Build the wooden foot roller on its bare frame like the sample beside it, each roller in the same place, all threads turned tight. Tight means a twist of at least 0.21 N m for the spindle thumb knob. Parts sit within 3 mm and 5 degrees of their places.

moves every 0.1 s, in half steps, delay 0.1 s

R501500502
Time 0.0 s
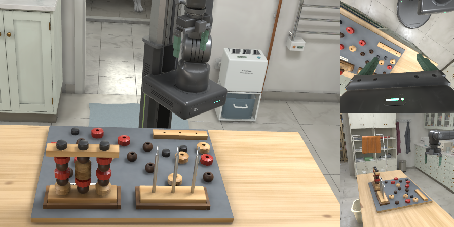C531 R531671631500600500576500565110e546598721

R501494502
R501480502e500482500
R501464502e500464500
R501454502e500456500
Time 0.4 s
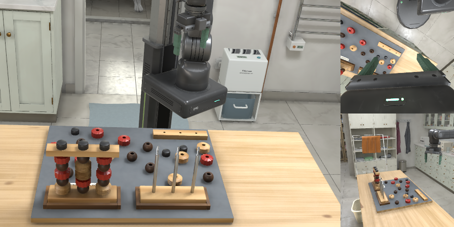C531 R531666631500600500576500565110e546595721

R501448502e501458502
R501452502e500460500
R501460502e500460500
R503464501e500460500
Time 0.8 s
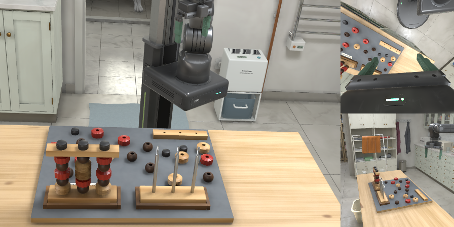C531 R531656631500600500576500565110e546585721

R503470501e499460498
Re501474497
hold
hold
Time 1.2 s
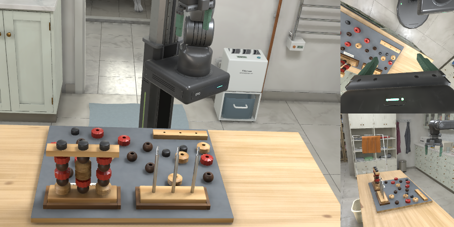C531 R531653631500600500576500565110e546580721

R500496500
hold
hold
B504500493
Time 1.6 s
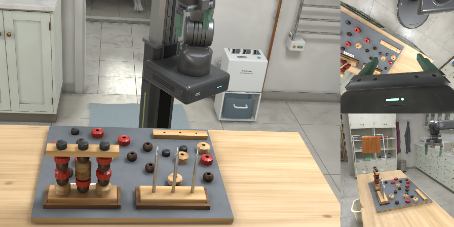C531 R531652630500600500576500565110e546580721

B512500479
B522499462
B529498449
B535497440
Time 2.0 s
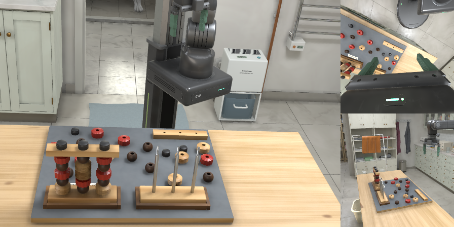C531 R524652625500600500583500556110e549580713

B538497434
B539497431
B538497433
B534498440
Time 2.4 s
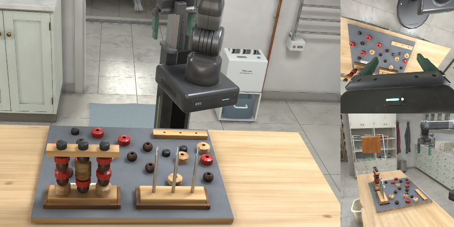C531 R511652615500600500592500538110e552580697

B528498450
B520499463
B512500479
R501498506
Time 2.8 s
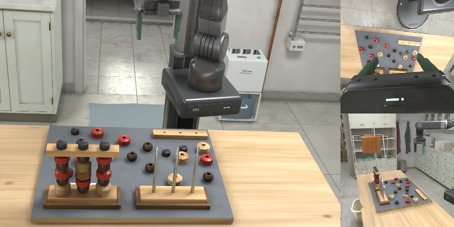C531 R502652611500600500596500527110e553580687

hold
hold
hold
hold
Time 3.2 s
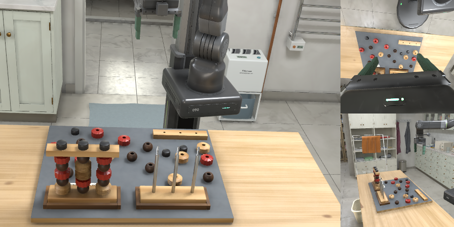C531 R502652612500600500596500527110e553580688

R498506496503510501500
R494514492505522502496
R491522487507530501500
R490524485507536501494
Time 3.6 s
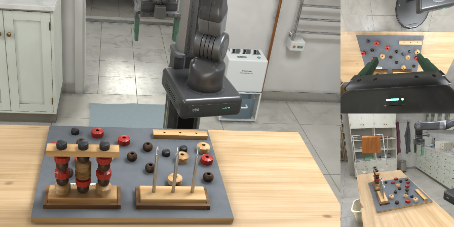C531 R500655610500600504599500513107e551580684

R490524485509538500500
R490524485509536500500
R488526486509536500500
R491526487509536500495
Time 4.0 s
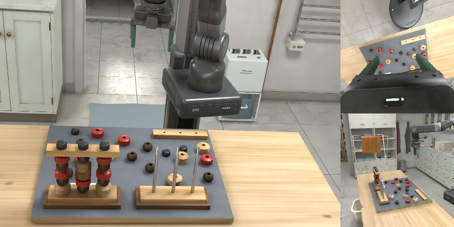C531 R498661606502599510599500484104e547582675

R490524485508536498500
R490524485508538498500
R491524487508538498500
R491524487507536496496
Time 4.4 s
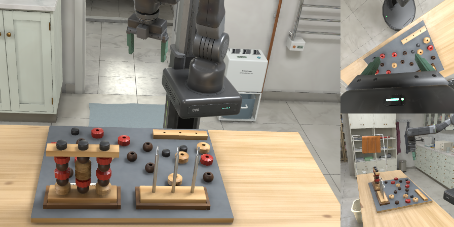C531 R495666603507599516590500457099e543584667

R491524487506536495500
R490524485506536495497
R492524484506536495500
R490524485506536495500
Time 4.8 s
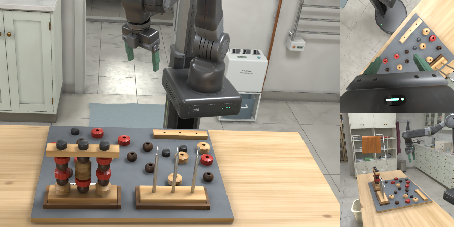C531 R493672599516597518575500434092e538587659

R491524487506536495500
R493524486506538495496
R493524486505538493500
R491524487503536492500
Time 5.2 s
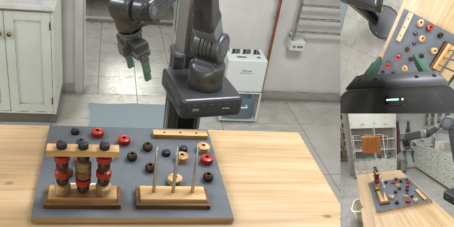C531 R490678596526595516553500415088e532591653

R490524485503536492500
R490524485503536492495
R492524484503536492500
R492522484503536492500
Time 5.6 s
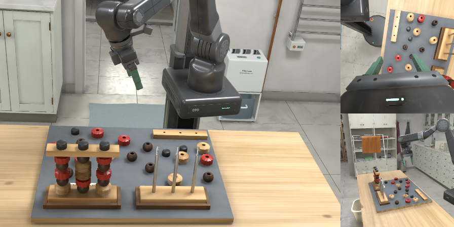C531 R488684592536593510527500404083e527594649

R490524485503536492500
R490524485501538493496
R490524485498538492500
R492522484498536492497
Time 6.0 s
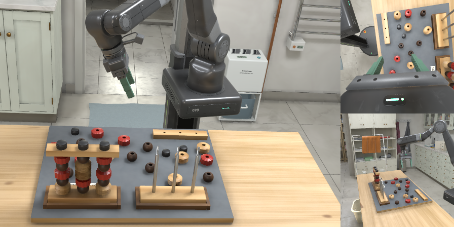C531 R485689588543590499499500400079e522597647

R490522485500536491500
R490524485498536492500
R490524485496536493500
R490522485496538493496
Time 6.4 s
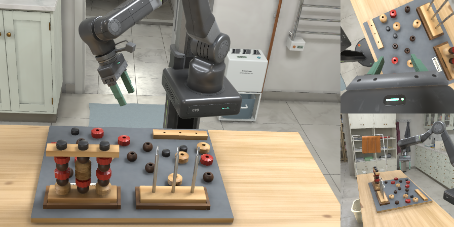C531 R483695584547587486471500404076e518599647

R491524482495538491500
R489524483495536491497
R489524483496536493500
R490524485495536494500
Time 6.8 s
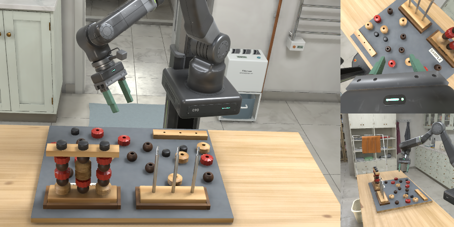C531 R480700580546584470445500416069e514600647

R490524485495538494500
R487522484495538494496
R489522483493536495500
R489524483493536495500
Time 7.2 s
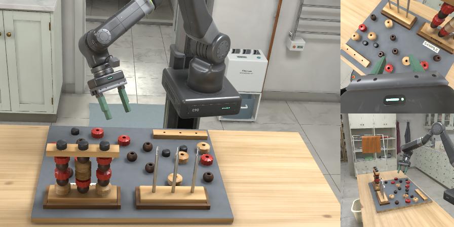C531 R477706576539580454424500435065e513601648

R487524484493536495500
R488522486492538497495
R487522484492538497500
R489522483492536497500
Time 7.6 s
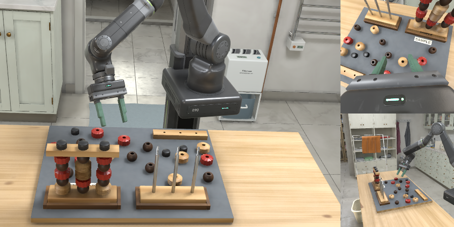C531 R474712572527576440409500460060e512601648

R487524484492536497500
R488522486490536498497
R492518489493528499500
R495512494496518500500
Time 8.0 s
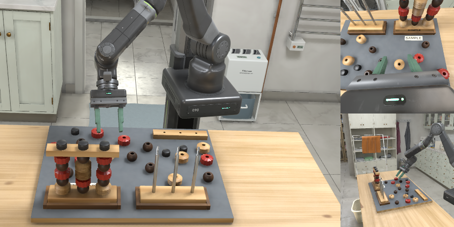C531 R471717568511572431401500484057e512602647

R498504496497510499500
hold
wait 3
R502498504
hold
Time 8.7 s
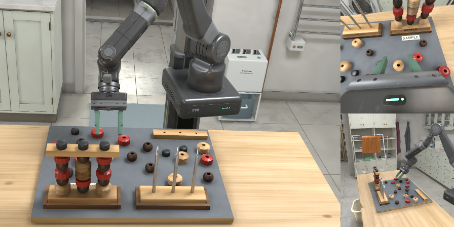C531 R471717568509571430401500488057e512602647

R504498503
hold
hold
hold
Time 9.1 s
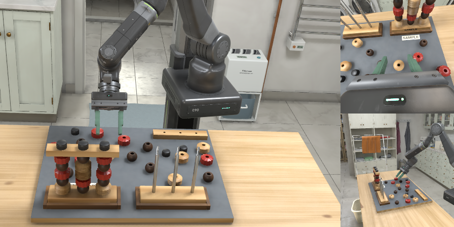C531 R471717568509571430401500488057e512602647

R501518502
R501540502
R501550502
R501552502499500503500
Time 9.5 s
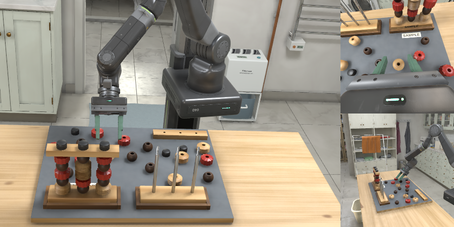C531 R471725568509571430401500488057e508606644

R501552502
R501550502500500500500
R501544502
R503534501
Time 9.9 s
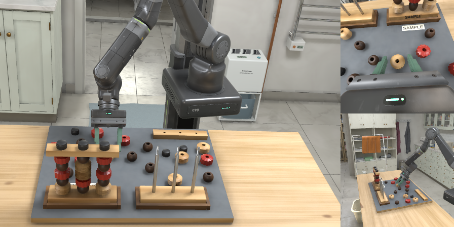C531 R471736568508571430401500488057e503612639

R504518503
hold
R501498502
R501498502500500500460
R501498502500500500460
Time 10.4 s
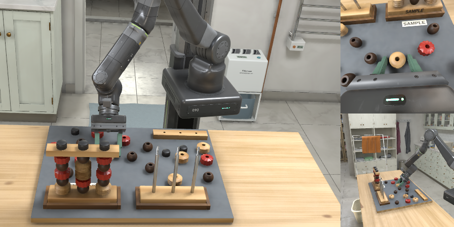C531 R471738568508571430401500488057e501614638

R501498502500500500460
R503498501500500500460
R503498501500500500490
R501498502500500500490
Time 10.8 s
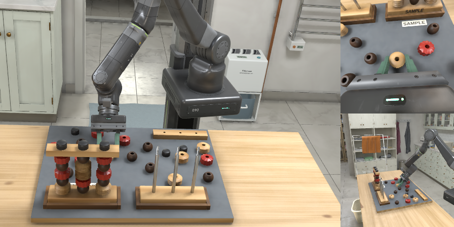C531 R471738568508571430401500488042e501614638

R501498502500500500490
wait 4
R503468501
R508440498
R533428490
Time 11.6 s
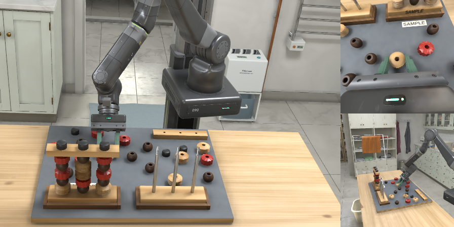C531 R471734568508571430401500488042e505610640

R558432477
R573438467
R581444465
R583446464
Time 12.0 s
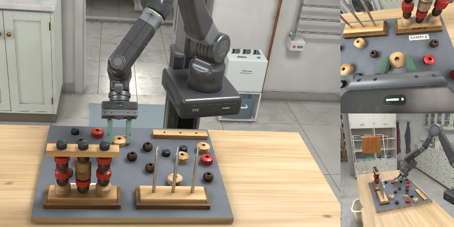C531 R484720562508571430401500488042e519600643

R583448464
R583448464
R584448466
R584448466
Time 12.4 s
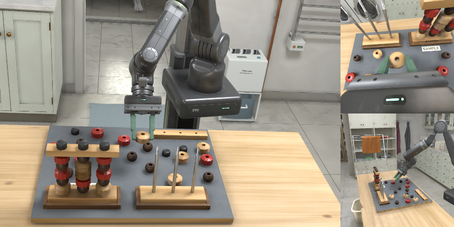C531 R504707553508571430401500488042e534594646

R583448464
R583448464
R583448464
R582448462
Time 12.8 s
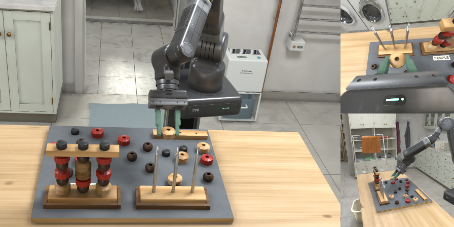C531 R520698545508571430401500488042e545591649

R576452456
R558466438
R539482423
R520494431
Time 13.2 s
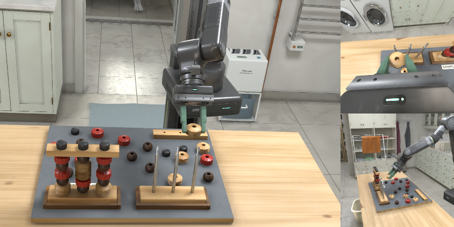C531 R535689533508571430401500488042e552592644

R508498451
R504498478
hold
R500498504498500501500
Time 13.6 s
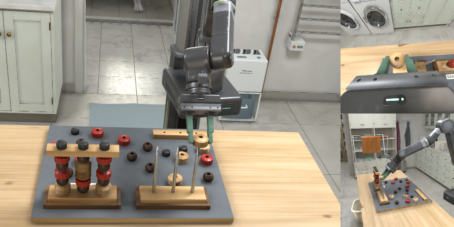C531 R537689524508571430401500488042e552595640

hold
hold
hold
R501498502
R501506502
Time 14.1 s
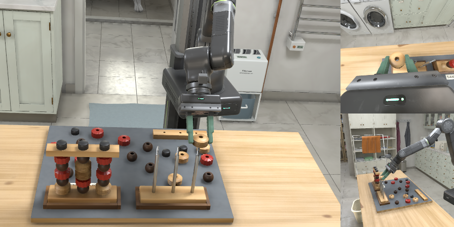C531 R537689524508571430401500488042e552595640

R498518501
R498528501
R499532503
R502534504
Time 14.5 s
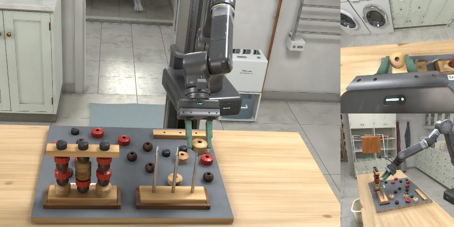C531 R536695524508571430401500488042e552597637

R501536502
R501546502
R502566504
R501580502
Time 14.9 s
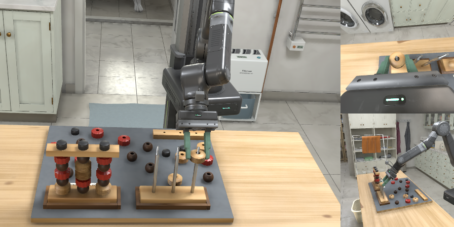C531 R536706524508571430401500488042e551601631

R499588503
R499584503
R502576504
R502560504
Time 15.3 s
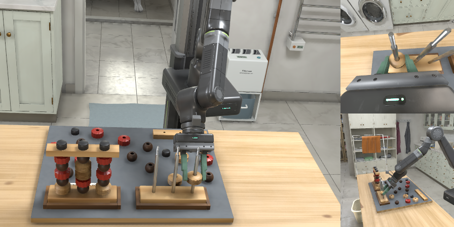C531 R536725523508571430401500488042e549609621

R502538504
R499518503500500500510
R499504503500500500505
hold
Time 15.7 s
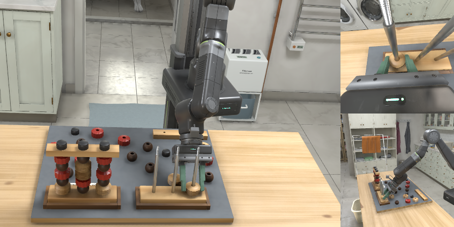C531 R536731524508571430401500488042e547612618

hold
hold
hold
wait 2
R499492532
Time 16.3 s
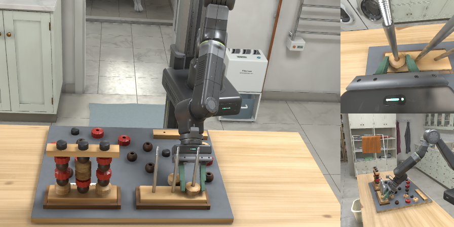C531 R536731524508571430401500488047e547612618

R492486563500500500506
R475482583
R459488587500500500504
R437494573
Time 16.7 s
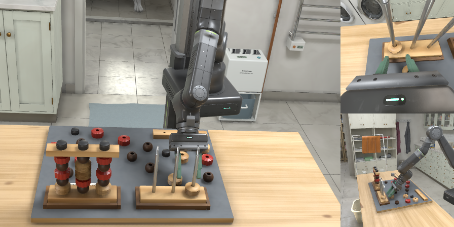C531 R531728539508571430401499489053e541605627

R418500559502498499496
R410504552
R413504550500500500495
R431502540
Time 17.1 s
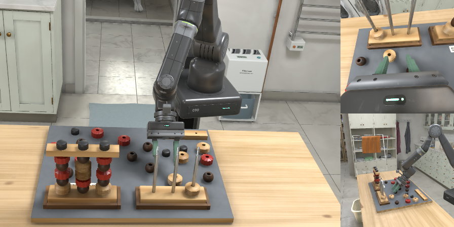C531 R512728551508571430401500488048e529604632

R454500528
R479500516
hold
R501498502
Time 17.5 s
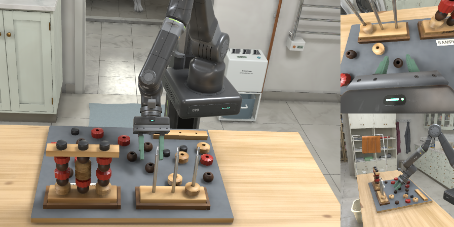C531 R505729555508571430401500488048e525604634

hold
R501502502
R501520502
R501538502
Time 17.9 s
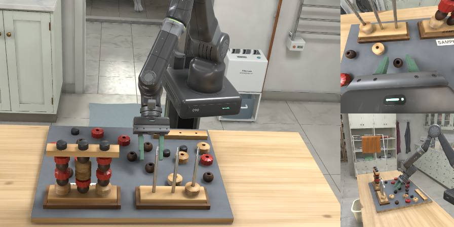C531 R505731555508571430401500488048e524605633

R500540500
R501534502
R501518502
hold
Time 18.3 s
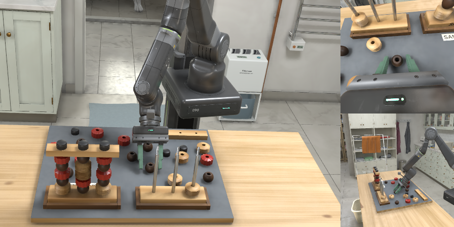C531 R505738555508571430401500488048e520610629

hold
R502498504500500500460
R502498504500500500460
R501498502500500500460
hold
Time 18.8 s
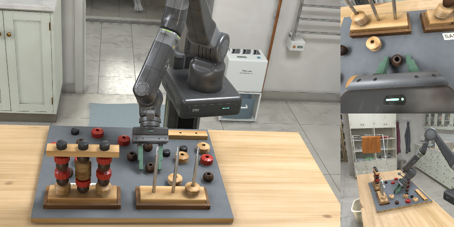C531 R505738555508571430401500488033e520610629

R503498501498500501490
R503498501498500501490
R502498504500500500490
hold
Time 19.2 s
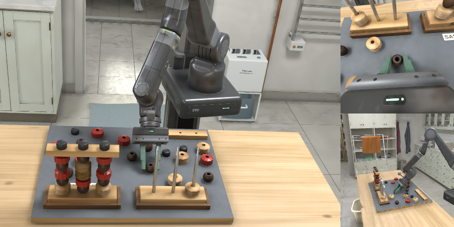C531 R505738555508571430401500488033e520610629

R501498502
hold
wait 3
R501468502
R504438500
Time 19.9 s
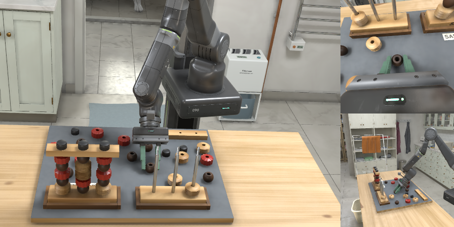C531 R505738555508571430401500488033e521608630

R513418491
R525410478
R531406468
R535406464
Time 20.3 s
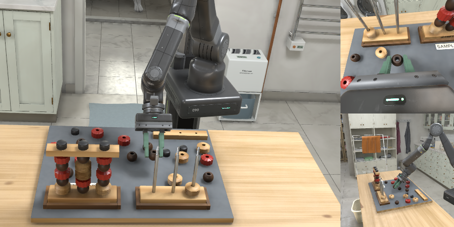C531 R509719551508571430401500488033e533598639

R536408461
R536410461
R535412459
R535418455
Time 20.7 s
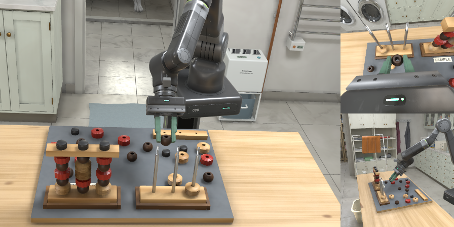C531 R516699542508571430401500488033e543593645

R529440438
R520466422
R513488430
R508496451
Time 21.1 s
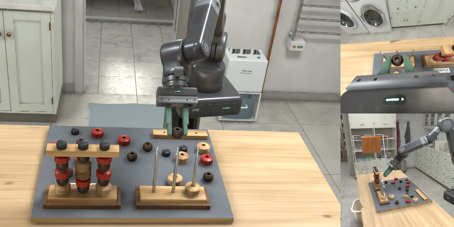C531 R522688527508571430401500488033e546595640

R504498478
hold
hold
hold
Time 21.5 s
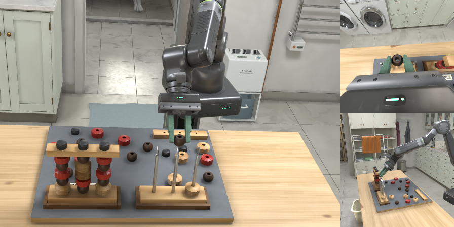C531 R522689522508571430401500488033e546597637

hold
R501512502
R499526503
R499532503
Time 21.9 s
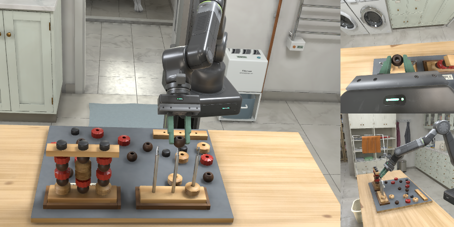C531 R522692522508571430401500488033e545598636

R502534504
R502536504
R501538502
R499554503
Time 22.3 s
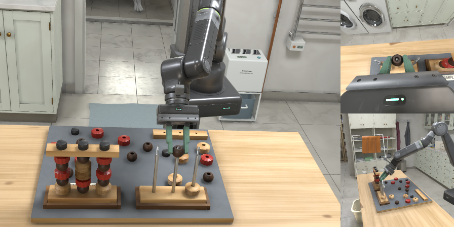C531 R522700522508571430401500488033e544600632

R501574502
R501586502
R502586504
R502580504
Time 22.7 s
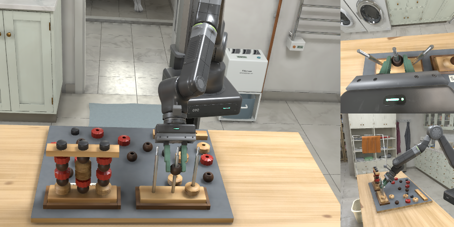C531 R522718522508571430401500488032e542608623

R502570504
R501548502
R501528502499500498510
R502510504500500500506
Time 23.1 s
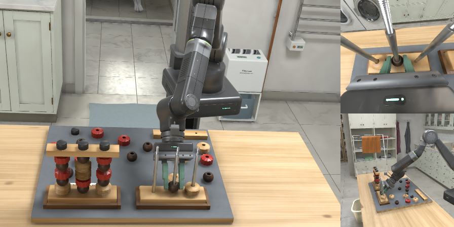C531 R522730522508571430401500488032e539614617

R500502504500500500500
hold
hold
hold
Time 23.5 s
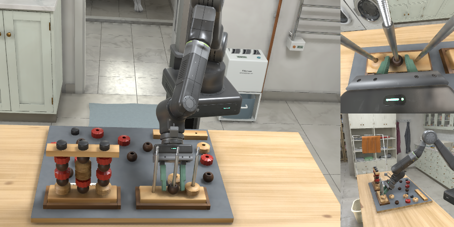C531 R522731522509571430401500488038e539614617

hold
hold
R499492528
R496486556500498500511
R499484580500496500500
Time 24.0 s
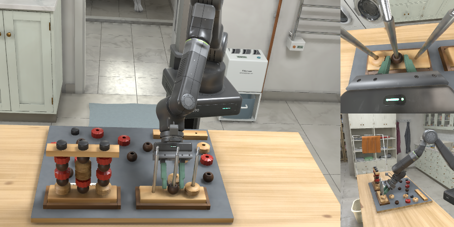C531 R521729528509571430401500488038e538611621

R506488585500492500519
R515496564500488500500
R520504539500488500500
R516504519500492500500
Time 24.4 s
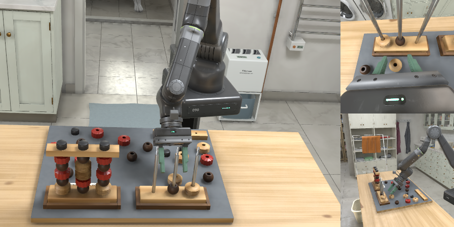C531 R524728542514571430402500481057e535606627

hold
hold
hold
R501520502
R502542504
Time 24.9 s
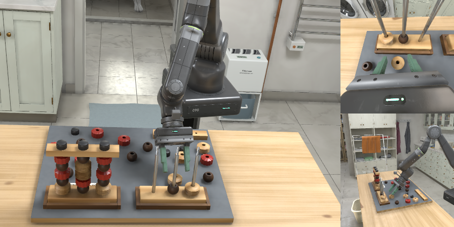C531 R525729542514570431402500479057e534607626

R501544502
R501534502
R502518504
hold
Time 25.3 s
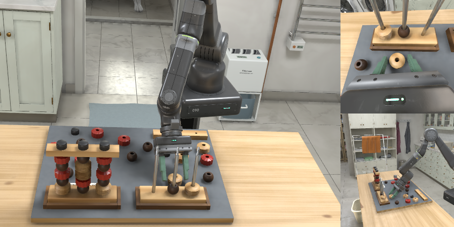C531 R524738542514571431402500479057e531612622

hold
R503498501502498499460
R503498501502498499460
R501498502500500500460
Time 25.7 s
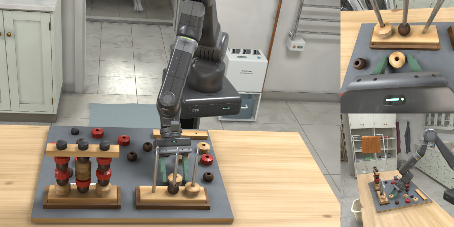C531 R525738542515571431402500479057e532612622

hold
R501498502498500501460
R501498502500500500490
R502498504500500500490
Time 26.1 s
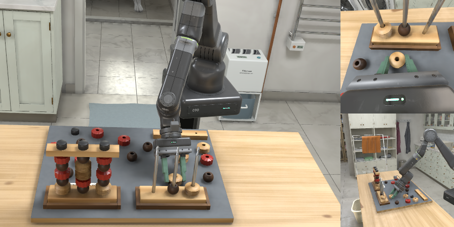C531 R525738542515571431402500479042e532612622

R504498503500500500490
R501498502
hold
hold
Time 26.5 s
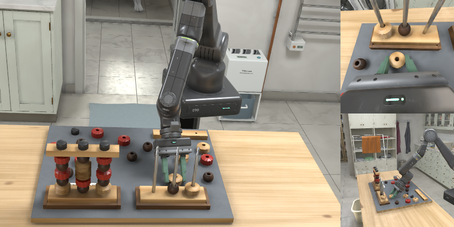C531 R525738542515571431402501479042e532612622

hold
hold
R502470504
R499440503
R490418498498502501500
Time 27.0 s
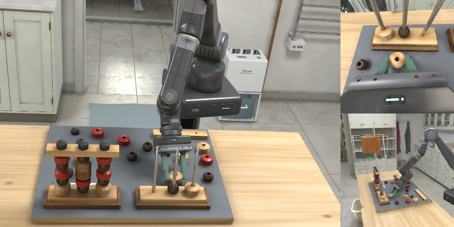C531 R524732542515571431402501479042e534608625

R477410494500504500500
R468408490500506500500
R462408488500506500500
R462408488500506500500
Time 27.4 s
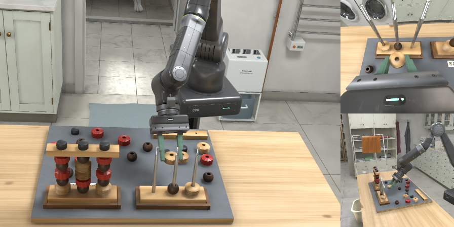C531 R518712540513571431402501482042e537599636

R461408486498506501500
R462410484498506501500
R465416476500506500500
R477440451500506500500
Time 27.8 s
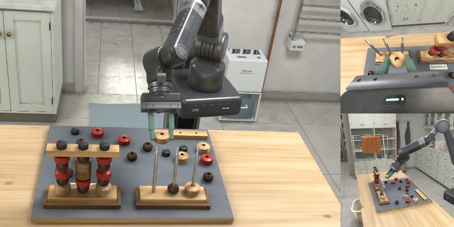C531 R509693535510571430401501486042e539595642

R493466429
R503488433
R506498454
R505498479
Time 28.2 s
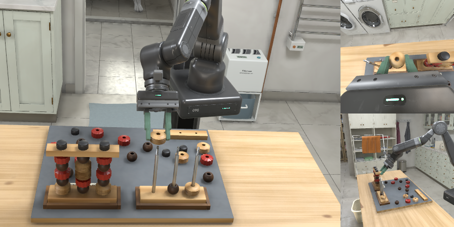C531 R508689521509571430401501488042e539599635

hold
hold
hold
R501512502
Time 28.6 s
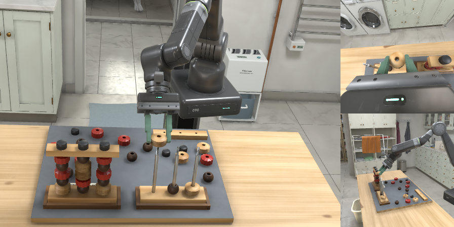C531 R508689521509571430401501488042e539600635

R501526502501500502500
R499534503
R502534504
R503534505
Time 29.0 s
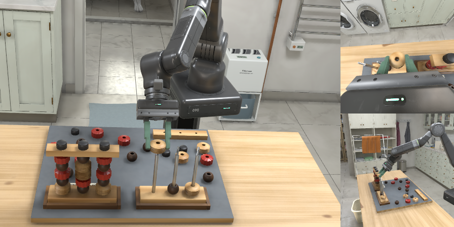C531 R508696521509571430401500488042e538602632

R502538504
R502556504
R501572502
R501584502
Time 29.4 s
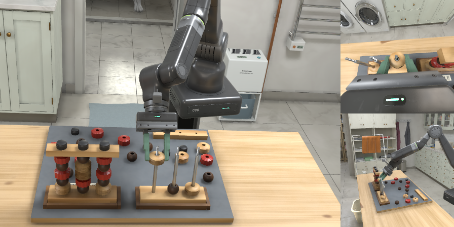C531 R508709521508571430401500488042e536607626

R502586504
R502582504
R502570504
R502548504
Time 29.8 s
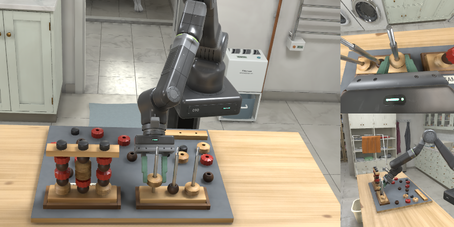C531 R508727521508571430401500488042e532615618

R501526502498500501510
R499510503500500500505
R502500504500500500500
hold
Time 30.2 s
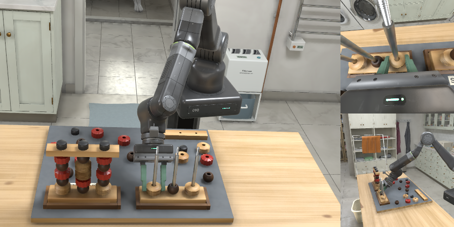C531 R508731521508571430401500488051e531617617

hold
hold
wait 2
R496492531
R496486561500500500506
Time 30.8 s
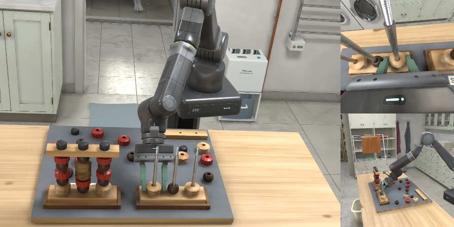C531 R508731523508571430401500488047e531616618

R511482578500496500500
R534486579500492500504
R566494562500488500500
R594500541500482500497
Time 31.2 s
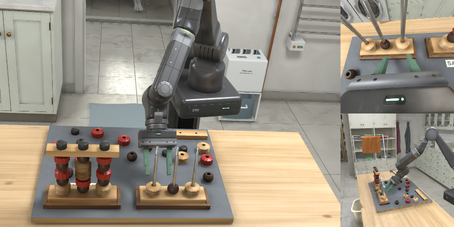C531 R515728539512571430401500483051e532607627

R606502531500480500500
R605500529500480500500
R603500530500480500500
R599500530501482497500
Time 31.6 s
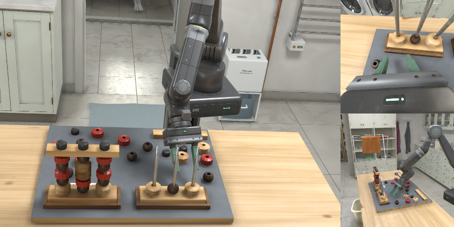C531 R538728545522571433405499468050e540604628

R578500525501486497497
R552500518500490500500
R528498510500494500500
hold
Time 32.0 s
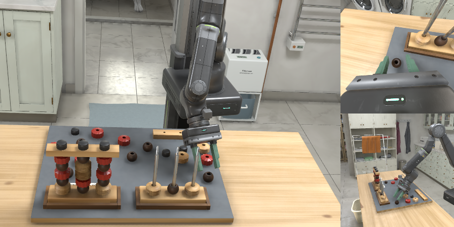C531 R551729549527571435408500461047e545603629

hold
hold
hold
R501520502
R501540502
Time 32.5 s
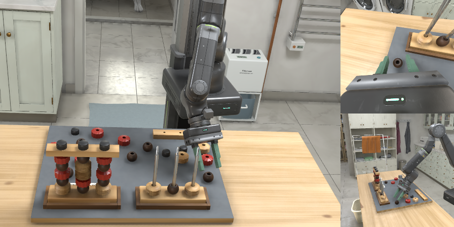C531 R551729549528571435408500461047e544604627

R501544502
R501534502
R501518502
hold
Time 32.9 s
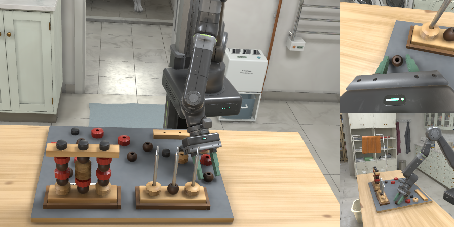C531 R551738548528571435408500461047e542609622

hold
R500498504498500501460
R502500504498500501460
R501500502500500500460
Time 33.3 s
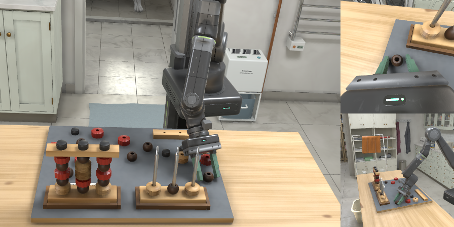C531 R551738549527571435408499461047e542609622

R501498502
hold
R501498502500500500490
R501498502500500500490
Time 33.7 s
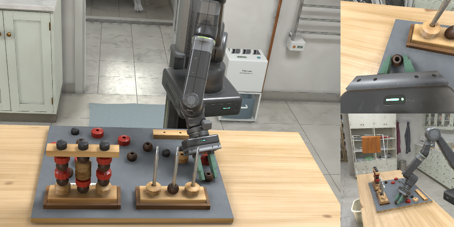C531 R551738548528571435408500461033e542609622

R501498502500500500490
hold
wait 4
R502470504
R499442503
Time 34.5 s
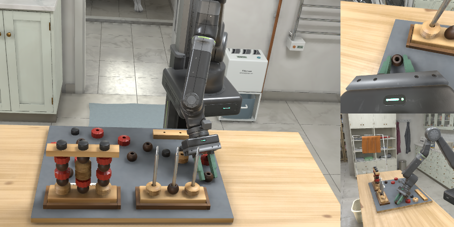C531 R551738548528571435408500461033e542607624

R491420496500504500500
R480410488500510500500
R471406483500516500500
R467406481498520501500
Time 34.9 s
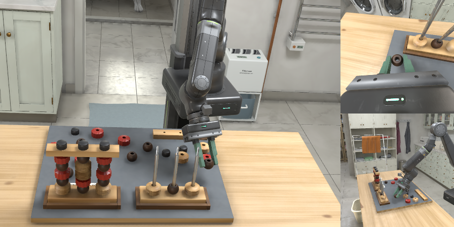C531 R547720547525571434406501465033e547597636

R464408478498520501500
R464408478500520500500
R465410476500520500500
R469416467501518502500
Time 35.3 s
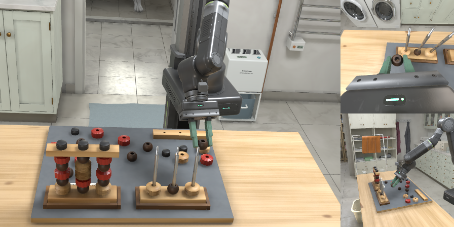C531 R539700541515571431402501479033e551591647

R480440445500512500500
R493466427498508501500
R500490435
R506498454
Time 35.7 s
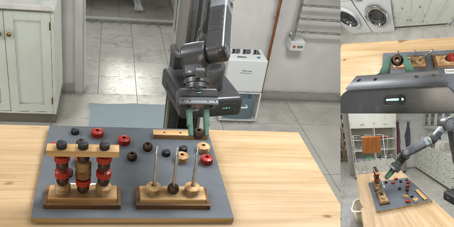C531 R536689528509571430401500487033e552594642

R504498478
hold
hold
hold
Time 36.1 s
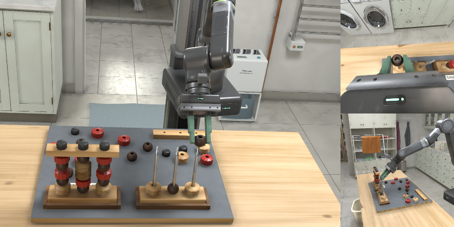C531 R536689524509571430401500488033e552595640

hold
R499514503
R499528503
R501536502
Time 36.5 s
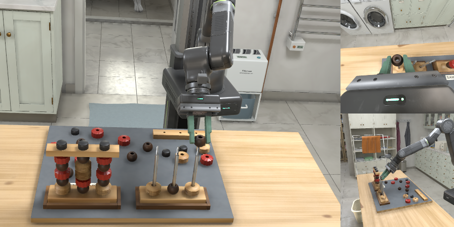C531 R536691524509571430401500488033e552596638

R501536502500502500500
R499538503
R501544502
R502566504
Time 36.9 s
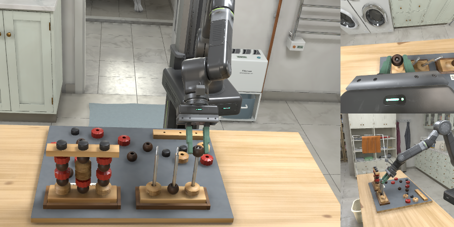C531 R536700523508571430401500488033e551599633

R502582504
R501586502
R499578503
R500554504
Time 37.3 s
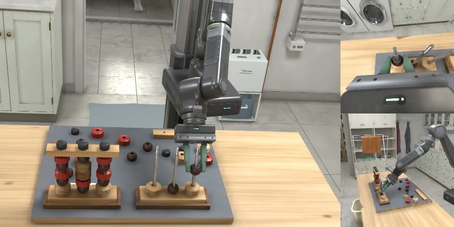C531 R536718523508571430401500488033e549607623

R500530504500500500510
R502512504500500500505
hold
hold
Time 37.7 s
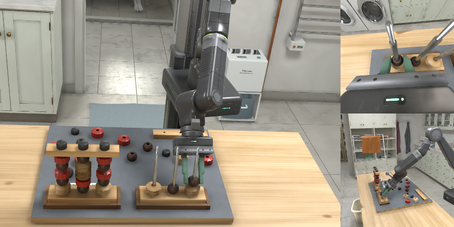C531 R536724524508571430401500489039e549609621

hold
hold
R497492529
R492486558500500500507
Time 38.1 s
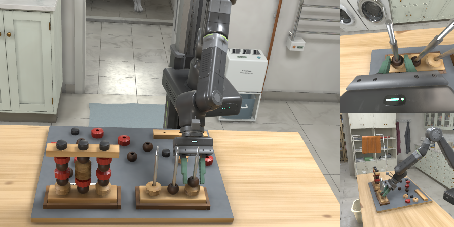C531 R536724526508571430401500489038e548608623

R485484580
R474488588500498500509
R456498584
R438506575
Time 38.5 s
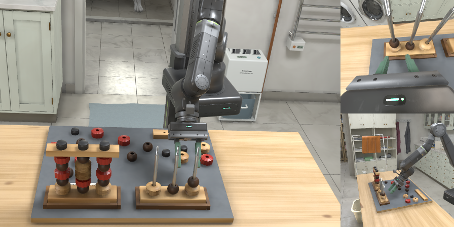C531 R530722543508571430401499488047e542600633

R430510570
R429510571500500500503
R431508572
R431508572
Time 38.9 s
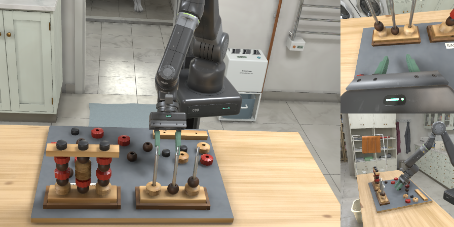C531 R514724559508571430401500488050e530599639

R430510570
R430510570502500499504
R430510570
R431510572500500500500
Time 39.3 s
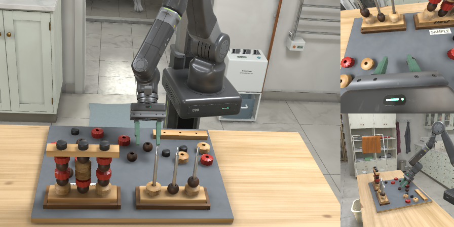C531 R498726574509571430401500488054e519599645

R432510569
R437508565
R452506550
R468504534500500500503
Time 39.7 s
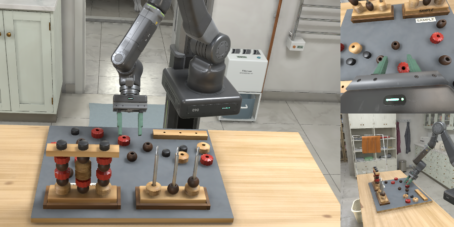C531 R484728588509571430401500488054e510600652

R484502517
hold
hold
hold
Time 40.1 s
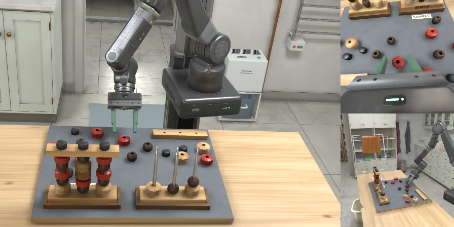C531 R482729590509571430401500488057e508600653

hold
hold
R503520501
R502540499
R500544500500502500500
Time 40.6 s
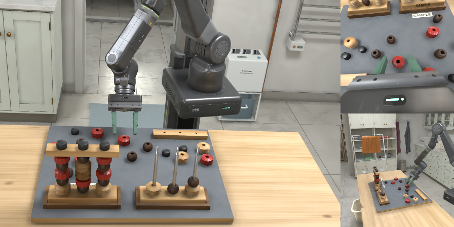C531 R482733589509571430401500488057e505603650

R500536500
R503520501
hold
hold
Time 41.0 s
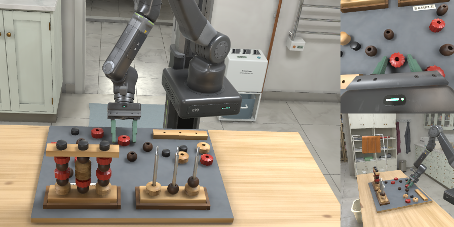C531 R482738589508571430401500489057e502607648

R501498502501500502460
R501498502501500502460
R503498501500500500460
hold
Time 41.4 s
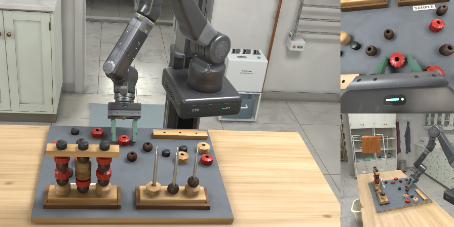C531 R482738589508571430401500489041e502607648

R501500502500500500460
hold
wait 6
R504468498
R508434494
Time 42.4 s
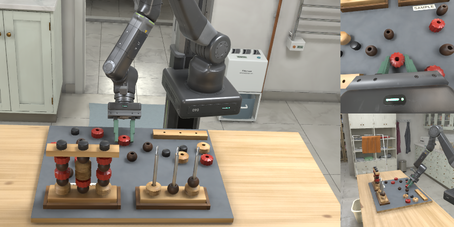C531 R482738590508571430401500489040e504605649

R525422471
R542426447
R552434430
R556440426
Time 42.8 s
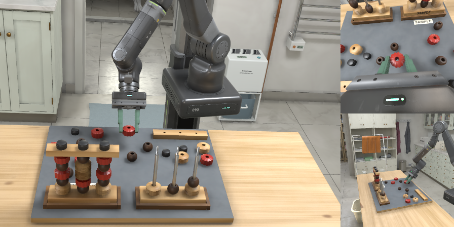C531 R488721581508571430401500489040e520596652

R558442425
R558440425
R556440426
R556440426
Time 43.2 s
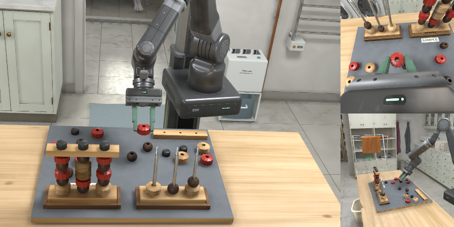C531 R501709564508571430401500488040e533592651

R558440425
R558440425
R556442426
R552446423
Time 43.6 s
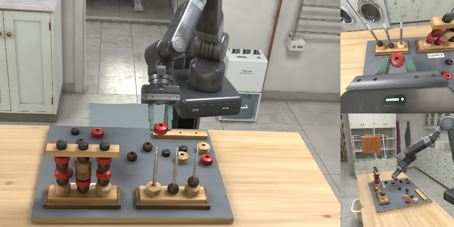C531 R513696547508571430401500488040e542591649

R542460413
R531478407
R518492423
R510498445
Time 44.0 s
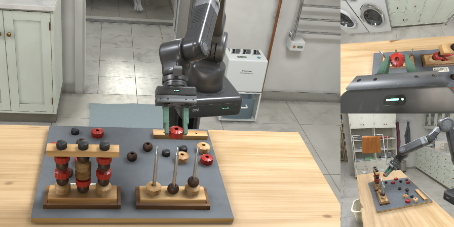C531 R521689527508571430401500488040e546595640

R505498475
hold
hold
R499498503
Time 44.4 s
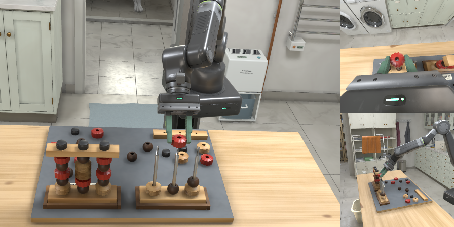C531 R522689522508571430401500489040e546597637

R501500502
R502512504
R500526504
R499534503
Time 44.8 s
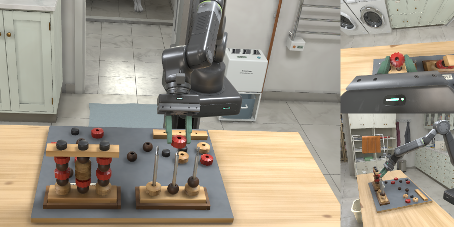C531 R522691522508571430401500489040e545598636

R502536504
R502540504
R502546504
R500568504500498500500
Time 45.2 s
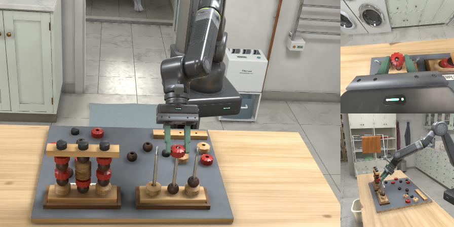C531 R522699522508570429401500488041e544601632

R500588500
R499586503
R501576502
R501554502
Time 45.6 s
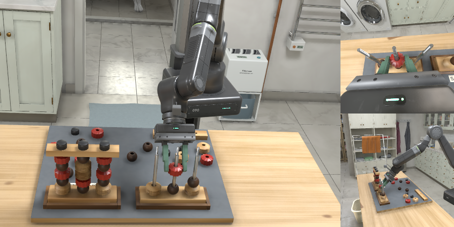C531 R522718522509571430401500488040e541609623

R501530502500500500510
R501510502500502500505
hold
R501500502500500500500
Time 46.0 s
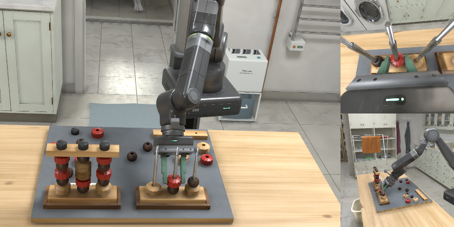C531 R522724522508571430401500488040e540611620

hold
hold
R502496504
hold
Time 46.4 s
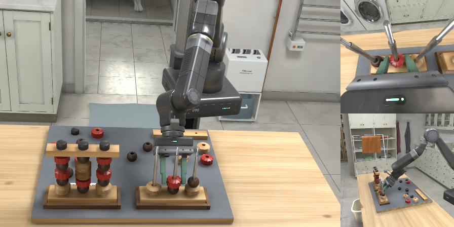C531 R522724522508571430401500488045e540611620

hold
R501498502
hold
R501496506
R498492530
R493488560500500500506
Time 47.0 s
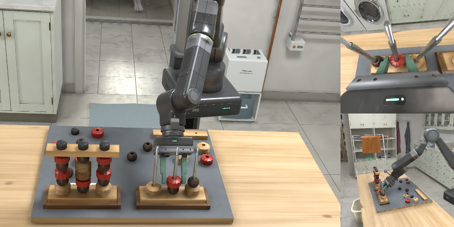C531 R522724523508571430401500488045e540609622

R483486583
R469492593500500500505
R450502587
R437514578
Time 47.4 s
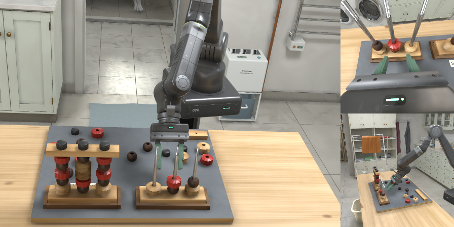C531 R516722541508571430401500489051e534603632

R431518574
R429518575
R431516574
R435516570
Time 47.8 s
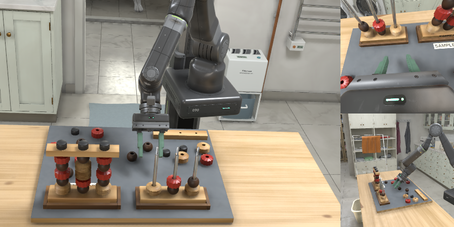C531 R501726557508571430401500488050e522602638

R448514556
R464508539
R483504520
hold
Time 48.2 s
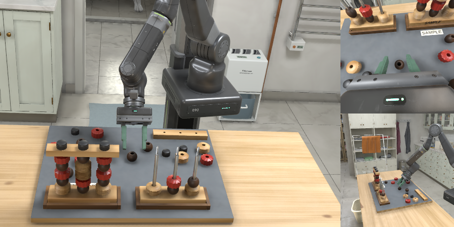C531 R490729568508571430401500488050e515603641

hold
hold
R501518502
R503538501
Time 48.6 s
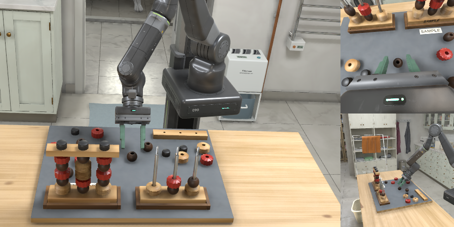C531 R490729568508571430401500488050e514604640

R502544499
R503534501
R501518502
hold
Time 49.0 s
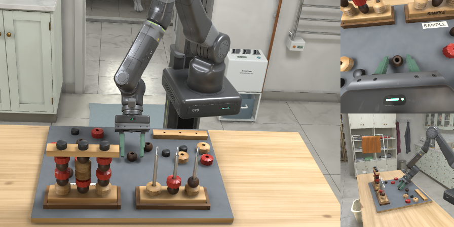C531 R490738568508571430401500488050e510609636

hold
R503498501498500501460
R503498501498500501460
R502500504500500500460
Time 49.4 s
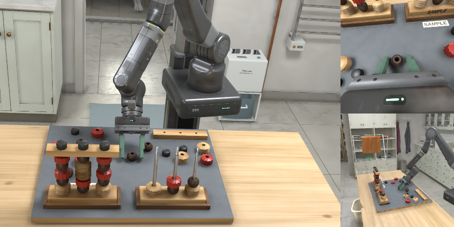C531 R490738567508571430401500488050e510609636

hold
R501498502500500500462
hold
hold
hold
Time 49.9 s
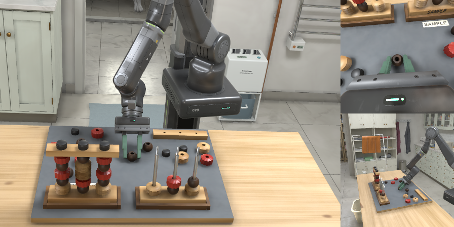C531 R490738568508571430401500488033e510609636

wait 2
R503470501
R504442498
R512424485
R521418467
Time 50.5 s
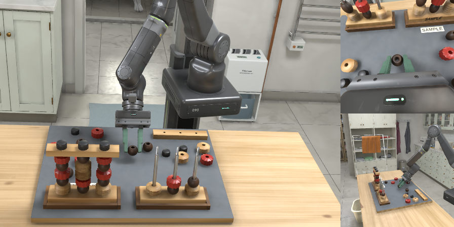C531 R491728566508571430401500488033e517603641

R527420452
R530424444
R530424441
R533424442
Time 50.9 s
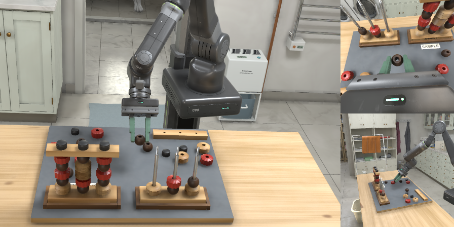C531 R497711554508571430401500488033e529596644

R533424442
R531426443
R529428440
R529436435
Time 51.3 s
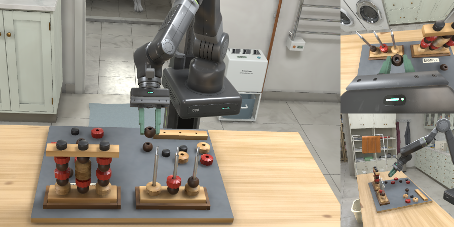C531 R504695541508571430401500488033e537594645

R526456424
R518476418
R512492433
R506498456
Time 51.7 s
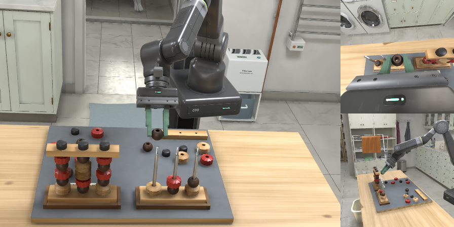C531 R508689524508571430401500488033e539598637

R503498480
hold
hold
R501498502
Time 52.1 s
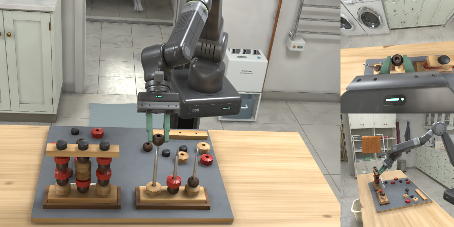C531 R508689521508571430401500488033e539599635

R501500502
R501512502
R502526504
R502536504
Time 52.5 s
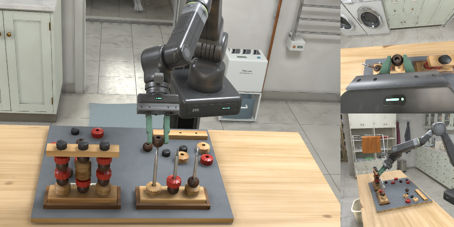C531 R508692521508571430401500488033e538600634

R502536504
R502538504
R502544504
R501564502
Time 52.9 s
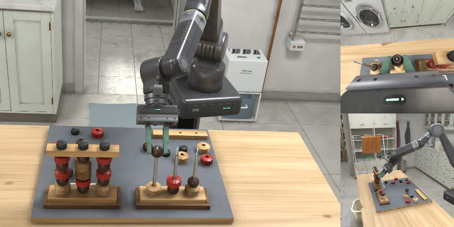C531 R508701521508571430401500488033e537604630

R501582502500498500500
R501586502
R502578504
R502556504
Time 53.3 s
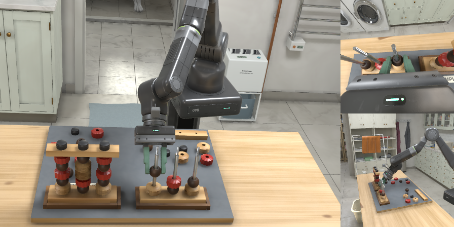C531 R508719521509571430401500488033e533611622

R502532504500500500510
R502510504500500500505
hold
hold
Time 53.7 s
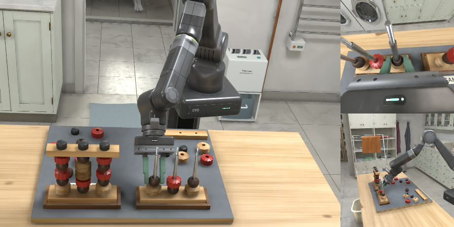C531 R508724521509571430401500488040e533614620

hold
hold
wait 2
R498492530
R497486563500500500507
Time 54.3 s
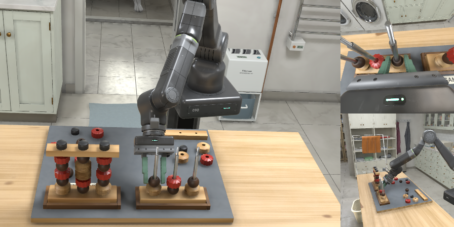C531 R508724523509571430401500488038e532612621

R505484583500498500500
R523490592500492500510
R551502584500486500500
R575510574500482500500
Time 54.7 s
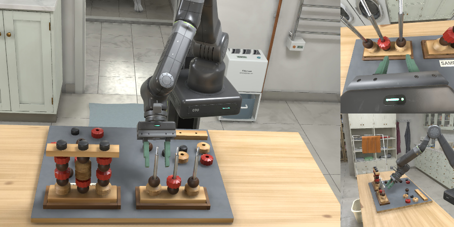C531 R513722541512571430402500482048e532604631

R587514567500478500500
R587512567500478500505
R585514568500478500500
R585514568500478500500
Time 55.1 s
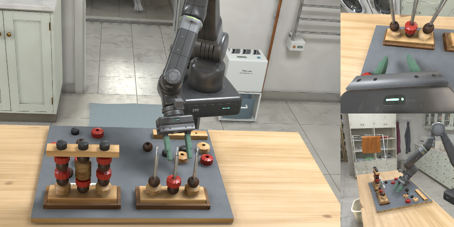C531 R531725556523571433406499467053e536600636

R586514566501478497500
R582512563501480497503
R563510553500484500500
R544506538500488500500
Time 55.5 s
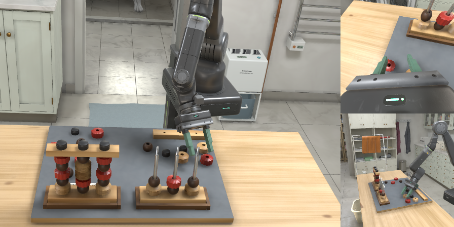C531 R548728569532571437411500454056e539598637

R524502519
hold
hold
hold
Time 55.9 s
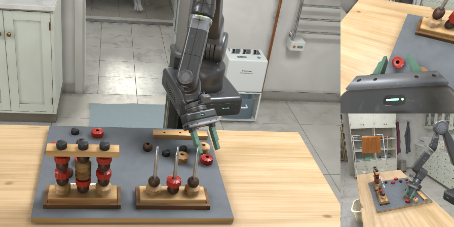C531 R551728571534571438412500452056e540597638

hold
R501522502
R503542501
R503544501500498500500
R501534502
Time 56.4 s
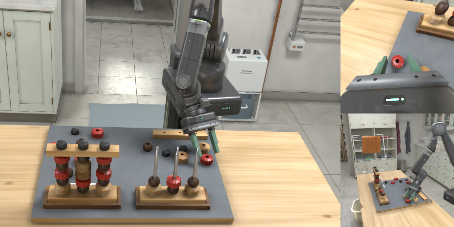C531 R551735571534571438412500452056e537602631

R501520502
hold
R502498504
R502498504500500500460
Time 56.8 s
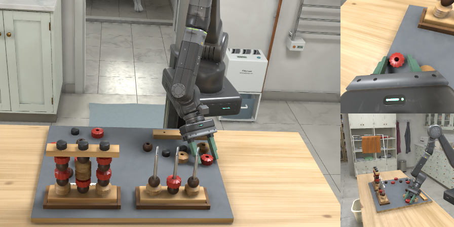C531 R551738571535571438413500451056e536605629

R502498504500500500460
R501498502500500500460
R501498502500500500460
R501498502500500500490
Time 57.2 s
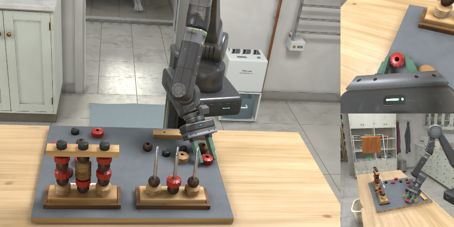C531 R551738571535571438413500451041e536605629

R501498502500500500490
R501498502500500500490
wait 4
R501472502
R499442498498502501500
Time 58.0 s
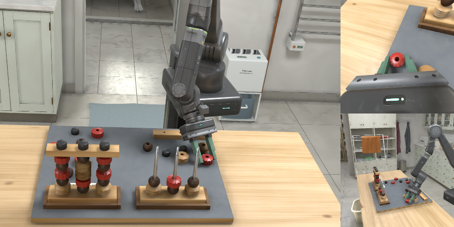C531 R551738571535571439413501451041e537603631

R493424486498508501500
R482418466500512500500
R474420450500516500500
R472422442500520500500
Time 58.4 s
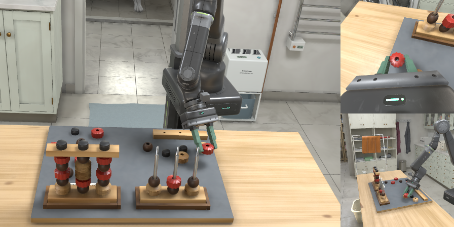C531 R548721566531570436410500457041e544594643

R471424441500522500500
R471424441500522500500
R470424441500522500500
R469426440500522500500
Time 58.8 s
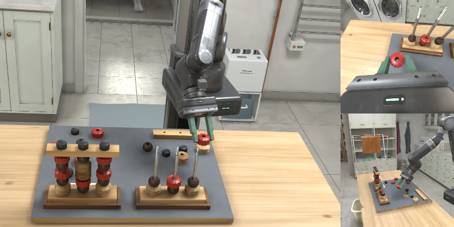C531 R542704552521571432404501471041e549590650

R471428436498520501500
R477436433498518501500
R485456424500514500500
R496478419500510500500
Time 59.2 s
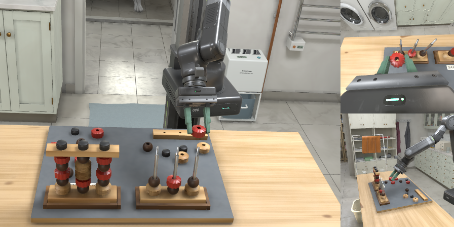C531 R536690537511571430401500485041e551591647

R502494431
R506498454
R503498480
hold
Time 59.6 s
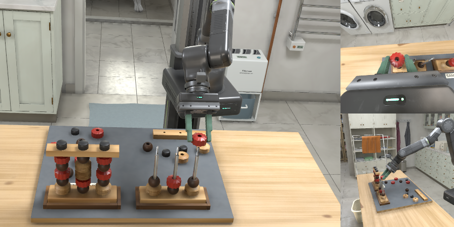C531 R536689524509571430401500488041e552595640

hold
hold
hold
R501512502
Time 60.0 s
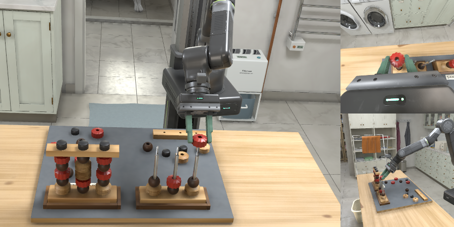C531 R536689524509571430401500488041e552595640

R501524502
R501532502
R501532502
R501532502
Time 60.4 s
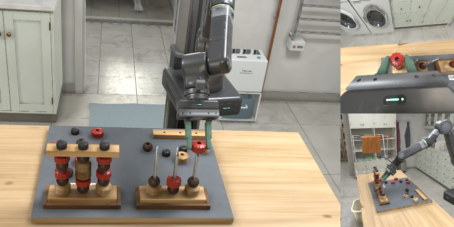C531 R536695523509571430401500488041e551597636

R502534504
R500548504
R501564502
R501568502
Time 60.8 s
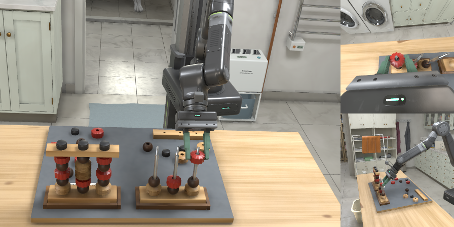C531 R536706523509571430401500488041e551601630

R499562503
R499544503
R501526502499500503510
R501510502499500503505
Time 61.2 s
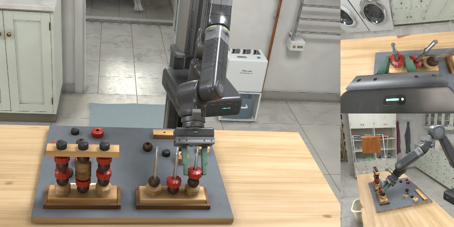C531 R536717523508571430401500488041e550605625

R501502502500500500500
hold
hold
hold
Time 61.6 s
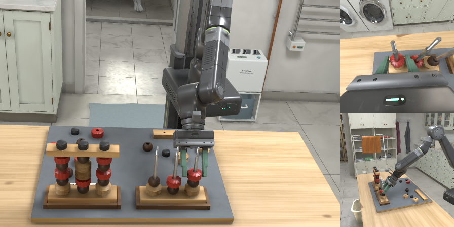C531 R536717523508571430401500488046e550606625

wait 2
R499492528
R495488555500500500506
R490486577500498500500
R491494586500496500508
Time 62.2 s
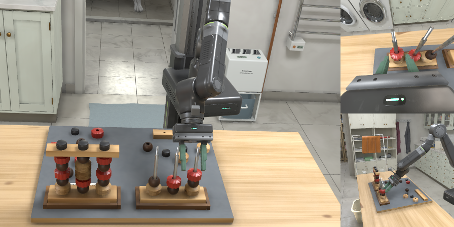C531 R535716533509571430401500487046e548601631

R491510590500492500500
R491526590500488500500
R490534589500484500500
R491536586502484499500
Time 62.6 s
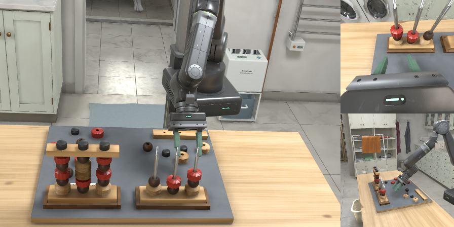C531 R532720553514571431402499480054e541597638

R491536583502484499500
R492534581500484500503
R495526564500488500500
R498516544500492500500
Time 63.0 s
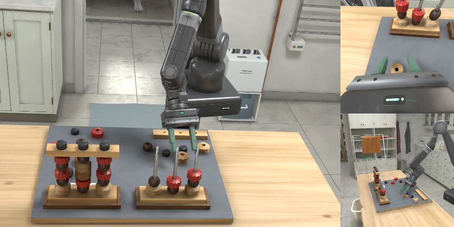C531 R530727569521571432405500470054e532598640

R500508522
hold
hold
hold
hold
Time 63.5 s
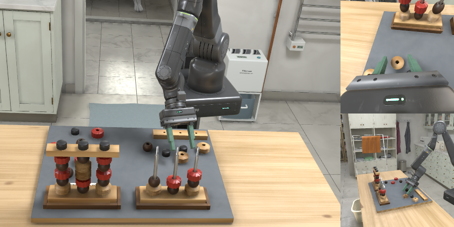C531 R530729572522571433405500468057e531598640

hold
R501520502
R504540503
R503544501
R503534501
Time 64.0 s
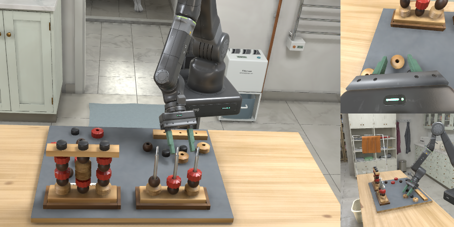C531 R531734572522571433405500468057e527603635

R502520504
hold
hold
R503496501499498498460
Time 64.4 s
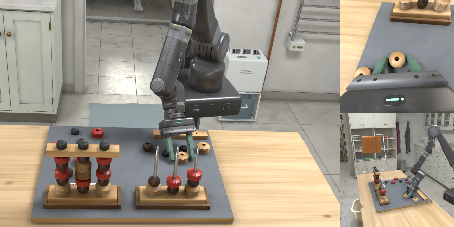C531 R531738572522571433405500468057e526605633

R503498501499498498460
R501498502500500500460
R501498502
R501498502500500500460
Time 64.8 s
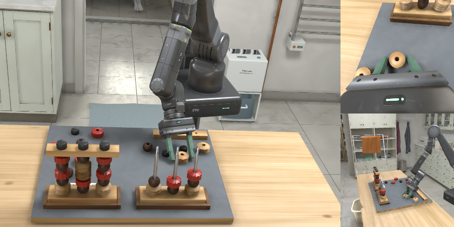C531 R531738572523571433405500467043e526605633

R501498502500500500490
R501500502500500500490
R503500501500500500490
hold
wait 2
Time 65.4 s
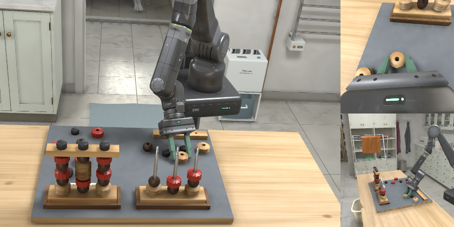C531 R531738572523571433405500467041e526605633

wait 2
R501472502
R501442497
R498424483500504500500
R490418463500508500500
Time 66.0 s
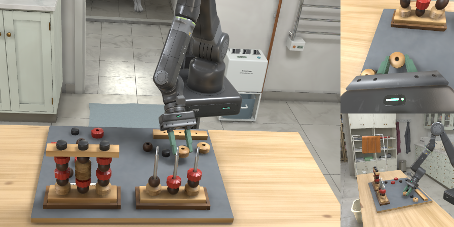C531 R530728570523571433405501468041e532598640

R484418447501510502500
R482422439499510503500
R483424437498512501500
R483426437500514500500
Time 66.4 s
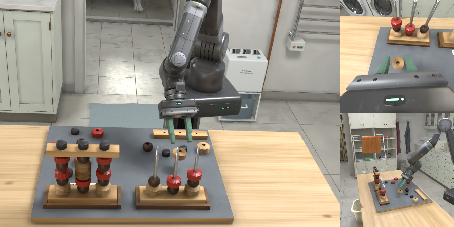C531 R526711557517571431403500475031e540592647

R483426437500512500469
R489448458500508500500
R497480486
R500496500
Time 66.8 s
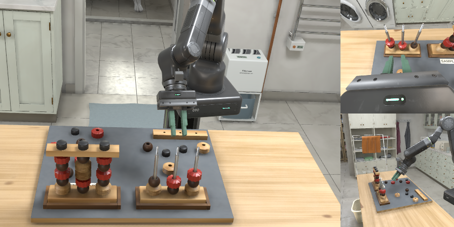C531 R524700547513571431402500481000e544591648

hold
R502502504500500500512
R500522509
R497546515500500500531
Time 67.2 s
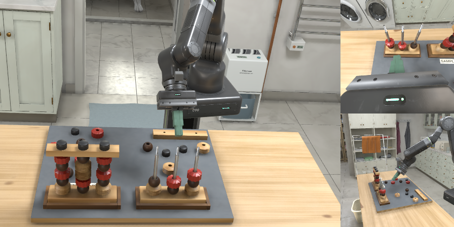C531 R524702548513571431402500481000e543592647

R493568522
R491580525498498501533
R491582527
R491576527500500500508
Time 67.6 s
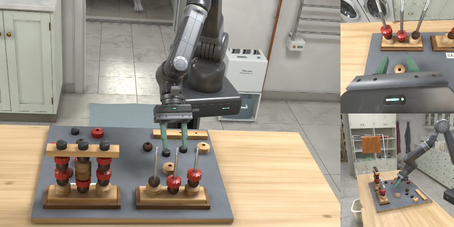C531 R522719553514571431402500481049e536597639

R493558522
R496540513500498500500
R500520509
hold
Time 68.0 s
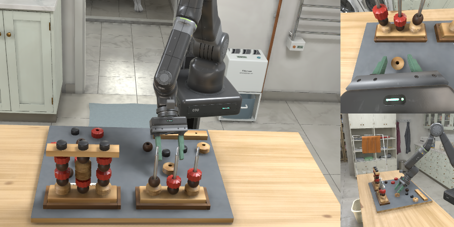C531 R520729555514571431402500480057e531602634

hold
hold
R501520502
R501540502
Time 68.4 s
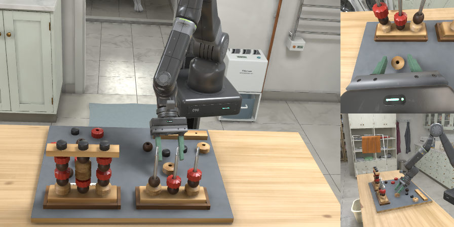C531 R520730556514571431402500480057e530603633

R501542502
R502534504
R504518503
R503504501
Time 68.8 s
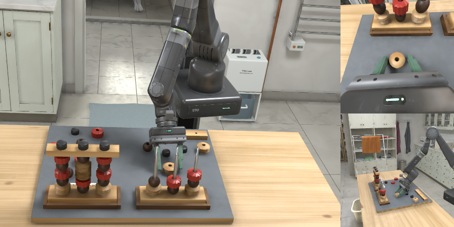C531 R521738556514571431402500480057e526608628

hold
R501498502498500501460
R501498502498500501460
R502498504500500500460
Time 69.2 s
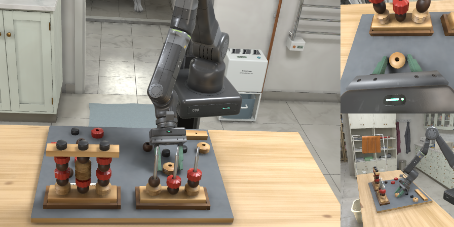C531 R521738555514571431402500480046e526608628

R502498504500500500460
R502498504500500500490
R501498502500500500490
R501498502500500500490
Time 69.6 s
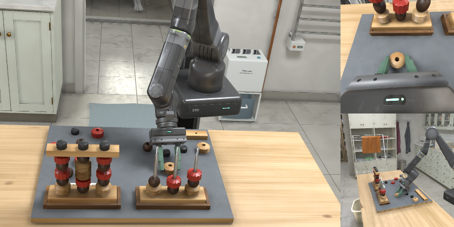C531 R521738556514571431402500480041e526608628

hold
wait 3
R501470502
R502440499
R502418490500502500500
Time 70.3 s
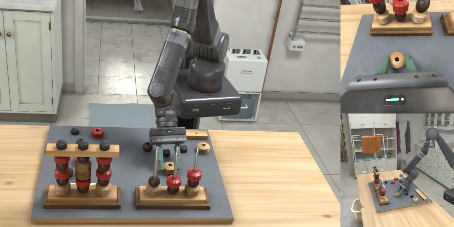C531 R521734555514571431402500480041e529604632

R501408477
R502404465500504500500
R500406462498506501500
R501408459498506501500
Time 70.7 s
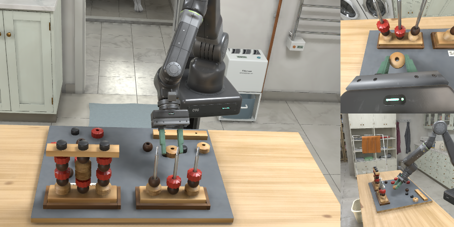C531 R521714549513571431402500482041e539595641

R501408459500506500500
R501408454500506500500
R501416450500506500500
R504442435500506500500
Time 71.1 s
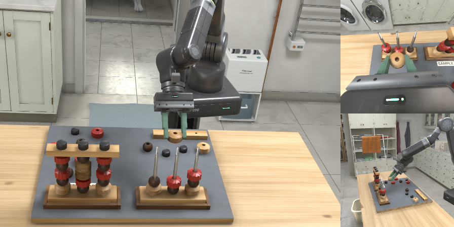C531 R521694539510571430401500486041e545592646

R509468421
R509488430
R506496452
R502498478
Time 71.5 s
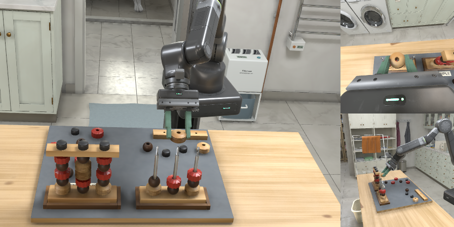C531 R522688524508571430401500488041e546596638

hold
hold
R502498504
R502500504
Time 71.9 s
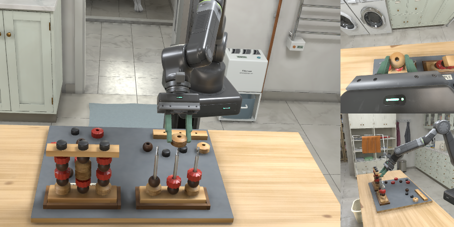C531 R522688522508571430401500488041e546597637

R502512504
R502524504
R501530502
R501530502
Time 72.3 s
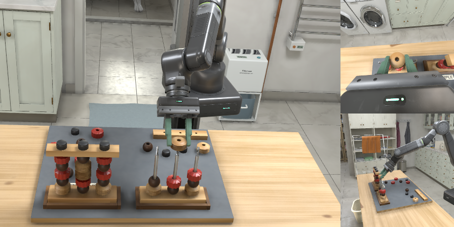C531 R522693522508571430401500488041e545598635

R502532504
R502536504
R502550504
R501564502
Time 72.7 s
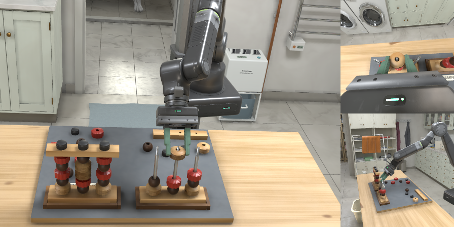C531 R522702522508571430401500488041e544601631

R501566502
R501562502
R502544504
R502526504498500501510
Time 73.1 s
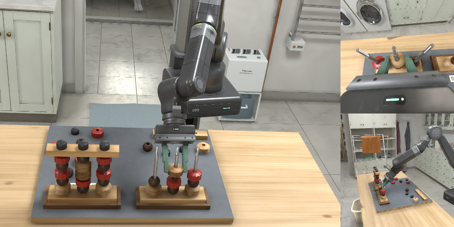C531 R522716522508571430401500488041e542607624

R502510504498500501505
R501500502500500500500
hold
hold
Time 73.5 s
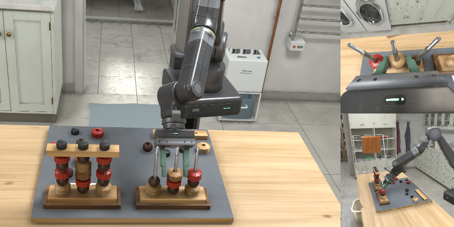C531 R522717522508571430401500488046e542608624

hold
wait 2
R498492530
R492488558500500500506
R479486576
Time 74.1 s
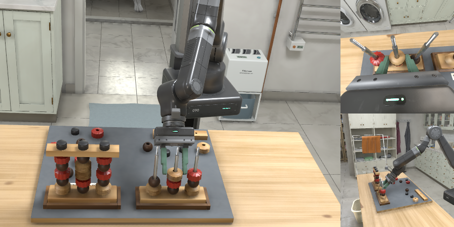C531 R521716528508571430401500488046e541604628

R465492579500500500507
R440502563
R420514542
R409518529
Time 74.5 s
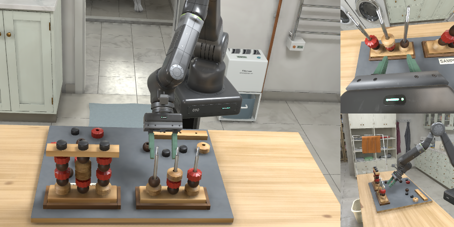C531 R508717541508570430401500488053e533602634

R407518530
R408518532
R408516532
R408518532
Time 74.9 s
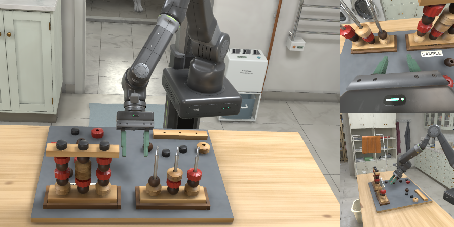C531 R488721547509571430401500488053e520606635

R407518530500500500503
R409518529
R410516531
R412516530
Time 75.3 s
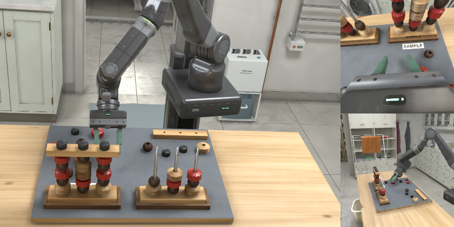C531 R467725554509571430401500488056e507611636

R415516528
R433512523
R456508516
R480502508
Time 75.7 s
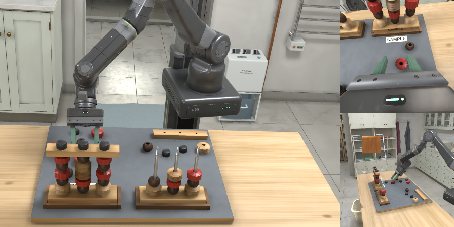C531 R452729559509571430401500488056e498617638

R495500503
hold
hold
R503518501
R501538502
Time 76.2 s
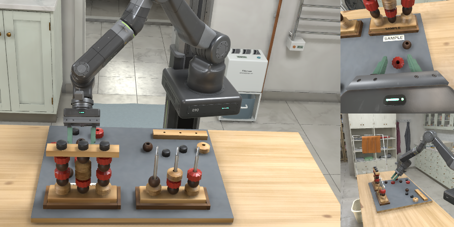C531 R451729559509571430401500488056e497618637

R501544502
R501534502
R503518501
hold
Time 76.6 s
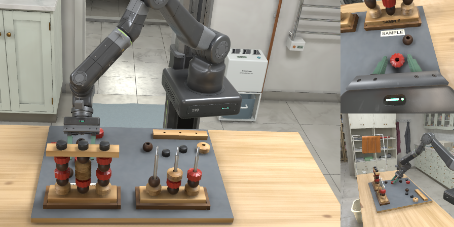C531 R451738559509571430401500488056e494623635

hold
R501498502500500500460
R501498502500500500460
R501498502500500500460
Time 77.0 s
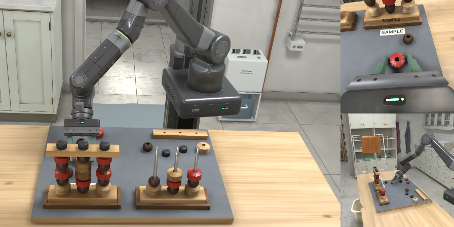C531 R451738559509571430401500488042e494623635

R501498502498500501460
R501498502498500501490
R502498504500500500490
R503498501500500500490
R503498501
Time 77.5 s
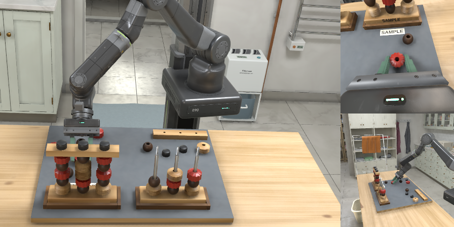C531 R451738559508570429401500488040e494623635

hold
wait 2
R503468501
R508436498
R533424490
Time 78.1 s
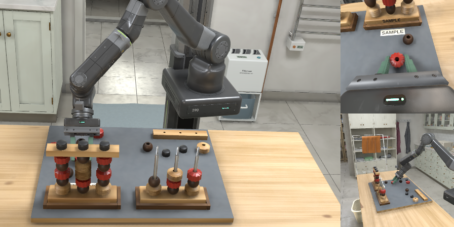C531 R451734558508570429401500488040e497618637

R559426478
R573432471
R581438469
R583440468
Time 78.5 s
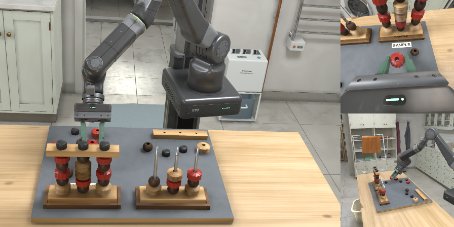C531 R464718553508570429401500488040e510608639

R583440468
R583440468
R583440468
R583440468
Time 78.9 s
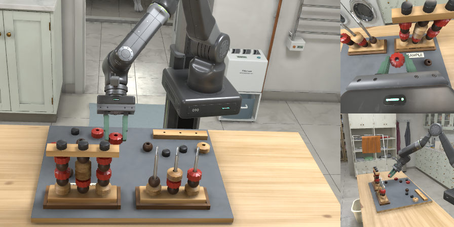C531 R482705546508570429401500488040e524600641

R582440466
R582442466
R578444459
R562460441
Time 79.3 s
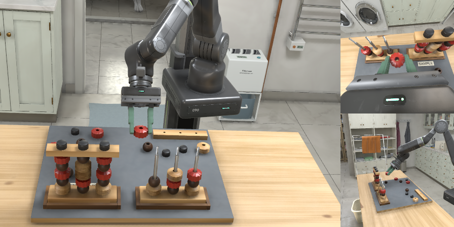C531 R500693538508570429401500488040e536595643

R542476424
R522492430
R510498450
R503498476
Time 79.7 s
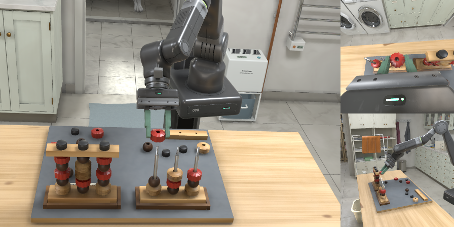C531 R508689523508571430401500488040e539599635

hold
hold
hold
R501512502
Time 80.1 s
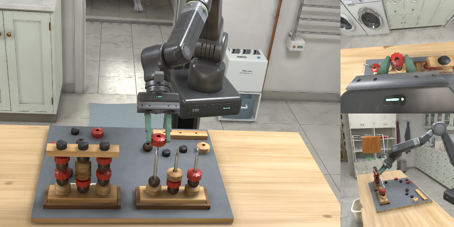C531 R508688521508570429401500488040e539599635

R502526504
R502532504
R502530504
R502530504
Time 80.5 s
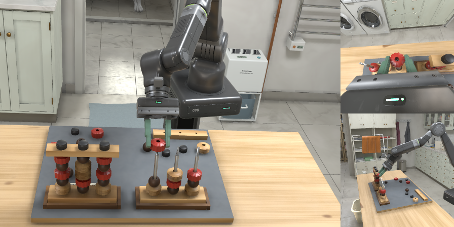C531 R508694520508570429401500488040e538602632

R500536504503500501500
R501550502
R501562502
R502568504
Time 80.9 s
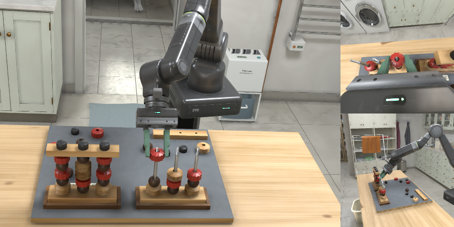C531 R508704520508571430401500488040e536606627

R502562504
R501544502
R502524504500500500510
R502508504498500501505
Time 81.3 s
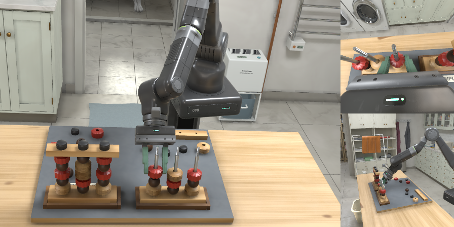C531 R508717521508571430401500488040e534610623

R501502502
hold
hold
hold
R500492530
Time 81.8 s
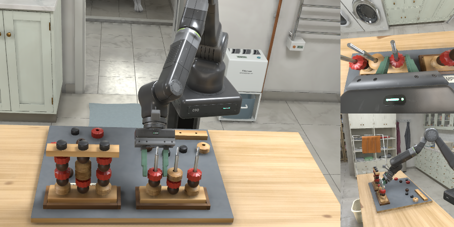C531 R508717521508571430401499488045e534610622

R496486556500500500506
R491484579
R489492591
R492506597
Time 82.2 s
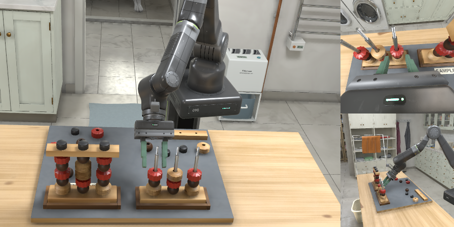C531 R506715536508571430401499488051e532603632

R493520596
R493526594
R493526594
R493526594
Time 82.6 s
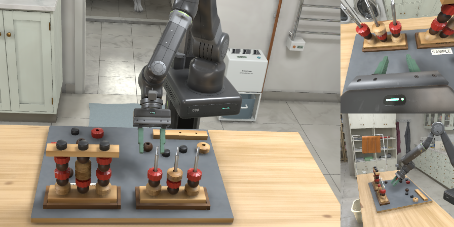C531 R504720554508571430401499488051e528599640

R493526594502500499497
R493526591
R493526587
R495520568
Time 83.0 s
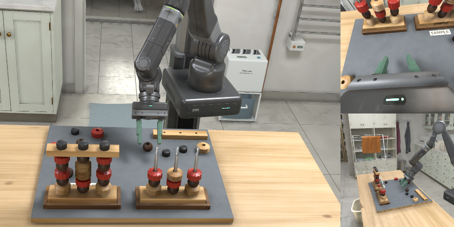C531 R503726574508571430401500489051e521598646

R497512547
R501506524
hold
hold
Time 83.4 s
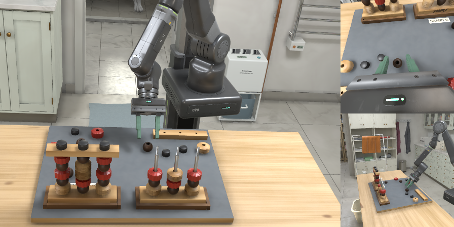C531 R502728583508571430401500489048e519598648

hold
hold
hold
R503522501
R503542501498500501500
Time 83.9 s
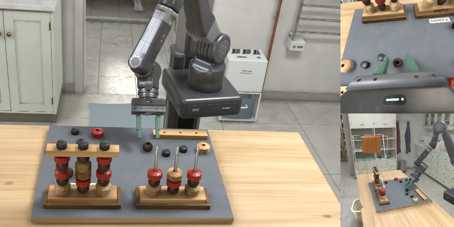C531 R502730583508571430401500488048e517599647

R500544500
R501534502
R504520503
hold
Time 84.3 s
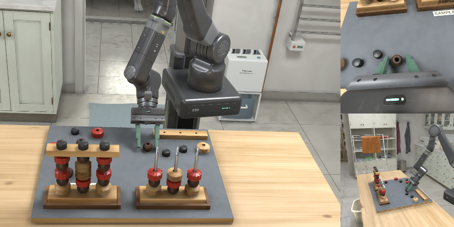C531 R502738583508571430401500488048e511605642

hold
R501498502500500500460
R500498500500498500460
R502498499500500500460
R503498501500500500500
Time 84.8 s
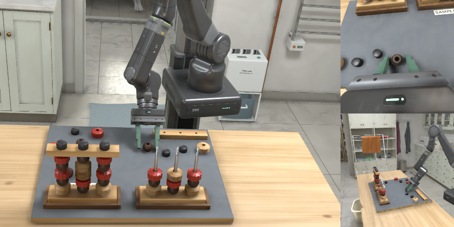C531 R502738583508571430401500488045e511605642

R501498502500500500466
R501500502
hold
hold
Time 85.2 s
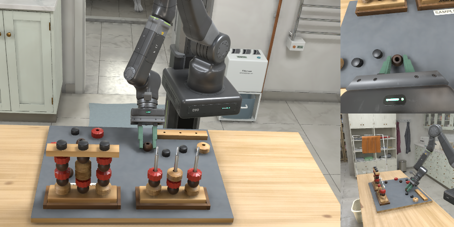C531 R502738583508571430401500488033e511605642

hold
hold
R503470501
R505440497
R520426478
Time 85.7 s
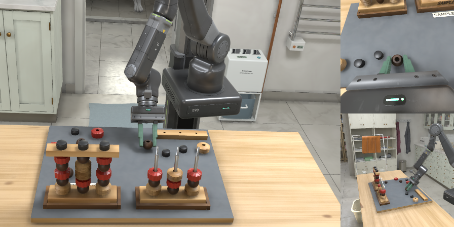C531 R502732582508571430401500488033e516600646

R534426457
R545430443
R548436437
R549438434
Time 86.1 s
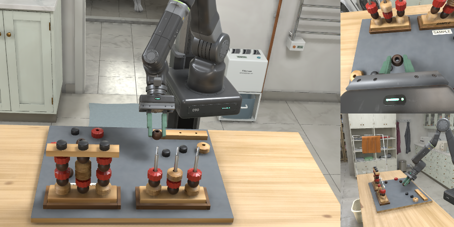C531 R511717571508571430401500488033e532592650

R551438433
R552438435
R550438436
R550438436
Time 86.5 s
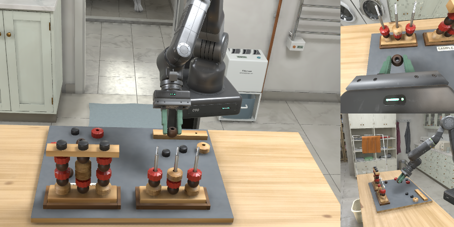C531 R522703556508571430401500488033e543589652

R550438436
R548440432
R546446429
R535464421
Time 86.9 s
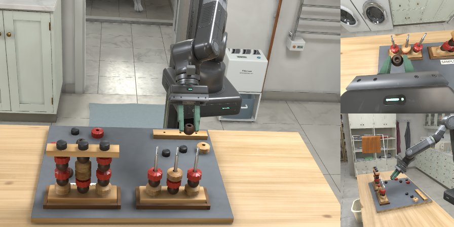C531 R533691540508571430401500488033e551590650

R524482416
R513494430
R506498452
R504498478
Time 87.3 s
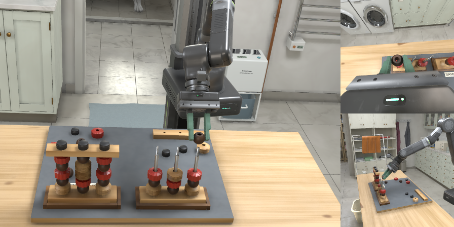C531 R536689524508571430401500488033e552595640

hold
hold
hold
hold
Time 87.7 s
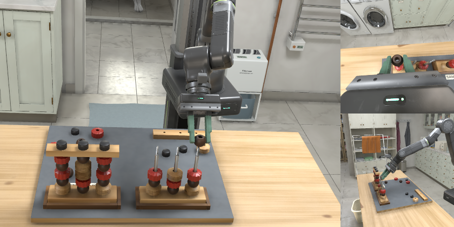C531 R536689524508571430401500488033e552595640

R499498503
hold
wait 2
R501512502
R501528502
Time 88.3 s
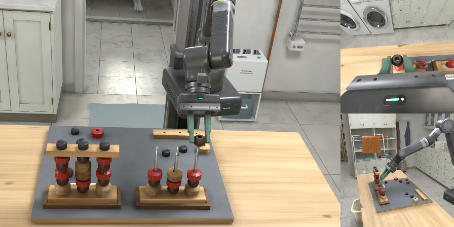C531 R536689524508571430401500488033e552595639

R501534502
R501534502
R499536503
R499538503
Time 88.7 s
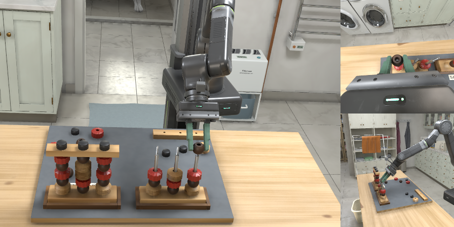C531 R536697523508571430401500488033e551598635

R502550504
R501558502
R501548502
R501528502500500500510
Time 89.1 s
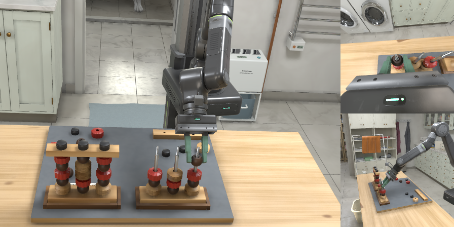C531 R536708523508571430401500488032e551602629

R500512504500500500506
hold
hold
hold
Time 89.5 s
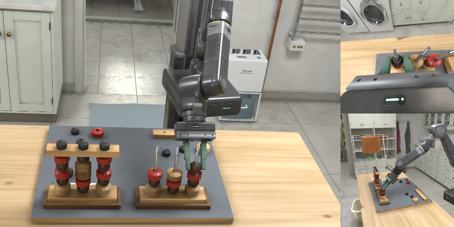C531 R536711523508571430401500488038e550603628

hold
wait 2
R498492530
R496488561500498500506
R495488586500496500500
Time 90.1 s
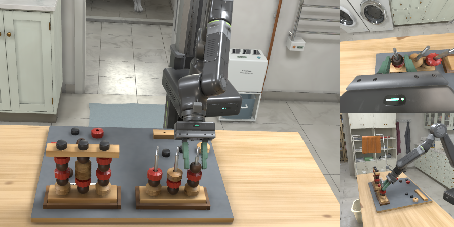C531 R536710528508571430401500488038e550600632

R501498597500492500509
R513516599500482500500
R524532598500472500512
R529538595500470500500
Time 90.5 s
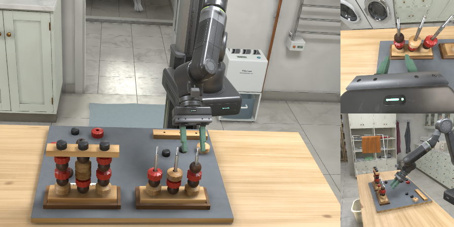C531 R537712548515571431402500479050e545594642

R531538594500470500503
R532538596499468498500
R530540597501468497503
R530540597502470499500
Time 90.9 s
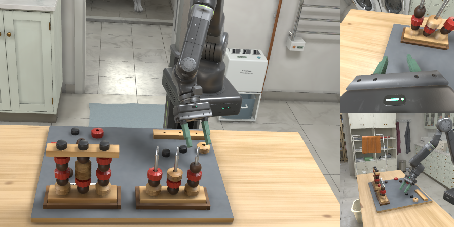C531 R543720569530570435410499457056e539594644

R529538591500472500500
R524530573500476500500
R515520551502484499500
R508510528502492499500
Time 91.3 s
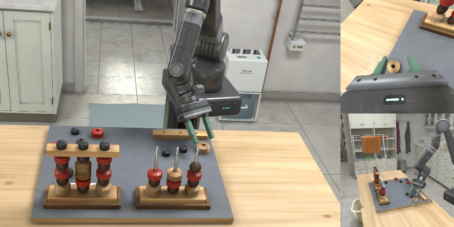C531 R548728586542570442419500441056e535595643

hold
hold
R503500501
hold
R503506501500506500500
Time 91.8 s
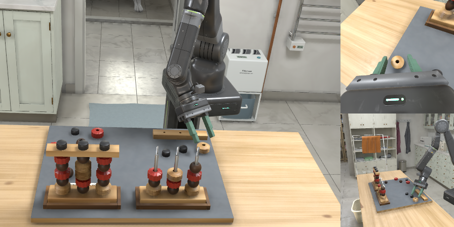C531 R549729588543570444421500439056e534596642

R502514499500512500500
R503526501501514502500
R503536501501512502500
R502534499
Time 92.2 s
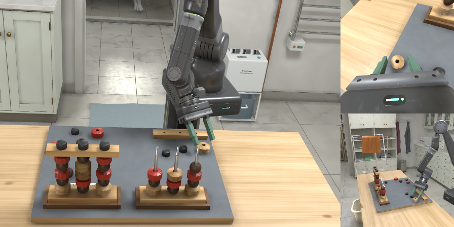C531 R549733588538571441416500446056e532599637

R500528500
R501514502
hold
hold
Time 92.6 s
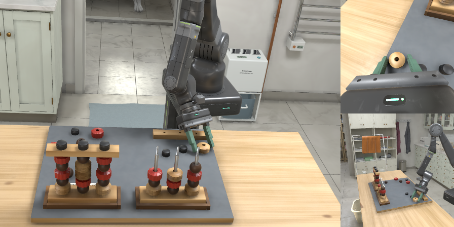C531 R549738588537571440415500447056e530603634

R501500502498500501460
R501500502498500501460
R501498502500500500460
R501498502500500500460
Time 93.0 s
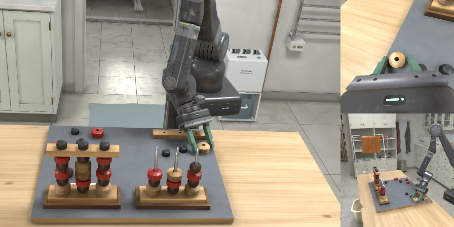C531 R549738588537571440415499447044e530603634

R501498502500500500490
R502498504500500500490
R503498501500500500490
R503500501
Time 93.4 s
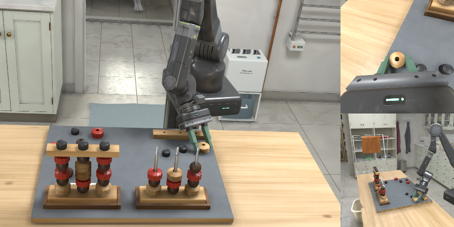C531 R549738588537571440415500447042e530603634

R501500502
hold
hold
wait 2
R501468502
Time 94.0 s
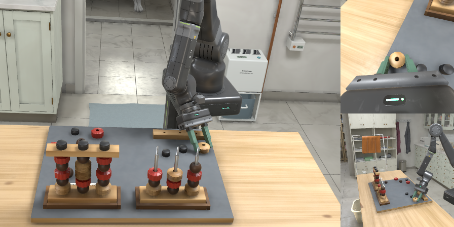C531 R549738588537571440415500447042e530603634

R498438496500502500500
R487426475500506500500
R474426450500512500500
R463432433500516500500
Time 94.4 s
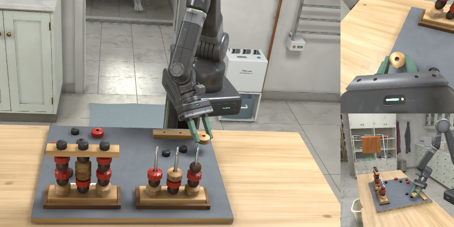C531 R546724582535571439413500451042e538593647

R459438426498520501500
R459438425498520501500
R459438425500520500500
R457440426500520500500
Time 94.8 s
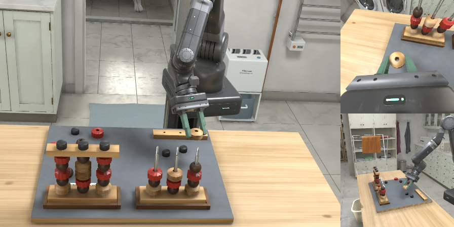C531 R537710565525571434407500464042e543590652

R459440425500520500500
R459438425498520501500
R459440425498520501500
R460442424500520500500
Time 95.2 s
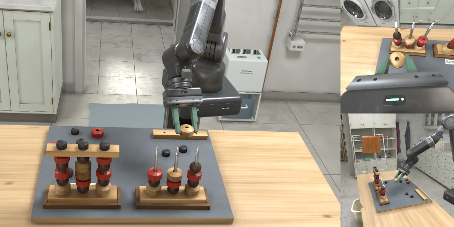C531 R527697548516571431402500478042e545590651

R464448422500518500500
R478464414498512501500
R492480412498508501500
R501492428
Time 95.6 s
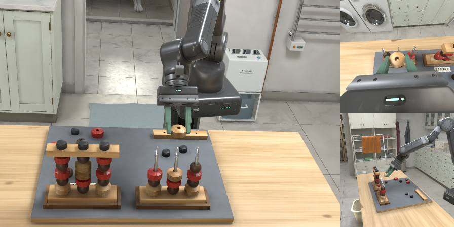C531 R522689529509571430401500487042e546594642

R505498450
R504500478
hold
R502496504
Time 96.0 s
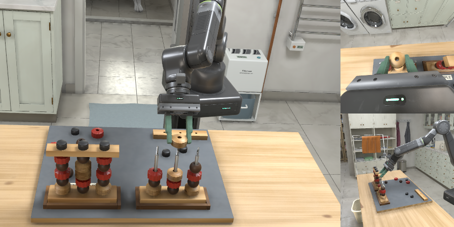C531 R522689522508571430401500488042e546597637

hold
hold
hold
R502512504
R502526504
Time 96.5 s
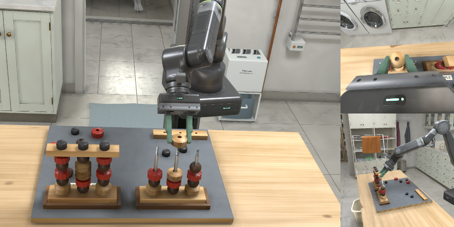C531 R522689522508571430401499488042e546597637

R501534502499500498500
R500534504
R500536504
R502538504
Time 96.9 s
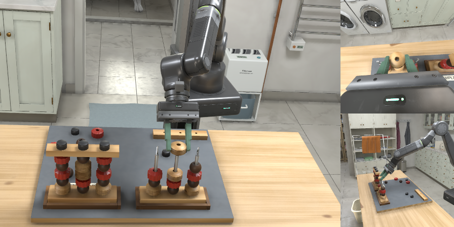C531 R522697522509570430401500488042e544600633

R502552504
R501558502
R501546502
R502526504500500500510
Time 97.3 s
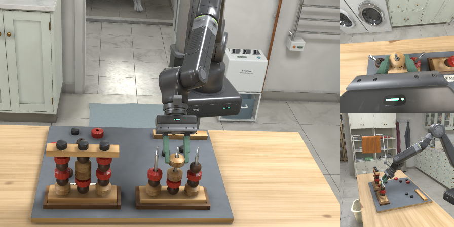C531 R522709522509570430401500488042e543604628

R502510504500500500505
R501502502
hold
hold
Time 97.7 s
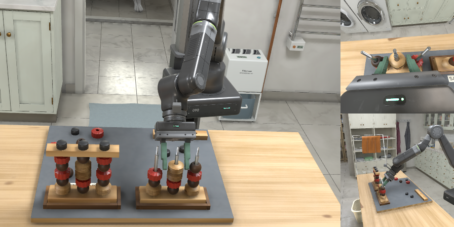C531 R522711522509571430401500488047e542605627

hold
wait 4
R504496503
hold
hold
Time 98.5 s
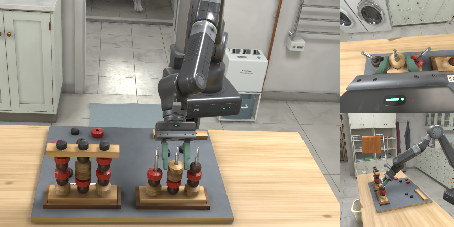C531 R522711522509571430401500488047e543605627

hold
R498492530
R491488561500500500506
R473488575
R453496570500500500505
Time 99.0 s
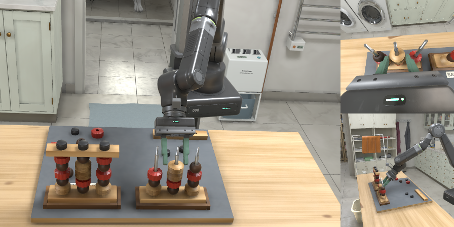C531 R521709530509570430401500488047e541600633

R429510546
R409522520
R400526507
R400526507
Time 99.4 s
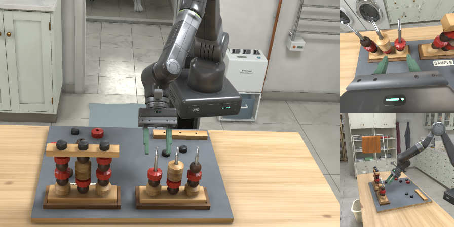C531 R503713538509571430401500488052e530602634

R403526508
R403524508
R402524506500500500497
R400524507
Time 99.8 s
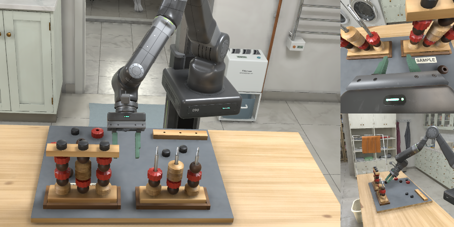C531 R481719539509571430401501488052e516610631

R400526507
R403524508
R404524507
R409522507
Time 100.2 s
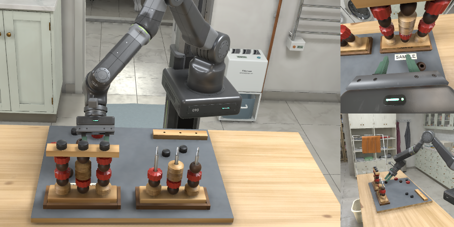C531 R459725540509571430401501487049e503621629

R427518507
R451512505
R477504503
hold
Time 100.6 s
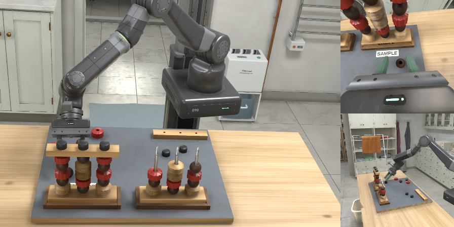C531 R444729541509571430401501488049e496627629

hold
hold
R501520502
R499540503499502503500
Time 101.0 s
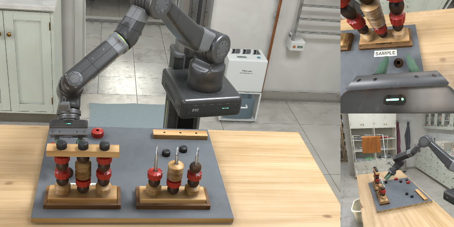C531 R444729541509571430401500488049e495628628

R498542501
R501532502500500500500
R501518502
hold
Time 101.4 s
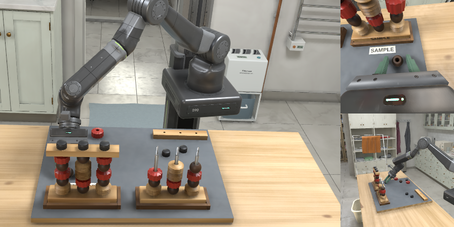C531 R444738541508571430401500488049e493633626

hold
R502498504500500500460
R502498504500500500460
R501498502500500500460
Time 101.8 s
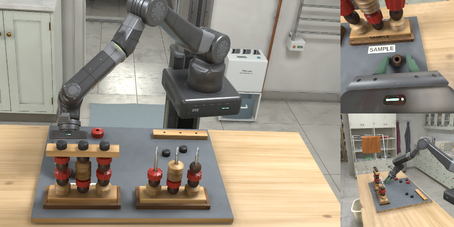C531 R444738541508571430401500488038e493633626

R501498502500500500463
hold
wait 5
R504466503
R510436502
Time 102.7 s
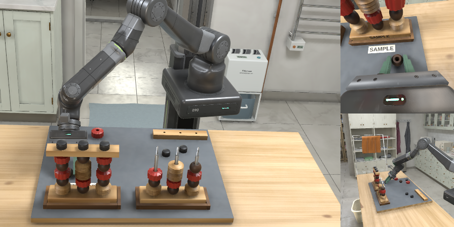C531 R444736541508571430401500488032e494631627

R538422499
R565426495
R582432493
R589438494
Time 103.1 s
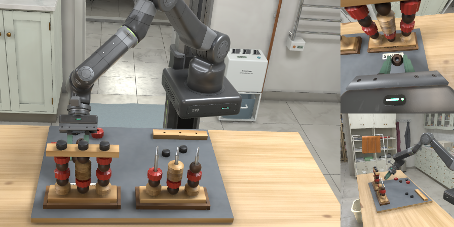C531 R456720540508571430401500488032e505618631

R592440495
R592442495
R594442494
R591442493
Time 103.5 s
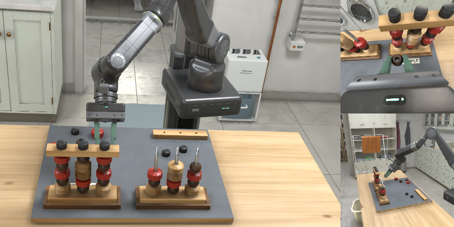C531 R476707538508571430401500488032e519606635

R591440493
R592442495
R591442493
R587444486
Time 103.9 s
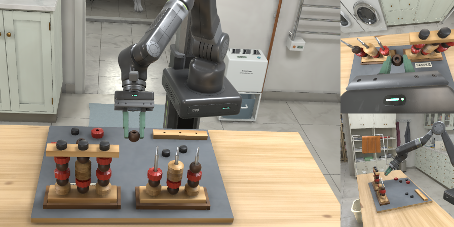C531 R496695536508571430401500488032e533597641

R571458459
R551476433
R528490432
R512496449
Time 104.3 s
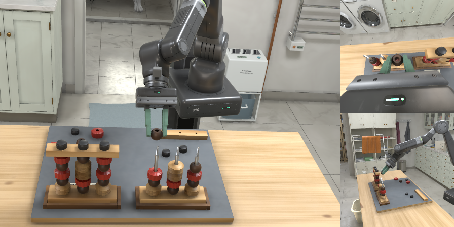C531 R508689524508571430401500488032e539598637

R505498475
hold
R502496504498500501500
hold
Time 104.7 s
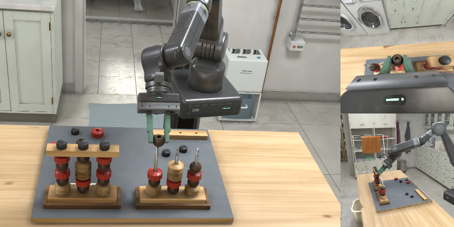C531 R508689521508571430401500488032e539600635

R501500502
R499512503
R500526504
R500532504
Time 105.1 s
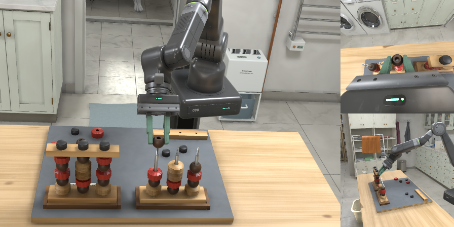C531 R508692520508571430401500488032e538601633

R500534504
R502536504
R502540504
R502550504
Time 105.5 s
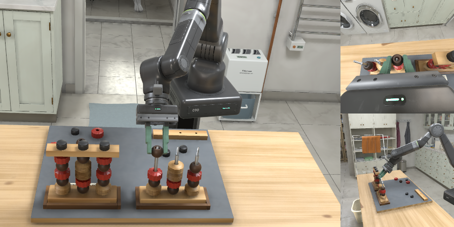C531 R508701521508571430401500488032e537603630

R501556502
R501546502
R502526504500500500510
R502512504500500500506
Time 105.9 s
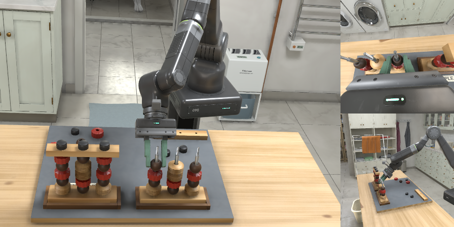C531 R508710521508571430401500488032e535607626

hold
hold
hold
hold
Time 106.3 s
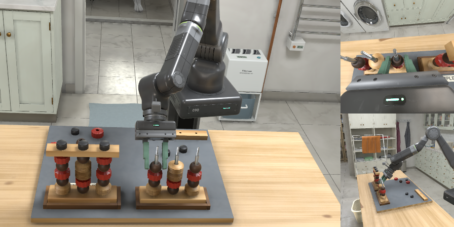C531 R508711521508571430401500488038e535608625

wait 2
R499490532
R493486565500500500506
R482486586
R470496594500500500508
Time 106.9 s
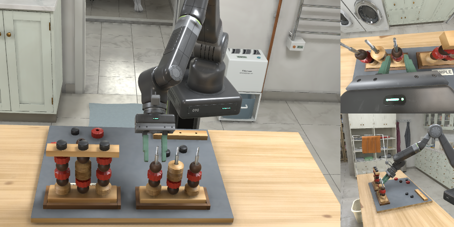C531 R506709532508571430401500488038e534602633

R456508593
R444520588500500500510
R440528583
R439526581
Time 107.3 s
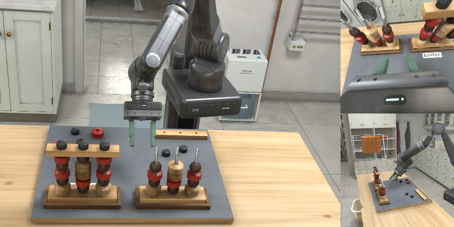C531 R494713552508570429401500488048e526599641

R440526583
R440526583500500500504
R438526584
R437526582
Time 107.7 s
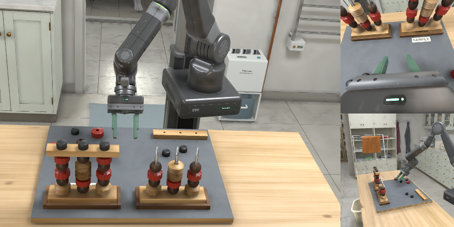C531 R480719570508570429401500488052e515600647

R440526583
R439526581501500502503
R440526581
R443526577
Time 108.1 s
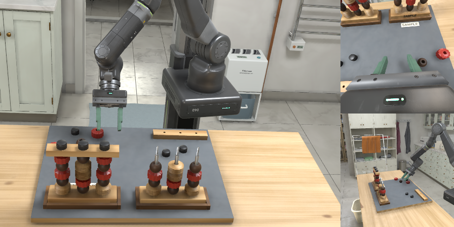C531 R466725588508570429401499488055e504602654

R455520562
R468512543
R486506521
R497502506
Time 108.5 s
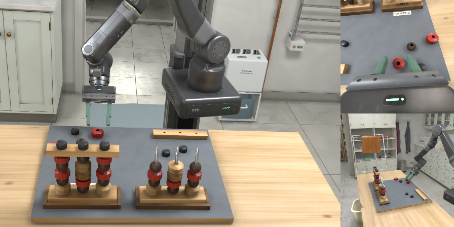C531 R459729598508570429401499488055e497605658

hold
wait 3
R504498498
hold
R502500499
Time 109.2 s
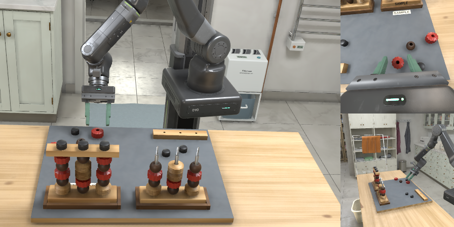C531 R459729597508571430401499488055e497605658

hold
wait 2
R503520501
R503540501
R501542502501500497500
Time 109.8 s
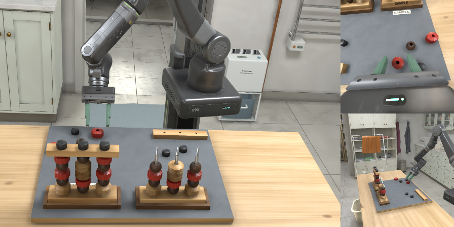C531 R459732597508571430401499488055e494608656

R501534502
R503520501
hold
hold
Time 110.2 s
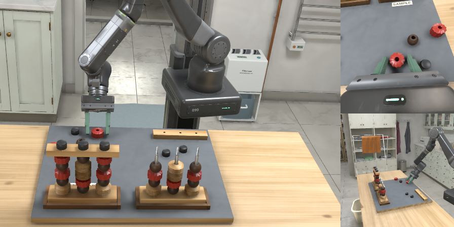C531 R459738597509571430401500488055e491611655

R503498501500500500460
R503500501500500500460
R503500501500500500460
hold
R500498500500500500460
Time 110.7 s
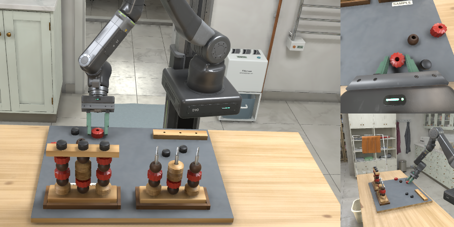C531 R459738597509571430401501488041e491611655

R500498500498500501490
R503498501498500501490
R503498501501500502490
hold
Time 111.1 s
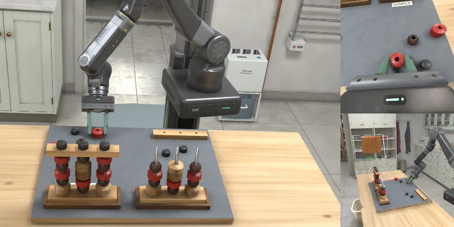C531 R459738597508571430401500488041e491611655

hold
hold
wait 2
R503470501
R507442496
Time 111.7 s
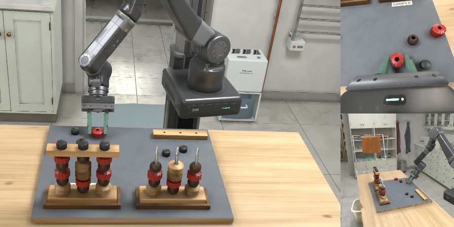C531 R459736597508571430401500488041e493609655

R530432480
R554438461
R569446446
R576454442
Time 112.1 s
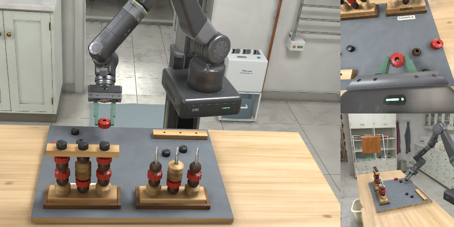C531 R469722590508571430401500488041e507600656

R578458442
R576460442
R576460442
R576460442
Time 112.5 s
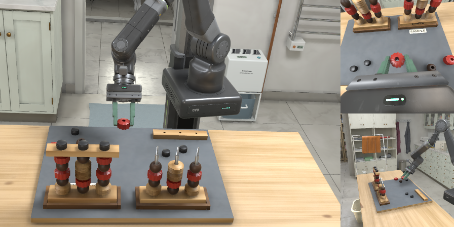C531 R486713576508571430401500488041e521594654

R577458444
R577458444
R577458444
R576458442
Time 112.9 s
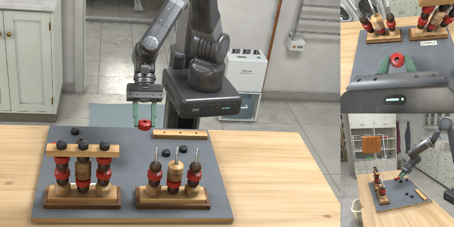C531 R502705564508571430401500488041e534590653

R578458442
R576458442
R577458444
R577458444499500498500
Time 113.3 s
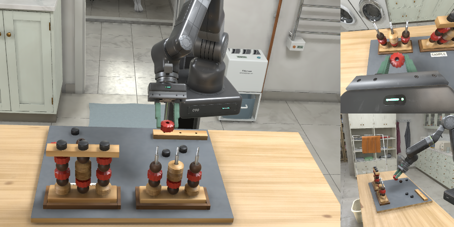C531 R519696550508571430401500488041e544589653

R575460441
R569464437
R552474423
R535486416
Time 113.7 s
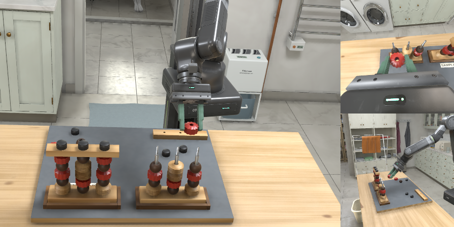C531 R534688535508571430401500488041e551591648

R519496429
R508500451
R502498478
R501498497
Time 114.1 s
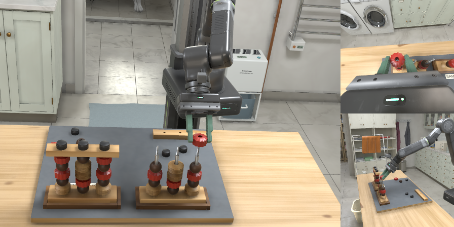C531 R536688523509571430401500488041e552595640

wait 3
R501498502
hold
R500498504
hold
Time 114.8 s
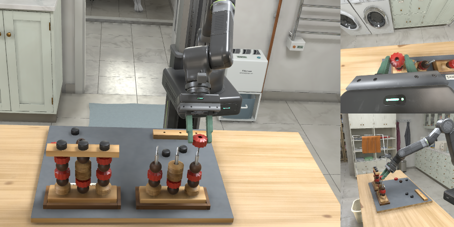C531 R536688523509571430401500488041e552595640

hold
hold
R501512502
R501528502
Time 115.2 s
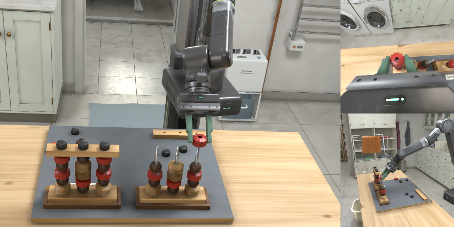C531 R536689523509571430401500488041e552595639

R499536503
R499536503
R501538502
R501538502
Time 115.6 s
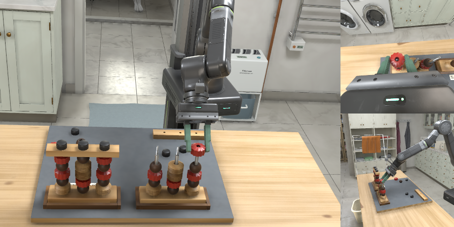C531 R536698523509571430401500488041e551598635

R500534504
R499528503501500502510
R499512503500500500505
R499504503500500500500
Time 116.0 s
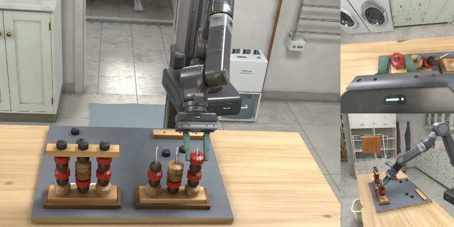C531 R536704523509571430401500488040e551600632

hold
hold
hold
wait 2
R498492530
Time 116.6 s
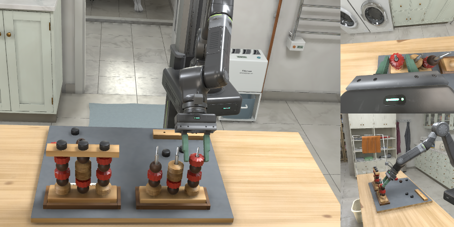C531 R536704523508571430401500488045e551600632

R493486560500500500506
R479486581
R462494583
R441510569
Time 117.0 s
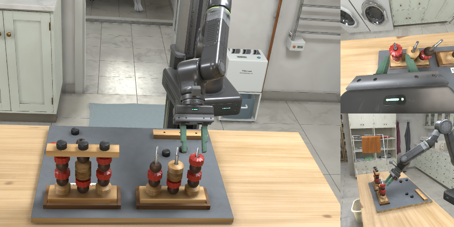C531 R532702537508571430401500488045e548594642

R421522552
R411528546
R410528544
R413526545
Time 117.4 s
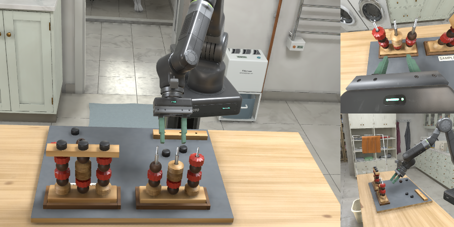C531 R515707548508571430401500488051e537594644

R413526545
R413526545
R413526545
R413528545
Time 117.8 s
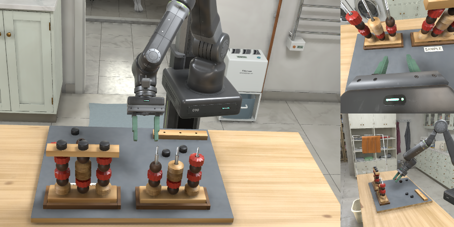C531 R495713558509571430401500488051e525598644

R413526545498500501497
R413526545
R413526545
R413526545
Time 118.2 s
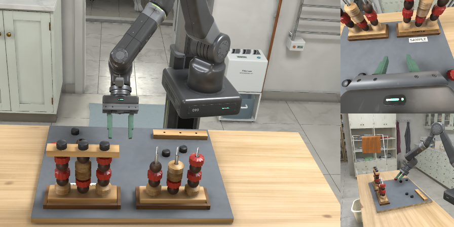C531 R475720567509570429401500488048e511603646

R415528544
R415526544
R418524542
R436518533
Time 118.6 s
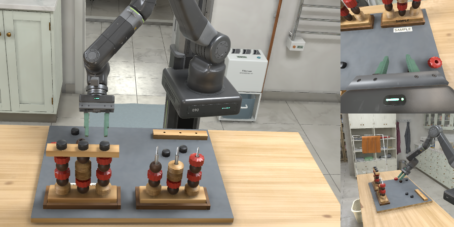C531 R456726577509570429401500488048e498609648

R457514522
R480506510
hold
R503498501
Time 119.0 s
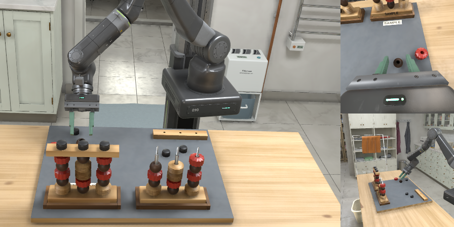C531 R447728581509570429401500488048e494612649

hold
hold
hold
R500520500
R500540500
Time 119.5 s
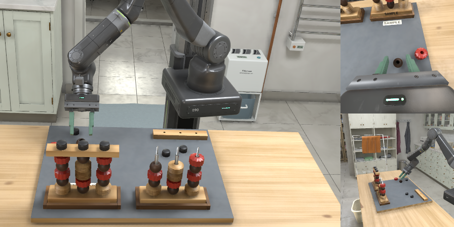C531 R448729581508570429401500488048e493613649

R500544500
R503536501
R503520501502500499500
hold
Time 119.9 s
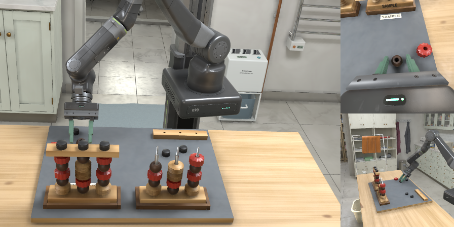C531 R447738581508571430401500488048e489618646

hold
R503498501500500500460
R501498502500500500460
R501498502498500501460
hold
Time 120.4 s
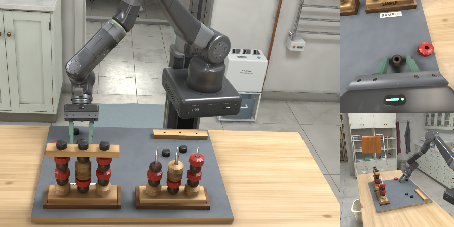C531 R447738581509571430401500488048e489618647

R503500501500500500460
R503500501500500500490
R503500501500500500490
R503500501500500500490
hold
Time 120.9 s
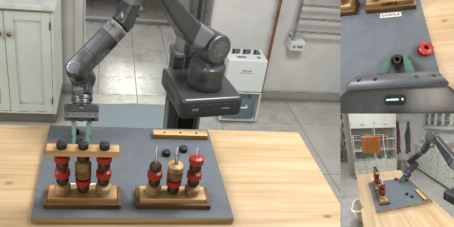C531 R447738581508571430401500488032e489618647

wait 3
R503470501
R509440495
R534428482
R558434468
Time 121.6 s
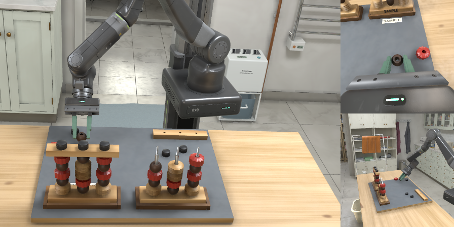C531 R450728579508571430401500488032e496611648

R574442457
R582452453
R583454452
R581454451
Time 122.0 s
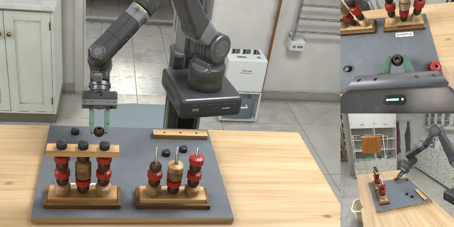C531 R467717569508571430401500488032e510602647

R582454453
R582454453
R584454454
R583454452
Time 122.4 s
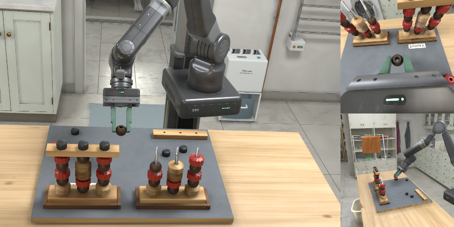C531 R485707558508571430401500488032e524596647

R582454453
R582454453
R582454455
R582454453
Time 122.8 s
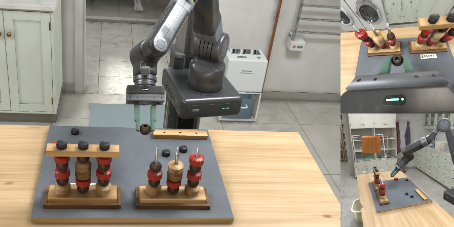C531 R503697547508571430401500488032e536593648

R581456451
R577458444
R559470431
R539484419
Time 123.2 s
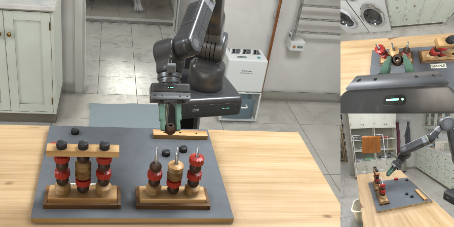C531 R519689534508571430401500488032e545593645

R521496428
R510498450
R502498478
R501498497
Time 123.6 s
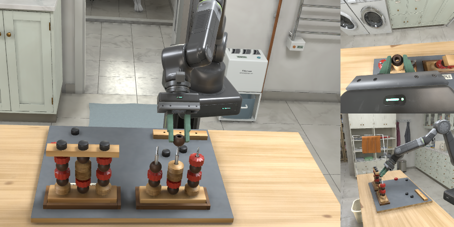C531 R522689522509571430401500488032e545597637

hold
hold
R502514504
R501528506
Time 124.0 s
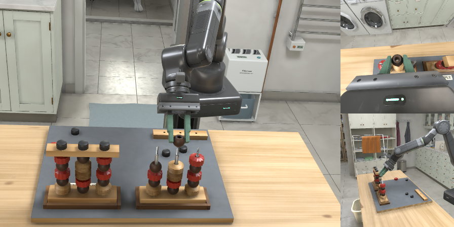C531 R522690522509571430401500488032e545597637

R500534504
R500536504
R502540504
R502540504
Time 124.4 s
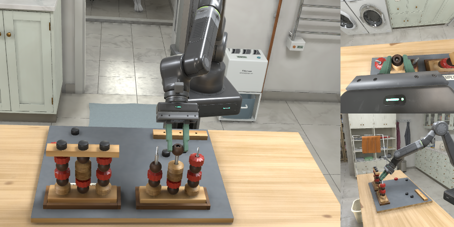C531 R522698522509570430401500488032e544600633

R502534504
R501524502501500502510
R499510503501500502505
hold
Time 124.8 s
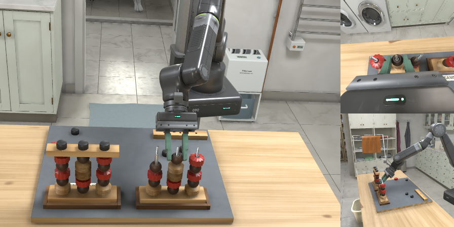C531 R522704522508571430401500488032e544602630

hold
R501498502
hold
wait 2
R499492532
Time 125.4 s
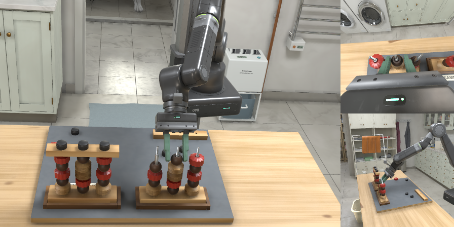C531 R522704522508571430401500488037e544602630

R492488563500500500507
R476486580
R460494579500500500508
R437510565
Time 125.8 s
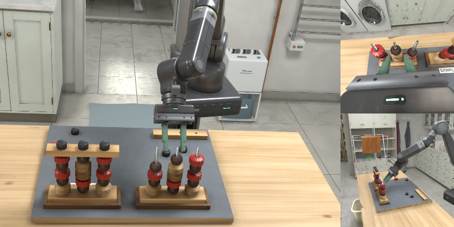C531 R518702535508571430401499488045e541596640

R416522546
R406528535
R406528535500500500503
R408526539
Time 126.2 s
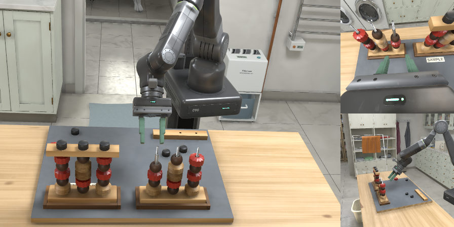C531 R497708546508571430401500488048e529598641

R408524539
R407524537
R408528536500500500503
R408526536
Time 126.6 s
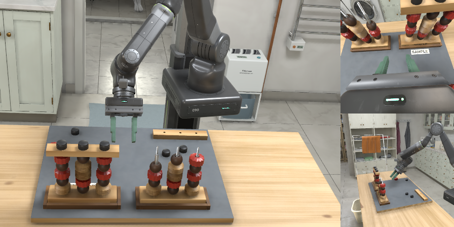C531 R478713553508571430401500488051e516603641

R407526537
R407526537
R408526536500500500503
R408526536
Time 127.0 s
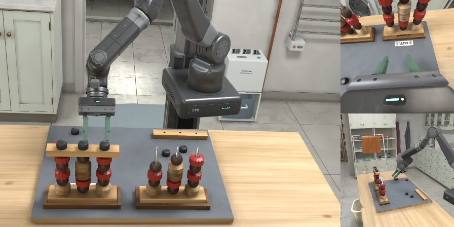C531 R457720561508571430401500488054e502610642

R408526536
R408526536
R414524534
R432518526
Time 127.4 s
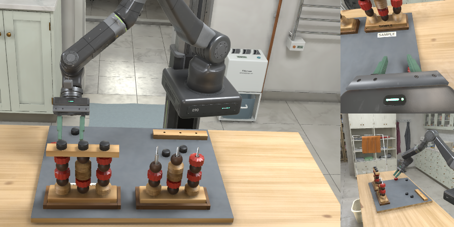C531 R437726569509571430401500488054e489620644

R454512520500500500503
R478506509
R495500503
hold
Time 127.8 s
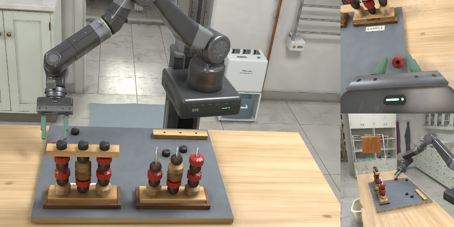C531 R428728572509571430401500488057e485623645

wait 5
R503498501
hold
hold
R503520501
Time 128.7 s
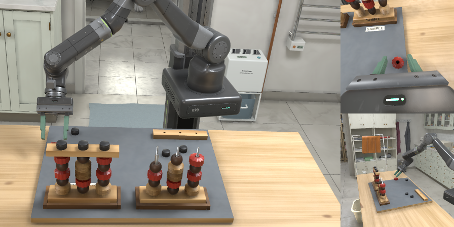C531 R428728572509571430401500488057e485623645

R503542501
R502546499
R500534500
R503518501
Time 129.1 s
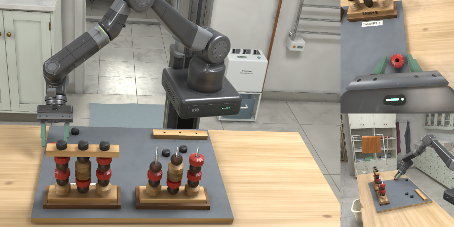C531 R428737571509571430401500488057e482628643

R503504501
hold
R501498502501500502460
R501498502501500502460
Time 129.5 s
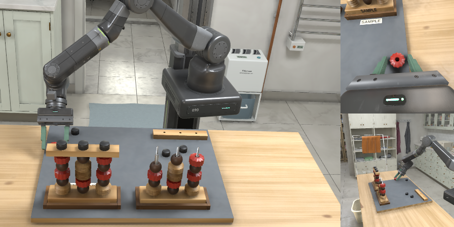C531 R428738572508571430401500488057e482629643

R503498501500500500460
hold
hold
R501498502500500500460
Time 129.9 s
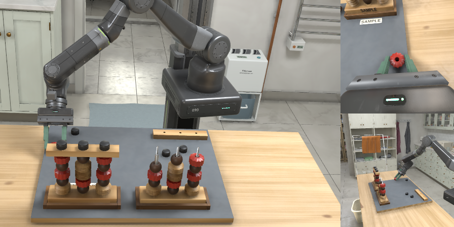C531 R428738571509571430401500488041e482629643

hold
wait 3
R503468501
R510438497
R536428486
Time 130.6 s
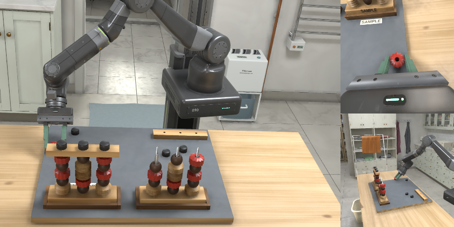C531 R428733571508571430401500488041e485624644

R562436472
R581444465
R588452461
R588454461
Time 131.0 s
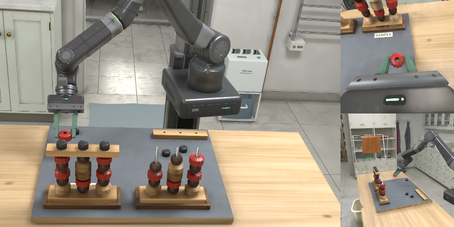C531 R442720565508571430401500488041e498613643

R588454461
R588454461
R589456463
R589456463
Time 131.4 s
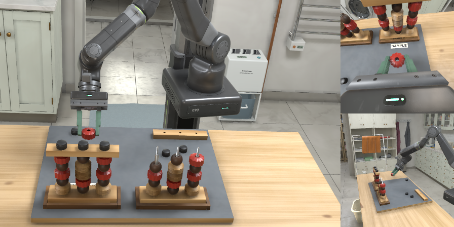C531 R464709555508571430401500488041e512604642

R588454461
R588454461
R589454463
R589454463
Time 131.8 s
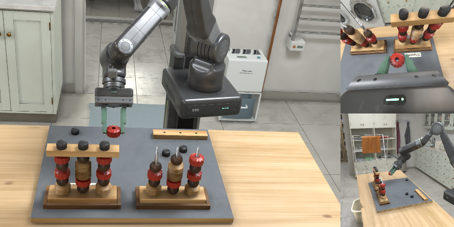C531 R481701547508571430401500488041e525598643

R588454461
R587456459
R582458455
R564470437
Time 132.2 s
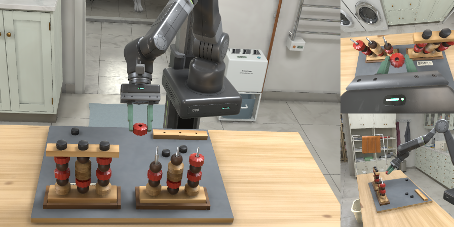C531 R500692538508571430401500488041e537595644

R543484421
R523494427
R510498450
R504498478
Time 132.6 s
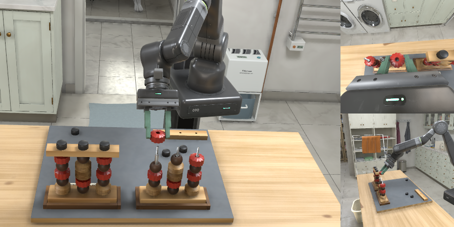C531 R508689522509571431401500488041e539599635

hold
hold
hold
hold
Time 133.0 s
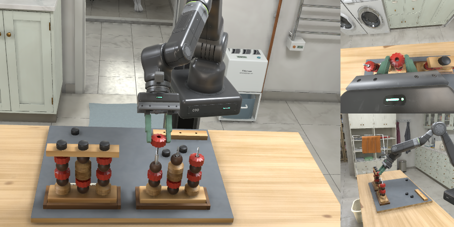C531 R508689520509571430401500488041e539600634

hold
hold
R500498504
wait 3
R502512504
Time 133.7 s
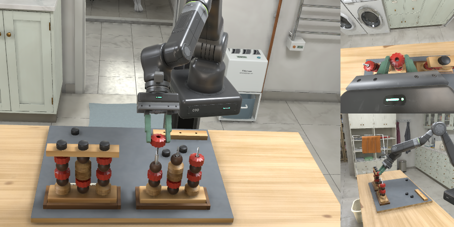C531 R508689520509571430401500488041e539600634

R502528504498502501500
R502536504
R504534503
R502536504
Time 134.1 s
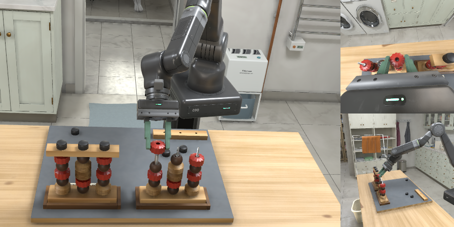C531 R508696521508571430401499489041e538602632

R502538504
R501534502
R501524502500500500510
R502512504500500500505
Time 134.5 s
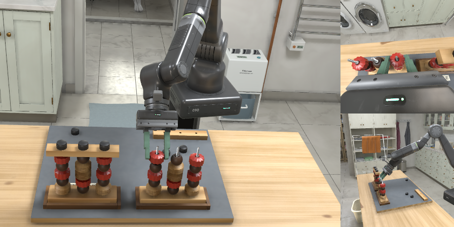C531 R508704521508571430401500489041e537605629

hold
hold
hold
hold
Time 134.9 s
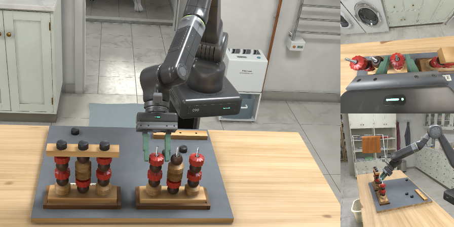C531 R508704521508571430401500489046e537605628

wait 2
R497492533
R494486566500498500506
R498488587503492501500
R504496590507484501500
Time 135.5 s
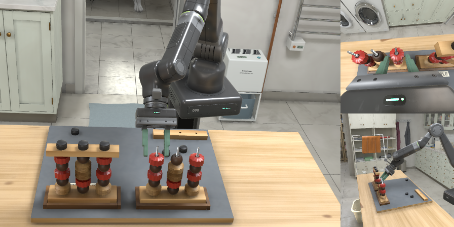C531 R507703530509571430401500487046e536599636

R511508578513476502500
R517518563515470503500
R521522557518466504500
R521522557517466507500
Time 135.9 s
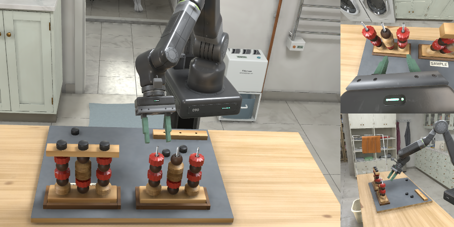C531 R510705546520577440405500469052e535597641

R521522557515466508500
R521520557515466508500
R519520558516466510500
R521522557514466511500
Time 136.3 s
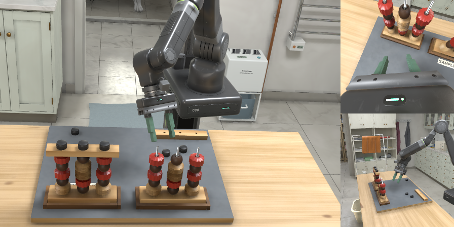C531 R514710558528585456416499445052e535596642

R521522557514466511500
R518520556513466511500
R519520558511466512500
R521520557512468514500
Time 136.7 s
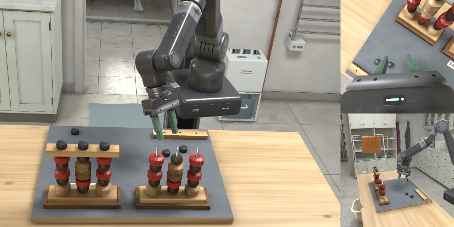C531 R518715570530591472434499425052e537595642

R520520555512468514500
R518520556510466515500
R518520556508466516500
R518520556507466514500
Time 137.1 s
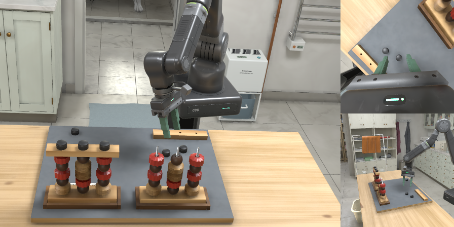C531 R522720582525596487455500411052e540594643

R518520556506468515500
R518520556505468518500
R518520556505466518500
R517520554504466516500
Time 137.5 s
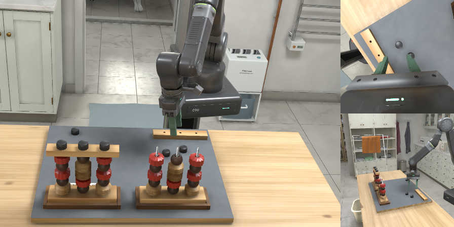C531 R526726596513599497483500402052e545592645

R517520554502468517500
R516520553499470516500
R513516543500474513500
R510510528500482509500
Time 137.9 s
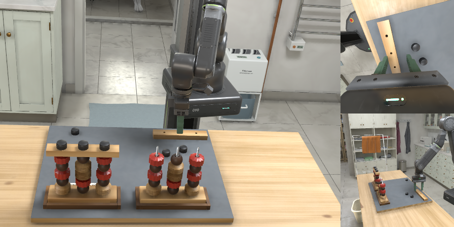C531 R529730606503600500504500400052e550591647

R506504515500492504500
hold
R500498500500500500500
hold
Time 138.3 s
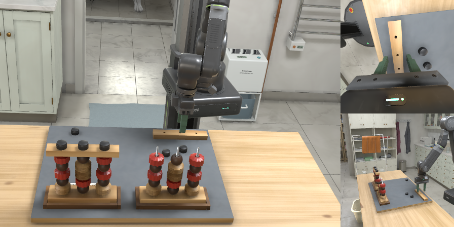C531 R530731608500600500510500400052e551591647

R501500502
hold
R501510502
R501530502
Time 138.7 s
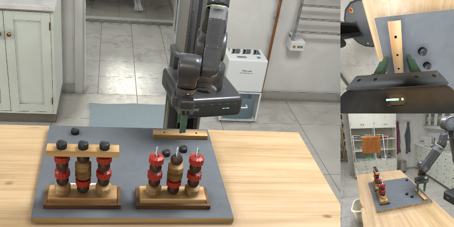C531 R530731608500600500510500400052e551591647

R501542502
R500540500
R500528500
R501512502
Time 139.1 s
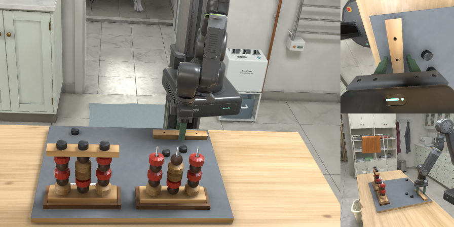C531 R530740608500600500510500400052e550596638

hold
hold
R501500502500500500460
R501500502500500500460
R501498502500500500460
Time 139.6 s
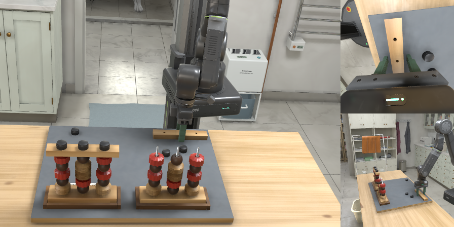C531 R530740608500600500509500400052e550596638

R501498502500500500460
R501498502500500500490
R501498502500500500490
R501498502500500500490
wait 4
R500470500
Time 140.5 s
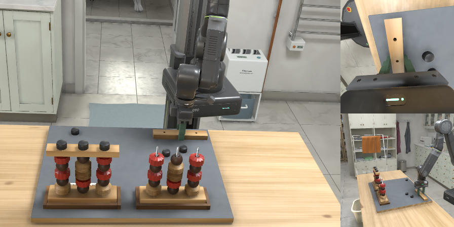C531 R530740608500600500509500400034e550596638

R499438494
R496426471
R492428446
R490436424
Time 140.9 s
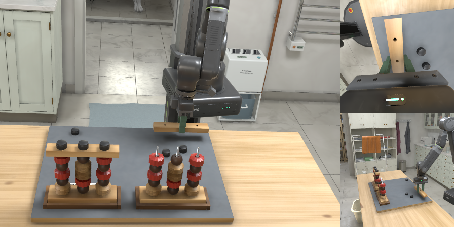C531 R529728603500600500509500400034e551590648

R489442413
R488446412
R488448412
R488448412
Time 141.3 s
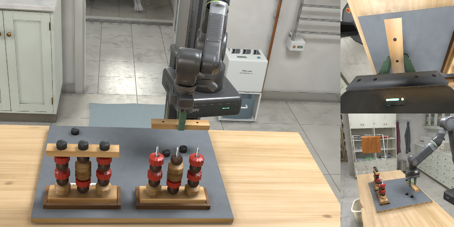C531 R526715584500600501509501400034e550592645

R488448412
R488448412
R488448412
R489446413
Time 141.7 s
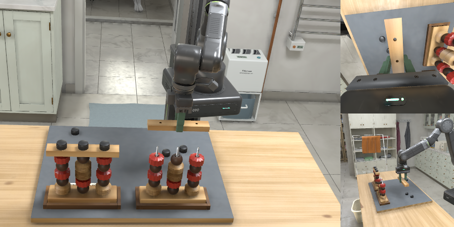C531 R523704564500600501509501400034e549597637

R489448413
R491452412
R494460415
R500476430
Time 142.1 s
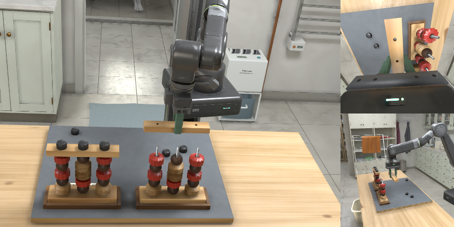C531 R521693544500600501509501400034e548605626

R504490451
R503496476
hold
hold
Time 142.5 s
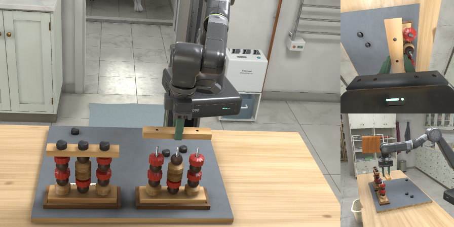C531 R521691535500600501509501400034e547610621

hold
R504496482498500501500
R505496461
R507500453
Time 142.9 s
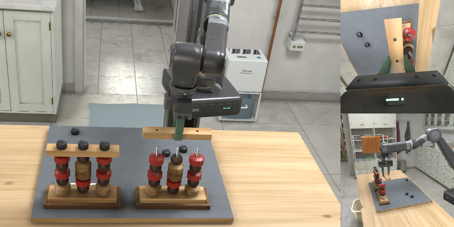C531 R521691532500600500509500400034e548613617

R507500458
R506502477
R503508494
R500510500
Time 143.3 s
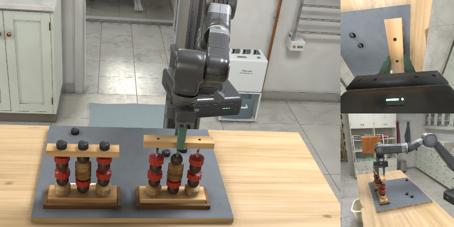C531 R522692524500600500509500400034e548618612

R501512502
R502518504
R502522504
R501522502
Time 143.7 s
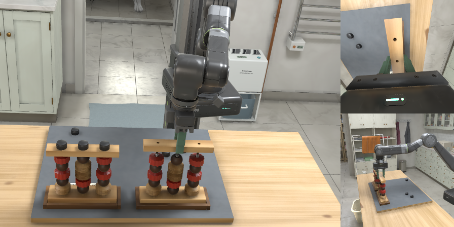C531 R522696524500600500509500400034e548619612

R502520504
R502512504
hold
hold
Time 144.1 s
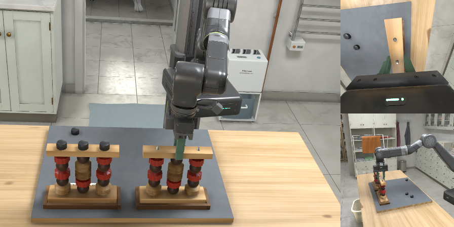C531 R522700524500600500509500400034e548620611

R501496502500498500512
hold
hold
R502498504
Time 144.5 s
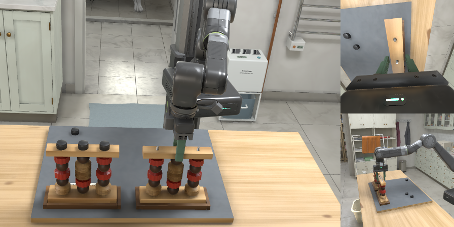C531 R522700524500600500510500401046e548620611

hold
hold
R502466504
R499438512500498500500
R495444547500486500500
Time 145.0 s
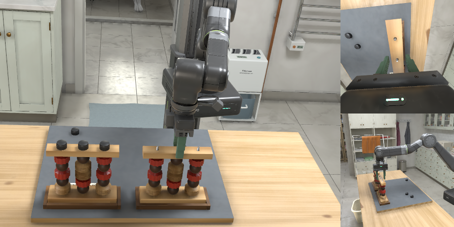C531 R522693525500600500511500401046e548618613

R487472583500470500500
R469496593500464500500
R449516585500462500500
R433532571500462500500
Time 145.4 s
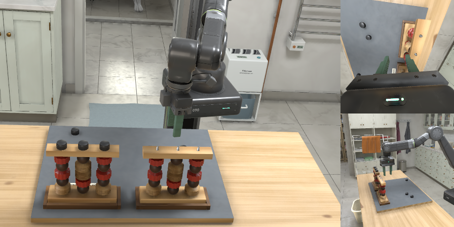C531 R515691543500600499536500407046e545605626

R423538565500462500500
R421540564500462500500
R421538564500462500500
R421538564501462502500
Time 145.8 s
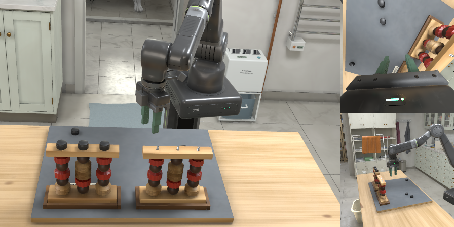C531 R498701556501600499561499421046e537603631

R421538564501462502500
R422538563500462500500
R422540563500462500497
R421540564501462502500
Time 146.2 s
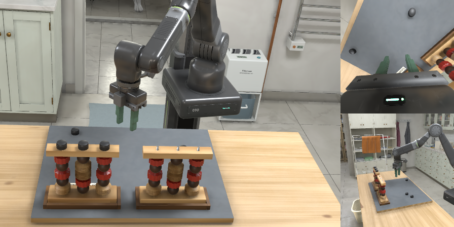C531 R480710570501600500581499442046e527603634

R420538562499462503500
R420538562498462501500
R421540564500462500500
R421540564501462502500
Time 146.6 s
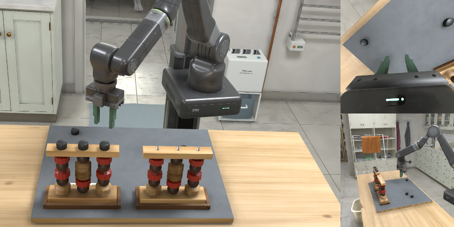C531 R462719583501600499595499468043e516606636

R422540563501462502500
R422538563501462502500
R425536559499464503500
R441528547498470501500
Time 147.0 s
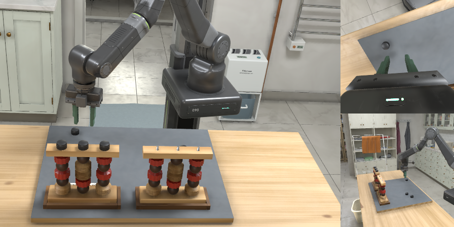C531 R444728597500600499600500496043e504611638

R461520534500480500500
R480510517501490502500
hold
hold
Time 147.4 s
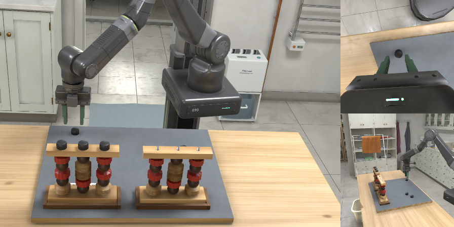C531 R438731601500600500600500506043e500614639

hold
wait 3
R502498499
hold
R503498501
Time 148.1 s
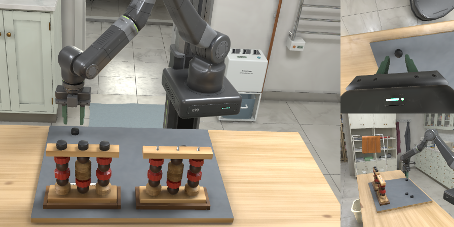C531 R438731601500600500600500506043e500614639

hold
hold
R505520502
R508540503
R508542503
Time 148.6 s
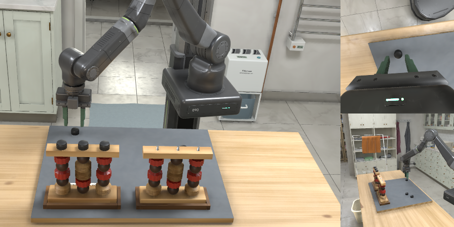C531 R439735601500600500600500506043e499616638

R504532503
R501518502
hold
hold
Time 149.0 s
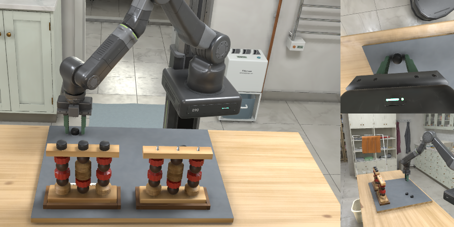C531 R439740601500600500600500506043e498618636

R503498501500500500460
R503498501500500500460
R501498502500500500460
hold
R501498502500500500473
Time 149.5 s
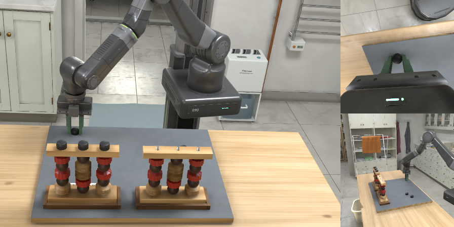C531 R439740601500600500600500506027e498618636

hold
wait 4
R506470499500498500500
R512444494500494500500
R534442478500482500500
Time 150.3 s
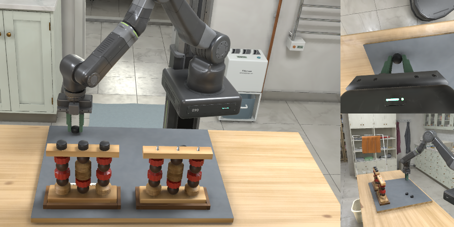C531 R440734600500600500600500508027e500615638

R553456463500470500500
R562464454500464500500
R565466455500464500500
R565468455500464500500
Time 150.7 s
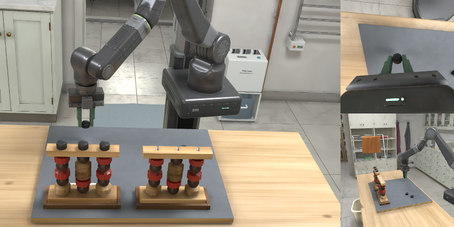C531 R453726591500600500595500532027e510609637

R563466456500464500500
R563468456499464498500
R562468454499464498500
R562466454500464500500
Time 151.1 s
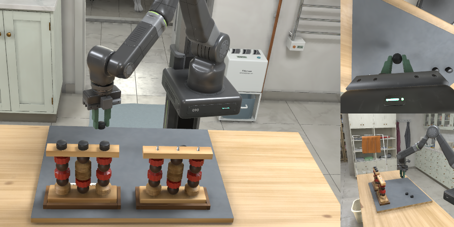C531 R467719581500600500582500557027e519606635

R563466456500464500500
R563466456500464500500
R563468456498464501500
R563468456499464498500
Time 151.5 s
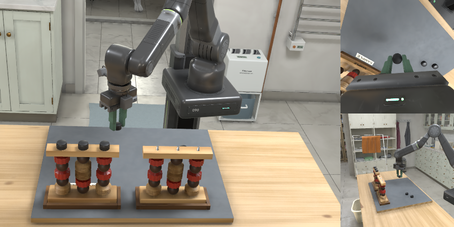C531 R480712570499600500563500578027e528603633

R561466457499464498500
R561466457500464500500
R563466456500464500500
R564466458500464500500
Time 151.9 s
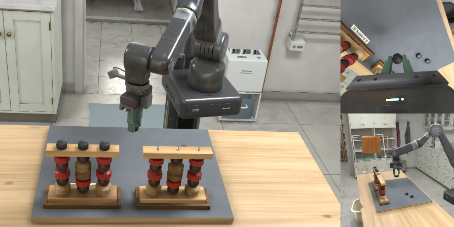C531 R494704560500600500539500592027e535603631

R563466456499466498500
R563466456497466499500
R563468456498464501500
R564466458500464500500
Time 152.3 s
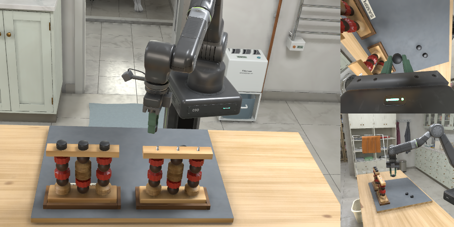C531 R508697550500600500512500599027e542603629

R561468457500464500500
R555472454500464500500
R547476451500466500500
R529486456499474498500
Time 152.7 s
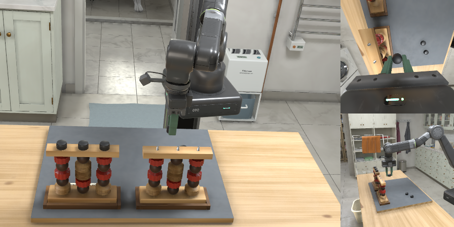C531 R520691539500600500485500599027e547607624

R514494466499482498500
R502498483
R501498497498498501500
hold
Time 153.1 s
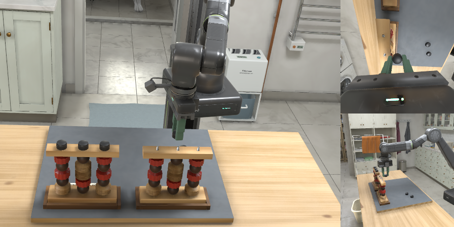C531 R521691534500600500477500597027e547610620

hold
hold
hold
R503498480
R507498461
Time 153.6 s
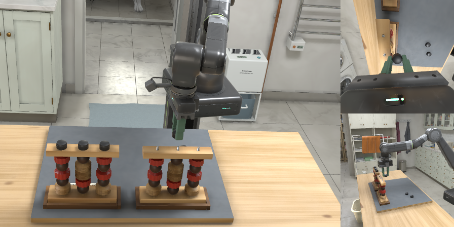C531 R521690532500600499477501597027e547611619

R506502456
R506504463500500500500
R503506480
R502510495
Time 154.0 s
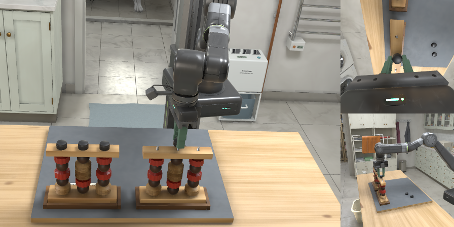C531 R522692524500600500477500597027e548619612

R502510504
R502510504
R501508502
R501502502
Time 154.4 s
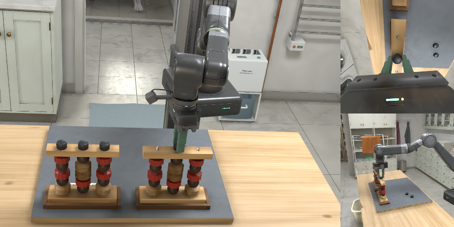C531 R522694524500600500477500597027e547619612

hold
hold
R501502502500544500500
R501502502500590500500
R501500502500606500500
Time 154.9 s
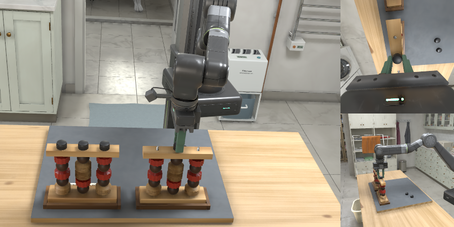C531 R522694524500600500510500600027e548619612

R501500502500606500500
R501500502500606500500
R502500504500606500500
R502500504500608500500
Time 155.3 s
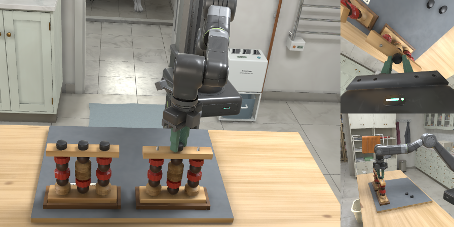C531 R522694524500600500578500562027e548619612

R502500504500608500500
R502500504500606500500
R502500504500606500500
R502500504500606500500
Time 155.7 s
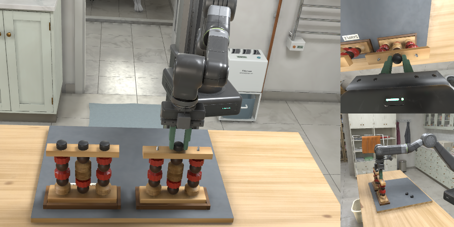C531 R522694524500600500599500487027e548619612

R502500504500606500500
R502500504500608500500
R502500504500608500500
R504500503500606500500
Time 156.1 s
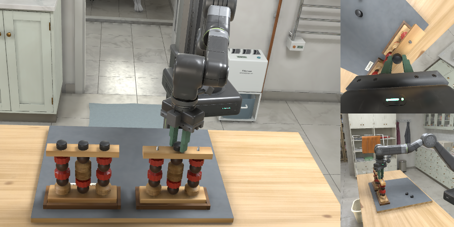C531 R522694524500600500559500419027e547619612

R504500503500606500500
R504500503500606500500
R504500503500608500500
R504500503500608500500
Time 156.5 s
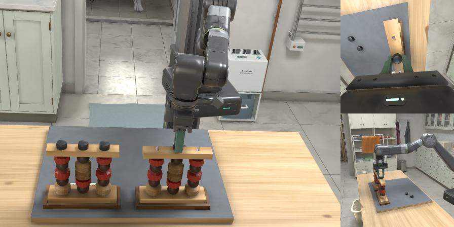C531 R522694524500600500482500402027e548619612

R504500503500606500500
R504500503500606500500
R504500503500606500500
R503500501500606500500
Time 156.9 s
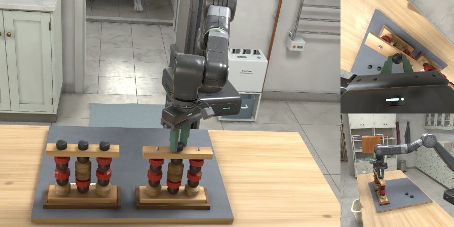C531 R522694524500600500417500445027e548619612

R503500501500600500500
R502500504498562501500
R502500504497522499500
hold
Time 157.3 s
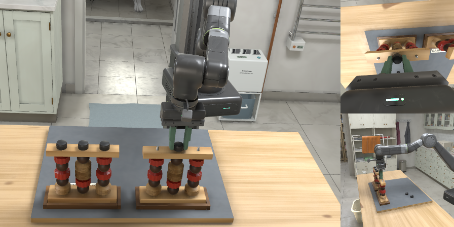C531 R522694524500600500401500489027e547619612

R503500501500500500500
hold
hold
R501500502500500500510
hold
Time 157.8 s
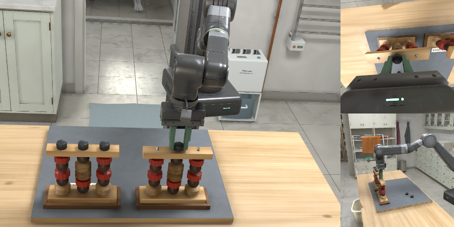C531 R522694524500600500401500489027e547619611

hold
hold
R502496504500492500500
R502496504500454500500
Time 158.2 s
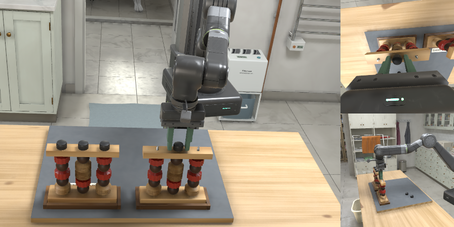C531 R522694524500600500401500487037e547620611

R502496504500412500500
R502498504499394498500
R502498504499392498500
R501498502498392501500
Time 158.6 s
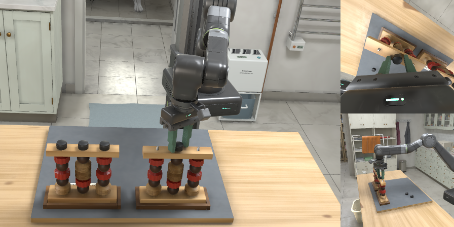C531 R522694524501600500435501424037e547619612

R501496502498390501500
R502496504500390500500
R502498504500390500500
R502500504500390500500
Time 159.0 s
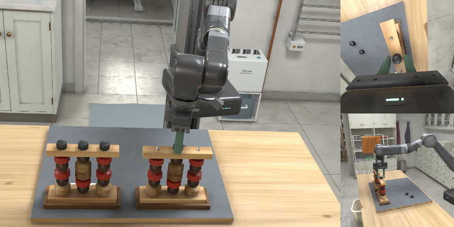C531 R522694524500600500514500401037e547619612

R501498502500392500500
R501496502500392500500
R502498504500390500500
R502498504500390500500
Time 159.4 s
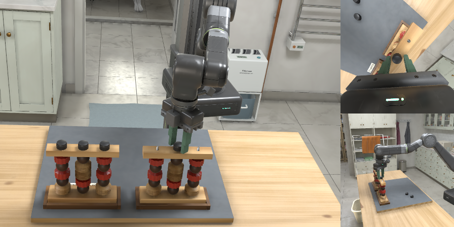C531 R522694524500600500588500452037e547619612

R502498504500390500500
R501498502500392500500
R501498502500392500500
R502498504500390500500
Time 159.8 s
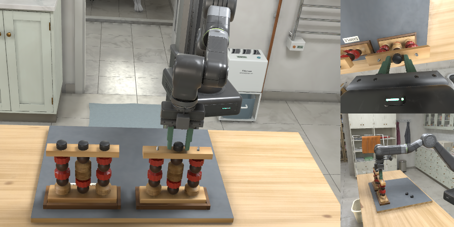C531 R522694524500600500597500523037e547619611

R502496504500390500500
R502496504498390501500
R501498502498390501500
R502498504500392500500
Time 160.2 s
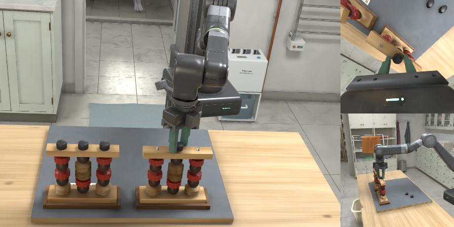C531 R522694524500600500548500588037e547619612

R501498502500392500500
R501498502500390500500
R502498504500390500500
R502498504500392500500
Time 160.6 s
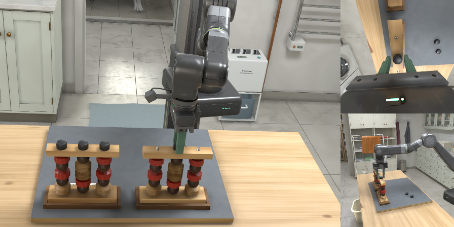C531 R522694524500600500467500594037e547619612

R502496504500392500500
R501496502500390500500
R501498502499398498500
R502498504499438498500
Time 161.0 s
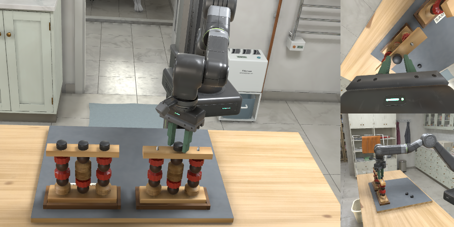C531 R522694524500600500409500541037e547619611

R502498504498478501500
hold
R502498504500500500463
hold
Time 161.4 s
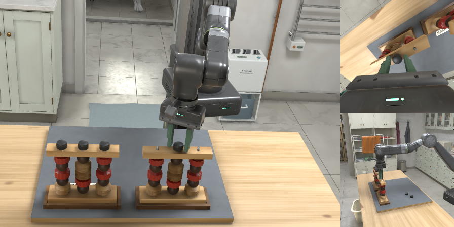C531 R522694524500600500405500532037e547619612

R501498502
hold
hold
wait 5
R502498504
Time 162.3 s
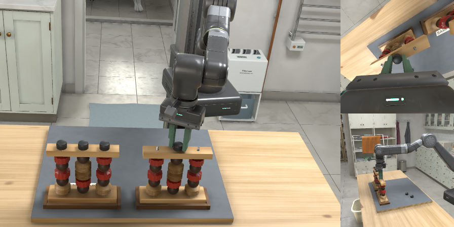C531 R522694524500600500405500532027e547619612

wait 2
R502498504500546500500
R500498504500594500500
R502498504500608500500
R502498504500608500500
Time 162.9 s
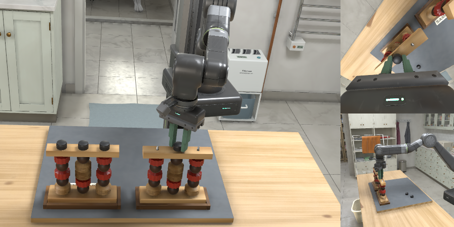C531 R522694524500600500429500570027e547619612

R502498504500610500500
R502498504500610500500
R502498504500610500500
R502498504500610500500
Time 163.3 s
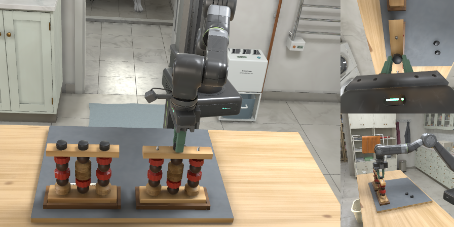C531 R522694524500600500504500600027e547619612

R502498504500608500500
R501498502500608500500
R501498502500610500500
R501498502500610500500
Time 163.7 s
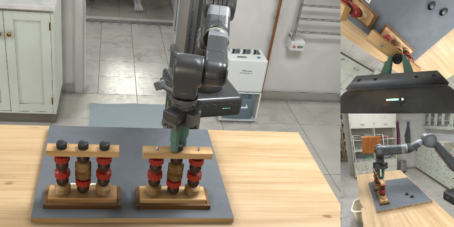C531 R522694524500600500577500564027e547619612

R501498502500610500500
R501498502500610500500
R501498502500610500500
R501498502500608500500
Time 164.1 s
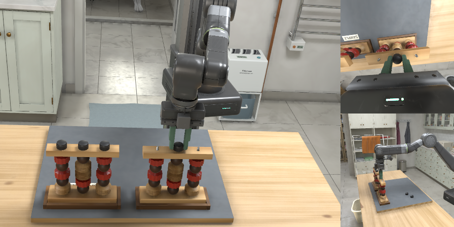C531 R522694524500600500599500486027e547619612

R500498504500608500500
R500498504500610500500
R499498503500610500500
R501498502500610500500
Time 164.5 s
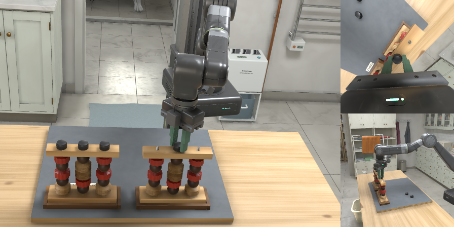C531 R522694524500600500556500417027e547619612

R499498503500610500500
R499498503500610500500
R499498503500610500500
R499498503500608500500
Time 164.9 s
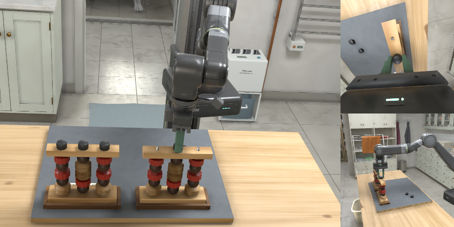C531 R522694524500600500476500403027e547619612

R499498503500608500500
R500498504500610500500
R500498504500610500500
R499498503502602499500
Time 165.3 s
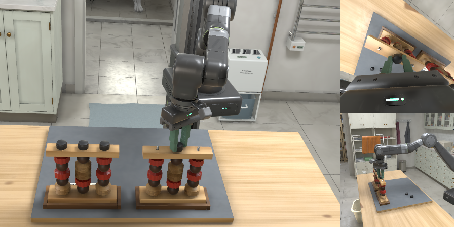C531 R522694524500600499412500452027e547619612

R501498502502564499500
hold
hold
R500498504500500500500
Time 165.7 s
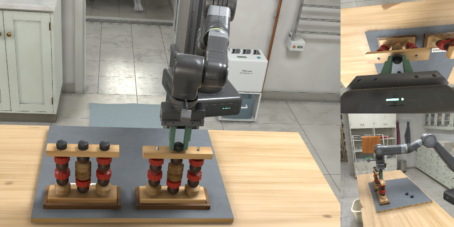C531 R522694524500600500401500489027e547619612

hold
R500498504500500500510
hold
hold
hold
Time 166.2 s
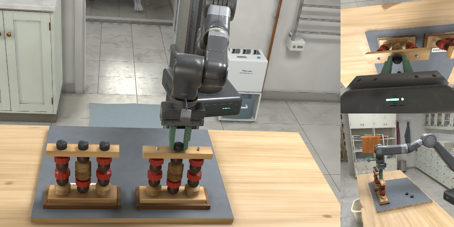C531 R522694524500600500401500489029e547619612

hold
hold
R503498501500492500500
R503498501500454500500
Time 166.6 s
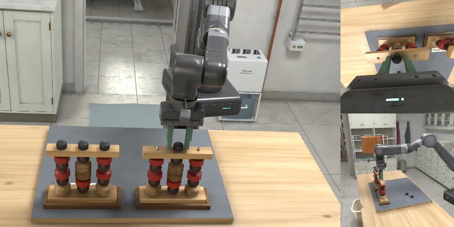C531 R522694524500600500401500487037e547619612

R502498504500412500500
R502496504500394500500
R502496504498392501500
R502498504498392501500
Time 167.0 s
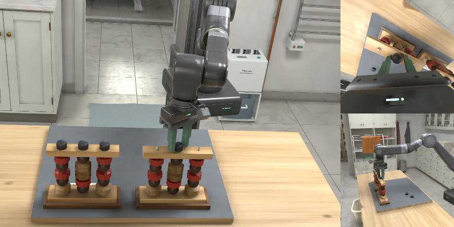C531 R522694524500600500435500424037e547619612

R502498504500390500500
R501498502500390500500
R501498502500390500500
R502498504500390500500
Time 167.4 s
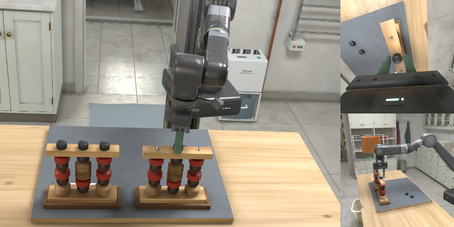C531 R522694524500600500514500401037e547619612

R502498504500392500500
R501498502500392500500
R501498502500390500500
R502498504500390500500
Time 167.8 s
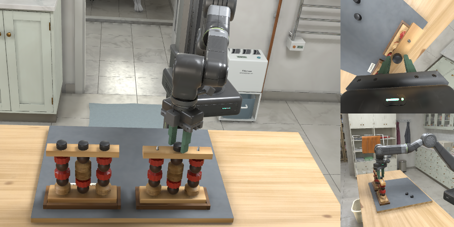C531 R522694524500600500583500444037e547619612

R502498504500392500500
R502498504500392500500
R502498504500390500500
R502498504500390500500
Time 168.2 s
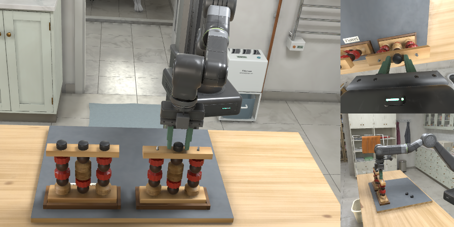C531 R522694524500600500597500523037e547619612

R501498502500390500500
R501498502498390501500
R502498504498392501500
R502496504500392500500
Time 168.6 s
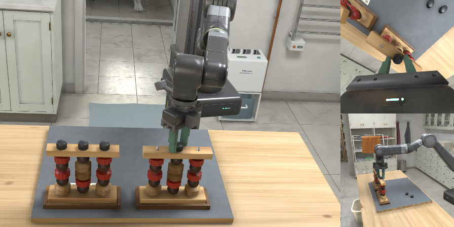C531 R522694524500600500548500588037e547619612

R503498501500390500500
R501498502500390500500
R502498504500390500500
R502498504500392500500
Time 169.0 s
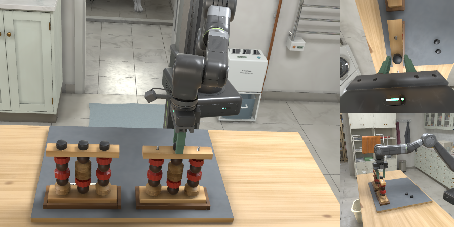C531 R522694524500600500467500594037e547619612

R502498504500392500500
R501498502500390500500
R501498502499398498500
R502498504499438498500
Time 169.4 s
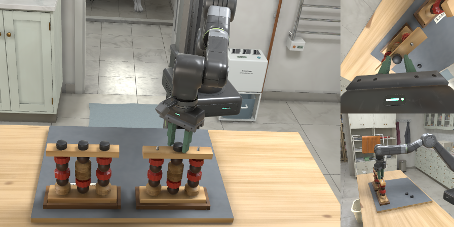C531 R522694524500600501409500541037e547619611

R502496504498478501500
hold
R502498504500500500463
hold
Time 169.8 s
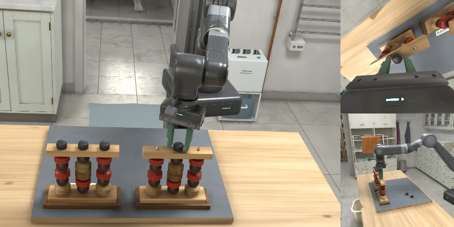C531 R522694524500600500405500532037e547619612

hold
hold
hold
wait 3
R501498502500546500500
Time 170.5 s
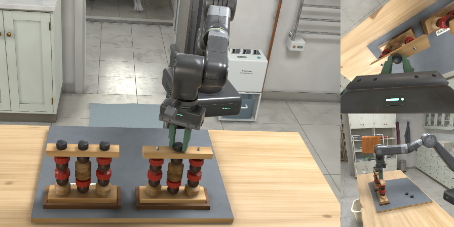C531 R522694524500600500405500532027e547619612

R501498502500594500500
R501498502500608500500
R501498502500608500500
R501498502500610500500
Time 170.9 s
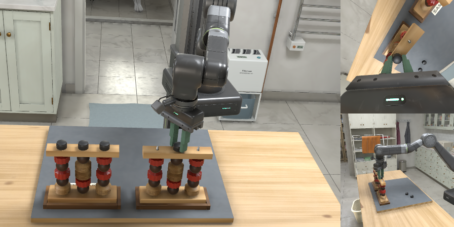C531 R522694524500600500445500583027e547619612

R501498502500610500500
R500498504501610502500
R500498504501610502500
R501498502500610500500
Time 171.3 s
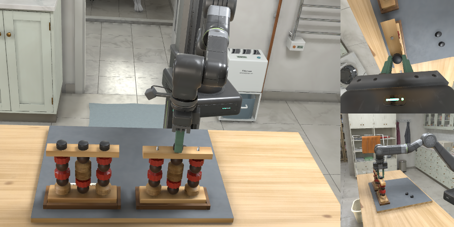C531 R522694524500600500525500597027e547619612

R501498502500608500500
R501498502500608500500
R500498504500610500500
R500498504500610500500
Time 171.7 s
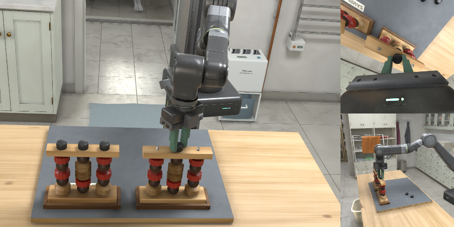C531 R522694524500600500588500547027e547619612

R501498502500610500500
R501498502500610500500
R501498502500610500500
R502498504500608500500
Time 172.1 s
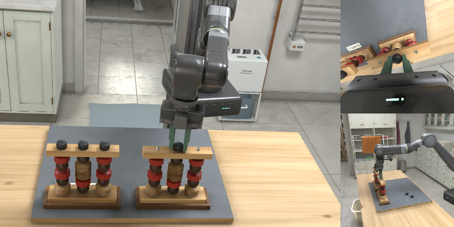C531 R522694524500600500594500465027e547619612

R502498504500608500500
R501498502500610500500
R501498502500610500500
R500498504500610500500
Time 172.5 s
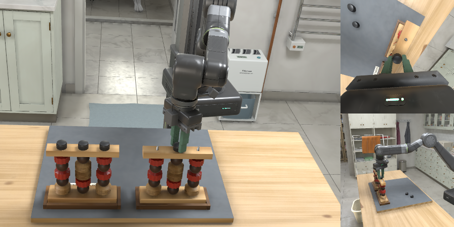C531 R522694524500600500538500407027e547619612

R500498504500610500500
R501498502502610499500
R501498502502608499500
R500498504500608500500
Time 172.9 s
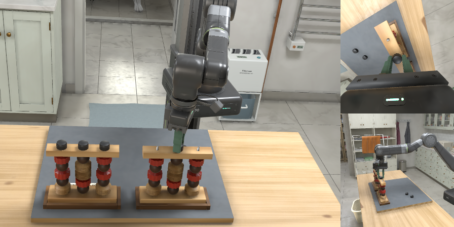C531 R522694524500600500456500410027e547619612

R500498504500610500500
R502498504500610500500
R501498502500602500500
R501498502500564500500
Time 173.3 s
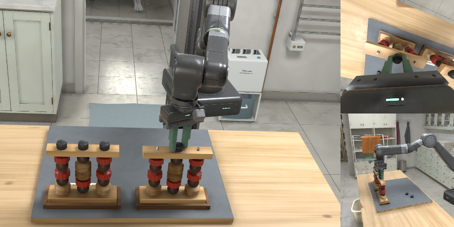C531 R522694524500600500402500480027e547619612

hold
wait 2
R501498502500500500510
hold
hold
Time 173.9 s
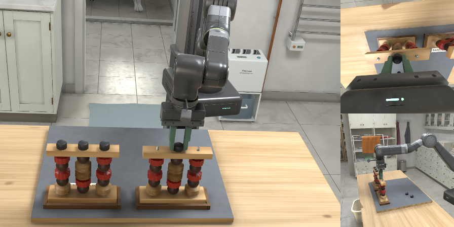C531 R522694524500600500401500489027e548619612

hold
hold
hold
R502496504500476500500
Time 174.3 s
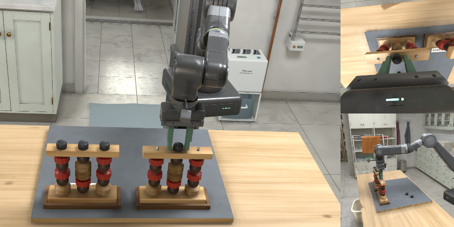C531 R522694524500600500401500489037e547619612

R502496504500430500500
R502498504500400500500
R502498504500392500500
R502498504500392500500
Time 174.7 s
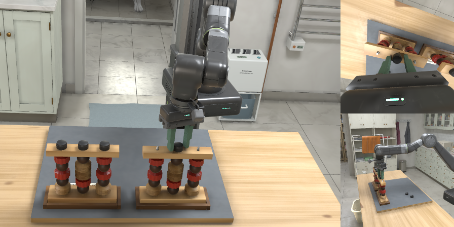C531 R522694524500600500421500439037e547619612

R502498504500390500500
R501498502500390500500
R501498502500392500500
R502498504500392500500
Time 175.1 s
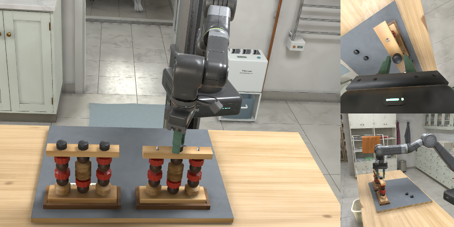C531 R522694524500600500493500400037e547619612

R502498504500390500500
R502498504500390500500
R501498502500390500500
R501498502500390500500
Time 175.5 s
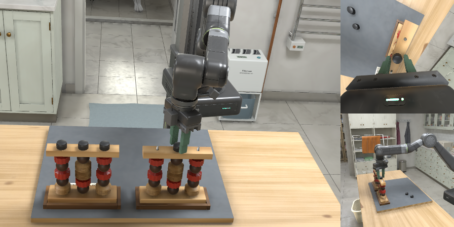C531 R522694524500600500569500428037e547619612

R502498504500392500500
R502498504500392500500
R502498504500390500500
R502498504500390500500
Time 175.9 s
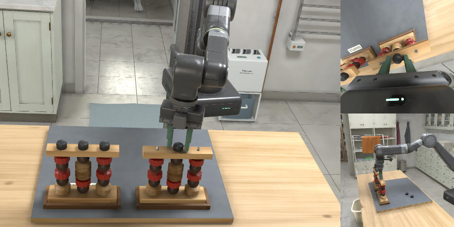C531 R522694524500600500600500502037e547619612

R501498502500390500500
R501498502500390500500
R502498504500392500500
R502496504500392500500
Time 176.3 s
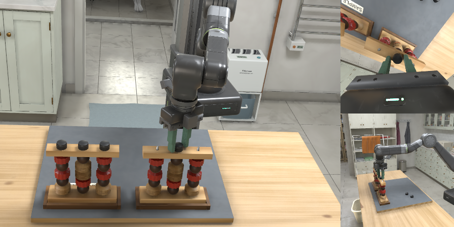C531 R522694524500600500565500576037e547619612

R502496504498390501500
R502498504498390501500
R502498504500392500500
R501498502500392500500
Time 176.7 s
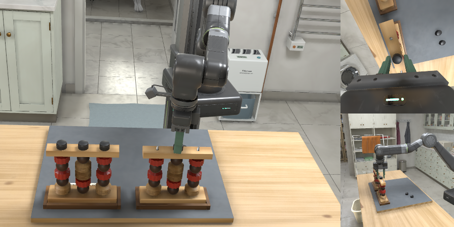C531 R522694524500600500487500599037e547619612

R501498502500390500500
R501498502500390500500
R502498504500390500500
R502498504500416500500
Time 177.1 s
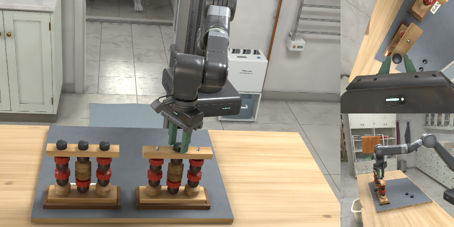C531 R522694524500600500418500557037e547619612

R502498504500460500500
hold
hold
R501498502499500498463
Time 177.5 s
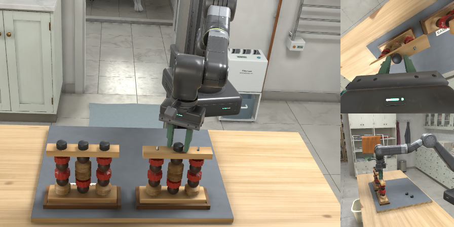C531 R522694524500600500405500532037e547619612

hold
hold
hold
hold
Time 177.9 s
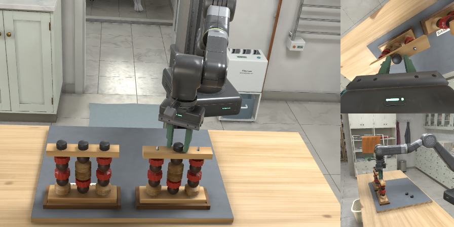C531 R522694524501600500405501532027e547619612

hold
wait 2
R502498504501548502500
R502498504501594502500
R502498504500608500500
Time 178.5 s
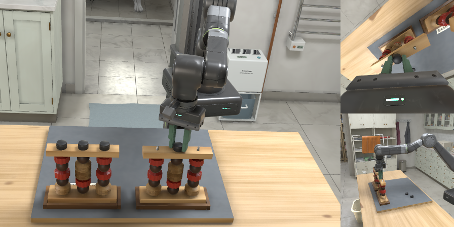C531 R522694524501600500416500554027e547619612

R502498504501608502500
R501498502501608502500
R502498504501610502500
R502498504500610500500
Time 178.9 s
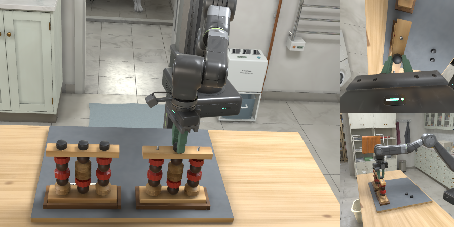C531 R522694524500600500483500599027e547619612

R502498504500610500500
R501498502500610500500
R501498502500610500500
R501498502500608500500
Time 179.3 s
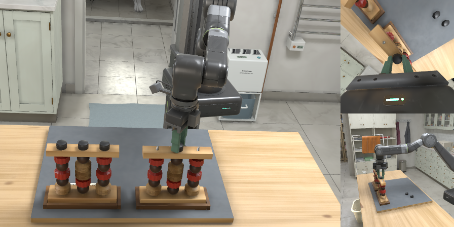C531 R522694524500600500562500578027e547619612

R501498502500608500500
R501498502500610500500
R501498502500610500500
R502498504500610500500
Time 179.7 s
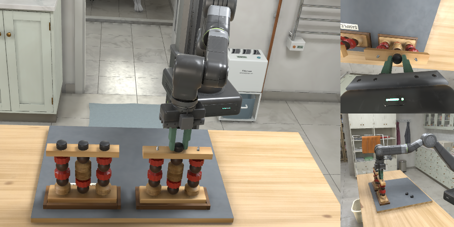C531 R522694524500600500600500507027e547619612

R502498504500610500500
R501498502500610500500
R501498502500610500500
R499498503500608500500
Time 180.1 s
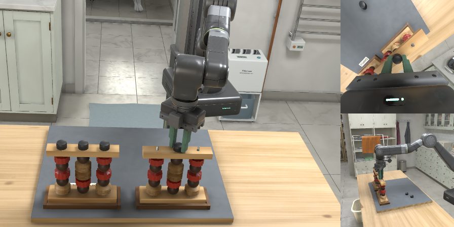C531 R522695524500600500572500430027e548619612

R499498503500608500500
R499498503500610500500
R499498503500610500500
R500498504500610500500
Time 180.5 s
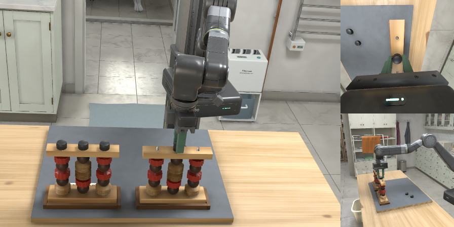C531 R522695524500600500497500400027e547619611

R500498504500610500500
R499498503500610500500
R499498503500610500500
R500498504500608500500
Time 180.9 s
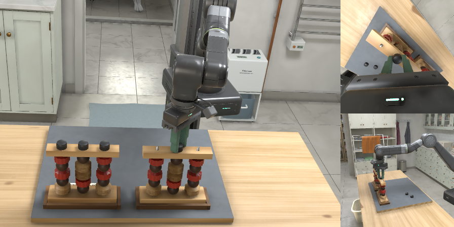C531 R522695524500600500424500436027e547619612

R500498504500602500500
R499498503501564502500
hold
hold
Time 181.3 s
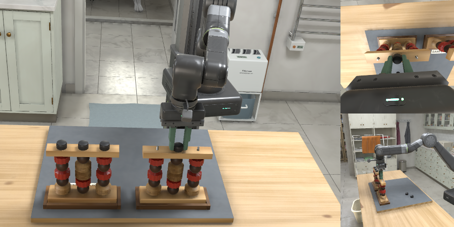C531 R522695524500600500401500489027e547619612

R500496504500500500500
hold
R502498504500500500510
R501498502
hold
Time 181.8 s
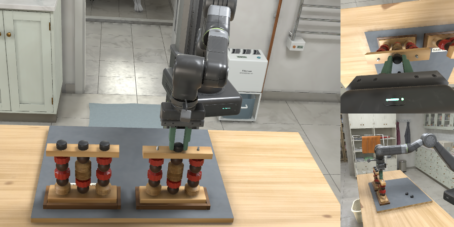C531 R522695524500600500401500490027e547619612

hold
hold
hold
R502498504500492500500
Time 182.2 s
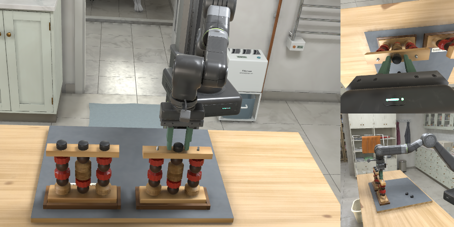C531 R522695524500600500401500490037e547619612

R502498504500452500500
R502496504500412500500
R502496504500394500500
R502498504500392500500
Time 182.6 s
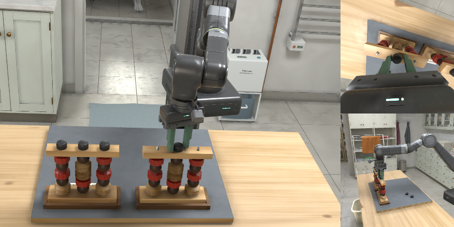C531 R522694524500600500421500439037e547619612

R502498504500390500500
R503498501500390500500
R503498501500390500500
R502498504500392500500
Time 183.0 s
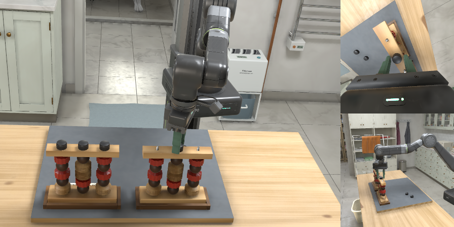C531 R522695524500600500493500400037e547619611

R500498504499392498500
R502498504499390498500
R501498502500390500500
R501498502498390501500
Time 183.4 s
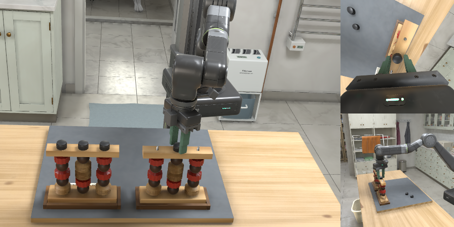C531 R522694524500600500569500428037e547619612

R502498504500390500500
R502496504500392500500
R501498502500392500500
R502498504500390500500
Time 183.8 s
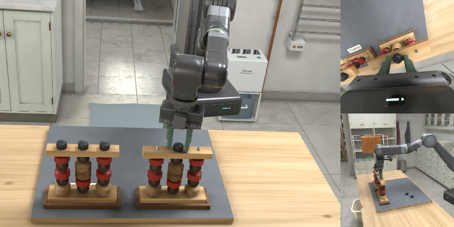C531 R522694524500600500600500502037e547619612

R502498504500390500500
R502498504498392501500
R501498502498392501500
R501498502500390500500
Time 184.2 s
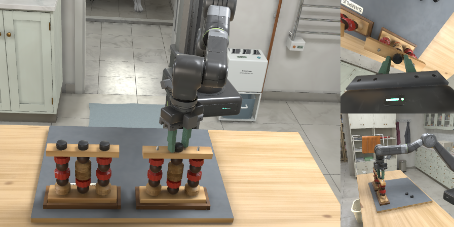C531 R522694524500600500565500576037e547619612

R501498502500390500500
R502498504500390500500
R502498504500390500500
R502498504500392500500
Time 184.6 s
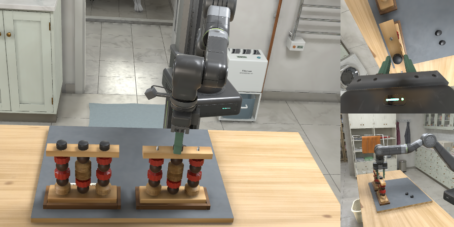C531 R522695524500600500487500599037e547619612

R502498504500392500500
R502498504498390501500
R501498502497390499500
R501496502500398500500
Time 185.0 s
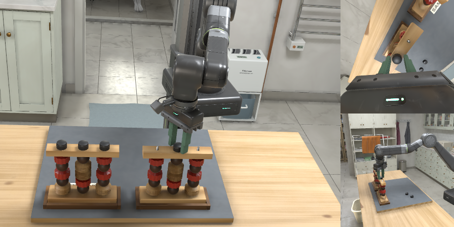C531 R522695524500600500418500557037e547619612

R501498502500438500500
R504498503500478500500
hold
R502498504500500500463
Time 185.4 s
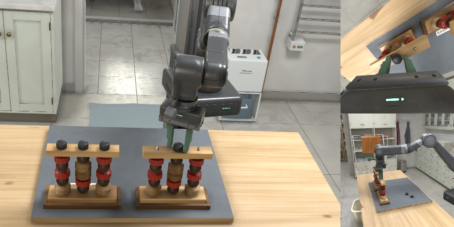C531 R522694524500600500405500532037e547619612

hold
hold
hold
hold
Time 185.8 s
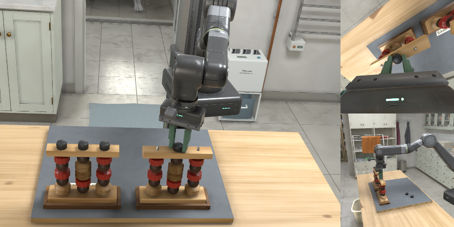C531 R522695524500600500405500532027e547619612

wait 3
R501498502500546500500
R501498502500592500500
R501498502500608500500
R501498502500608500500
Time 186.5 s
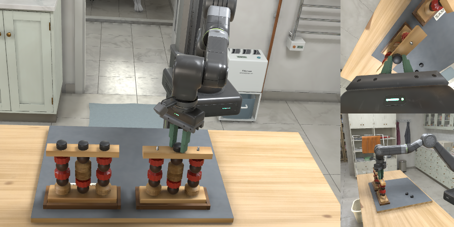C531 R522695524500600500436500577027e547619612

R501498502500608500500
R502498504500608500500
R502498504500608500500
R501498502501608502500
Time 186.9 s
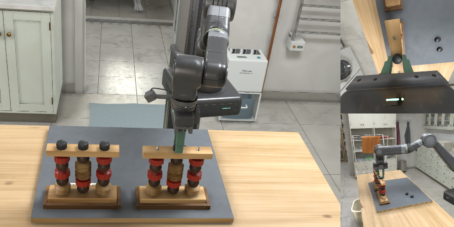C531 R522695524501600500513500599027e547619612

R501498502501608502500
R501498502500608500500
R502498504500608500500
R502498504500604500500
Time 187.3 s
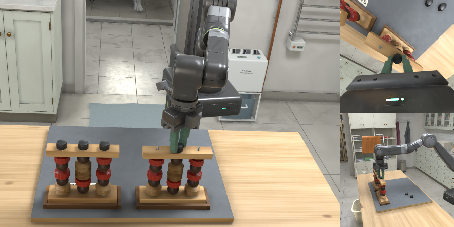C531 R522695524500600500582500558027e547619612

R501498502500590500500
R501498502500574500500
R501498502500566500500
R500498504500564500500
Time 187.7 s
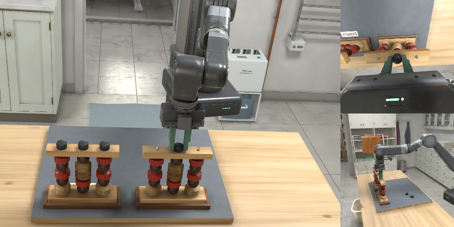C531 R522695524500600500600500502027e547619612

R500498504500564500500
R502498504500566500500
R501498502500566500500
R501498502500564500500
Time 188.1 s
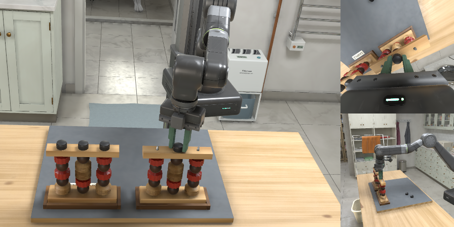C531 R522695524500600500589500455028e547619612

R501498502500564500500
R502498504500560500500
R502498504500538500500
R502496504498514501500
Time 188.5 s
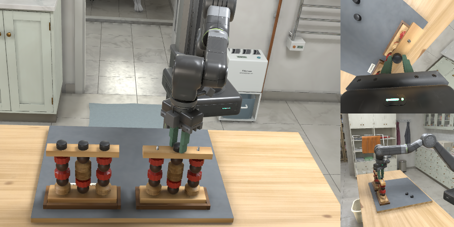C531 R522695524500600500565500424028e547619612

hold
R502498504500502500500
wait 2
R502498504500504500500
R502498504500508500500
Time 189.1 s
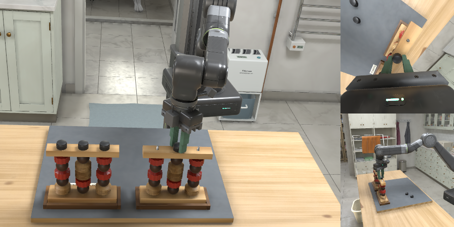C531 R522695524500600500563500423027e547619612

R501498502500510500500
R501498502500510500500
R501498502500508500500
R502496504500506500500
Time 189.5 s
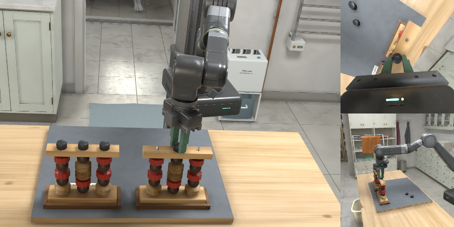C531 R522695524500600500558500419027e547619612

R502496504500506500500
hold
hold
hold
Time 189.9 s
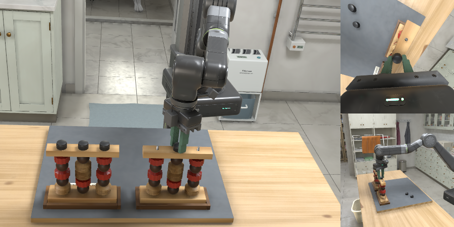C531 R522695524500600500556500417027e547619612

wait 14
R502496504498500501513
hold
hold
hold
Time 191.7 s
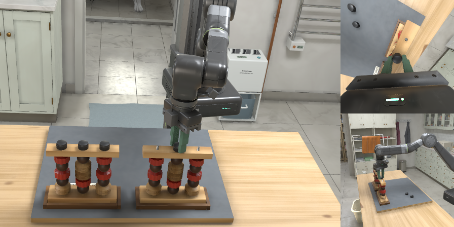C531 R522695524500600500556500417027e547619612

hold
hold
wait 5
R501500502
hold
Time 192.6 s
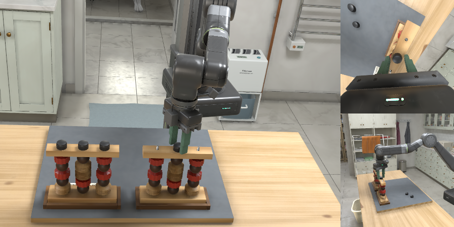C531 R522695524500600500556500417040e547619612

hold
hold
R502496504500500500460
hold
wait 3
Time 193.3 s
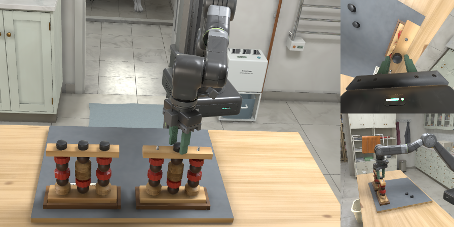C531 R522695524500600500556500417027e547619612

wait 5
R502500504
R502504504
R502508504
R501512502
R501514502
hold
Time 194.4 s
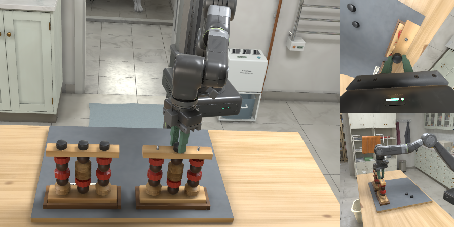C531 R522695524500600500556500417027e547619612

hold
R502506504
R502500504
R502498504
R502498504500504500500
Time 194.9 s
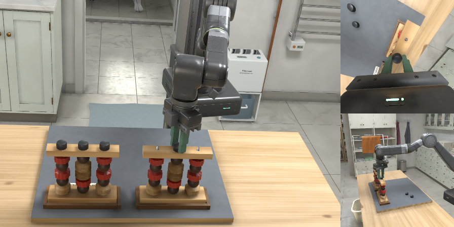C531 R522695524500600500556500417027e547619612

R502498504500528500500
R501498502500552500500
R501498502500562500500
R502498504500566500500
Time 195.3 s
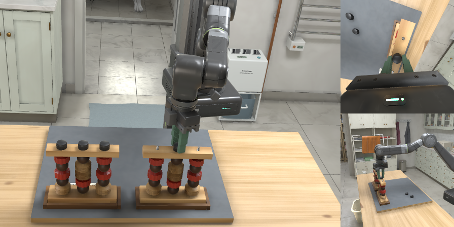C531 R522695524500600500533500406028e547619612

R504498503500566500500
R503498501500564500500
R501498502500564500500
R501498502500560500500
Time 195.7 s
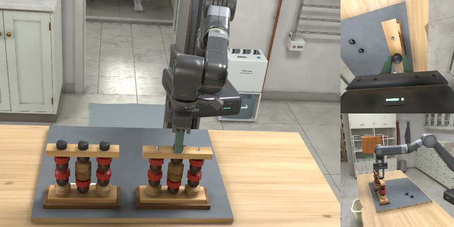C531 R522695524500600500485500401028e547619612

R502498504500540500500
hold
hold
hold
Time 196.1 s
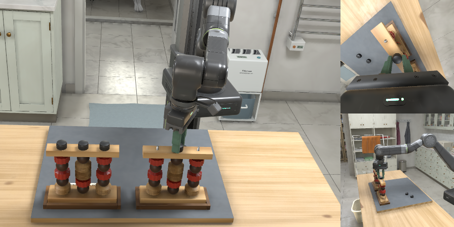C531 R522695524500600500463500407027e547619612

R501502502
R501506502
R501510502
R501514502
R501518502
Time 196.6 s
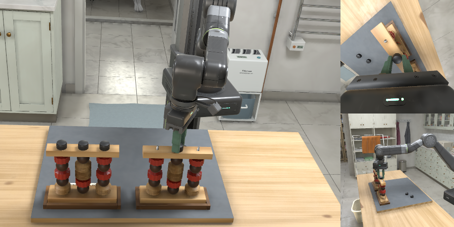C531 R522695524500600500462500407027e547619611

R501520502
R501520502
hold
hold
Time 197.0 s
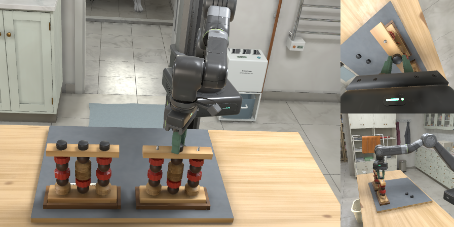C531 R522696524500600500462500407027e547619611

R501510502
R501504502
R501500502
R501496502
hold
R502496504498500501500
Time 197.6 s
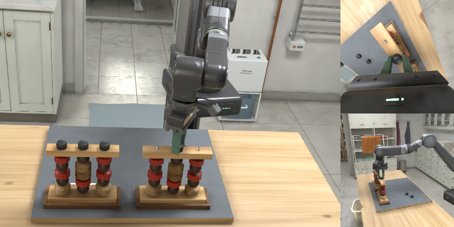C531 R522695524500600501462501407027e547620611

R502496504498508501500
R501496502500514500500
R501496502500518500500
R501496502500518500500
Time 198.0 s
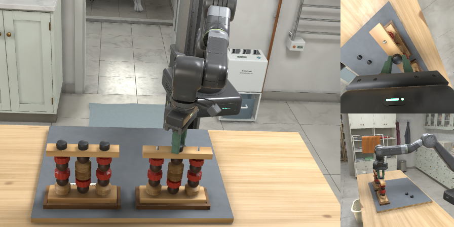C531 R522695524500600500456500410027e547619612

R502496504500514500500
R502496504498508501500
R501496502498504501500
hold
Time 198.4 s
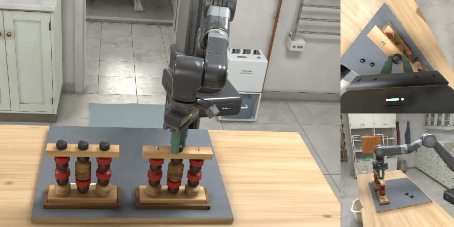C531 R522695524500600500449500414027e547619612

hold
hold
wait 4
R501496502500506500500
R501496502500512500500
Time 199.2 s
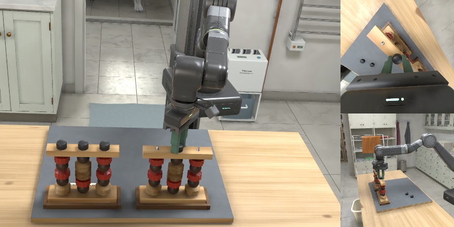C531 R522695524500600500448500415027e547619611

R502496504500512500500
R502496504498510501500
R502496504498510501500
R501496502500508500500
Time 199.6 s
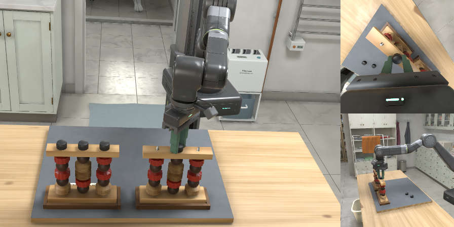C531 R522695524500600500442500418027e547619612

hold
hold
R502496504
hold
R502496504500502500513
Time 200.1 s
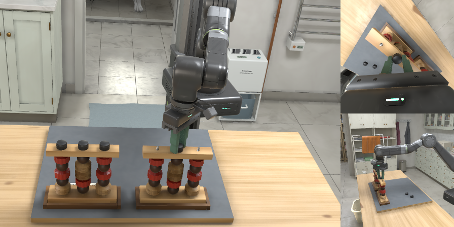C531 R522695524500600500441500420027e547619612

hold
hold
hold
hold
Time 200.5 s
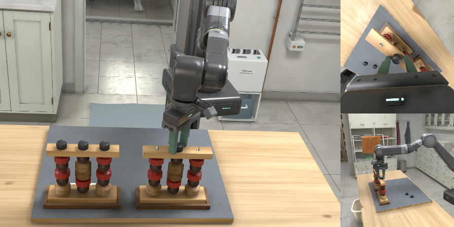C531 R522695524500600500440500420040e547619612

hold
hold
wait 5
R502468504
R502442508498498501500
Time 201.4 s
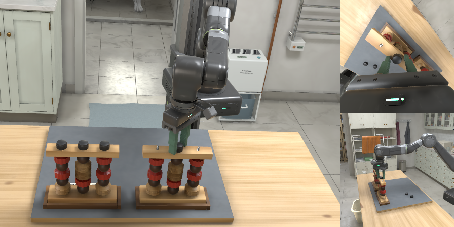C531 R522693524500600501440501420040e547619612

R500448530498484501500
R498474553500470500500
R496488561500464500500
R495498559500462500500
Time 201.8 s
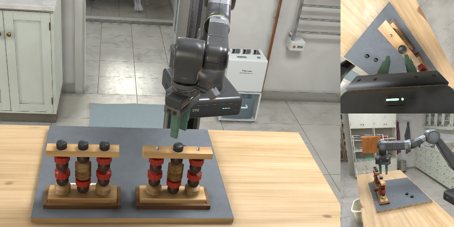C531 R521686533500600500456500410040e548610621

R495512555502462499500
R497524551502464499500
R499532546500464500500
R498538544500464500500
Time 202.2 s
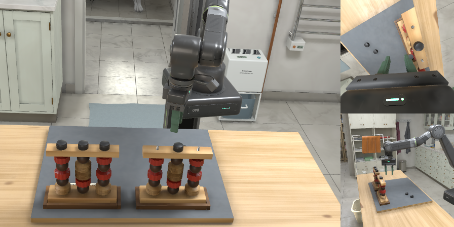C531 R520691544500600500483500401040e547603628

R498542544500464500500
R499542541500464500500
R499542541500464500500
R499542541500462500500
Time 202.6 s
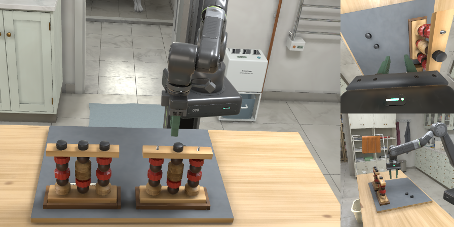C531 R519701553500600500511500401040e547601631

R498540544500462500500
R498542544500464500500
R499542541500464500500
R499542541500464500500
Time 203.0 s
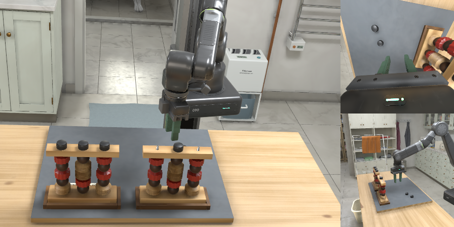C531 R519710561500600500539500408040e546600633

R497542542500464500500
R497542542500464500500
R499542541498464501500
R500542543498464501503
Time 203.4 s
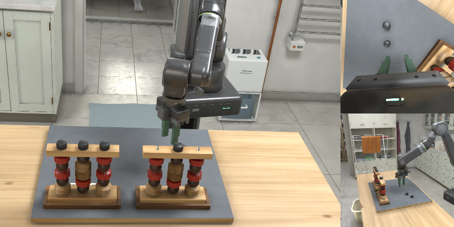C531 R518720570500600500563500423040e545599634

R500540543500464500500
R498538539500466500500
R499532532500472500500
R499522523500480500500
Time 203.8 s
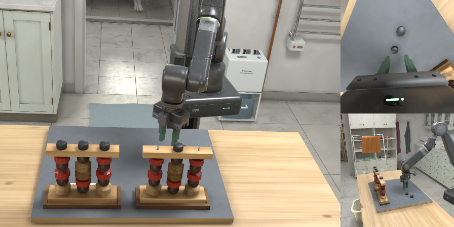C531 R518729578500600500581500441043e544600633

R500510513
R501502506501498502500
hold
R501498502500500500500
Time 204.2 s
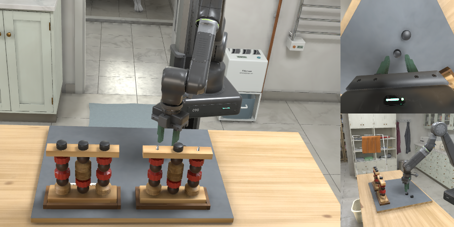C531 R518730580500600500583500445043e544600632

hold
hold
hold
R501518502
R501540502
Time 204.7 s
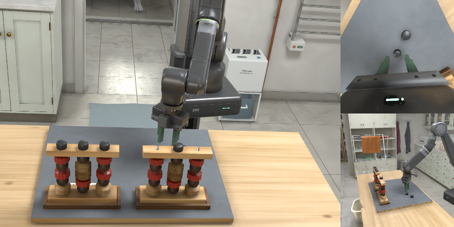C531 R517731580500600500583500445043e544601631

R501544502
R501534502
R502518504
hold
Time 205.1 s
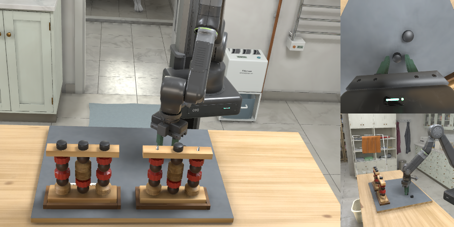C531 R517740580500600500583500445043e543605626

hold
R501498502500500500460
R501498502500500500460
R501498502500500500460
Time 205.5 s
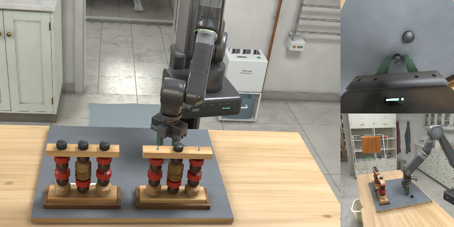C531 R517740580500600500583500445043e543605626

hold
R501498502500500500473
hold
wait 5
R503468501498498501500
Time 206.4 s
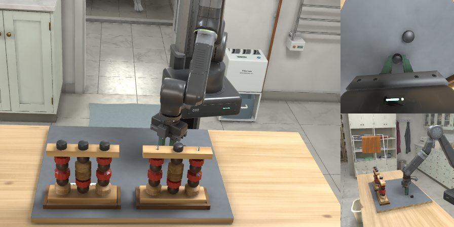C531 R517740580500600501583500445027e543605626

R505442497498494501500
R512442489500482500500
R517456476500470500500
R520464469500464500500
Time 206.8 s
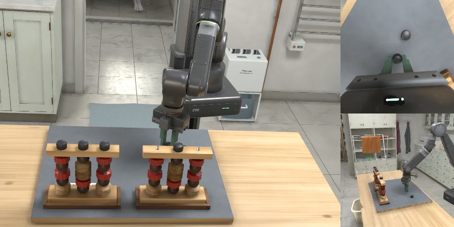C531 R519730577500600500588500453027e546600632

R523466470500464500500
R521466471500464500500
R519466472500464500500
R521466471500464500500
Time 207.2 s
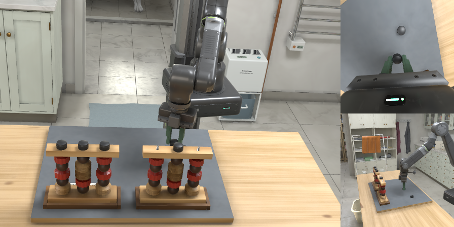C531 R523722570500600500598500479027e548600633

R521466471500464500500
R521466471500464500500
R521466471499464498500
R519464472499464498500
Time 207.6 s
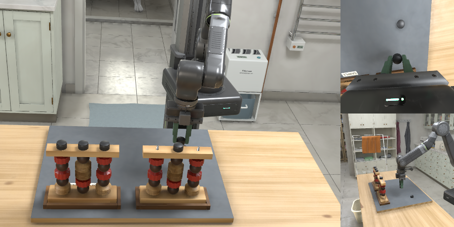C531 R528715563500600500600500507027e551599633

R519464472500466500500
R521466471500466500500
R521468471500464500500
R521466471498464501500
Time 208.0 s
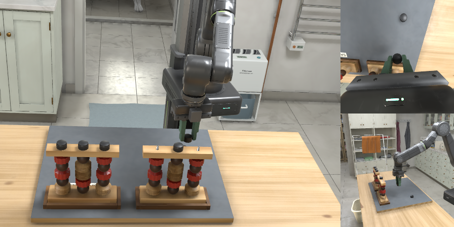C531 R533707555500600500593500537027e553600632

R521466471498464501500
R522466473500464500500
R519466472500464500500
R519466472500464500500
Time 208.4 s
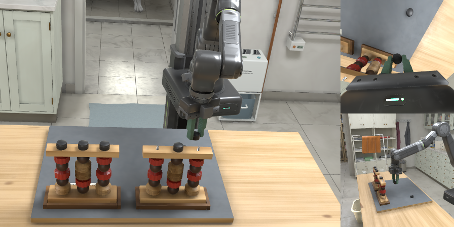C531 R537700549500600500581500559027e555601630

R521466471500464500500
R521466471500466500500
R518468470499466498500
R508476469499464498500
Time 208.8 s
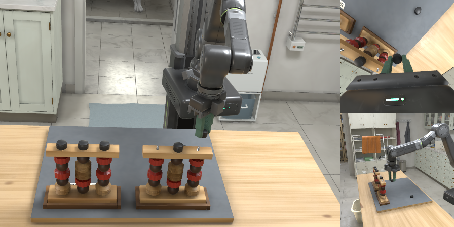C531 R541693542500600500562500578027e557603628

R496486466500466500500
R491494471498474501500
R492498480498482501500
hold
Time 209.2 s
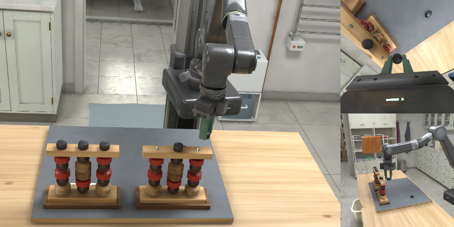C531 R540691535500600500542500591027e556607623

R498498501500498500500
hold
R501498502
R499498498
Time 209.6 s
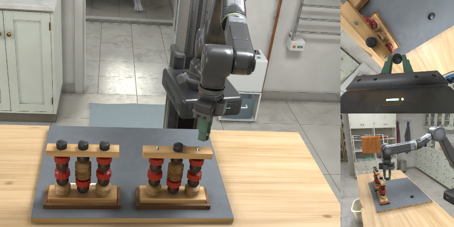C531 R540691534500600500540500592027e556607623

R493498483
R485498467
R484502461
R485504467
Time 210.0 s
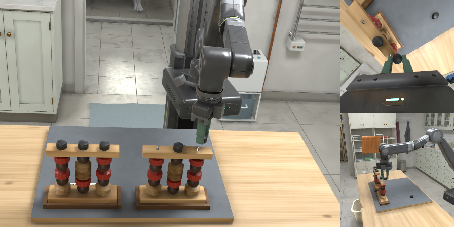C531 R537691528500600500540500592027e555613617

R493506481
R498510496
R501510502
R502510504
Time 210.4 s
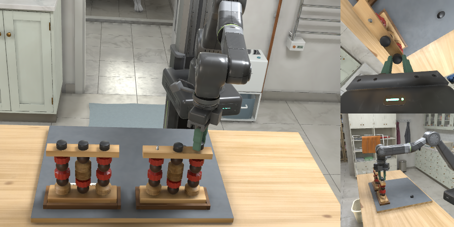C531 R536693525500600500540500592027e554615614

R502506504
hold
hold
R501502502500546500500
R501502502500590500500
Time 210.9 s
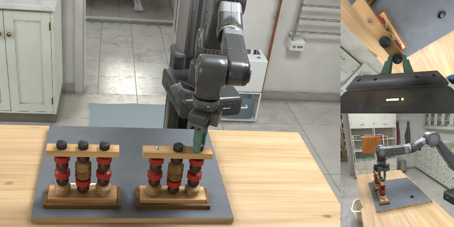C531 R536694525500600500545500590027e554616614

R501502502500606500500
R501502502500608500500
R501500502500610500500
R501500502500610500500
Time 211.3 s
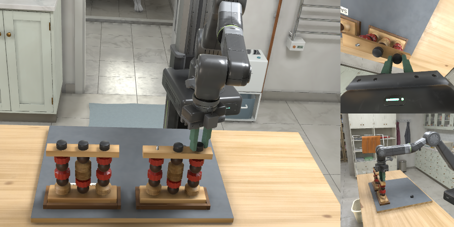C531 R536694525500600500595500531027e554616614

R501500502500608500500
R502500504500608500500
R502500504500608500500
R501500502500608500500
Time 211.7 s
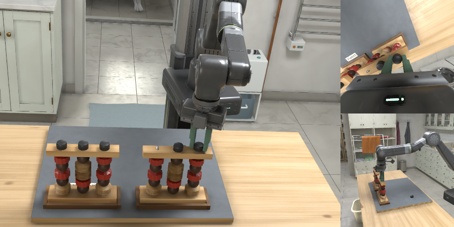C531 R536694525500600500587500451027e554616614

R501500502500608500500
R501500502500608500500
R501500502500608500500
R501500502498608501500
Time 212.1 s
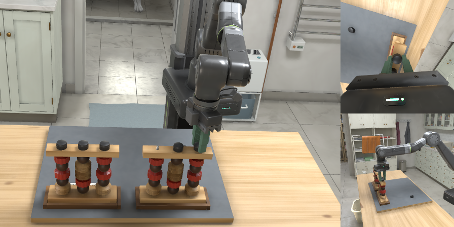C531 R536694525500600501523501403027e554616614

R501500502498608501500
R501500502500608500500
R501500502500606500500
R501500502498606501500
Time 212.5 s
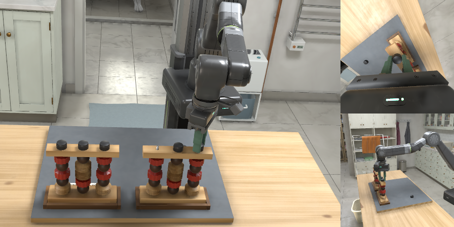C531 R536694525500600501444501417027e554616614

R501500502498608501500
R501500502500602500500
R501500502500562500500
R502500504498520501500
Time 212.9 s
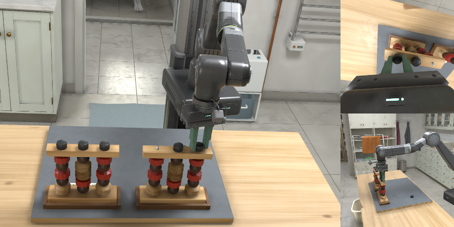C531 R536694525500600500403500478027e554616614

hold
R501500502500500500500
hold
hold
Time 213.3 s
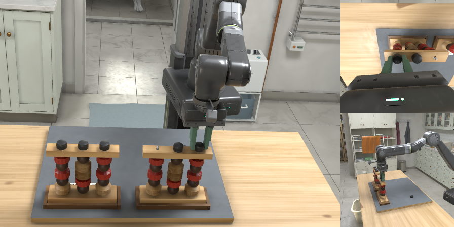C531 R536694525500600500402500482027e554616614

R501500502500500500510
hold
hold
hold
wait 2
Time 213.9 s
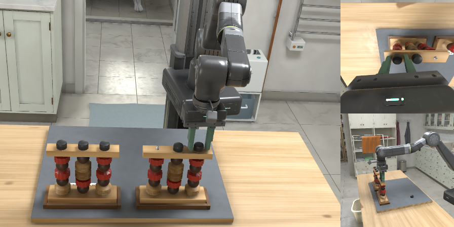C531 R536694525500600500402500482037e554616614

R500496504498492501500
R502498504498452501500
R502498504500412500500
R501498502500394500500
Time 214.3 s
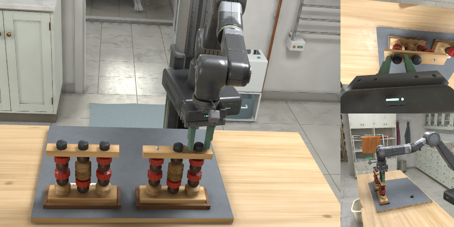C531 R536694525500600500409500458037e554616614

R501498502500392500500
R502498504500392500500
R502498504500390500500
R501498502500390500500
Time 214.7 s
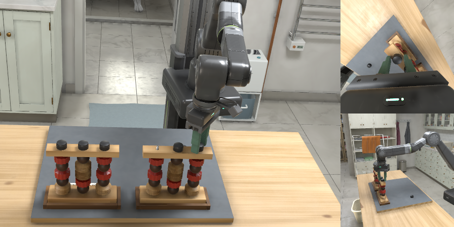C531 R536694525500600500470500405037e554616614

R501498502500390500500
R501498502500390500500
R500498504500392500500
R500498504500392500500
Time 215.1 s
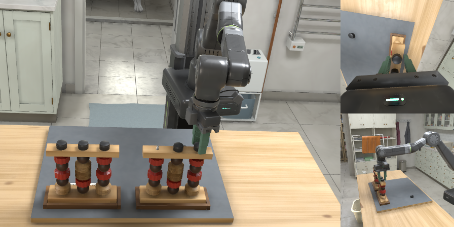C531 R536694525500600500551500414037e554616614

R501496502500390500500
R501498502500390500500
R502498504500390500500
R502498504500392500500
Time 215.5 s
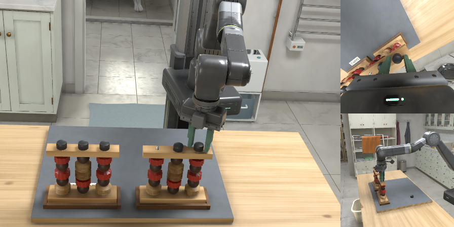C531 R536694525500600500598500480037e554616614

R501498502500392500500
R501498502500390500500
R502498504500390500500
R502498504500390500500
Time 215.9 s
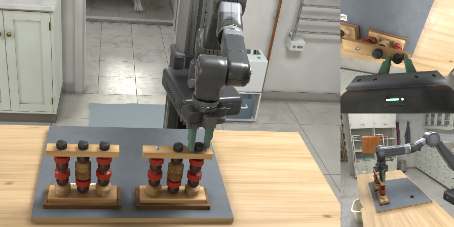C531 R536694525500600500581500559037e554616614

R501498502500390500500
R501498502498392501500
R502498504498392501500
R502496504500390500500
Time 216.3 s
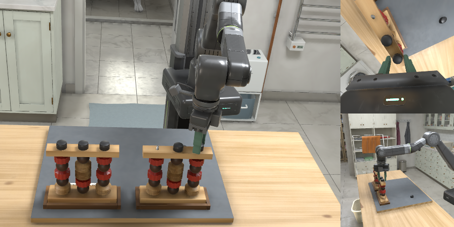C531 R536694525500600500511500599037e554615614

R501498502500390500500
R499498503500392500500
R500498504500392500500
R502498504500390500500
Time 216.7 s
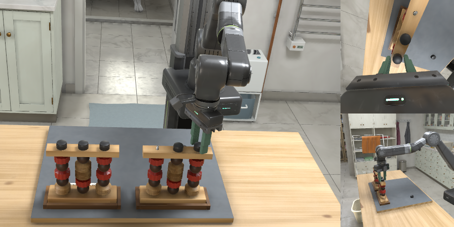C531 R536694525500600500434500575037e554616614

R501498502500398500500
R501498502500438500500
R501498502499478498500
hold
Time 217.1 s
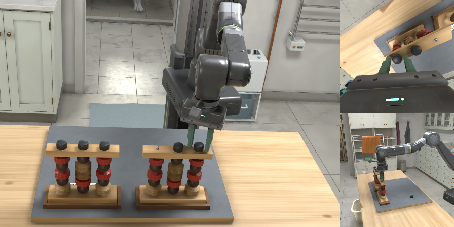C531 R536694525500600500403500525037e554616614

R502496504500500500463
R502498504
hold
hold
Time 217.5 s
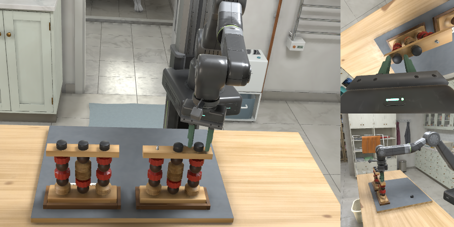C531 R536694525500600500403500524037e554616614

hold
hold
hold
hold
R501498502498546501500
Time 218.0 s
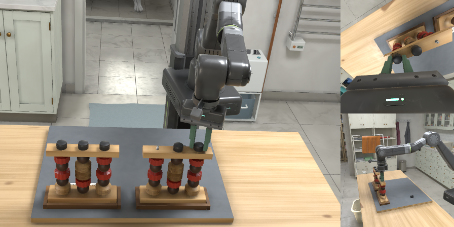C531 R536694525500600500403500524027e554616614

R501498502498594501500
R501498502500608500500
R501498502500608500500
R501498502500610500500
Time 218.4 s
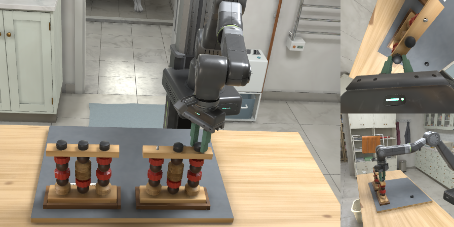C531 R536694525500600500447500584027e554616614

R502498504500610500500
R502498504500610500500
R501498502500610500500
R501498502500608500500
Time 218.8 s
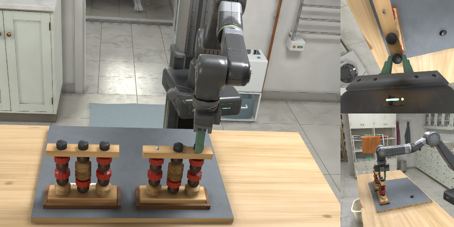C531 R536694525500600500527500596027e554615614

R501498502500608500500
R502498504500610500500
R502498504500610500500
R501498502500610500500
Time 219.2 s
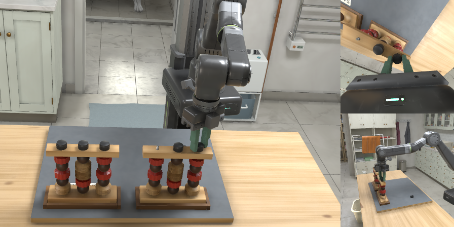C531 R536694525500600500589500545027e554615614

R501498502500610500500
R501498502500610500500
R502498504500608500500
R502498504500608500500
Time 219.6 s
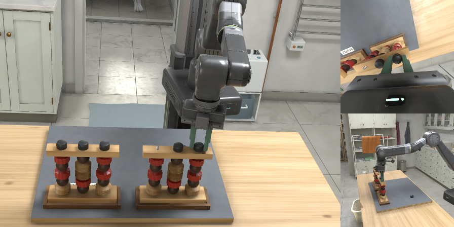C531 R536694525500600500593500464027e554616614

R501498502500610500500
R501498502500610500500
R501498502500610500500
R500498504498610501500
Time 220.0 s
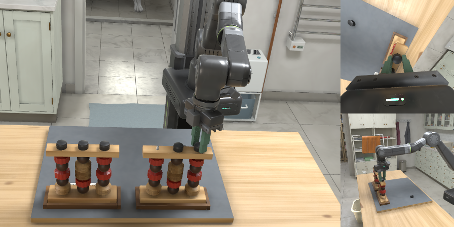C531 R536694525500600501535501406027e554616614

R500498504498610501500
R501498502500610500500
R501498502500608500500
R501498502500608500500
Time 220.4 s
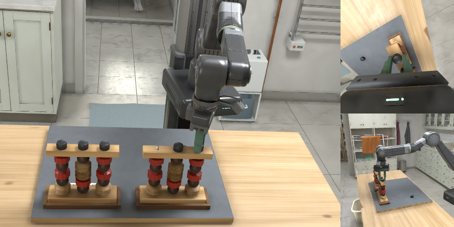C531 R536694525500600500455500411027e554616614

R501498502500610500500
R501498502500610500500
R502498504498602501500
R502498504498564501500
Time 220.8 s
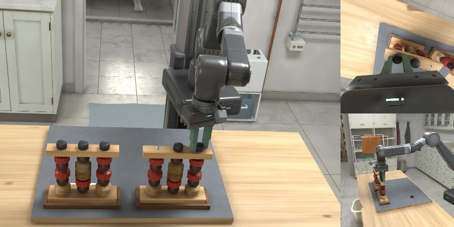C531 R536694525500600500404500472027e554616614

R501498502500522500500
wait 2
R500498504500500500510
hold
R501498502
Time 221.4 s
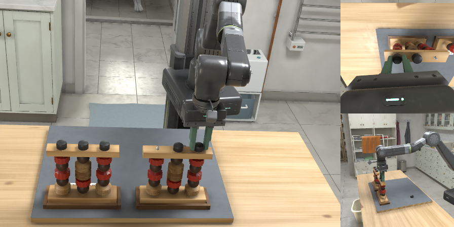C531 R536694525500600500402500481027e554616614

hold
R502498504500492500500
R502498504500454500500
R501498502500412500500
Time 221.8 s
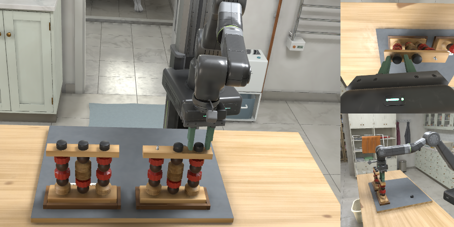C531 R536694525500600500403500474037e554616614

R501498502500394500500
R502498504500392500500
R502498504500390500500
R501498502499390498500
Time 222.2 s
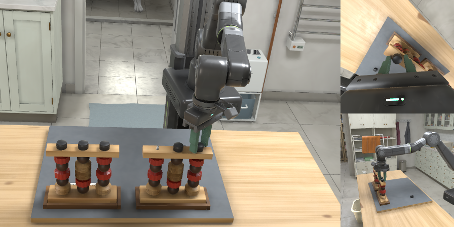C531 R536694525500600500450500413037e554616614

R501498502499390498500
R499498503498390501500
R502498504498392501500
R502498504500392500500
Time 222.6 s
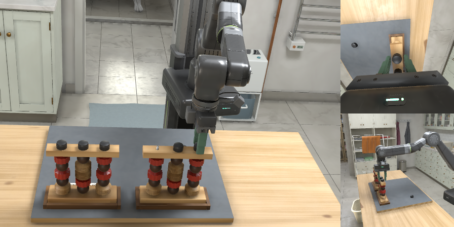C531 R536694525500600500532500405037e554615614

R501498502500390500500
R501498502500390500500
R502498504500390500500
R502498504500392500500
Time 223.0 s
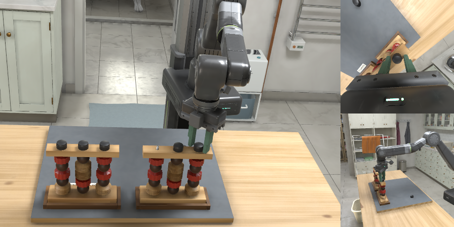C531 R536694525500600500592500460037e554616614

R501498502500392500500
R501498502500390500500
R500498504500390500500
R500498504498390501500
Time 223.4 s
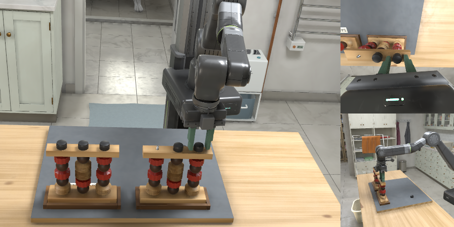C531 R536694525500600500591499541037e554616614

R501498502498392501500
R501498502500392500500
R501498502500390500500
R502498504500390500500
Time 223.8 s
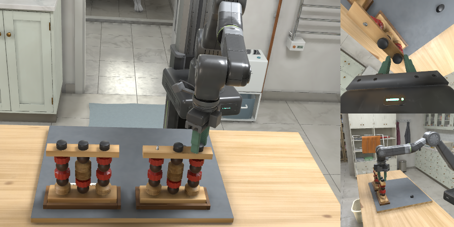C531 R536694525500600500531500595037e554616614

R502498504500390500500
R502498504500390500500
R501498502498392501500
R501498502498392501500
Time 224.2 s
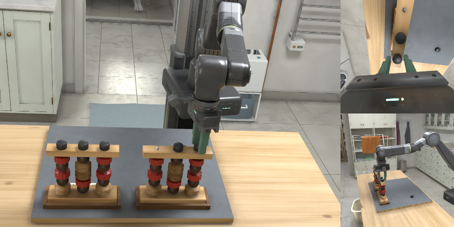C531 R536694525500600500450500587037e554616614

R502498504500390500500
R502498504500398500500
R501498502500438500500
R501498502500478500500
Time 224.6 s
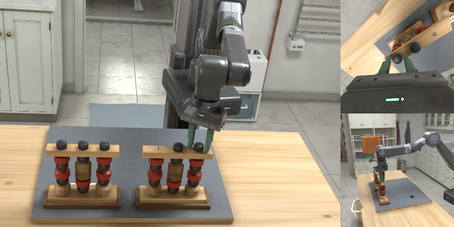C531 R536694525500600500404500528037e554616614

hold
R502498504500500500463
hold
hold
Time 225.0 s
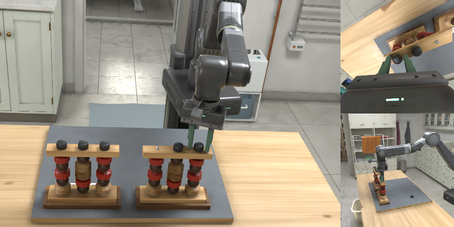C531 R536694525500600500403500524037e554616614

hold
hold
hold
R501498502500548500500
R501498502500594500500
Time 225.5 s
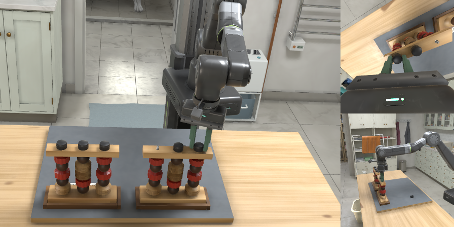C531 R536694525500600500404500529027e554616614

R499498503500608500500
R499498503498608501500
R501498502498610501500
R501498502500610500500
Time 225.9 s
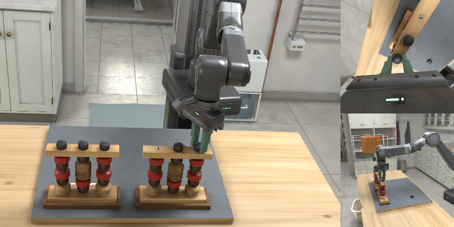C531 R536694525500600500456500590027e554616614

R501498502500608500500
R501498502500608500500
R501498502500610500500
R501498502500610500500
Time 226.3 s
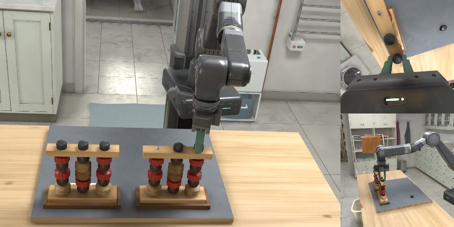C531 R536694525500600500537500593027e554616614

R499498503500610500500
R500498504500610500500
R499498503500610500500
R501498502500610500500
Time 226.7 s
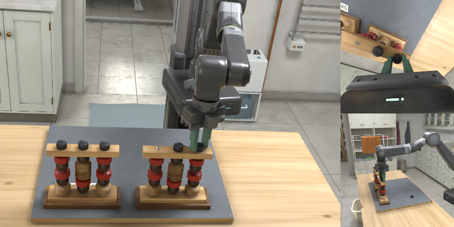C531 R536694525500600500594500535027e554616614

R501498502500610500500
R501498502500608500500
R501498502500608500500
R500498504500610500500
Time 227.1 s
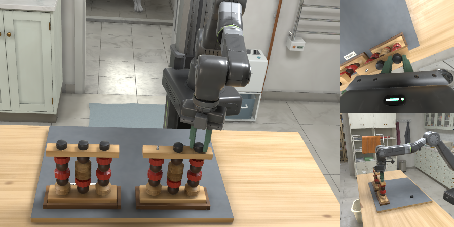C531 R536694525500600500589500454027e554616614

R500498504500610500500
R501498502500610500500
R501498502500610500500
R501498502500608500500
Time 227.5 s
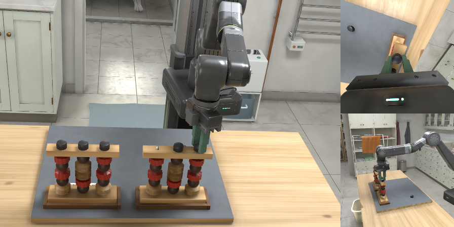C531 R536694525500600500525500403027e554616614

R499498503500608500500
R499498503500610500500
R499498503500610500500
R501498502500610500500
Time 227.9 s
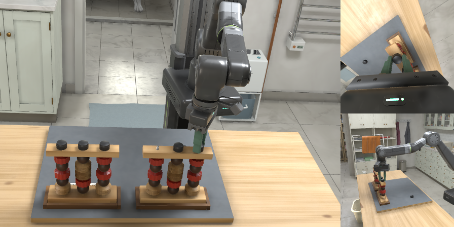C531 R536694525500600500445500416027e554616614

R501498502500610500500
R502498504500602500500
R500498504500562500500
R501498502500522500500
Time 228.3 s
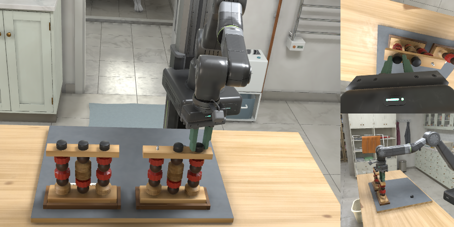C531 R536694525500600500403500477027e554615614

R501498502
hold
R499498503500500500510
hold
hold
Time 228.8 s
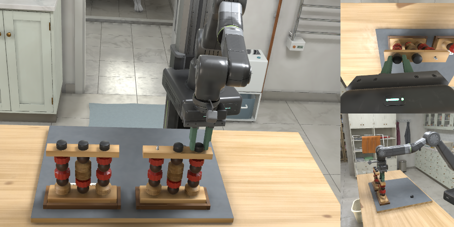C531 R536694525500600500402500482027e554616614

hold
hold
R502498504
R504498503500492500500
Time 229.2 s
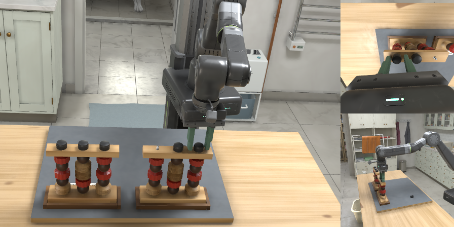C531 R536694525500600500402500482037e554616614

R504498503500452500500
R502498504500412500500
R502498504500394500500
R501498502500392500500
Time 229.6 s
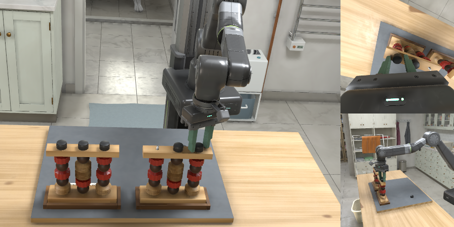C531 R536694525500600500426500432037e554616614

R501498502500392500500
R499498503500390500500
R500498504500390500500
R502498504500390500500
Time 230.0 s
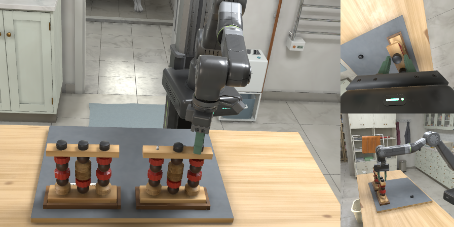C531 R536694525500600500501500400037e554616614

R501498502500390500500
R501498502500392500500
R502498504500392500500
R502498504500390500500
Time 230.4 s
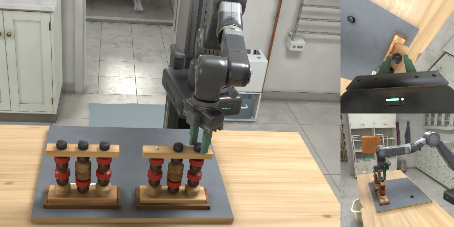C531 R536694525500600500574500433037e554615614

R501498502500390500500
R501498502500392500500
R502498504500392500500
R502498504500390500500
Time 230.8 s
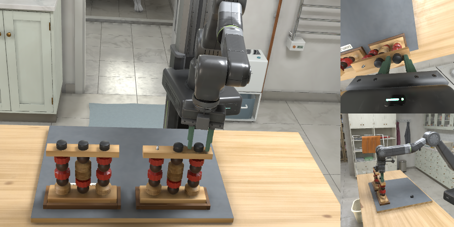C531 R536694525500600500599500510037e554616614

R501498502500390500500
R501498502500390500500
R501498502500390500500
R502498504500392500500
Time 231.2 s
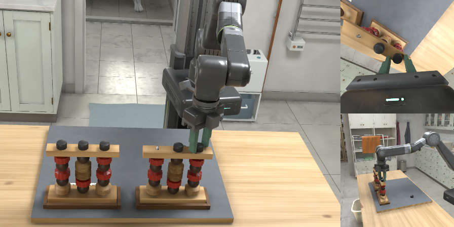C531 R536694525500600500559500581037e554616614

R500498504498392501500
R500498504498390501500
R501498502500390500500
R503498501500390500500
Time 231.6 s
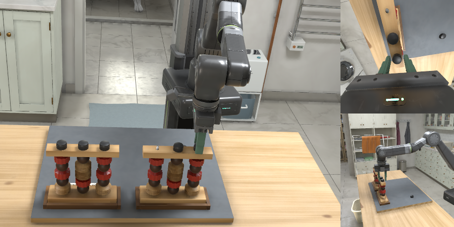C531 R536694525500600500479500598037e554616614

R501498502500392500500
R500498504500392500500
R502498504500390500500
R501498502500398500500
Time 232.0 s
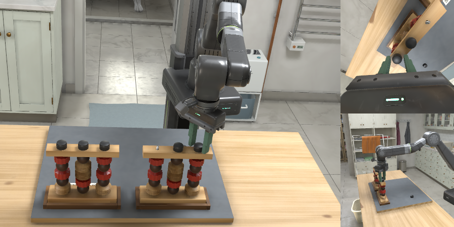C531 R536694525500600500414500550037e554616614

R501498502500438500500
R501498502500478500500
R502498504
R502498504497500499463
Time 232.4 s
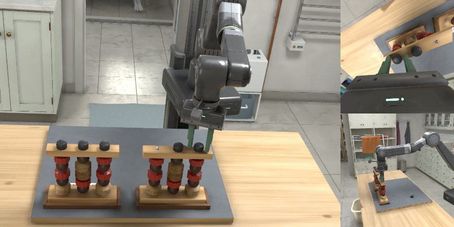C531 R536694525500600501403500524037e554616614

hold
hold
hold
hold
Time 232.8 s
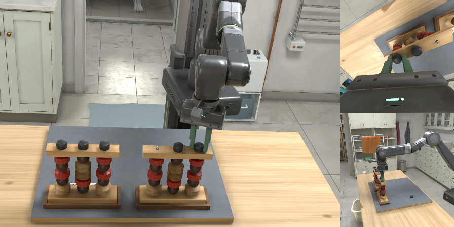C531 R536694525500600500403500524027e554615615

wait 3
R501498502500546500500
R501498502500594500500
R501498502500608500500
R501498502500608500500
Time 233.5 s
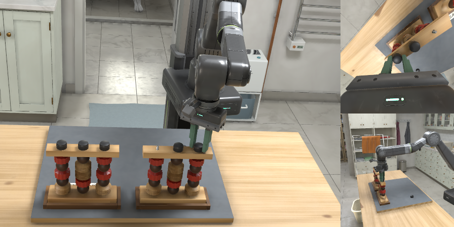C531 R536694525500600500423500564027e554615614

R501498502500610500500
R500498504500610500500
R500498504500610500500
R501498502502610499500
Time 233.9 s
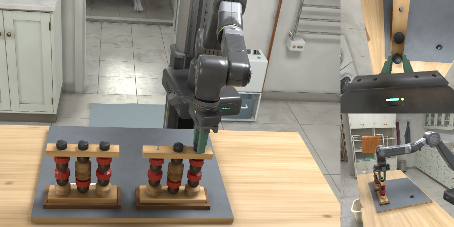C531 R536694525500600499496501600027e554615615

R501498502502610499500
R500498504500608500500
R500498504500608500500
R501498502500610500500
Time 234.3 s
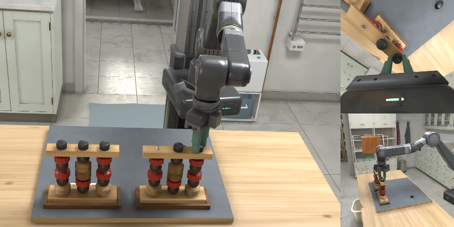C531 R536694525500600500571500570027e554615614

R501498502500610500500
R501498502500610500500
R501498502500610500500
R501498502500610500500
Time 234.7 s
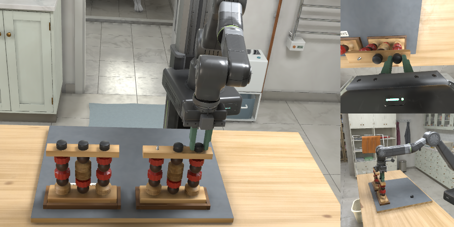C531 R536694525500600500600500494027e554616614

R501498502499608498500
R502498504499608498500
R501498502500610500500
R501498502500610500500
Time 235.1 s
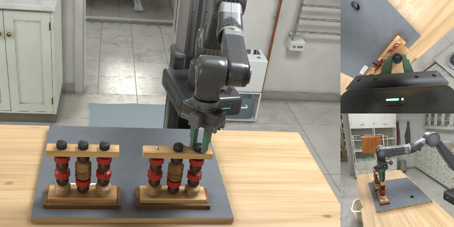C531 R536694525500600500554500416027e554616614

R500498504500610500500
R500498504498610501500
R501498502500610500500
R501498502500610500500
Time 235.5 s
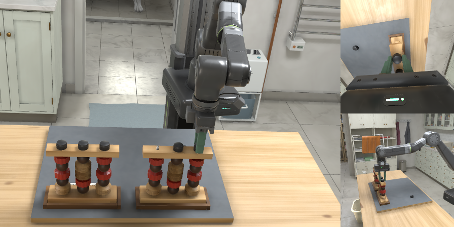C531 R536694525500600500484500401027e554616614

R501498502500608500500
R501498502500608500500
R501498502500610500500
R502498504500602500500
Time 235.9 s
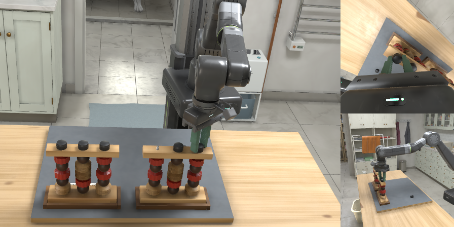C531 R536694525500600500416500445027e554616614

R500498504500564500500
hold
R501498502
R501498502500500500500
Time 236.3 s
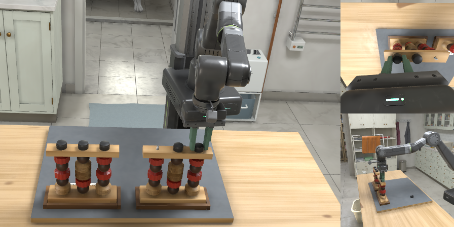C531 R536694525500600500402500481027e554616614

hold
R501498502500500500510
hold
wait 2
R502498504500492500500
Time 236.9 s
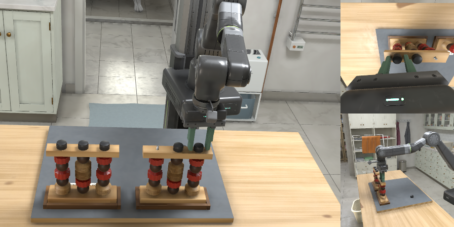C531 R536694525500600500402500481037e554616614

R502498504500454500500
R502498504500412500500
R499498503500394500500
R501498502500392500500
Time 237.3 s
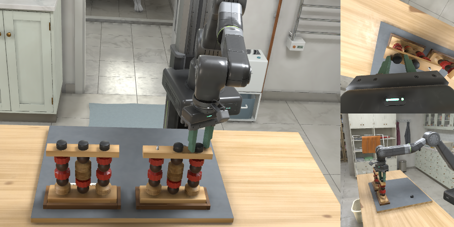C531 R536694525500600500434500425037e554616614

R502498504500390500500
R502498504500390500500
R501498502499392498500
R501498502499392498500
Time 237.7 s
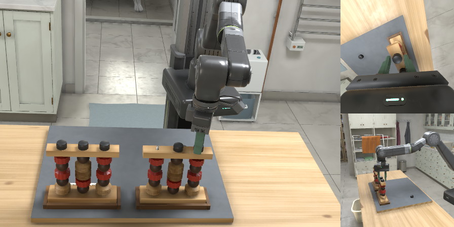C531 R536694525500600500501500400037e554616614

R499498503500390500500
R502498504500390500500
R502500504500390500500
R502498504498390501500
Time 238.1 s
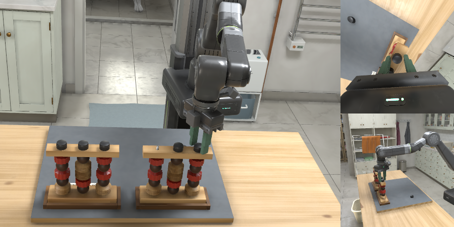C531 R536695525500600500575500434037e554616614

R501498502498392501500
R501498502500392500500
R501498502500390500500
R502498504500390500500
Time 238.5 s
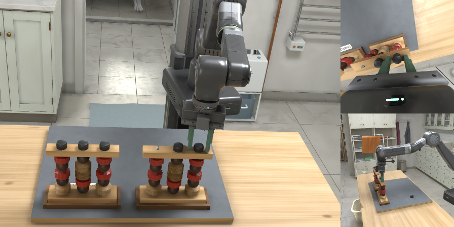C531 R536695525500600500599500511037e554616614

R502498504500390500500
R501498502500392500500
R499498503500392500500
R500498504500390500500
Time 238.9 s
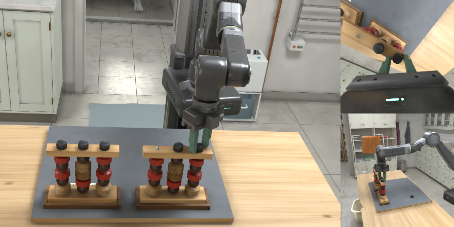C531 R536695525500600500559500581037e554616614

R502498504498390501500
R501498502498390501500
R501498502500392500500
R501498502500392500500
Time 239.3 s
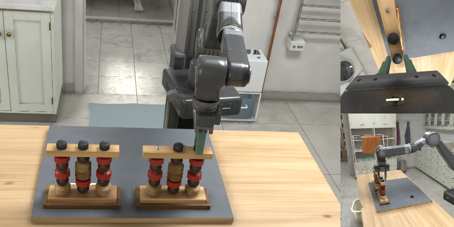C531 R536695525500600500470500595037e554616614

R502498504500390500500
R502498504500390500500
R502498504500390500500
R501498502500398500500
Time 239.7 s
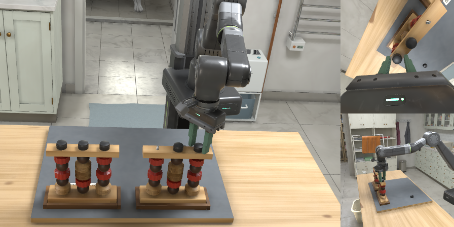C531 R536695525500600500414500550037e554616614

R501498502500438500500
hold
R502498504497496499500
R502498504497500499463
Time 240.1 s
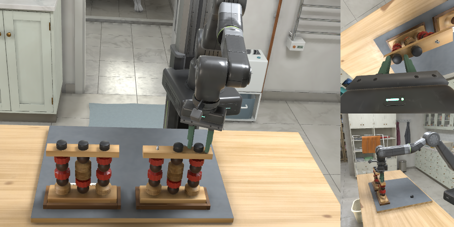C531 R536695525500600500403500524037e554616614

hold
hold
hold
hold
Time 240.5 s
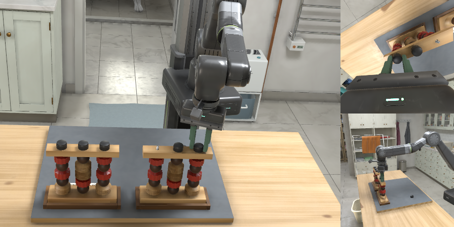C531 R536695525500600500403500525027e554615614

hold
R501498502500540500500
R501498502500582500500
R501498502500596500500
R501498502500598500500
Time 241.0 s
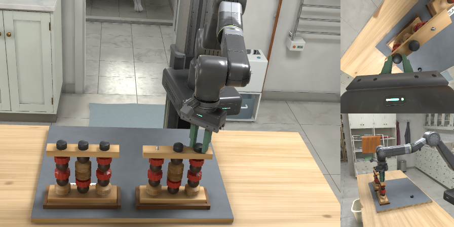C531 R536695525500600500426500567027e554616614

R501498502500598500500
R499498503500596500500
R499498503500596500500
R499498503500598500500
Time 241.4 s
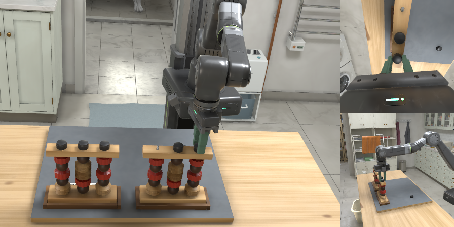C531 R536695525500600500491500600027e554616614

R501498502500598500500
R501498502500598500500
R502498504500598500500
R500498504500598500500
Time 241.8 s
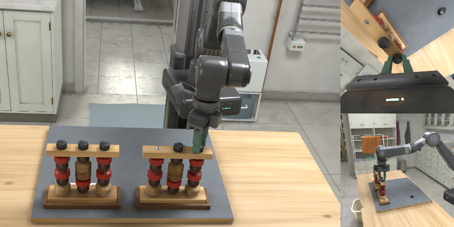C531 R536695525500600500561500579027e554616614

R499498503500596500500
R501498502500596500500
R501498502500598500500
R501498502500596500500
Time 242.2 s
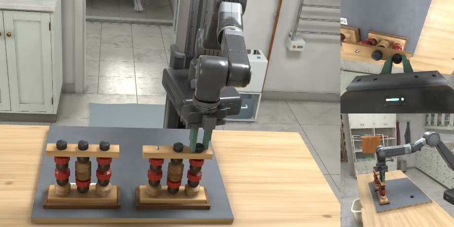C531 R536695525500600500599500517027e554616614

R501498502499584498500
R502498504499570498500
R502498504500564500500
R501498502500564500500
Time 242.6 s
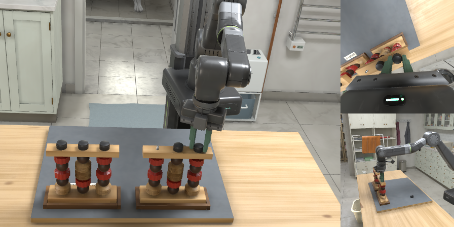C531 R536695525500600500592500461027e554616614

R501498502500564500500
R501498502500564500500
R502498504500564500500
R502498504500566500500
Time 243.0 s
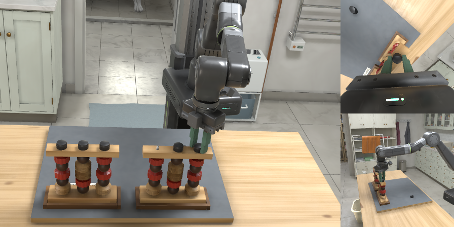C531 R536695525500600500563500422028e554616614

R502498504498566501500
R501498502498560501500
R501498502500538500500
hold
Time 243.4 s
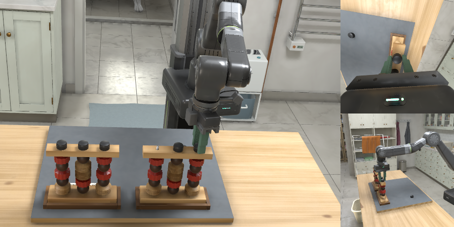C531 R536695525500600500528500404028e554616614

hold
R502498504500520500500
R502498504500536500500
R501498502500528500500
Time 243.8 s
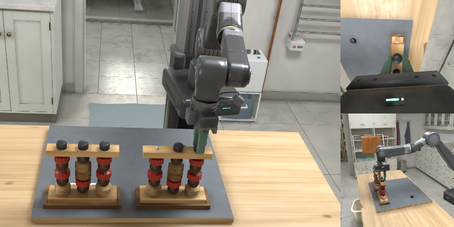C531 R536695525500600500514500401028e554616614

hold
hold
R502498504498520501500
R502498504498536501500
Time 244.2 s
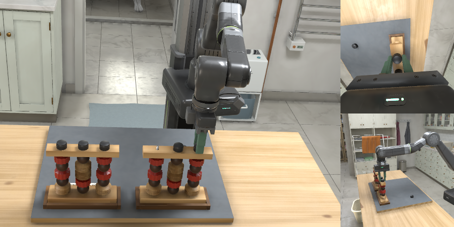C531 R536695525500600500503500400027e554616614

R501498502500526500500
hold
hold
hold
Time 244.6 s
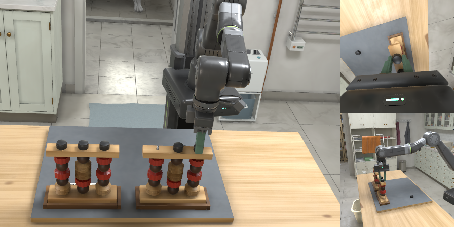C531 R536695525500600500493500400027e554616614

R499498503500522500500
R499498503500538500500
R502498504498526501500
R502498504498510501500
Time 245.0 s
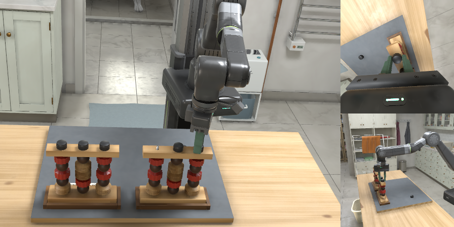C531 R536695525500600500476500403027e554616614

hold
hold
R501498502500520500500
R501498502500536500500
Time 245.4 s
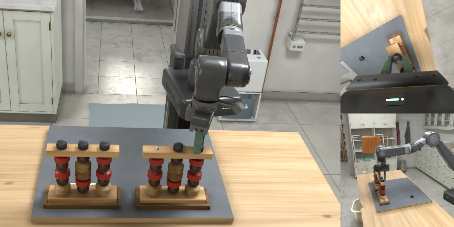C531 R536695525500600500470500405028e554616614

R501498502500528500500
hold
hold
R501498502500520500500
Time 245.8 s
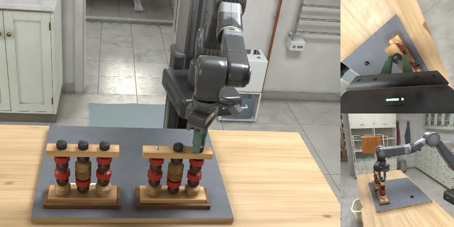C531 R536695525500600500458500409027e554616614

R501498502500536500500
R502498504500526500500
hold
R501498502
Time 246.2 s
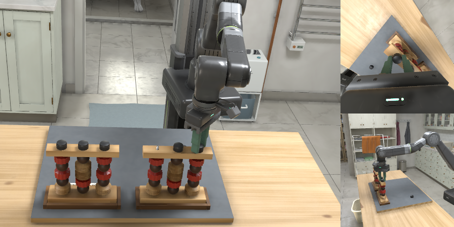C531 R536695525500600500444500417027e554616614

hold
R501498502498506501500
R501498502498522501500
R501498502500534500500
R501498502500526500500
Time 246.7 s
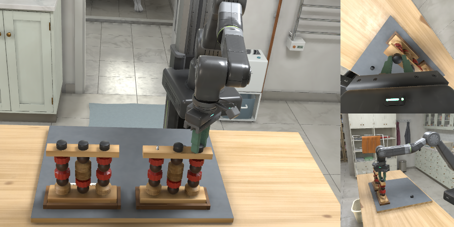C531 R536695525500600500433500426028e554616614

hold
hold
R501498502500522500500
R501498502500538500500
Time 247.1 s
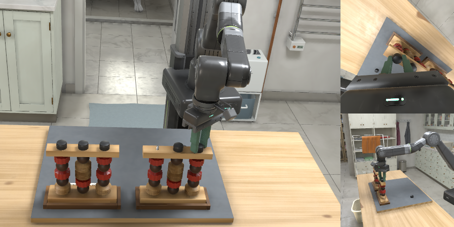C531 R536695525500600500429500430027e554616614

R501498502498526501500
hold
R501498502500502500500
hold
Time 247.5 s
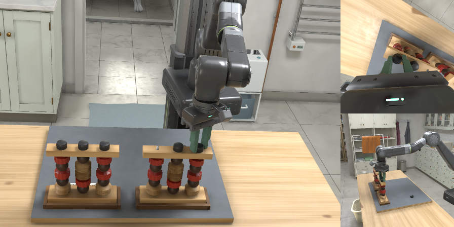C531 R536695525500600500419500442027e554616614

hold
R500498504500520500500
R500498504500536500500
R501498502500526500500
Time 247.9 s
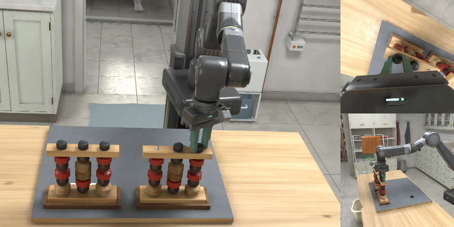C531 R536695525500600500413500450027e554616614

hold
R501498502498504501500
hold
hold
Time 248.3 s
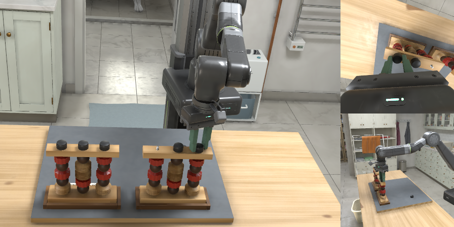C531 R536695525500600500410500457027e554616614

R501498502500520500500
R501498502500538500500
R501498502500528500500
hold
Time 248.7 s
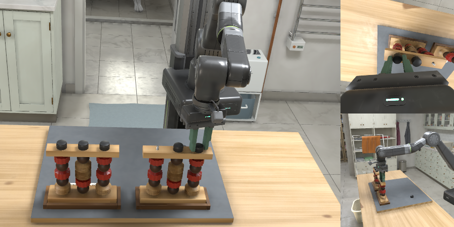C531 R536695525500600500404500472028e554616614

hold
R501498502500502500510
hold
hold
hold
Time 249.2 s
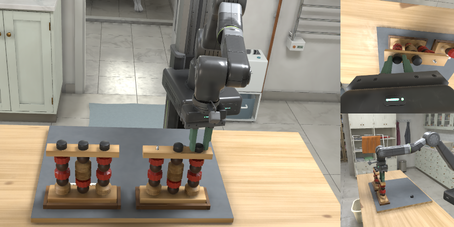C531 R536695525500600500404500473036e554616614

R500498504498494501500
R500498504498456501500
R502498504500416500500
R503498501500400500500
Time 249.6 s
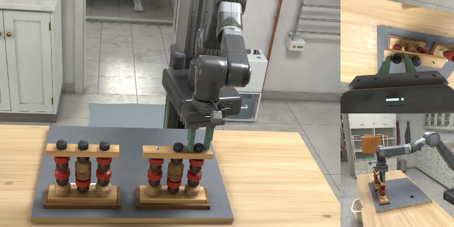C531 R536695525500600500412500452037e554616614

R501498502500396500500
R502498504500396500500
R502498504500396500500
R502498504500396500500
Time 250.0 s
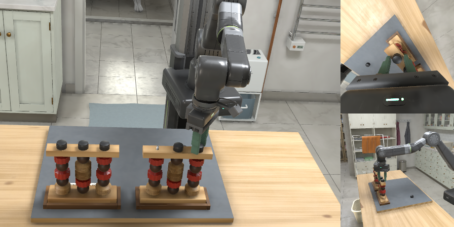C531 R536695525500600500473500404037e554616614

R501498502500396500500
R501498502500396500500
R501498502500394500500
R500498504500394500500
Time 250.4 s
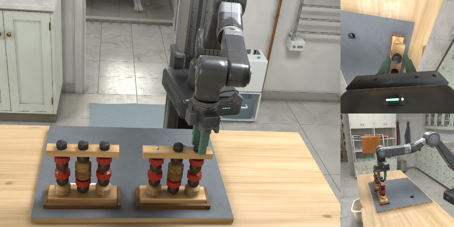C531 R536695525500600500550500413037e554616614

R500498504500396500500
R501498502500396500500
R501498502500404500500
R502498504500440500500
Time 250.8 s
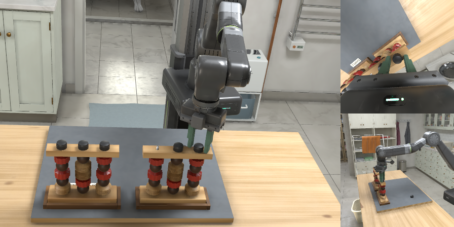C531 R536695525500600500597500475037e554616614

R502498504
hold
R501498502500500500463
hold
hold
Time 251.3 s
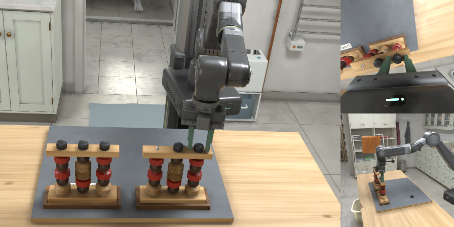C531 R536695525500600500600500492037e554616614

hold
hold
hold
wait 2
R502498504500520500500
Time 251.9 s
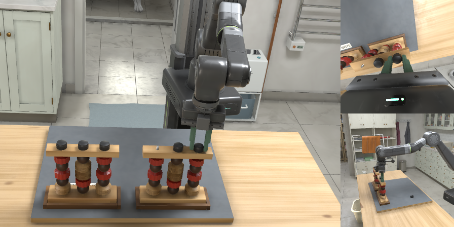C531 R536695525500600500600500492027e554616614

R502498504500536500500
R501498502500528500500
hold
hold
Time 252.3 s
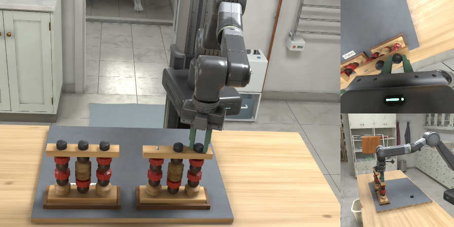C531 R536695525500600500597500475027e554616614

R501498502498520501500
R501498502498536501500
R502498504500528500500
hold
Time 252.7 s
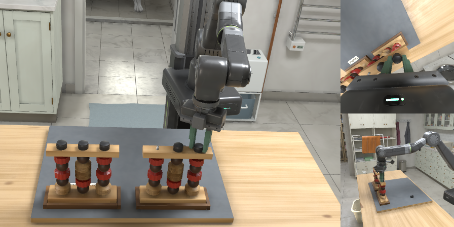C531 R536695525500600500591500459027e554616614

hold
R502498504500520500500
R502498504500536500500
R501498502500526500500
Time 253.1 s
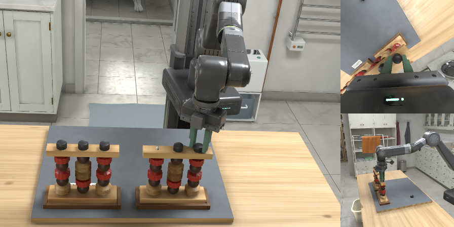C531 R536695525500600500585500447027e554616614

hold
hold
R501498502500502500513
hold
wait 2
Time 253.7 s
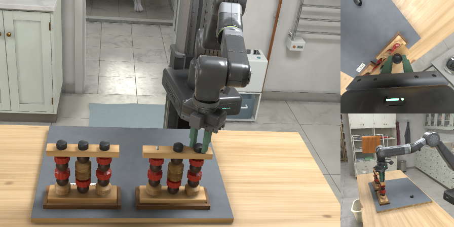C531 R536695525500600501583500444029e554616614

hold
hold
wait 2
R499468507
R499442519498496501500
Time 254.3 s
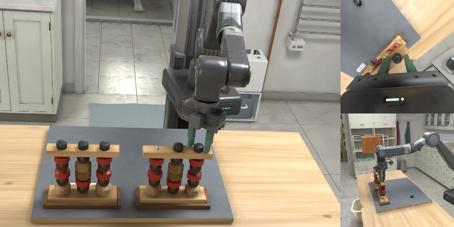C531 R536694525500600501582500443040e554615615

R497452556498484501500
R493484591500472500500
R492518601500466500500
R495548595500464500500
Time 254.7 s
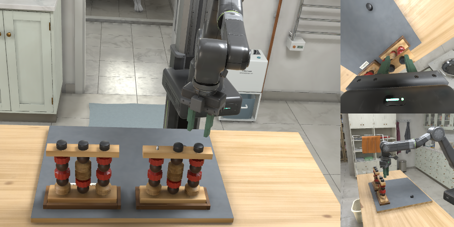C531 R535687539500600500590500456040e554602629

R498566587500464500500
R496572583500466500500
R495572581502468499500
R497574581503468501500
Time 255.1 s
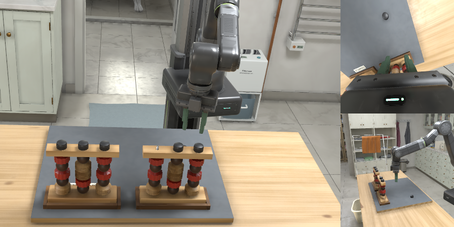C531 R533702558500600499598500482040e553597636

R497574581501466502500
R497574581500466500500
R497572581500468500500
R498568578500470500503
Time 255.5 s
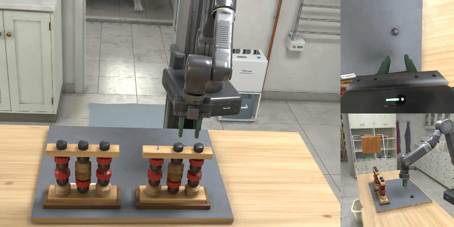C531 R533719575500600500600500507040e553596638

R497554563500474500500
R498538544500482500500
R500520522500492500500
hold
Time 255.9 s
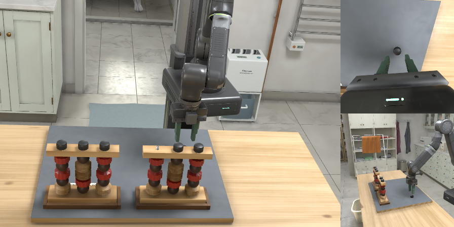C531 R532730587500600500597500524043e552596637

R501498502
hold
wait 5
R500500500
hold
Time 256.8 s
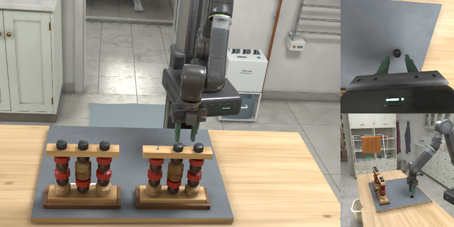C531 R532730587500600500597500524043e552596637

hold
hold
R499520503
R499540503
R499542503500498500500
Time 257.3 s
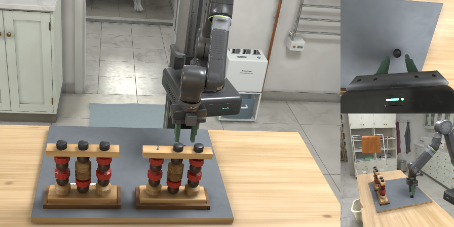C531 R532734587500600500597500524043e551599634

R501534502
R502520504
hold
hold
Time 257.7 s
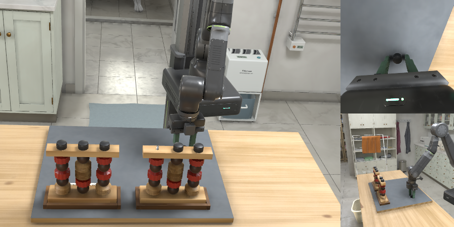C531 R532740587500600500597500525043e551602630

R501498502498500501460
R501498502500500500460
R501498502500500500460
hold
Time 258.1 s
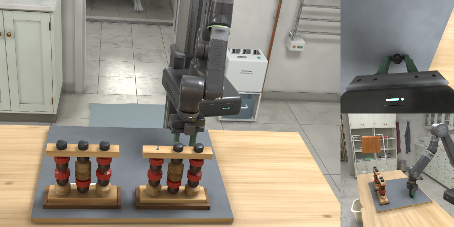C531 R532740587500600500597500525043e551601630

R499498503500500500462
hold
hold
hold
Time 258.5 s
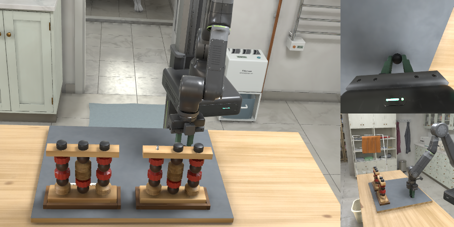C531 R532740587500600500597500525027e551601630

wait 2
R500470500500498500500
R497442495500494500500
R492440484498482501500
R484456470500470500500
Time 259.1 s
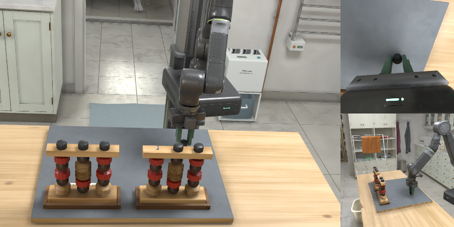C531 R531731585500600500595500531027e551597636

R481464463500464500500
R481466463500464500500
R480466465500464500500
R480468465500464500500
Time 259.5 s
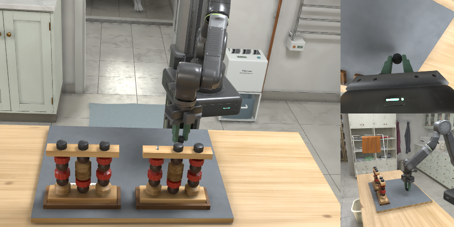C531 R526723577500600500583500556027e549597636

R482468465498464501500
R482466466498464501500
R482466466500464500500
R482466465500466500500
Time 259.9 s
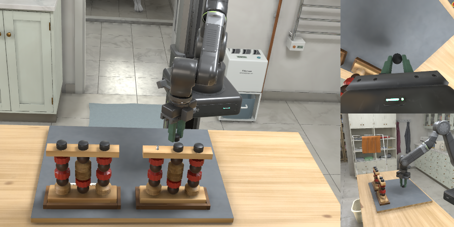C531 R522716568500600500564500577027e548598635

R482466465500466500500
R482466465500464500500
R480466465498464501500
R480466465498464501500
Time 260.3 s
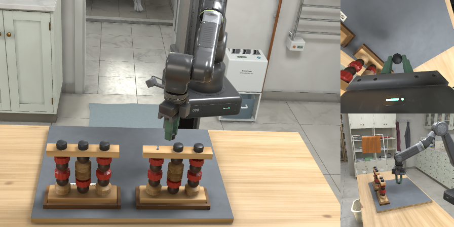C531 R517708559500600500538500593027e546600633

R482466466500464500500
R483466464500464500500
R482466465500464500500
R481466467500464500500
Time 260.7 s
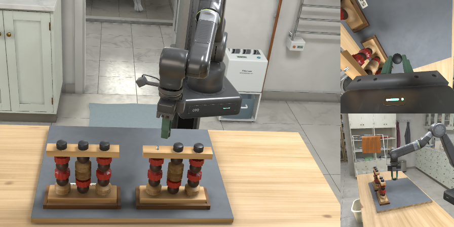C531 R513702551500600500514500599027e544603629

R482466466498466501500
R482466465498466501500
R482466465500464500500
R483468464500464500500
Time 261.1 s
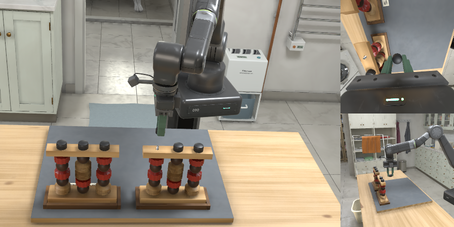C531 R508694543500600500486500599027e542607625

R490476463500464500500
R496482462498466501500
R500492466498474501500
R503496476500482500500
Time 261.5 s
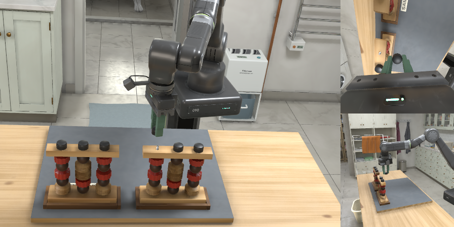C531 R507691534500600500463500593027e541612619

R503498489
hold
hold
hold
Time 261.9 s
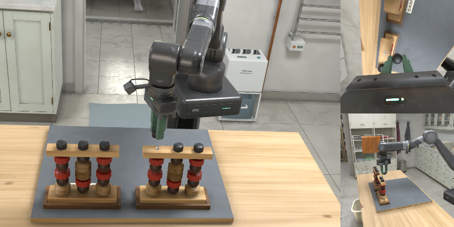C531 R507691533500600500459500591027e541614617

hold
R503498480
R507498461
R508502455
R506502463
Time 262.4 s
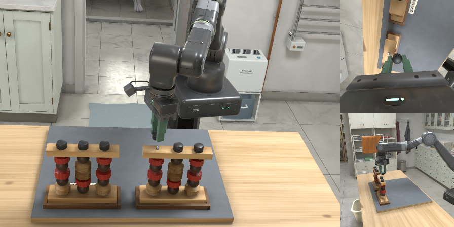C531 R508691527500600500459500591027e541620612

R501504481
R501510497
R502512504
R502510504
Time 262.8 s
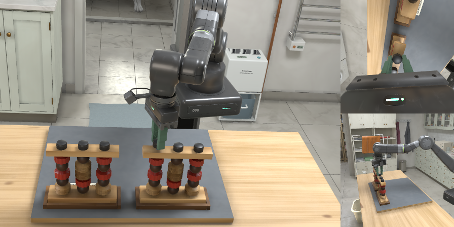C531 R508693523500600500459500591027e540623609

R501506502
hold
hold
R501500502498542501500
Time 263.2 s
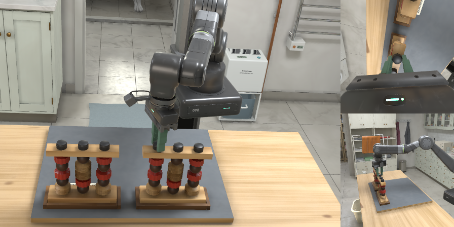C531 R508694523500600500459500591027e540624609

R501500502498586501500
R501500502500602500500
R501500502500602500500
R501500502500602500500
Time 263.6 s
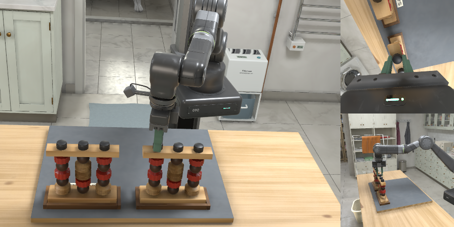C531 R508694523500600500529500596027e540624609

R501500502500604500500
R501500502500604500500
R502500504500602500500
R502500504500602500500
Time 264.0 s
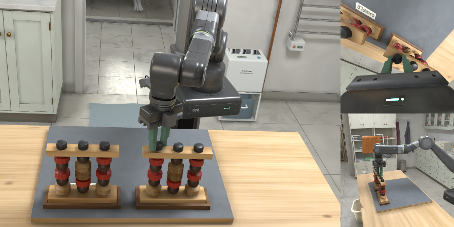C531 R508694523500600500588500547027e540624609

R501500502500602500500
R501500502500602500500
R502500504500604500500
R502500504500604500500
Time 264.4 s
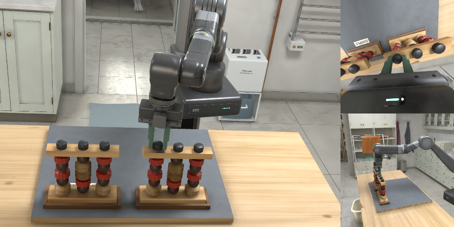C531 R508694523500600500596500471027e540624609

R501500502500602500500
R501500502500602500500
R502500504500604500500
R502500504498604501500
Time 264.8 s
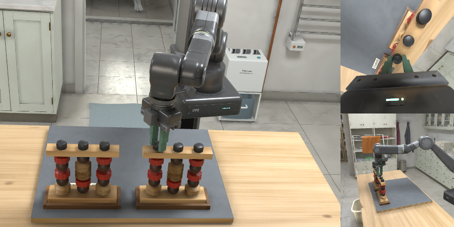C531 R508694523500600500547500412027e540624609

R501500502500602500500
R503500501500602500500
R502500504500602500500
R502500504498602501500
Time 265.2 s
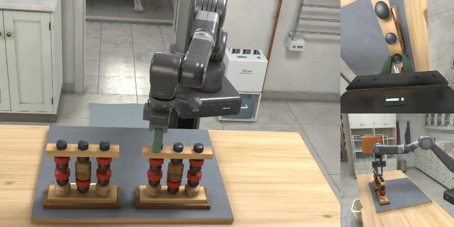C531 R508694523500600500472500404027e540624609

R501500502498604501500
R503500501500604500500
R503500501500602500500
R501500502500602500500
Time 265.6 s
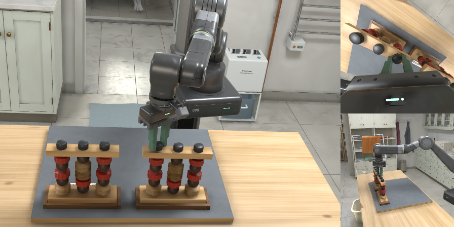C531 R508694523500600500412500452027e540624609

R502500504498596501500
R502500504498560501500
hold
hold
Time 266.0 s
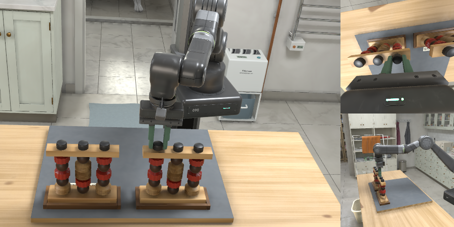C531 R508694523500600500400500497027e541623609

R501498502500500500500
hold
hold
R501500502500500500510
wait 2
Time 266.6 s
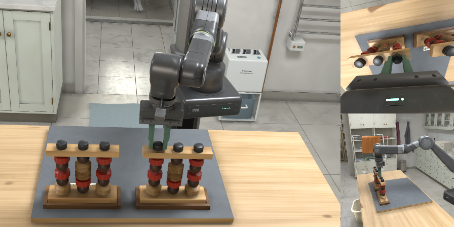C531 R508694523500600500400500497027e540624609

hold
hold
R502496504
R502496504498492501500
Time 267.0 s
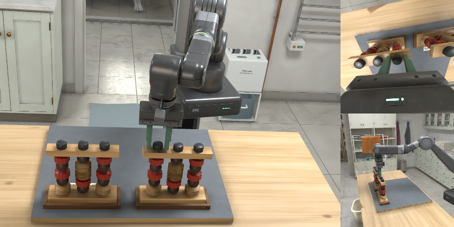C531 R508695523500600500400500497037e540624609

R502496504498452501500
R502498504500412500500
R502498504500394500500
R501498502500392500500
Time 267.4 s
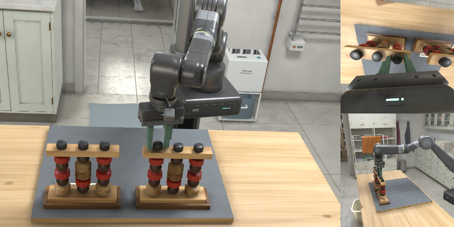C531 R508694523500600500417500444037e540623609

R502496504500390500500
R502498504500390500500
R501498502500392500500
R501498502500392500500
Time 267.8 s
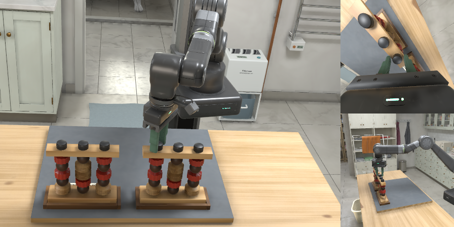C531 R508694523500600500475500403037e540623609

R502498504500390500500
R502496504500390500500
R502496504500390500500
R501498502500390500500
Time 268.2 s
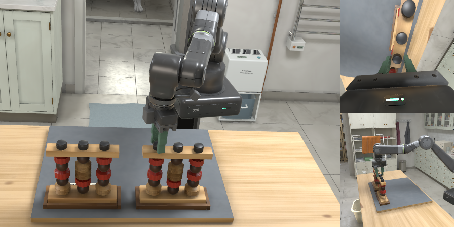C531 R508694523500600500555500417037e540623609

R501498502500392500500
R502498504500392500500
R502498504500390500500
R502498504498390501500
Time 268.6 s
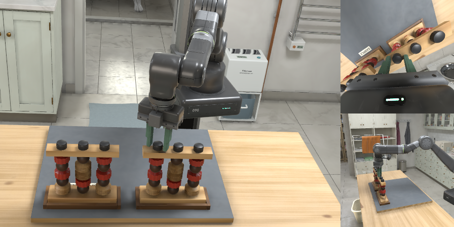C531 R508694523500600500599500485037e540624609

R501498502498390501500
R502496504500392500500
R502498504501392502500
R501498502500390500500
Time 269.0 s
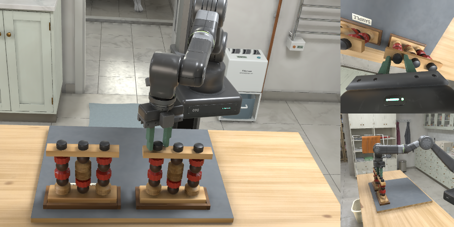C531 R508694523500600500578500563037e540623609

R503498501500390500500
R502498504498392501500
R502498504498390501500
R502496504500390500500
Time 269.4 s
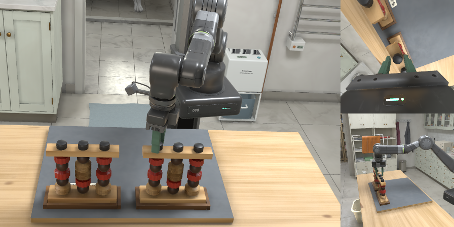C531 R508694523500600500505500600037e540623609

R501498502500392500500
R501498502500392500500
R502498504500390500500
R502498504500398500500
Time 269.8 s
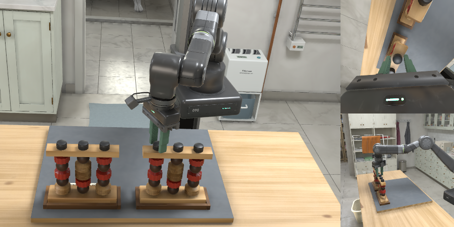C531 R508694523500600500430500571037e540624609

R502498504498436501500
hold
hold
R501496502500500500463
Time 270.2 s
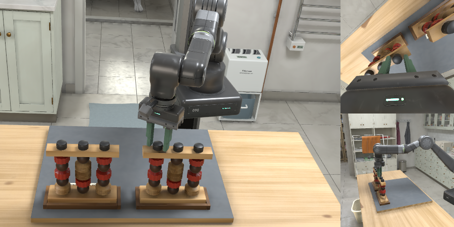C531 R508694523500600500408500539037e541623609

hold
hold
hold
hold
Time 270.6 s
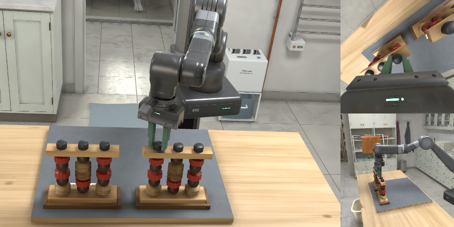C531 R508694523500600500408500539027e540623609

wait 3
R502498504
hold
hold
R503498505500548500500
R503498505500594500500
R502498504500608500500
R504498503500608500500
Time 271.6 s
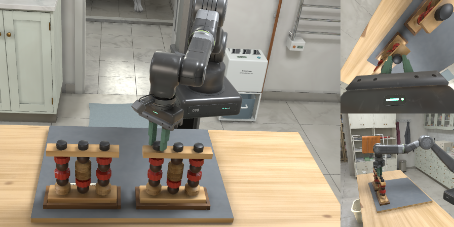C531 R508694523500600500434500575027e540623610

R504498503500608500500
R504498503500610500500
R504498503500610500500
R504498503499610498500
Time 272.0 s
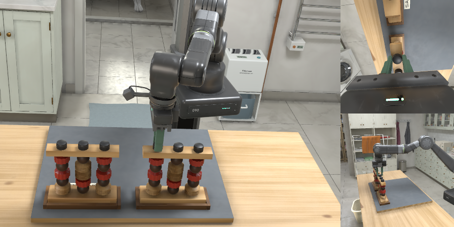C531 R508694523500600500522500598027e541623609

R504498503499610498500
R504498503500608500500
R503498501500608500500
R503498501500610500500
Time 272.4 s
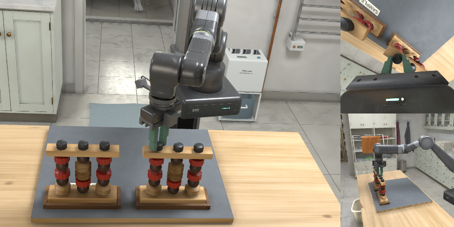C531 R508694523500600500581500558027e540624609

R502498504500610500500
R502498504498610501500
R502498504498610501500
R501498502500608500500
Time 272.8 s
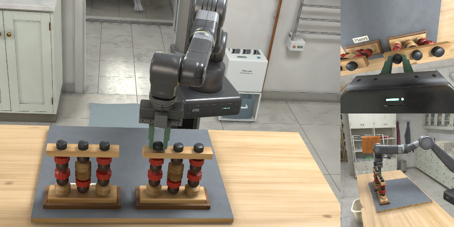C531 R508694523500600500598500478027e541623610

R501498502500608500500
R501498502500610500500
R502498504500610500500
R502498504500610500500
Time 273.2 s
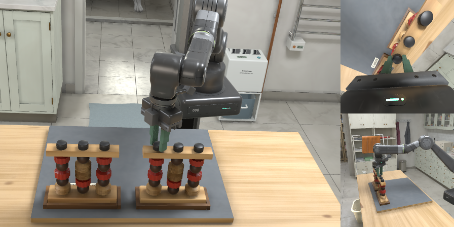C531 R508694523500600500550500413027e541623609

R499498503500610500500
R499498503500610500500
R500498504500610500500
R500498504500608500500
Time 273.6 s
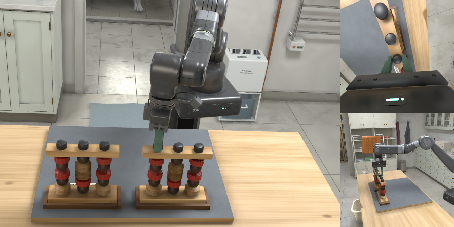C531 R508694523500600500469500405027e541623609

R500498504500608500500
R500498504500610500500
R502498504502610499500
R502498504502602499500
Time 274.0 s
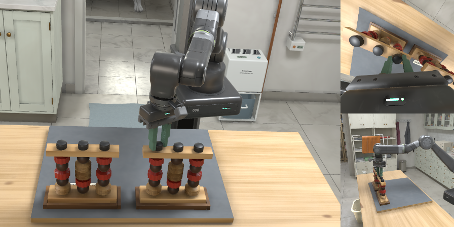C531 R508694523500600499409500459027e540623609

R502498504500564500500
R502498504500522500500
hold
hold
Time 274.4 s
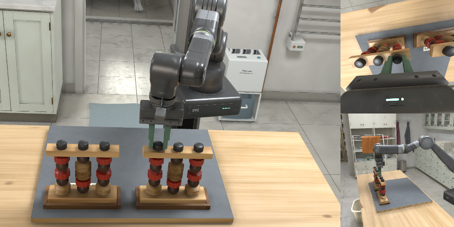C531 R508694523500600500400500497027e540623609

hold
R502498504500500500510
hold
hold
hold
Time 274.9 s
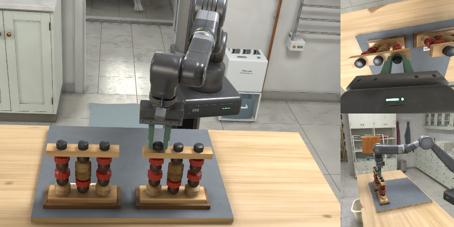C531 R508694523500600500400500497037e541623609

R501498502500474500500
R501498502500430500500
R502498504500402500500
R502498504500392500500
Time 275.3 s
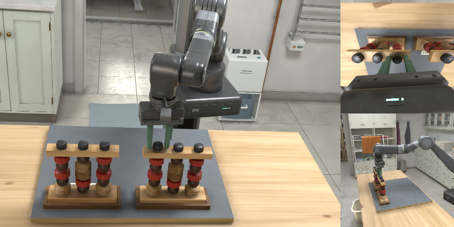C531 R508694523500600500407500463037e540623609

R502498504500390500500
R502498504500390500500
R502498504500392500500
R501498502500392500500
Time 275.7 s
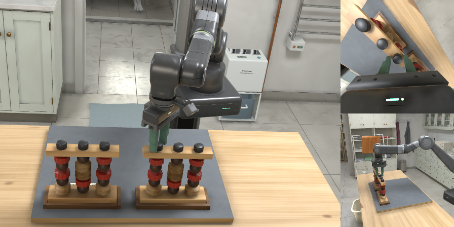C531 R508694523500600500465500406037e541623609

R501498502500390500500
R502498504500390500500
R502498504500390500500
R502496504500390500500
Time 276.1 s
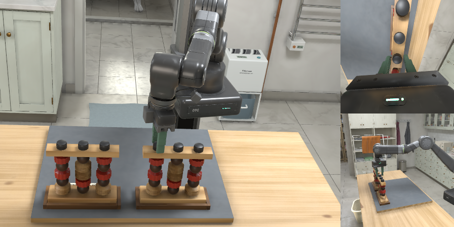C531 R508694523500600500546500411037e541623609

R501498502500392500500
R501498502500392500500
R502498504500390500500
R502498504500390500500
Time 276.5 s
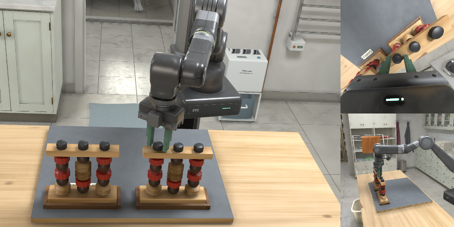C531 R508694523500600500597500475037e541623609

R502498504500392500500
R501498502500392500500
R501498502500390500500
R502498504500390500500
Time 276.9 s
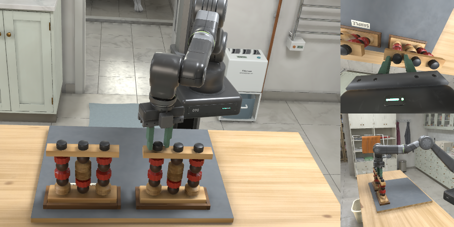C531 R508694523500600500584500555037e540624609

R502498504500390500500
R502496504498390501500
R502498504498392501500
R502498504500392500500
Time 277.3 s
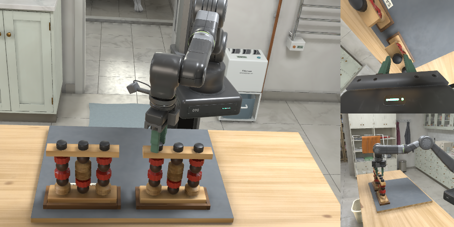C531 R508694523500600500515500599037e541623610

R501498502500390500500
R501498502500390500500
R502498504500392500500
R502498504500392500500
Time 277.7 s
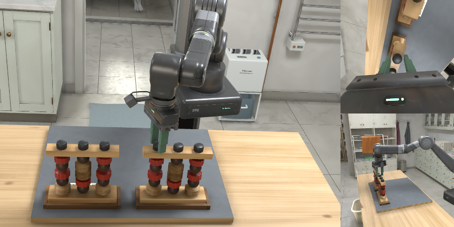C531 R508694523500600500437500578037e540623609

R501498502500416500500
R501496502500460500500
hold
R502498504498498501500
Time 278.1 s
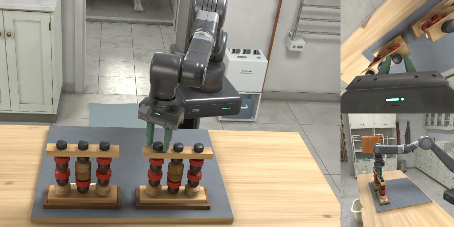C531 R508694523500600500408500539037e540624609

R502498504498500501463
hold
hold
hold
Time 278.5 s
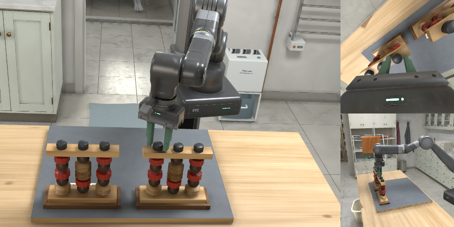C531 R508694523500600500408500539027e541623609

hold
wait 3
R502498504500546500500
R502498504500592500500
R501498502500608500500
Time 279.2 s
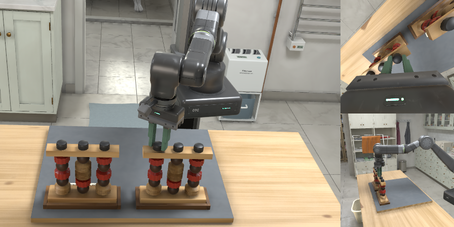C531 R508694523500600500420500560027e541623609

R501498502500610500500
R502498504500610500500
R502498504500608500500
R502498504500608500500
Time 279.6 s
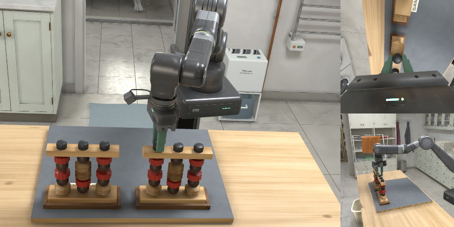C531 R508694523500600500491500600027e541623609

R502498504500610500500
R502498504500610500500
R502498504500610500500
R502498504500610500500
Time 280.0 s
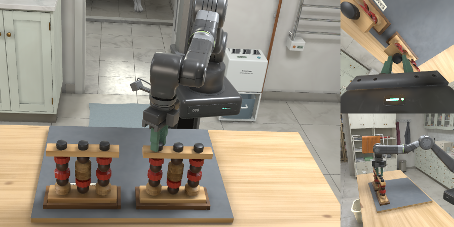C531 R508694523500600500567500574027e541623609

R502498504500610500500
R502498504500608500500
R502498504500608500500
R502498504500610500500
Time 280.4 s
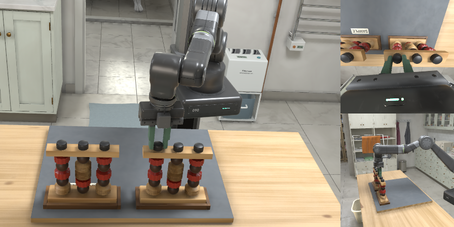C531 R508694523500600500600500500027e540623609

R502498504500610500500
R502498504500610500500
R502498504500610500500
R502498504500610500500
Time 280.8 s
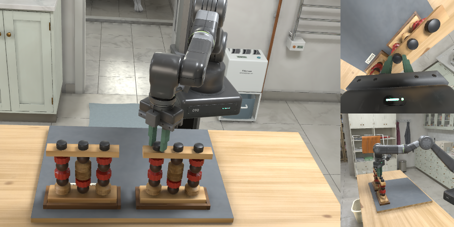C531 R508694523500600500567500425027e540623609

R502498504500608500500
R502498504500608500500
R502498504500610500500
R504498503500610500500
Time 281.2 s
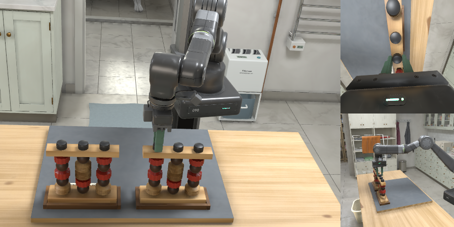C531 R508694523500600500479500402027e540623609

R504498503500610500500
R504498503500610500500
R502498504500610500500
R502498504500608500500
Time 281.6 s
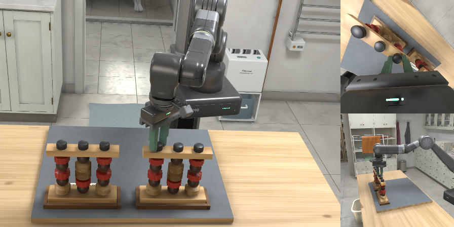C531 R508694523500600500419499441027e541623610

R501498502499602498500
R501498502499564498500
hold
hold
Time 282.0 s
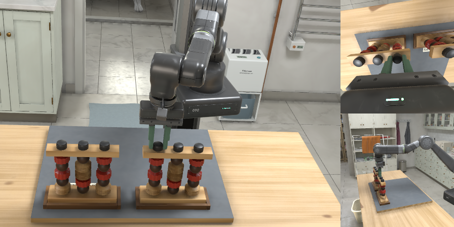C531 R508694523500600500400500496027e541623609

R502498504500500500500
hold
R503498501500500500510
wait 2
R502498504
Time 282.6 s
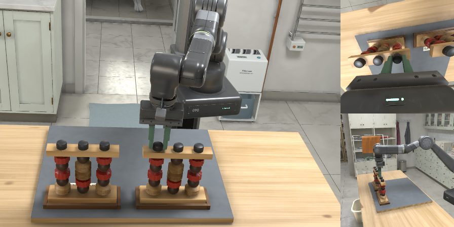C531 R508694523500600500400500496027e541623609

hold
hold
R501498502500492500500
R501498502500454500500
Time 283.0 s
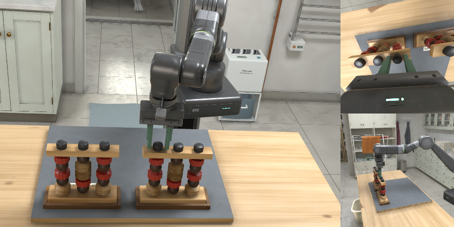C531 R508694523500600500400500496037e541623609

R502498504500414500500
R502498504500394500500
R502498504500390500500
R502498504500390500500
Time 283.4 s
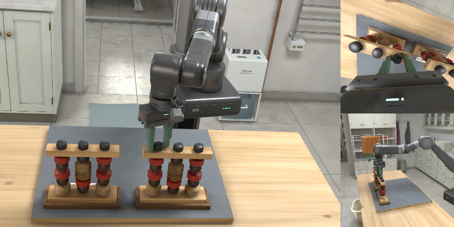C531 R508694523500600500423500436037e541623609

R502498504500392500500
R501498502500392500500
R501498502500390500500
R502498504500390500500
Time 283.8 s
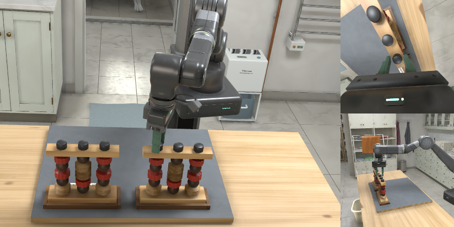C531 R508694523500600500496500400037e541623609

R502498504500390500500
R502496504500392500500
R501498502500392500500
R501498502500390500500
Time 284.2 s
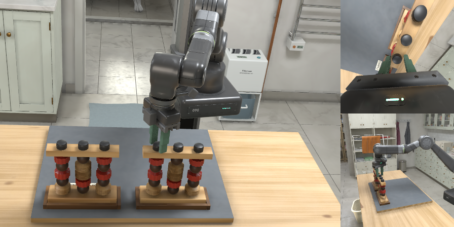C531 R508694523500600500571500430037e540623609

R502498504500390500500
R502498504500390500500
R502498504500392500500
R501498502500392500500
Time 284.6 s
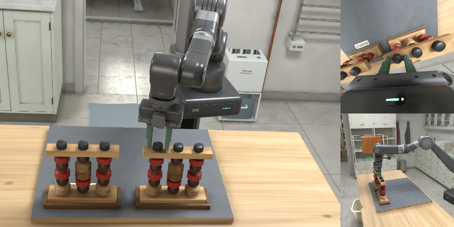C531 R508694523500600500600500506037e540624609

R501498502498390501500
R502498504498390501500
R502496504500390500500
R502498504500390500500
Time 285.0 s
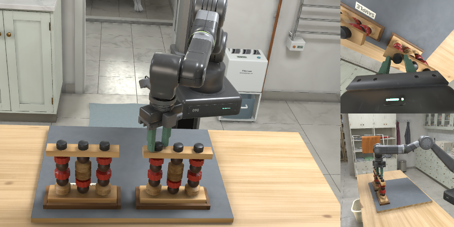C531 R508694523500600500563500578037e540623609

R501498502500392500500
R502498504498392501500
R502498504498390501500
R502498504500390500500
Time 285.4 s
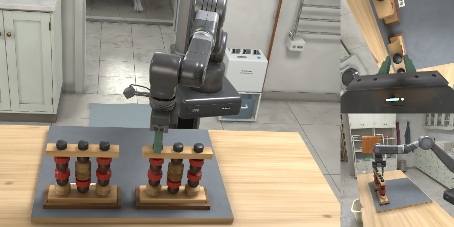C531 R508694523500600500484500599037e540623610

R501498502500392500500
R501498502500392500500
R502496504498398501500
R502498504498436501500
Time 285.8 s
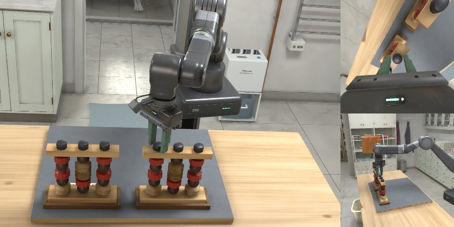C531 R508694523500600500417500556037e540623609

R502498504500478500500
R501498502
R501498502500500500463
hold
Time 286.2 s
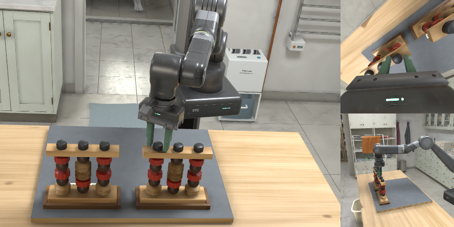C531 R508694523500600500408500539037e540624609

hold
hold
hold
hold
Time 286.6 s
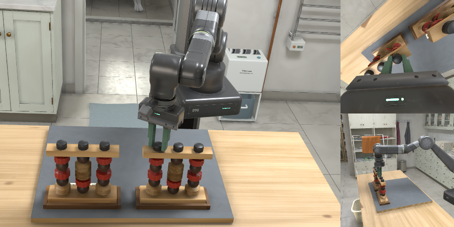C531 R508694523500600500408500539027e540624609

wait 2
R502498504500548500500
R502498504500594500500
R502498504500608500500
R502498504500608500500
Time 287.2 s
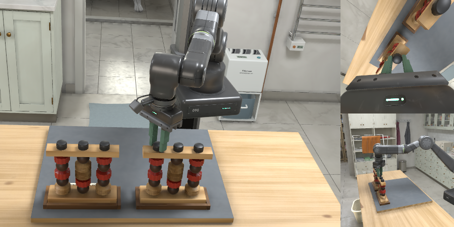C531 R508694523500600500442500582027e540623609

R502498504500608500500
R502498504500610500500
R502498504500610500500
R502498504500610500500
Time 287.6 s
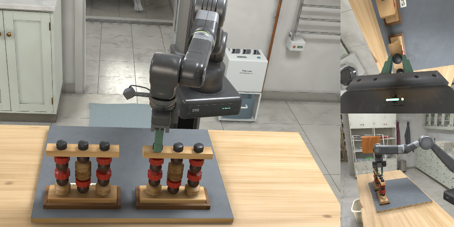C531 R508694523500600500522500598027e540623609

R501498502500610500500
R501498502500608500500
R502498504500608500500
R502498504500610500500
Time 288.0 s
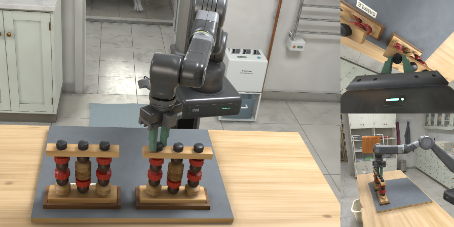C531 R508694523500600500587500550027e540623609

R502498504500610500500
R502498504500610500500
R501498502500610500500
R501498502500610500500
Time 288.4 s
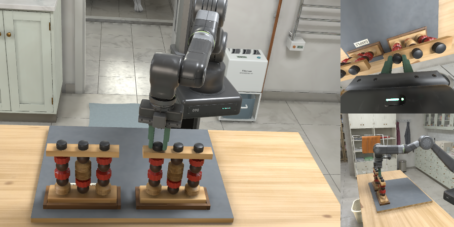C531 R508694523500600500595500469027e540623609

R502498504500610500500
R502498504500608500500
R502498504500608500500
R502498504500610500500
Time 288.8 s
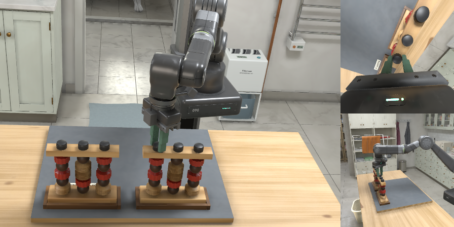C531 R508695523500600500541500409027e540623609

R501498502500610500500
R502498504500610500500
R502498504500610500500
R502498504500610500500
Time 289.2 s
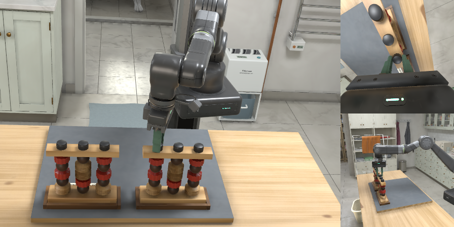C531 R508695523500600500459500409027e541623609

R502498504500608500500
R502498504500608500500
R502498504500610500500
R502498504500602500500
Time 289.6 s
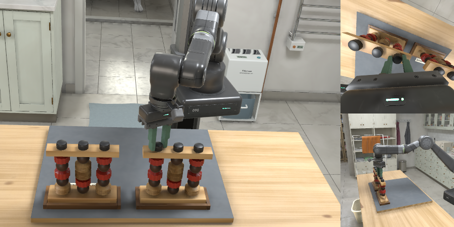C531 R508695523500600500405500469027e541623609

R502498504500564500500
hold
hold
R502498504500500500500
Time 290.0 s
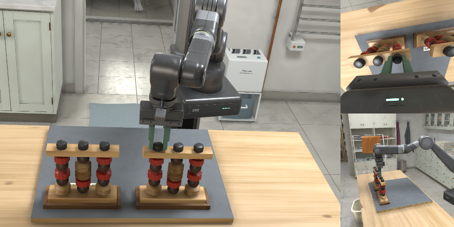C531 R508695523500600500400500497027e541623609

R502498504500500500510
hold
hold
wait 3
R501496502500492500500
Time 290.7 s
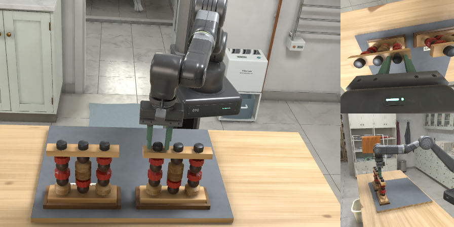C531 R508695523500600500400500497037e541623609

R501498502500456500500
R501498502500420500500
R502498504500402500500
R502498504500398500500
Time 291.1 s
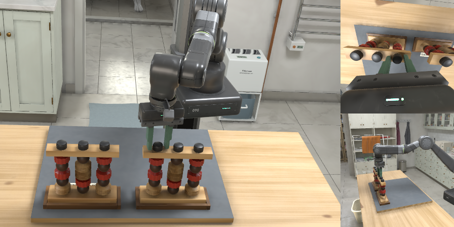C531 R508694523500600500410500456037e541624609

R502498504500398500500
R501498502500398500500
R501498502500398500500
R502498504500398500500
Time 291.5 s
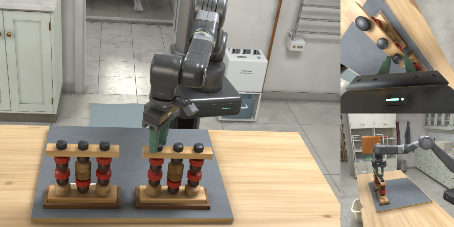C531 R508695523500600500467500406037e541624609

R502498504500398500500
R502496504500398500500
R501498502500398500500
R501498502500398500500
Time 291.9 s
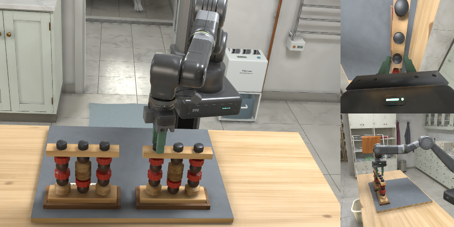C531 R508694523500600500543500410037e541623609

R502498504500398500500
R502498504500398500500
R502498504500398500500
R501498502500398500500
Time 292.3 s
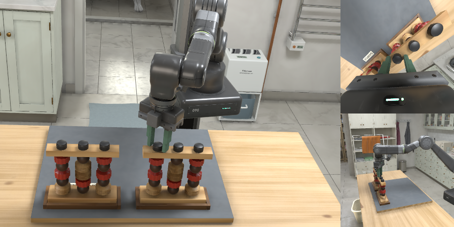C531 R508695523500600500594500466037e541623609

R501498502500398500500
R502498504500398500500
R502498504500398500500
R502496504500398500500
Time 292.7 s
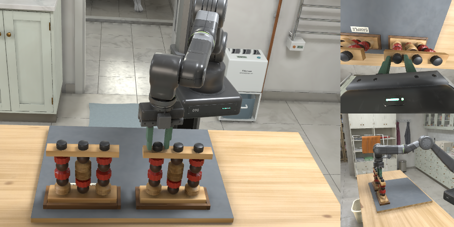C531 R508695523500600500591500542037e540624609

R502498504500398500500
R501498502498406501500
R501498502498442501500
R502496504500480500500
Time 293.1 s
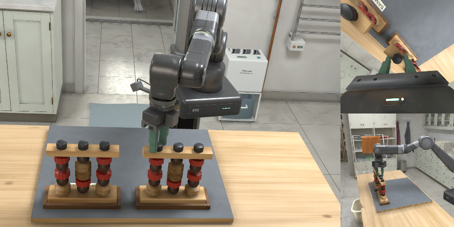C531 R508695523500600500541500591037e540623609

hold
R502498504500500500463
hold
R501498502
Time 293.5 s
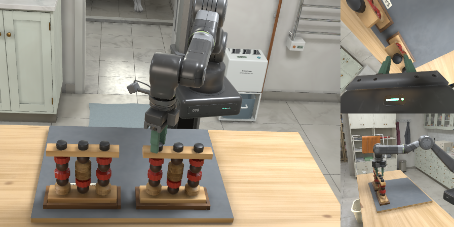C531 R508695523500600500537500593037e540623609

hold
hold
hold
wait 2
R502498504500544500500
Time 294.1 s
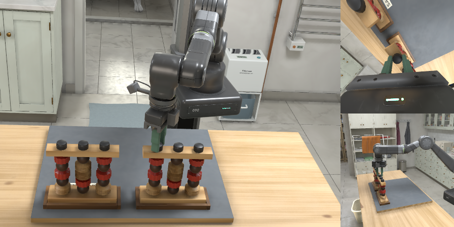C531 R508694523500600500542500591027e540624609

R502498504500588500500
R502498504500602500500
R502498504500604500500
R501498502500604500500
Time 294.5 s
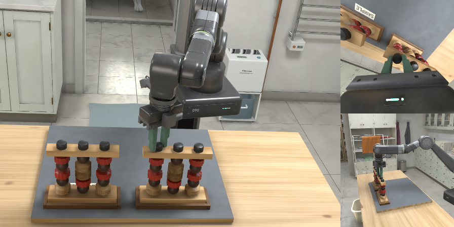C531 R508694523500600500590500544027e540623609

R501498502500604500500
R502498504500604500500
R502498504500602500500
R502498504500602500500
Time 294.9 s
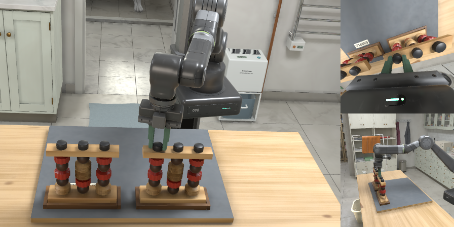C531 R508695523500600500595500468027e540623609

R502498504500604500500
R501498502500604500500
R501498502500600500500
R502498504500586500500
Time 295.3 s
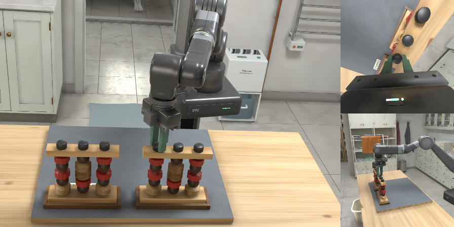C531 R508695523500600500545500411027e540624609

R502498504500572500500
R502498504500566500500
R501498502500566500500
R501498502498566501500
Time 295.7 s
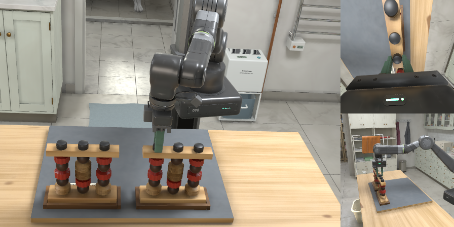C531 R508695523500600500494500400028e540624609

R502498504498566501500
R504498503500564500500
R501498502500564500500
R501498502500566500500
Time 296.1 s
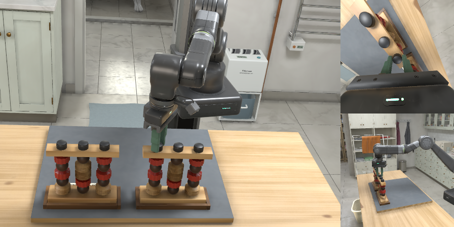C531 R508695523500600500448500414028e541624609

R502498504500562500500
R502498504500538500500
hold
hold
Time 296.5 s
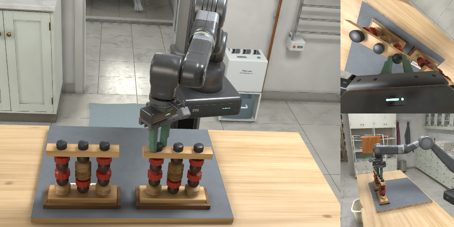C531 R508695523500600500426500433027e541624609

R502498504500520500500
R502498504500536500500
R502498504500528500500
hold
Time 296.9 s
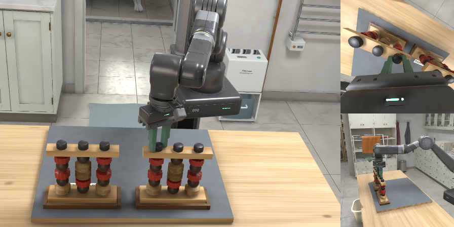C531 R508695523500600500416500446027e540624609

hold
R501498502500502500513
hold
hold
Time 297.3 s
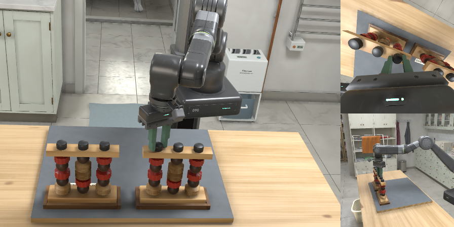C531 R508695523500600500415500447036e540624609

R502498504
hold
hold
hold
R502470508
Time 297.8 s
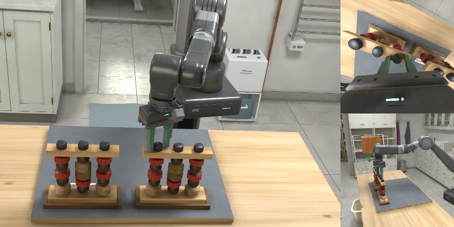C531 R508695523500600500415500447040e540624609

R500444518498500501509
R496438549
R492450581500500500518
R492458597
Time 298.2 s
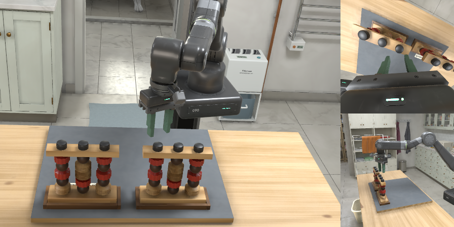C531 R507682535500600500415500447049e541612619

R493466599500500500526
R494468598
R494470593500500500504
R494476575
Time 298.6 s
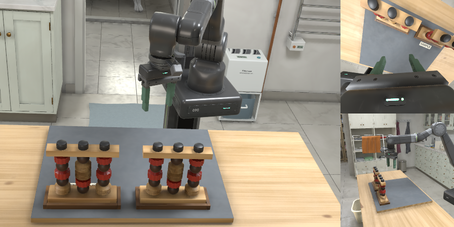C531 R505677554500600499415499447070e542597637

R497484551
R500492525
R500496509
hold
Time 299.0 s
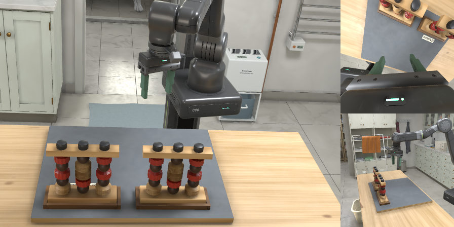C531 R505675560500600499415500447070e543594643

hold
hold
hold
hold
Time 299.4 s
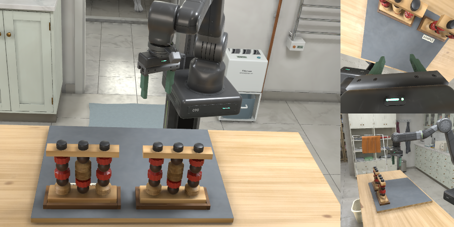C531 R504675560500600499415500447070e543594642

hold
hold
hold
hold
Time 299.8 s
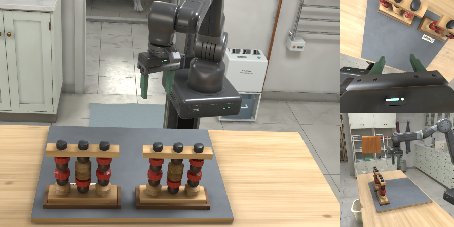C531 R505675560500600500415500447070e543594642

done
